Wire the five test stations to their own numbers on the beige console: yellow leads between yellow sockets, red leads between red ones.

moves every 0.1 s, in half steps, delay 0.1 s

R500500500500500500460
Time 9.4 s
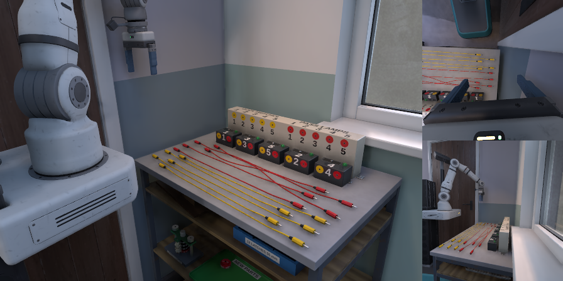C521 R441540516500600499424501564110e424435438

R509502496500500500460
R523504491500502500460
R550510479502502500460
R580516468502504500460
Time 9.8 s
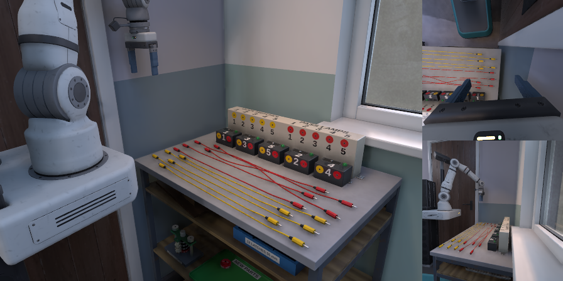C521 R444540515500600499424501565095e425435438

R602520455500506500460
R611524449500506500460
R613526441500506500460
R613526431500506498460
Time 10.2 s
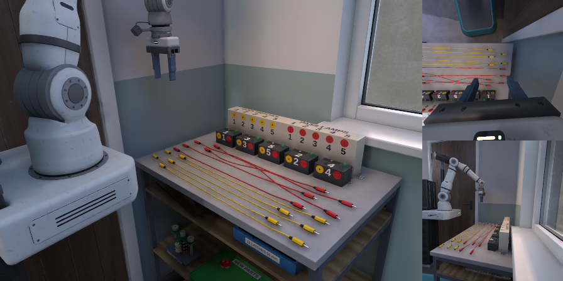C521 R464545506499600500426499568059e430435436

R607526423499506498468
R602526418499506498500
R596526410499506498500
R591526405499506498500
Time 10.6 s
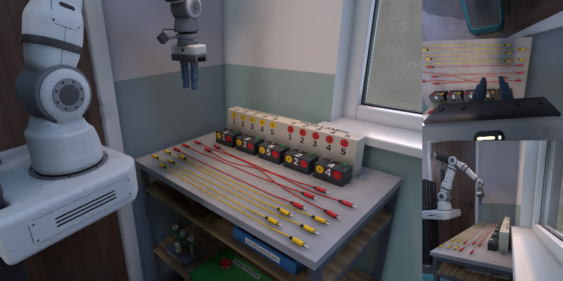C521 R485550491499600500429499571023e437436434

R577522410500506498500
R563520425500506500500
R544514447
R526508469
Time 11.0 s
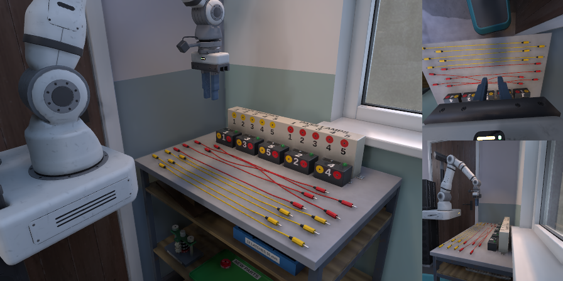C521 R500554474499600501432499574022e443436430

R510504486499500498500
R503500495
hold
hold
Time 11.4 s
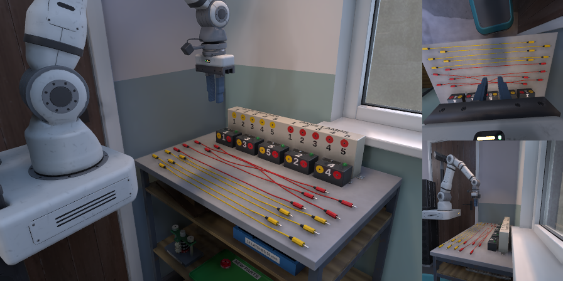C521 R502555471500600500432500574022e445436429

R500500500
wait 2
B501500499
B508500492
B519500481
B527499468
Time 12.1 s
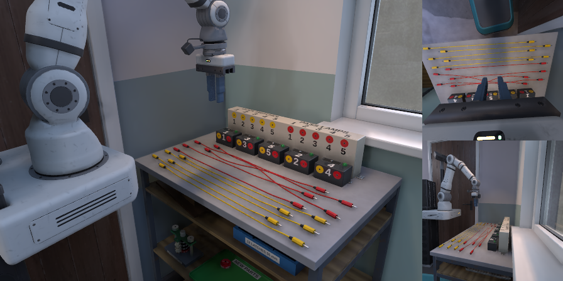C521 R502555472500600500432500574022e445436430

R506504501 B529500462
B523500465
B512499477
hold
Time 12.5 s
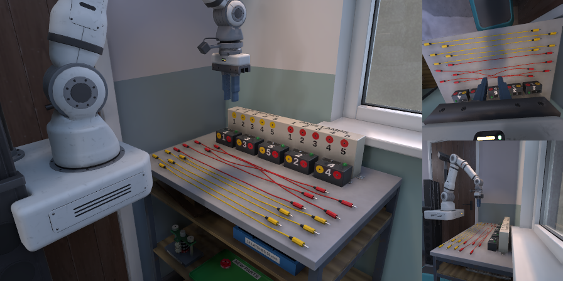C521 R514555474500600500437500578022e454436436

R496498499
hold
R500500502
hold
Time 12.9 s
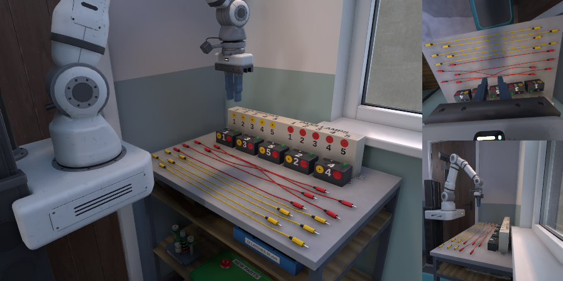C521 R515555473500600500438500579022e455436436

hold
R510510494500508500500 B500500500
R525524490500516500500
R550544481500532500500
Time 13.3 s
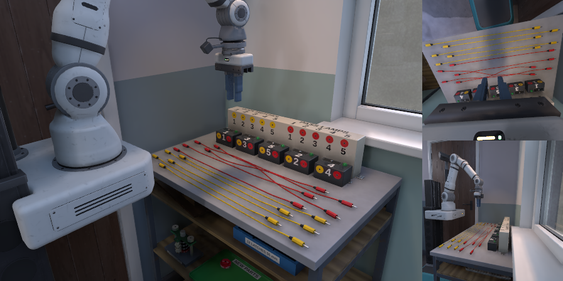C521 R515555473500600500440500580022e455436436

R566558473500544500500
R580570468500554500500
R587576465500560500500
R587576465500562500500
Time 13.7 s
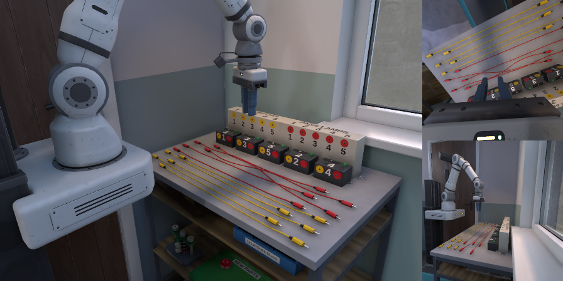C521 R528566468500600500464500593022e469442439

R587576465500564500500
R587574465500564498500
R587574465500564498500
R585574463500564500500
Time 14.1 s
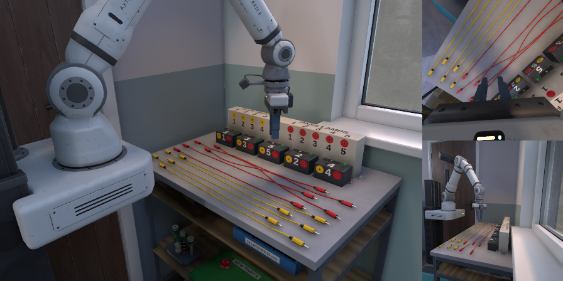C521 R545582461500600500508500600022e487454440

R585574465500564500500
R587574465499564498500
R584574467499562498500
R573570470500552498500
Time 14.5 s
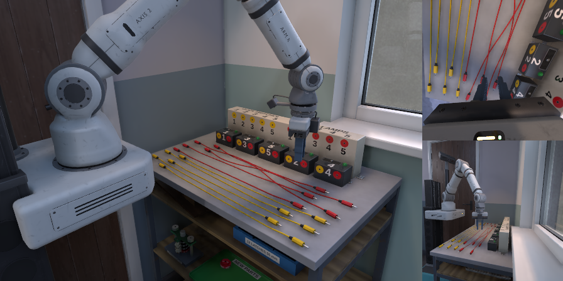C521 R562597454500600500550500587022e503468439

R557562477500538500500
R534542486500522498500
R518522494500510498500
R507508498
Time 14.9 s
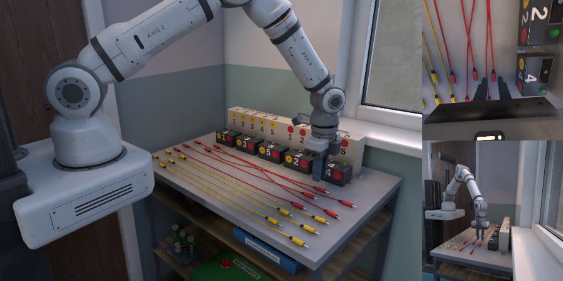C521 R574609449500600500573500569022e513482437

hold
hold
hold
hold
hold
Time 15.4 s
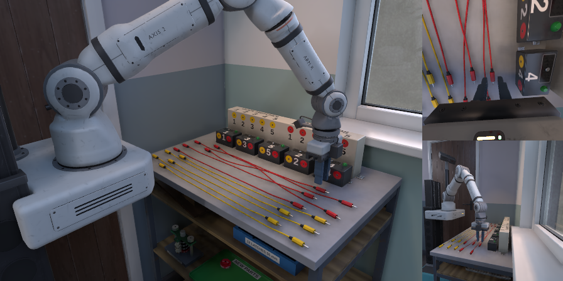C521 R575611448500600500574500568022e514483436

R500520500500500500496
R500538502
R498546501
R500534502
R498518500
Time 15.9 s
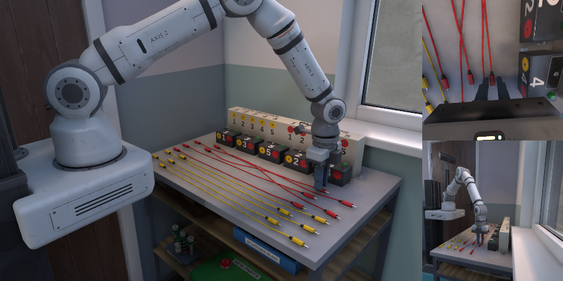C521 R575616449500600500574500568018e516487437

R500506500
hold
R500506500
hold
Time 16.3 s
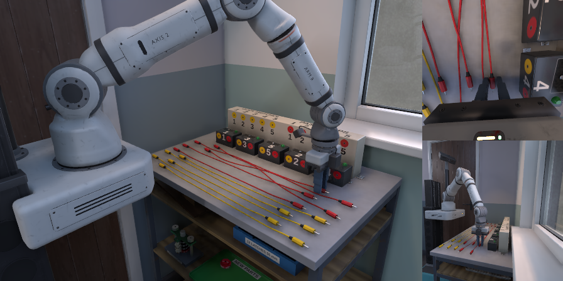C521 R575618449500600500574500568018e516489437

hold
R500506500500502500482
hold
hold
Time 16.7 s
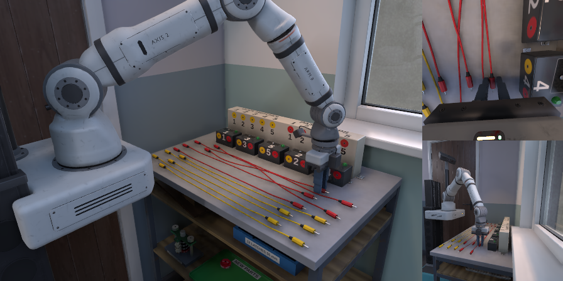C521 R575618449500600500574500567018e516489437

hold
hold
hold
hold
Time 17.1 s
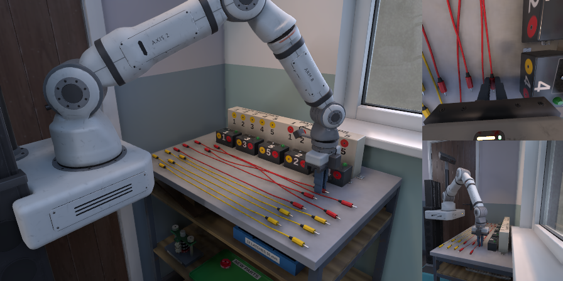C521 R575619449500600500574500567011e516489437

hold
R497488503500490500500
R494470507500478500500
R488450516500458500500
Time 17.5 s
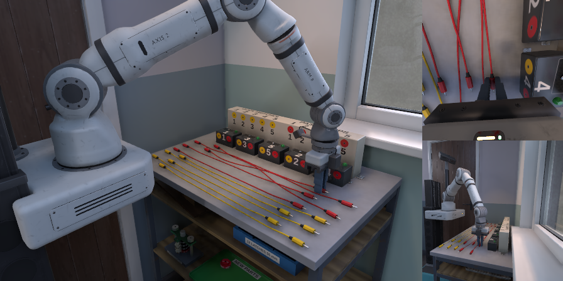C521 R575618449500600500573500569011e516488437

R482440522500440500500
R480446530500426500500
R476460531500420500500
R474474533500418500500
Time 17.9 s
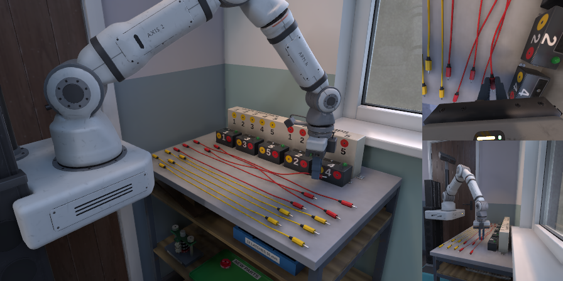C521 R572608453500600500542500591011e511480439

R474484533500416500500
R475490535500416500500
R476496533500416500500
R476502533500420500500
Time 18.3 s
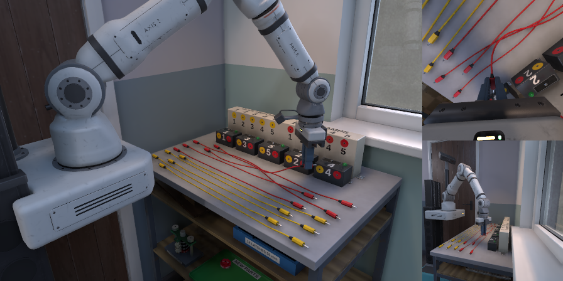C521 R567604460500600500485500599011e507476443

R476508533500426500500
R482524533500442500500
R491538529500460500500
R499538520500480500500
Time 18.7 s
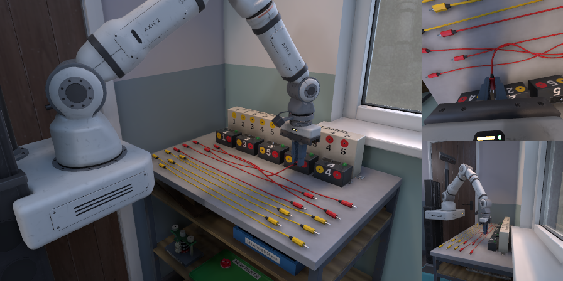C521 R562606467500600500439500580011e506476447

R503524511
R503510505
hold
R502500500
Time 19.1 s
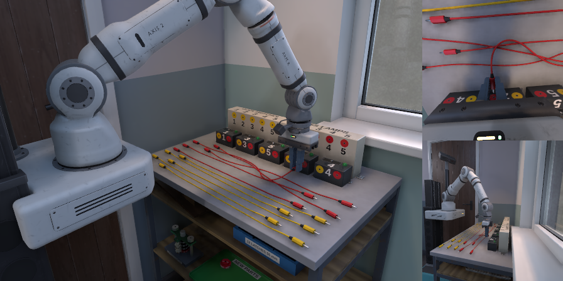C521 R562611469500600500432500574011e508480449

hold
hold
hold
hold
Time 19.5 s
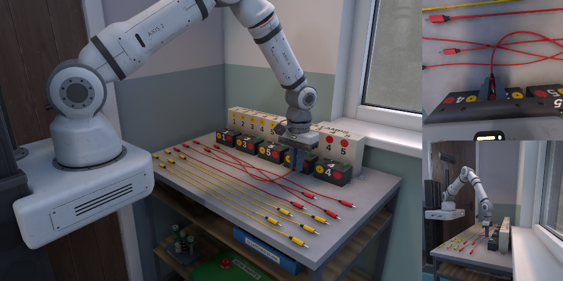C521 R563612470500600500433500574011e508480449

hold
hold
R505498505
R510498509
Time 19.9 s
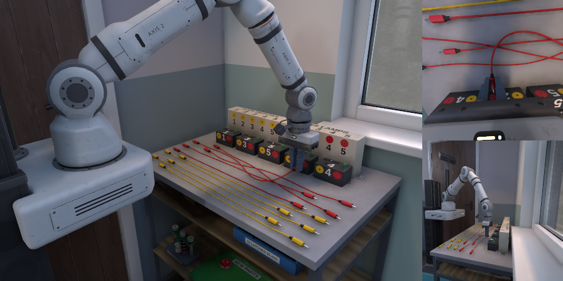C521 R563612470500600500433500574011e508480449

R510498509
R507500506
R505500505
R505500505
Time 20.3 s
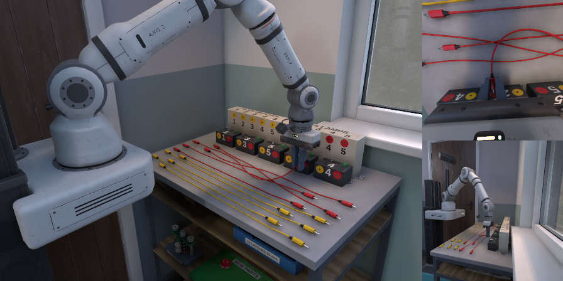C521 R564611471500600500433500574011e508481450

R505500505
R505500505
hold
hold
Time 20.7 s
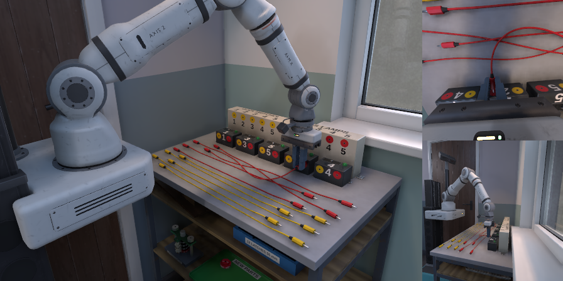C521 R565611472500600500433500574011e509482451

hold
R507500506
R510500509
R514500512500500498500
R514500512501500496500
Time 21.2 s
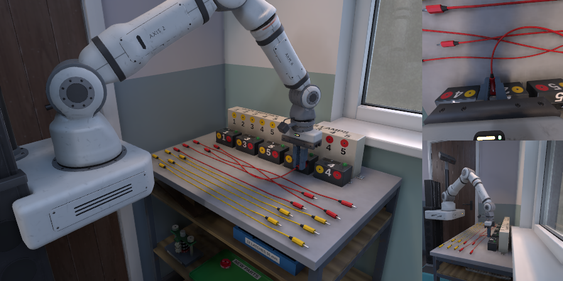C521 R566611473500600500433500574011e509483451

R515500514
R519500517503500495500
hold
hold
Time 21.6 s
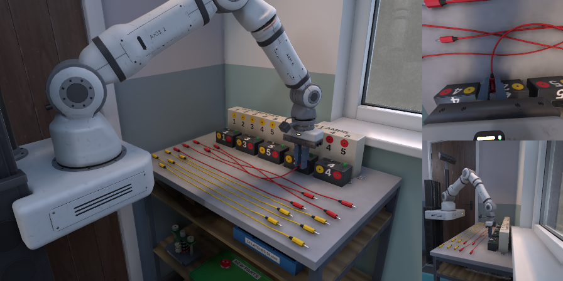C521 R567611474500600500433500574011e509484452

hold
R508500508503500497500
R505500503502500499500
R502500500
R499500498500500500500
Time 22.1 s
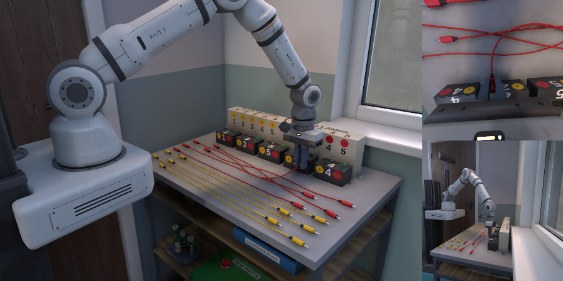C521 R567611474500600500433500574011e509484451

hold
hold
R499500498500500500511
hold
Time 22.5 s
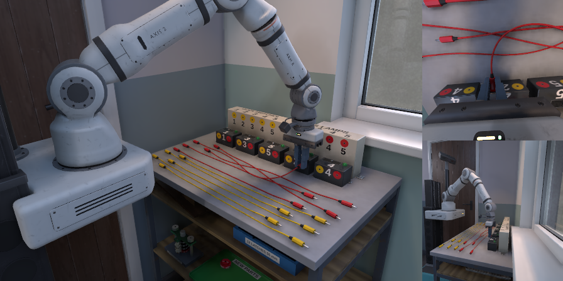C521 R567611474500600501432500574011e509483451

hold
R500498500
hold
hold
R498494500
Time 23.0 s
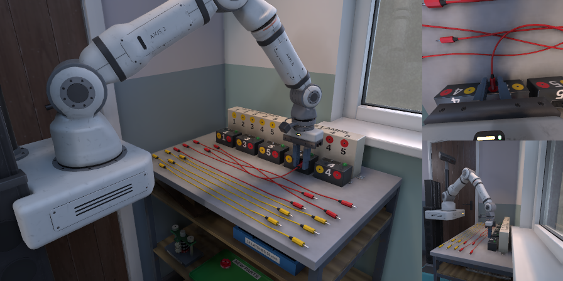C521 R567611474500600500432500574022e509483451

R492482498500496500500
R481468502500490500500
R454456522500478500500
R427454546500464500500
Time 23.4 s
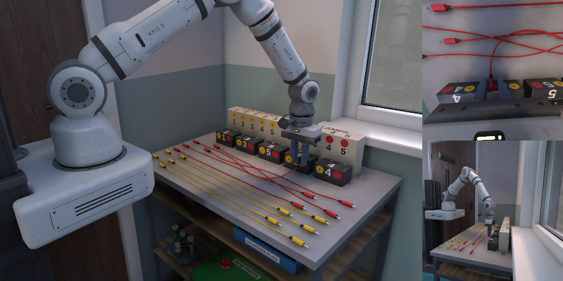C521 R565607474500600501429500571022e507480451

R411466571498454500500
R406482584498450500500
R404496592500448502500
R401500593500448502500
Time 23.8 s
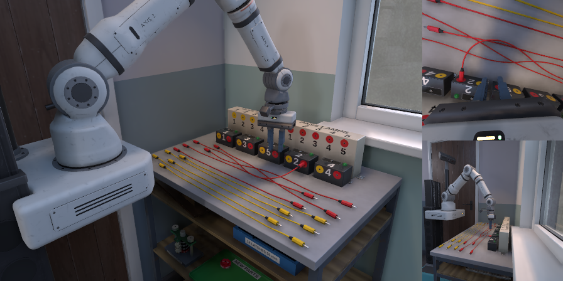C521 R547601488501600500411501545022e497471458

R401504593500448502500
R403504594500448500500
R403506594502448500500
R403506594502448500500
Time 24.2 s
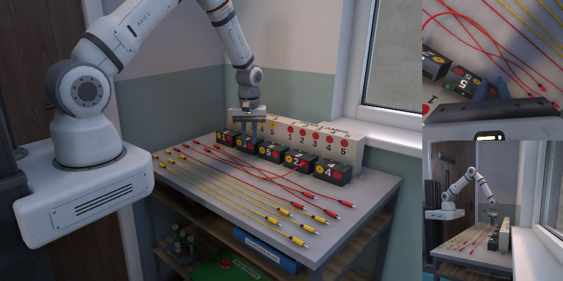C521 R528602507501600500400501510022e487469470

R401508593500448502500
R403508594500450500500
R403506594502450500500
R404506592502448500500
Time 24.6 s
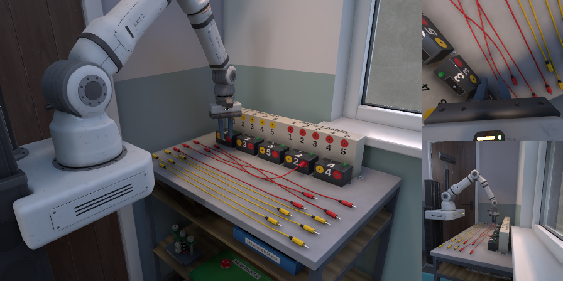C521 R508604526501600500403500474022e476470481

R404508592500448502500
R404514590500450500500
R417520581502458500500
R434528562502468500500
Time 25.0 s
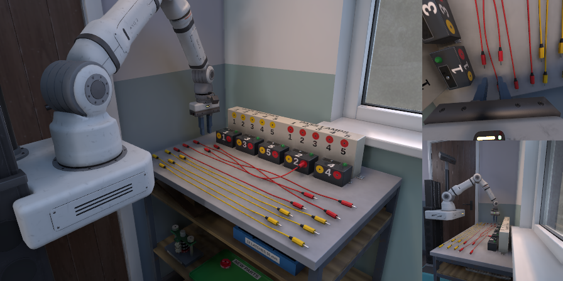C521 R489606545500600500419500442022e464474492

R460526540501480502500
R481518520
R494508507500498500500
hold
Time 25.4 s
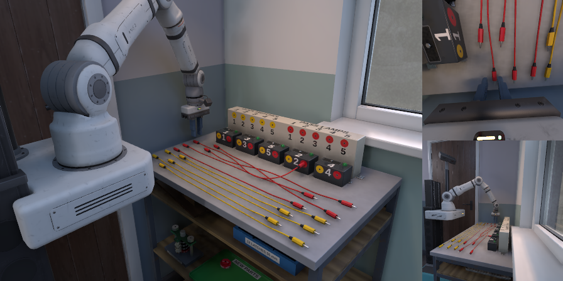C521 R482610552499600500426500432022e459479498

hold
hold
hold
hold
R498520493500502500500
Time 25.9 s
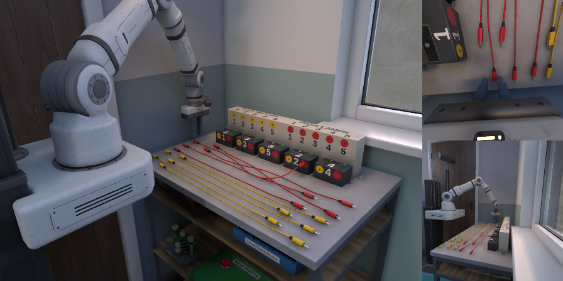C521 R482610552500600500426500432022e459480498

R497538489500504500500
R497546489500504500500
R499536496
R500520498
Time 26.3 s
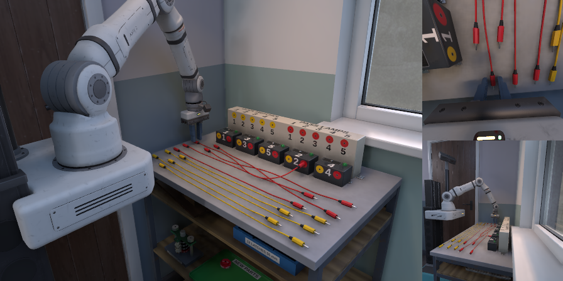C521 R481616551500600500425500434022e460483500

hold
hold
R500500500500500500478
hold
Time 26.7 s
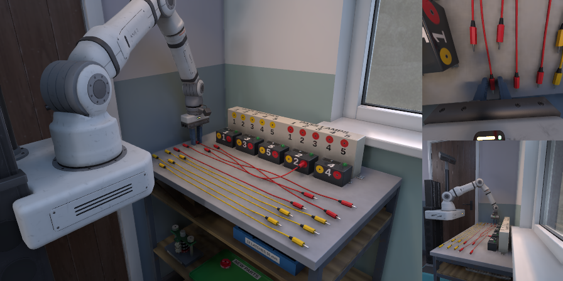C521 R481619551500600500425500434022e460485501

hold
hold
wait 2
R505484497500502500500
R513462491500508500500
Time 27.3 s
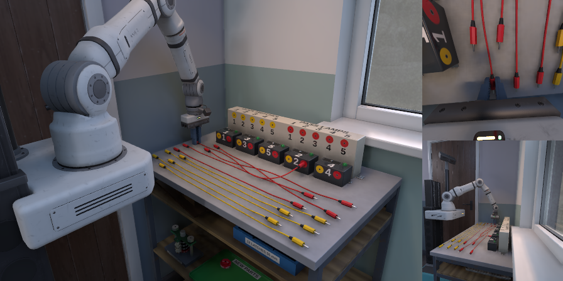C521 R481619551500600500425500434011e460485501

R535436475500520500500
R555422458500532500500
R580428443500542500500
R595444432500550500500
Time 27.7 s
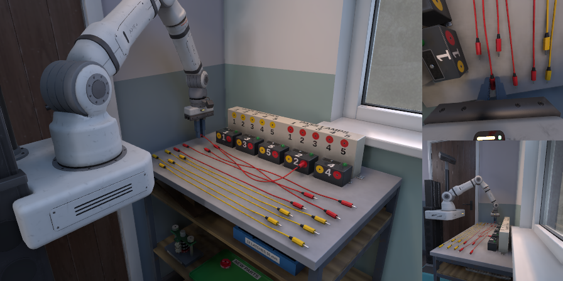C521 R487608546500600500417500444011e463476495

R605460424500556500500
R607468423500558500500
R607470423498556500500
R607470423498556500500
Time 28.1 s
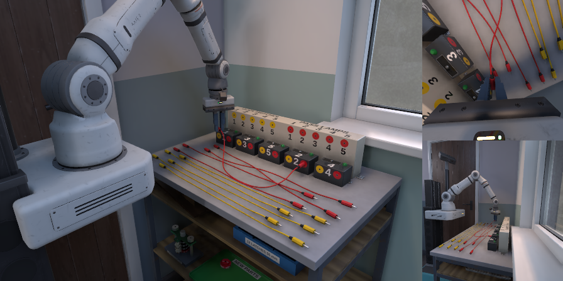C521 R507599532500600501402500478011e472469483

R607472423500556500500
R607472423500556500500
R607470423500556500500
R607470425498556500500
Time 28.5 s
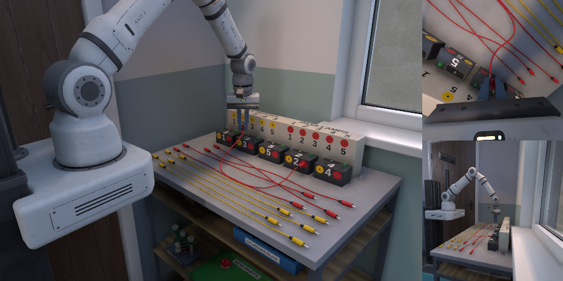C521 R529593516500600501402499517011e483467472

R607472423498558500500
R605474424498556500500
R600478427500552500500
R590488435500546500500
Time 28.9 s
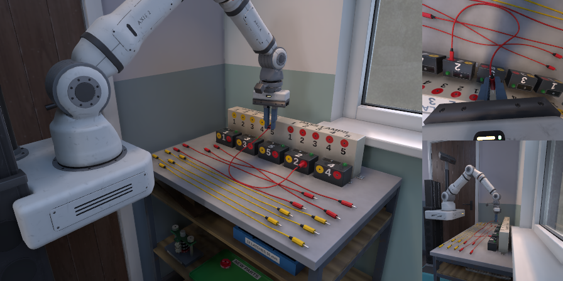C521 R550587501500600500416500554011e492468462

R569514455500534498500
R547534476500518498500
R526536494498508500500
R514524501
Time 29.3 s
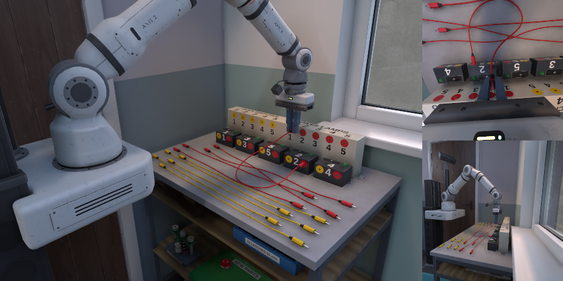C521 R565589491500600500432500573011e500473457

hold
R500504502
hold
hold
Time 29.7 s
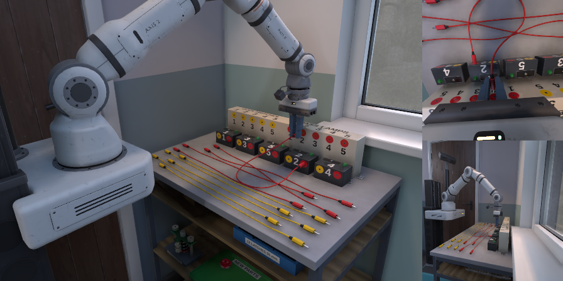C521 R566592491500600500433500574011e501476458

hold
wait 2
R503500503
R507500506
R510502509500500502500
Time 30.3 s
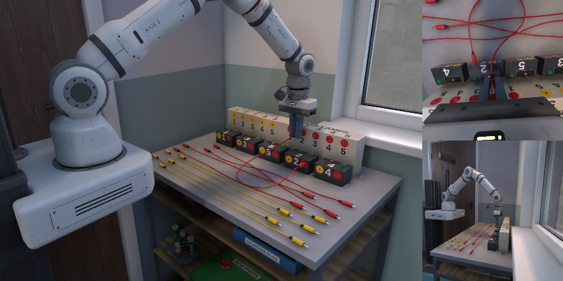C521 R567592491500600500433500574011e502477458

R512500509
R512500511
R512500511
R514500512
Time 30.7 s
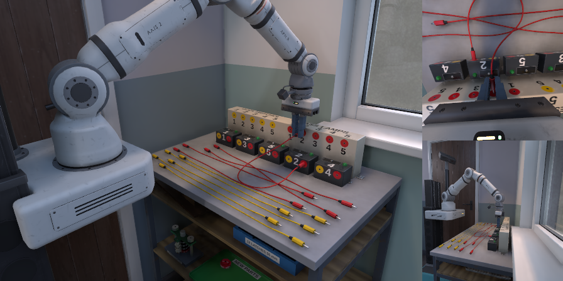C521 R569593493499600499433500574011e503479459

R515498514500500498500
R517498516503500497500
R519498517503500495500
R519498517
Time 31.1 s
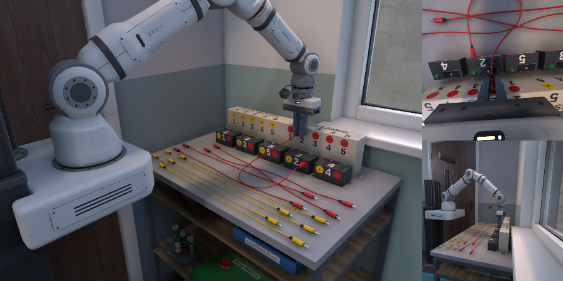C521 R570593495498600499433500574011e504482460

hold
R508498508
R505498503502500499500
R502498500
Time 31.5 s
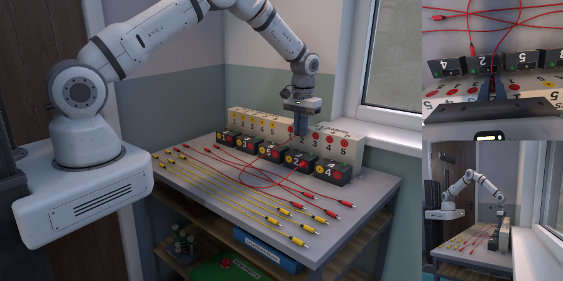C521 R571593495499600499433500574011e504482460

R499498498500500500500
hold
hold
R499498498500500500511
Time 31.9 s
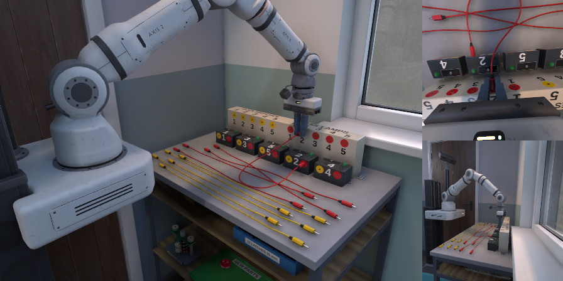C521 R571593495499600499433500574011e504481460

hold
hold
hold
hold
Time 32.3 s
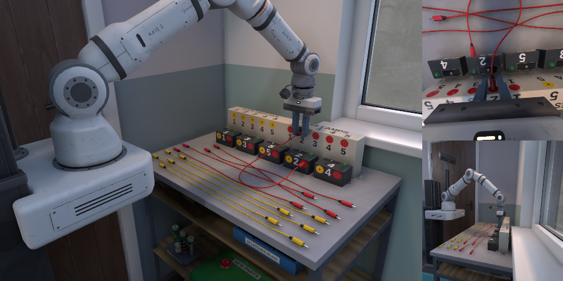C521 R571592495499600499433500574022e504481460

hold
R498496500
R495482497500496500500
R485464494500492498500
R466452498502486499500
R444454509502476499500
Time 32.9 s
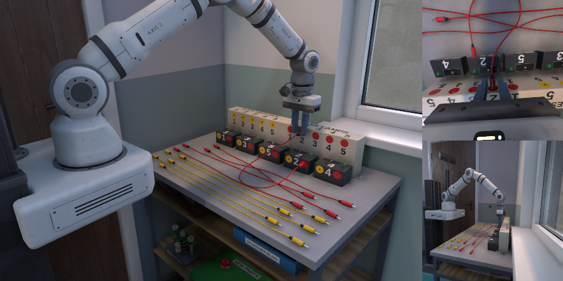C521 R570589494499600499431500572022e502478459

R418476532500464500500
R398502549498454500500
R383522558500448500500
R381528560500446500500
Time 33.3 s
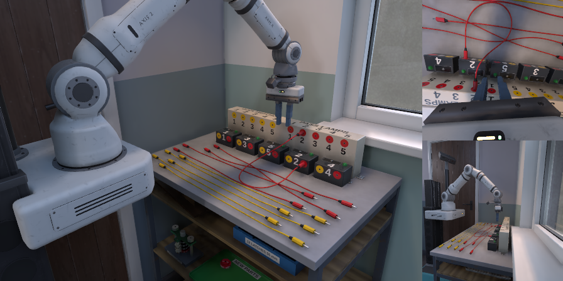C521 R555584500500600500416500555022e493468461

R379530559500444500500
R379530559500444500500
R379530559500446500500
R381530560500446502500
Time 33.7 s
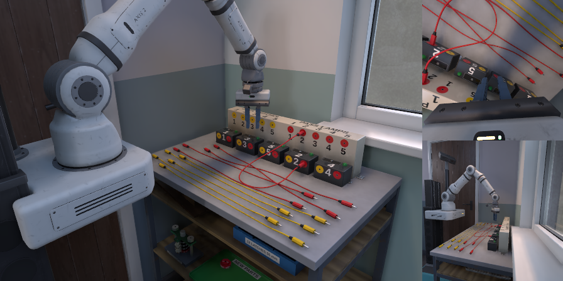C521 R531590512501600500402501519022e482464469

R379532559500446502500
R381532560500446502500
R379530559502446500500
R379530559502446500500
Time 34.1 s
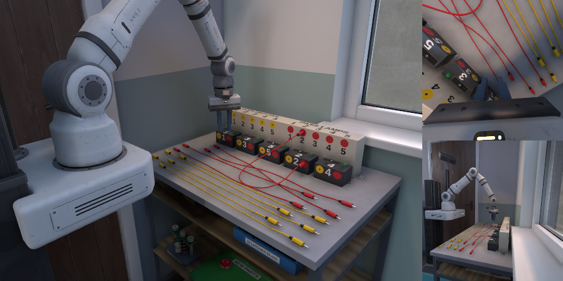C521 R507597524500600500402500481022e472465479

R381532560502446500500
R383536558500448500500
R398540549500456500500
R416540539500466502500
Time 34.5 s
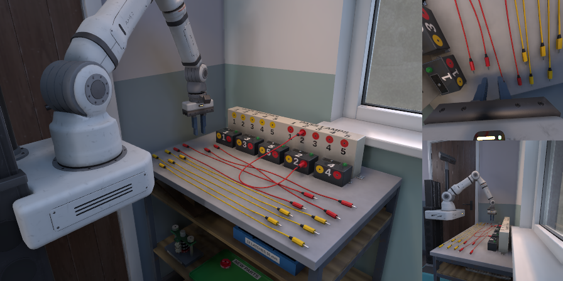C521 R483603536500600500416500446022e460468489

R449534525500478502500
R474522514
R491510504502498500500
R498502501502500500500
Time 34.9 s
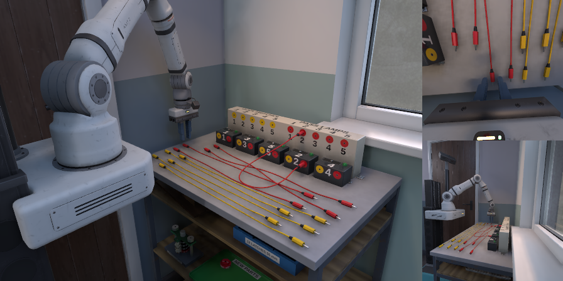C521 R471610542500600499426500432022e454473496

hold
hold
hold
R502520499
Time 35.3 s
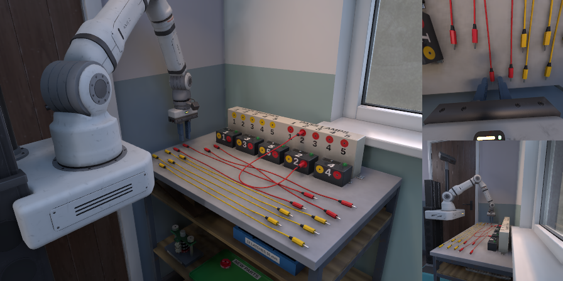C521 R470611542500600500426500432022e454473496

R504538499
R504546499
R502534500
R500518500
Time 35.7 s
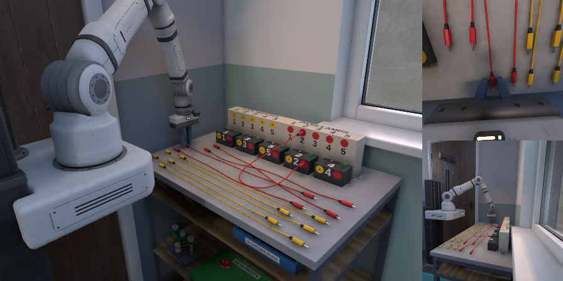C521 R471617542500600500426500433022e455477498

R500506500
hold
hold
R500500500500500500478
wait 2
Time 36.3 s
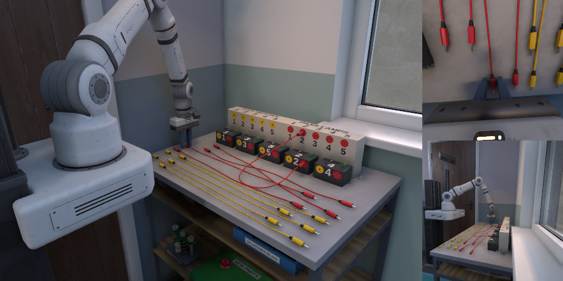C521 R471619542500600500426500433022e456479500

hold
hold
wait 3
R507486496500506500500
R515468489500516500500
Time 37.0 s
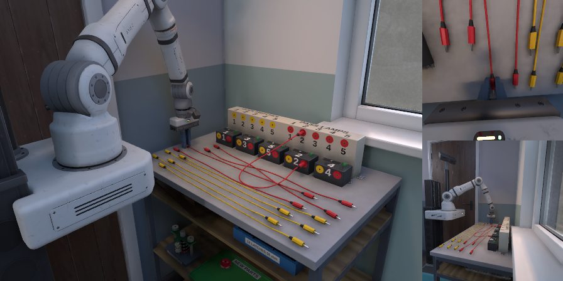C521 R471619542500600500426500433011e456479500

R534444477500532500500
R551432467500548500500
R570436457500562500500
R578452451500570500500
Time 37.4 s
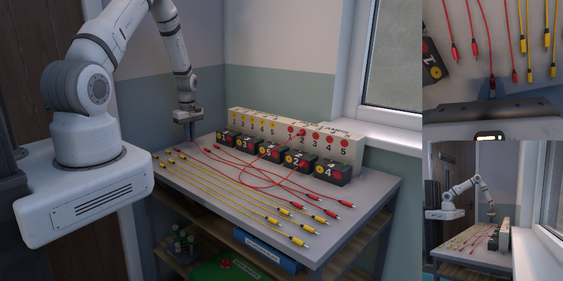C521 R477610538500600500414500449011e458472493

R583474448498574500500
R584488448498576500500
R584496448500576500500
R584500448500576500500
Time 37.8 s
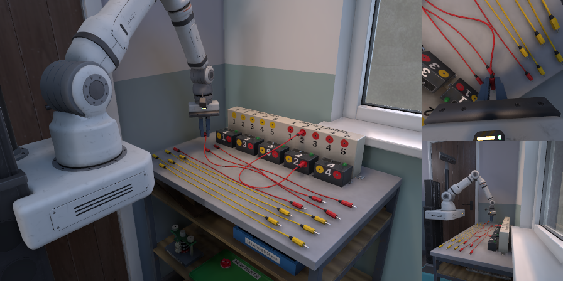C521 R493603528500600500400500497011e467467485

R585502446500576500500
R585504446500576500500
R584506448500570500500
R577512453500562500500
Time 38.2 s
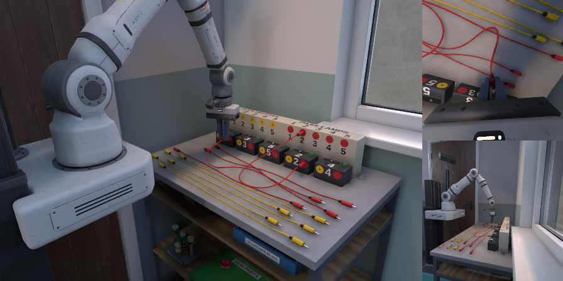C521 R510603518500600500412500548011e477467478

R561528468498542500500
R543542484498522500500
R525538498
R514524503
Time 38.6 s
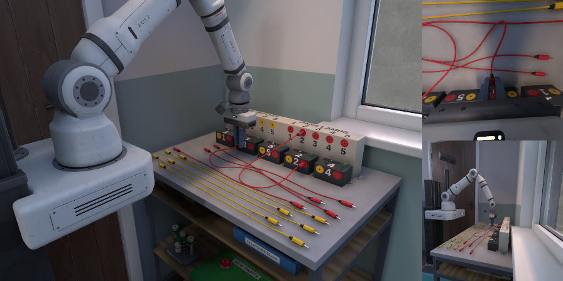C521 R523608511499600500432500573011e486473475

R505508503502500499500
R501502502
hold
hold
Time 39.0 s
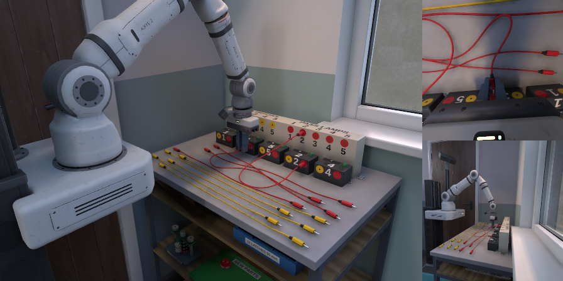C521 R525611511500600501433500574011e487475476

hold
R500500500
hold
hold
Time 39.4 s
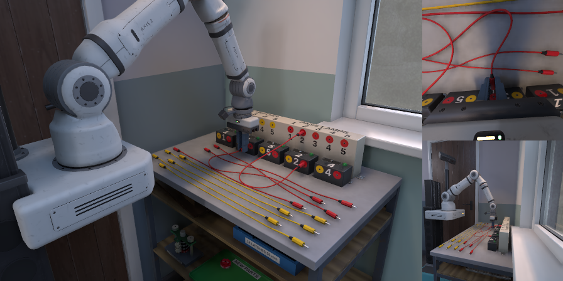C521 R525612511500600501432500574011e487475476

hold
hold
hold
R503498503
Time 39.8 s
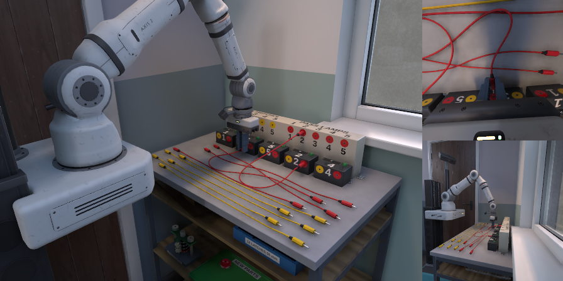C521 R525612511500600501432500574011e488475476

R507496504
R511498507
R510500509
R510500511
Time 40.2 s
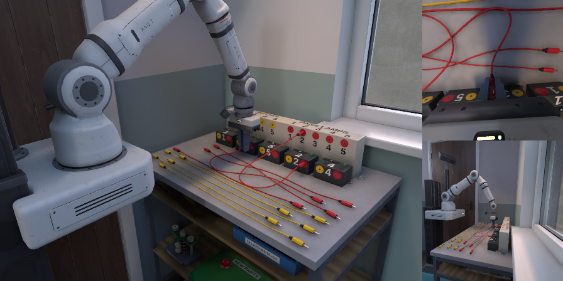C521 R527611512500600501432500574011e488476476

R512500511
R514500512
R517498514
R520498519
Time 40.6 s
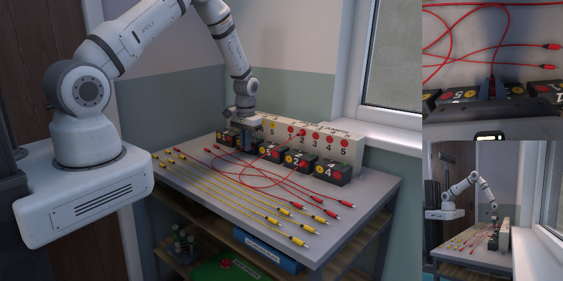C521 R528611514499600500432500574011e489477477

R519498517503502495500
R519498517
hold
R514498512505500497500
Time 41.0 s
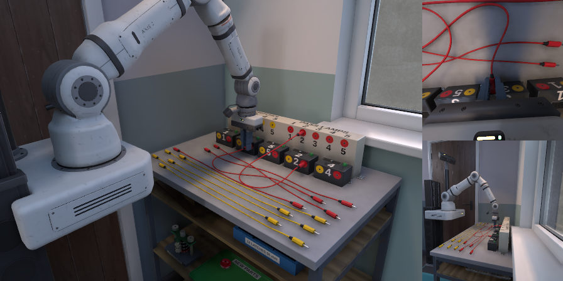C521 R529611514499600499433500574011e489479477

R510498509503500497500
R507498506
R503498503500500498500
R503498503502500499500
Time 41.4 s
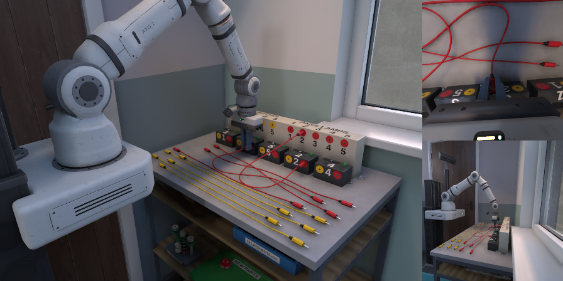C521 R529611514500600499433500574011e489478477

hold
hold
R508498508
R514500512503500497500
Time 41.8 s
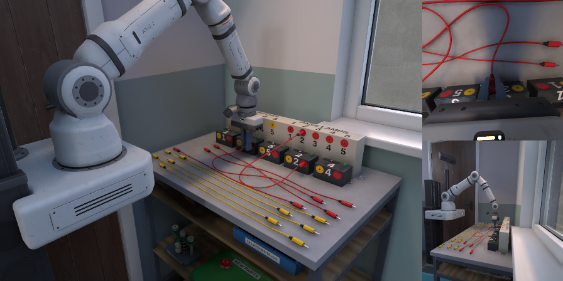C521 R529611514499600499433500574011e489478477

R521500517505500495500
R523500522506500493500
R525500523
hold
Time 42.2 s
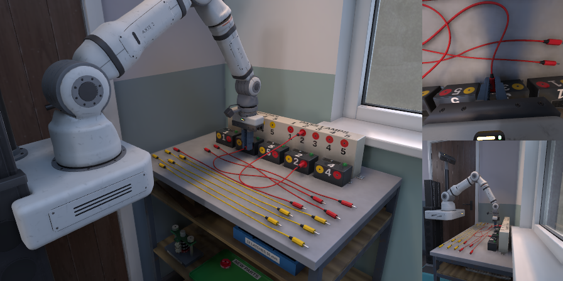C521 R530612515500600500433500574011e489479478

hold
R514498512
R507498506502500499500
R502498500
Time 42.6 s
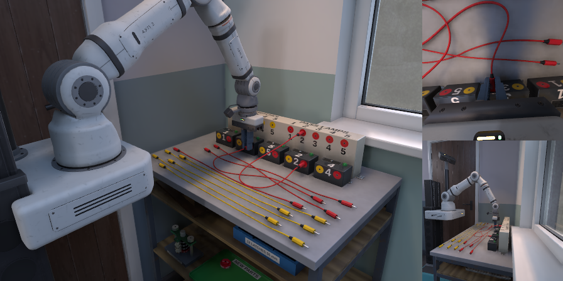C521 R530612515500600500433500574011e489479478

R499498498500500500500
R497498497
hold
hold
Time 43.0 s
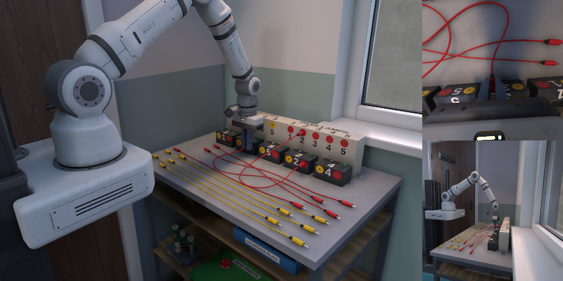C521 R530612515500600500432500574011e489478477

R499498498500500500511
hold
hold
R500496498500502500500
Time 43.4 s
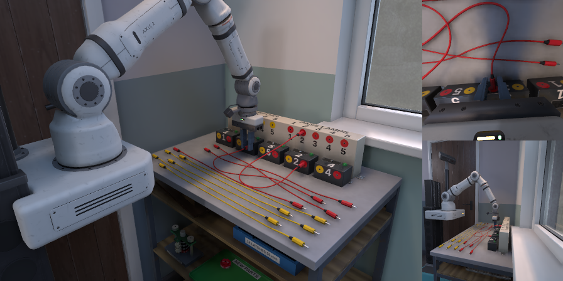C521 R529611515500600500432500574022e489478477

R498482493500506500500
R496464483500512500500
R506442458500526500500
R518432432500542500500
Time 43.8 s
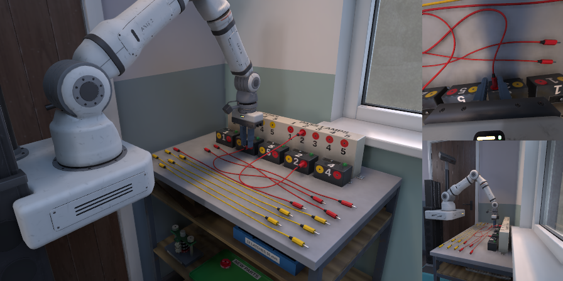C521 R529607512500600500437500578022e488475476

R536432412500556500500
R546442402500564500500
R554458396500568500500
R558474395500568500500
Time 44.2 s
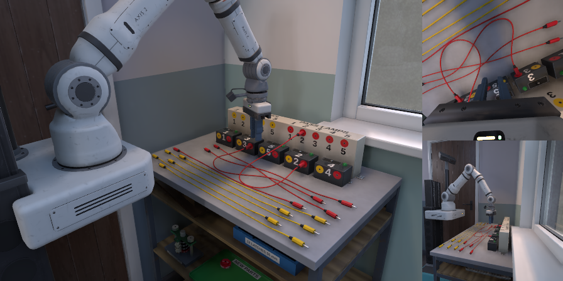C521 R536594495500600500472500596022e487465463

R557490392500568500500
R558500395500568500500
R557510392500568500500
R559516393500568500500
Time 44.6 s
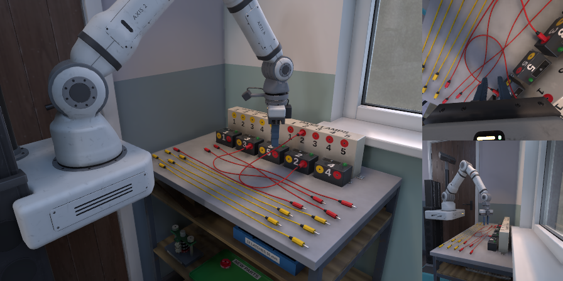C521 R548592474500600501519499598022e493462450

R559520393498568500500
R558524395498568500500
R556536396500566500500
R553548402500562500500
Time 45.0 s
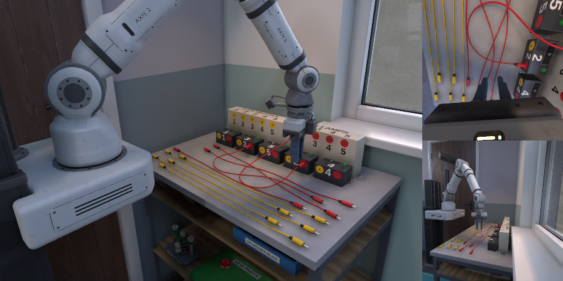C521 R559597452500600500562500578022e500466439

R545560416500552500500
R534560436498538500500
R522546462498522500500
R511526482498512500500
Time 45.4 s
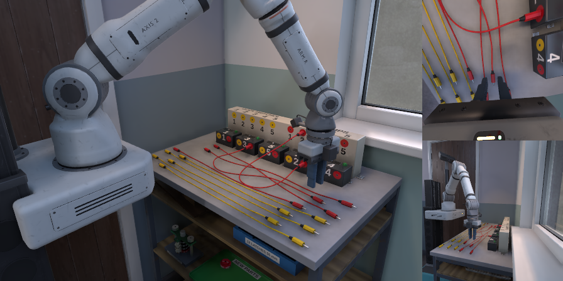C521 R568608436500600500584500554022e510475430

R503510495
R500504498
hold
hold
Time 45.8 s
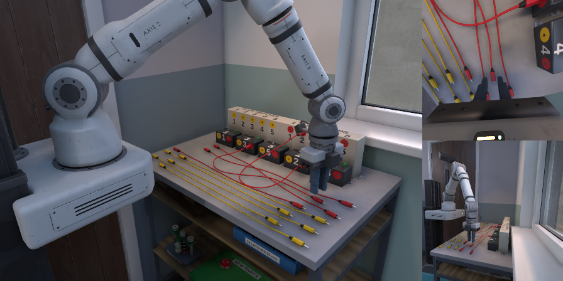C521 R569611435500600499586500551022e512478429

hold
R500518502500496500500
R500538502500494500500
R500546502500494500500
R502536500500494498500
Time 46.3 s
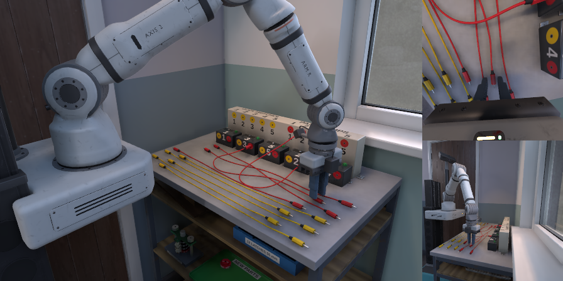C521 R568615435500600499585501553022e513481429

R500520500
hold
hold
R500500500500500500478
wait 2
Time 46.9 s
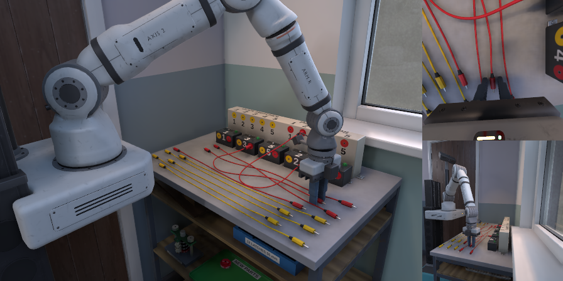C521 R569619435500600500584500555022e515484430

hold
hold
hold
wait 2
R500486508500492500500
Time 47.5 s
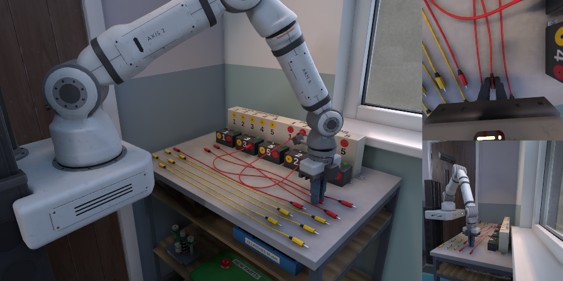C521 R569619435500600500584500555011e515484430

R502466517500482500500
R504440534500464500500
R505422548500446500500
R506420561500432500500
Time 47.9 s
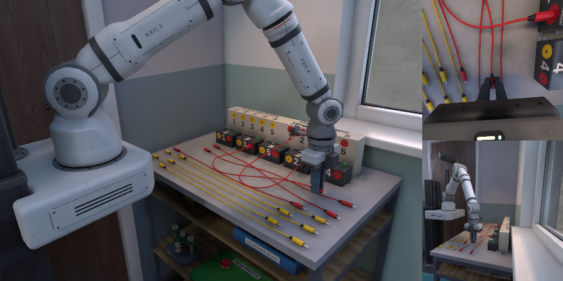C521 R569611440500600500573500568011e513480431

R506428567500426500500
R508440570500422502500
R509448572500420502500
R507456574500418500500
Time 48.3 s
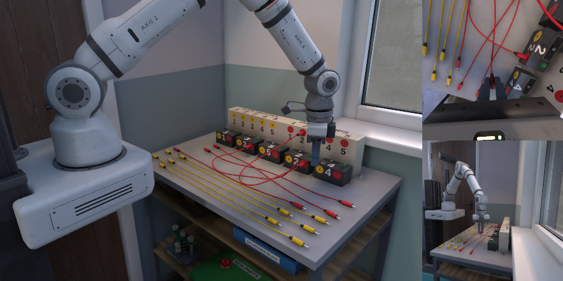C521 R571597453500600500529500596011e507473437

R507462574500418500500
R507466574500418500500
R509468574500420500500
R508474570502424500500
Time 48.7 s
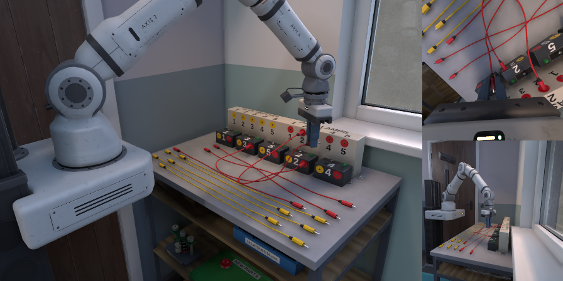C521 R572589468500600500473500596011e504472444

R507484563502430500500
R508508553500448500500
R509530541500468500500
R508534525
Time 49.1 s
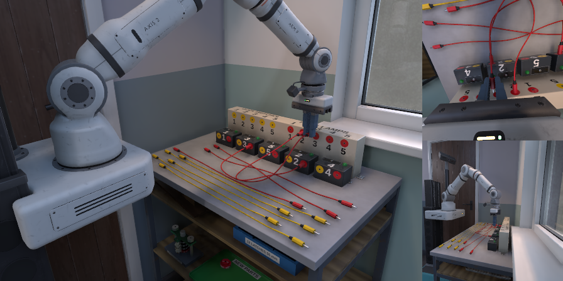C521 R574588480500600500435500576011e504475451

R507524512
R505510505500500498500
hold
hold
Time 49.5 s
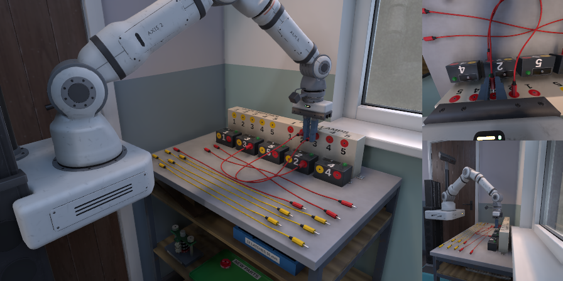C521 R575593483500600500433500574011e506480453

R500500498
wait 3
R501500502
R505500503500500502500
R509500506
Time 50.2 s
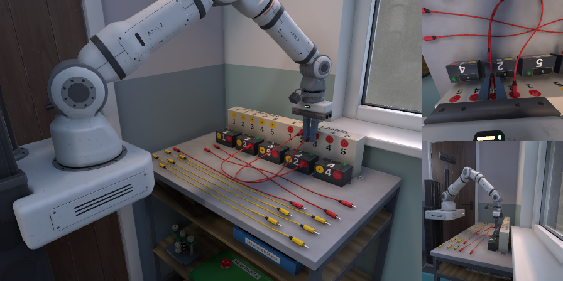C521 R576593483500600500433500574011e506480453

R510498509
R512498511
R512500511
R514500512
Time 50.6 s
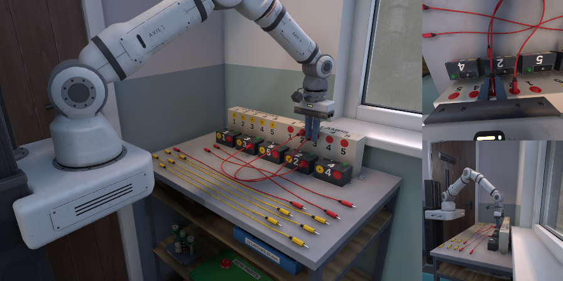C521 R577593485499600500433500574011e507482454

R516500512500500498500
R519500515501500496500
R519500515503500495500
R524500520506500493500
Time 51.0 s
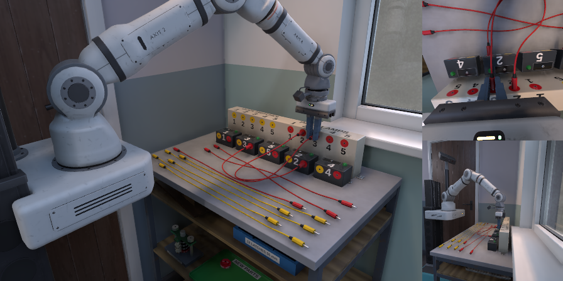C521 R579593486498600499432500574011e508484455

R526500521506500493500
R522500518
hold
R516500512503500495500
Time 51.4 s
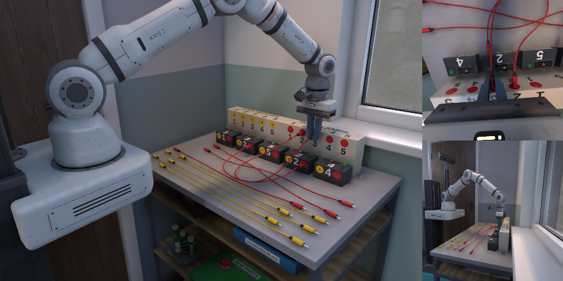C521 R580593487499600500432499574011e509486455

R509500506501500496500
R504500501
R500500498500500498500
R499500496500500500500
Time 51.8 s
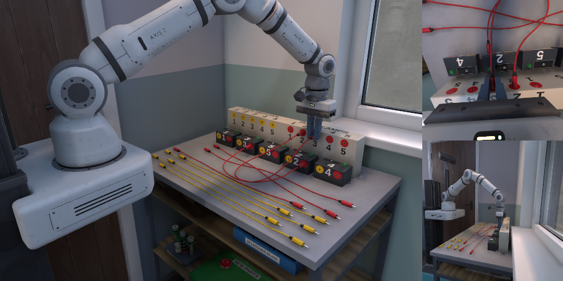C521 R580593487500600500432500574011e508485455

hold
hold
R499500498500500500511
hold
R499498498
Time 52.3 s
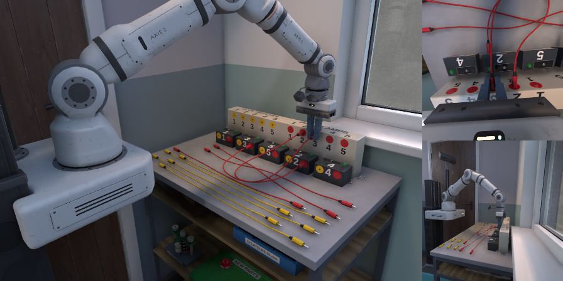C521 R580593487500600500432500573011e508484455

R500494500
R495484495500504500500
R490470489500508500500
R487454478500516500500
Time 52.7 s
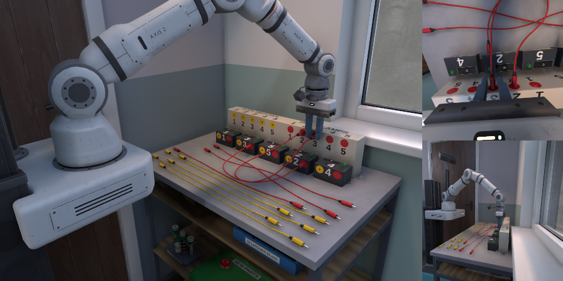C521 R579592486500600500433500574022e507483455

R487450470500524500500
R489472450500536500500
R492502432500546500500
R494526416500558500500
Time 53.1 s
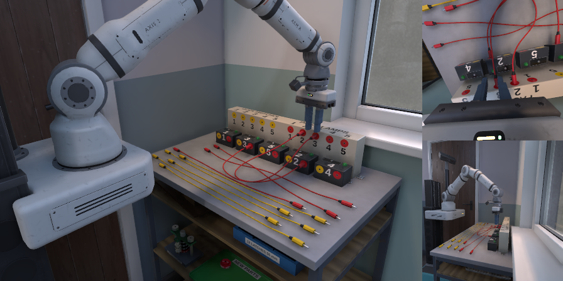C521 R577583480500600500446500584022e504475451

R495532408500566500500
R493536402500570500500
R493536400500570500500
R493536402500570500500
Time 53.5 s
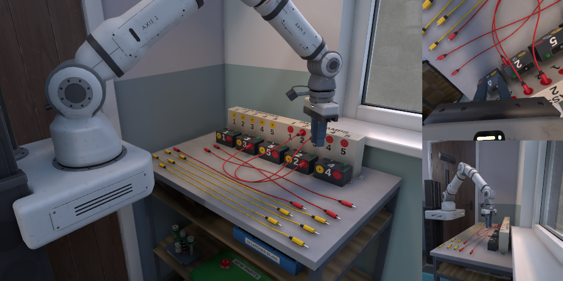C521 R575589462500600500486500599022e505473442

R495536402500570500500
R493538402500568500500
R493538402500568500500
R493542402500568500500
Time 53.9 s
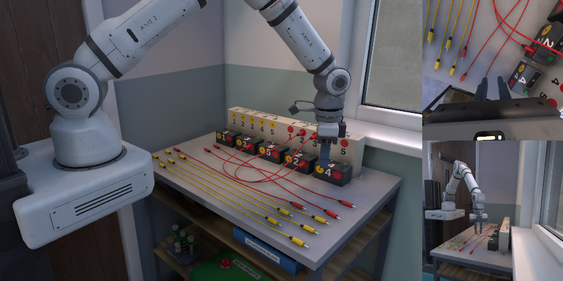C521 R574597443500600500534500594022e508473432

R494544404500566500500
R495546417500556502500
R495542435500542500500
R497532460498524500500
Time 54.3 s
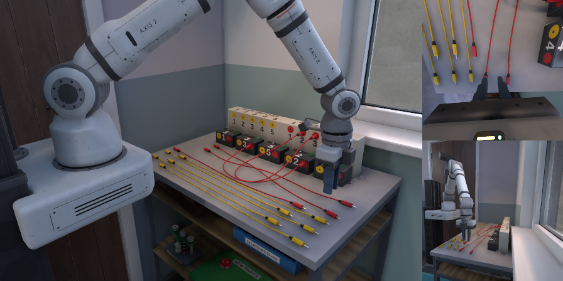C521 R573606424500600500572500570022e512477422

R499518479498512500500
R499508494
R500502498
hold
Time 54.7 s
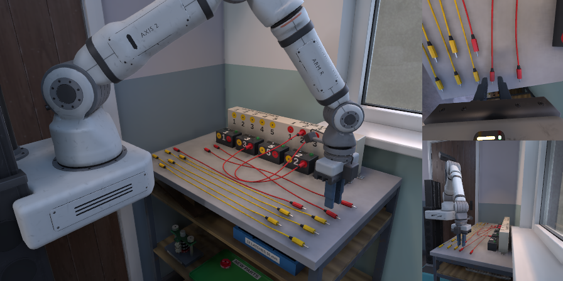C521 R572611418500600500580500560022e513480419

hold
hold
R498506500500506500500
R496516501500512500500
R496532501500514500500
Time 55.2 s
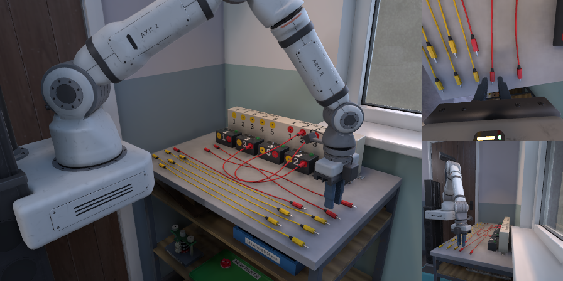C521 R572611418500600500581500559022e514480419

R498542501500512500500
R498536500
R500522500
R498508500
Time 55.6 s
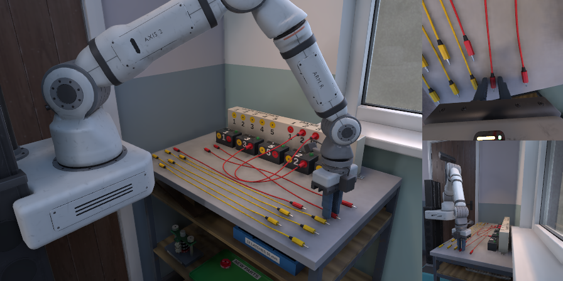C521 R572618418500600500585500553022e516485419

hold
hold
R500500500500502500478
hold
hold
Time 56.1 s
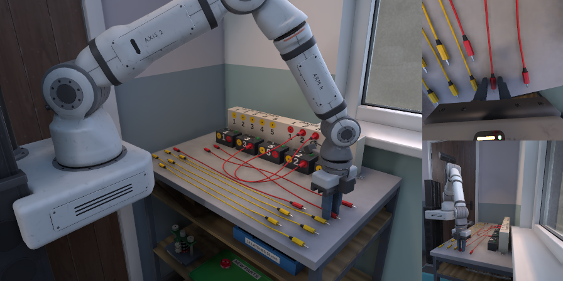C521 R572619418500600500585500553022e516485419

hold
R500500500
hold
hold
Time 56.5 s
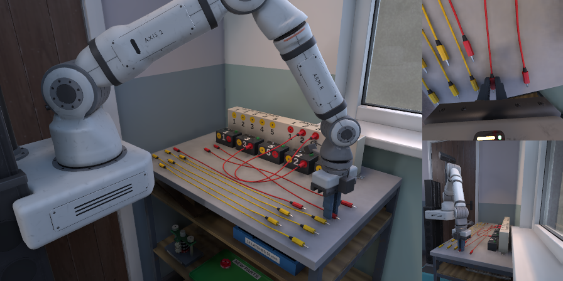C521 R571619418500600499585500552011e517485419

hold
R501486504500492500500
R502470509500480500500
R505452520500460500500
R507446531500442500500
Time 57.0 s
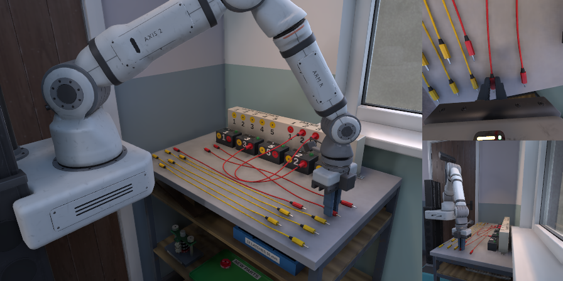C521 R572616419500600500582500557011e516483419

R513448538500430500500
R512460542500424500500
R512474544500420500500
R512484546500420500500
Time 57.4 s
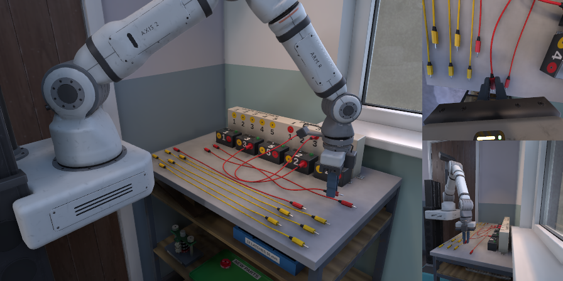C521 R574606426500600500549500587011e512478423

R513490546500420500500
R514494545500420500500
R513498546500418500500
R513498546500420500500
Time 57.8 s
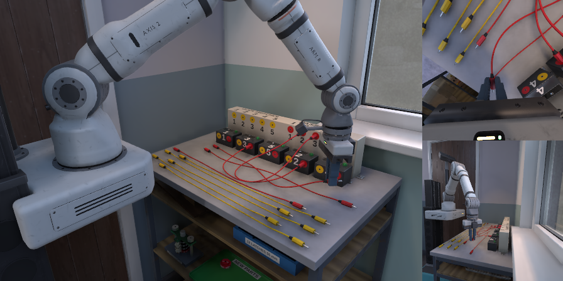C521 R576604435500600500495500600011e512479428

R512504546500424500500
R512508542500432500500
R513526538500448500500
R515538532500466500500
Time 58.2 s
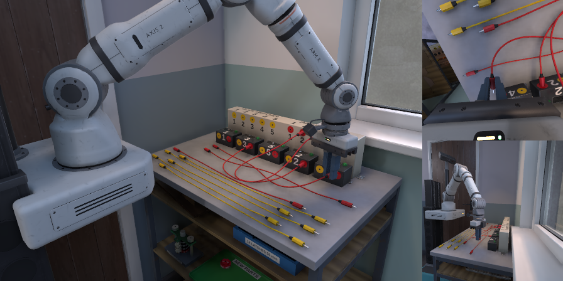C521 R579605444500600500445500583011e513482434

R513536522500484498500
R509522513
hold
R502504500500500500500
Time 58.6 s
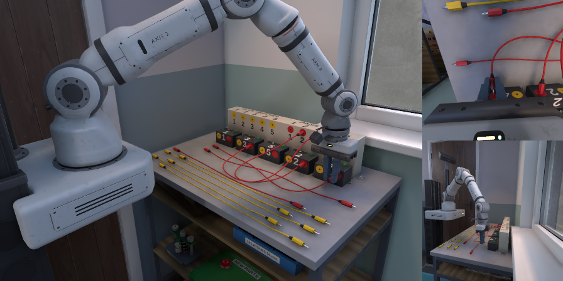C521 R582611449500600500433500574011e516488437

hold
R500500500
hold
hold
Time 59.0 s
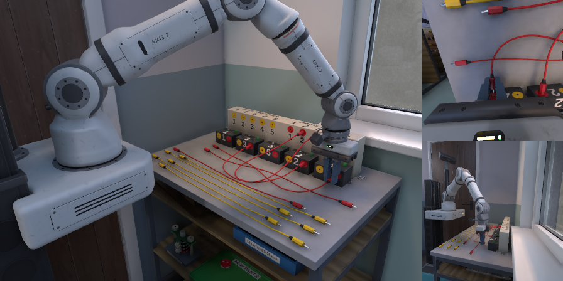C521 R582612449500600500432500574011e516488437

hold
R501498502500500502500
R505498505
R508498508
R508500508
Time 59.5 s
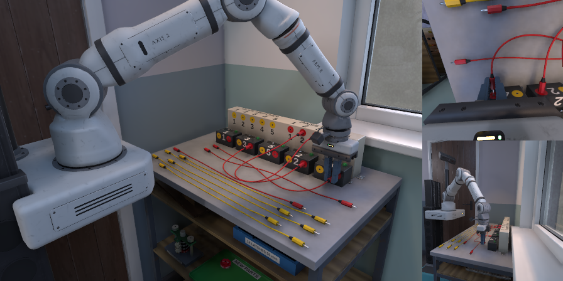C521 R583611450500600500432500574011e516489437

R510500509
R512500511
R512500511
R513498513
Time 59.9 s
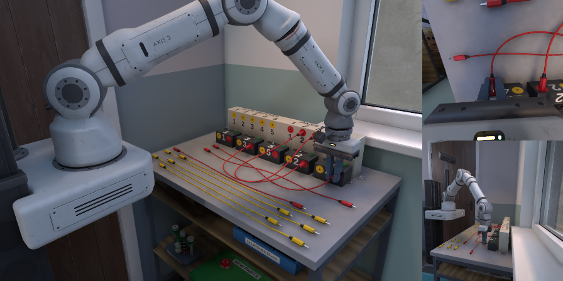C521 R584611452499600500433500574011e517491438

R517498516
R519498517503500495500
R522498522
R523498522506498493500
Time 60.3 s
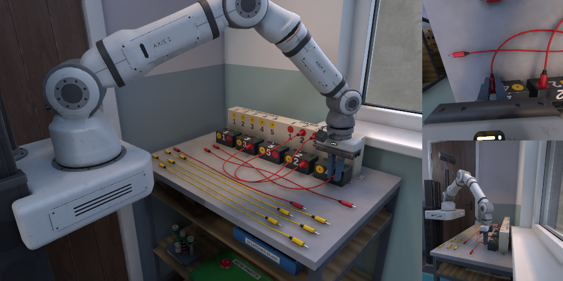C521 R586611453499600500433500574011e518493439

R520498519
hold
R513498513503500495500
R506498508501500496500
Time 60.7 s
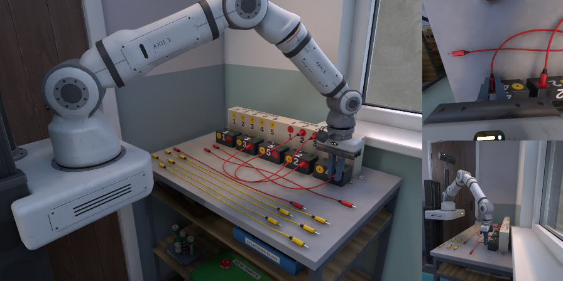C521 R586612453499600500432499574011e518493439

R501498502500500498500
R498498500500500500500
R497498497
hold
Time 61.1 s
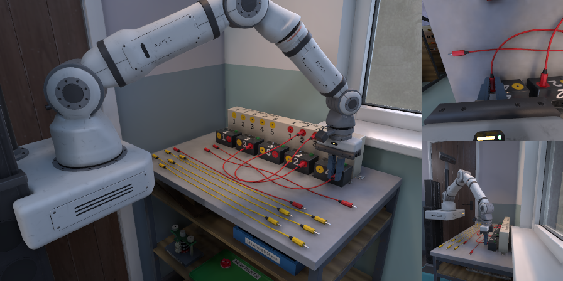C521 R586611453499600500432500574011e518492439

hold
R499498498500500500511
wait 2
R499494498
R494482499500498500500
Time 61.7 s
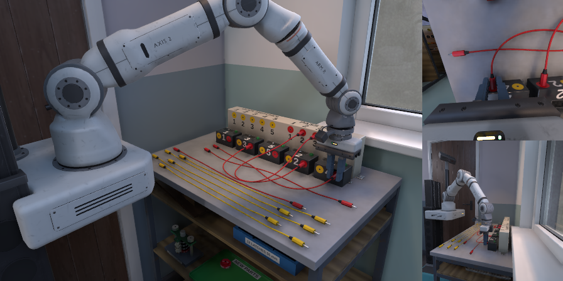C521 R586611453500600500432500574022e517492439

R485466501500494500500
R466438512500486500500
R448418529500476500500
R434410552500470500500
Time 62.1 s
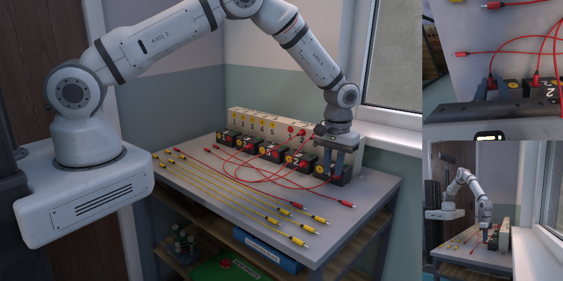C521 R583605454500600500429500571022e514486439

R426418568500466500500
R418434583500462500500
R412452590500458500500
R410480593500458502500
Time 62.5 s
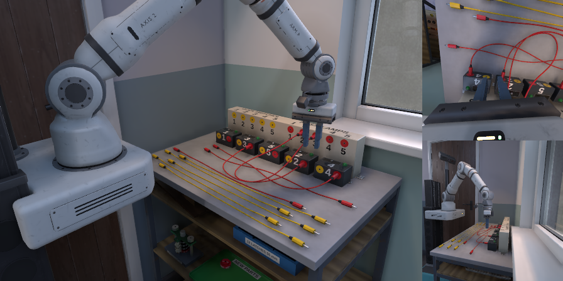C521 R569589466501600500415500552022e502469444

R409502595500458502500
R409522595500458500500
R407528595502456500500
R407534595502458500500
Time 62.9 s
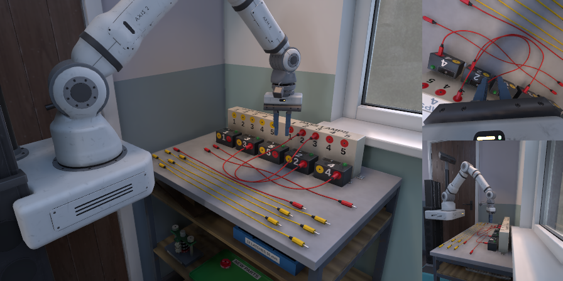C521 R551588486500600500403501525022e492464454

R410534593500458502500
R410534593500458500500
R410534593500458500500
R409532595502458500500
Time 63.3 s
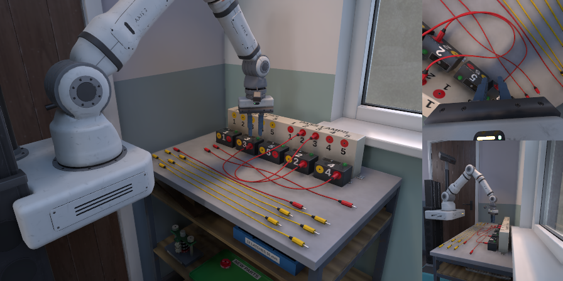C521 R533594505500600500400500495022e485465467

R409534595501458502500
R410536593502458500500
R412538590500460500500
R424540576500468500500
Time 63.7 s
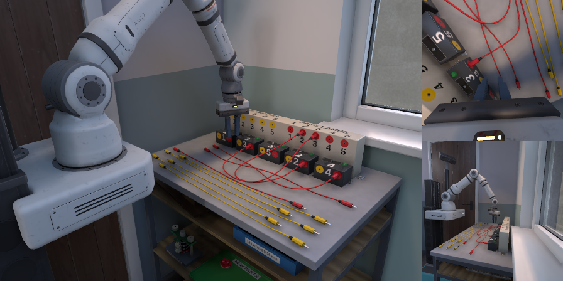C521 R514601524500600500406500467022e478470480

R442542562500476500500
R464532537502486500500
R483520519502494500500
R495508505
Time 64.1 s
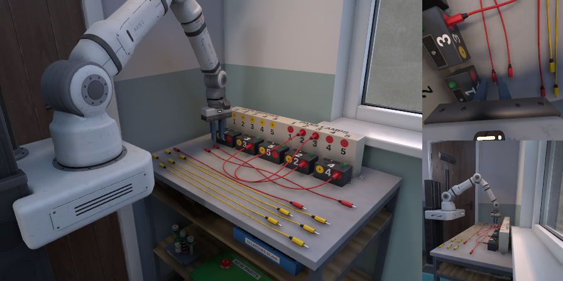C521 R502609537500600500413500450022e472476490

hold
R500500500
hold
hold
R499518496500494500500
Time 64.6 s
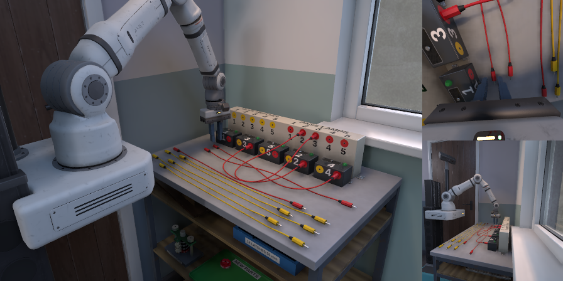C521 R501611537500600500414500450022e472477491

R498538493500488500500
R499546494
R500536498
R500518498
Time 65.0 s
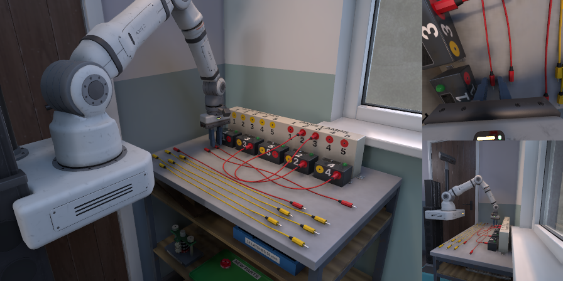C521 R501617537500600500416500445022e473481492

hold
R500500500
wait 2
R500500500500500500478
hold
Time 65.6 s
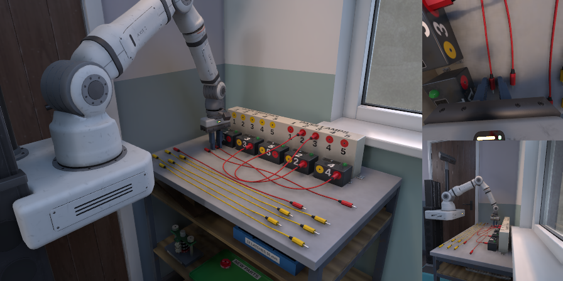C521 R501619536500600500416500445022e474483493

hold
hold
hold
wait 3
R499482498
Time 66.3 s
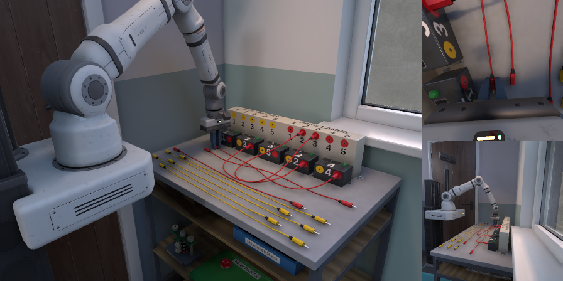C521 R501619536500600500416500445011e474483493

R498462493500502500500
R492440473500508500500
R486434447500514500500
R478444412500520500500
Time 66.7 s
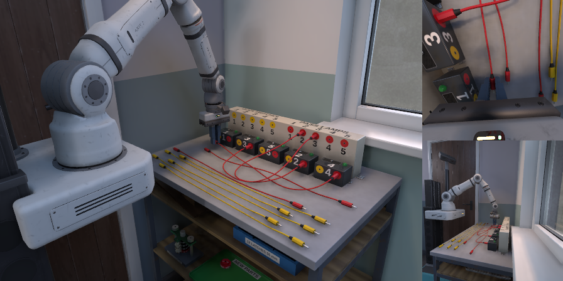C521 R500611533500600500414500448011e472477490

R470464384500526500500
R466476366498530501500
R467478364498530501500
R471476363498530501500
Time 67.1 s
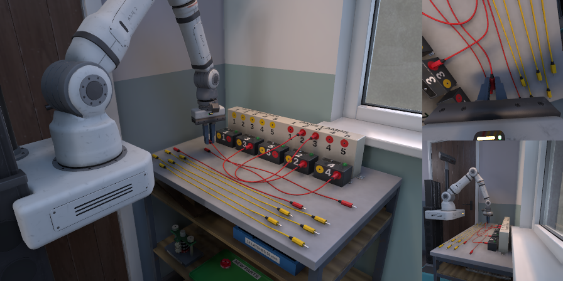C521 R494603510500600501407500464011e470463478

R478476361500532500500
R498476362500534500500
R522478365498534500500
R553480375498532501500
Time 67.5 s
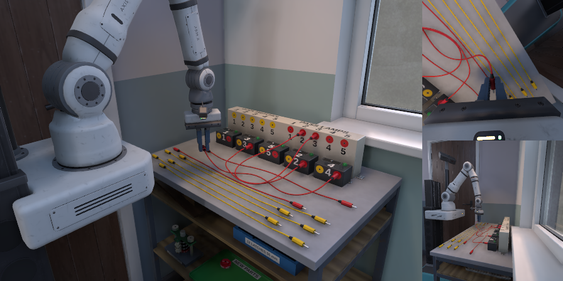C521 R491599483500600501401500486011e470453464

R575482384498532500500
R592484391498532500500
R598486394498530500500
R601486397498530500500
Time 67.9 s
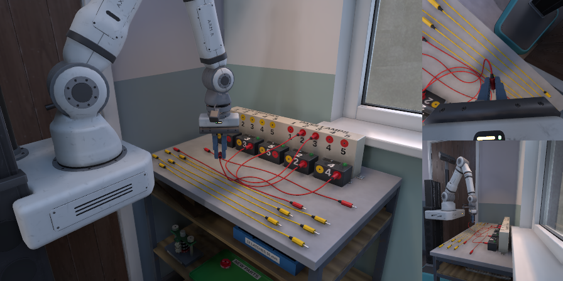C521 R506595459500600501400499509011e477449447

R604484400498532500500
R614482421498534500500
R625482450498536500500
R630482499498536500500
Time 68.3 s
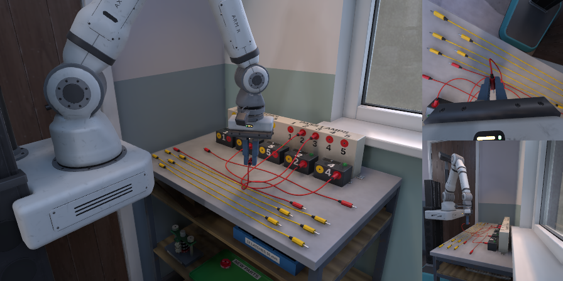C521 R527592442499600501405499531011e484450433

R628482539500536498500
R621482570500532498500
R616484584500532498500
R613484587500530500500
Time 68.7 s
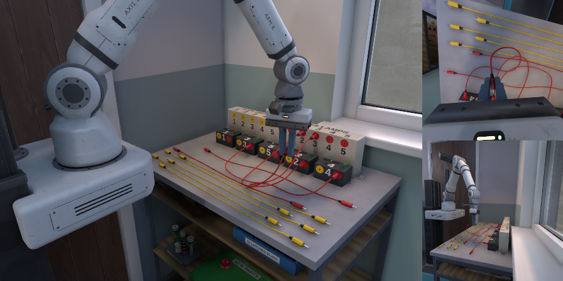C521 R552588450500600500415500553011e493457434

R613486587500530500500
R606490581502528499500
R595500574502526499500
R573520557502518499500
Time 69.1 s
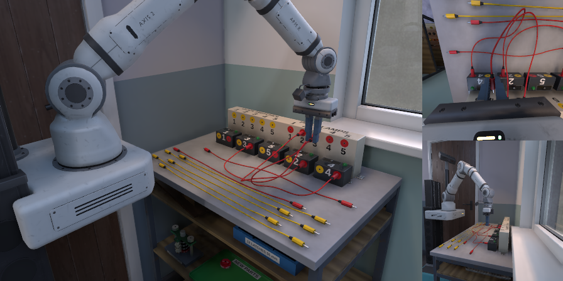C521 R574586466500600500428500569011e502469443

R548536538500510498500
R526536519
R512522509
R505510503
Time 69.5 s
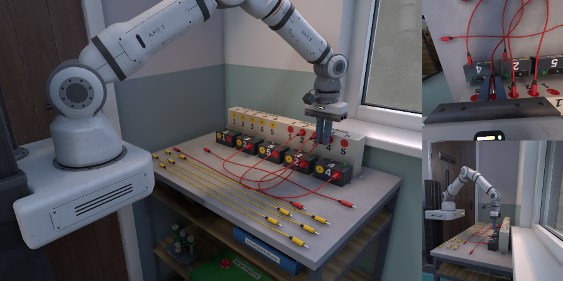C521 R583592473500600500433500574011e509481448

hold
R500502500
hold
hold
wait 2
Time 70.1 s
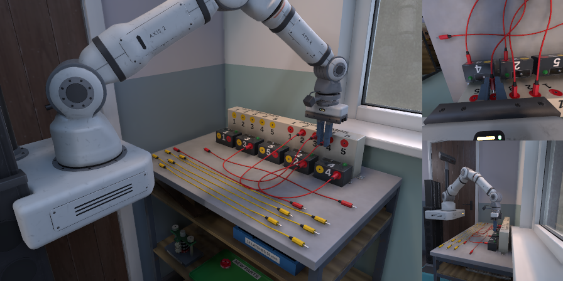C521 R583593474500600500432500574011e510483448

R501498502500500502500
R505498505
R508500508
R510500509
R510500511
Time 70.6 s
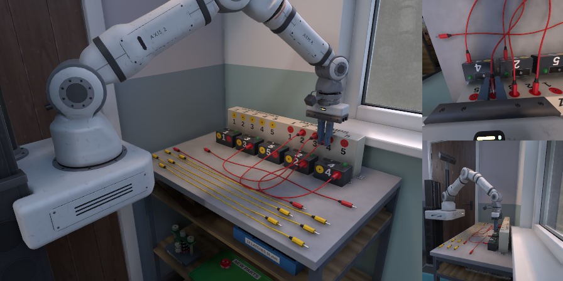C521 R584593474500600500433500574011e511484449

R512500511
R512500511
R515500514
R517500516501500496500
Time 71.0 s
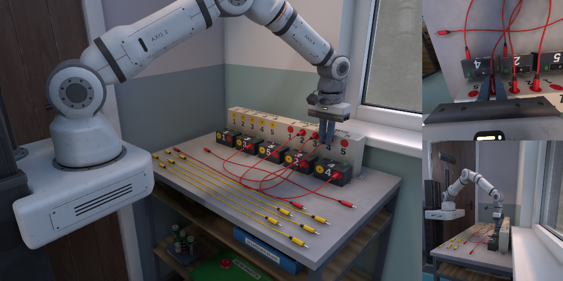C521 R586593476499600500432500574011e512487450

R517500516503500495500
R520500519
R520500519505500495500
hold
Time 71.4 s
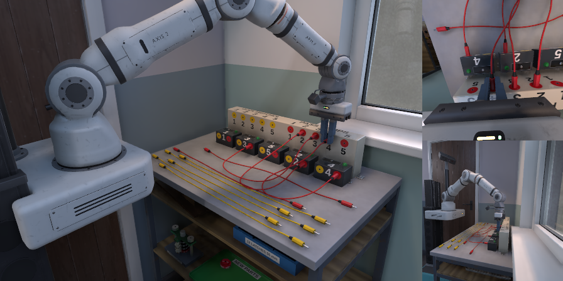C521 R587593478500600500433500574011e512488450

hold
R513500513503500495500
R508500508503500497500
R501500502500500498500
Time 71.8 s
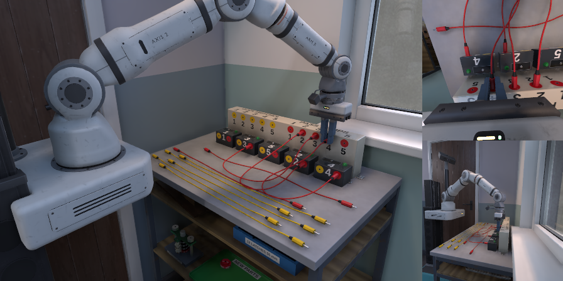C521 R587593478499600500433500574011e512489451

R499500498500500500500
hold
hold
R499500498500500500511
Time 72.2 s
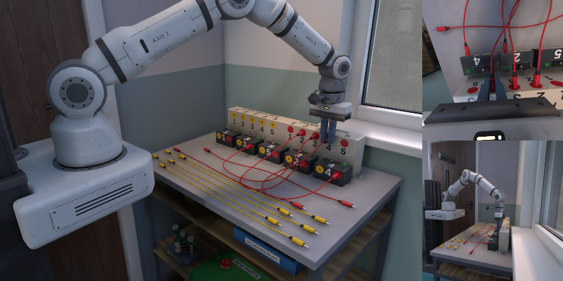C521 R587593478500600500433500574011e512488450

hold
R498498500
R500494500
R497482497500504500500
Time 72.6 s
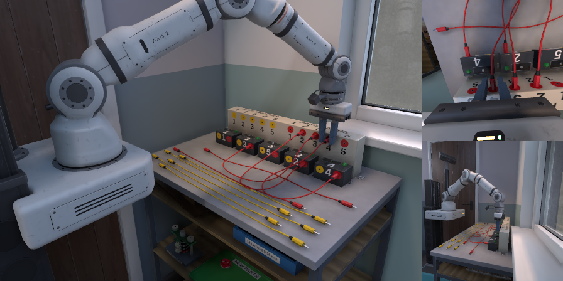C521 R587593477500600500433500574022e512487450

R492470490500510500500
R488454481500520500500
R487452470500530498500
R492476455500542500500
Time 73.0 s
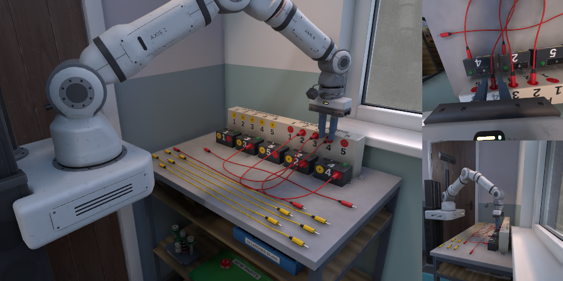C521 R586587476500600500438500578022e510483449

R497506444500554500500
R502530433500564502500
R501538426500570500500
R501542420500574500500
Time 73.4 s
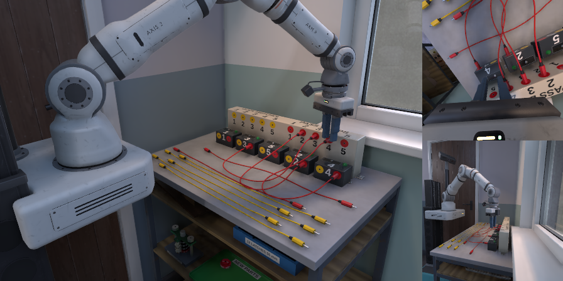C521 R585587465500600500469500595022e509479443

R503544420500576500500
R502546422500576500500
R500546422500574500500
R501548420500574500500
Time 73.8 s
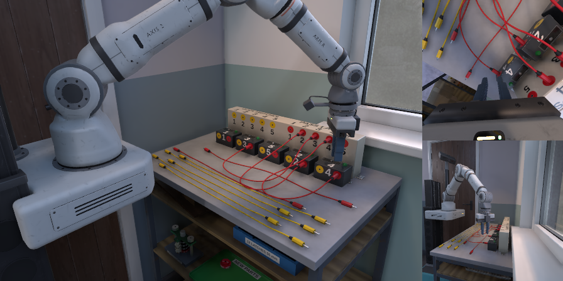C521 R585595449500600500521500598022e512481436

R502550422500570500500
R502550433500560500500
R501546445500546500500
R499534463500530500500
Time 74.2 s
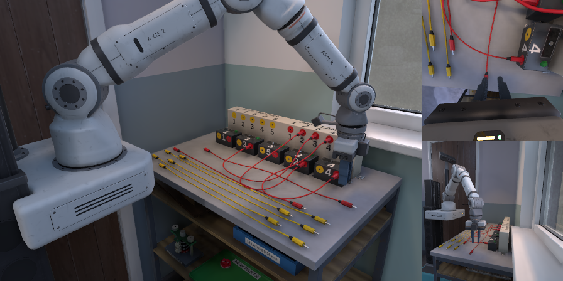C521 R586605434500600500563500577022e516485428

R500520482500514500500
R499508494
hold
hold
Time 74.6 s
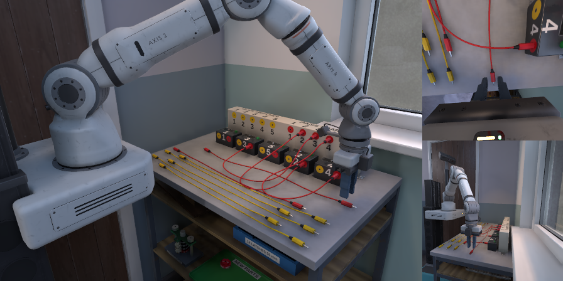C521 R585611429500600500574500568022e518488425

hold
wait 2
R500520500
R500538500500498500500
R500546500500496500500
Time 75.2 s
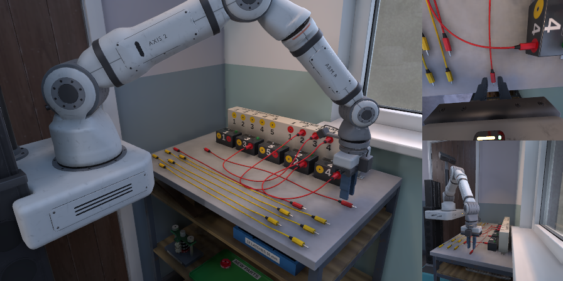C521 R585613429500600500573500568022e518489425

R500536500
R500520500
hold
hold
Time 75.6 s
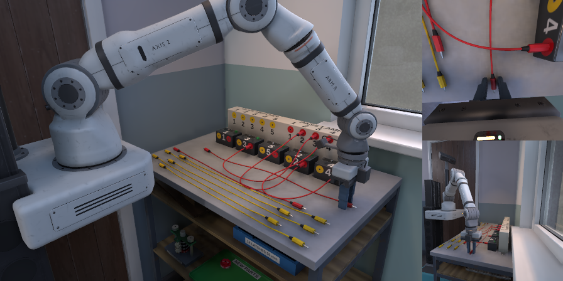C521 R585619429500600500572500569022e520494425

R500500500500500500478
hold
hold
hold
hold
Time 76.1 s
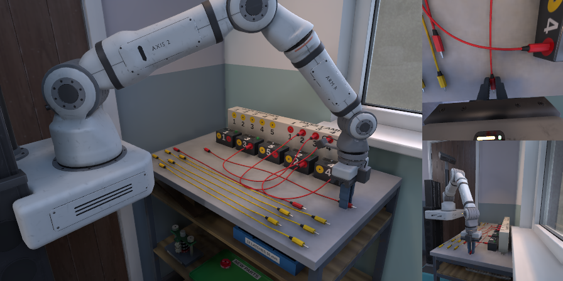C521 R585619429500600500572500569012e520494425

hold
hold
hold
R502486507500490498500
R503466515500478498500
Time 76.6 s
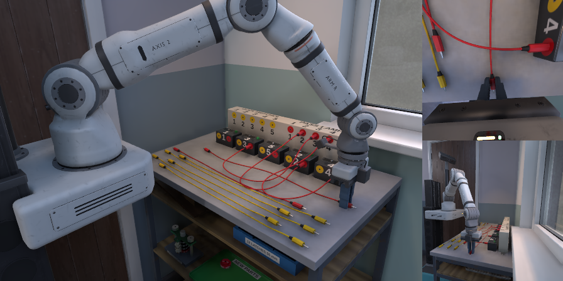C521 R585619429500600500572500569011e520494425

R505438532500458500500
R504422544500442500500
R508416553500428500500
R506422559500422500500
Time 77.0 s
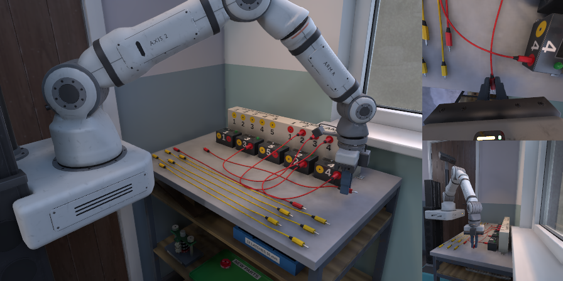C521 R586609435500600500552500586011e517488428

R506434561500418500500
R505442563500416500500
R506450561500414500500
R508456562498416500500
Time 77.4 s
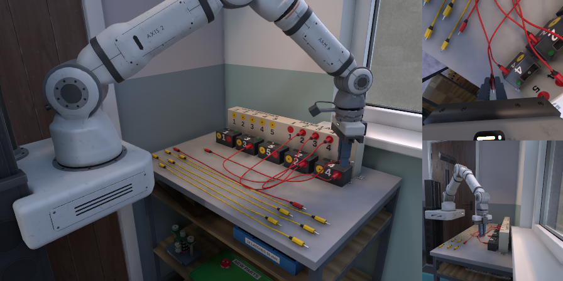C521 R587595447500600500498500600011e513481434

R508466562498420500500
R509474558500428500500
R507502549500446500500
R508528537500464500500
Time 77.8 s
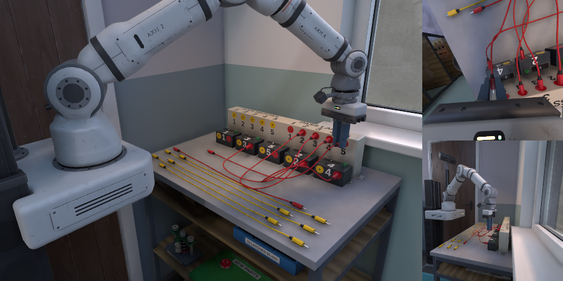C521 R589587459500600500446500584011e511481440

R508534525500482500500
R509522513
R505510503
hold
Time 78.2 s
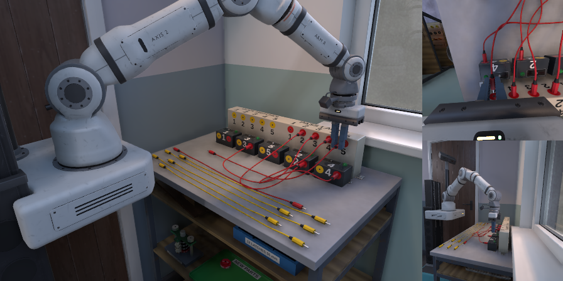C521 R591592465500600500432500574011e514486443

R500502500
hold
hold
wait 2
R503498503500500502500
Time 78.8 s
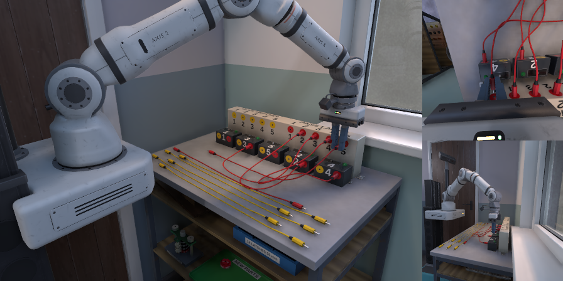C521 R591593465500600500433500574011e514487443

R505498505497500503500
R508500508
R510500511
R512498511
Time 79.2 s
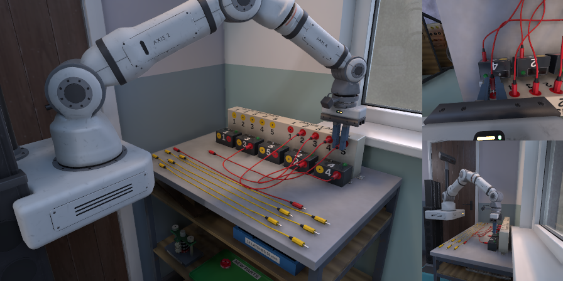C521 R592593466499600499433500574011e515489444

R512498511
R512500511
R513500513502500499500
R517500516503500497500
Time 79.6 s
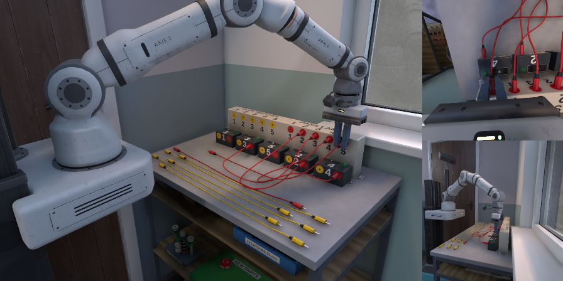C521 R594593468498600498433500574011e516492445

R519500517503500495500
R522500520
R522500520505500495500
R520500519
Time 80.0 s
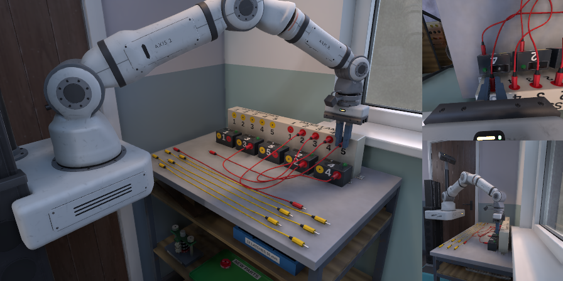C521 R596593469499600499433500574011e516494446

hold
R513500513503500495500
R508500508501500496500
R501500502500500498500
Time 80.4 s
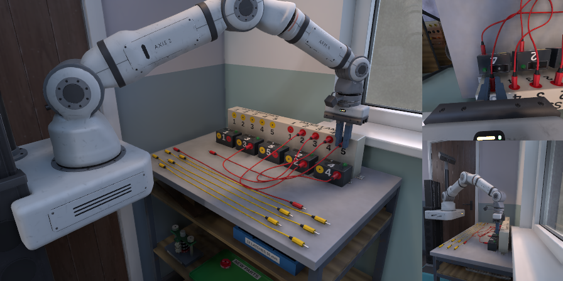C521 R596593469499600499433499574011e517495446

R499500498500500500500
hold
hold
R499500498500500500511
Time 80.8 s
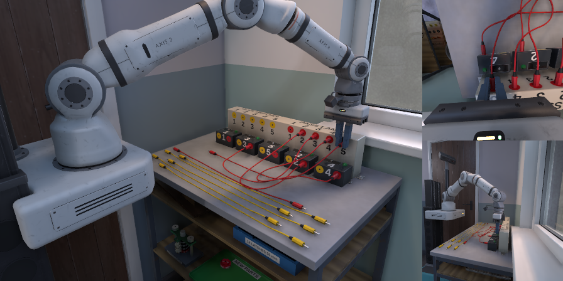C521 R596593469499600499433500574011e516493446

hold
R500498498
R500494500
R492482498500496500500
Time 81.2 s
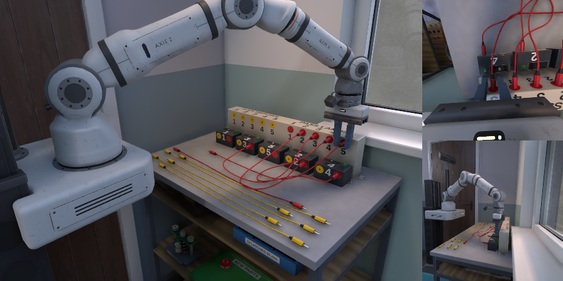C521 R596593468499600499432500574022e516493445

R480468499500490498500
R450456511500478498500
R421454528502464499500
R398466547502454499500
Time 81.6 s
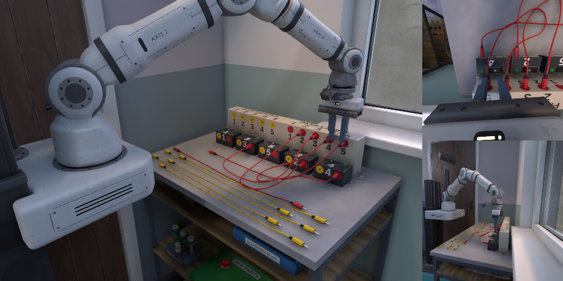C521 R589586470500600500425500566022e513486445

R389484558500448500500
R386504563498446500500
R386516565500446500500
R386526565500448502500
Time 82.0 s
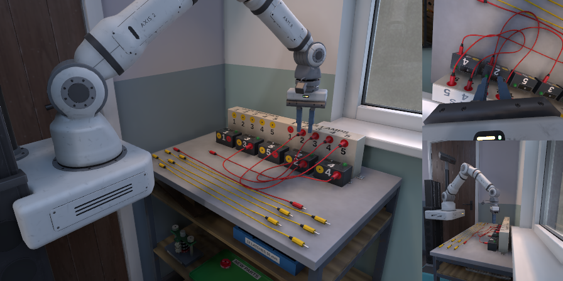C521 R567584481501600500407501536022e500470450

R388530563500450502500
R390534564500448500500
R388536563500448500500
R388536563500448500500
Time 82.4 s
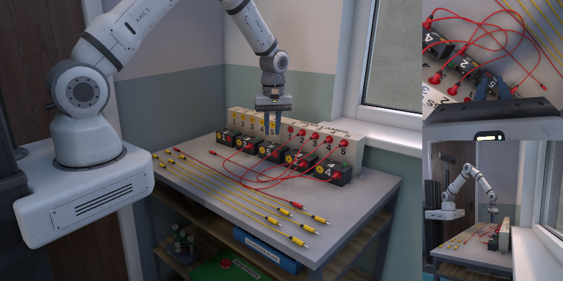C521 R545591494501600500400501500022e491465459

R388536563500450502500
R390536564501448502500
R390538564502448500500
R390540562500450500500
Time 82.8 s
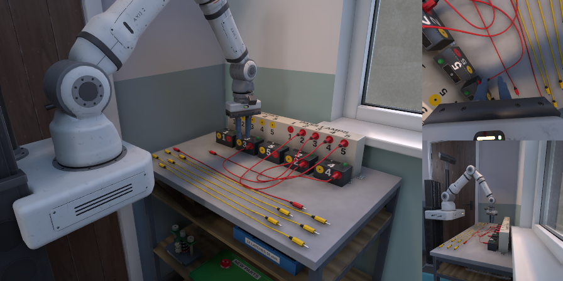C521 R522598507500600500407500464022e483464469

R391542560500452500500
R407544552500458500500
R427544540500468502500
R455532526501482502500
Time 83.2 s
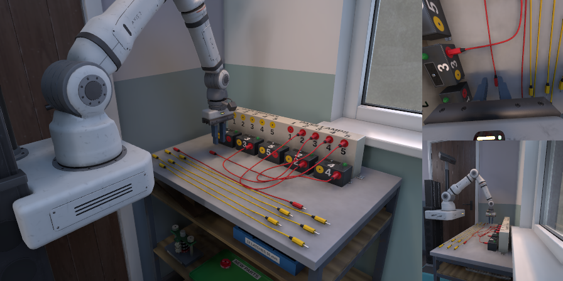C521 R502607519501600500422500437022e474467480

R478520513502492500500
R493508504
hold
hold
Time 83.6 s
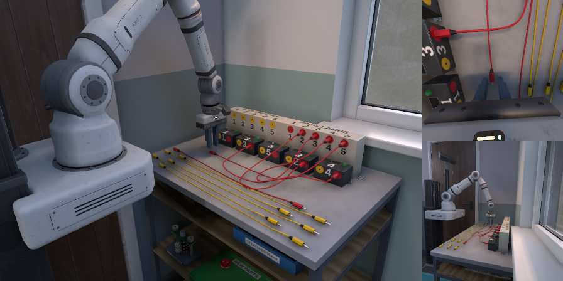C521 R498611521500600500426500432022e472470485

hold
hold
R500520500500504500500
R502538500500506500500
R502546500500506500500
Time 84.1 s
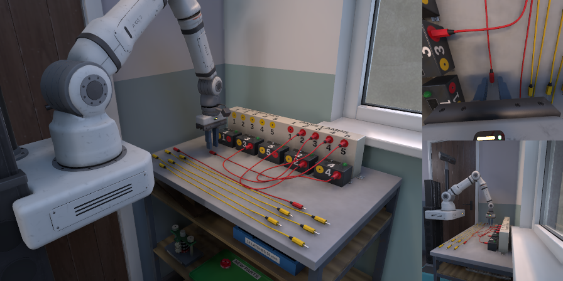C521 R498613521500600500425500434022e472471485

R501534502500506500500
R498520500
hold
hold
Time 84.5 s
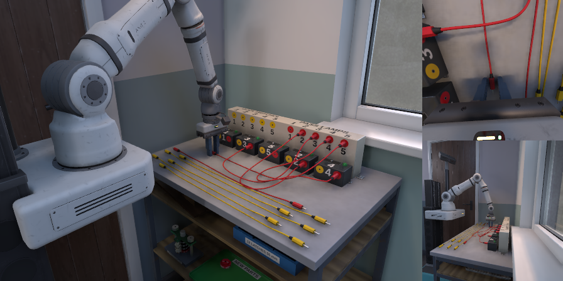C521 R498619522500600500423500436022e474477488

R500500500500500500478
hold
hold
hold
hold
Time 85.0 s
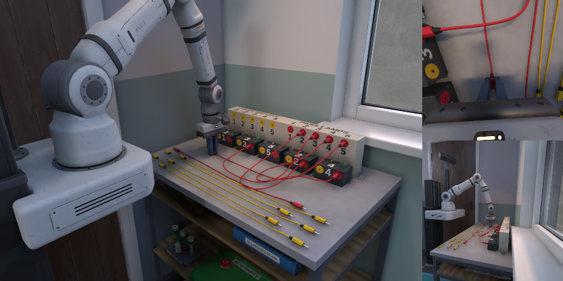C521 R498619522500600500423500436011e474477488

hold
R499484494500502500500
R496466485500506500500
R489440460500514500500
R483428434500522500500
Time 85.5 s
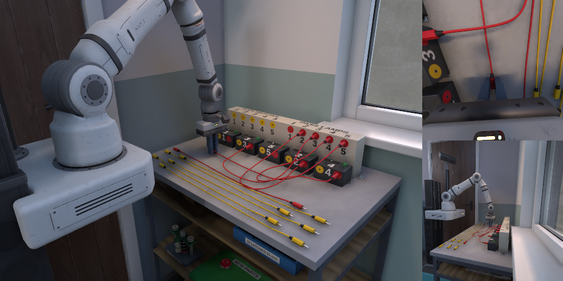C521 R498616520500600500422500437011e474474487

R476436404500532500500
R471454382500540502500
R474472370500544502500
R482480368498544500500
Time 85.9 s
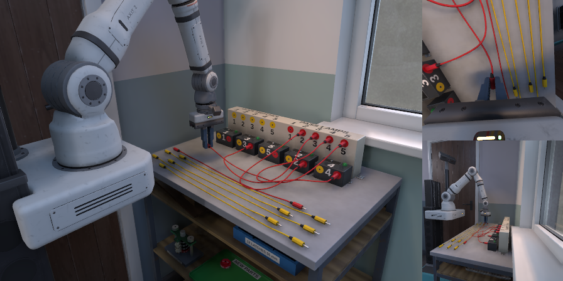C521 R493604503500600501411500455011e470460474

R505484369498546500500
R530484376498548500500
R559484383500546500500
R577486393500546500500
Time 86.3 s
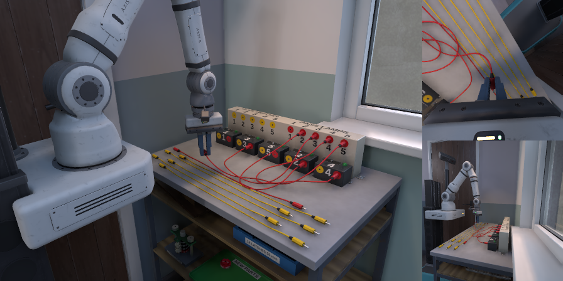C521 R493600477500600501401500485011e473452460

R594484410498548500500
R603484430498550500500
R606484478498552500500
R603484527500552500500
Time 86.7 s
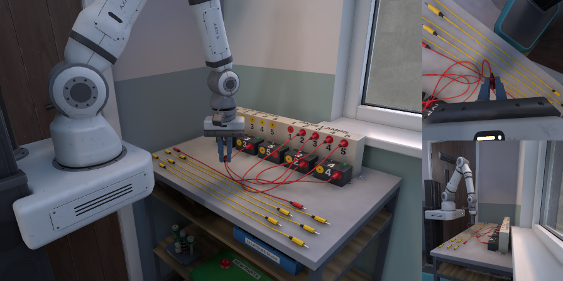C521 R510597459500600501402500518011e481451445

R593484574500548500500
R585488601500546500500
R578494611500544500500
R572504610500542500500
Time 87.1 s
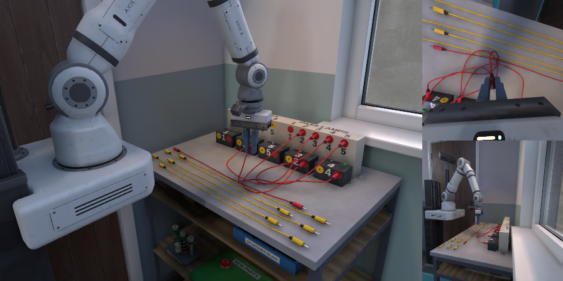C521 R529594470500600500414500551011e486456449

R558528590502536499500
R543554568502528499500
R527576540502518500500
R518580521500510500500
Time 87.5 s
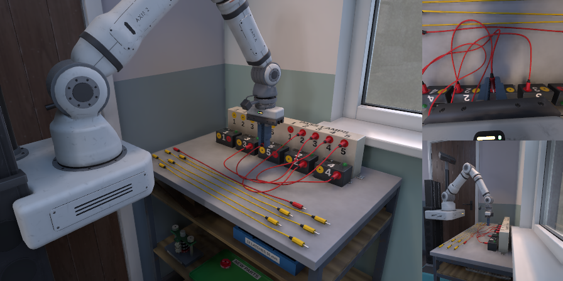C521 R541599488500600500429500571011e493467459

R511560507
R506532501
R504510499
hold
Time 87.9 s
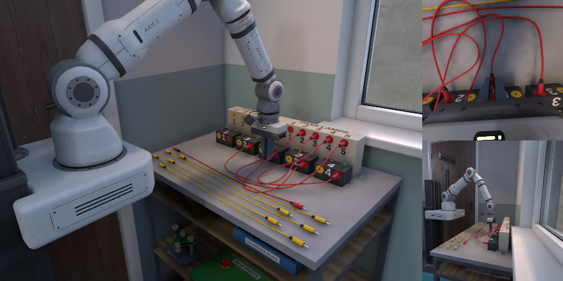C521 R544611491500600500432500574011e498476463

R500500500
hold
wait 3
R504498501
R507498504500500502500
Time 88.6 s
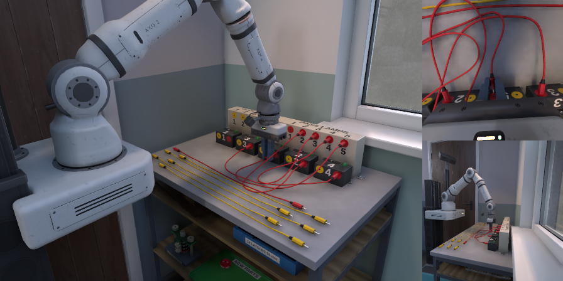C521 R544612491500600500432500574011e499477463

R509498506
R510498509
R510498509
R512500511
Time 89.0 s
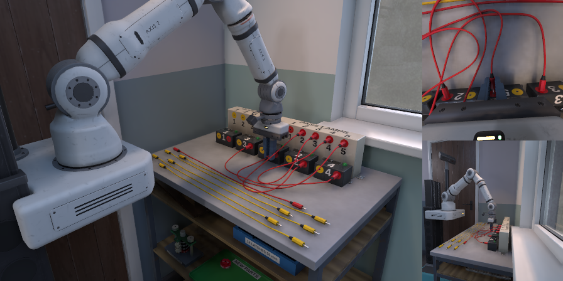C521 R546611492499600500432500574011e499478464

R514500512
R515498514500500498500
R519498517503500497500
R520498519503500495500
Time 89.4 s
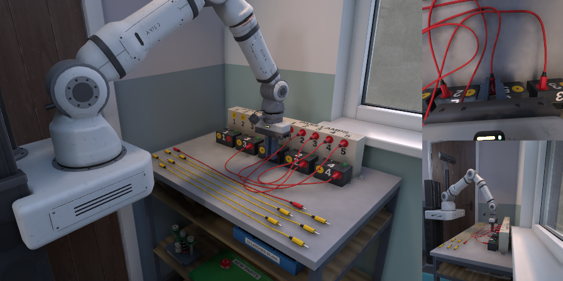C521 R548611494498600499433500574011e500479464

R522498522506500493500
R527498525
hold
hold
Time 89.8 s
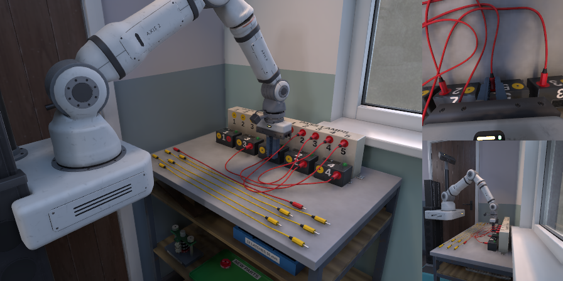C521 R549611495499600499433500574011e500481465

R513498513
R507498506503500497500
R501498502500500498500
R497498497500500500500
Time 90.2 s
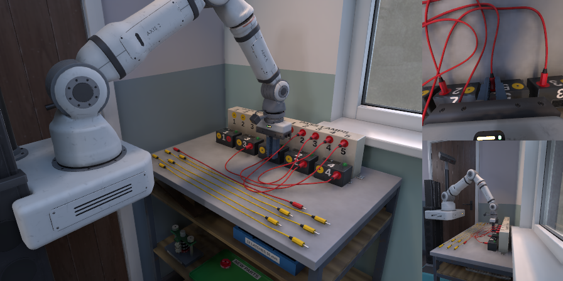C521 R549612495499600500433500574011e500480465

hold
hold
R499498498500500500511
hold
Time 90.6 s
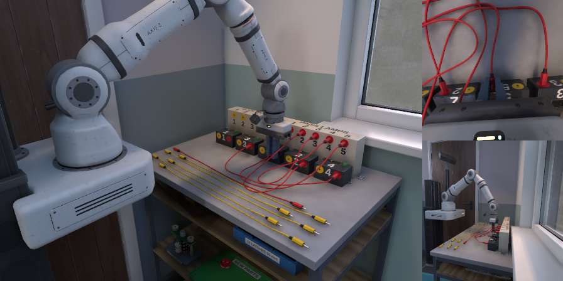C521 R549612495499600500433500574011e500480465

hold
R499496498
R497482495500502500500
R492460490500506500500
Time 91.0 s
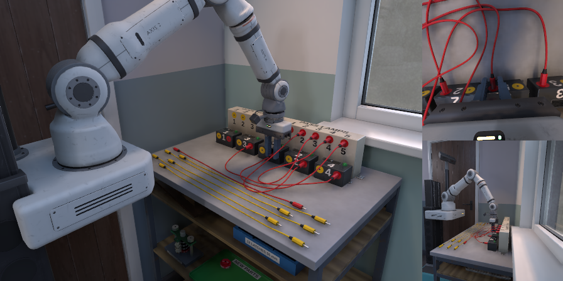C521 R548611494499600500433500574022e500480465

R490424483500514498500
R490400475500522498500
R500406459500532500500
R509432436500542500500
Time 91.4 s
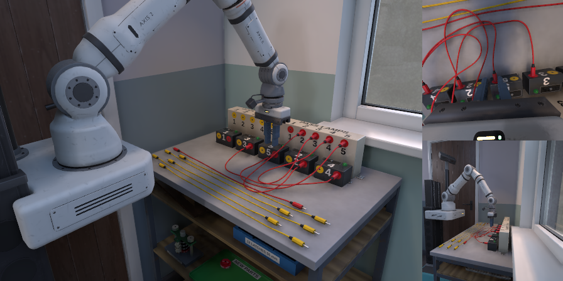C521 R547595490500600500441500581022e494469460

R520472410500552502500
R525500389500562500500
R528522377500566500500
R528528377500566500500
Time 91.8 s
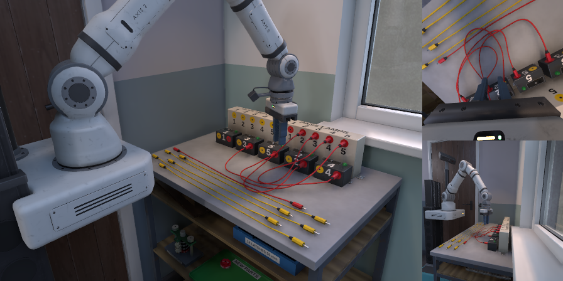C521 R550591472500600500476500597022e493462449

R528532377500566500500
R526532377500566500500
R526532377500566500500
R528532377500564500500
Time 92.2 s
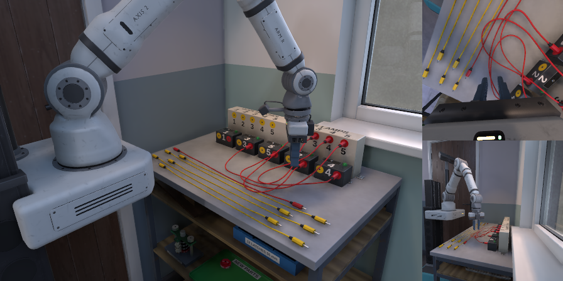C521 R556597447500600501522499598022e500464437

R528534377498564500500
R527538379498562500500
R523540395498554500500
R519542414500542500500
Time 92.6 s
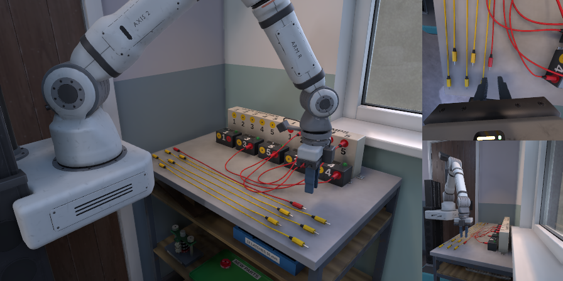C521 R561604422500600500562500579022e506469423

R511534445500526500500
R507522473500512500500
R502508492
R500502498
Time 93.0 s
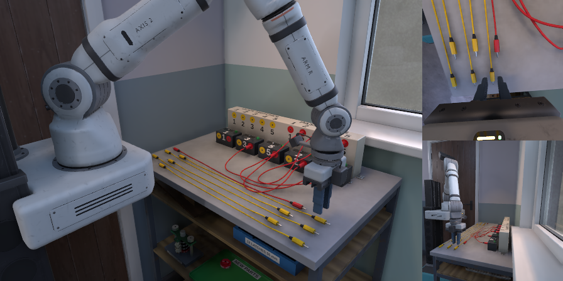C521 R563610413500600500574500568022e510475415

hold
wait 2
R498520500
R498538500
R498546500
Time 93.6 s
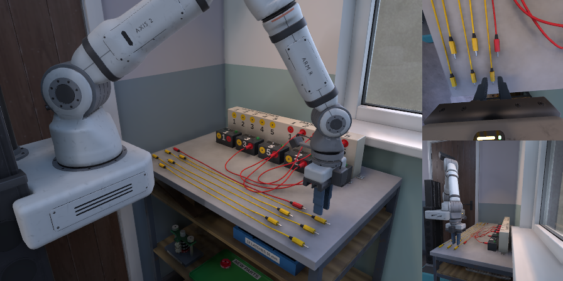C521 R563611412500600500573500568022e511476415

R500534500
R498520501
hold
hold
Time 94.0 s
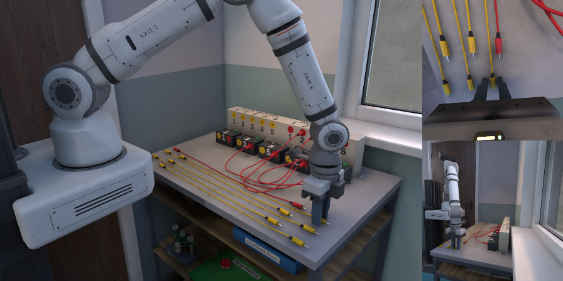C521 R563619412500600500573500568022e514481415

hold
R498500500500500500478
hold
hold
hold
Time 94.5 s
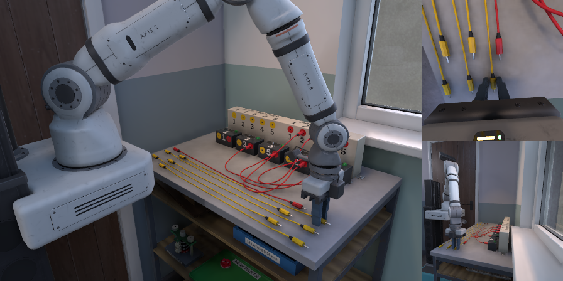C521 R562619412500600500573500568014e514481415

hold
hold
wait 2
R501484504500496500500
R503464513500486500500
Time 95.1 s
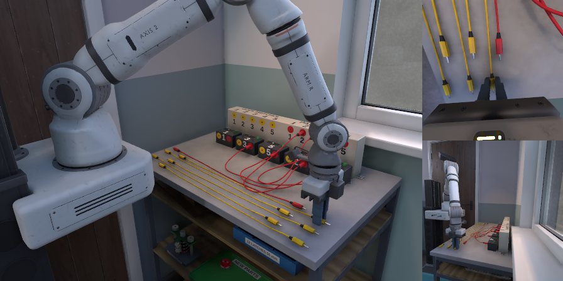C521 R562619412500600500573500568011e514481415

R504438534500468500500
R506426553500452500500
R508428570500436500500
R507440580500428500500
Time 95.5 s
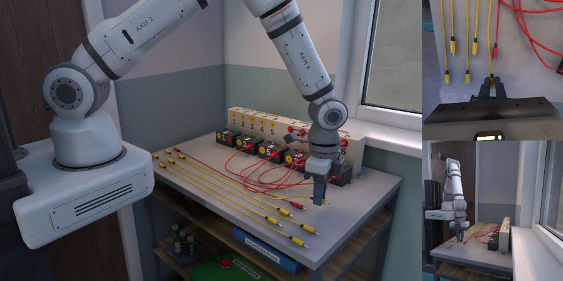C521 R564607420500600500554500584011e510474419

R508454584500424500500
R510462587500422500500
R510468587500422500500
R508472586500422500500
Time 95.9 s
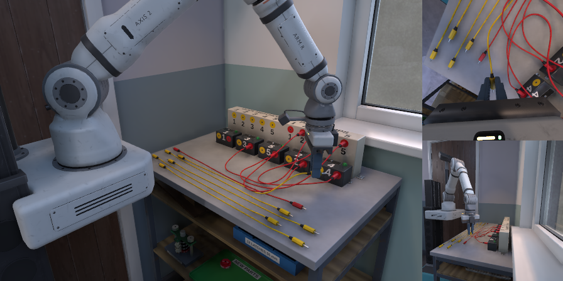C521 R566597437500600500504500600011e505469428

R508484584500420500500
R508502578500422500500
R506536559500434500500
R507566539500448500500
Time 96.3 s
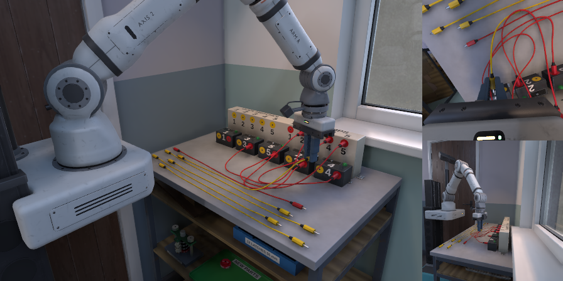C521 R567596453500600500452500587011e504470437

R513580524502464500500
R522574520502478500500
R521546515500490498500
R518520512
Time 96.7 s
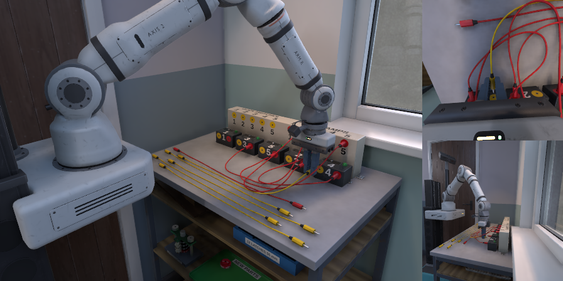C521 R570610459499600500433499574011e511481442

hold
R503500503
R502500500
hold
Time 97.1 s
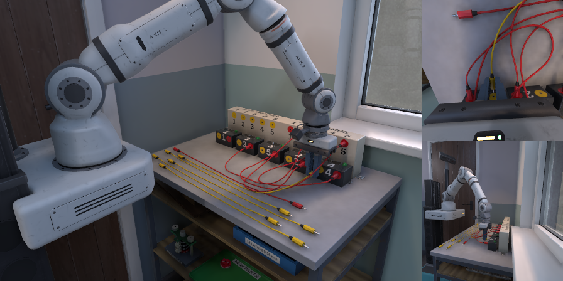C521 R572612460500600500433500574011e512484443

hold
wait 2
R504498501500500502500
R507498504
R511498507
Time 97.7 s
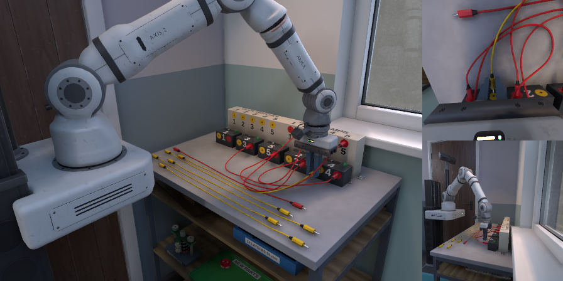C521 R573611460500600500433500574011e512484443

R510500509
R512498511
R512500511
R514498512
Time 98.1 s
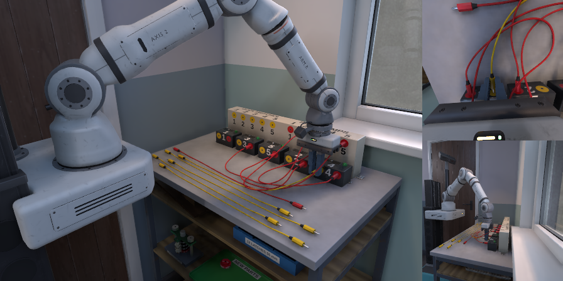C521 R575611462499600500433500574011e513486444

R515498514
R519498517
R519498517503500495500
R524498520
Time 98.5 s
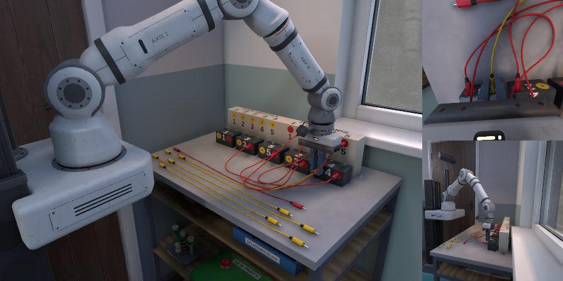C521 R576611463498600499433500574011e514488445

R527498523506500493500
R522498520506500493500
R521498517
R516498512503500495500
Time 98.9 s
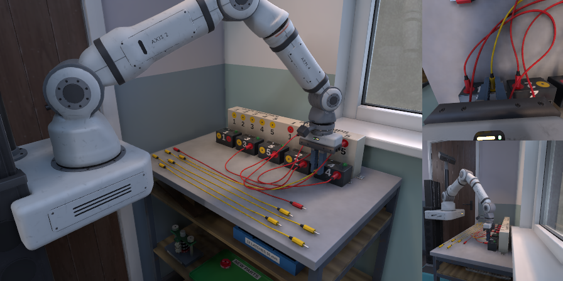C521 R577612464499600500432499574011e514489445

R509498506501500496500
R504498501500500498500
R499498498500500500500
hold
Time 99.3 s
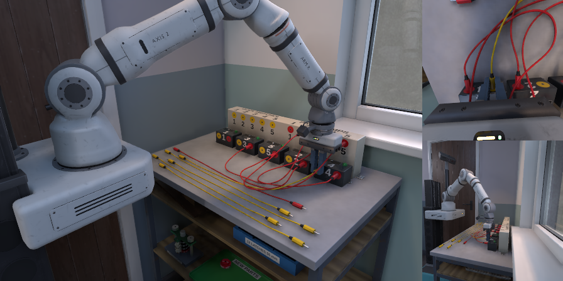C521 R577612464499600500432500574011e514488445

hold
R499498498500500500511
hold
R500498500
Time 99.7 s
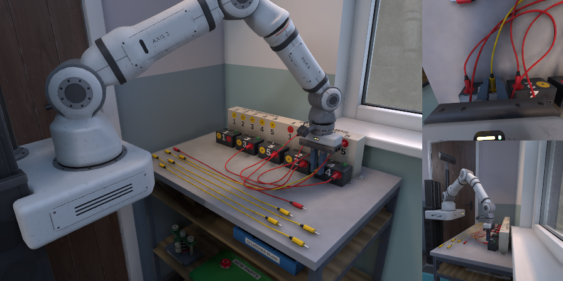C521 R577611463499600500432500574018e514488445

R500496500
R497484497500498500500
R492462492500496498500
R488428489500492498500
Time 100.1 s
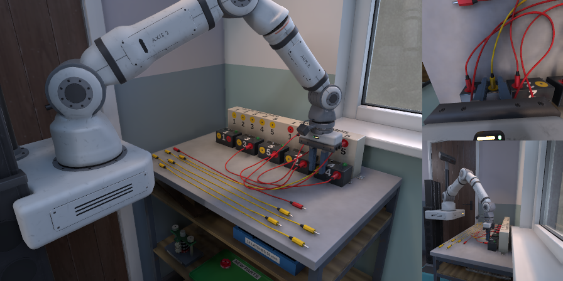C521 R576609463499600500432500573022e513487445

R486400488500488498500
R480392497500482500500
R467408510500476500500
R437442530500466500500
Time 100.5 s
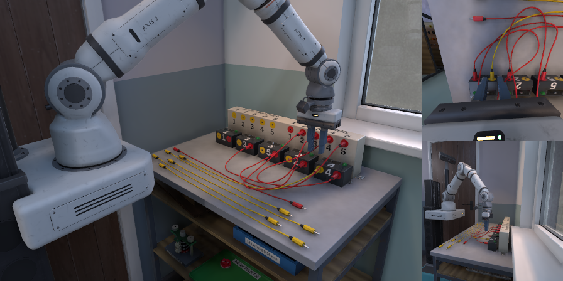C521 R573591462500600500425500566022e506474442

R409476546500458500500
R388504555500454502500
R383518558500454502500
R383526558500452500500
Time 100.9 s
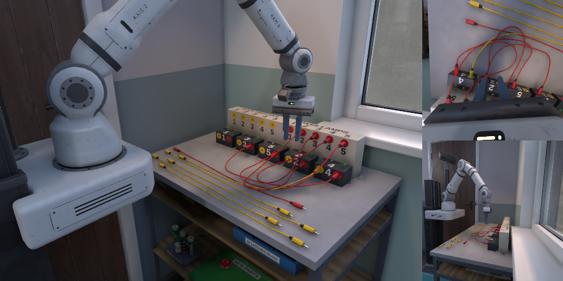C521 R555587471500600500409500542022e495463446

R383526558500452500500
R381526558500452500500
R381526558500454502500
R381526558500454502500
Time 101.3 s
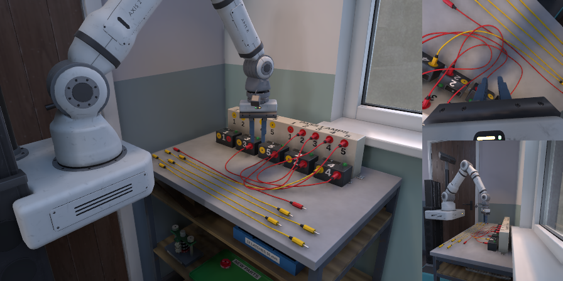C521 R531592483501600500400501510022e486458454

R381526558500454502500
R381526558502454500500
R383526558502452500500
R383526558500452500500
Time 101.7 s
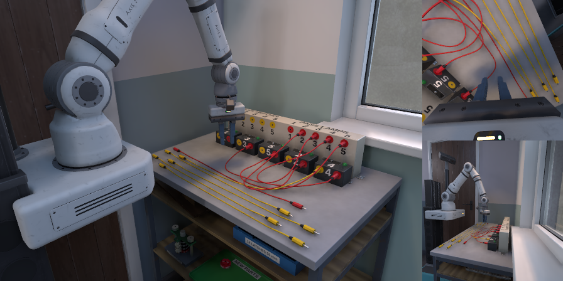C521 R507597495500600500403500477022e477457464

R381526558500454502500
R381528558500454502500
R385532557502456500500
R402536548502462500500
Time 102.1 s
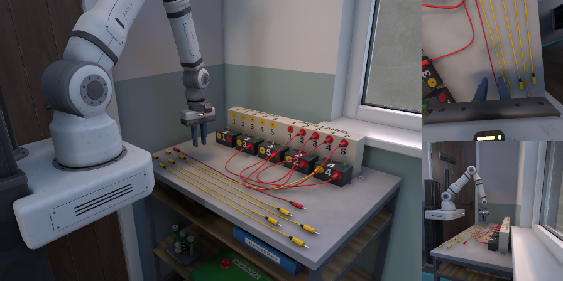C521 R484603506500600499415500447022e466458475

R423538539500472502500
R453530524500484502500
R476520513502492500500
R493508502502498500500
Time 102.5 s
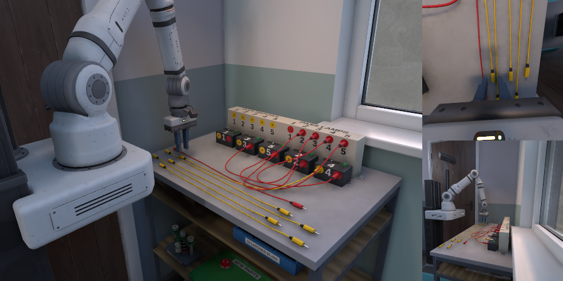C521 R470610513500600499426500433022e457463486

R500504500
hold
hold
hold
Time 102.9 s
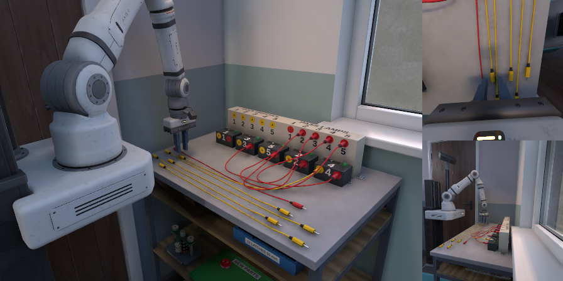C521 R470611514500600500426500433022e457464487

R500520500500500500496
R502538500500502500500
R502546500
R504534501
R502520499
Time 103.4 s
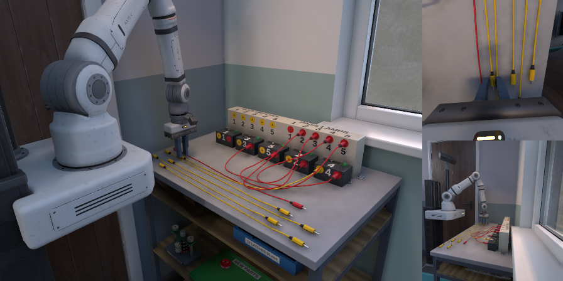C521 R470617514500600500426500433018e459469490

hold
hold
hold
hold
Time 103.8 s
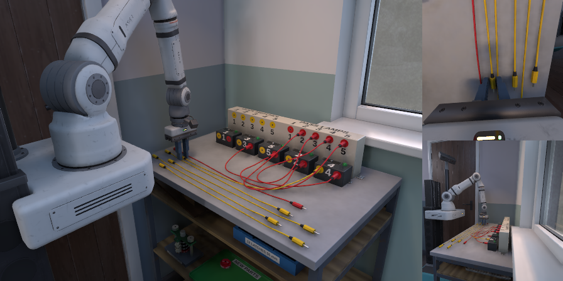C521 R470618514499600500426500433018e460470491

R502506500500500498482
hold
hold
R502506500500500500500
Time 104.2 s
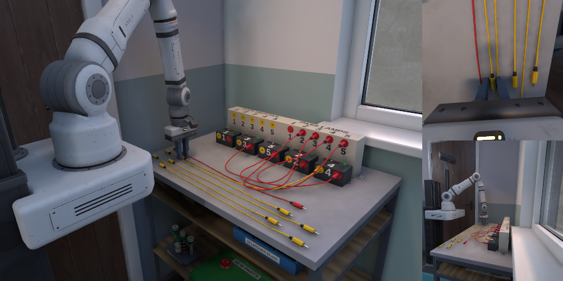C521 R470618513500600500425499433013e460470491

hold
hold
R503506503
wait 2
R509488504502504499500
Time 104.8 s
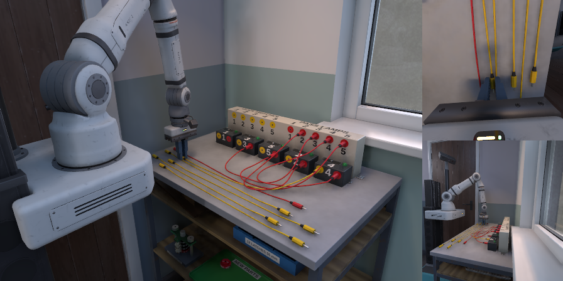C521 R470618513499600499425499433011e460470491

R519468505502512499500
R540438506500528500500
R560418506500544500500
R585418512500560500500
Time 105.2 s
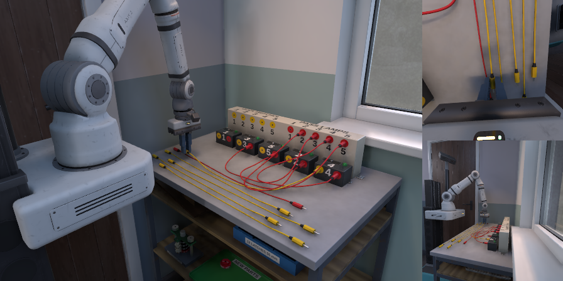C521 R475610514500600500417500444011e460466487

R600434514500570500500
R607450516500574500500
R608458514500574500500
R608460514500574500500
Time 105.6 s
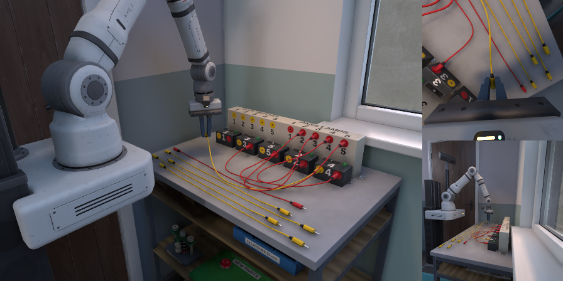C521 R495597517500600501401500489011e466460477

R608460514500574500500
R609460516500576500500
R608464514500574500500
R603470515500570500500
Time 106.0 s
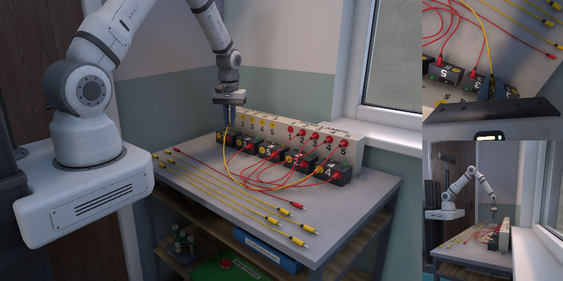C521 R517589520500600501408499540011e474461473

R596480513500564500500
R575506512500546500500
R553530511500526500500
R528534511500512498500
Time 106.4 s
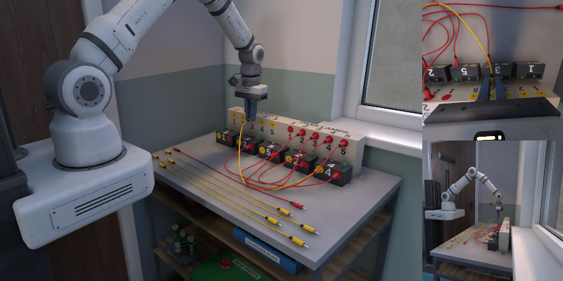C521 R534588522499600500430499572011e483467473

R513522507500504498500
R503510503
hold
R501502502
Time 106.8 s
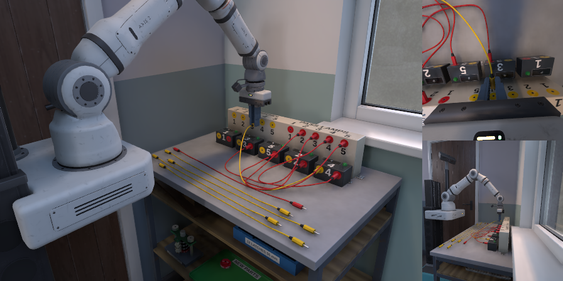C521 R537592523500600500432500574011e486472475

hold
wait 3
R504500501
R507500504500502500500
R511500507
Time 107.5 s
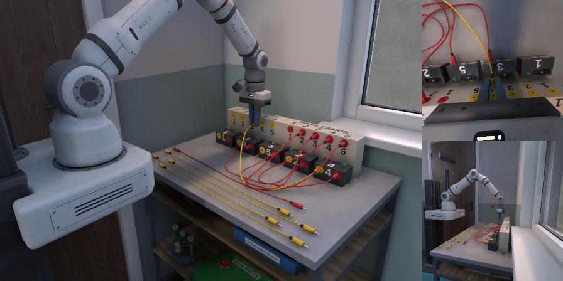C521 R538592524500600500432500574011e486473475

R512500509
R512500511
R514500512
R512500511
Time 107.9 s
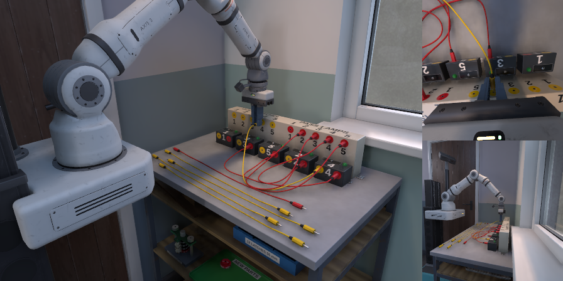C521 R540592525500600500433500574011e487475476

R515500514
R515500516
R518500519503500495500
R523502522506500493500
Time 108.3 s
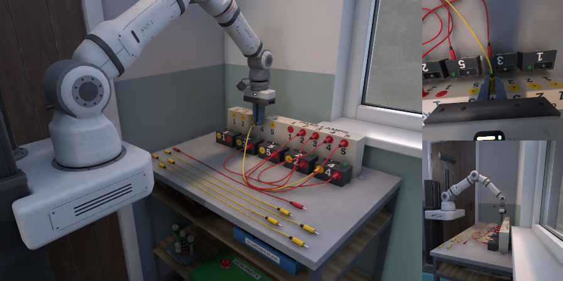C521 R541592527499600499433500574011e488477477

R522500522
hold
hold
R515500516
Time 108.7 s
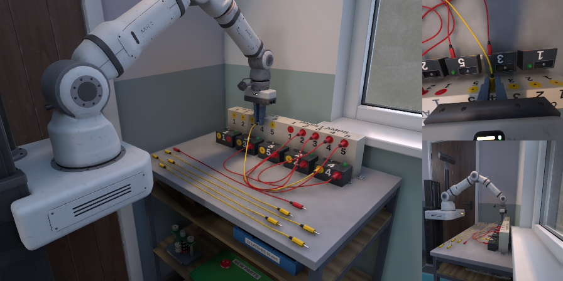C521 R542592527499600499433500574011e489478478

R510500511505500495500
R503500505503500497500
R500500500502500499500
hold
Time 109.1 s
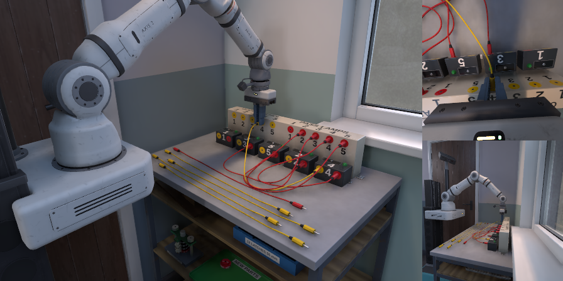C521 R542592527500600500433500574011e488477477

R498500500
R500500500500500500500
hold
hold
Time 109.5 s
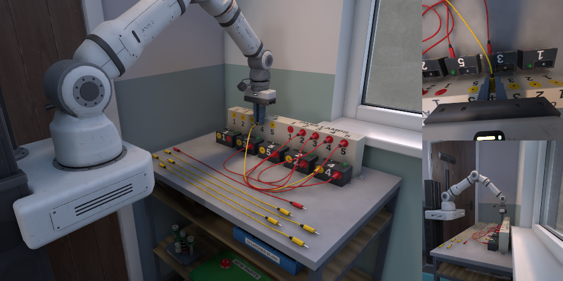C521 R542592527500600500433500574011e488477477

R498500500500500500511
hold
R500498498
R500494498
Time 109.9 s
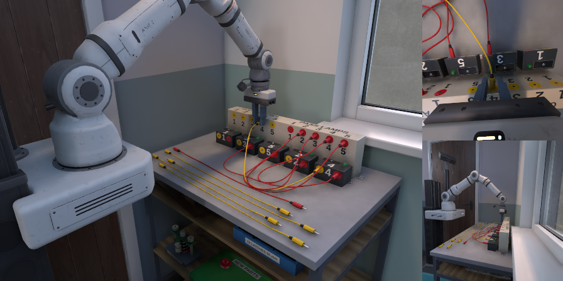C521 R542592527500600500433500574022e488477477

R495482495500498500500
R488468491500494500500
R476454490500486500500
R463452491500478500500
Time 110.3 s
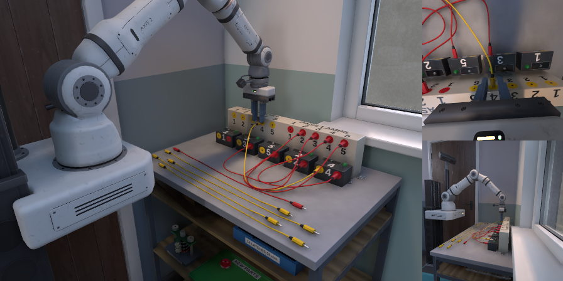C521 R541588526500600500431500572022e487474476

R441476498500466500500
R421504504500454500500
R401526509498444500500
R390532511500438500500
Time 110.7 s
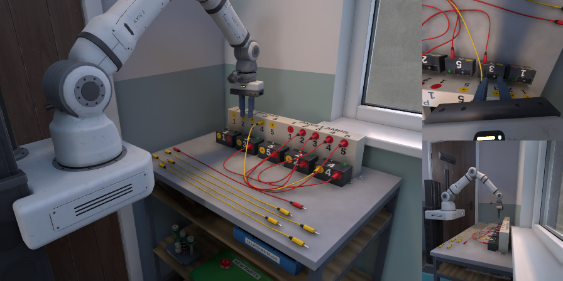C521 R528585526500600500414500552022e480466474

R385536509500434500500
R387538510500434500500
R386538512500434500500
R386538512500436500500
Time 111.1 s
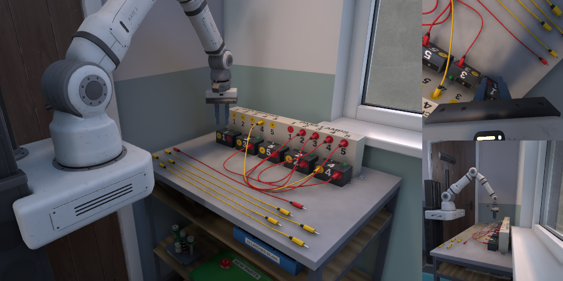C521 R505592528500600500400500509022e471463478

R385536509500436500500
R385538509500434500500
R386540512500434502500
R390542511500438502500
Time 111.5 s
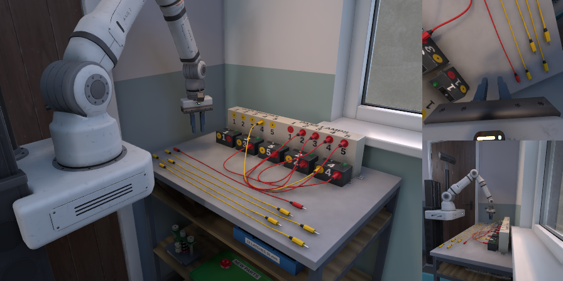C521 R482600531501600500407501463022e460463484

R403544509500448500500
R422544506500460500500
R452534505500476500500
R477522501500490502500
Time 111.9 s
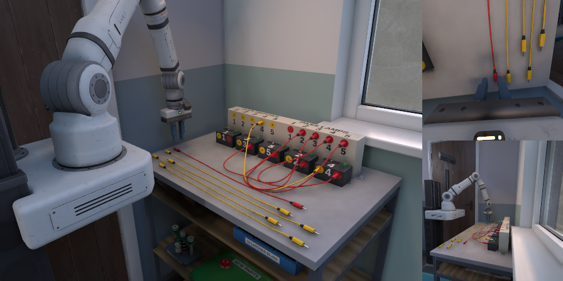C521 R464609532500600500425500434022e451467492

R494508501
R498502500
R500500500500500500500
hold
hold
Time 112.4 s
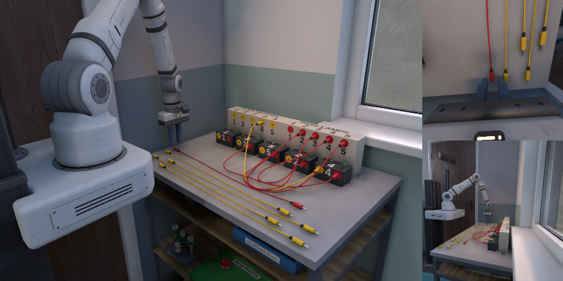C521 R462611533500600500426500433022e450469494

R502520500
R502538499500502500500
R502546499
R502534499502502500500
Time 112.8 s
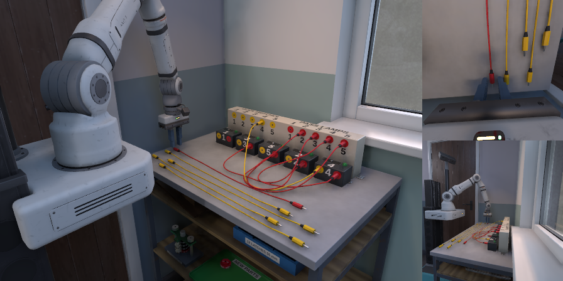C521 R462614532500600500426499433022e451471496

R502520499
R500508498500502500500
hold
hold
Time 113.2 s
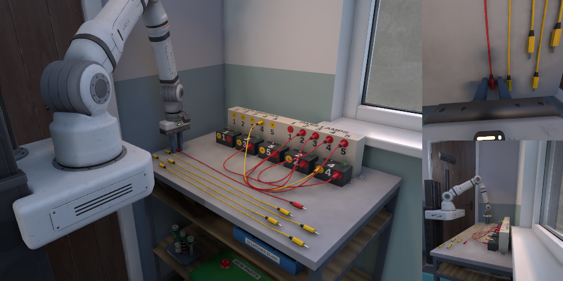C521 R463619532499600500425500434022e452475498

R500500500500500500478
hold
hold
hold
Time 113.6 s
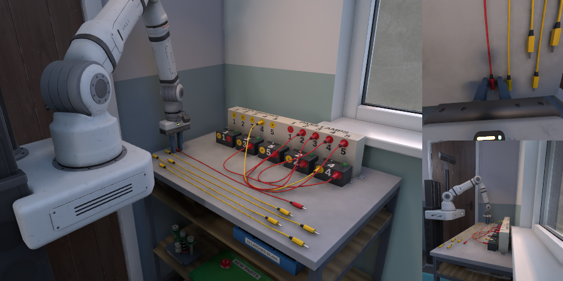C521 R463619532500600500425500434017e452475498

hold
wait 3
R504484499500506500500
R515464499500518500500
R533444500500538500500
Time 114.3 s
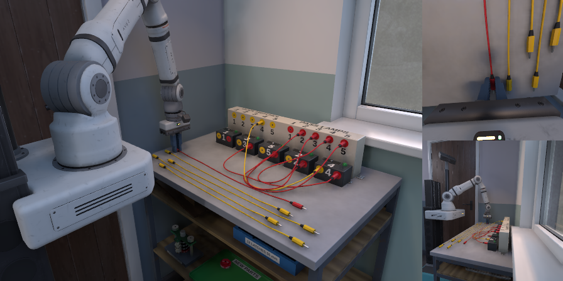C521 R463618532500600500424500435011e452474497

R552438498500558500500
R566448498500574500500
R573462495500582500500
R575478496500584500500
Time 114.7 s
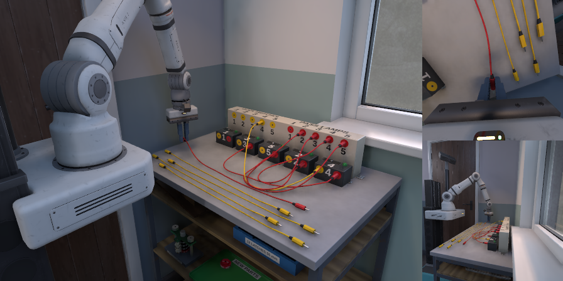C521 R472607532500600500406500466011e455467490

R577488496500584500500
R577496496500584500500
R579498496500584500500
R577500496500582500500
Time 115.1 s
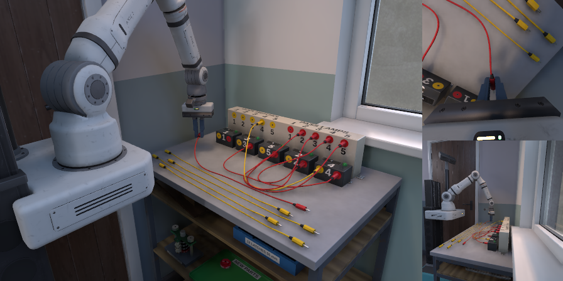C521 R487604531500600500403500524011e463467487

R573506497500576500500
R560526500500556500500
R547540503500534500500
R530538505500516500500
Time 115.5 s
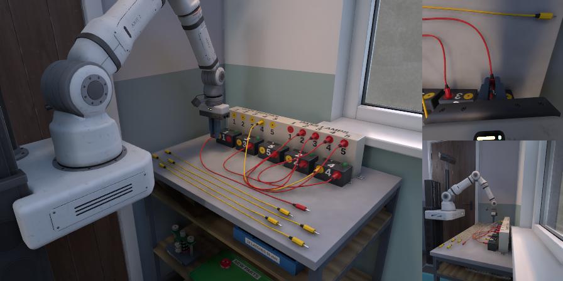C521 R502606530500600500427499569011e472471486

R515522506
R505508505500502498500
R501504502
hold
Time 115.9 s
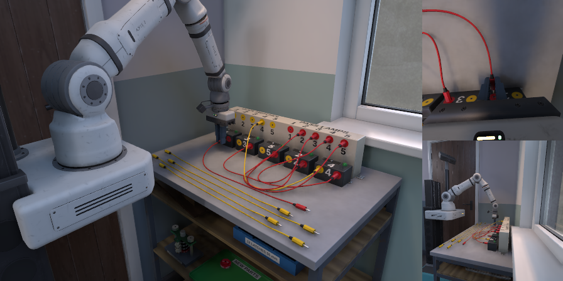C521 R506611531500600500433500574011e475477488

hold
hold
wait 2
R504498501
R507498504500500502500
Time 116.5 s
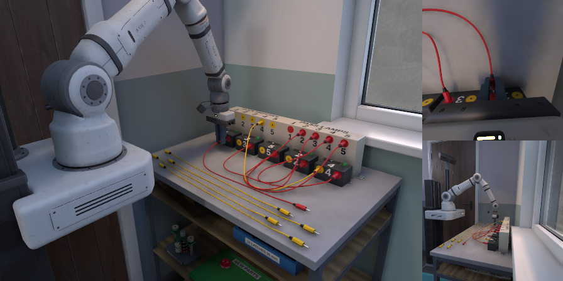C521 R506612532500600500433500574011e475477488

R509498506
R510500509
R510500511
R512500511
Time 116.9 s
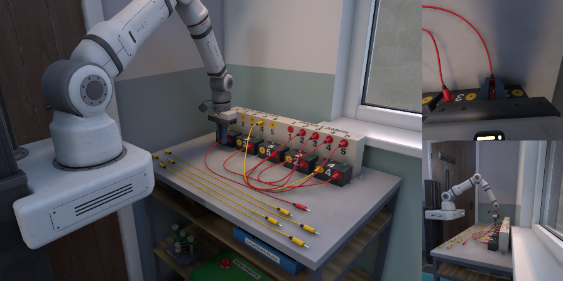C521 R508611533499600500433499574011e476478488

R514498512
R516498512500500498500
R517498516
R519498517503500495500
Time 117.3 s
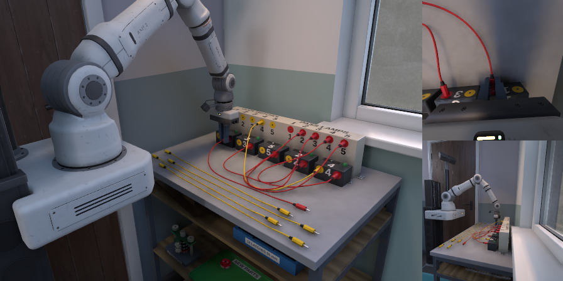C521 R510611535499600499433500574011e477480489

R522498520506500493500
R522498520
R520498519505502495500
R521498517
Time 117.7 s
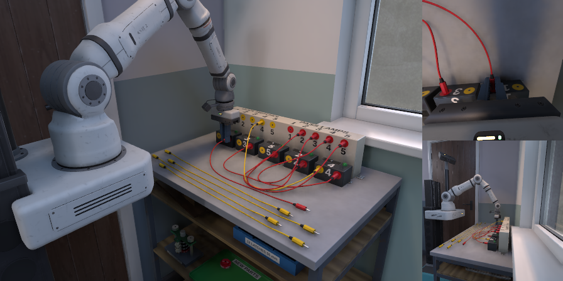C521 R511611536500600499432500574011e477481489

R514498512505500497500
R509498506502500499500
R502498500
R499498498500500500500
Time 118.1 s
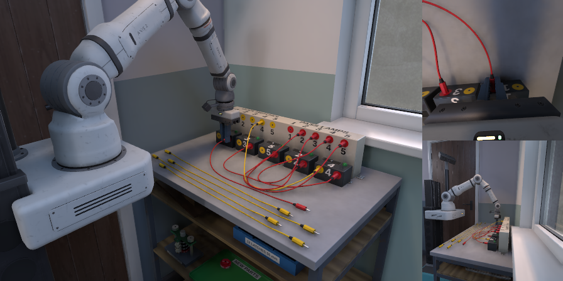C521 R511611536499600500433500574011e477480489

R497498497
hold
hold
R499498498500500500511
hold
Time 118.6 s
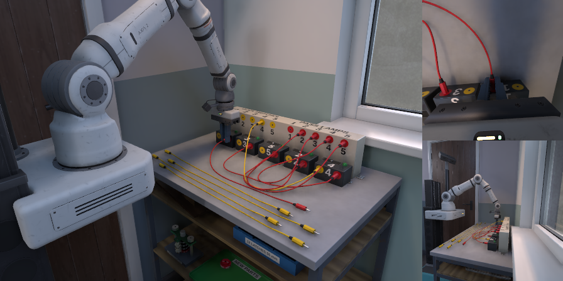C521 R511611536499600500433500574011e477480489

hold
R500496498
R498484493500504500500
R496466481500508500500
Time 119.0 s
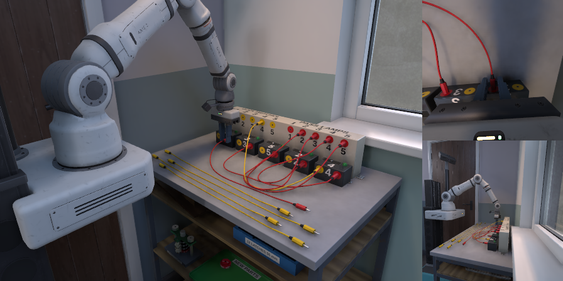C521 R511611535499600500433500574022e477480489

R504444451500520498500
R519434422500530498500
R535440397500540500500
R547456384500546500500
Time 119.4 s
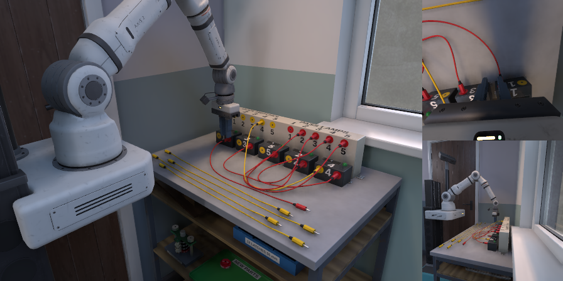C521 R512602527500600500442500582022e476470481

R554474377500548500500
R557486376500548500500
R557500374498550501500
R557510374498550500500
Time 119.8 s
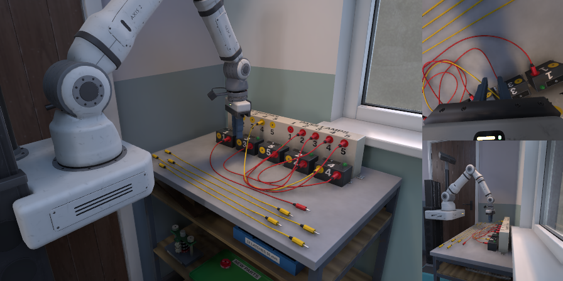C521 R522595503500600501472499596022e481461466

R557516376498550500500
R557518376500548500500
R557520376500548500500
R555520373498548500500
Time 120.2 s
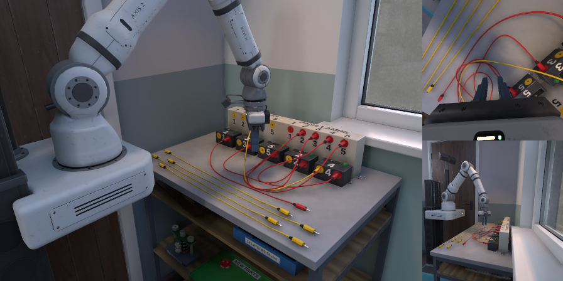C521 R533598478500600501506499600022e489461454

R555518375498548500500
R557518376498548500500
R557522376500548500500
R554524377500548500500
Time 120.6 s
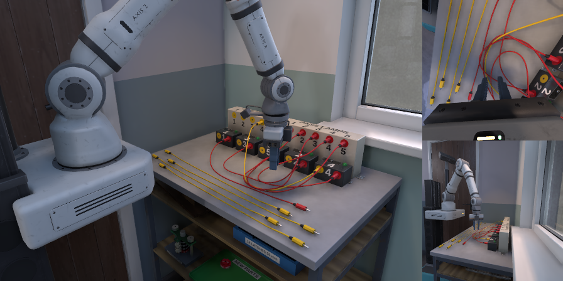C521 R544602452500600500539500592022e498463439

R546530394498540500500
R539534415498532500500
R525530448498518500500
R512520474
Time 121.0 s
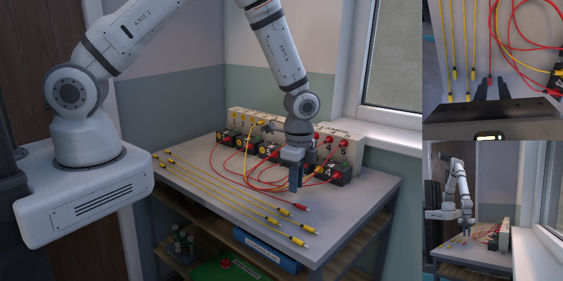C521 R553608431500600500563500577022e506469427

R504508493499502498500
hold
R500500500500500500500
hold
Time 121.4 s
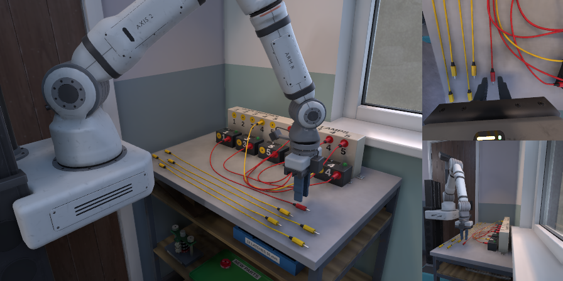C521 R555610427500600500566500575022e508472425

hold
R500520500500502500500
R498540500500506500500
R498546500500506500500
R498536501500506500500
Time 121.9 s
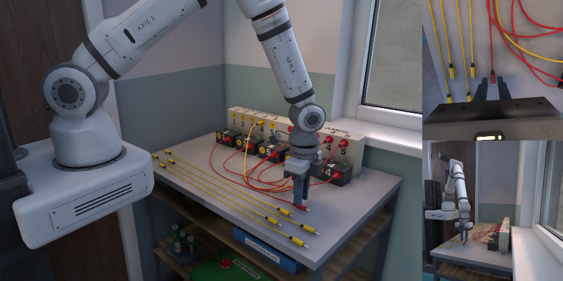C521 R555614427500600500567500574022e510474425

R498518501
hold
hold
R500500500500500500478
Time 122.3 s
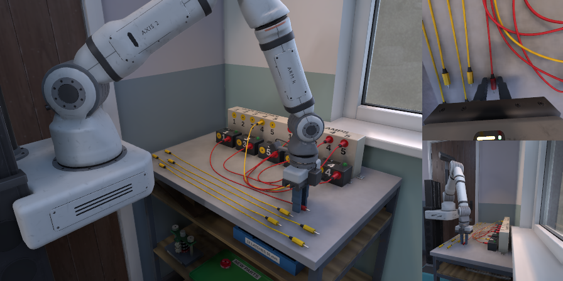C521 R554619427500600500569500572022e512478425

hold
hold
hold
hold
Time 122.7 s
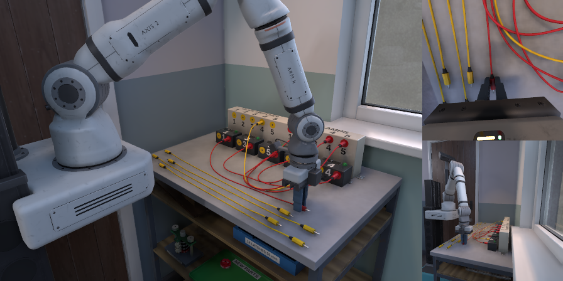C521 R554619427500600500569500572011e512478425

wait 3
R500484500500498500500
R496464501500494500500
R483430510500484500500
R466410523500474500500
R443410542500462500500
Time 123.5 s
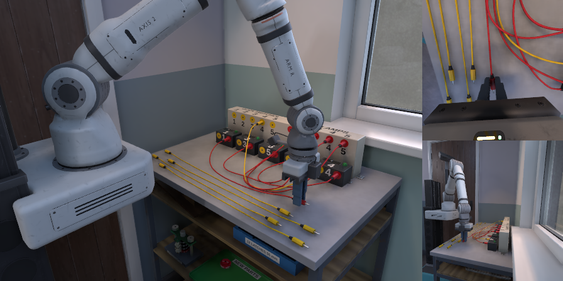C521 R553612428500600500566500575011e508472425

R420430557500454500500
R409450571500446500500
R411462577500442502500
R433470589500440502500
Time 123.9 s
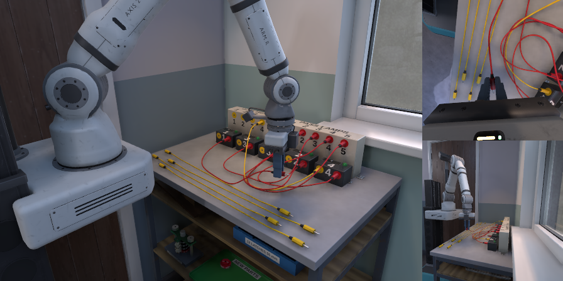C521 R539597439501600500540500592011e494457431

R465472601501438502500
R507476609502438500500
R539478610502440500500
R560480609500442500500
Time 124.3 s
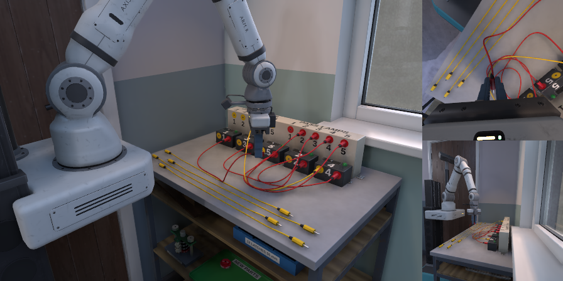C521 R531591458500600500498500600011e486453441

R568480609500444500500
R571482608500446500500
R569484605502446500500
R565490598502450500500
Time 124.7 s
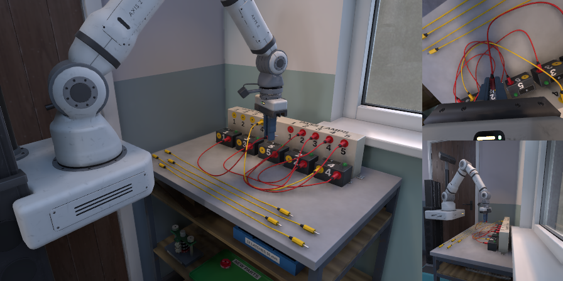C521 R544587480500600499460500592011e489459451

R559498588502456499500
R544518564500470498500
R531536542500484498500
R518536521
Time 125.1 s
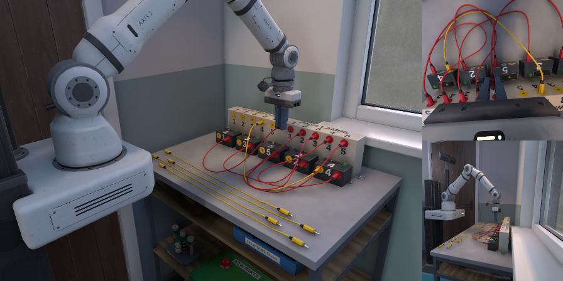C521 R556587497500600500434500575011e495470460

R510524511
hold
R502504500
hold
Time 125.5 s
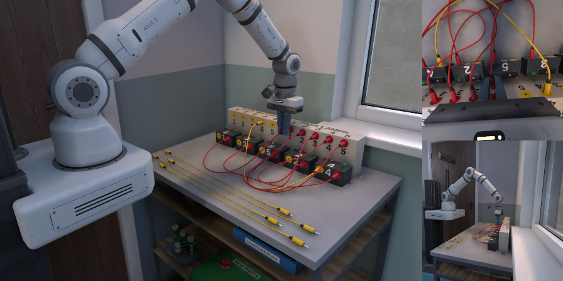C521 R559593500500600500433500574011e497475463

hold
hold
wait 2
R501498502500500502500
R505498503
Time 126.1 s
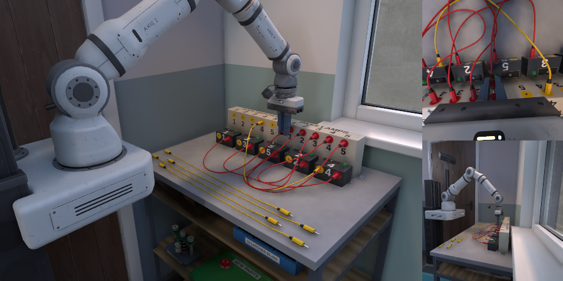C521 R559593500500600500433500574011e498475463

R509500506
R510500509
R512500511
R512500511
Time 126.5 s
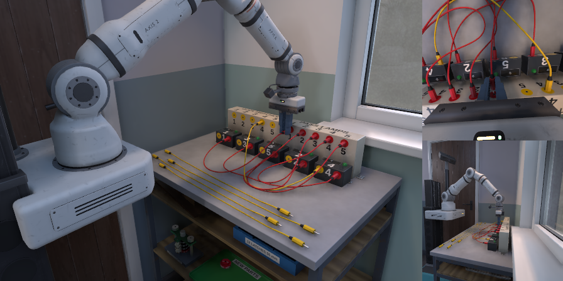C521 R560593501499600500433500574011e498477463

R512500511
R516500512
R517500514500500498500
R519500515503500497500
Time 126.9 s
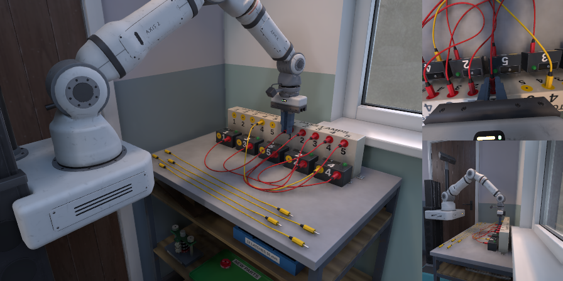C521 R562593503499600500433499574011e500479464

R522500520504500493500
R521500517
R522498520
R521498517505500495500
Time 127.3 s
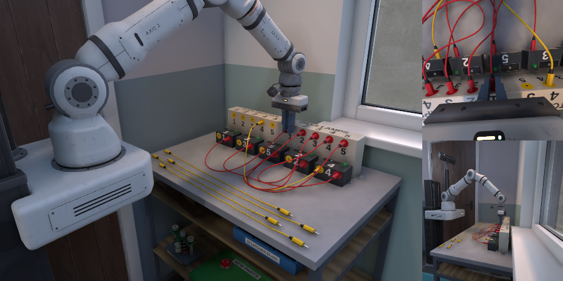C521 R563593504499600499432500574011e500481465

R516500512505500495500
R509500506503500497500
R504498501500500498500
R499498498
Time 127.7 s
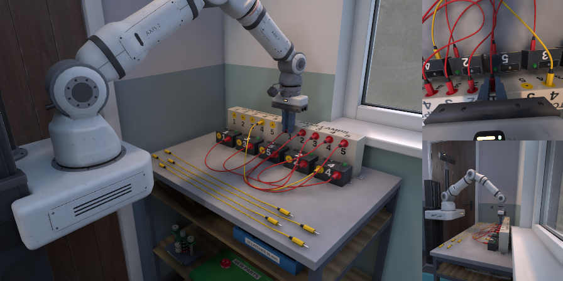C521 R563593504499600500432500574011e500480465

R499498498500500500500
hold
hold
R499500498500500500511
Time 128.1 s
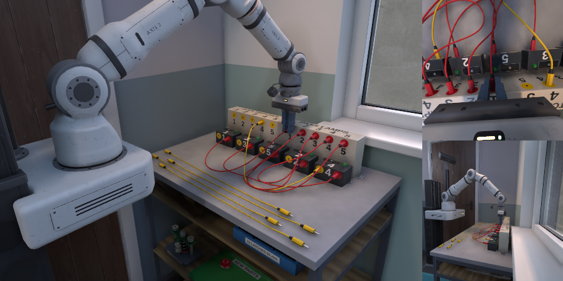C521 R563593504499600500432500574011e500479465

hold
hold
R500498500
hold
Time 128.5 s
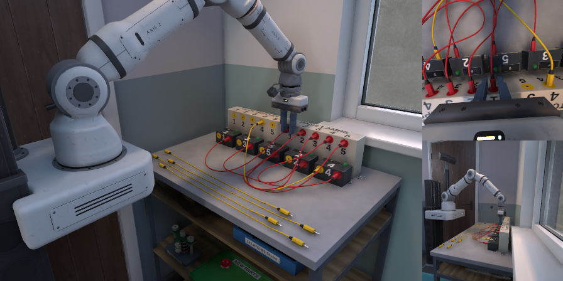C521 R563593504499600500432500574022e500479465

hold
R498496500
R495482497500498500500
R485468492500494498500
R468454488500486498500
R445452489500476498500
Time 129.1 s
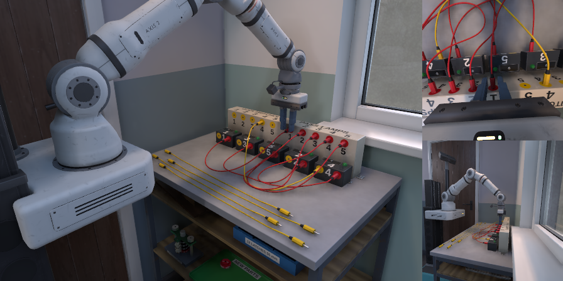C521 R562590503499600500431500573022e498476464

R419472495500464500500
R395500499500454500500
R382520502500448500500
R377526505500444500500
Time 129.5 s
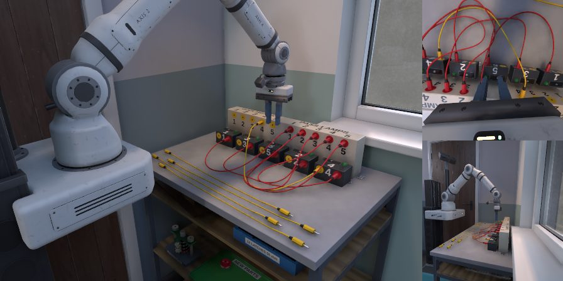C521 R547584502500600500416500555022e489465462

R375530505500444500500
R376532503500444502500
R376532503500446502500
R376532503500446502500
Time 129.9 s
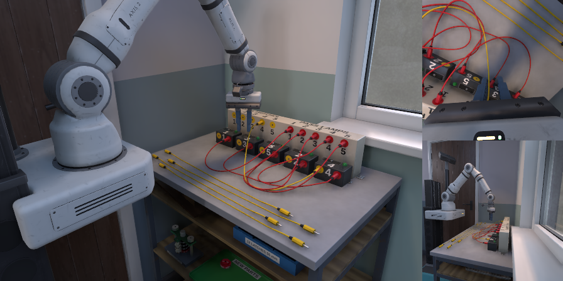C521 R522590503500600500402500519022e479459465

R375530505500446500500
R376530503500444500500
R376532503500444500500
R376532503500446500500
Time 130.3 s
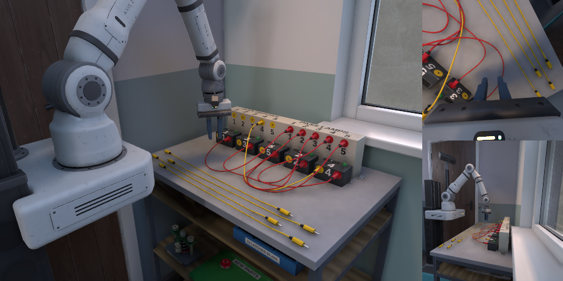C521 R497597504500600500402500481022e469456470

R375534505500446500500
R380536504500448502500
R397540502500456502500
R419542501500468502500
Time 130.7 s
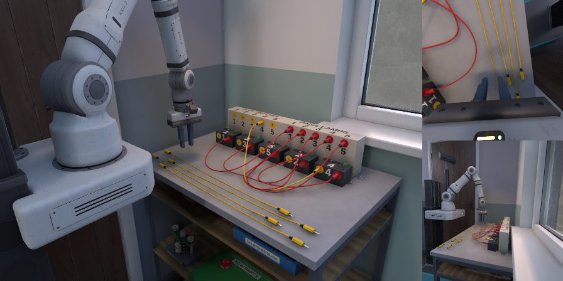C521 R472603505500600500416500446022e458457479

R451532500500480500500
R475520500
hold
R498504501
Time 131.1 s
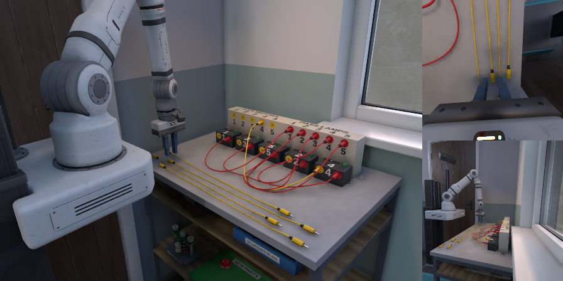C521 R461610505500600500426500432022e452461486

hold
hold
hold
R502520500500500500496
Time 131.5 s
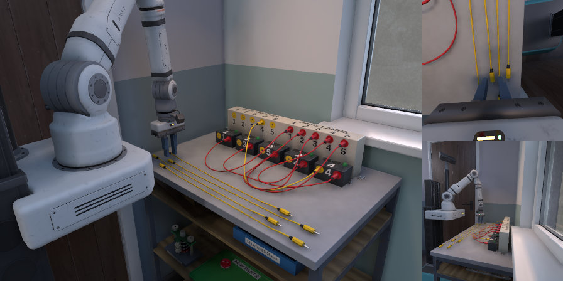C521 R460611505500600500426500433022e452461486

R502538500
R502544500
R502534500
R502520500
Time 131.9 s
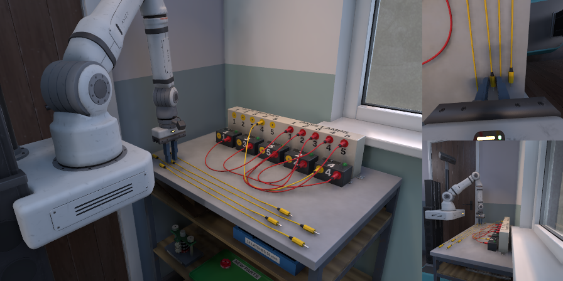C521 R461617505500600500426500433018e454466490

hold
hold
hold
hold
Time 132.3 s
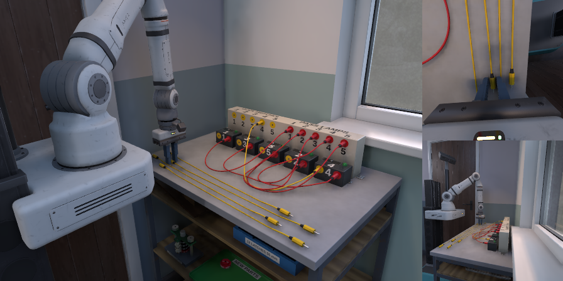C521 R461618505500600499426499433018e455468491

hold
hold
R501506502502500500482
hold
hold
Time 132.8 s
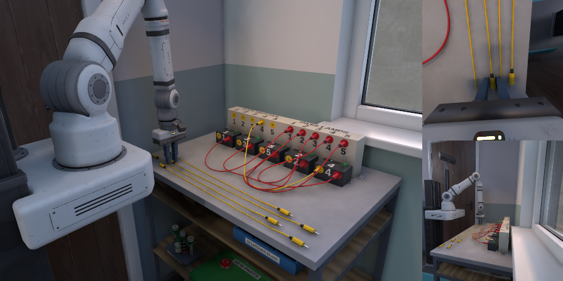C521 R461618505499600499426499433017e455468491

hold
hold
R503506505
hold
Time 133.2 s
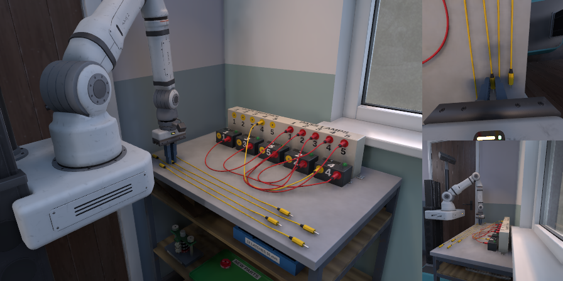C521 R460618505499600499426499433011e455468491

hold
hold
R509490506502504499500
R517474508502512499500
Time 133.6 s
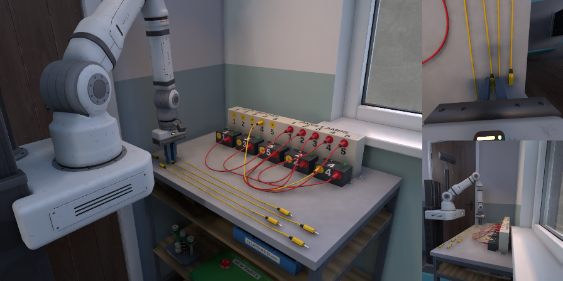C521 R460618505499600499426499433011e455468491

R533450510500530498500
R551436512500548500500
R571442519500562500500
R581460522500570500500
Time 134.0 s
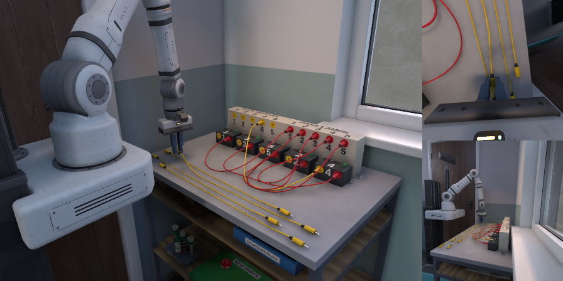C521 R468608508500600500412500453011e456462485

R587478525500574500500
R587488523500576500500
R587494521500576500500
R587494523500576500500
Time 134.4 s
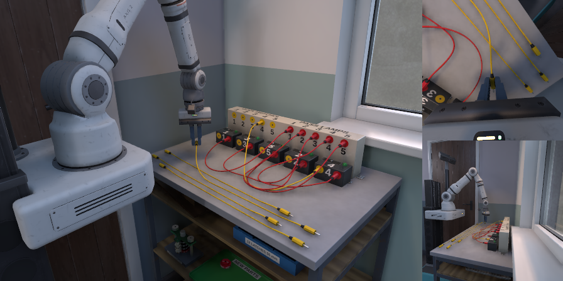C521 R486604512500600500400500503011e464461480

R587496523500574500500
R587498523500574500500
R583502522500570500500
R575508522500564498500
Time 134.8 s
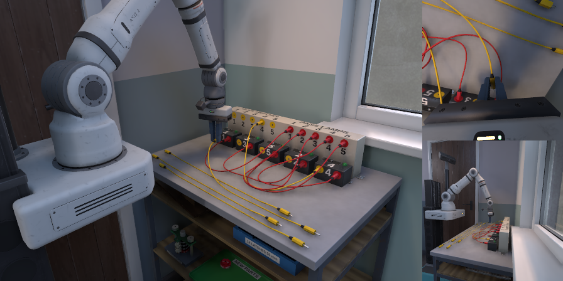C521 R503603517499600500415499552011e472465479

R559526520500544498500
R545540517500524500500
R526538512500510500500
R513522507
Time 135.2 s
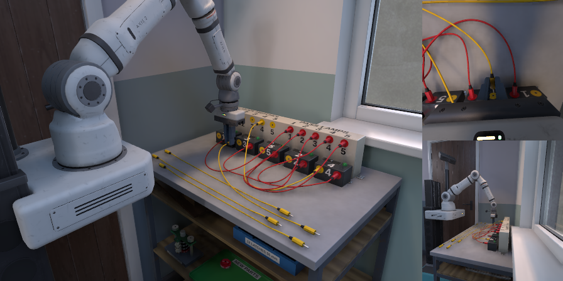C521 R515609520500600500432500573011e480472481

R503508503
R501502502
hold
hold
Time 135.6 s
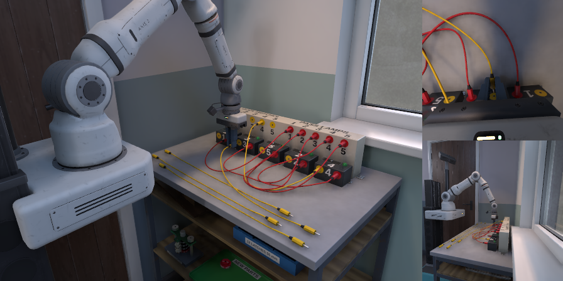C521 R516611521500600500432500574011e481475482

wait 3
R503498503
R505498505
R509500506
R510500509
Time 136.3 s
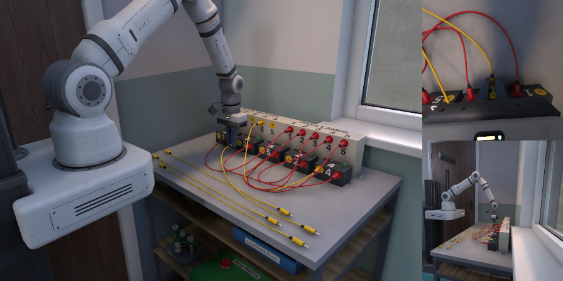C521 R516611522500600500432500574011e481476482

R512500509
R512500511
R512500511
R513498513
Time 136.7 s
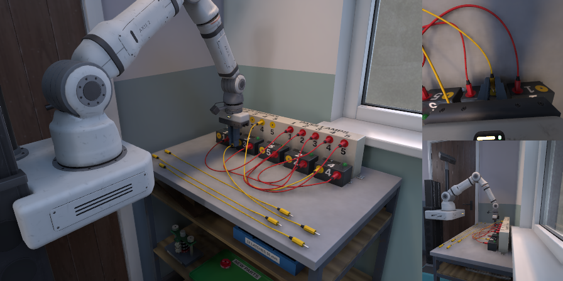C521 R518611523500600500432500574011e482477483

R517498516503502497500
R519500517
R522500520505500495500
R525500523508500494500
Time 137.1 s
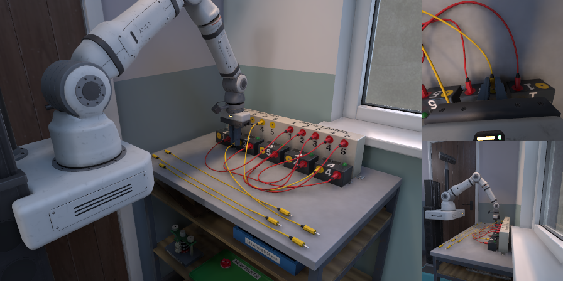C521 R519611525499600499433500574011e483479483

R520498519
hold
R513498513503500495500
R509498506503500497500
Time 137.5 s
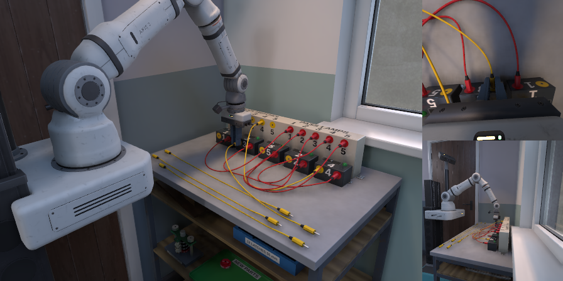C521 R520611525499600500433500574011e483479483

R501498502502500499500
R499498498
R497498497500500498500
hold
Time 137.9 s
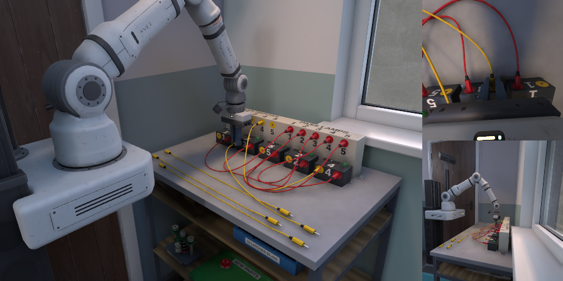C521 R520611525500600500433500574011e483478483

hold
R499500498500500502511
hold
hold
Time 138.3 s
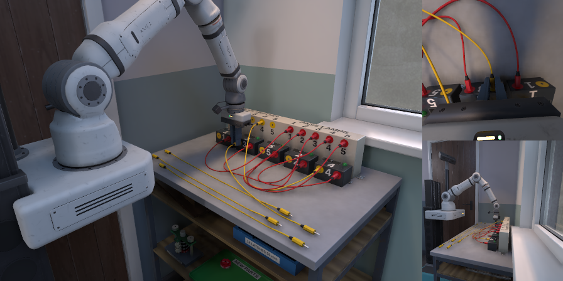C521 R520611525500600500433500574011e483478483

R498496500
R495482495500502500500
R494464484500506500500
R497438460500516500500
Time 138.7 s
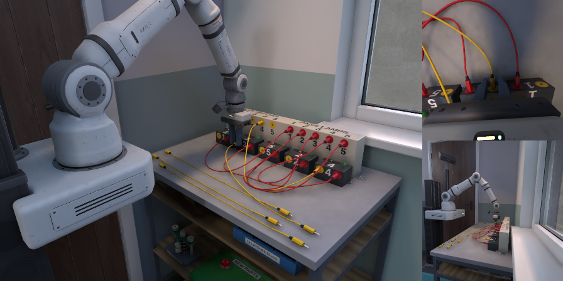C521 R520610525500600500433500574022e482477483

R504424433500526500500
R519432404500536500500
R532456384500542500500
R539484374500548500500
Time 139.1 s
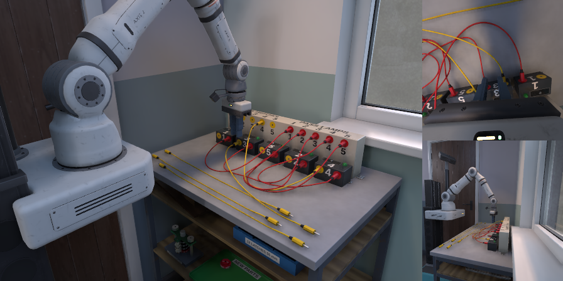C521 R520597513500600500446500584022e480465472

R539500372500548500500
R540510370498548500500
R542512370498548500500
R542516370498548500500
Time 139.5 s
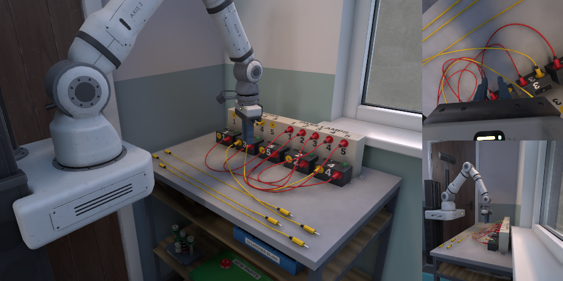C521 R528595487500600501476499597022e485459458

R539516372500548500500
R539516372500548500500
R539516372498548500500
R540516370498548500500
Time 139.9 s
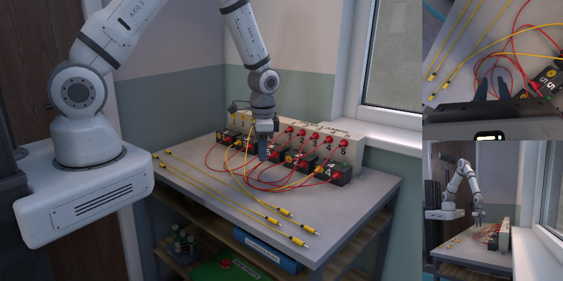C521 R536599461500600501510499600022e492459444

R540516370498548500500
R540514370500548500500
R539514372500546500500
R539518372500546500500
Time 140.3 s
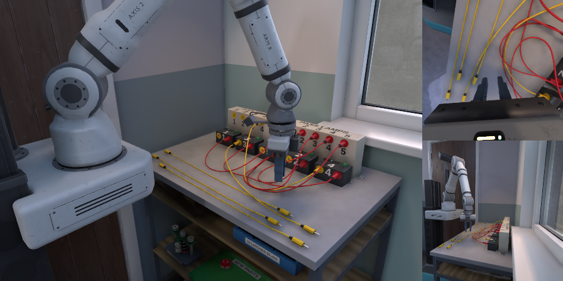C521 R544602435500600501542499591022e499462429

R538522376498546500500
R535528391498540500500
R527532414498530500500
R517528448498516500500
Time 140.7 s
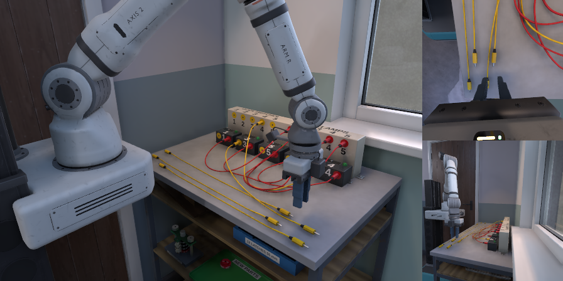C521 R551606410500600501568499573022e504467414

R508518475498508500500
R504508493
hold
hold
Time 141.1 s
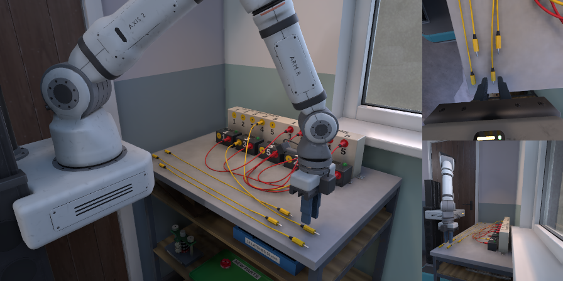C521 R553610403500600500574500567022e507471409

hold
hold
R500520502500502500500
R497538503500506500500
R497546503
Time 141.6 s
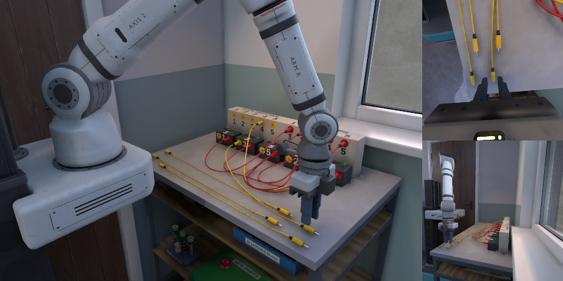C521 R553611403501600500574500567022e508472409

R500536502
R500520500
hold
hold
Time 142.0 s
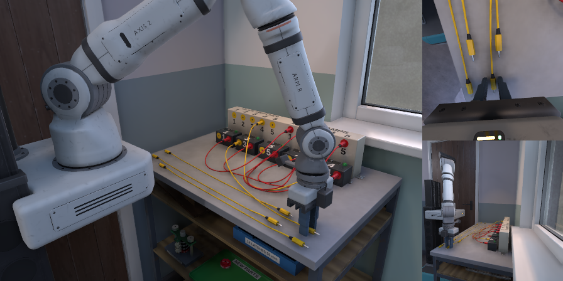C521 R553619404500600500576500565022e511477409

R500502498500500500478
hold
hold
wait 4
R502500500
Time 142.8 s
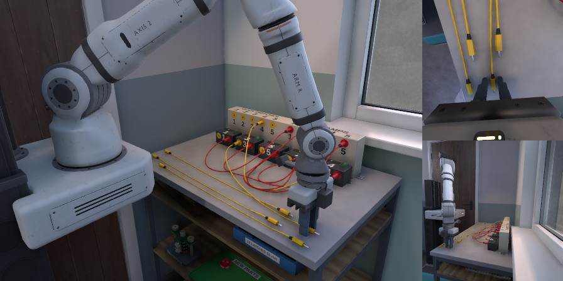C521 R553619404500600500576500565019e511477409

hold
hold
hold
hold
R499484506500498500500
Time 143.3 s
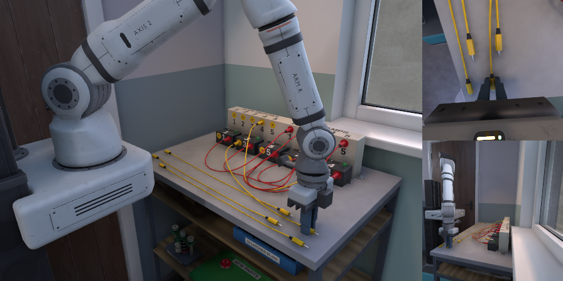C521 R553619404500600500576500565011e511477409

R499466514500494500500
R493438539500486500500
R486426567502476500500
R481432596500464500500
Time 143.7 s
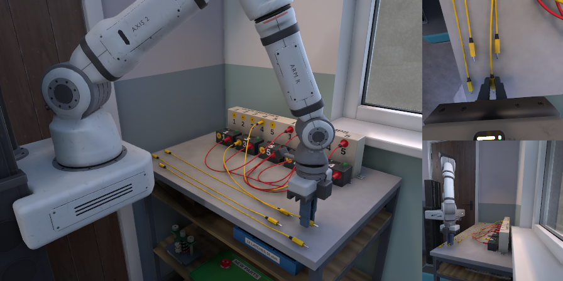C521 R552613407500600500573500569011e508472412

R476450616500458500500
R473466627500454500500
R473472629502452500500
R473476629502452500500
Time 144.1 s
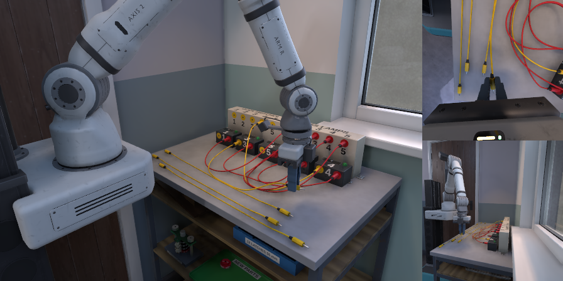C521 R548602429501600499551500586011e501463425

R473478629501454502500
R472478631500454502500
R474478632500452500500
R473478629502452500500
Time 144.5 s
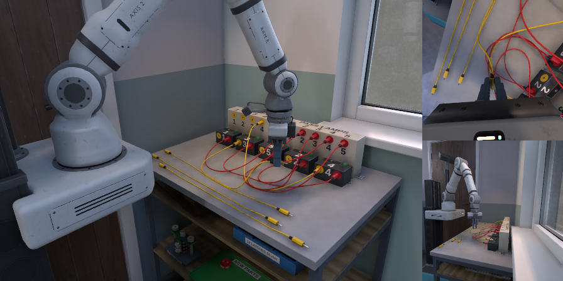C521 R543597455500600499521501598011e495460440

R475478630502452500500
R473476629502454500500
R474476632502454500500
R473478629502454500500
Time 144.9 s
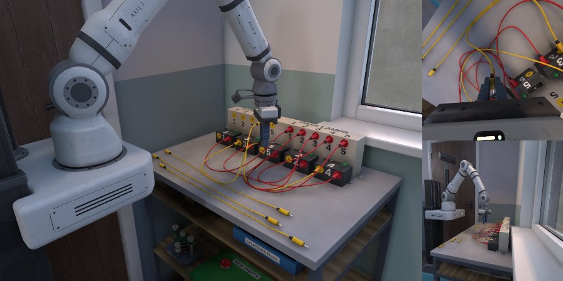C521 R538592481500600500487500599011e488460454

R473478629500452500500
R473478629500452500500
R473480629500454500500
R475486621502458500500
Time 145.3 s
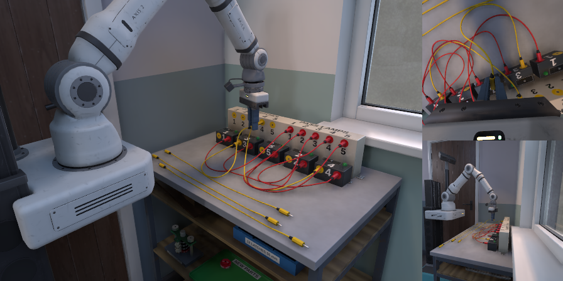C521 R533588507500600499456501590011e483463466

R478496608502462500500
R487516579502474500500
R496536550500486500500
R504536526
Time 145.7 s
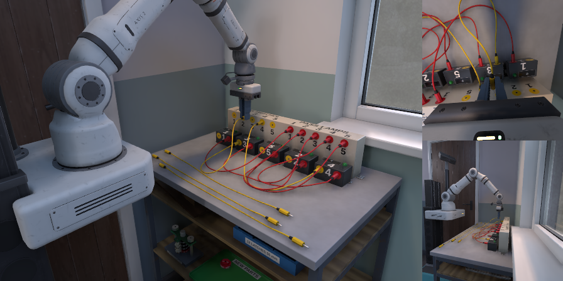C521 R529587529500600500434500575011e480469477

R505522512
R505508503
R502504500
hold
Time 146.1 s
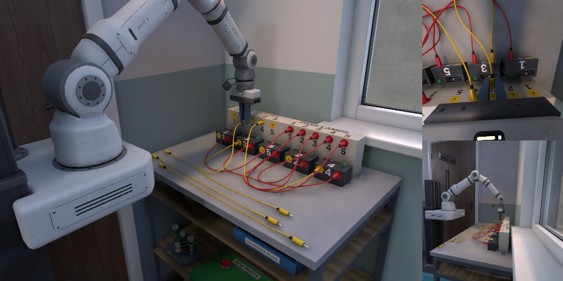C521 R529592532500600500433500574011e482474480

hold
hold
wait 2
R504500501500500502500
R507498504
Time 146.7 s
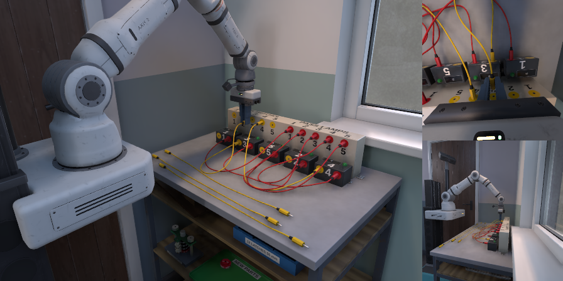C521 R530593533500600500433500574011e482474480

R511498507
R511498507
R510500509
R512500511
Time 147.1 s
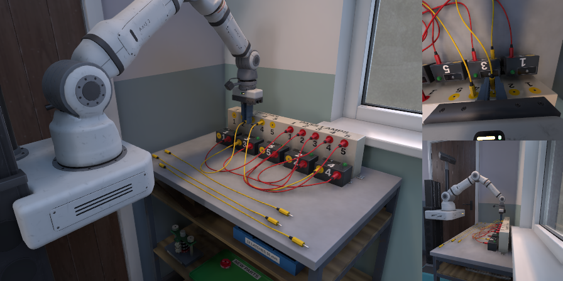C521 R532593534499600499433500574011e483475481

R512500511
R516498512
R519498517
R519498517503500497500
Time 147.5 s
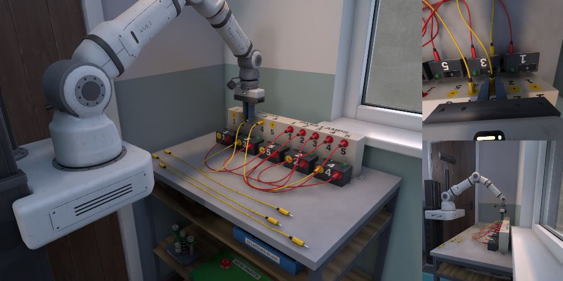C521 R533593535498600499433500574011e484478482

R522500520506500493500
R522500520506500493500
R522498520
R521498517
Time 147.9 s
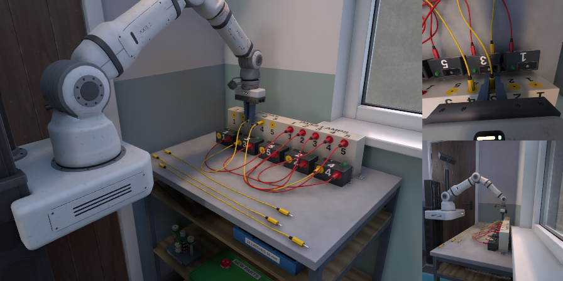C521 R534593536499600499432500574011e485479482

R515498514505500497500
R509498506502500499500
R503498503
R499498498500500500500
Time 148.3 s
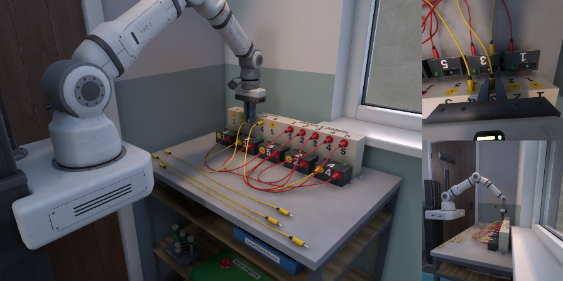C521 R534593536499600499432500574011e485479482

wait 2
R499498498
hold
R499498498500500500511
hold
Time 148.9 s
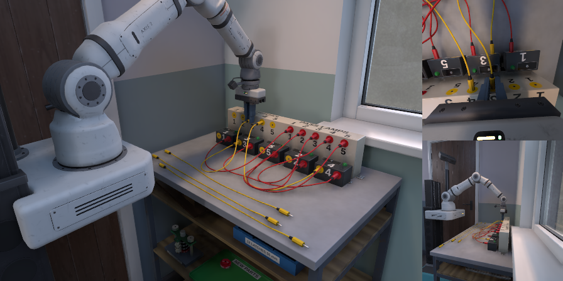C521 R534593536499600499432500574011e484478482

R499500498
R500500500
hold
hold
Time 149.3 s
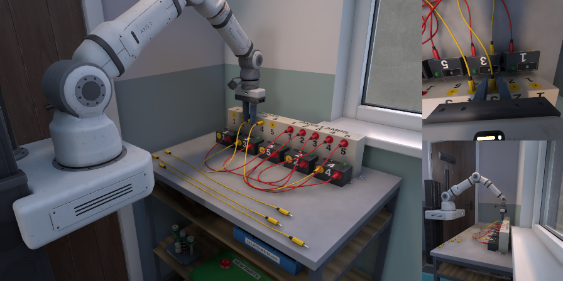C521 R534593536499600499432500574022e484478482

hold
R500498500
R497488497
R492474492500496498500
R482460488500490498500
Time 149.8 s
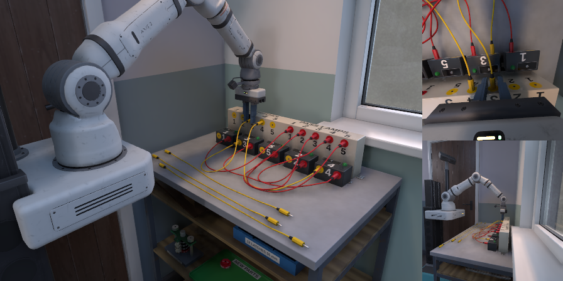C521 R534592536499600499432500574022e484478482

R472450487502484499500
R453462489502474499500
R431490489500460498500
R408516490498448500500
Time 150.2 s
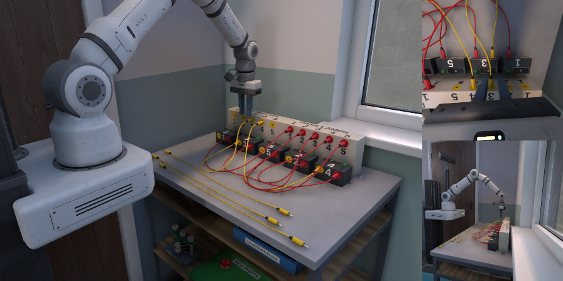C521 R529584534500600501425500566022e479469478

R395530491498440500500
R387534489500436500500
R385536489500434500500
R385536489500434502500
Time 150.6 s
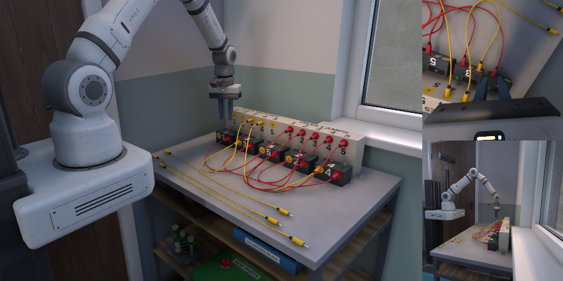C521 R509589532501600500405501532022e470464479

R387536489500434502500
R385536489500434500500
R385536489500434500500
R385538489500436500500
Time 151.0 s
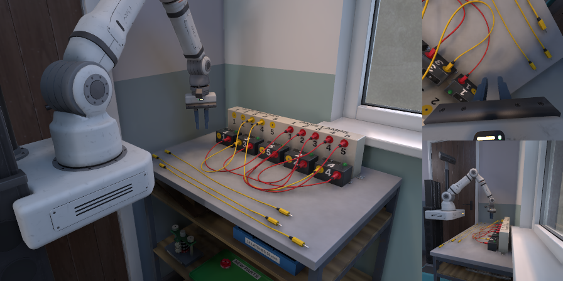C521 R486596530500600500401500486022e460461483

R387540489500436502500
R396542489500442500500
R412544491500454500500
R438538493500468500500
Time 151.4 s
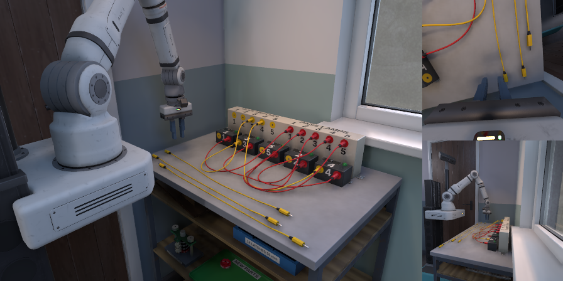C521 R463604528500600500417500445022e450463488

R466528498500484502500
R486514499500494502500
hold
R500502500
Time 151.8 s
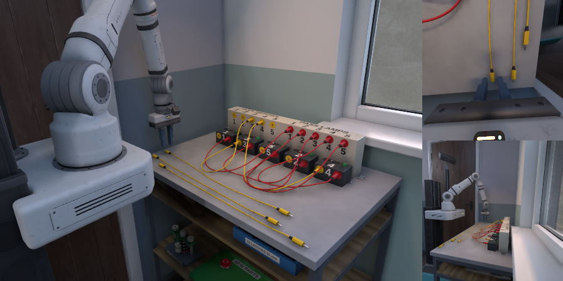C521 R454610527500600500426500433022e445466493

hold
hold
hold
hold
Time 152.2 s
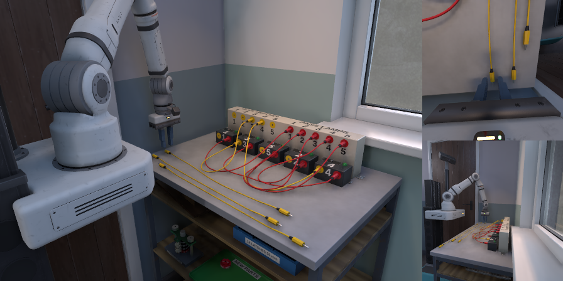C521 R454611527500600500426500433022e445466493

R500520500
R502538499500502500500
R502546499
R502534500
R502520500
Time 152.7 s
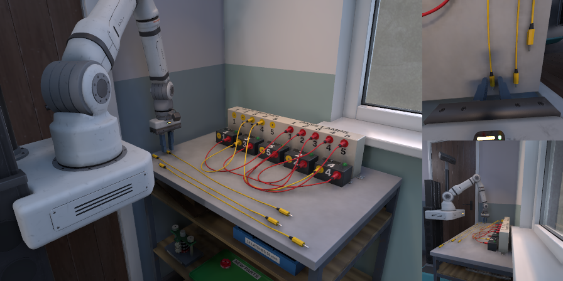C521 R455617527500600500425499433022e447471496

hold
hold
hold
R500502500500502500478
hold
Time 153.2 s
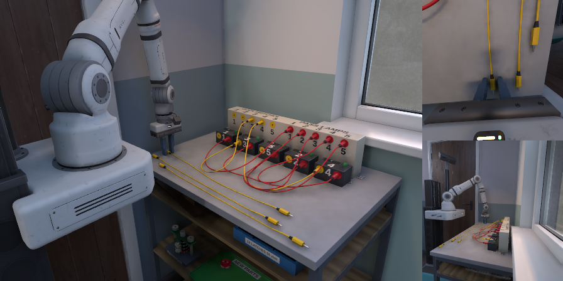C521 R455619527500600500425500433022e447473498

hold
hold
hold
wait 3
R507486496500504500500
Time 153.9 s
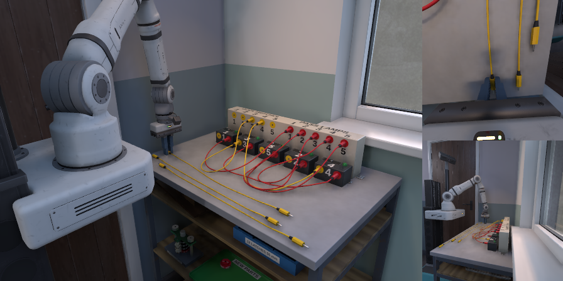C521 R455619527500600500425500434011e447473498

R518468492500510500500
R540440487500522500500
R561424478500534500500
R583424471500546500500
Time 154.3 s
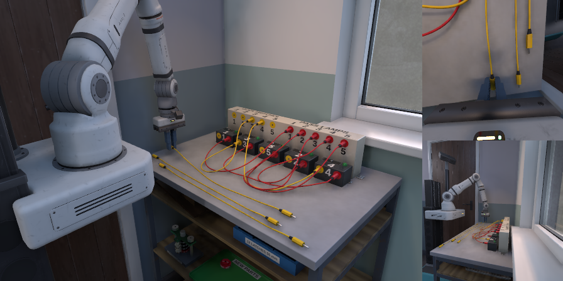C521 R460611525500600500419500442011e449468493

R597436464500556500500
R606454462498562500500
R610468461498564500500
R613476459498564500500
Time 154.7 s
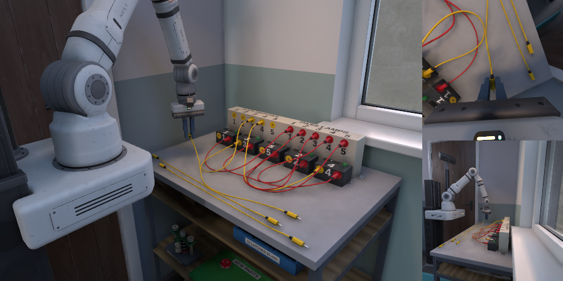C521 R480599518499600500403499478011e458459481

R613476459500564500500
R613476459500562498500
R613476459500562498500
R613476459498564500500
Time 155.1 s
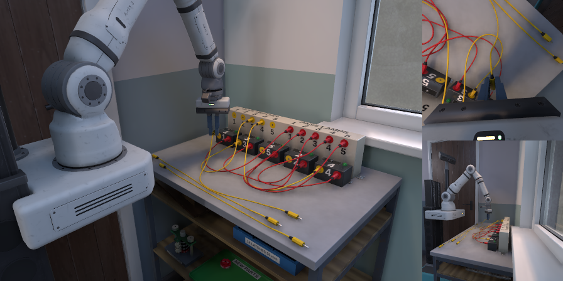C521 R502594510500600501402500522011e469458472

R613478459500564500500
R610490461500562500500
R604508461500558500500
R583542471498542500500
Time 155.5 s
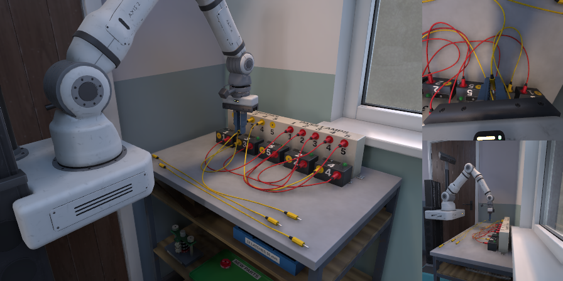C521 R525591502499600501421499562011e479459465

R556572483499526498500
R527588498
R509584506500504498500
R500558510
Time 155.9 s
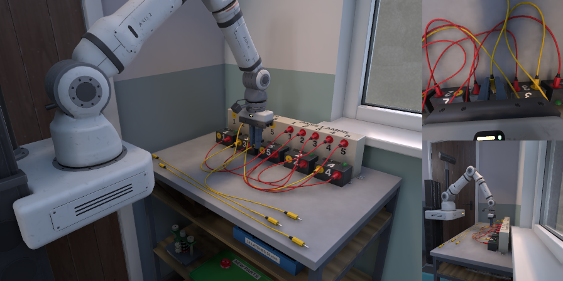C521 R535605499500600500432500574011e490469466

R496530509
R496510507
hold
hold
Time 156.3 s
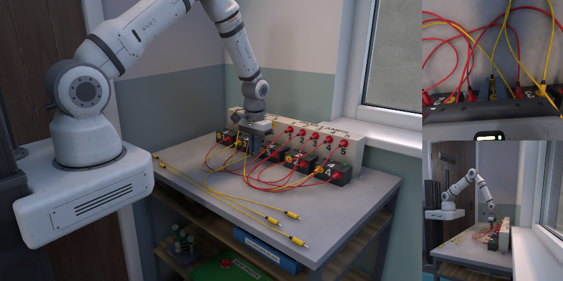C521 R534611500500600500433500574011e493475469

hold
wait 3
R503500503500500502500
R505498505
R508500508
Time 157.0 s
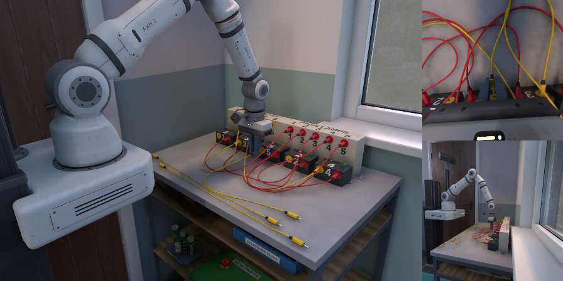C521 R535611501500600500433500574011e493476470

R508500508
R510500511
R512498511
R514498512
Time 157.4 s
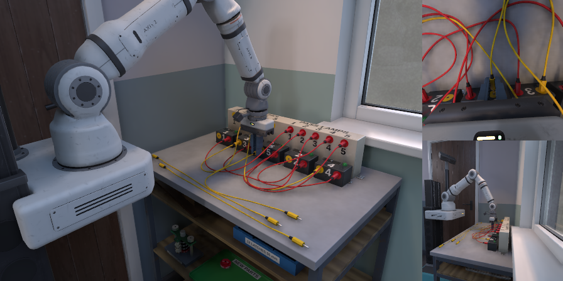C521 R536611502499600500433500574011e494477470

R515498514
R517500516
R517498516503500495500
R522498520506500493500
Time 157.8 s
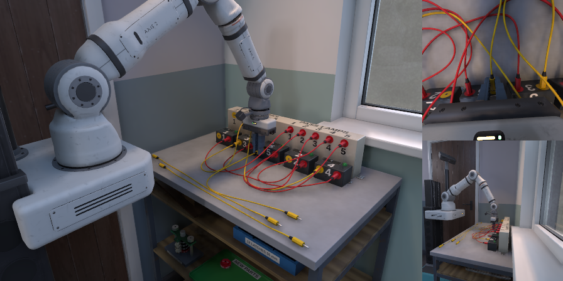C521 R538611504498600499433500574011e495479471

R522498520
R520498519505500495500
R519498517
R514498512503500497500
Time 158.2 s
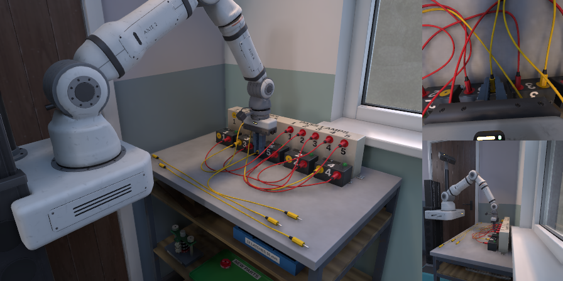C521 R539611505499600500433500574011e495479471

R507498506
R501498502500500498500
R499498498500500500500
R497498497
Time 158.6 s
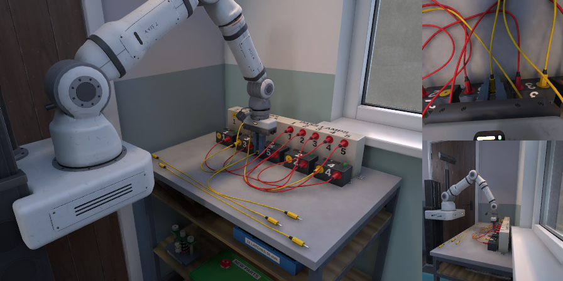C521 R539612505500600500433500574011e495479471

hold
hold
R499500498500500500511
hold
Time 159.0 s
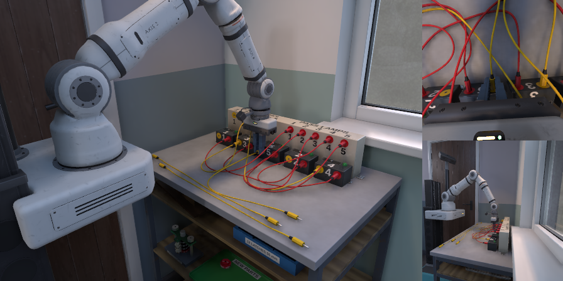C521 R539612505500600500433500574011e495478471

hold
R500496498
R497482495500502500500
R493462488500506500500
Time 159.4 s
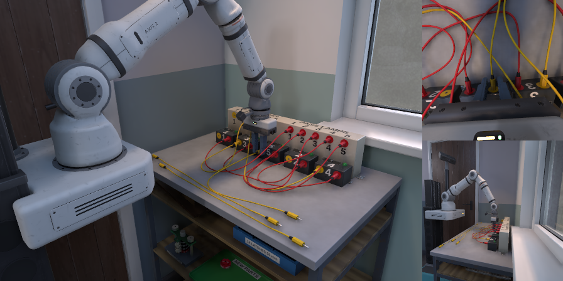C521 R539611504500600500433500574022e495478471

R490432475500514500500
R489414458500524500500
R499420436500534498500
R508444416500544500500
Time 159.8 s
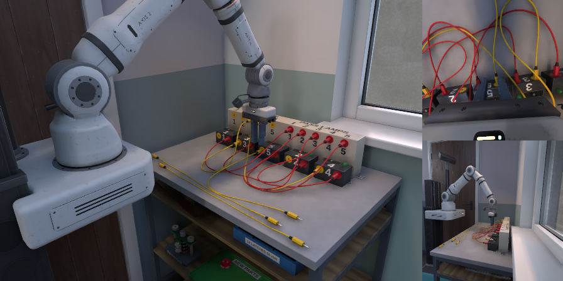C521 R537597498500600500442500582022e490469465

R515476397500552500500
R516502382500558502500
R516518376500560500500
R518524375500562500500
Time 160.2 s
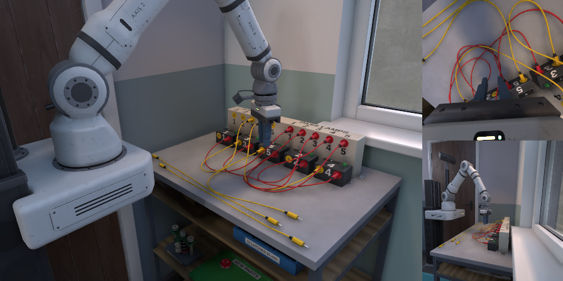C521 R539594477500600500476500597022e489461453

R517524377500560500500
R517526377498560501500
R517526377498560500500
R516526376498560500500
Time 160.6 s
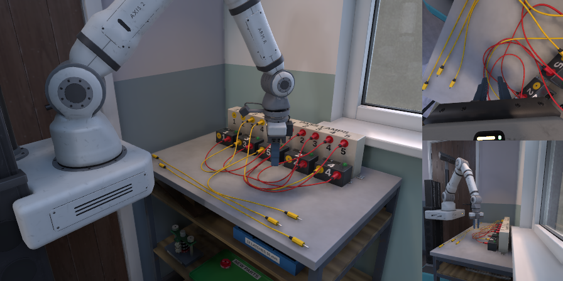C521 R543599452500600500518500598022e495461440

R516528376500558500500
R517532381500556500500
R515536397500548500500
R511538418498538500500
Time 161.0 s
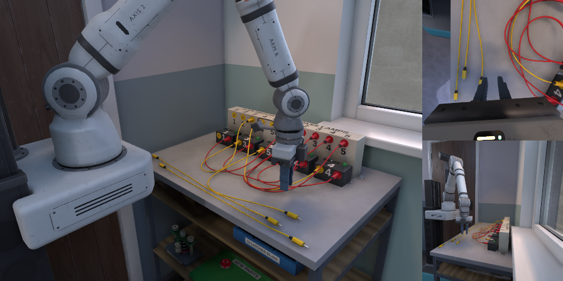C521 R546605428500600501555499583022e501464426

R506530450498522500500
R502520476498510500500
R502508492
hold
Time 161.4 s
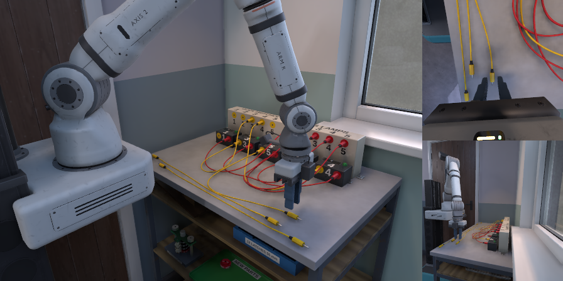C521 R547610419500600500567500575022e505468419

R500500500
hold
hold
R500520500500504500500
R499540498500510500500
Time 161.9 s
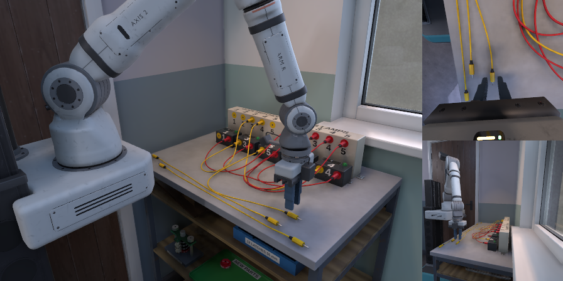C521 R547611418500600500566500575022e506469419

R499546498500512500500
R500534498500510500500
R500518500
hold
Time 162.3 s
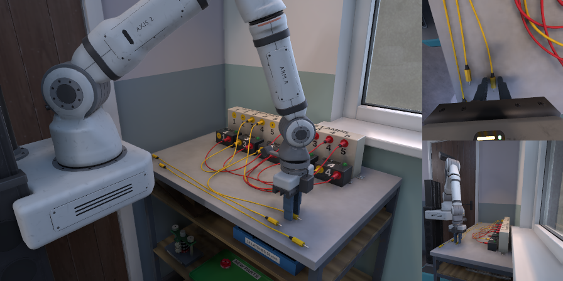C521 R547619418500600500572500570022e510474419

hold
R500500500500500500478
hold
hold
hold
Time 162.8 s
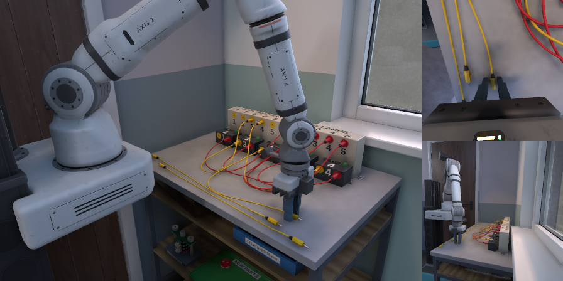C521 R547619418500600500572500570016e510475419

hold
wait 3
R500486508500496500500
R500466518500492500500
R499438539500482500500
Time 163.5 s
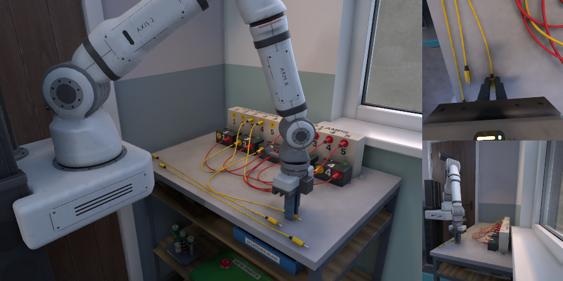C521 R547618419500600500571500570011e510474419

R498420559500472500500
R498420586500460500500
R495430604502452500500
R495450616502446500500
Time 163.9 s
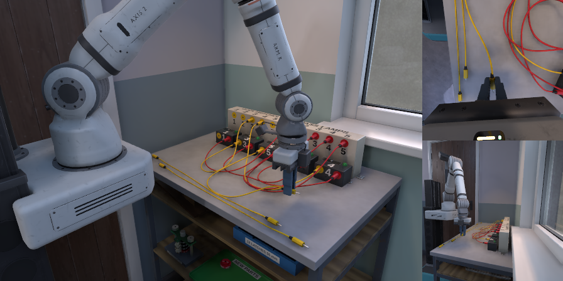C521 R547604430500600499557500582011e502464426

R496464620502442500500
R495474622500442500500
R497474623500442500500
R497474623500442500500
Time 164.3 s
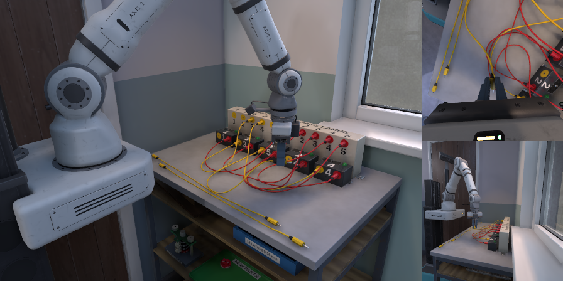C521 R546596453500600500522500598011e495460439

R497474625502442500500
R495474624502442500500
R495474624502442500500
R495476622500442500500
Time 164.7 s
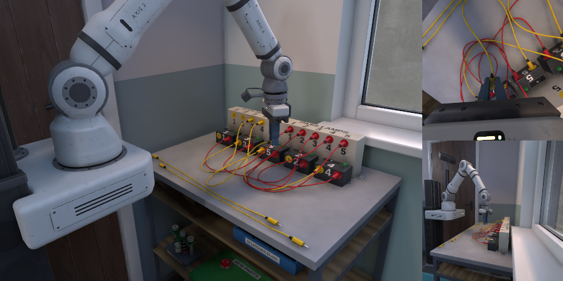C521 R545591478500600500481500598011e491461451

R495478622500442500500
R497484615500448500500
R498494602502454500500
R501516574502470500500
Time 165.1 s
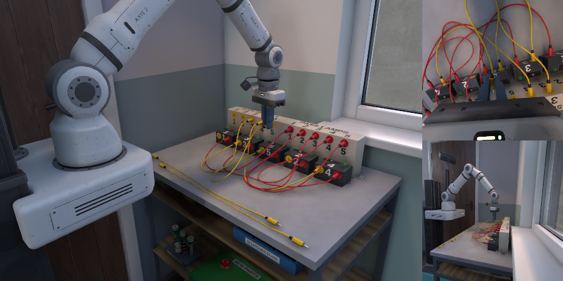C521 R545586503500600499445500583011e488465463

R503536548502484500500
R506536524500494500500
R507522512
R505508503
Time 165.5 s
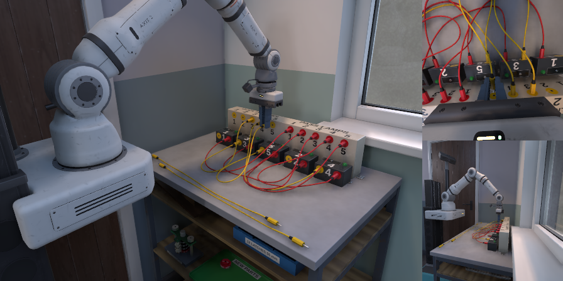C521 R545591514499600500433500574011e490473470

hold
hold
hold
R500500500
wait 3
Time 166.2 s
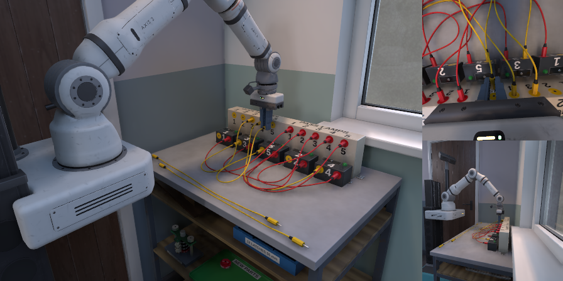C521 R546593515500600500433500574011e491474471

R502500500
R505500503500500502500
R509500506
R512500509
R512500511
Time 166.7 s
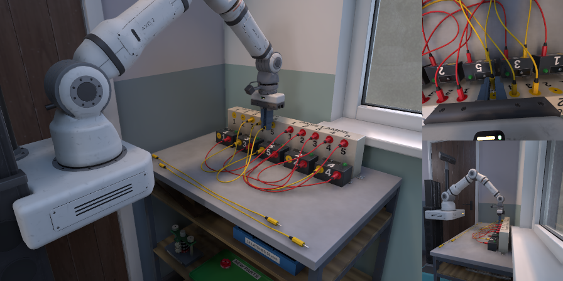C521 R547593515499600500433499574011e492475471

R512500511
R514500512
R516500512
R517500514500500498500
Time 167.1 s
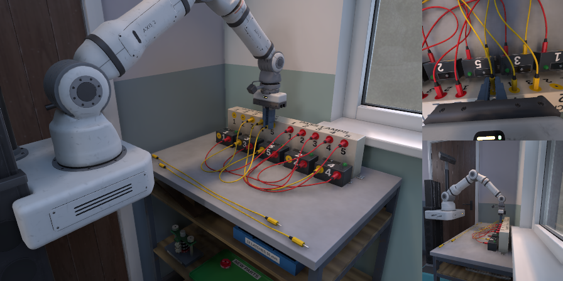C521 R549593517499600500433499574011e493477472

R519500517503500495500
R521500517
R520500519506500493500
R522500520
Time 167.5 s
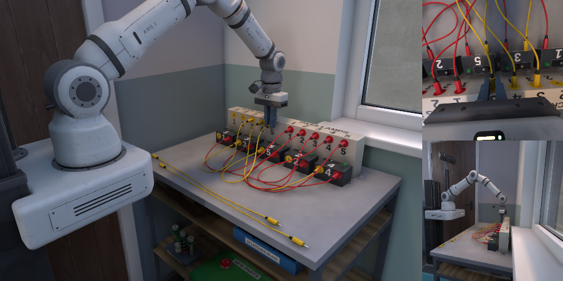C521 R550593519499600499432500574011e493479473

hold
R515500514503500497500
R508500508502500499500
R503500503500500498500
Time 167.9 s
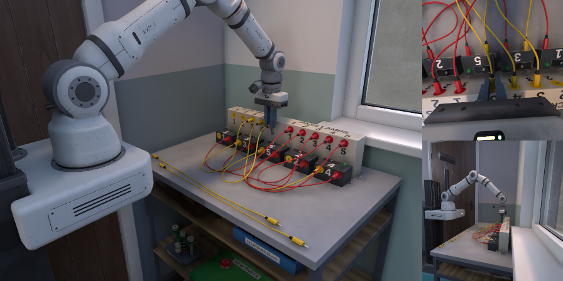C521 R550593519499600499432500574011e493479473

R500500498500500500500
R499500498
hold
hold
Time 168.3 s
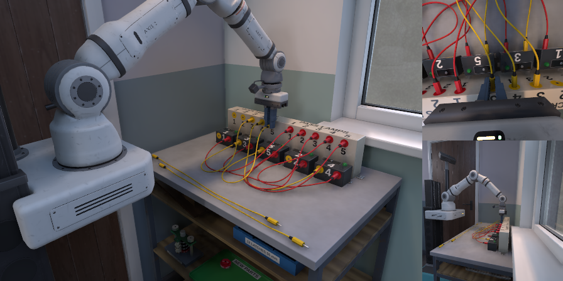C521 R550593519499600499432500574011e493478472

R499500498500500500511
hold
hold
R500498500
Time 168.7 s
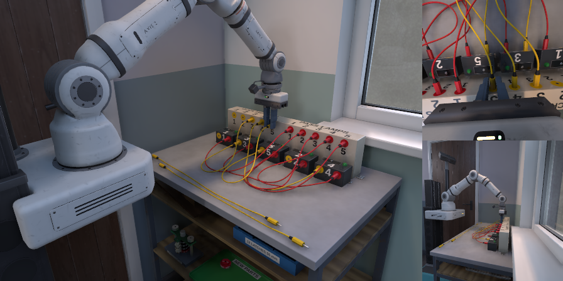C521 R550593518499600500432499574021e493478472

hold
hold
R499496498
R496482493500502500500
R491466486500506498500
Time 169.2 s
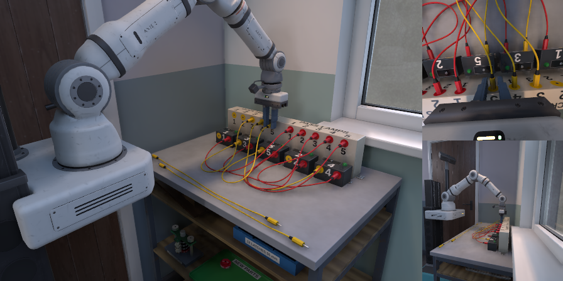C521 R550593518499600500432500574022e493478472

R488452466500514498500
R487452441500522498500
R491474409500532500500
R495500384500542500500
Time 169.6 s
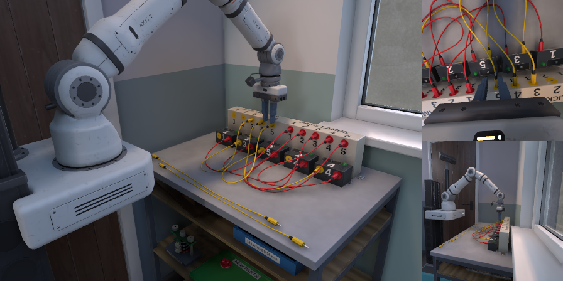C521 R548585512500600500439500579022e489469467

R497520370500548500500
R498524366500548500500
R496526365500548502500
R498526364500548500500
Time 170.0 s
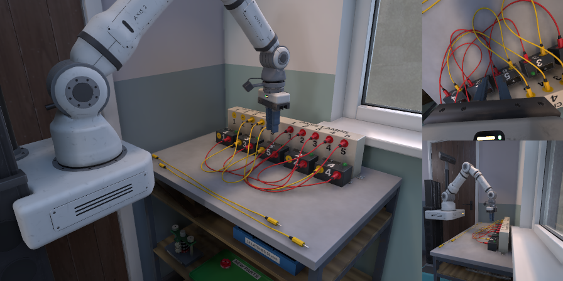C521 R547587487500600500466500594022e490462455

R498528364500550500500
R498526366498550500500
R498526366498548501500
R498526366498548500500
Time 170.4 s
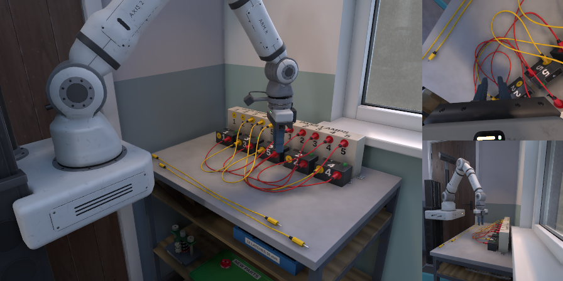C521 R546592460500600501500499600022e493459442

R498528364500548500500
R496528363500548500500
R496528363500548500500
R498526366498550500500
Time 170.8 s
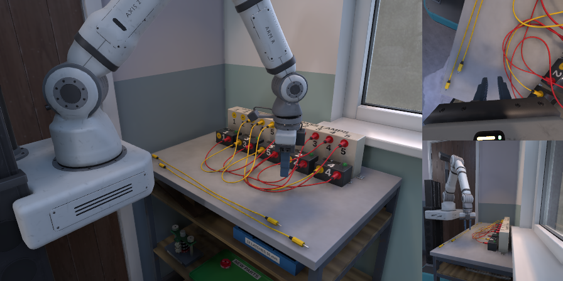C521 R545598433500600501533499594022e497460427

R498528366498550500500
R499532370498546501500
R499538387500538500500
R499538409498530500500
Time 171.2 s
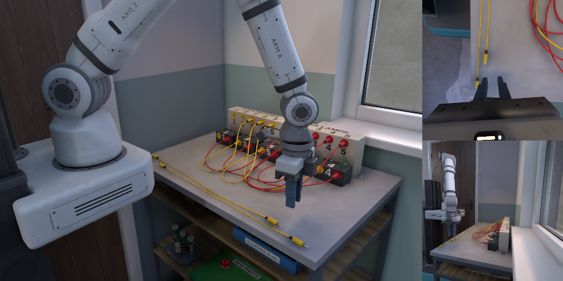C521 R545604406500600500563500578022e501463411

R499532444498518500500
R500520473498508500500
R500510492
hold
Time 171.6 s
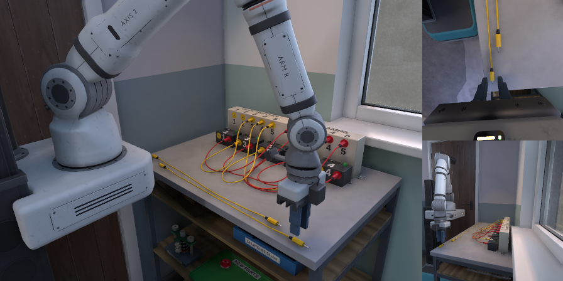C521 R544610393500600500574500568022e504468402

R500500498500500500500
R500500500
hold
hold
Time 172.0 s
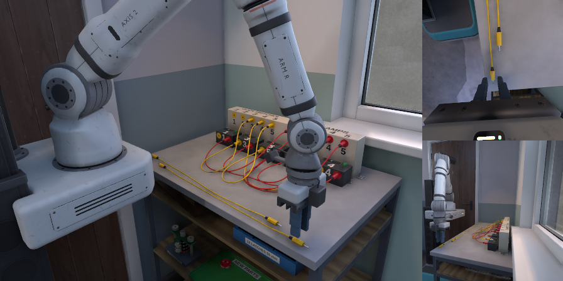C521 R544611393500600500574500568022e504469402

R498520501500504500500
R495538503500506500500
R495546503
R500536502
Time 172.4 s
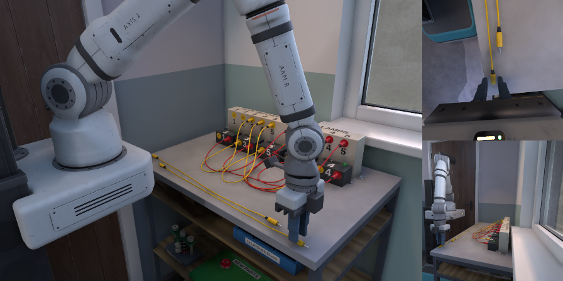C521 R544615393500600500575500566022e506471402

R500520502
hold
hold
R500500500500500500478
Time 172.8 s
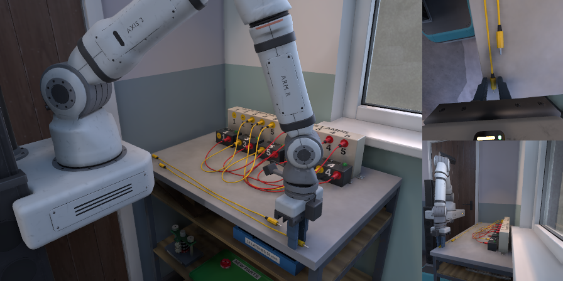C521 R544619393500600500575500566022e508475401

hold
hold
hold
hold
hold
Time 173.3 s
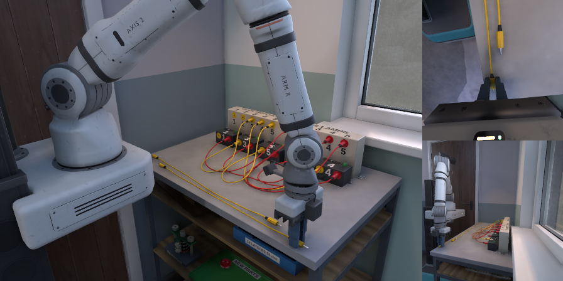C521 R544619393500600500575500566011e508475401

hold
hold
R501486504500498500500
R503466513500492500500
R506442536500480500500
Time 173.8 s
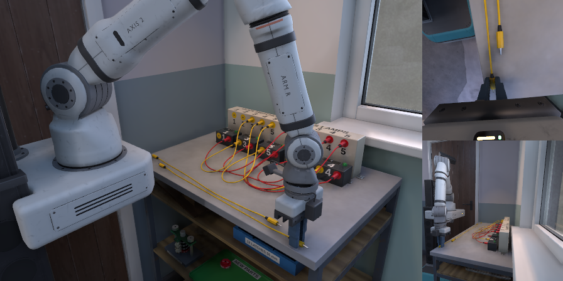C521 R544618393500600500575500566011e508474402

R506430561500466500500
R509438589500452500500
R513454608500444500500
R515472617500440502500
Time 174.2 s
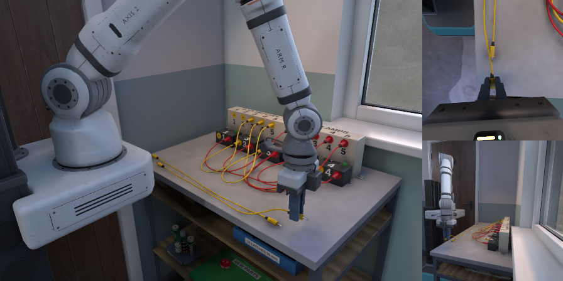C521 R545606404501600500559500580011e502465410

R515482619502438500500
R515486619502438500500
R515486619502438500500
R515486619500438500500
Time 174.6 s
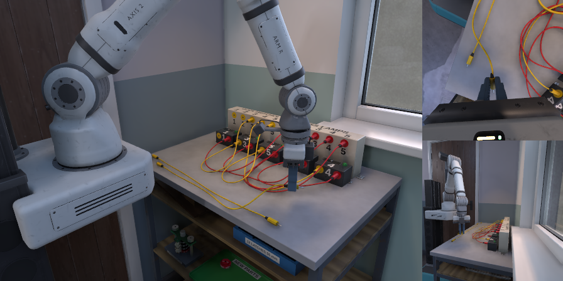C521 R548601428500600500521500598011e501463425

R515486619500438500500
R515486619500440500500
R515486619502440500500
R515492617502438500500
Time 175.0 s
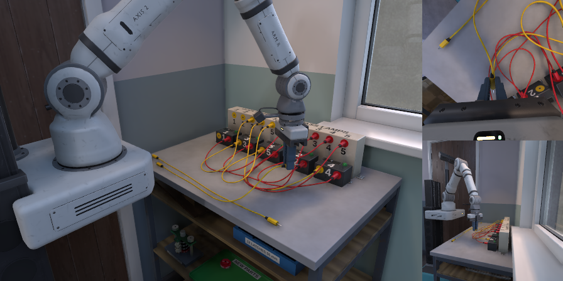C521 R552599452500600499478501597011e499464439

R514498610502440500500
R511518591500450500500
R507538565500462498500
R499558537500478498500
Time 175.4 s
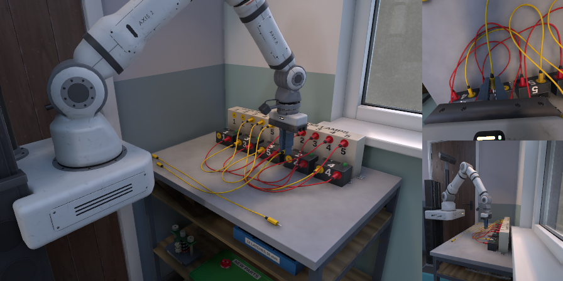C521 R555599474500600500441500581011e499469450

R495566519502490500500
R493550513502496500500
R494528509
R497508505
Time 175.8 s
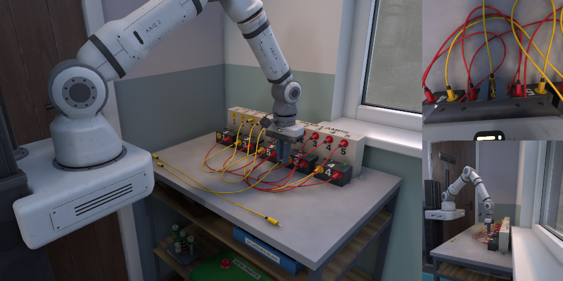C521 R554610480499600500433499574011e503478456

hold
hold
hold
hold
hold
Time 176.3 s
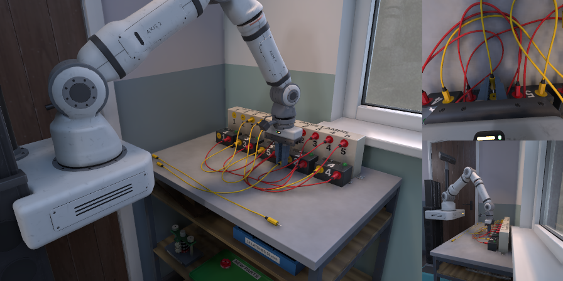C521 R554611480500600501432500574011e504478456

hold
R502500500498500500500
R505498503498500501500
R508498508
R510500509
R510500511
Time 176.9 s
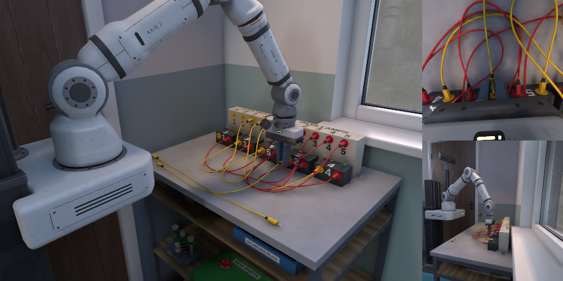C521 R555611481499600499432500574011e504479457

R512500511
R514498512
R516498512
R517498514503500497500
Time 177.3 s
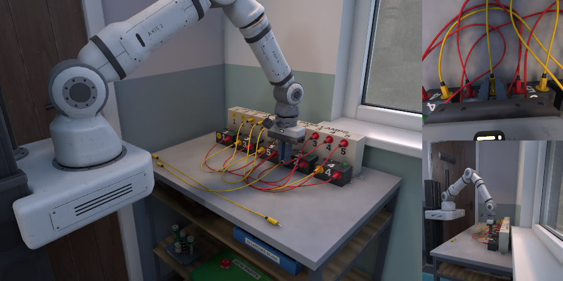C521 R556611483499600499432500574011e505481458

R519498515503500495500
R522498520506500493500
R525498523
hold
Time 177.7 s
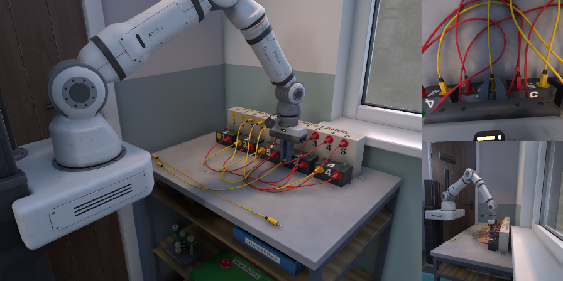C521 R558611484499600500432500574011e505482458

hold
R514498512
R507498506501500496500
R502498500500500498500
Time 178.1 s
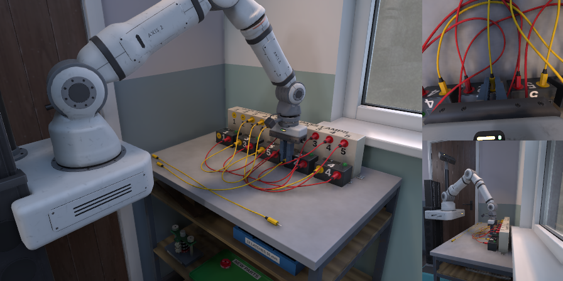C521 R558611484499600500432499574011e505482458

R499498498500500500500
R497498497
hold
hold
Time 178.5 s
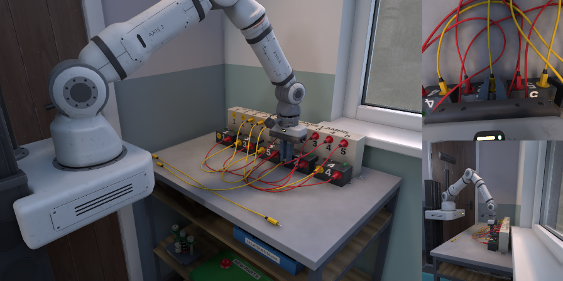C521 R558612484500600500432500574011e505481458

R499498498500500500511
hold
hold
R500496500
R497484497500498500500
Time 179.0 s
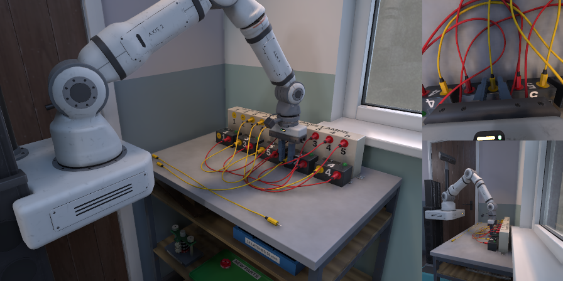C521 R558611484500600500432500574022e505481458

R492462492500496500500
R486428488500492500500
R484404488500486500500
R474404496500478498500
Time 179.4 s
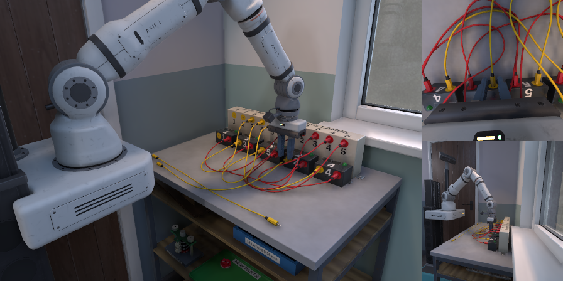C521 R556604483500600500430500572022e502475456

R456426502500472500500
R421462512500462500500
R392490519500454502500
R374510521500448500500
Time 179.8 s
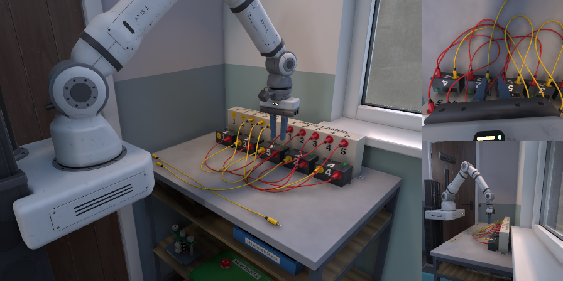C521 R548589483500600500418500557022e491462453

R372520520500446500500
R370524520500446500500
R370524520500448502500
R369524522500448500500
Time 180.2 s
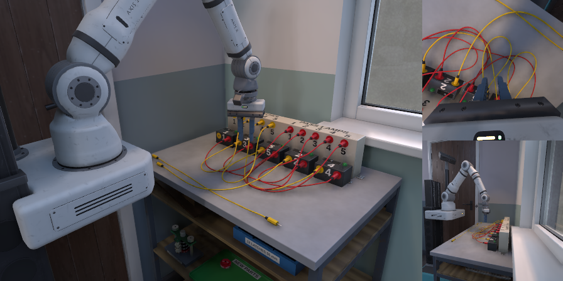C521 R522592487500600500403500523022e481456458

R372524520500448500500
R372524520500448500500
R372524520500448502500
R369524522500448502500
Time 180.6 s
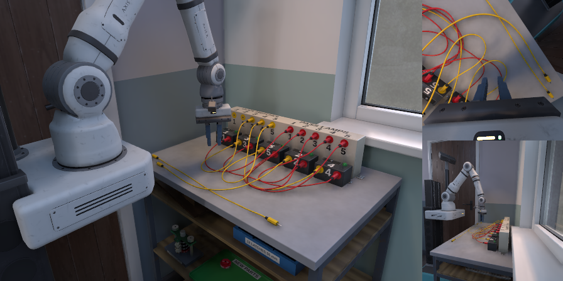C521 R496597492501600500401501487022e470453465

R369524522500448502500
R370526520500450500500
R374530519500452500500
R391534519500458500500
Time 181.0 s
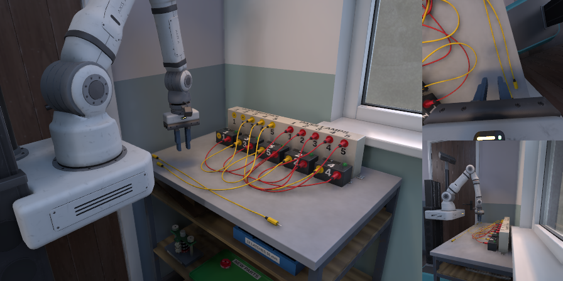C521 R470602496500600500412500453022e458454475

R414538516500468502500
R448532510501482502500
R474520504501492502500
R491508502
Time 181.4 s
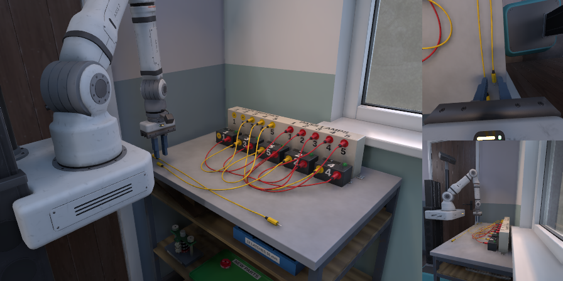C521 R452609499500600500425500434022e447459485

R498502501500498500500
hold
hold
hold
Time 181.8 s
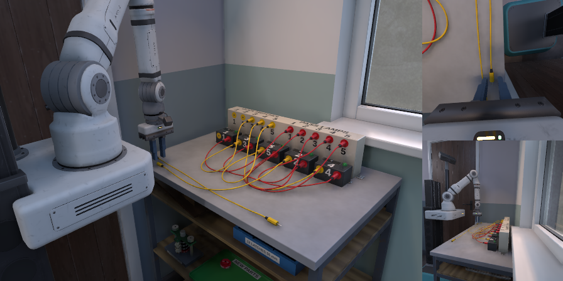C521 R451610499500600500427500432022e447460486

R500520500500502500500
R500540500500504500500
R500546500500504500500
R500536500500504500500
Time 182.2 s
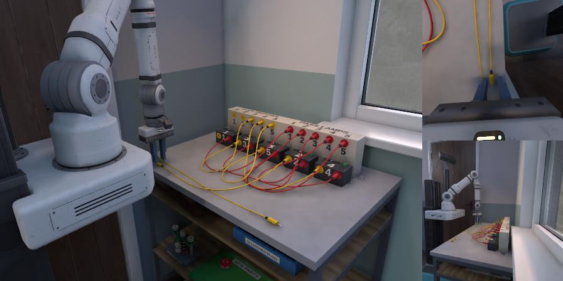C521 R451614499500600500426500433022e448463489

R499520498
hold
hold
hold
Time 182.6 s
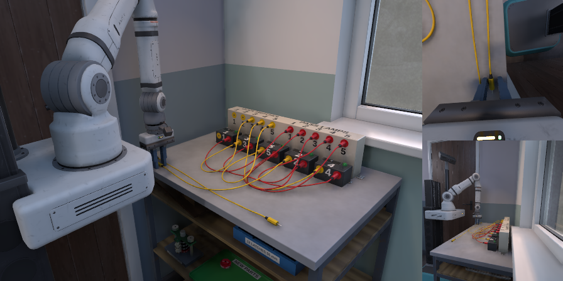C521 R451619499500600500424500434022e449468493

R500500502500500500478
hold
hold
hold
hold
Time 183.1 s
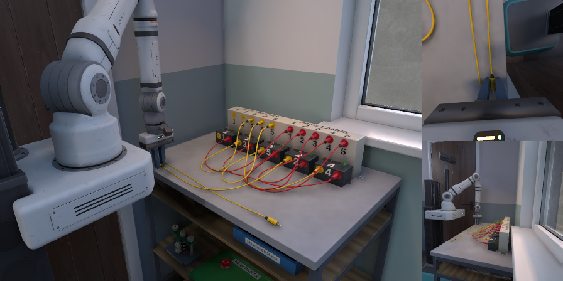C521 R451619499500600499425500434011e449468493

hold
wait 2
R506484501502504500500
R515464508500508500500
R533438518500522500500
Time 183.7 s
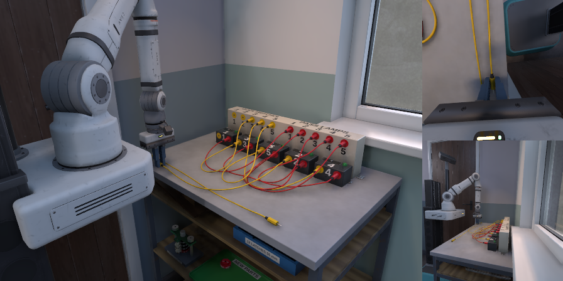C521 R452617500500600500423500436011e449467492

R552422531500536500500
R574426545500550500500
R588440552500558500500
R597456558500564500500
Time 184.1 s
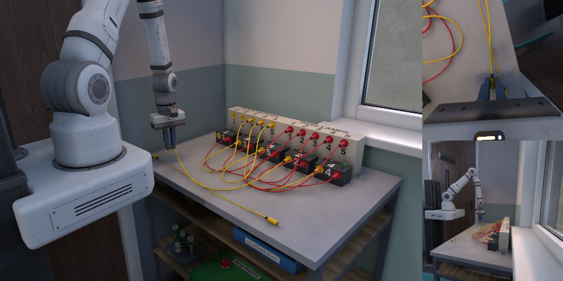C521 R463603506500600500409500458011e451457481

R600462561500566500500
R601466559500566500500
R601466559500564500500
R601468559500564500500
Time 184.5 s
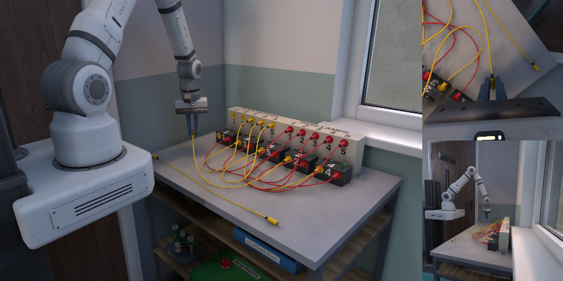C521 R483595518500600500400500503011e459456477

R600468561500566500500
R600468561500566500500
R599468559500564498500
R594476556500560498500
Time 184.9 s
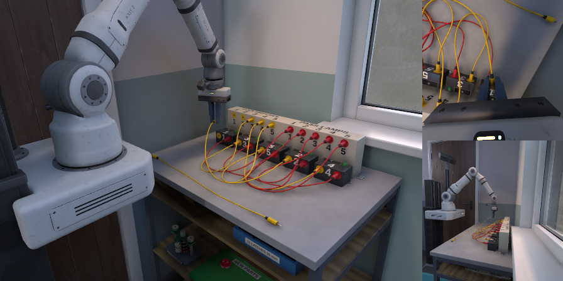C521 R504589530499600500412500547011e467461478

R582488551500554498500
R562512540502536500500
R542532529502520500500
R523536516
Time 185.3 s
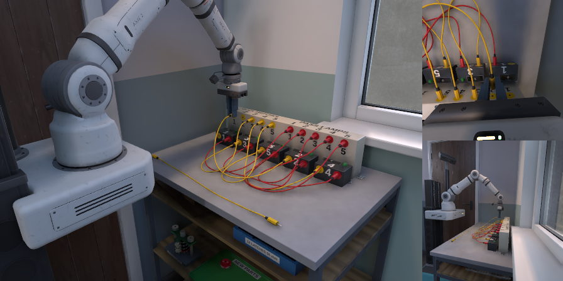C521 R519588539500600500431500572011e474469482

R512524509
R503510503500500498500
hold
R500500500
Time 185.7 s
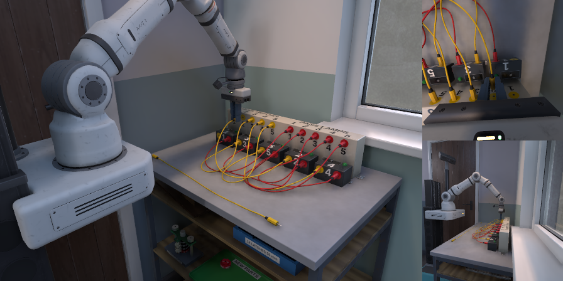C521 R521593541500600500433500574011e477475485

hold
R500500500
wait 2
R505498503498500501500
R511498507497500503500
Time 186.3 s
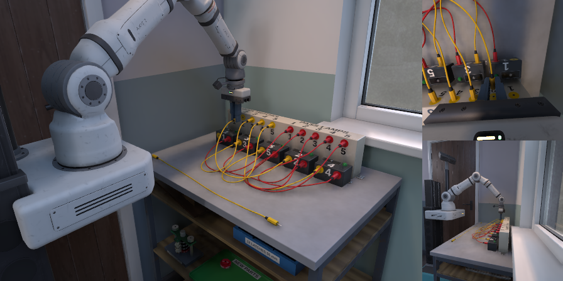C521 R521593541500600500433500574011e477475485

R511500507
R507502504
R505500503
R507498506
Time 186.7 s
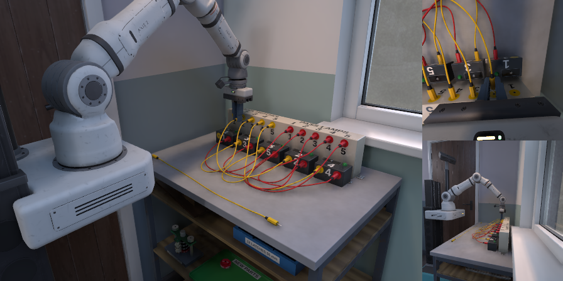C521 R523593542499600499433500574011e479477485

R507498506
R505500505
R505500503
hold
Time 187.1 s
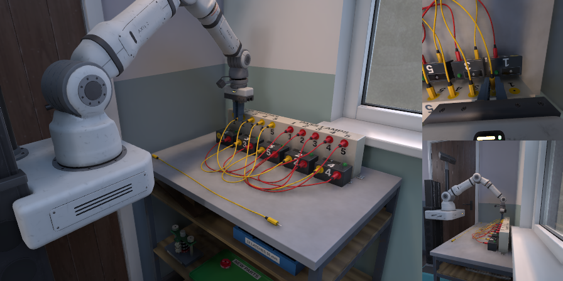C521 R524593543498600499432500574011e479478486

hold
R497500495
R490500489
R490500489
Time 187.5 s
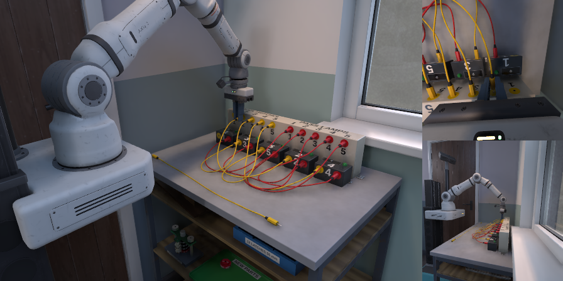C521 R524593543499600499432500574011e479478486

hold
hold
hold
R500502500
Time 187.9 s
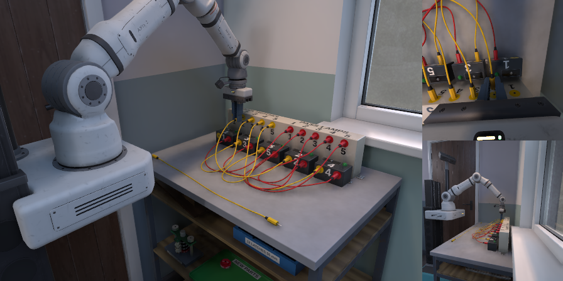C521 R523593542499600499433500574011e478476485

R503506503
R505506505
R505502505
R505498505
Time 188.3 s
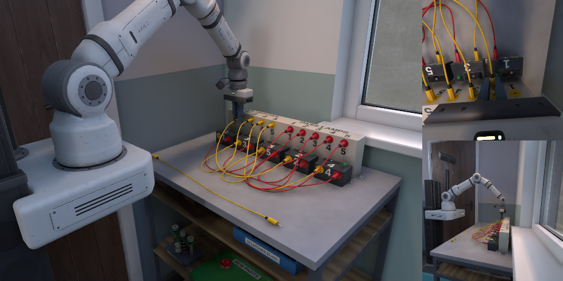C521 R524594543499600499433500574011e479478486

R507498506
R508500508
R510500509
hold
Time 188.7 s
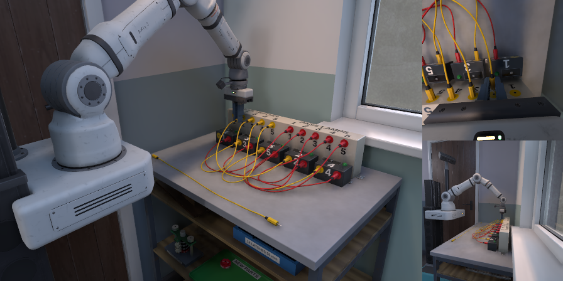C521 R524594543498600498433500574011e479479486

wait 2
R503500503
R499500498
R497500495
hold
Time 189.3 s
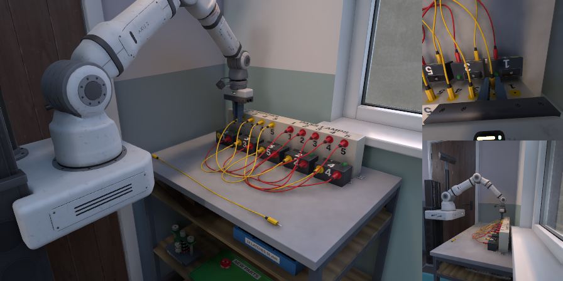C521 R524594543499600499433500574011e479478486

hold
hold
R498494500503500497500
R498492500505500495500
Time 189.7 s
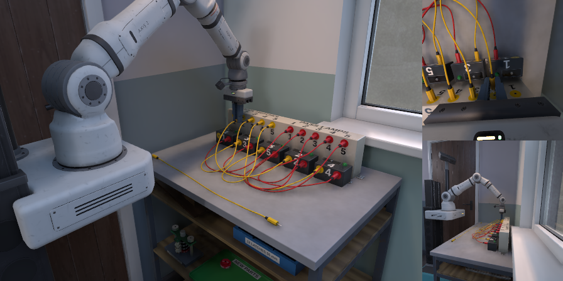C521 R523594542499600499433500574011e479477486

R500492502505500495500
R503498503
R505500505
R505500505
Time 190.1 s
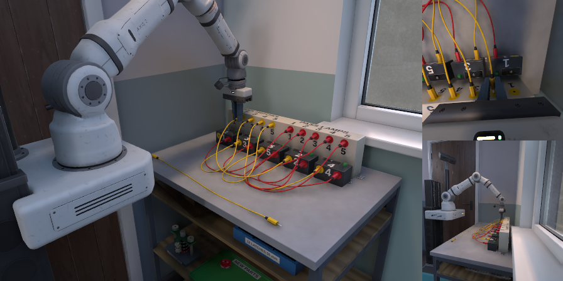C521 R524593543502600502432500574011e478475485

R505500505
R507500506
hold
hold
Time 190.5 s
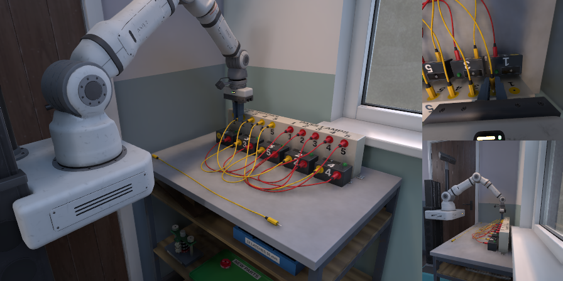C521 R524593543501600501432500574011e478477485

hold
R509498506
R514498512
R519498517503500497500
R521498517
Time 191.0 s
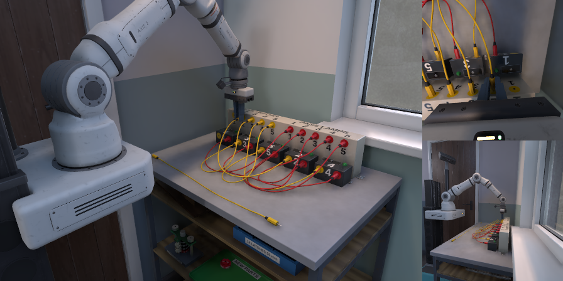C521 R525593544501600501432500574011e479478486

R524498520506500493500
R527498525
R524498520
R522498520
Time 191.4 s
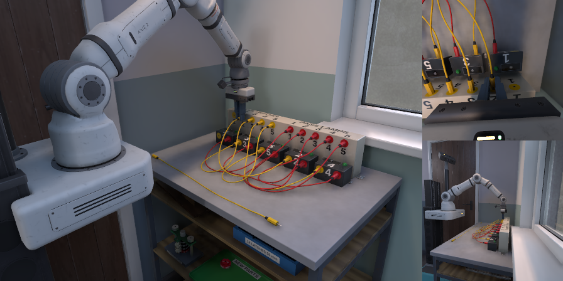C521 R526593545501600501432500574011e480479487

R517498514
R510498509505500495500
R505498503503500497500
R500498498
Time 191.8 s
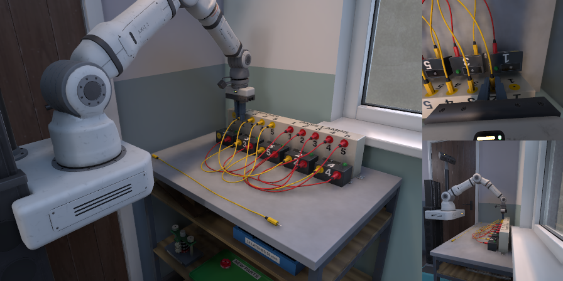C521 R526593545501600501432500574011e480479486

hold
hold
R500498498500502500500
hold
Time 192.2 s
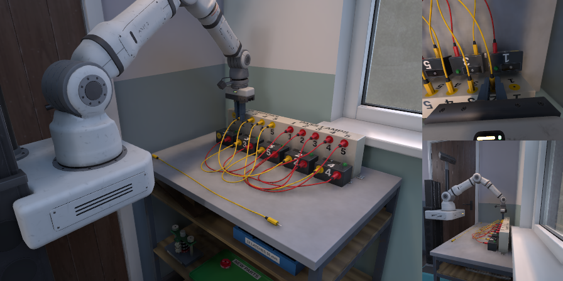C521 R526593545502600502432500574011e479478486

R505498503
R510498509502500499500
R515498514503500497500
R521498517506500493500
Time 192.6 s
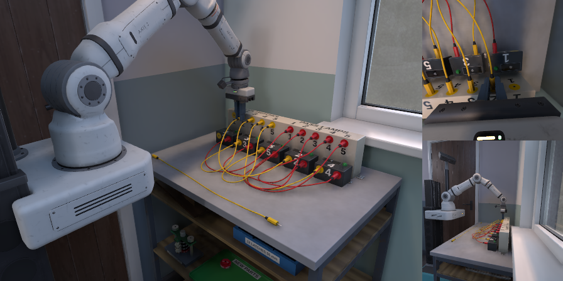C521 R526593545501600501433500574011e479479486

R525498523
R530498528508500492500
hold
hold
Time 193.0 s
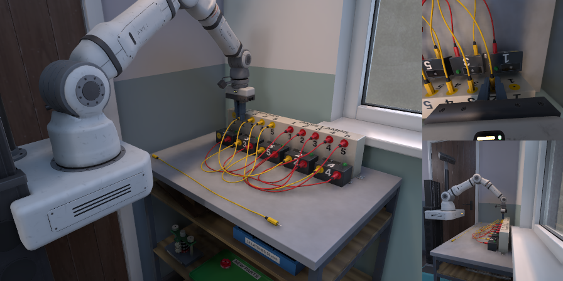C521 R526593545501600500433500574011e480480487

hold
R522500520508500492500
R514500512506500493500
R507500506505500495500
R502500500502500499500
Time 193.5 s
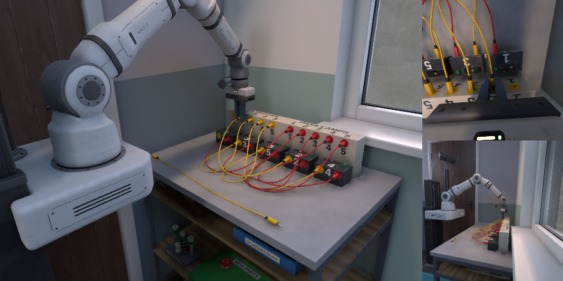C521 R526593545501600501433500574011e480479487

R500500500
hold
hold
R500500500500500500511
hold
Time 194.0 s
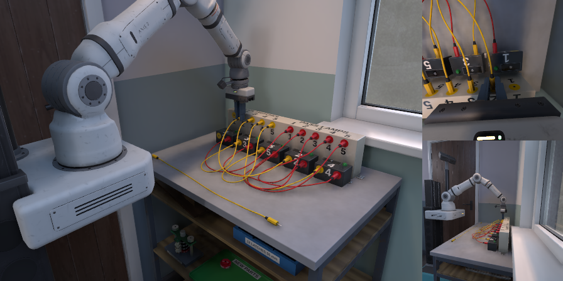C521 R526593545501600501433500574011e479478486

R500500498
hold
hold
hold
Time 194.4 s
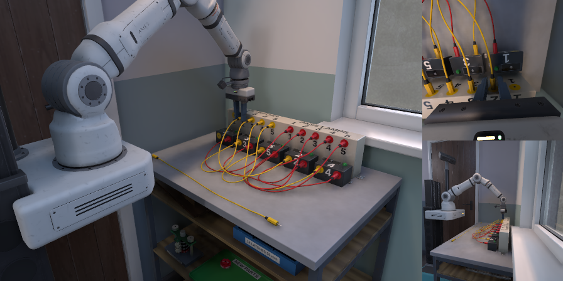C521 R526593545501600501433500574022e479478486

hold
R500498500
R497488497
R491472494500496500500
R480458487500490502500
R467452482498484501500
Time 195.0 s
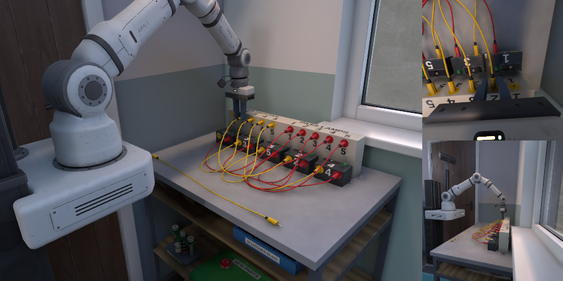C521 R525591544501600501432500573022e478476485

R448464475498472501500
R427490472498458501500
R405516467498448501500
R393530466500440500500
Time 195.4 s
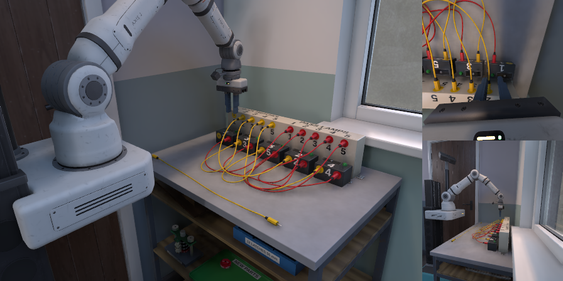C521 R516584540500600500419500559022e473467481

R386534462500436500500
R384534462500434500500
R384536462500436500500
R384536462500436500500
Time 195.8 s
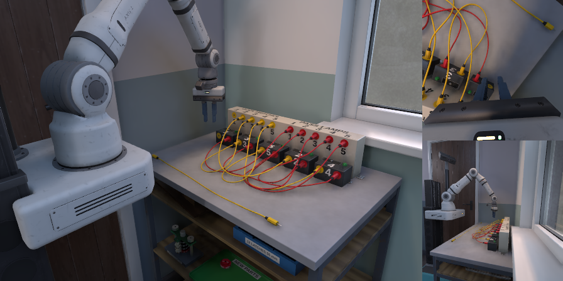C521 R493591533500600500402500520022e463461481

R384534462500436500500
R384534462500436500500
R386536462498436501500
R386540462498436501500
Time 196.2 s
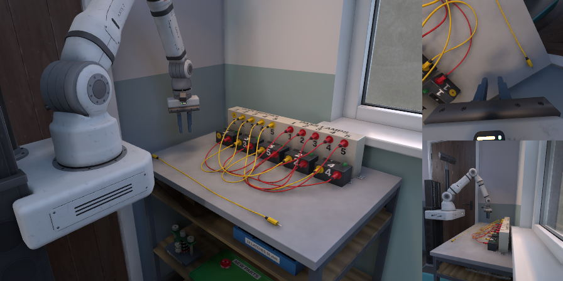C521 R470598525500600501403501475022e452458483

R395542466500442500500
R409544470500452500500
R435538478500468500500
R464528487500482502500
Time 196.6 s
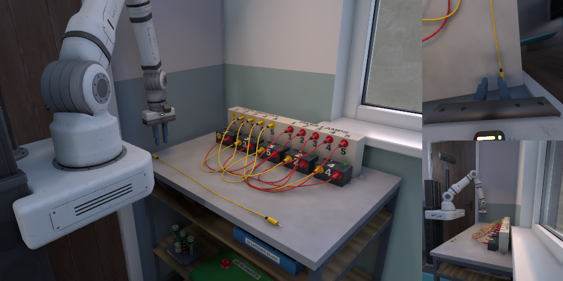C521 R449606519501600500421501439022e442460488

R484516496
hold
hold
R500500500500500500500
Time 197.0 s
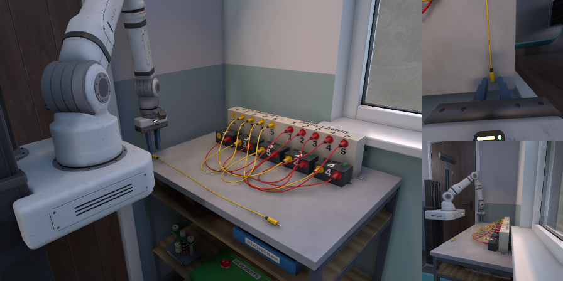C521 R444610517500600500426500433022e439463491

hold
hold
hold
R502520499
R502538499
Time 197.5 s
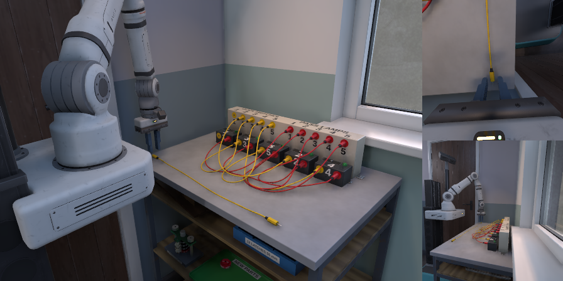C521 R444611517500600500426500433022e439463491

R503546497
R502536499
R502520499
hold
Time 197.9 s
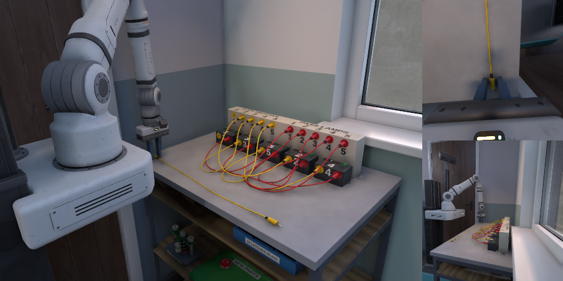C521 R444619517500600500426500433022e440469496

hold
hold
R500500500500500500478
hold
hold
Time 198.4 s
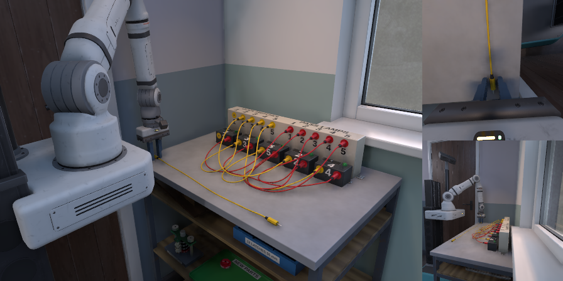C521 R444619517500600500426500433018e441470497

hold
hold
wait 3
R504484501500504500500
R511468505500512500500
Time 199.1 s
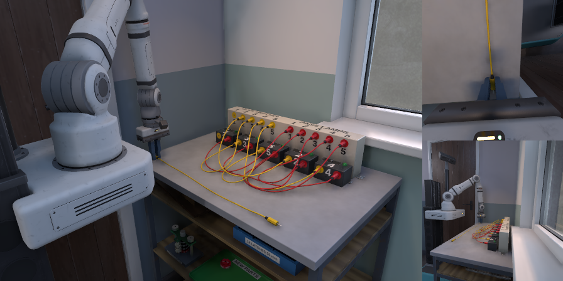C521 R444619517500600500426500433011e441470497

R530446513500530500500
R550438522500548500500
R568444533500562500500
R578462535500570500500
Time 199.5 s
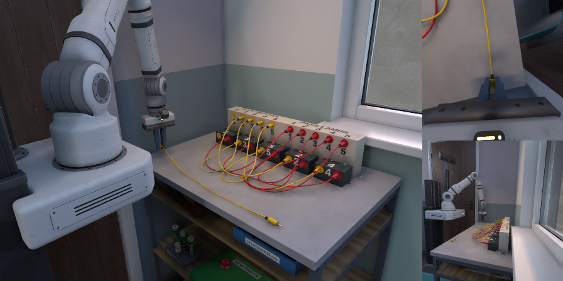C521 R452608520500600500412500452011e443463490

R581478538500574500500
R583490539500576500500
R583494539500576500500
R583496539500576500500
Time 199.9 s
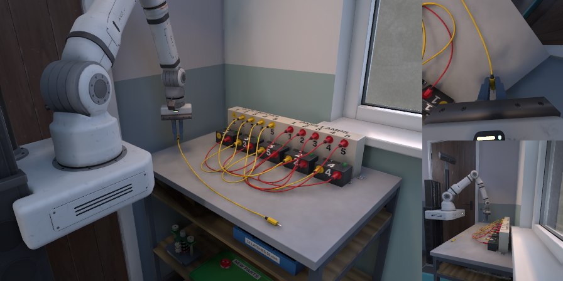C521 R468604528499600500400499502011e452463488

R583496539500576500500
R583500539500574498500
R579504538500570498500
R572510534500562500500
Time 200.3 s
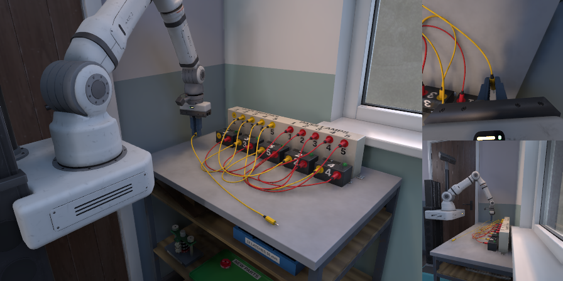C521 R485604535500600500415500552011e460467489

R557526528500544500500
R542540522500526500500
R525536516
R512522511
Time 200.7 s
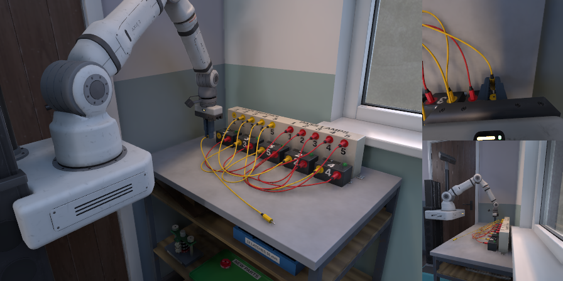C521 R496610541500600499432500573011e467476492

R505508505502500499500
hold
hold
hold
hold
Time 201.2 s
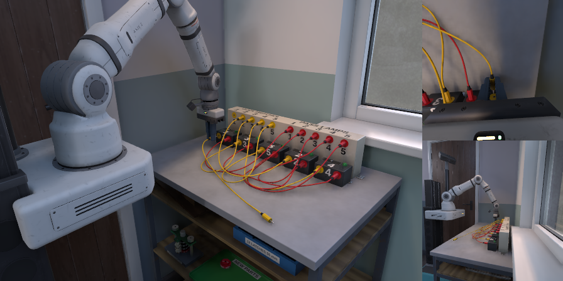C521 R497611542500600500432500574011e469479493

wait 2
R503500503498500501500
R507500506
R508500508
R510498509
R512498511
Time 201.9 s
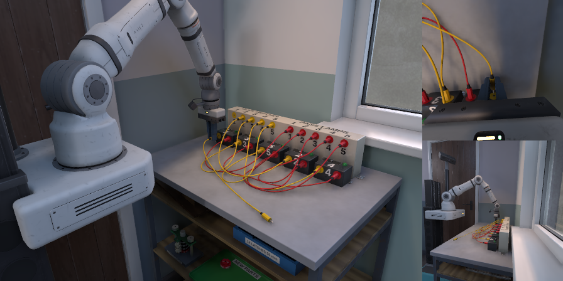C521 R498612543499600499432500574011e469480494

R516500512
R515500514
R519498517502502499500
R520500519503502497500
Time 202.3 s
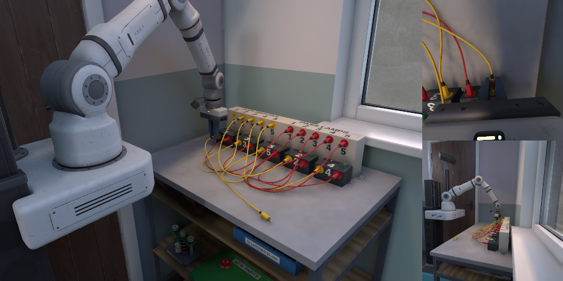C521 R500611545499600499432500574011e471481494

R524500520506500493500
R527500523506500493500
R529498525508500494500
hold
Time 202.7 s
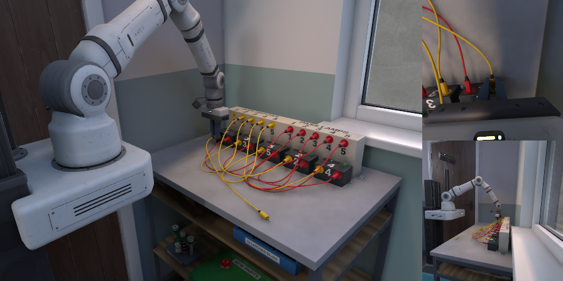C521 R501612546500600499433500574011e471483495

hold
R521498517505500495500
R512498509503500497500
R503498503502500499500
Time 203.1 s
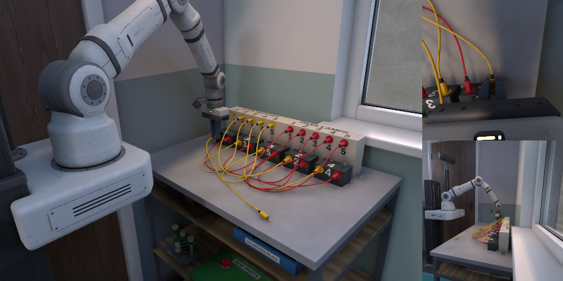C521 R501612546499600499433500574011e471483495

R499498498500500500500
R497498497
hold
hold
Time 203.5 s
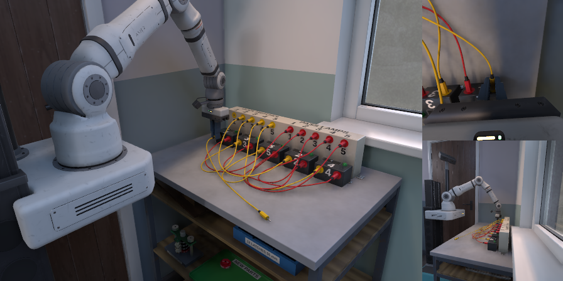C521 R501612546499600499433500574011e471482494

R499498498500500500511
hold
R500498498
R500496500
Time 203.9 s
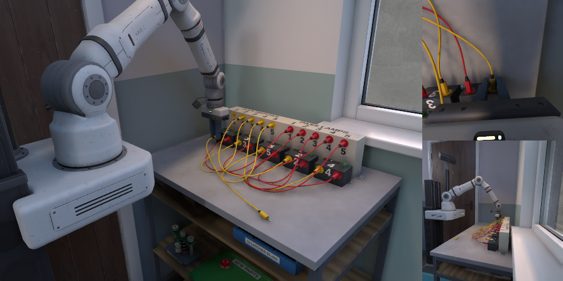C521 R501611546499600499433500574022e471482494

R498482493500504500500
R493464480500510500500
R498440450500522498500
R505428421500534498500
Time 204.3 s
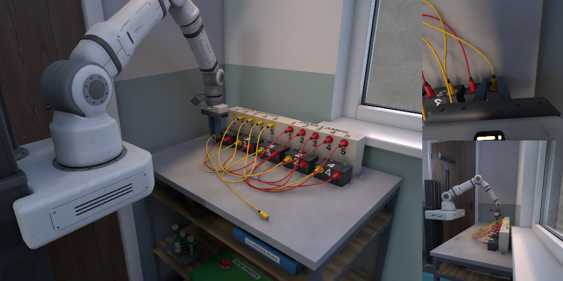C521 R500607543499600500436500577022e470479493

R517428397502544500500
R524440382500552500500
R532460374500556500500
R534478368498556500500
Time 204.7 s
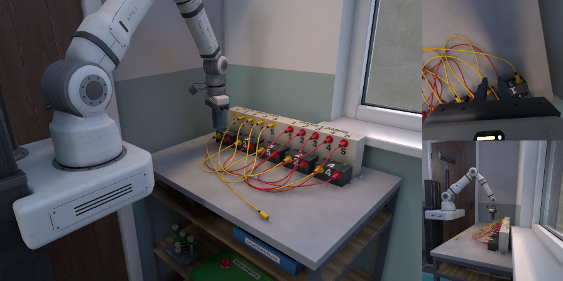C521 R504594522500600500463500593022e470463479

R534496366500556502500
R534508368498556501500
R534518368498558500500
R534520368498558500500
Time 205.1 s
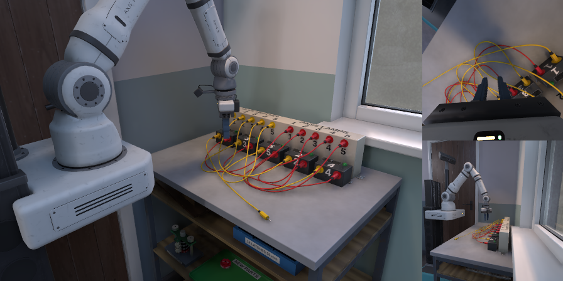C521 R511593496500600500502500600022e474455464

R532522366500556500500
R534522368500556500500
R534522368498556500500
R534520368498556500500
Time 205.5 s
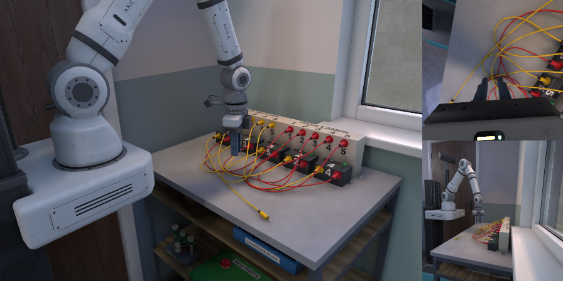C521 R517598469500600501541499591022e482454452

R534520368498556500500
R534522368498556500500
R534526368498556500500
R533528370498554500500
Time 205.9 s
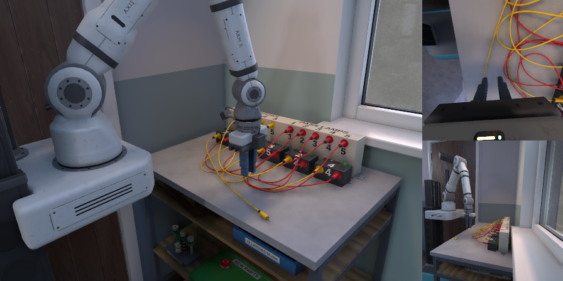C521 R523602443500600500573500569022e491456437

R530532386500546500500
R526536408500536500500
R518532443498522500500
R509522471498510500500
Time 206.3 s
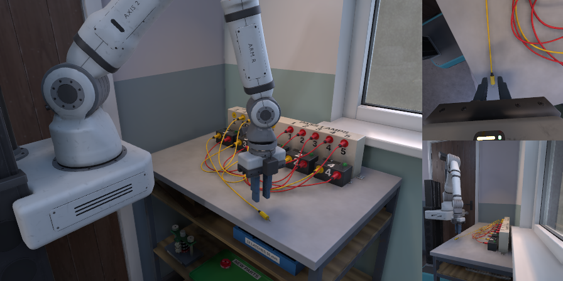C521 R528608421500600501590500544022e499461422

R502510490
hold
hold
hold
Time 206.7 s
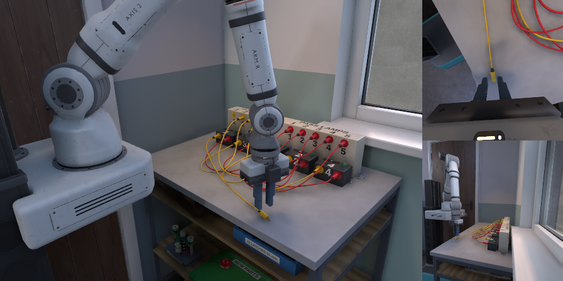C521 R529610419500600500591500542022e501463419

R500500500500502500500
hold
hold
hold
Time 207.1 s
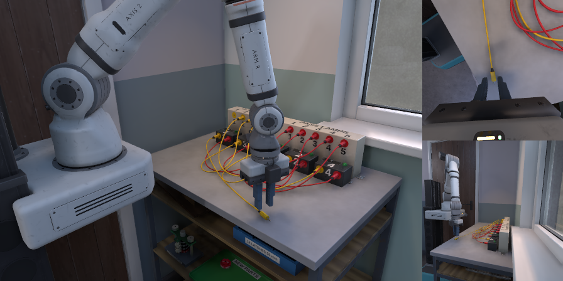C521 R529610419500600500591500541022e501463419

R500520502500496500500
R500540502500494500500
R500546502500494500500
R500534500
R500518500
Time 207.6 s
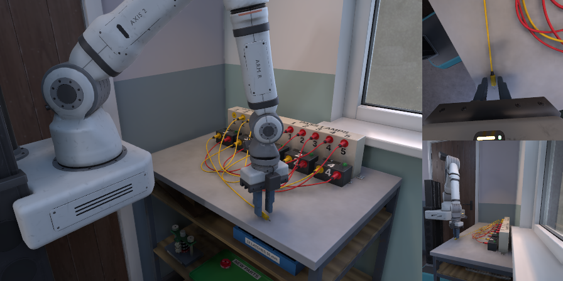C521 R529617419500600500590500544022e505468420

hold
hold
R500500500500498500478
hold
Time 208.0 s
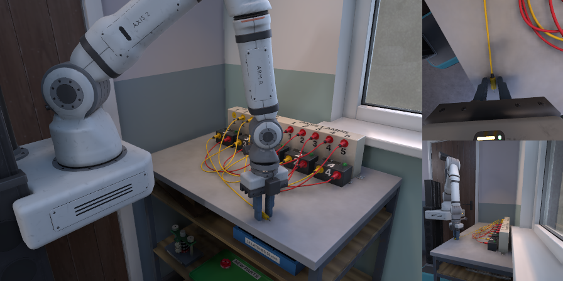C521 R529619419500600500590500544022e507470420

hold
hold
hold
hold
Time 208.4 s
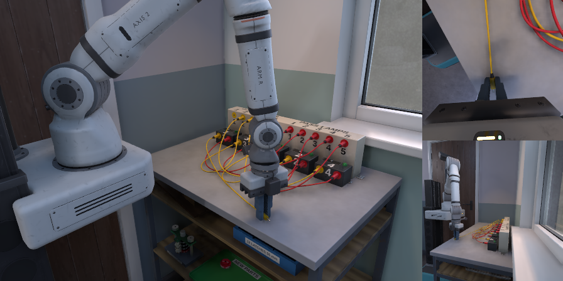C521 R529619419500600500589500545011e507470420

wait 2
R501484506500498500500
R498464516500494500500
R494438542500482500500
R490424568500470500500
R486432600500458500500
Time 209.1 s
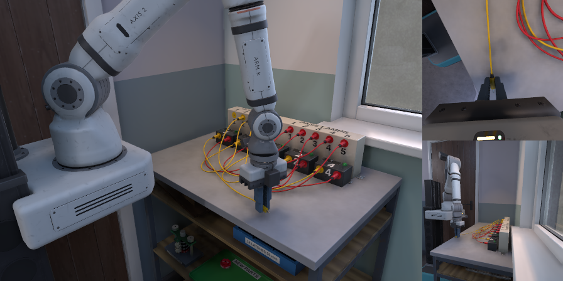C521 R529613423500600500587500549011e502465422

R484450618500452500500
R481468629500448500500
R483474632502446500500
R480478633502446500500
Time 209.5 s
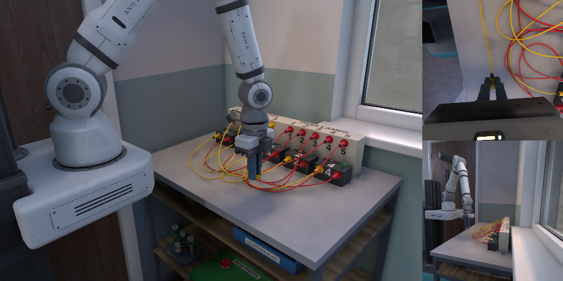C521 R526601445500600499567500574011e492457436

R483478632502446500500
R483478632500446500500
R483478632502446500500
R482478634502446500500
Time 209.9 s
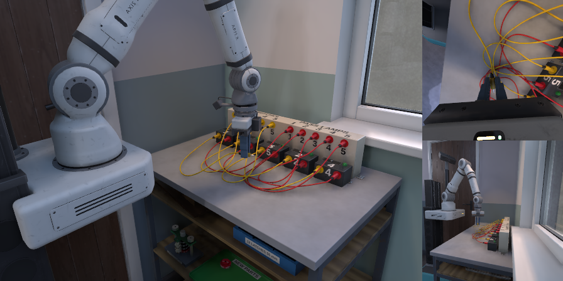C521 R522597471500600499535500594011e485456451

R480478633502446500500
R481478631500446500500
R481478631500446500500
R483478632502446500500
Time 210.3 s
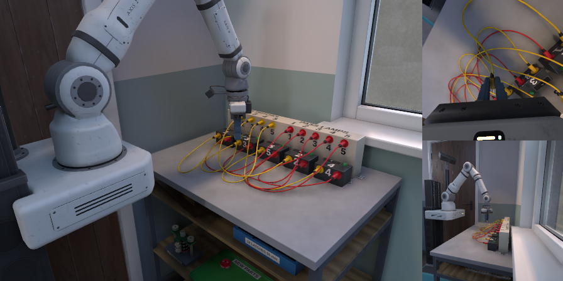C521 R519592498501600500498500600011e478457463

R483478632502446500500
R483478630502446500500
R481478629500446500500
R483484623500450500500
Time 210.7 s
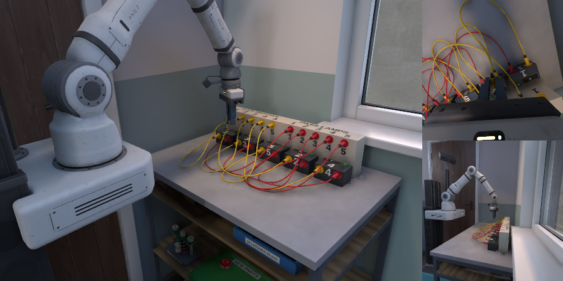C521 R515588524500600500461500592011e474462475

R483496611500456500500
R492518583502470500500
R499536553502482500500
R506536528
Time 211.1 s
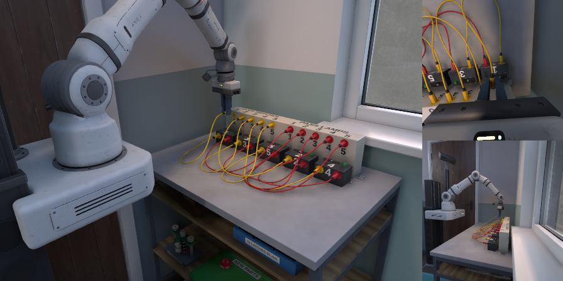C521 R513587546500600499435501576011e471471486

R505524514
R503510503
hold
hold
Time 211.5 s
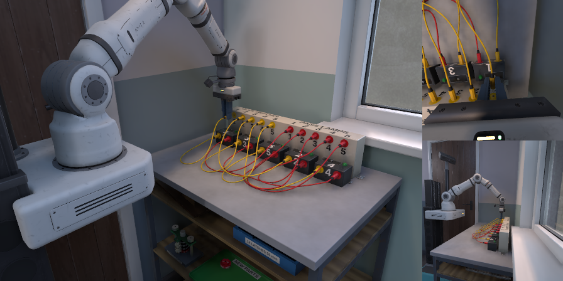C521 R513593550500600500433500574011e473477489

hold
R500500500
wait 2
R504498501500500502500
R507496504498500501500
R511496507498500501500
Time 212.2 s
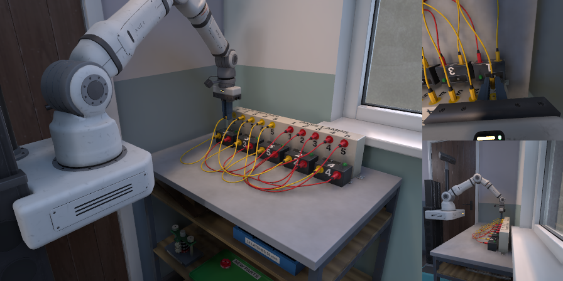C521 R514593550500600500433500574011e473477489

R508498508
R510500509
R512500509
R514500512
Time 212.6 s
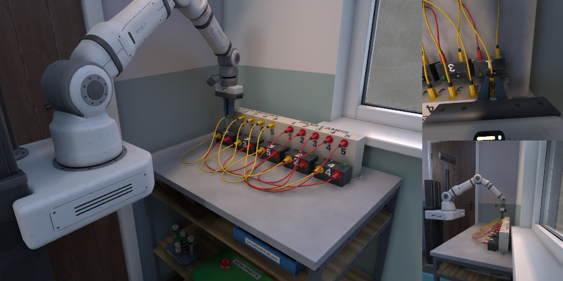C521 R516592552499600499433500574011e474479490

R517498514
R517498514503500497500
R519498515505500495500
R522498520
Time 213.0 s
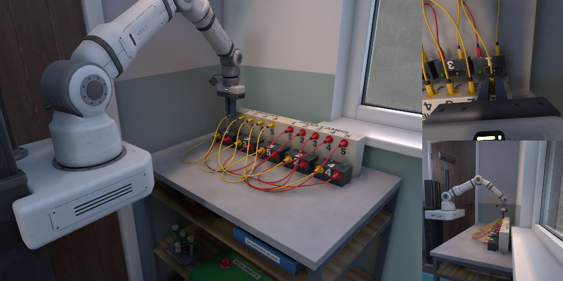C521 R517593553498600498433500574011e475482491

R524498520505500495500
R521498517506500493500
hold
R516498512503500497500
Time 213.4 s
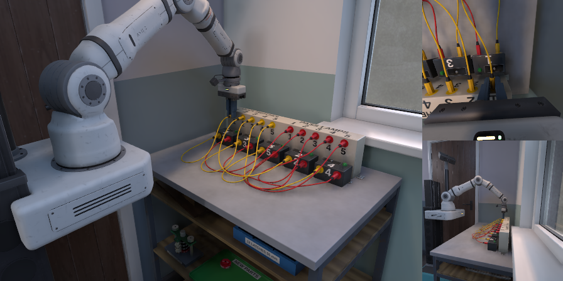C521 R518593554499600499432500574011e476483492

R509498506
R504498501502500499500
R499498498500500500500
hold
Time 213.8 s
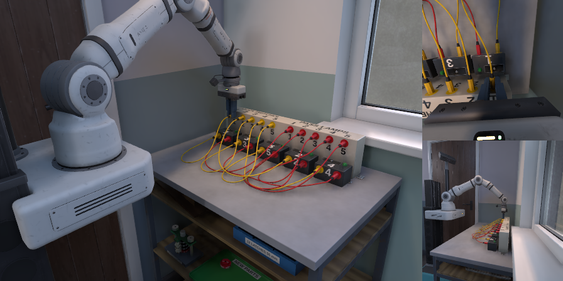C521 R518593554499600499432500574011e476482491

R497498497
hold
hold
R499498498500500500519
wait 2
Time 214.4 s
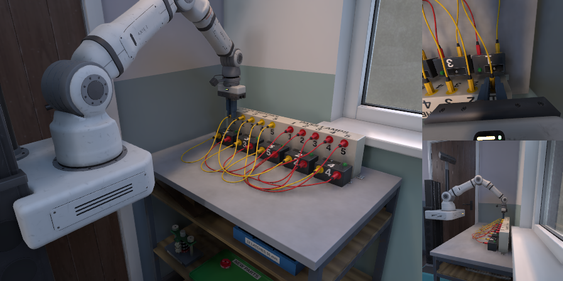C521 R518593554499600499432500574011e475481491

R499494498
R493482494
R483462486
R461436464
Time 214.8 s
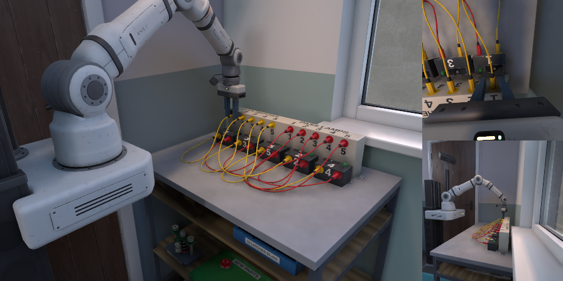C521 R518591554499600499432500574030e475480491

R439420444
R417422424
R406430413
R401438408500500500500
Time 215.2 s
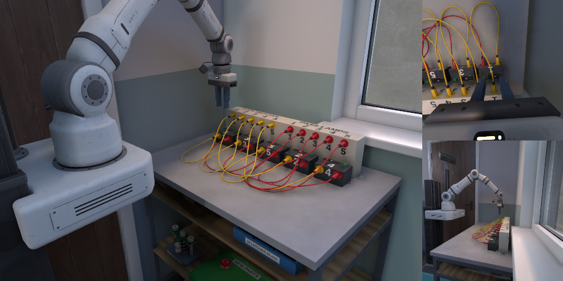C521 R507578544499600500432500574030e467464481

R403440409
R411446417500500500500
R424454430
R450470453
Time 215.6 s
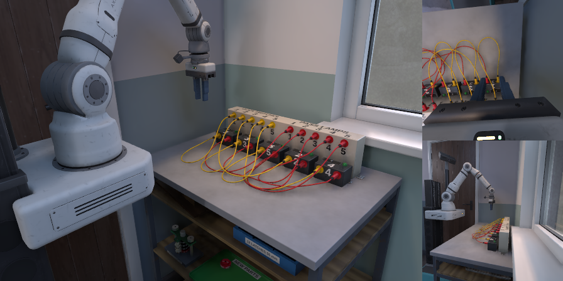C521 R488566526500600500432500574030e453446465

R471484475
R490494491
hold
hold
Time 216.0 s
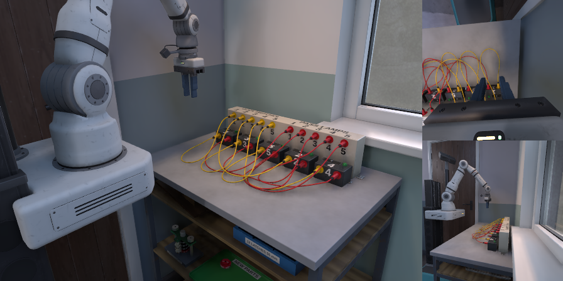C521 R480562519500600500432500574030e448441458

R500500500
hold
hold
hold
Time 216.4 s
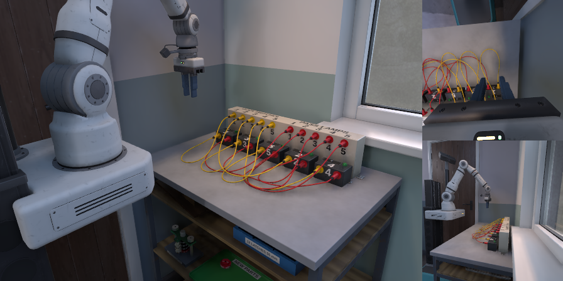C521 R480561519500600500432500574030e448441458

hold
hold
hold
hold
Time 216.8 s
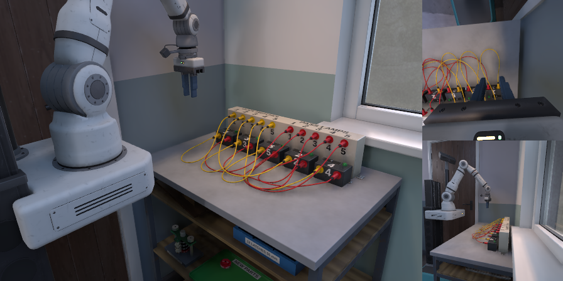C521 R480561519500600500432500574030e448441458

done
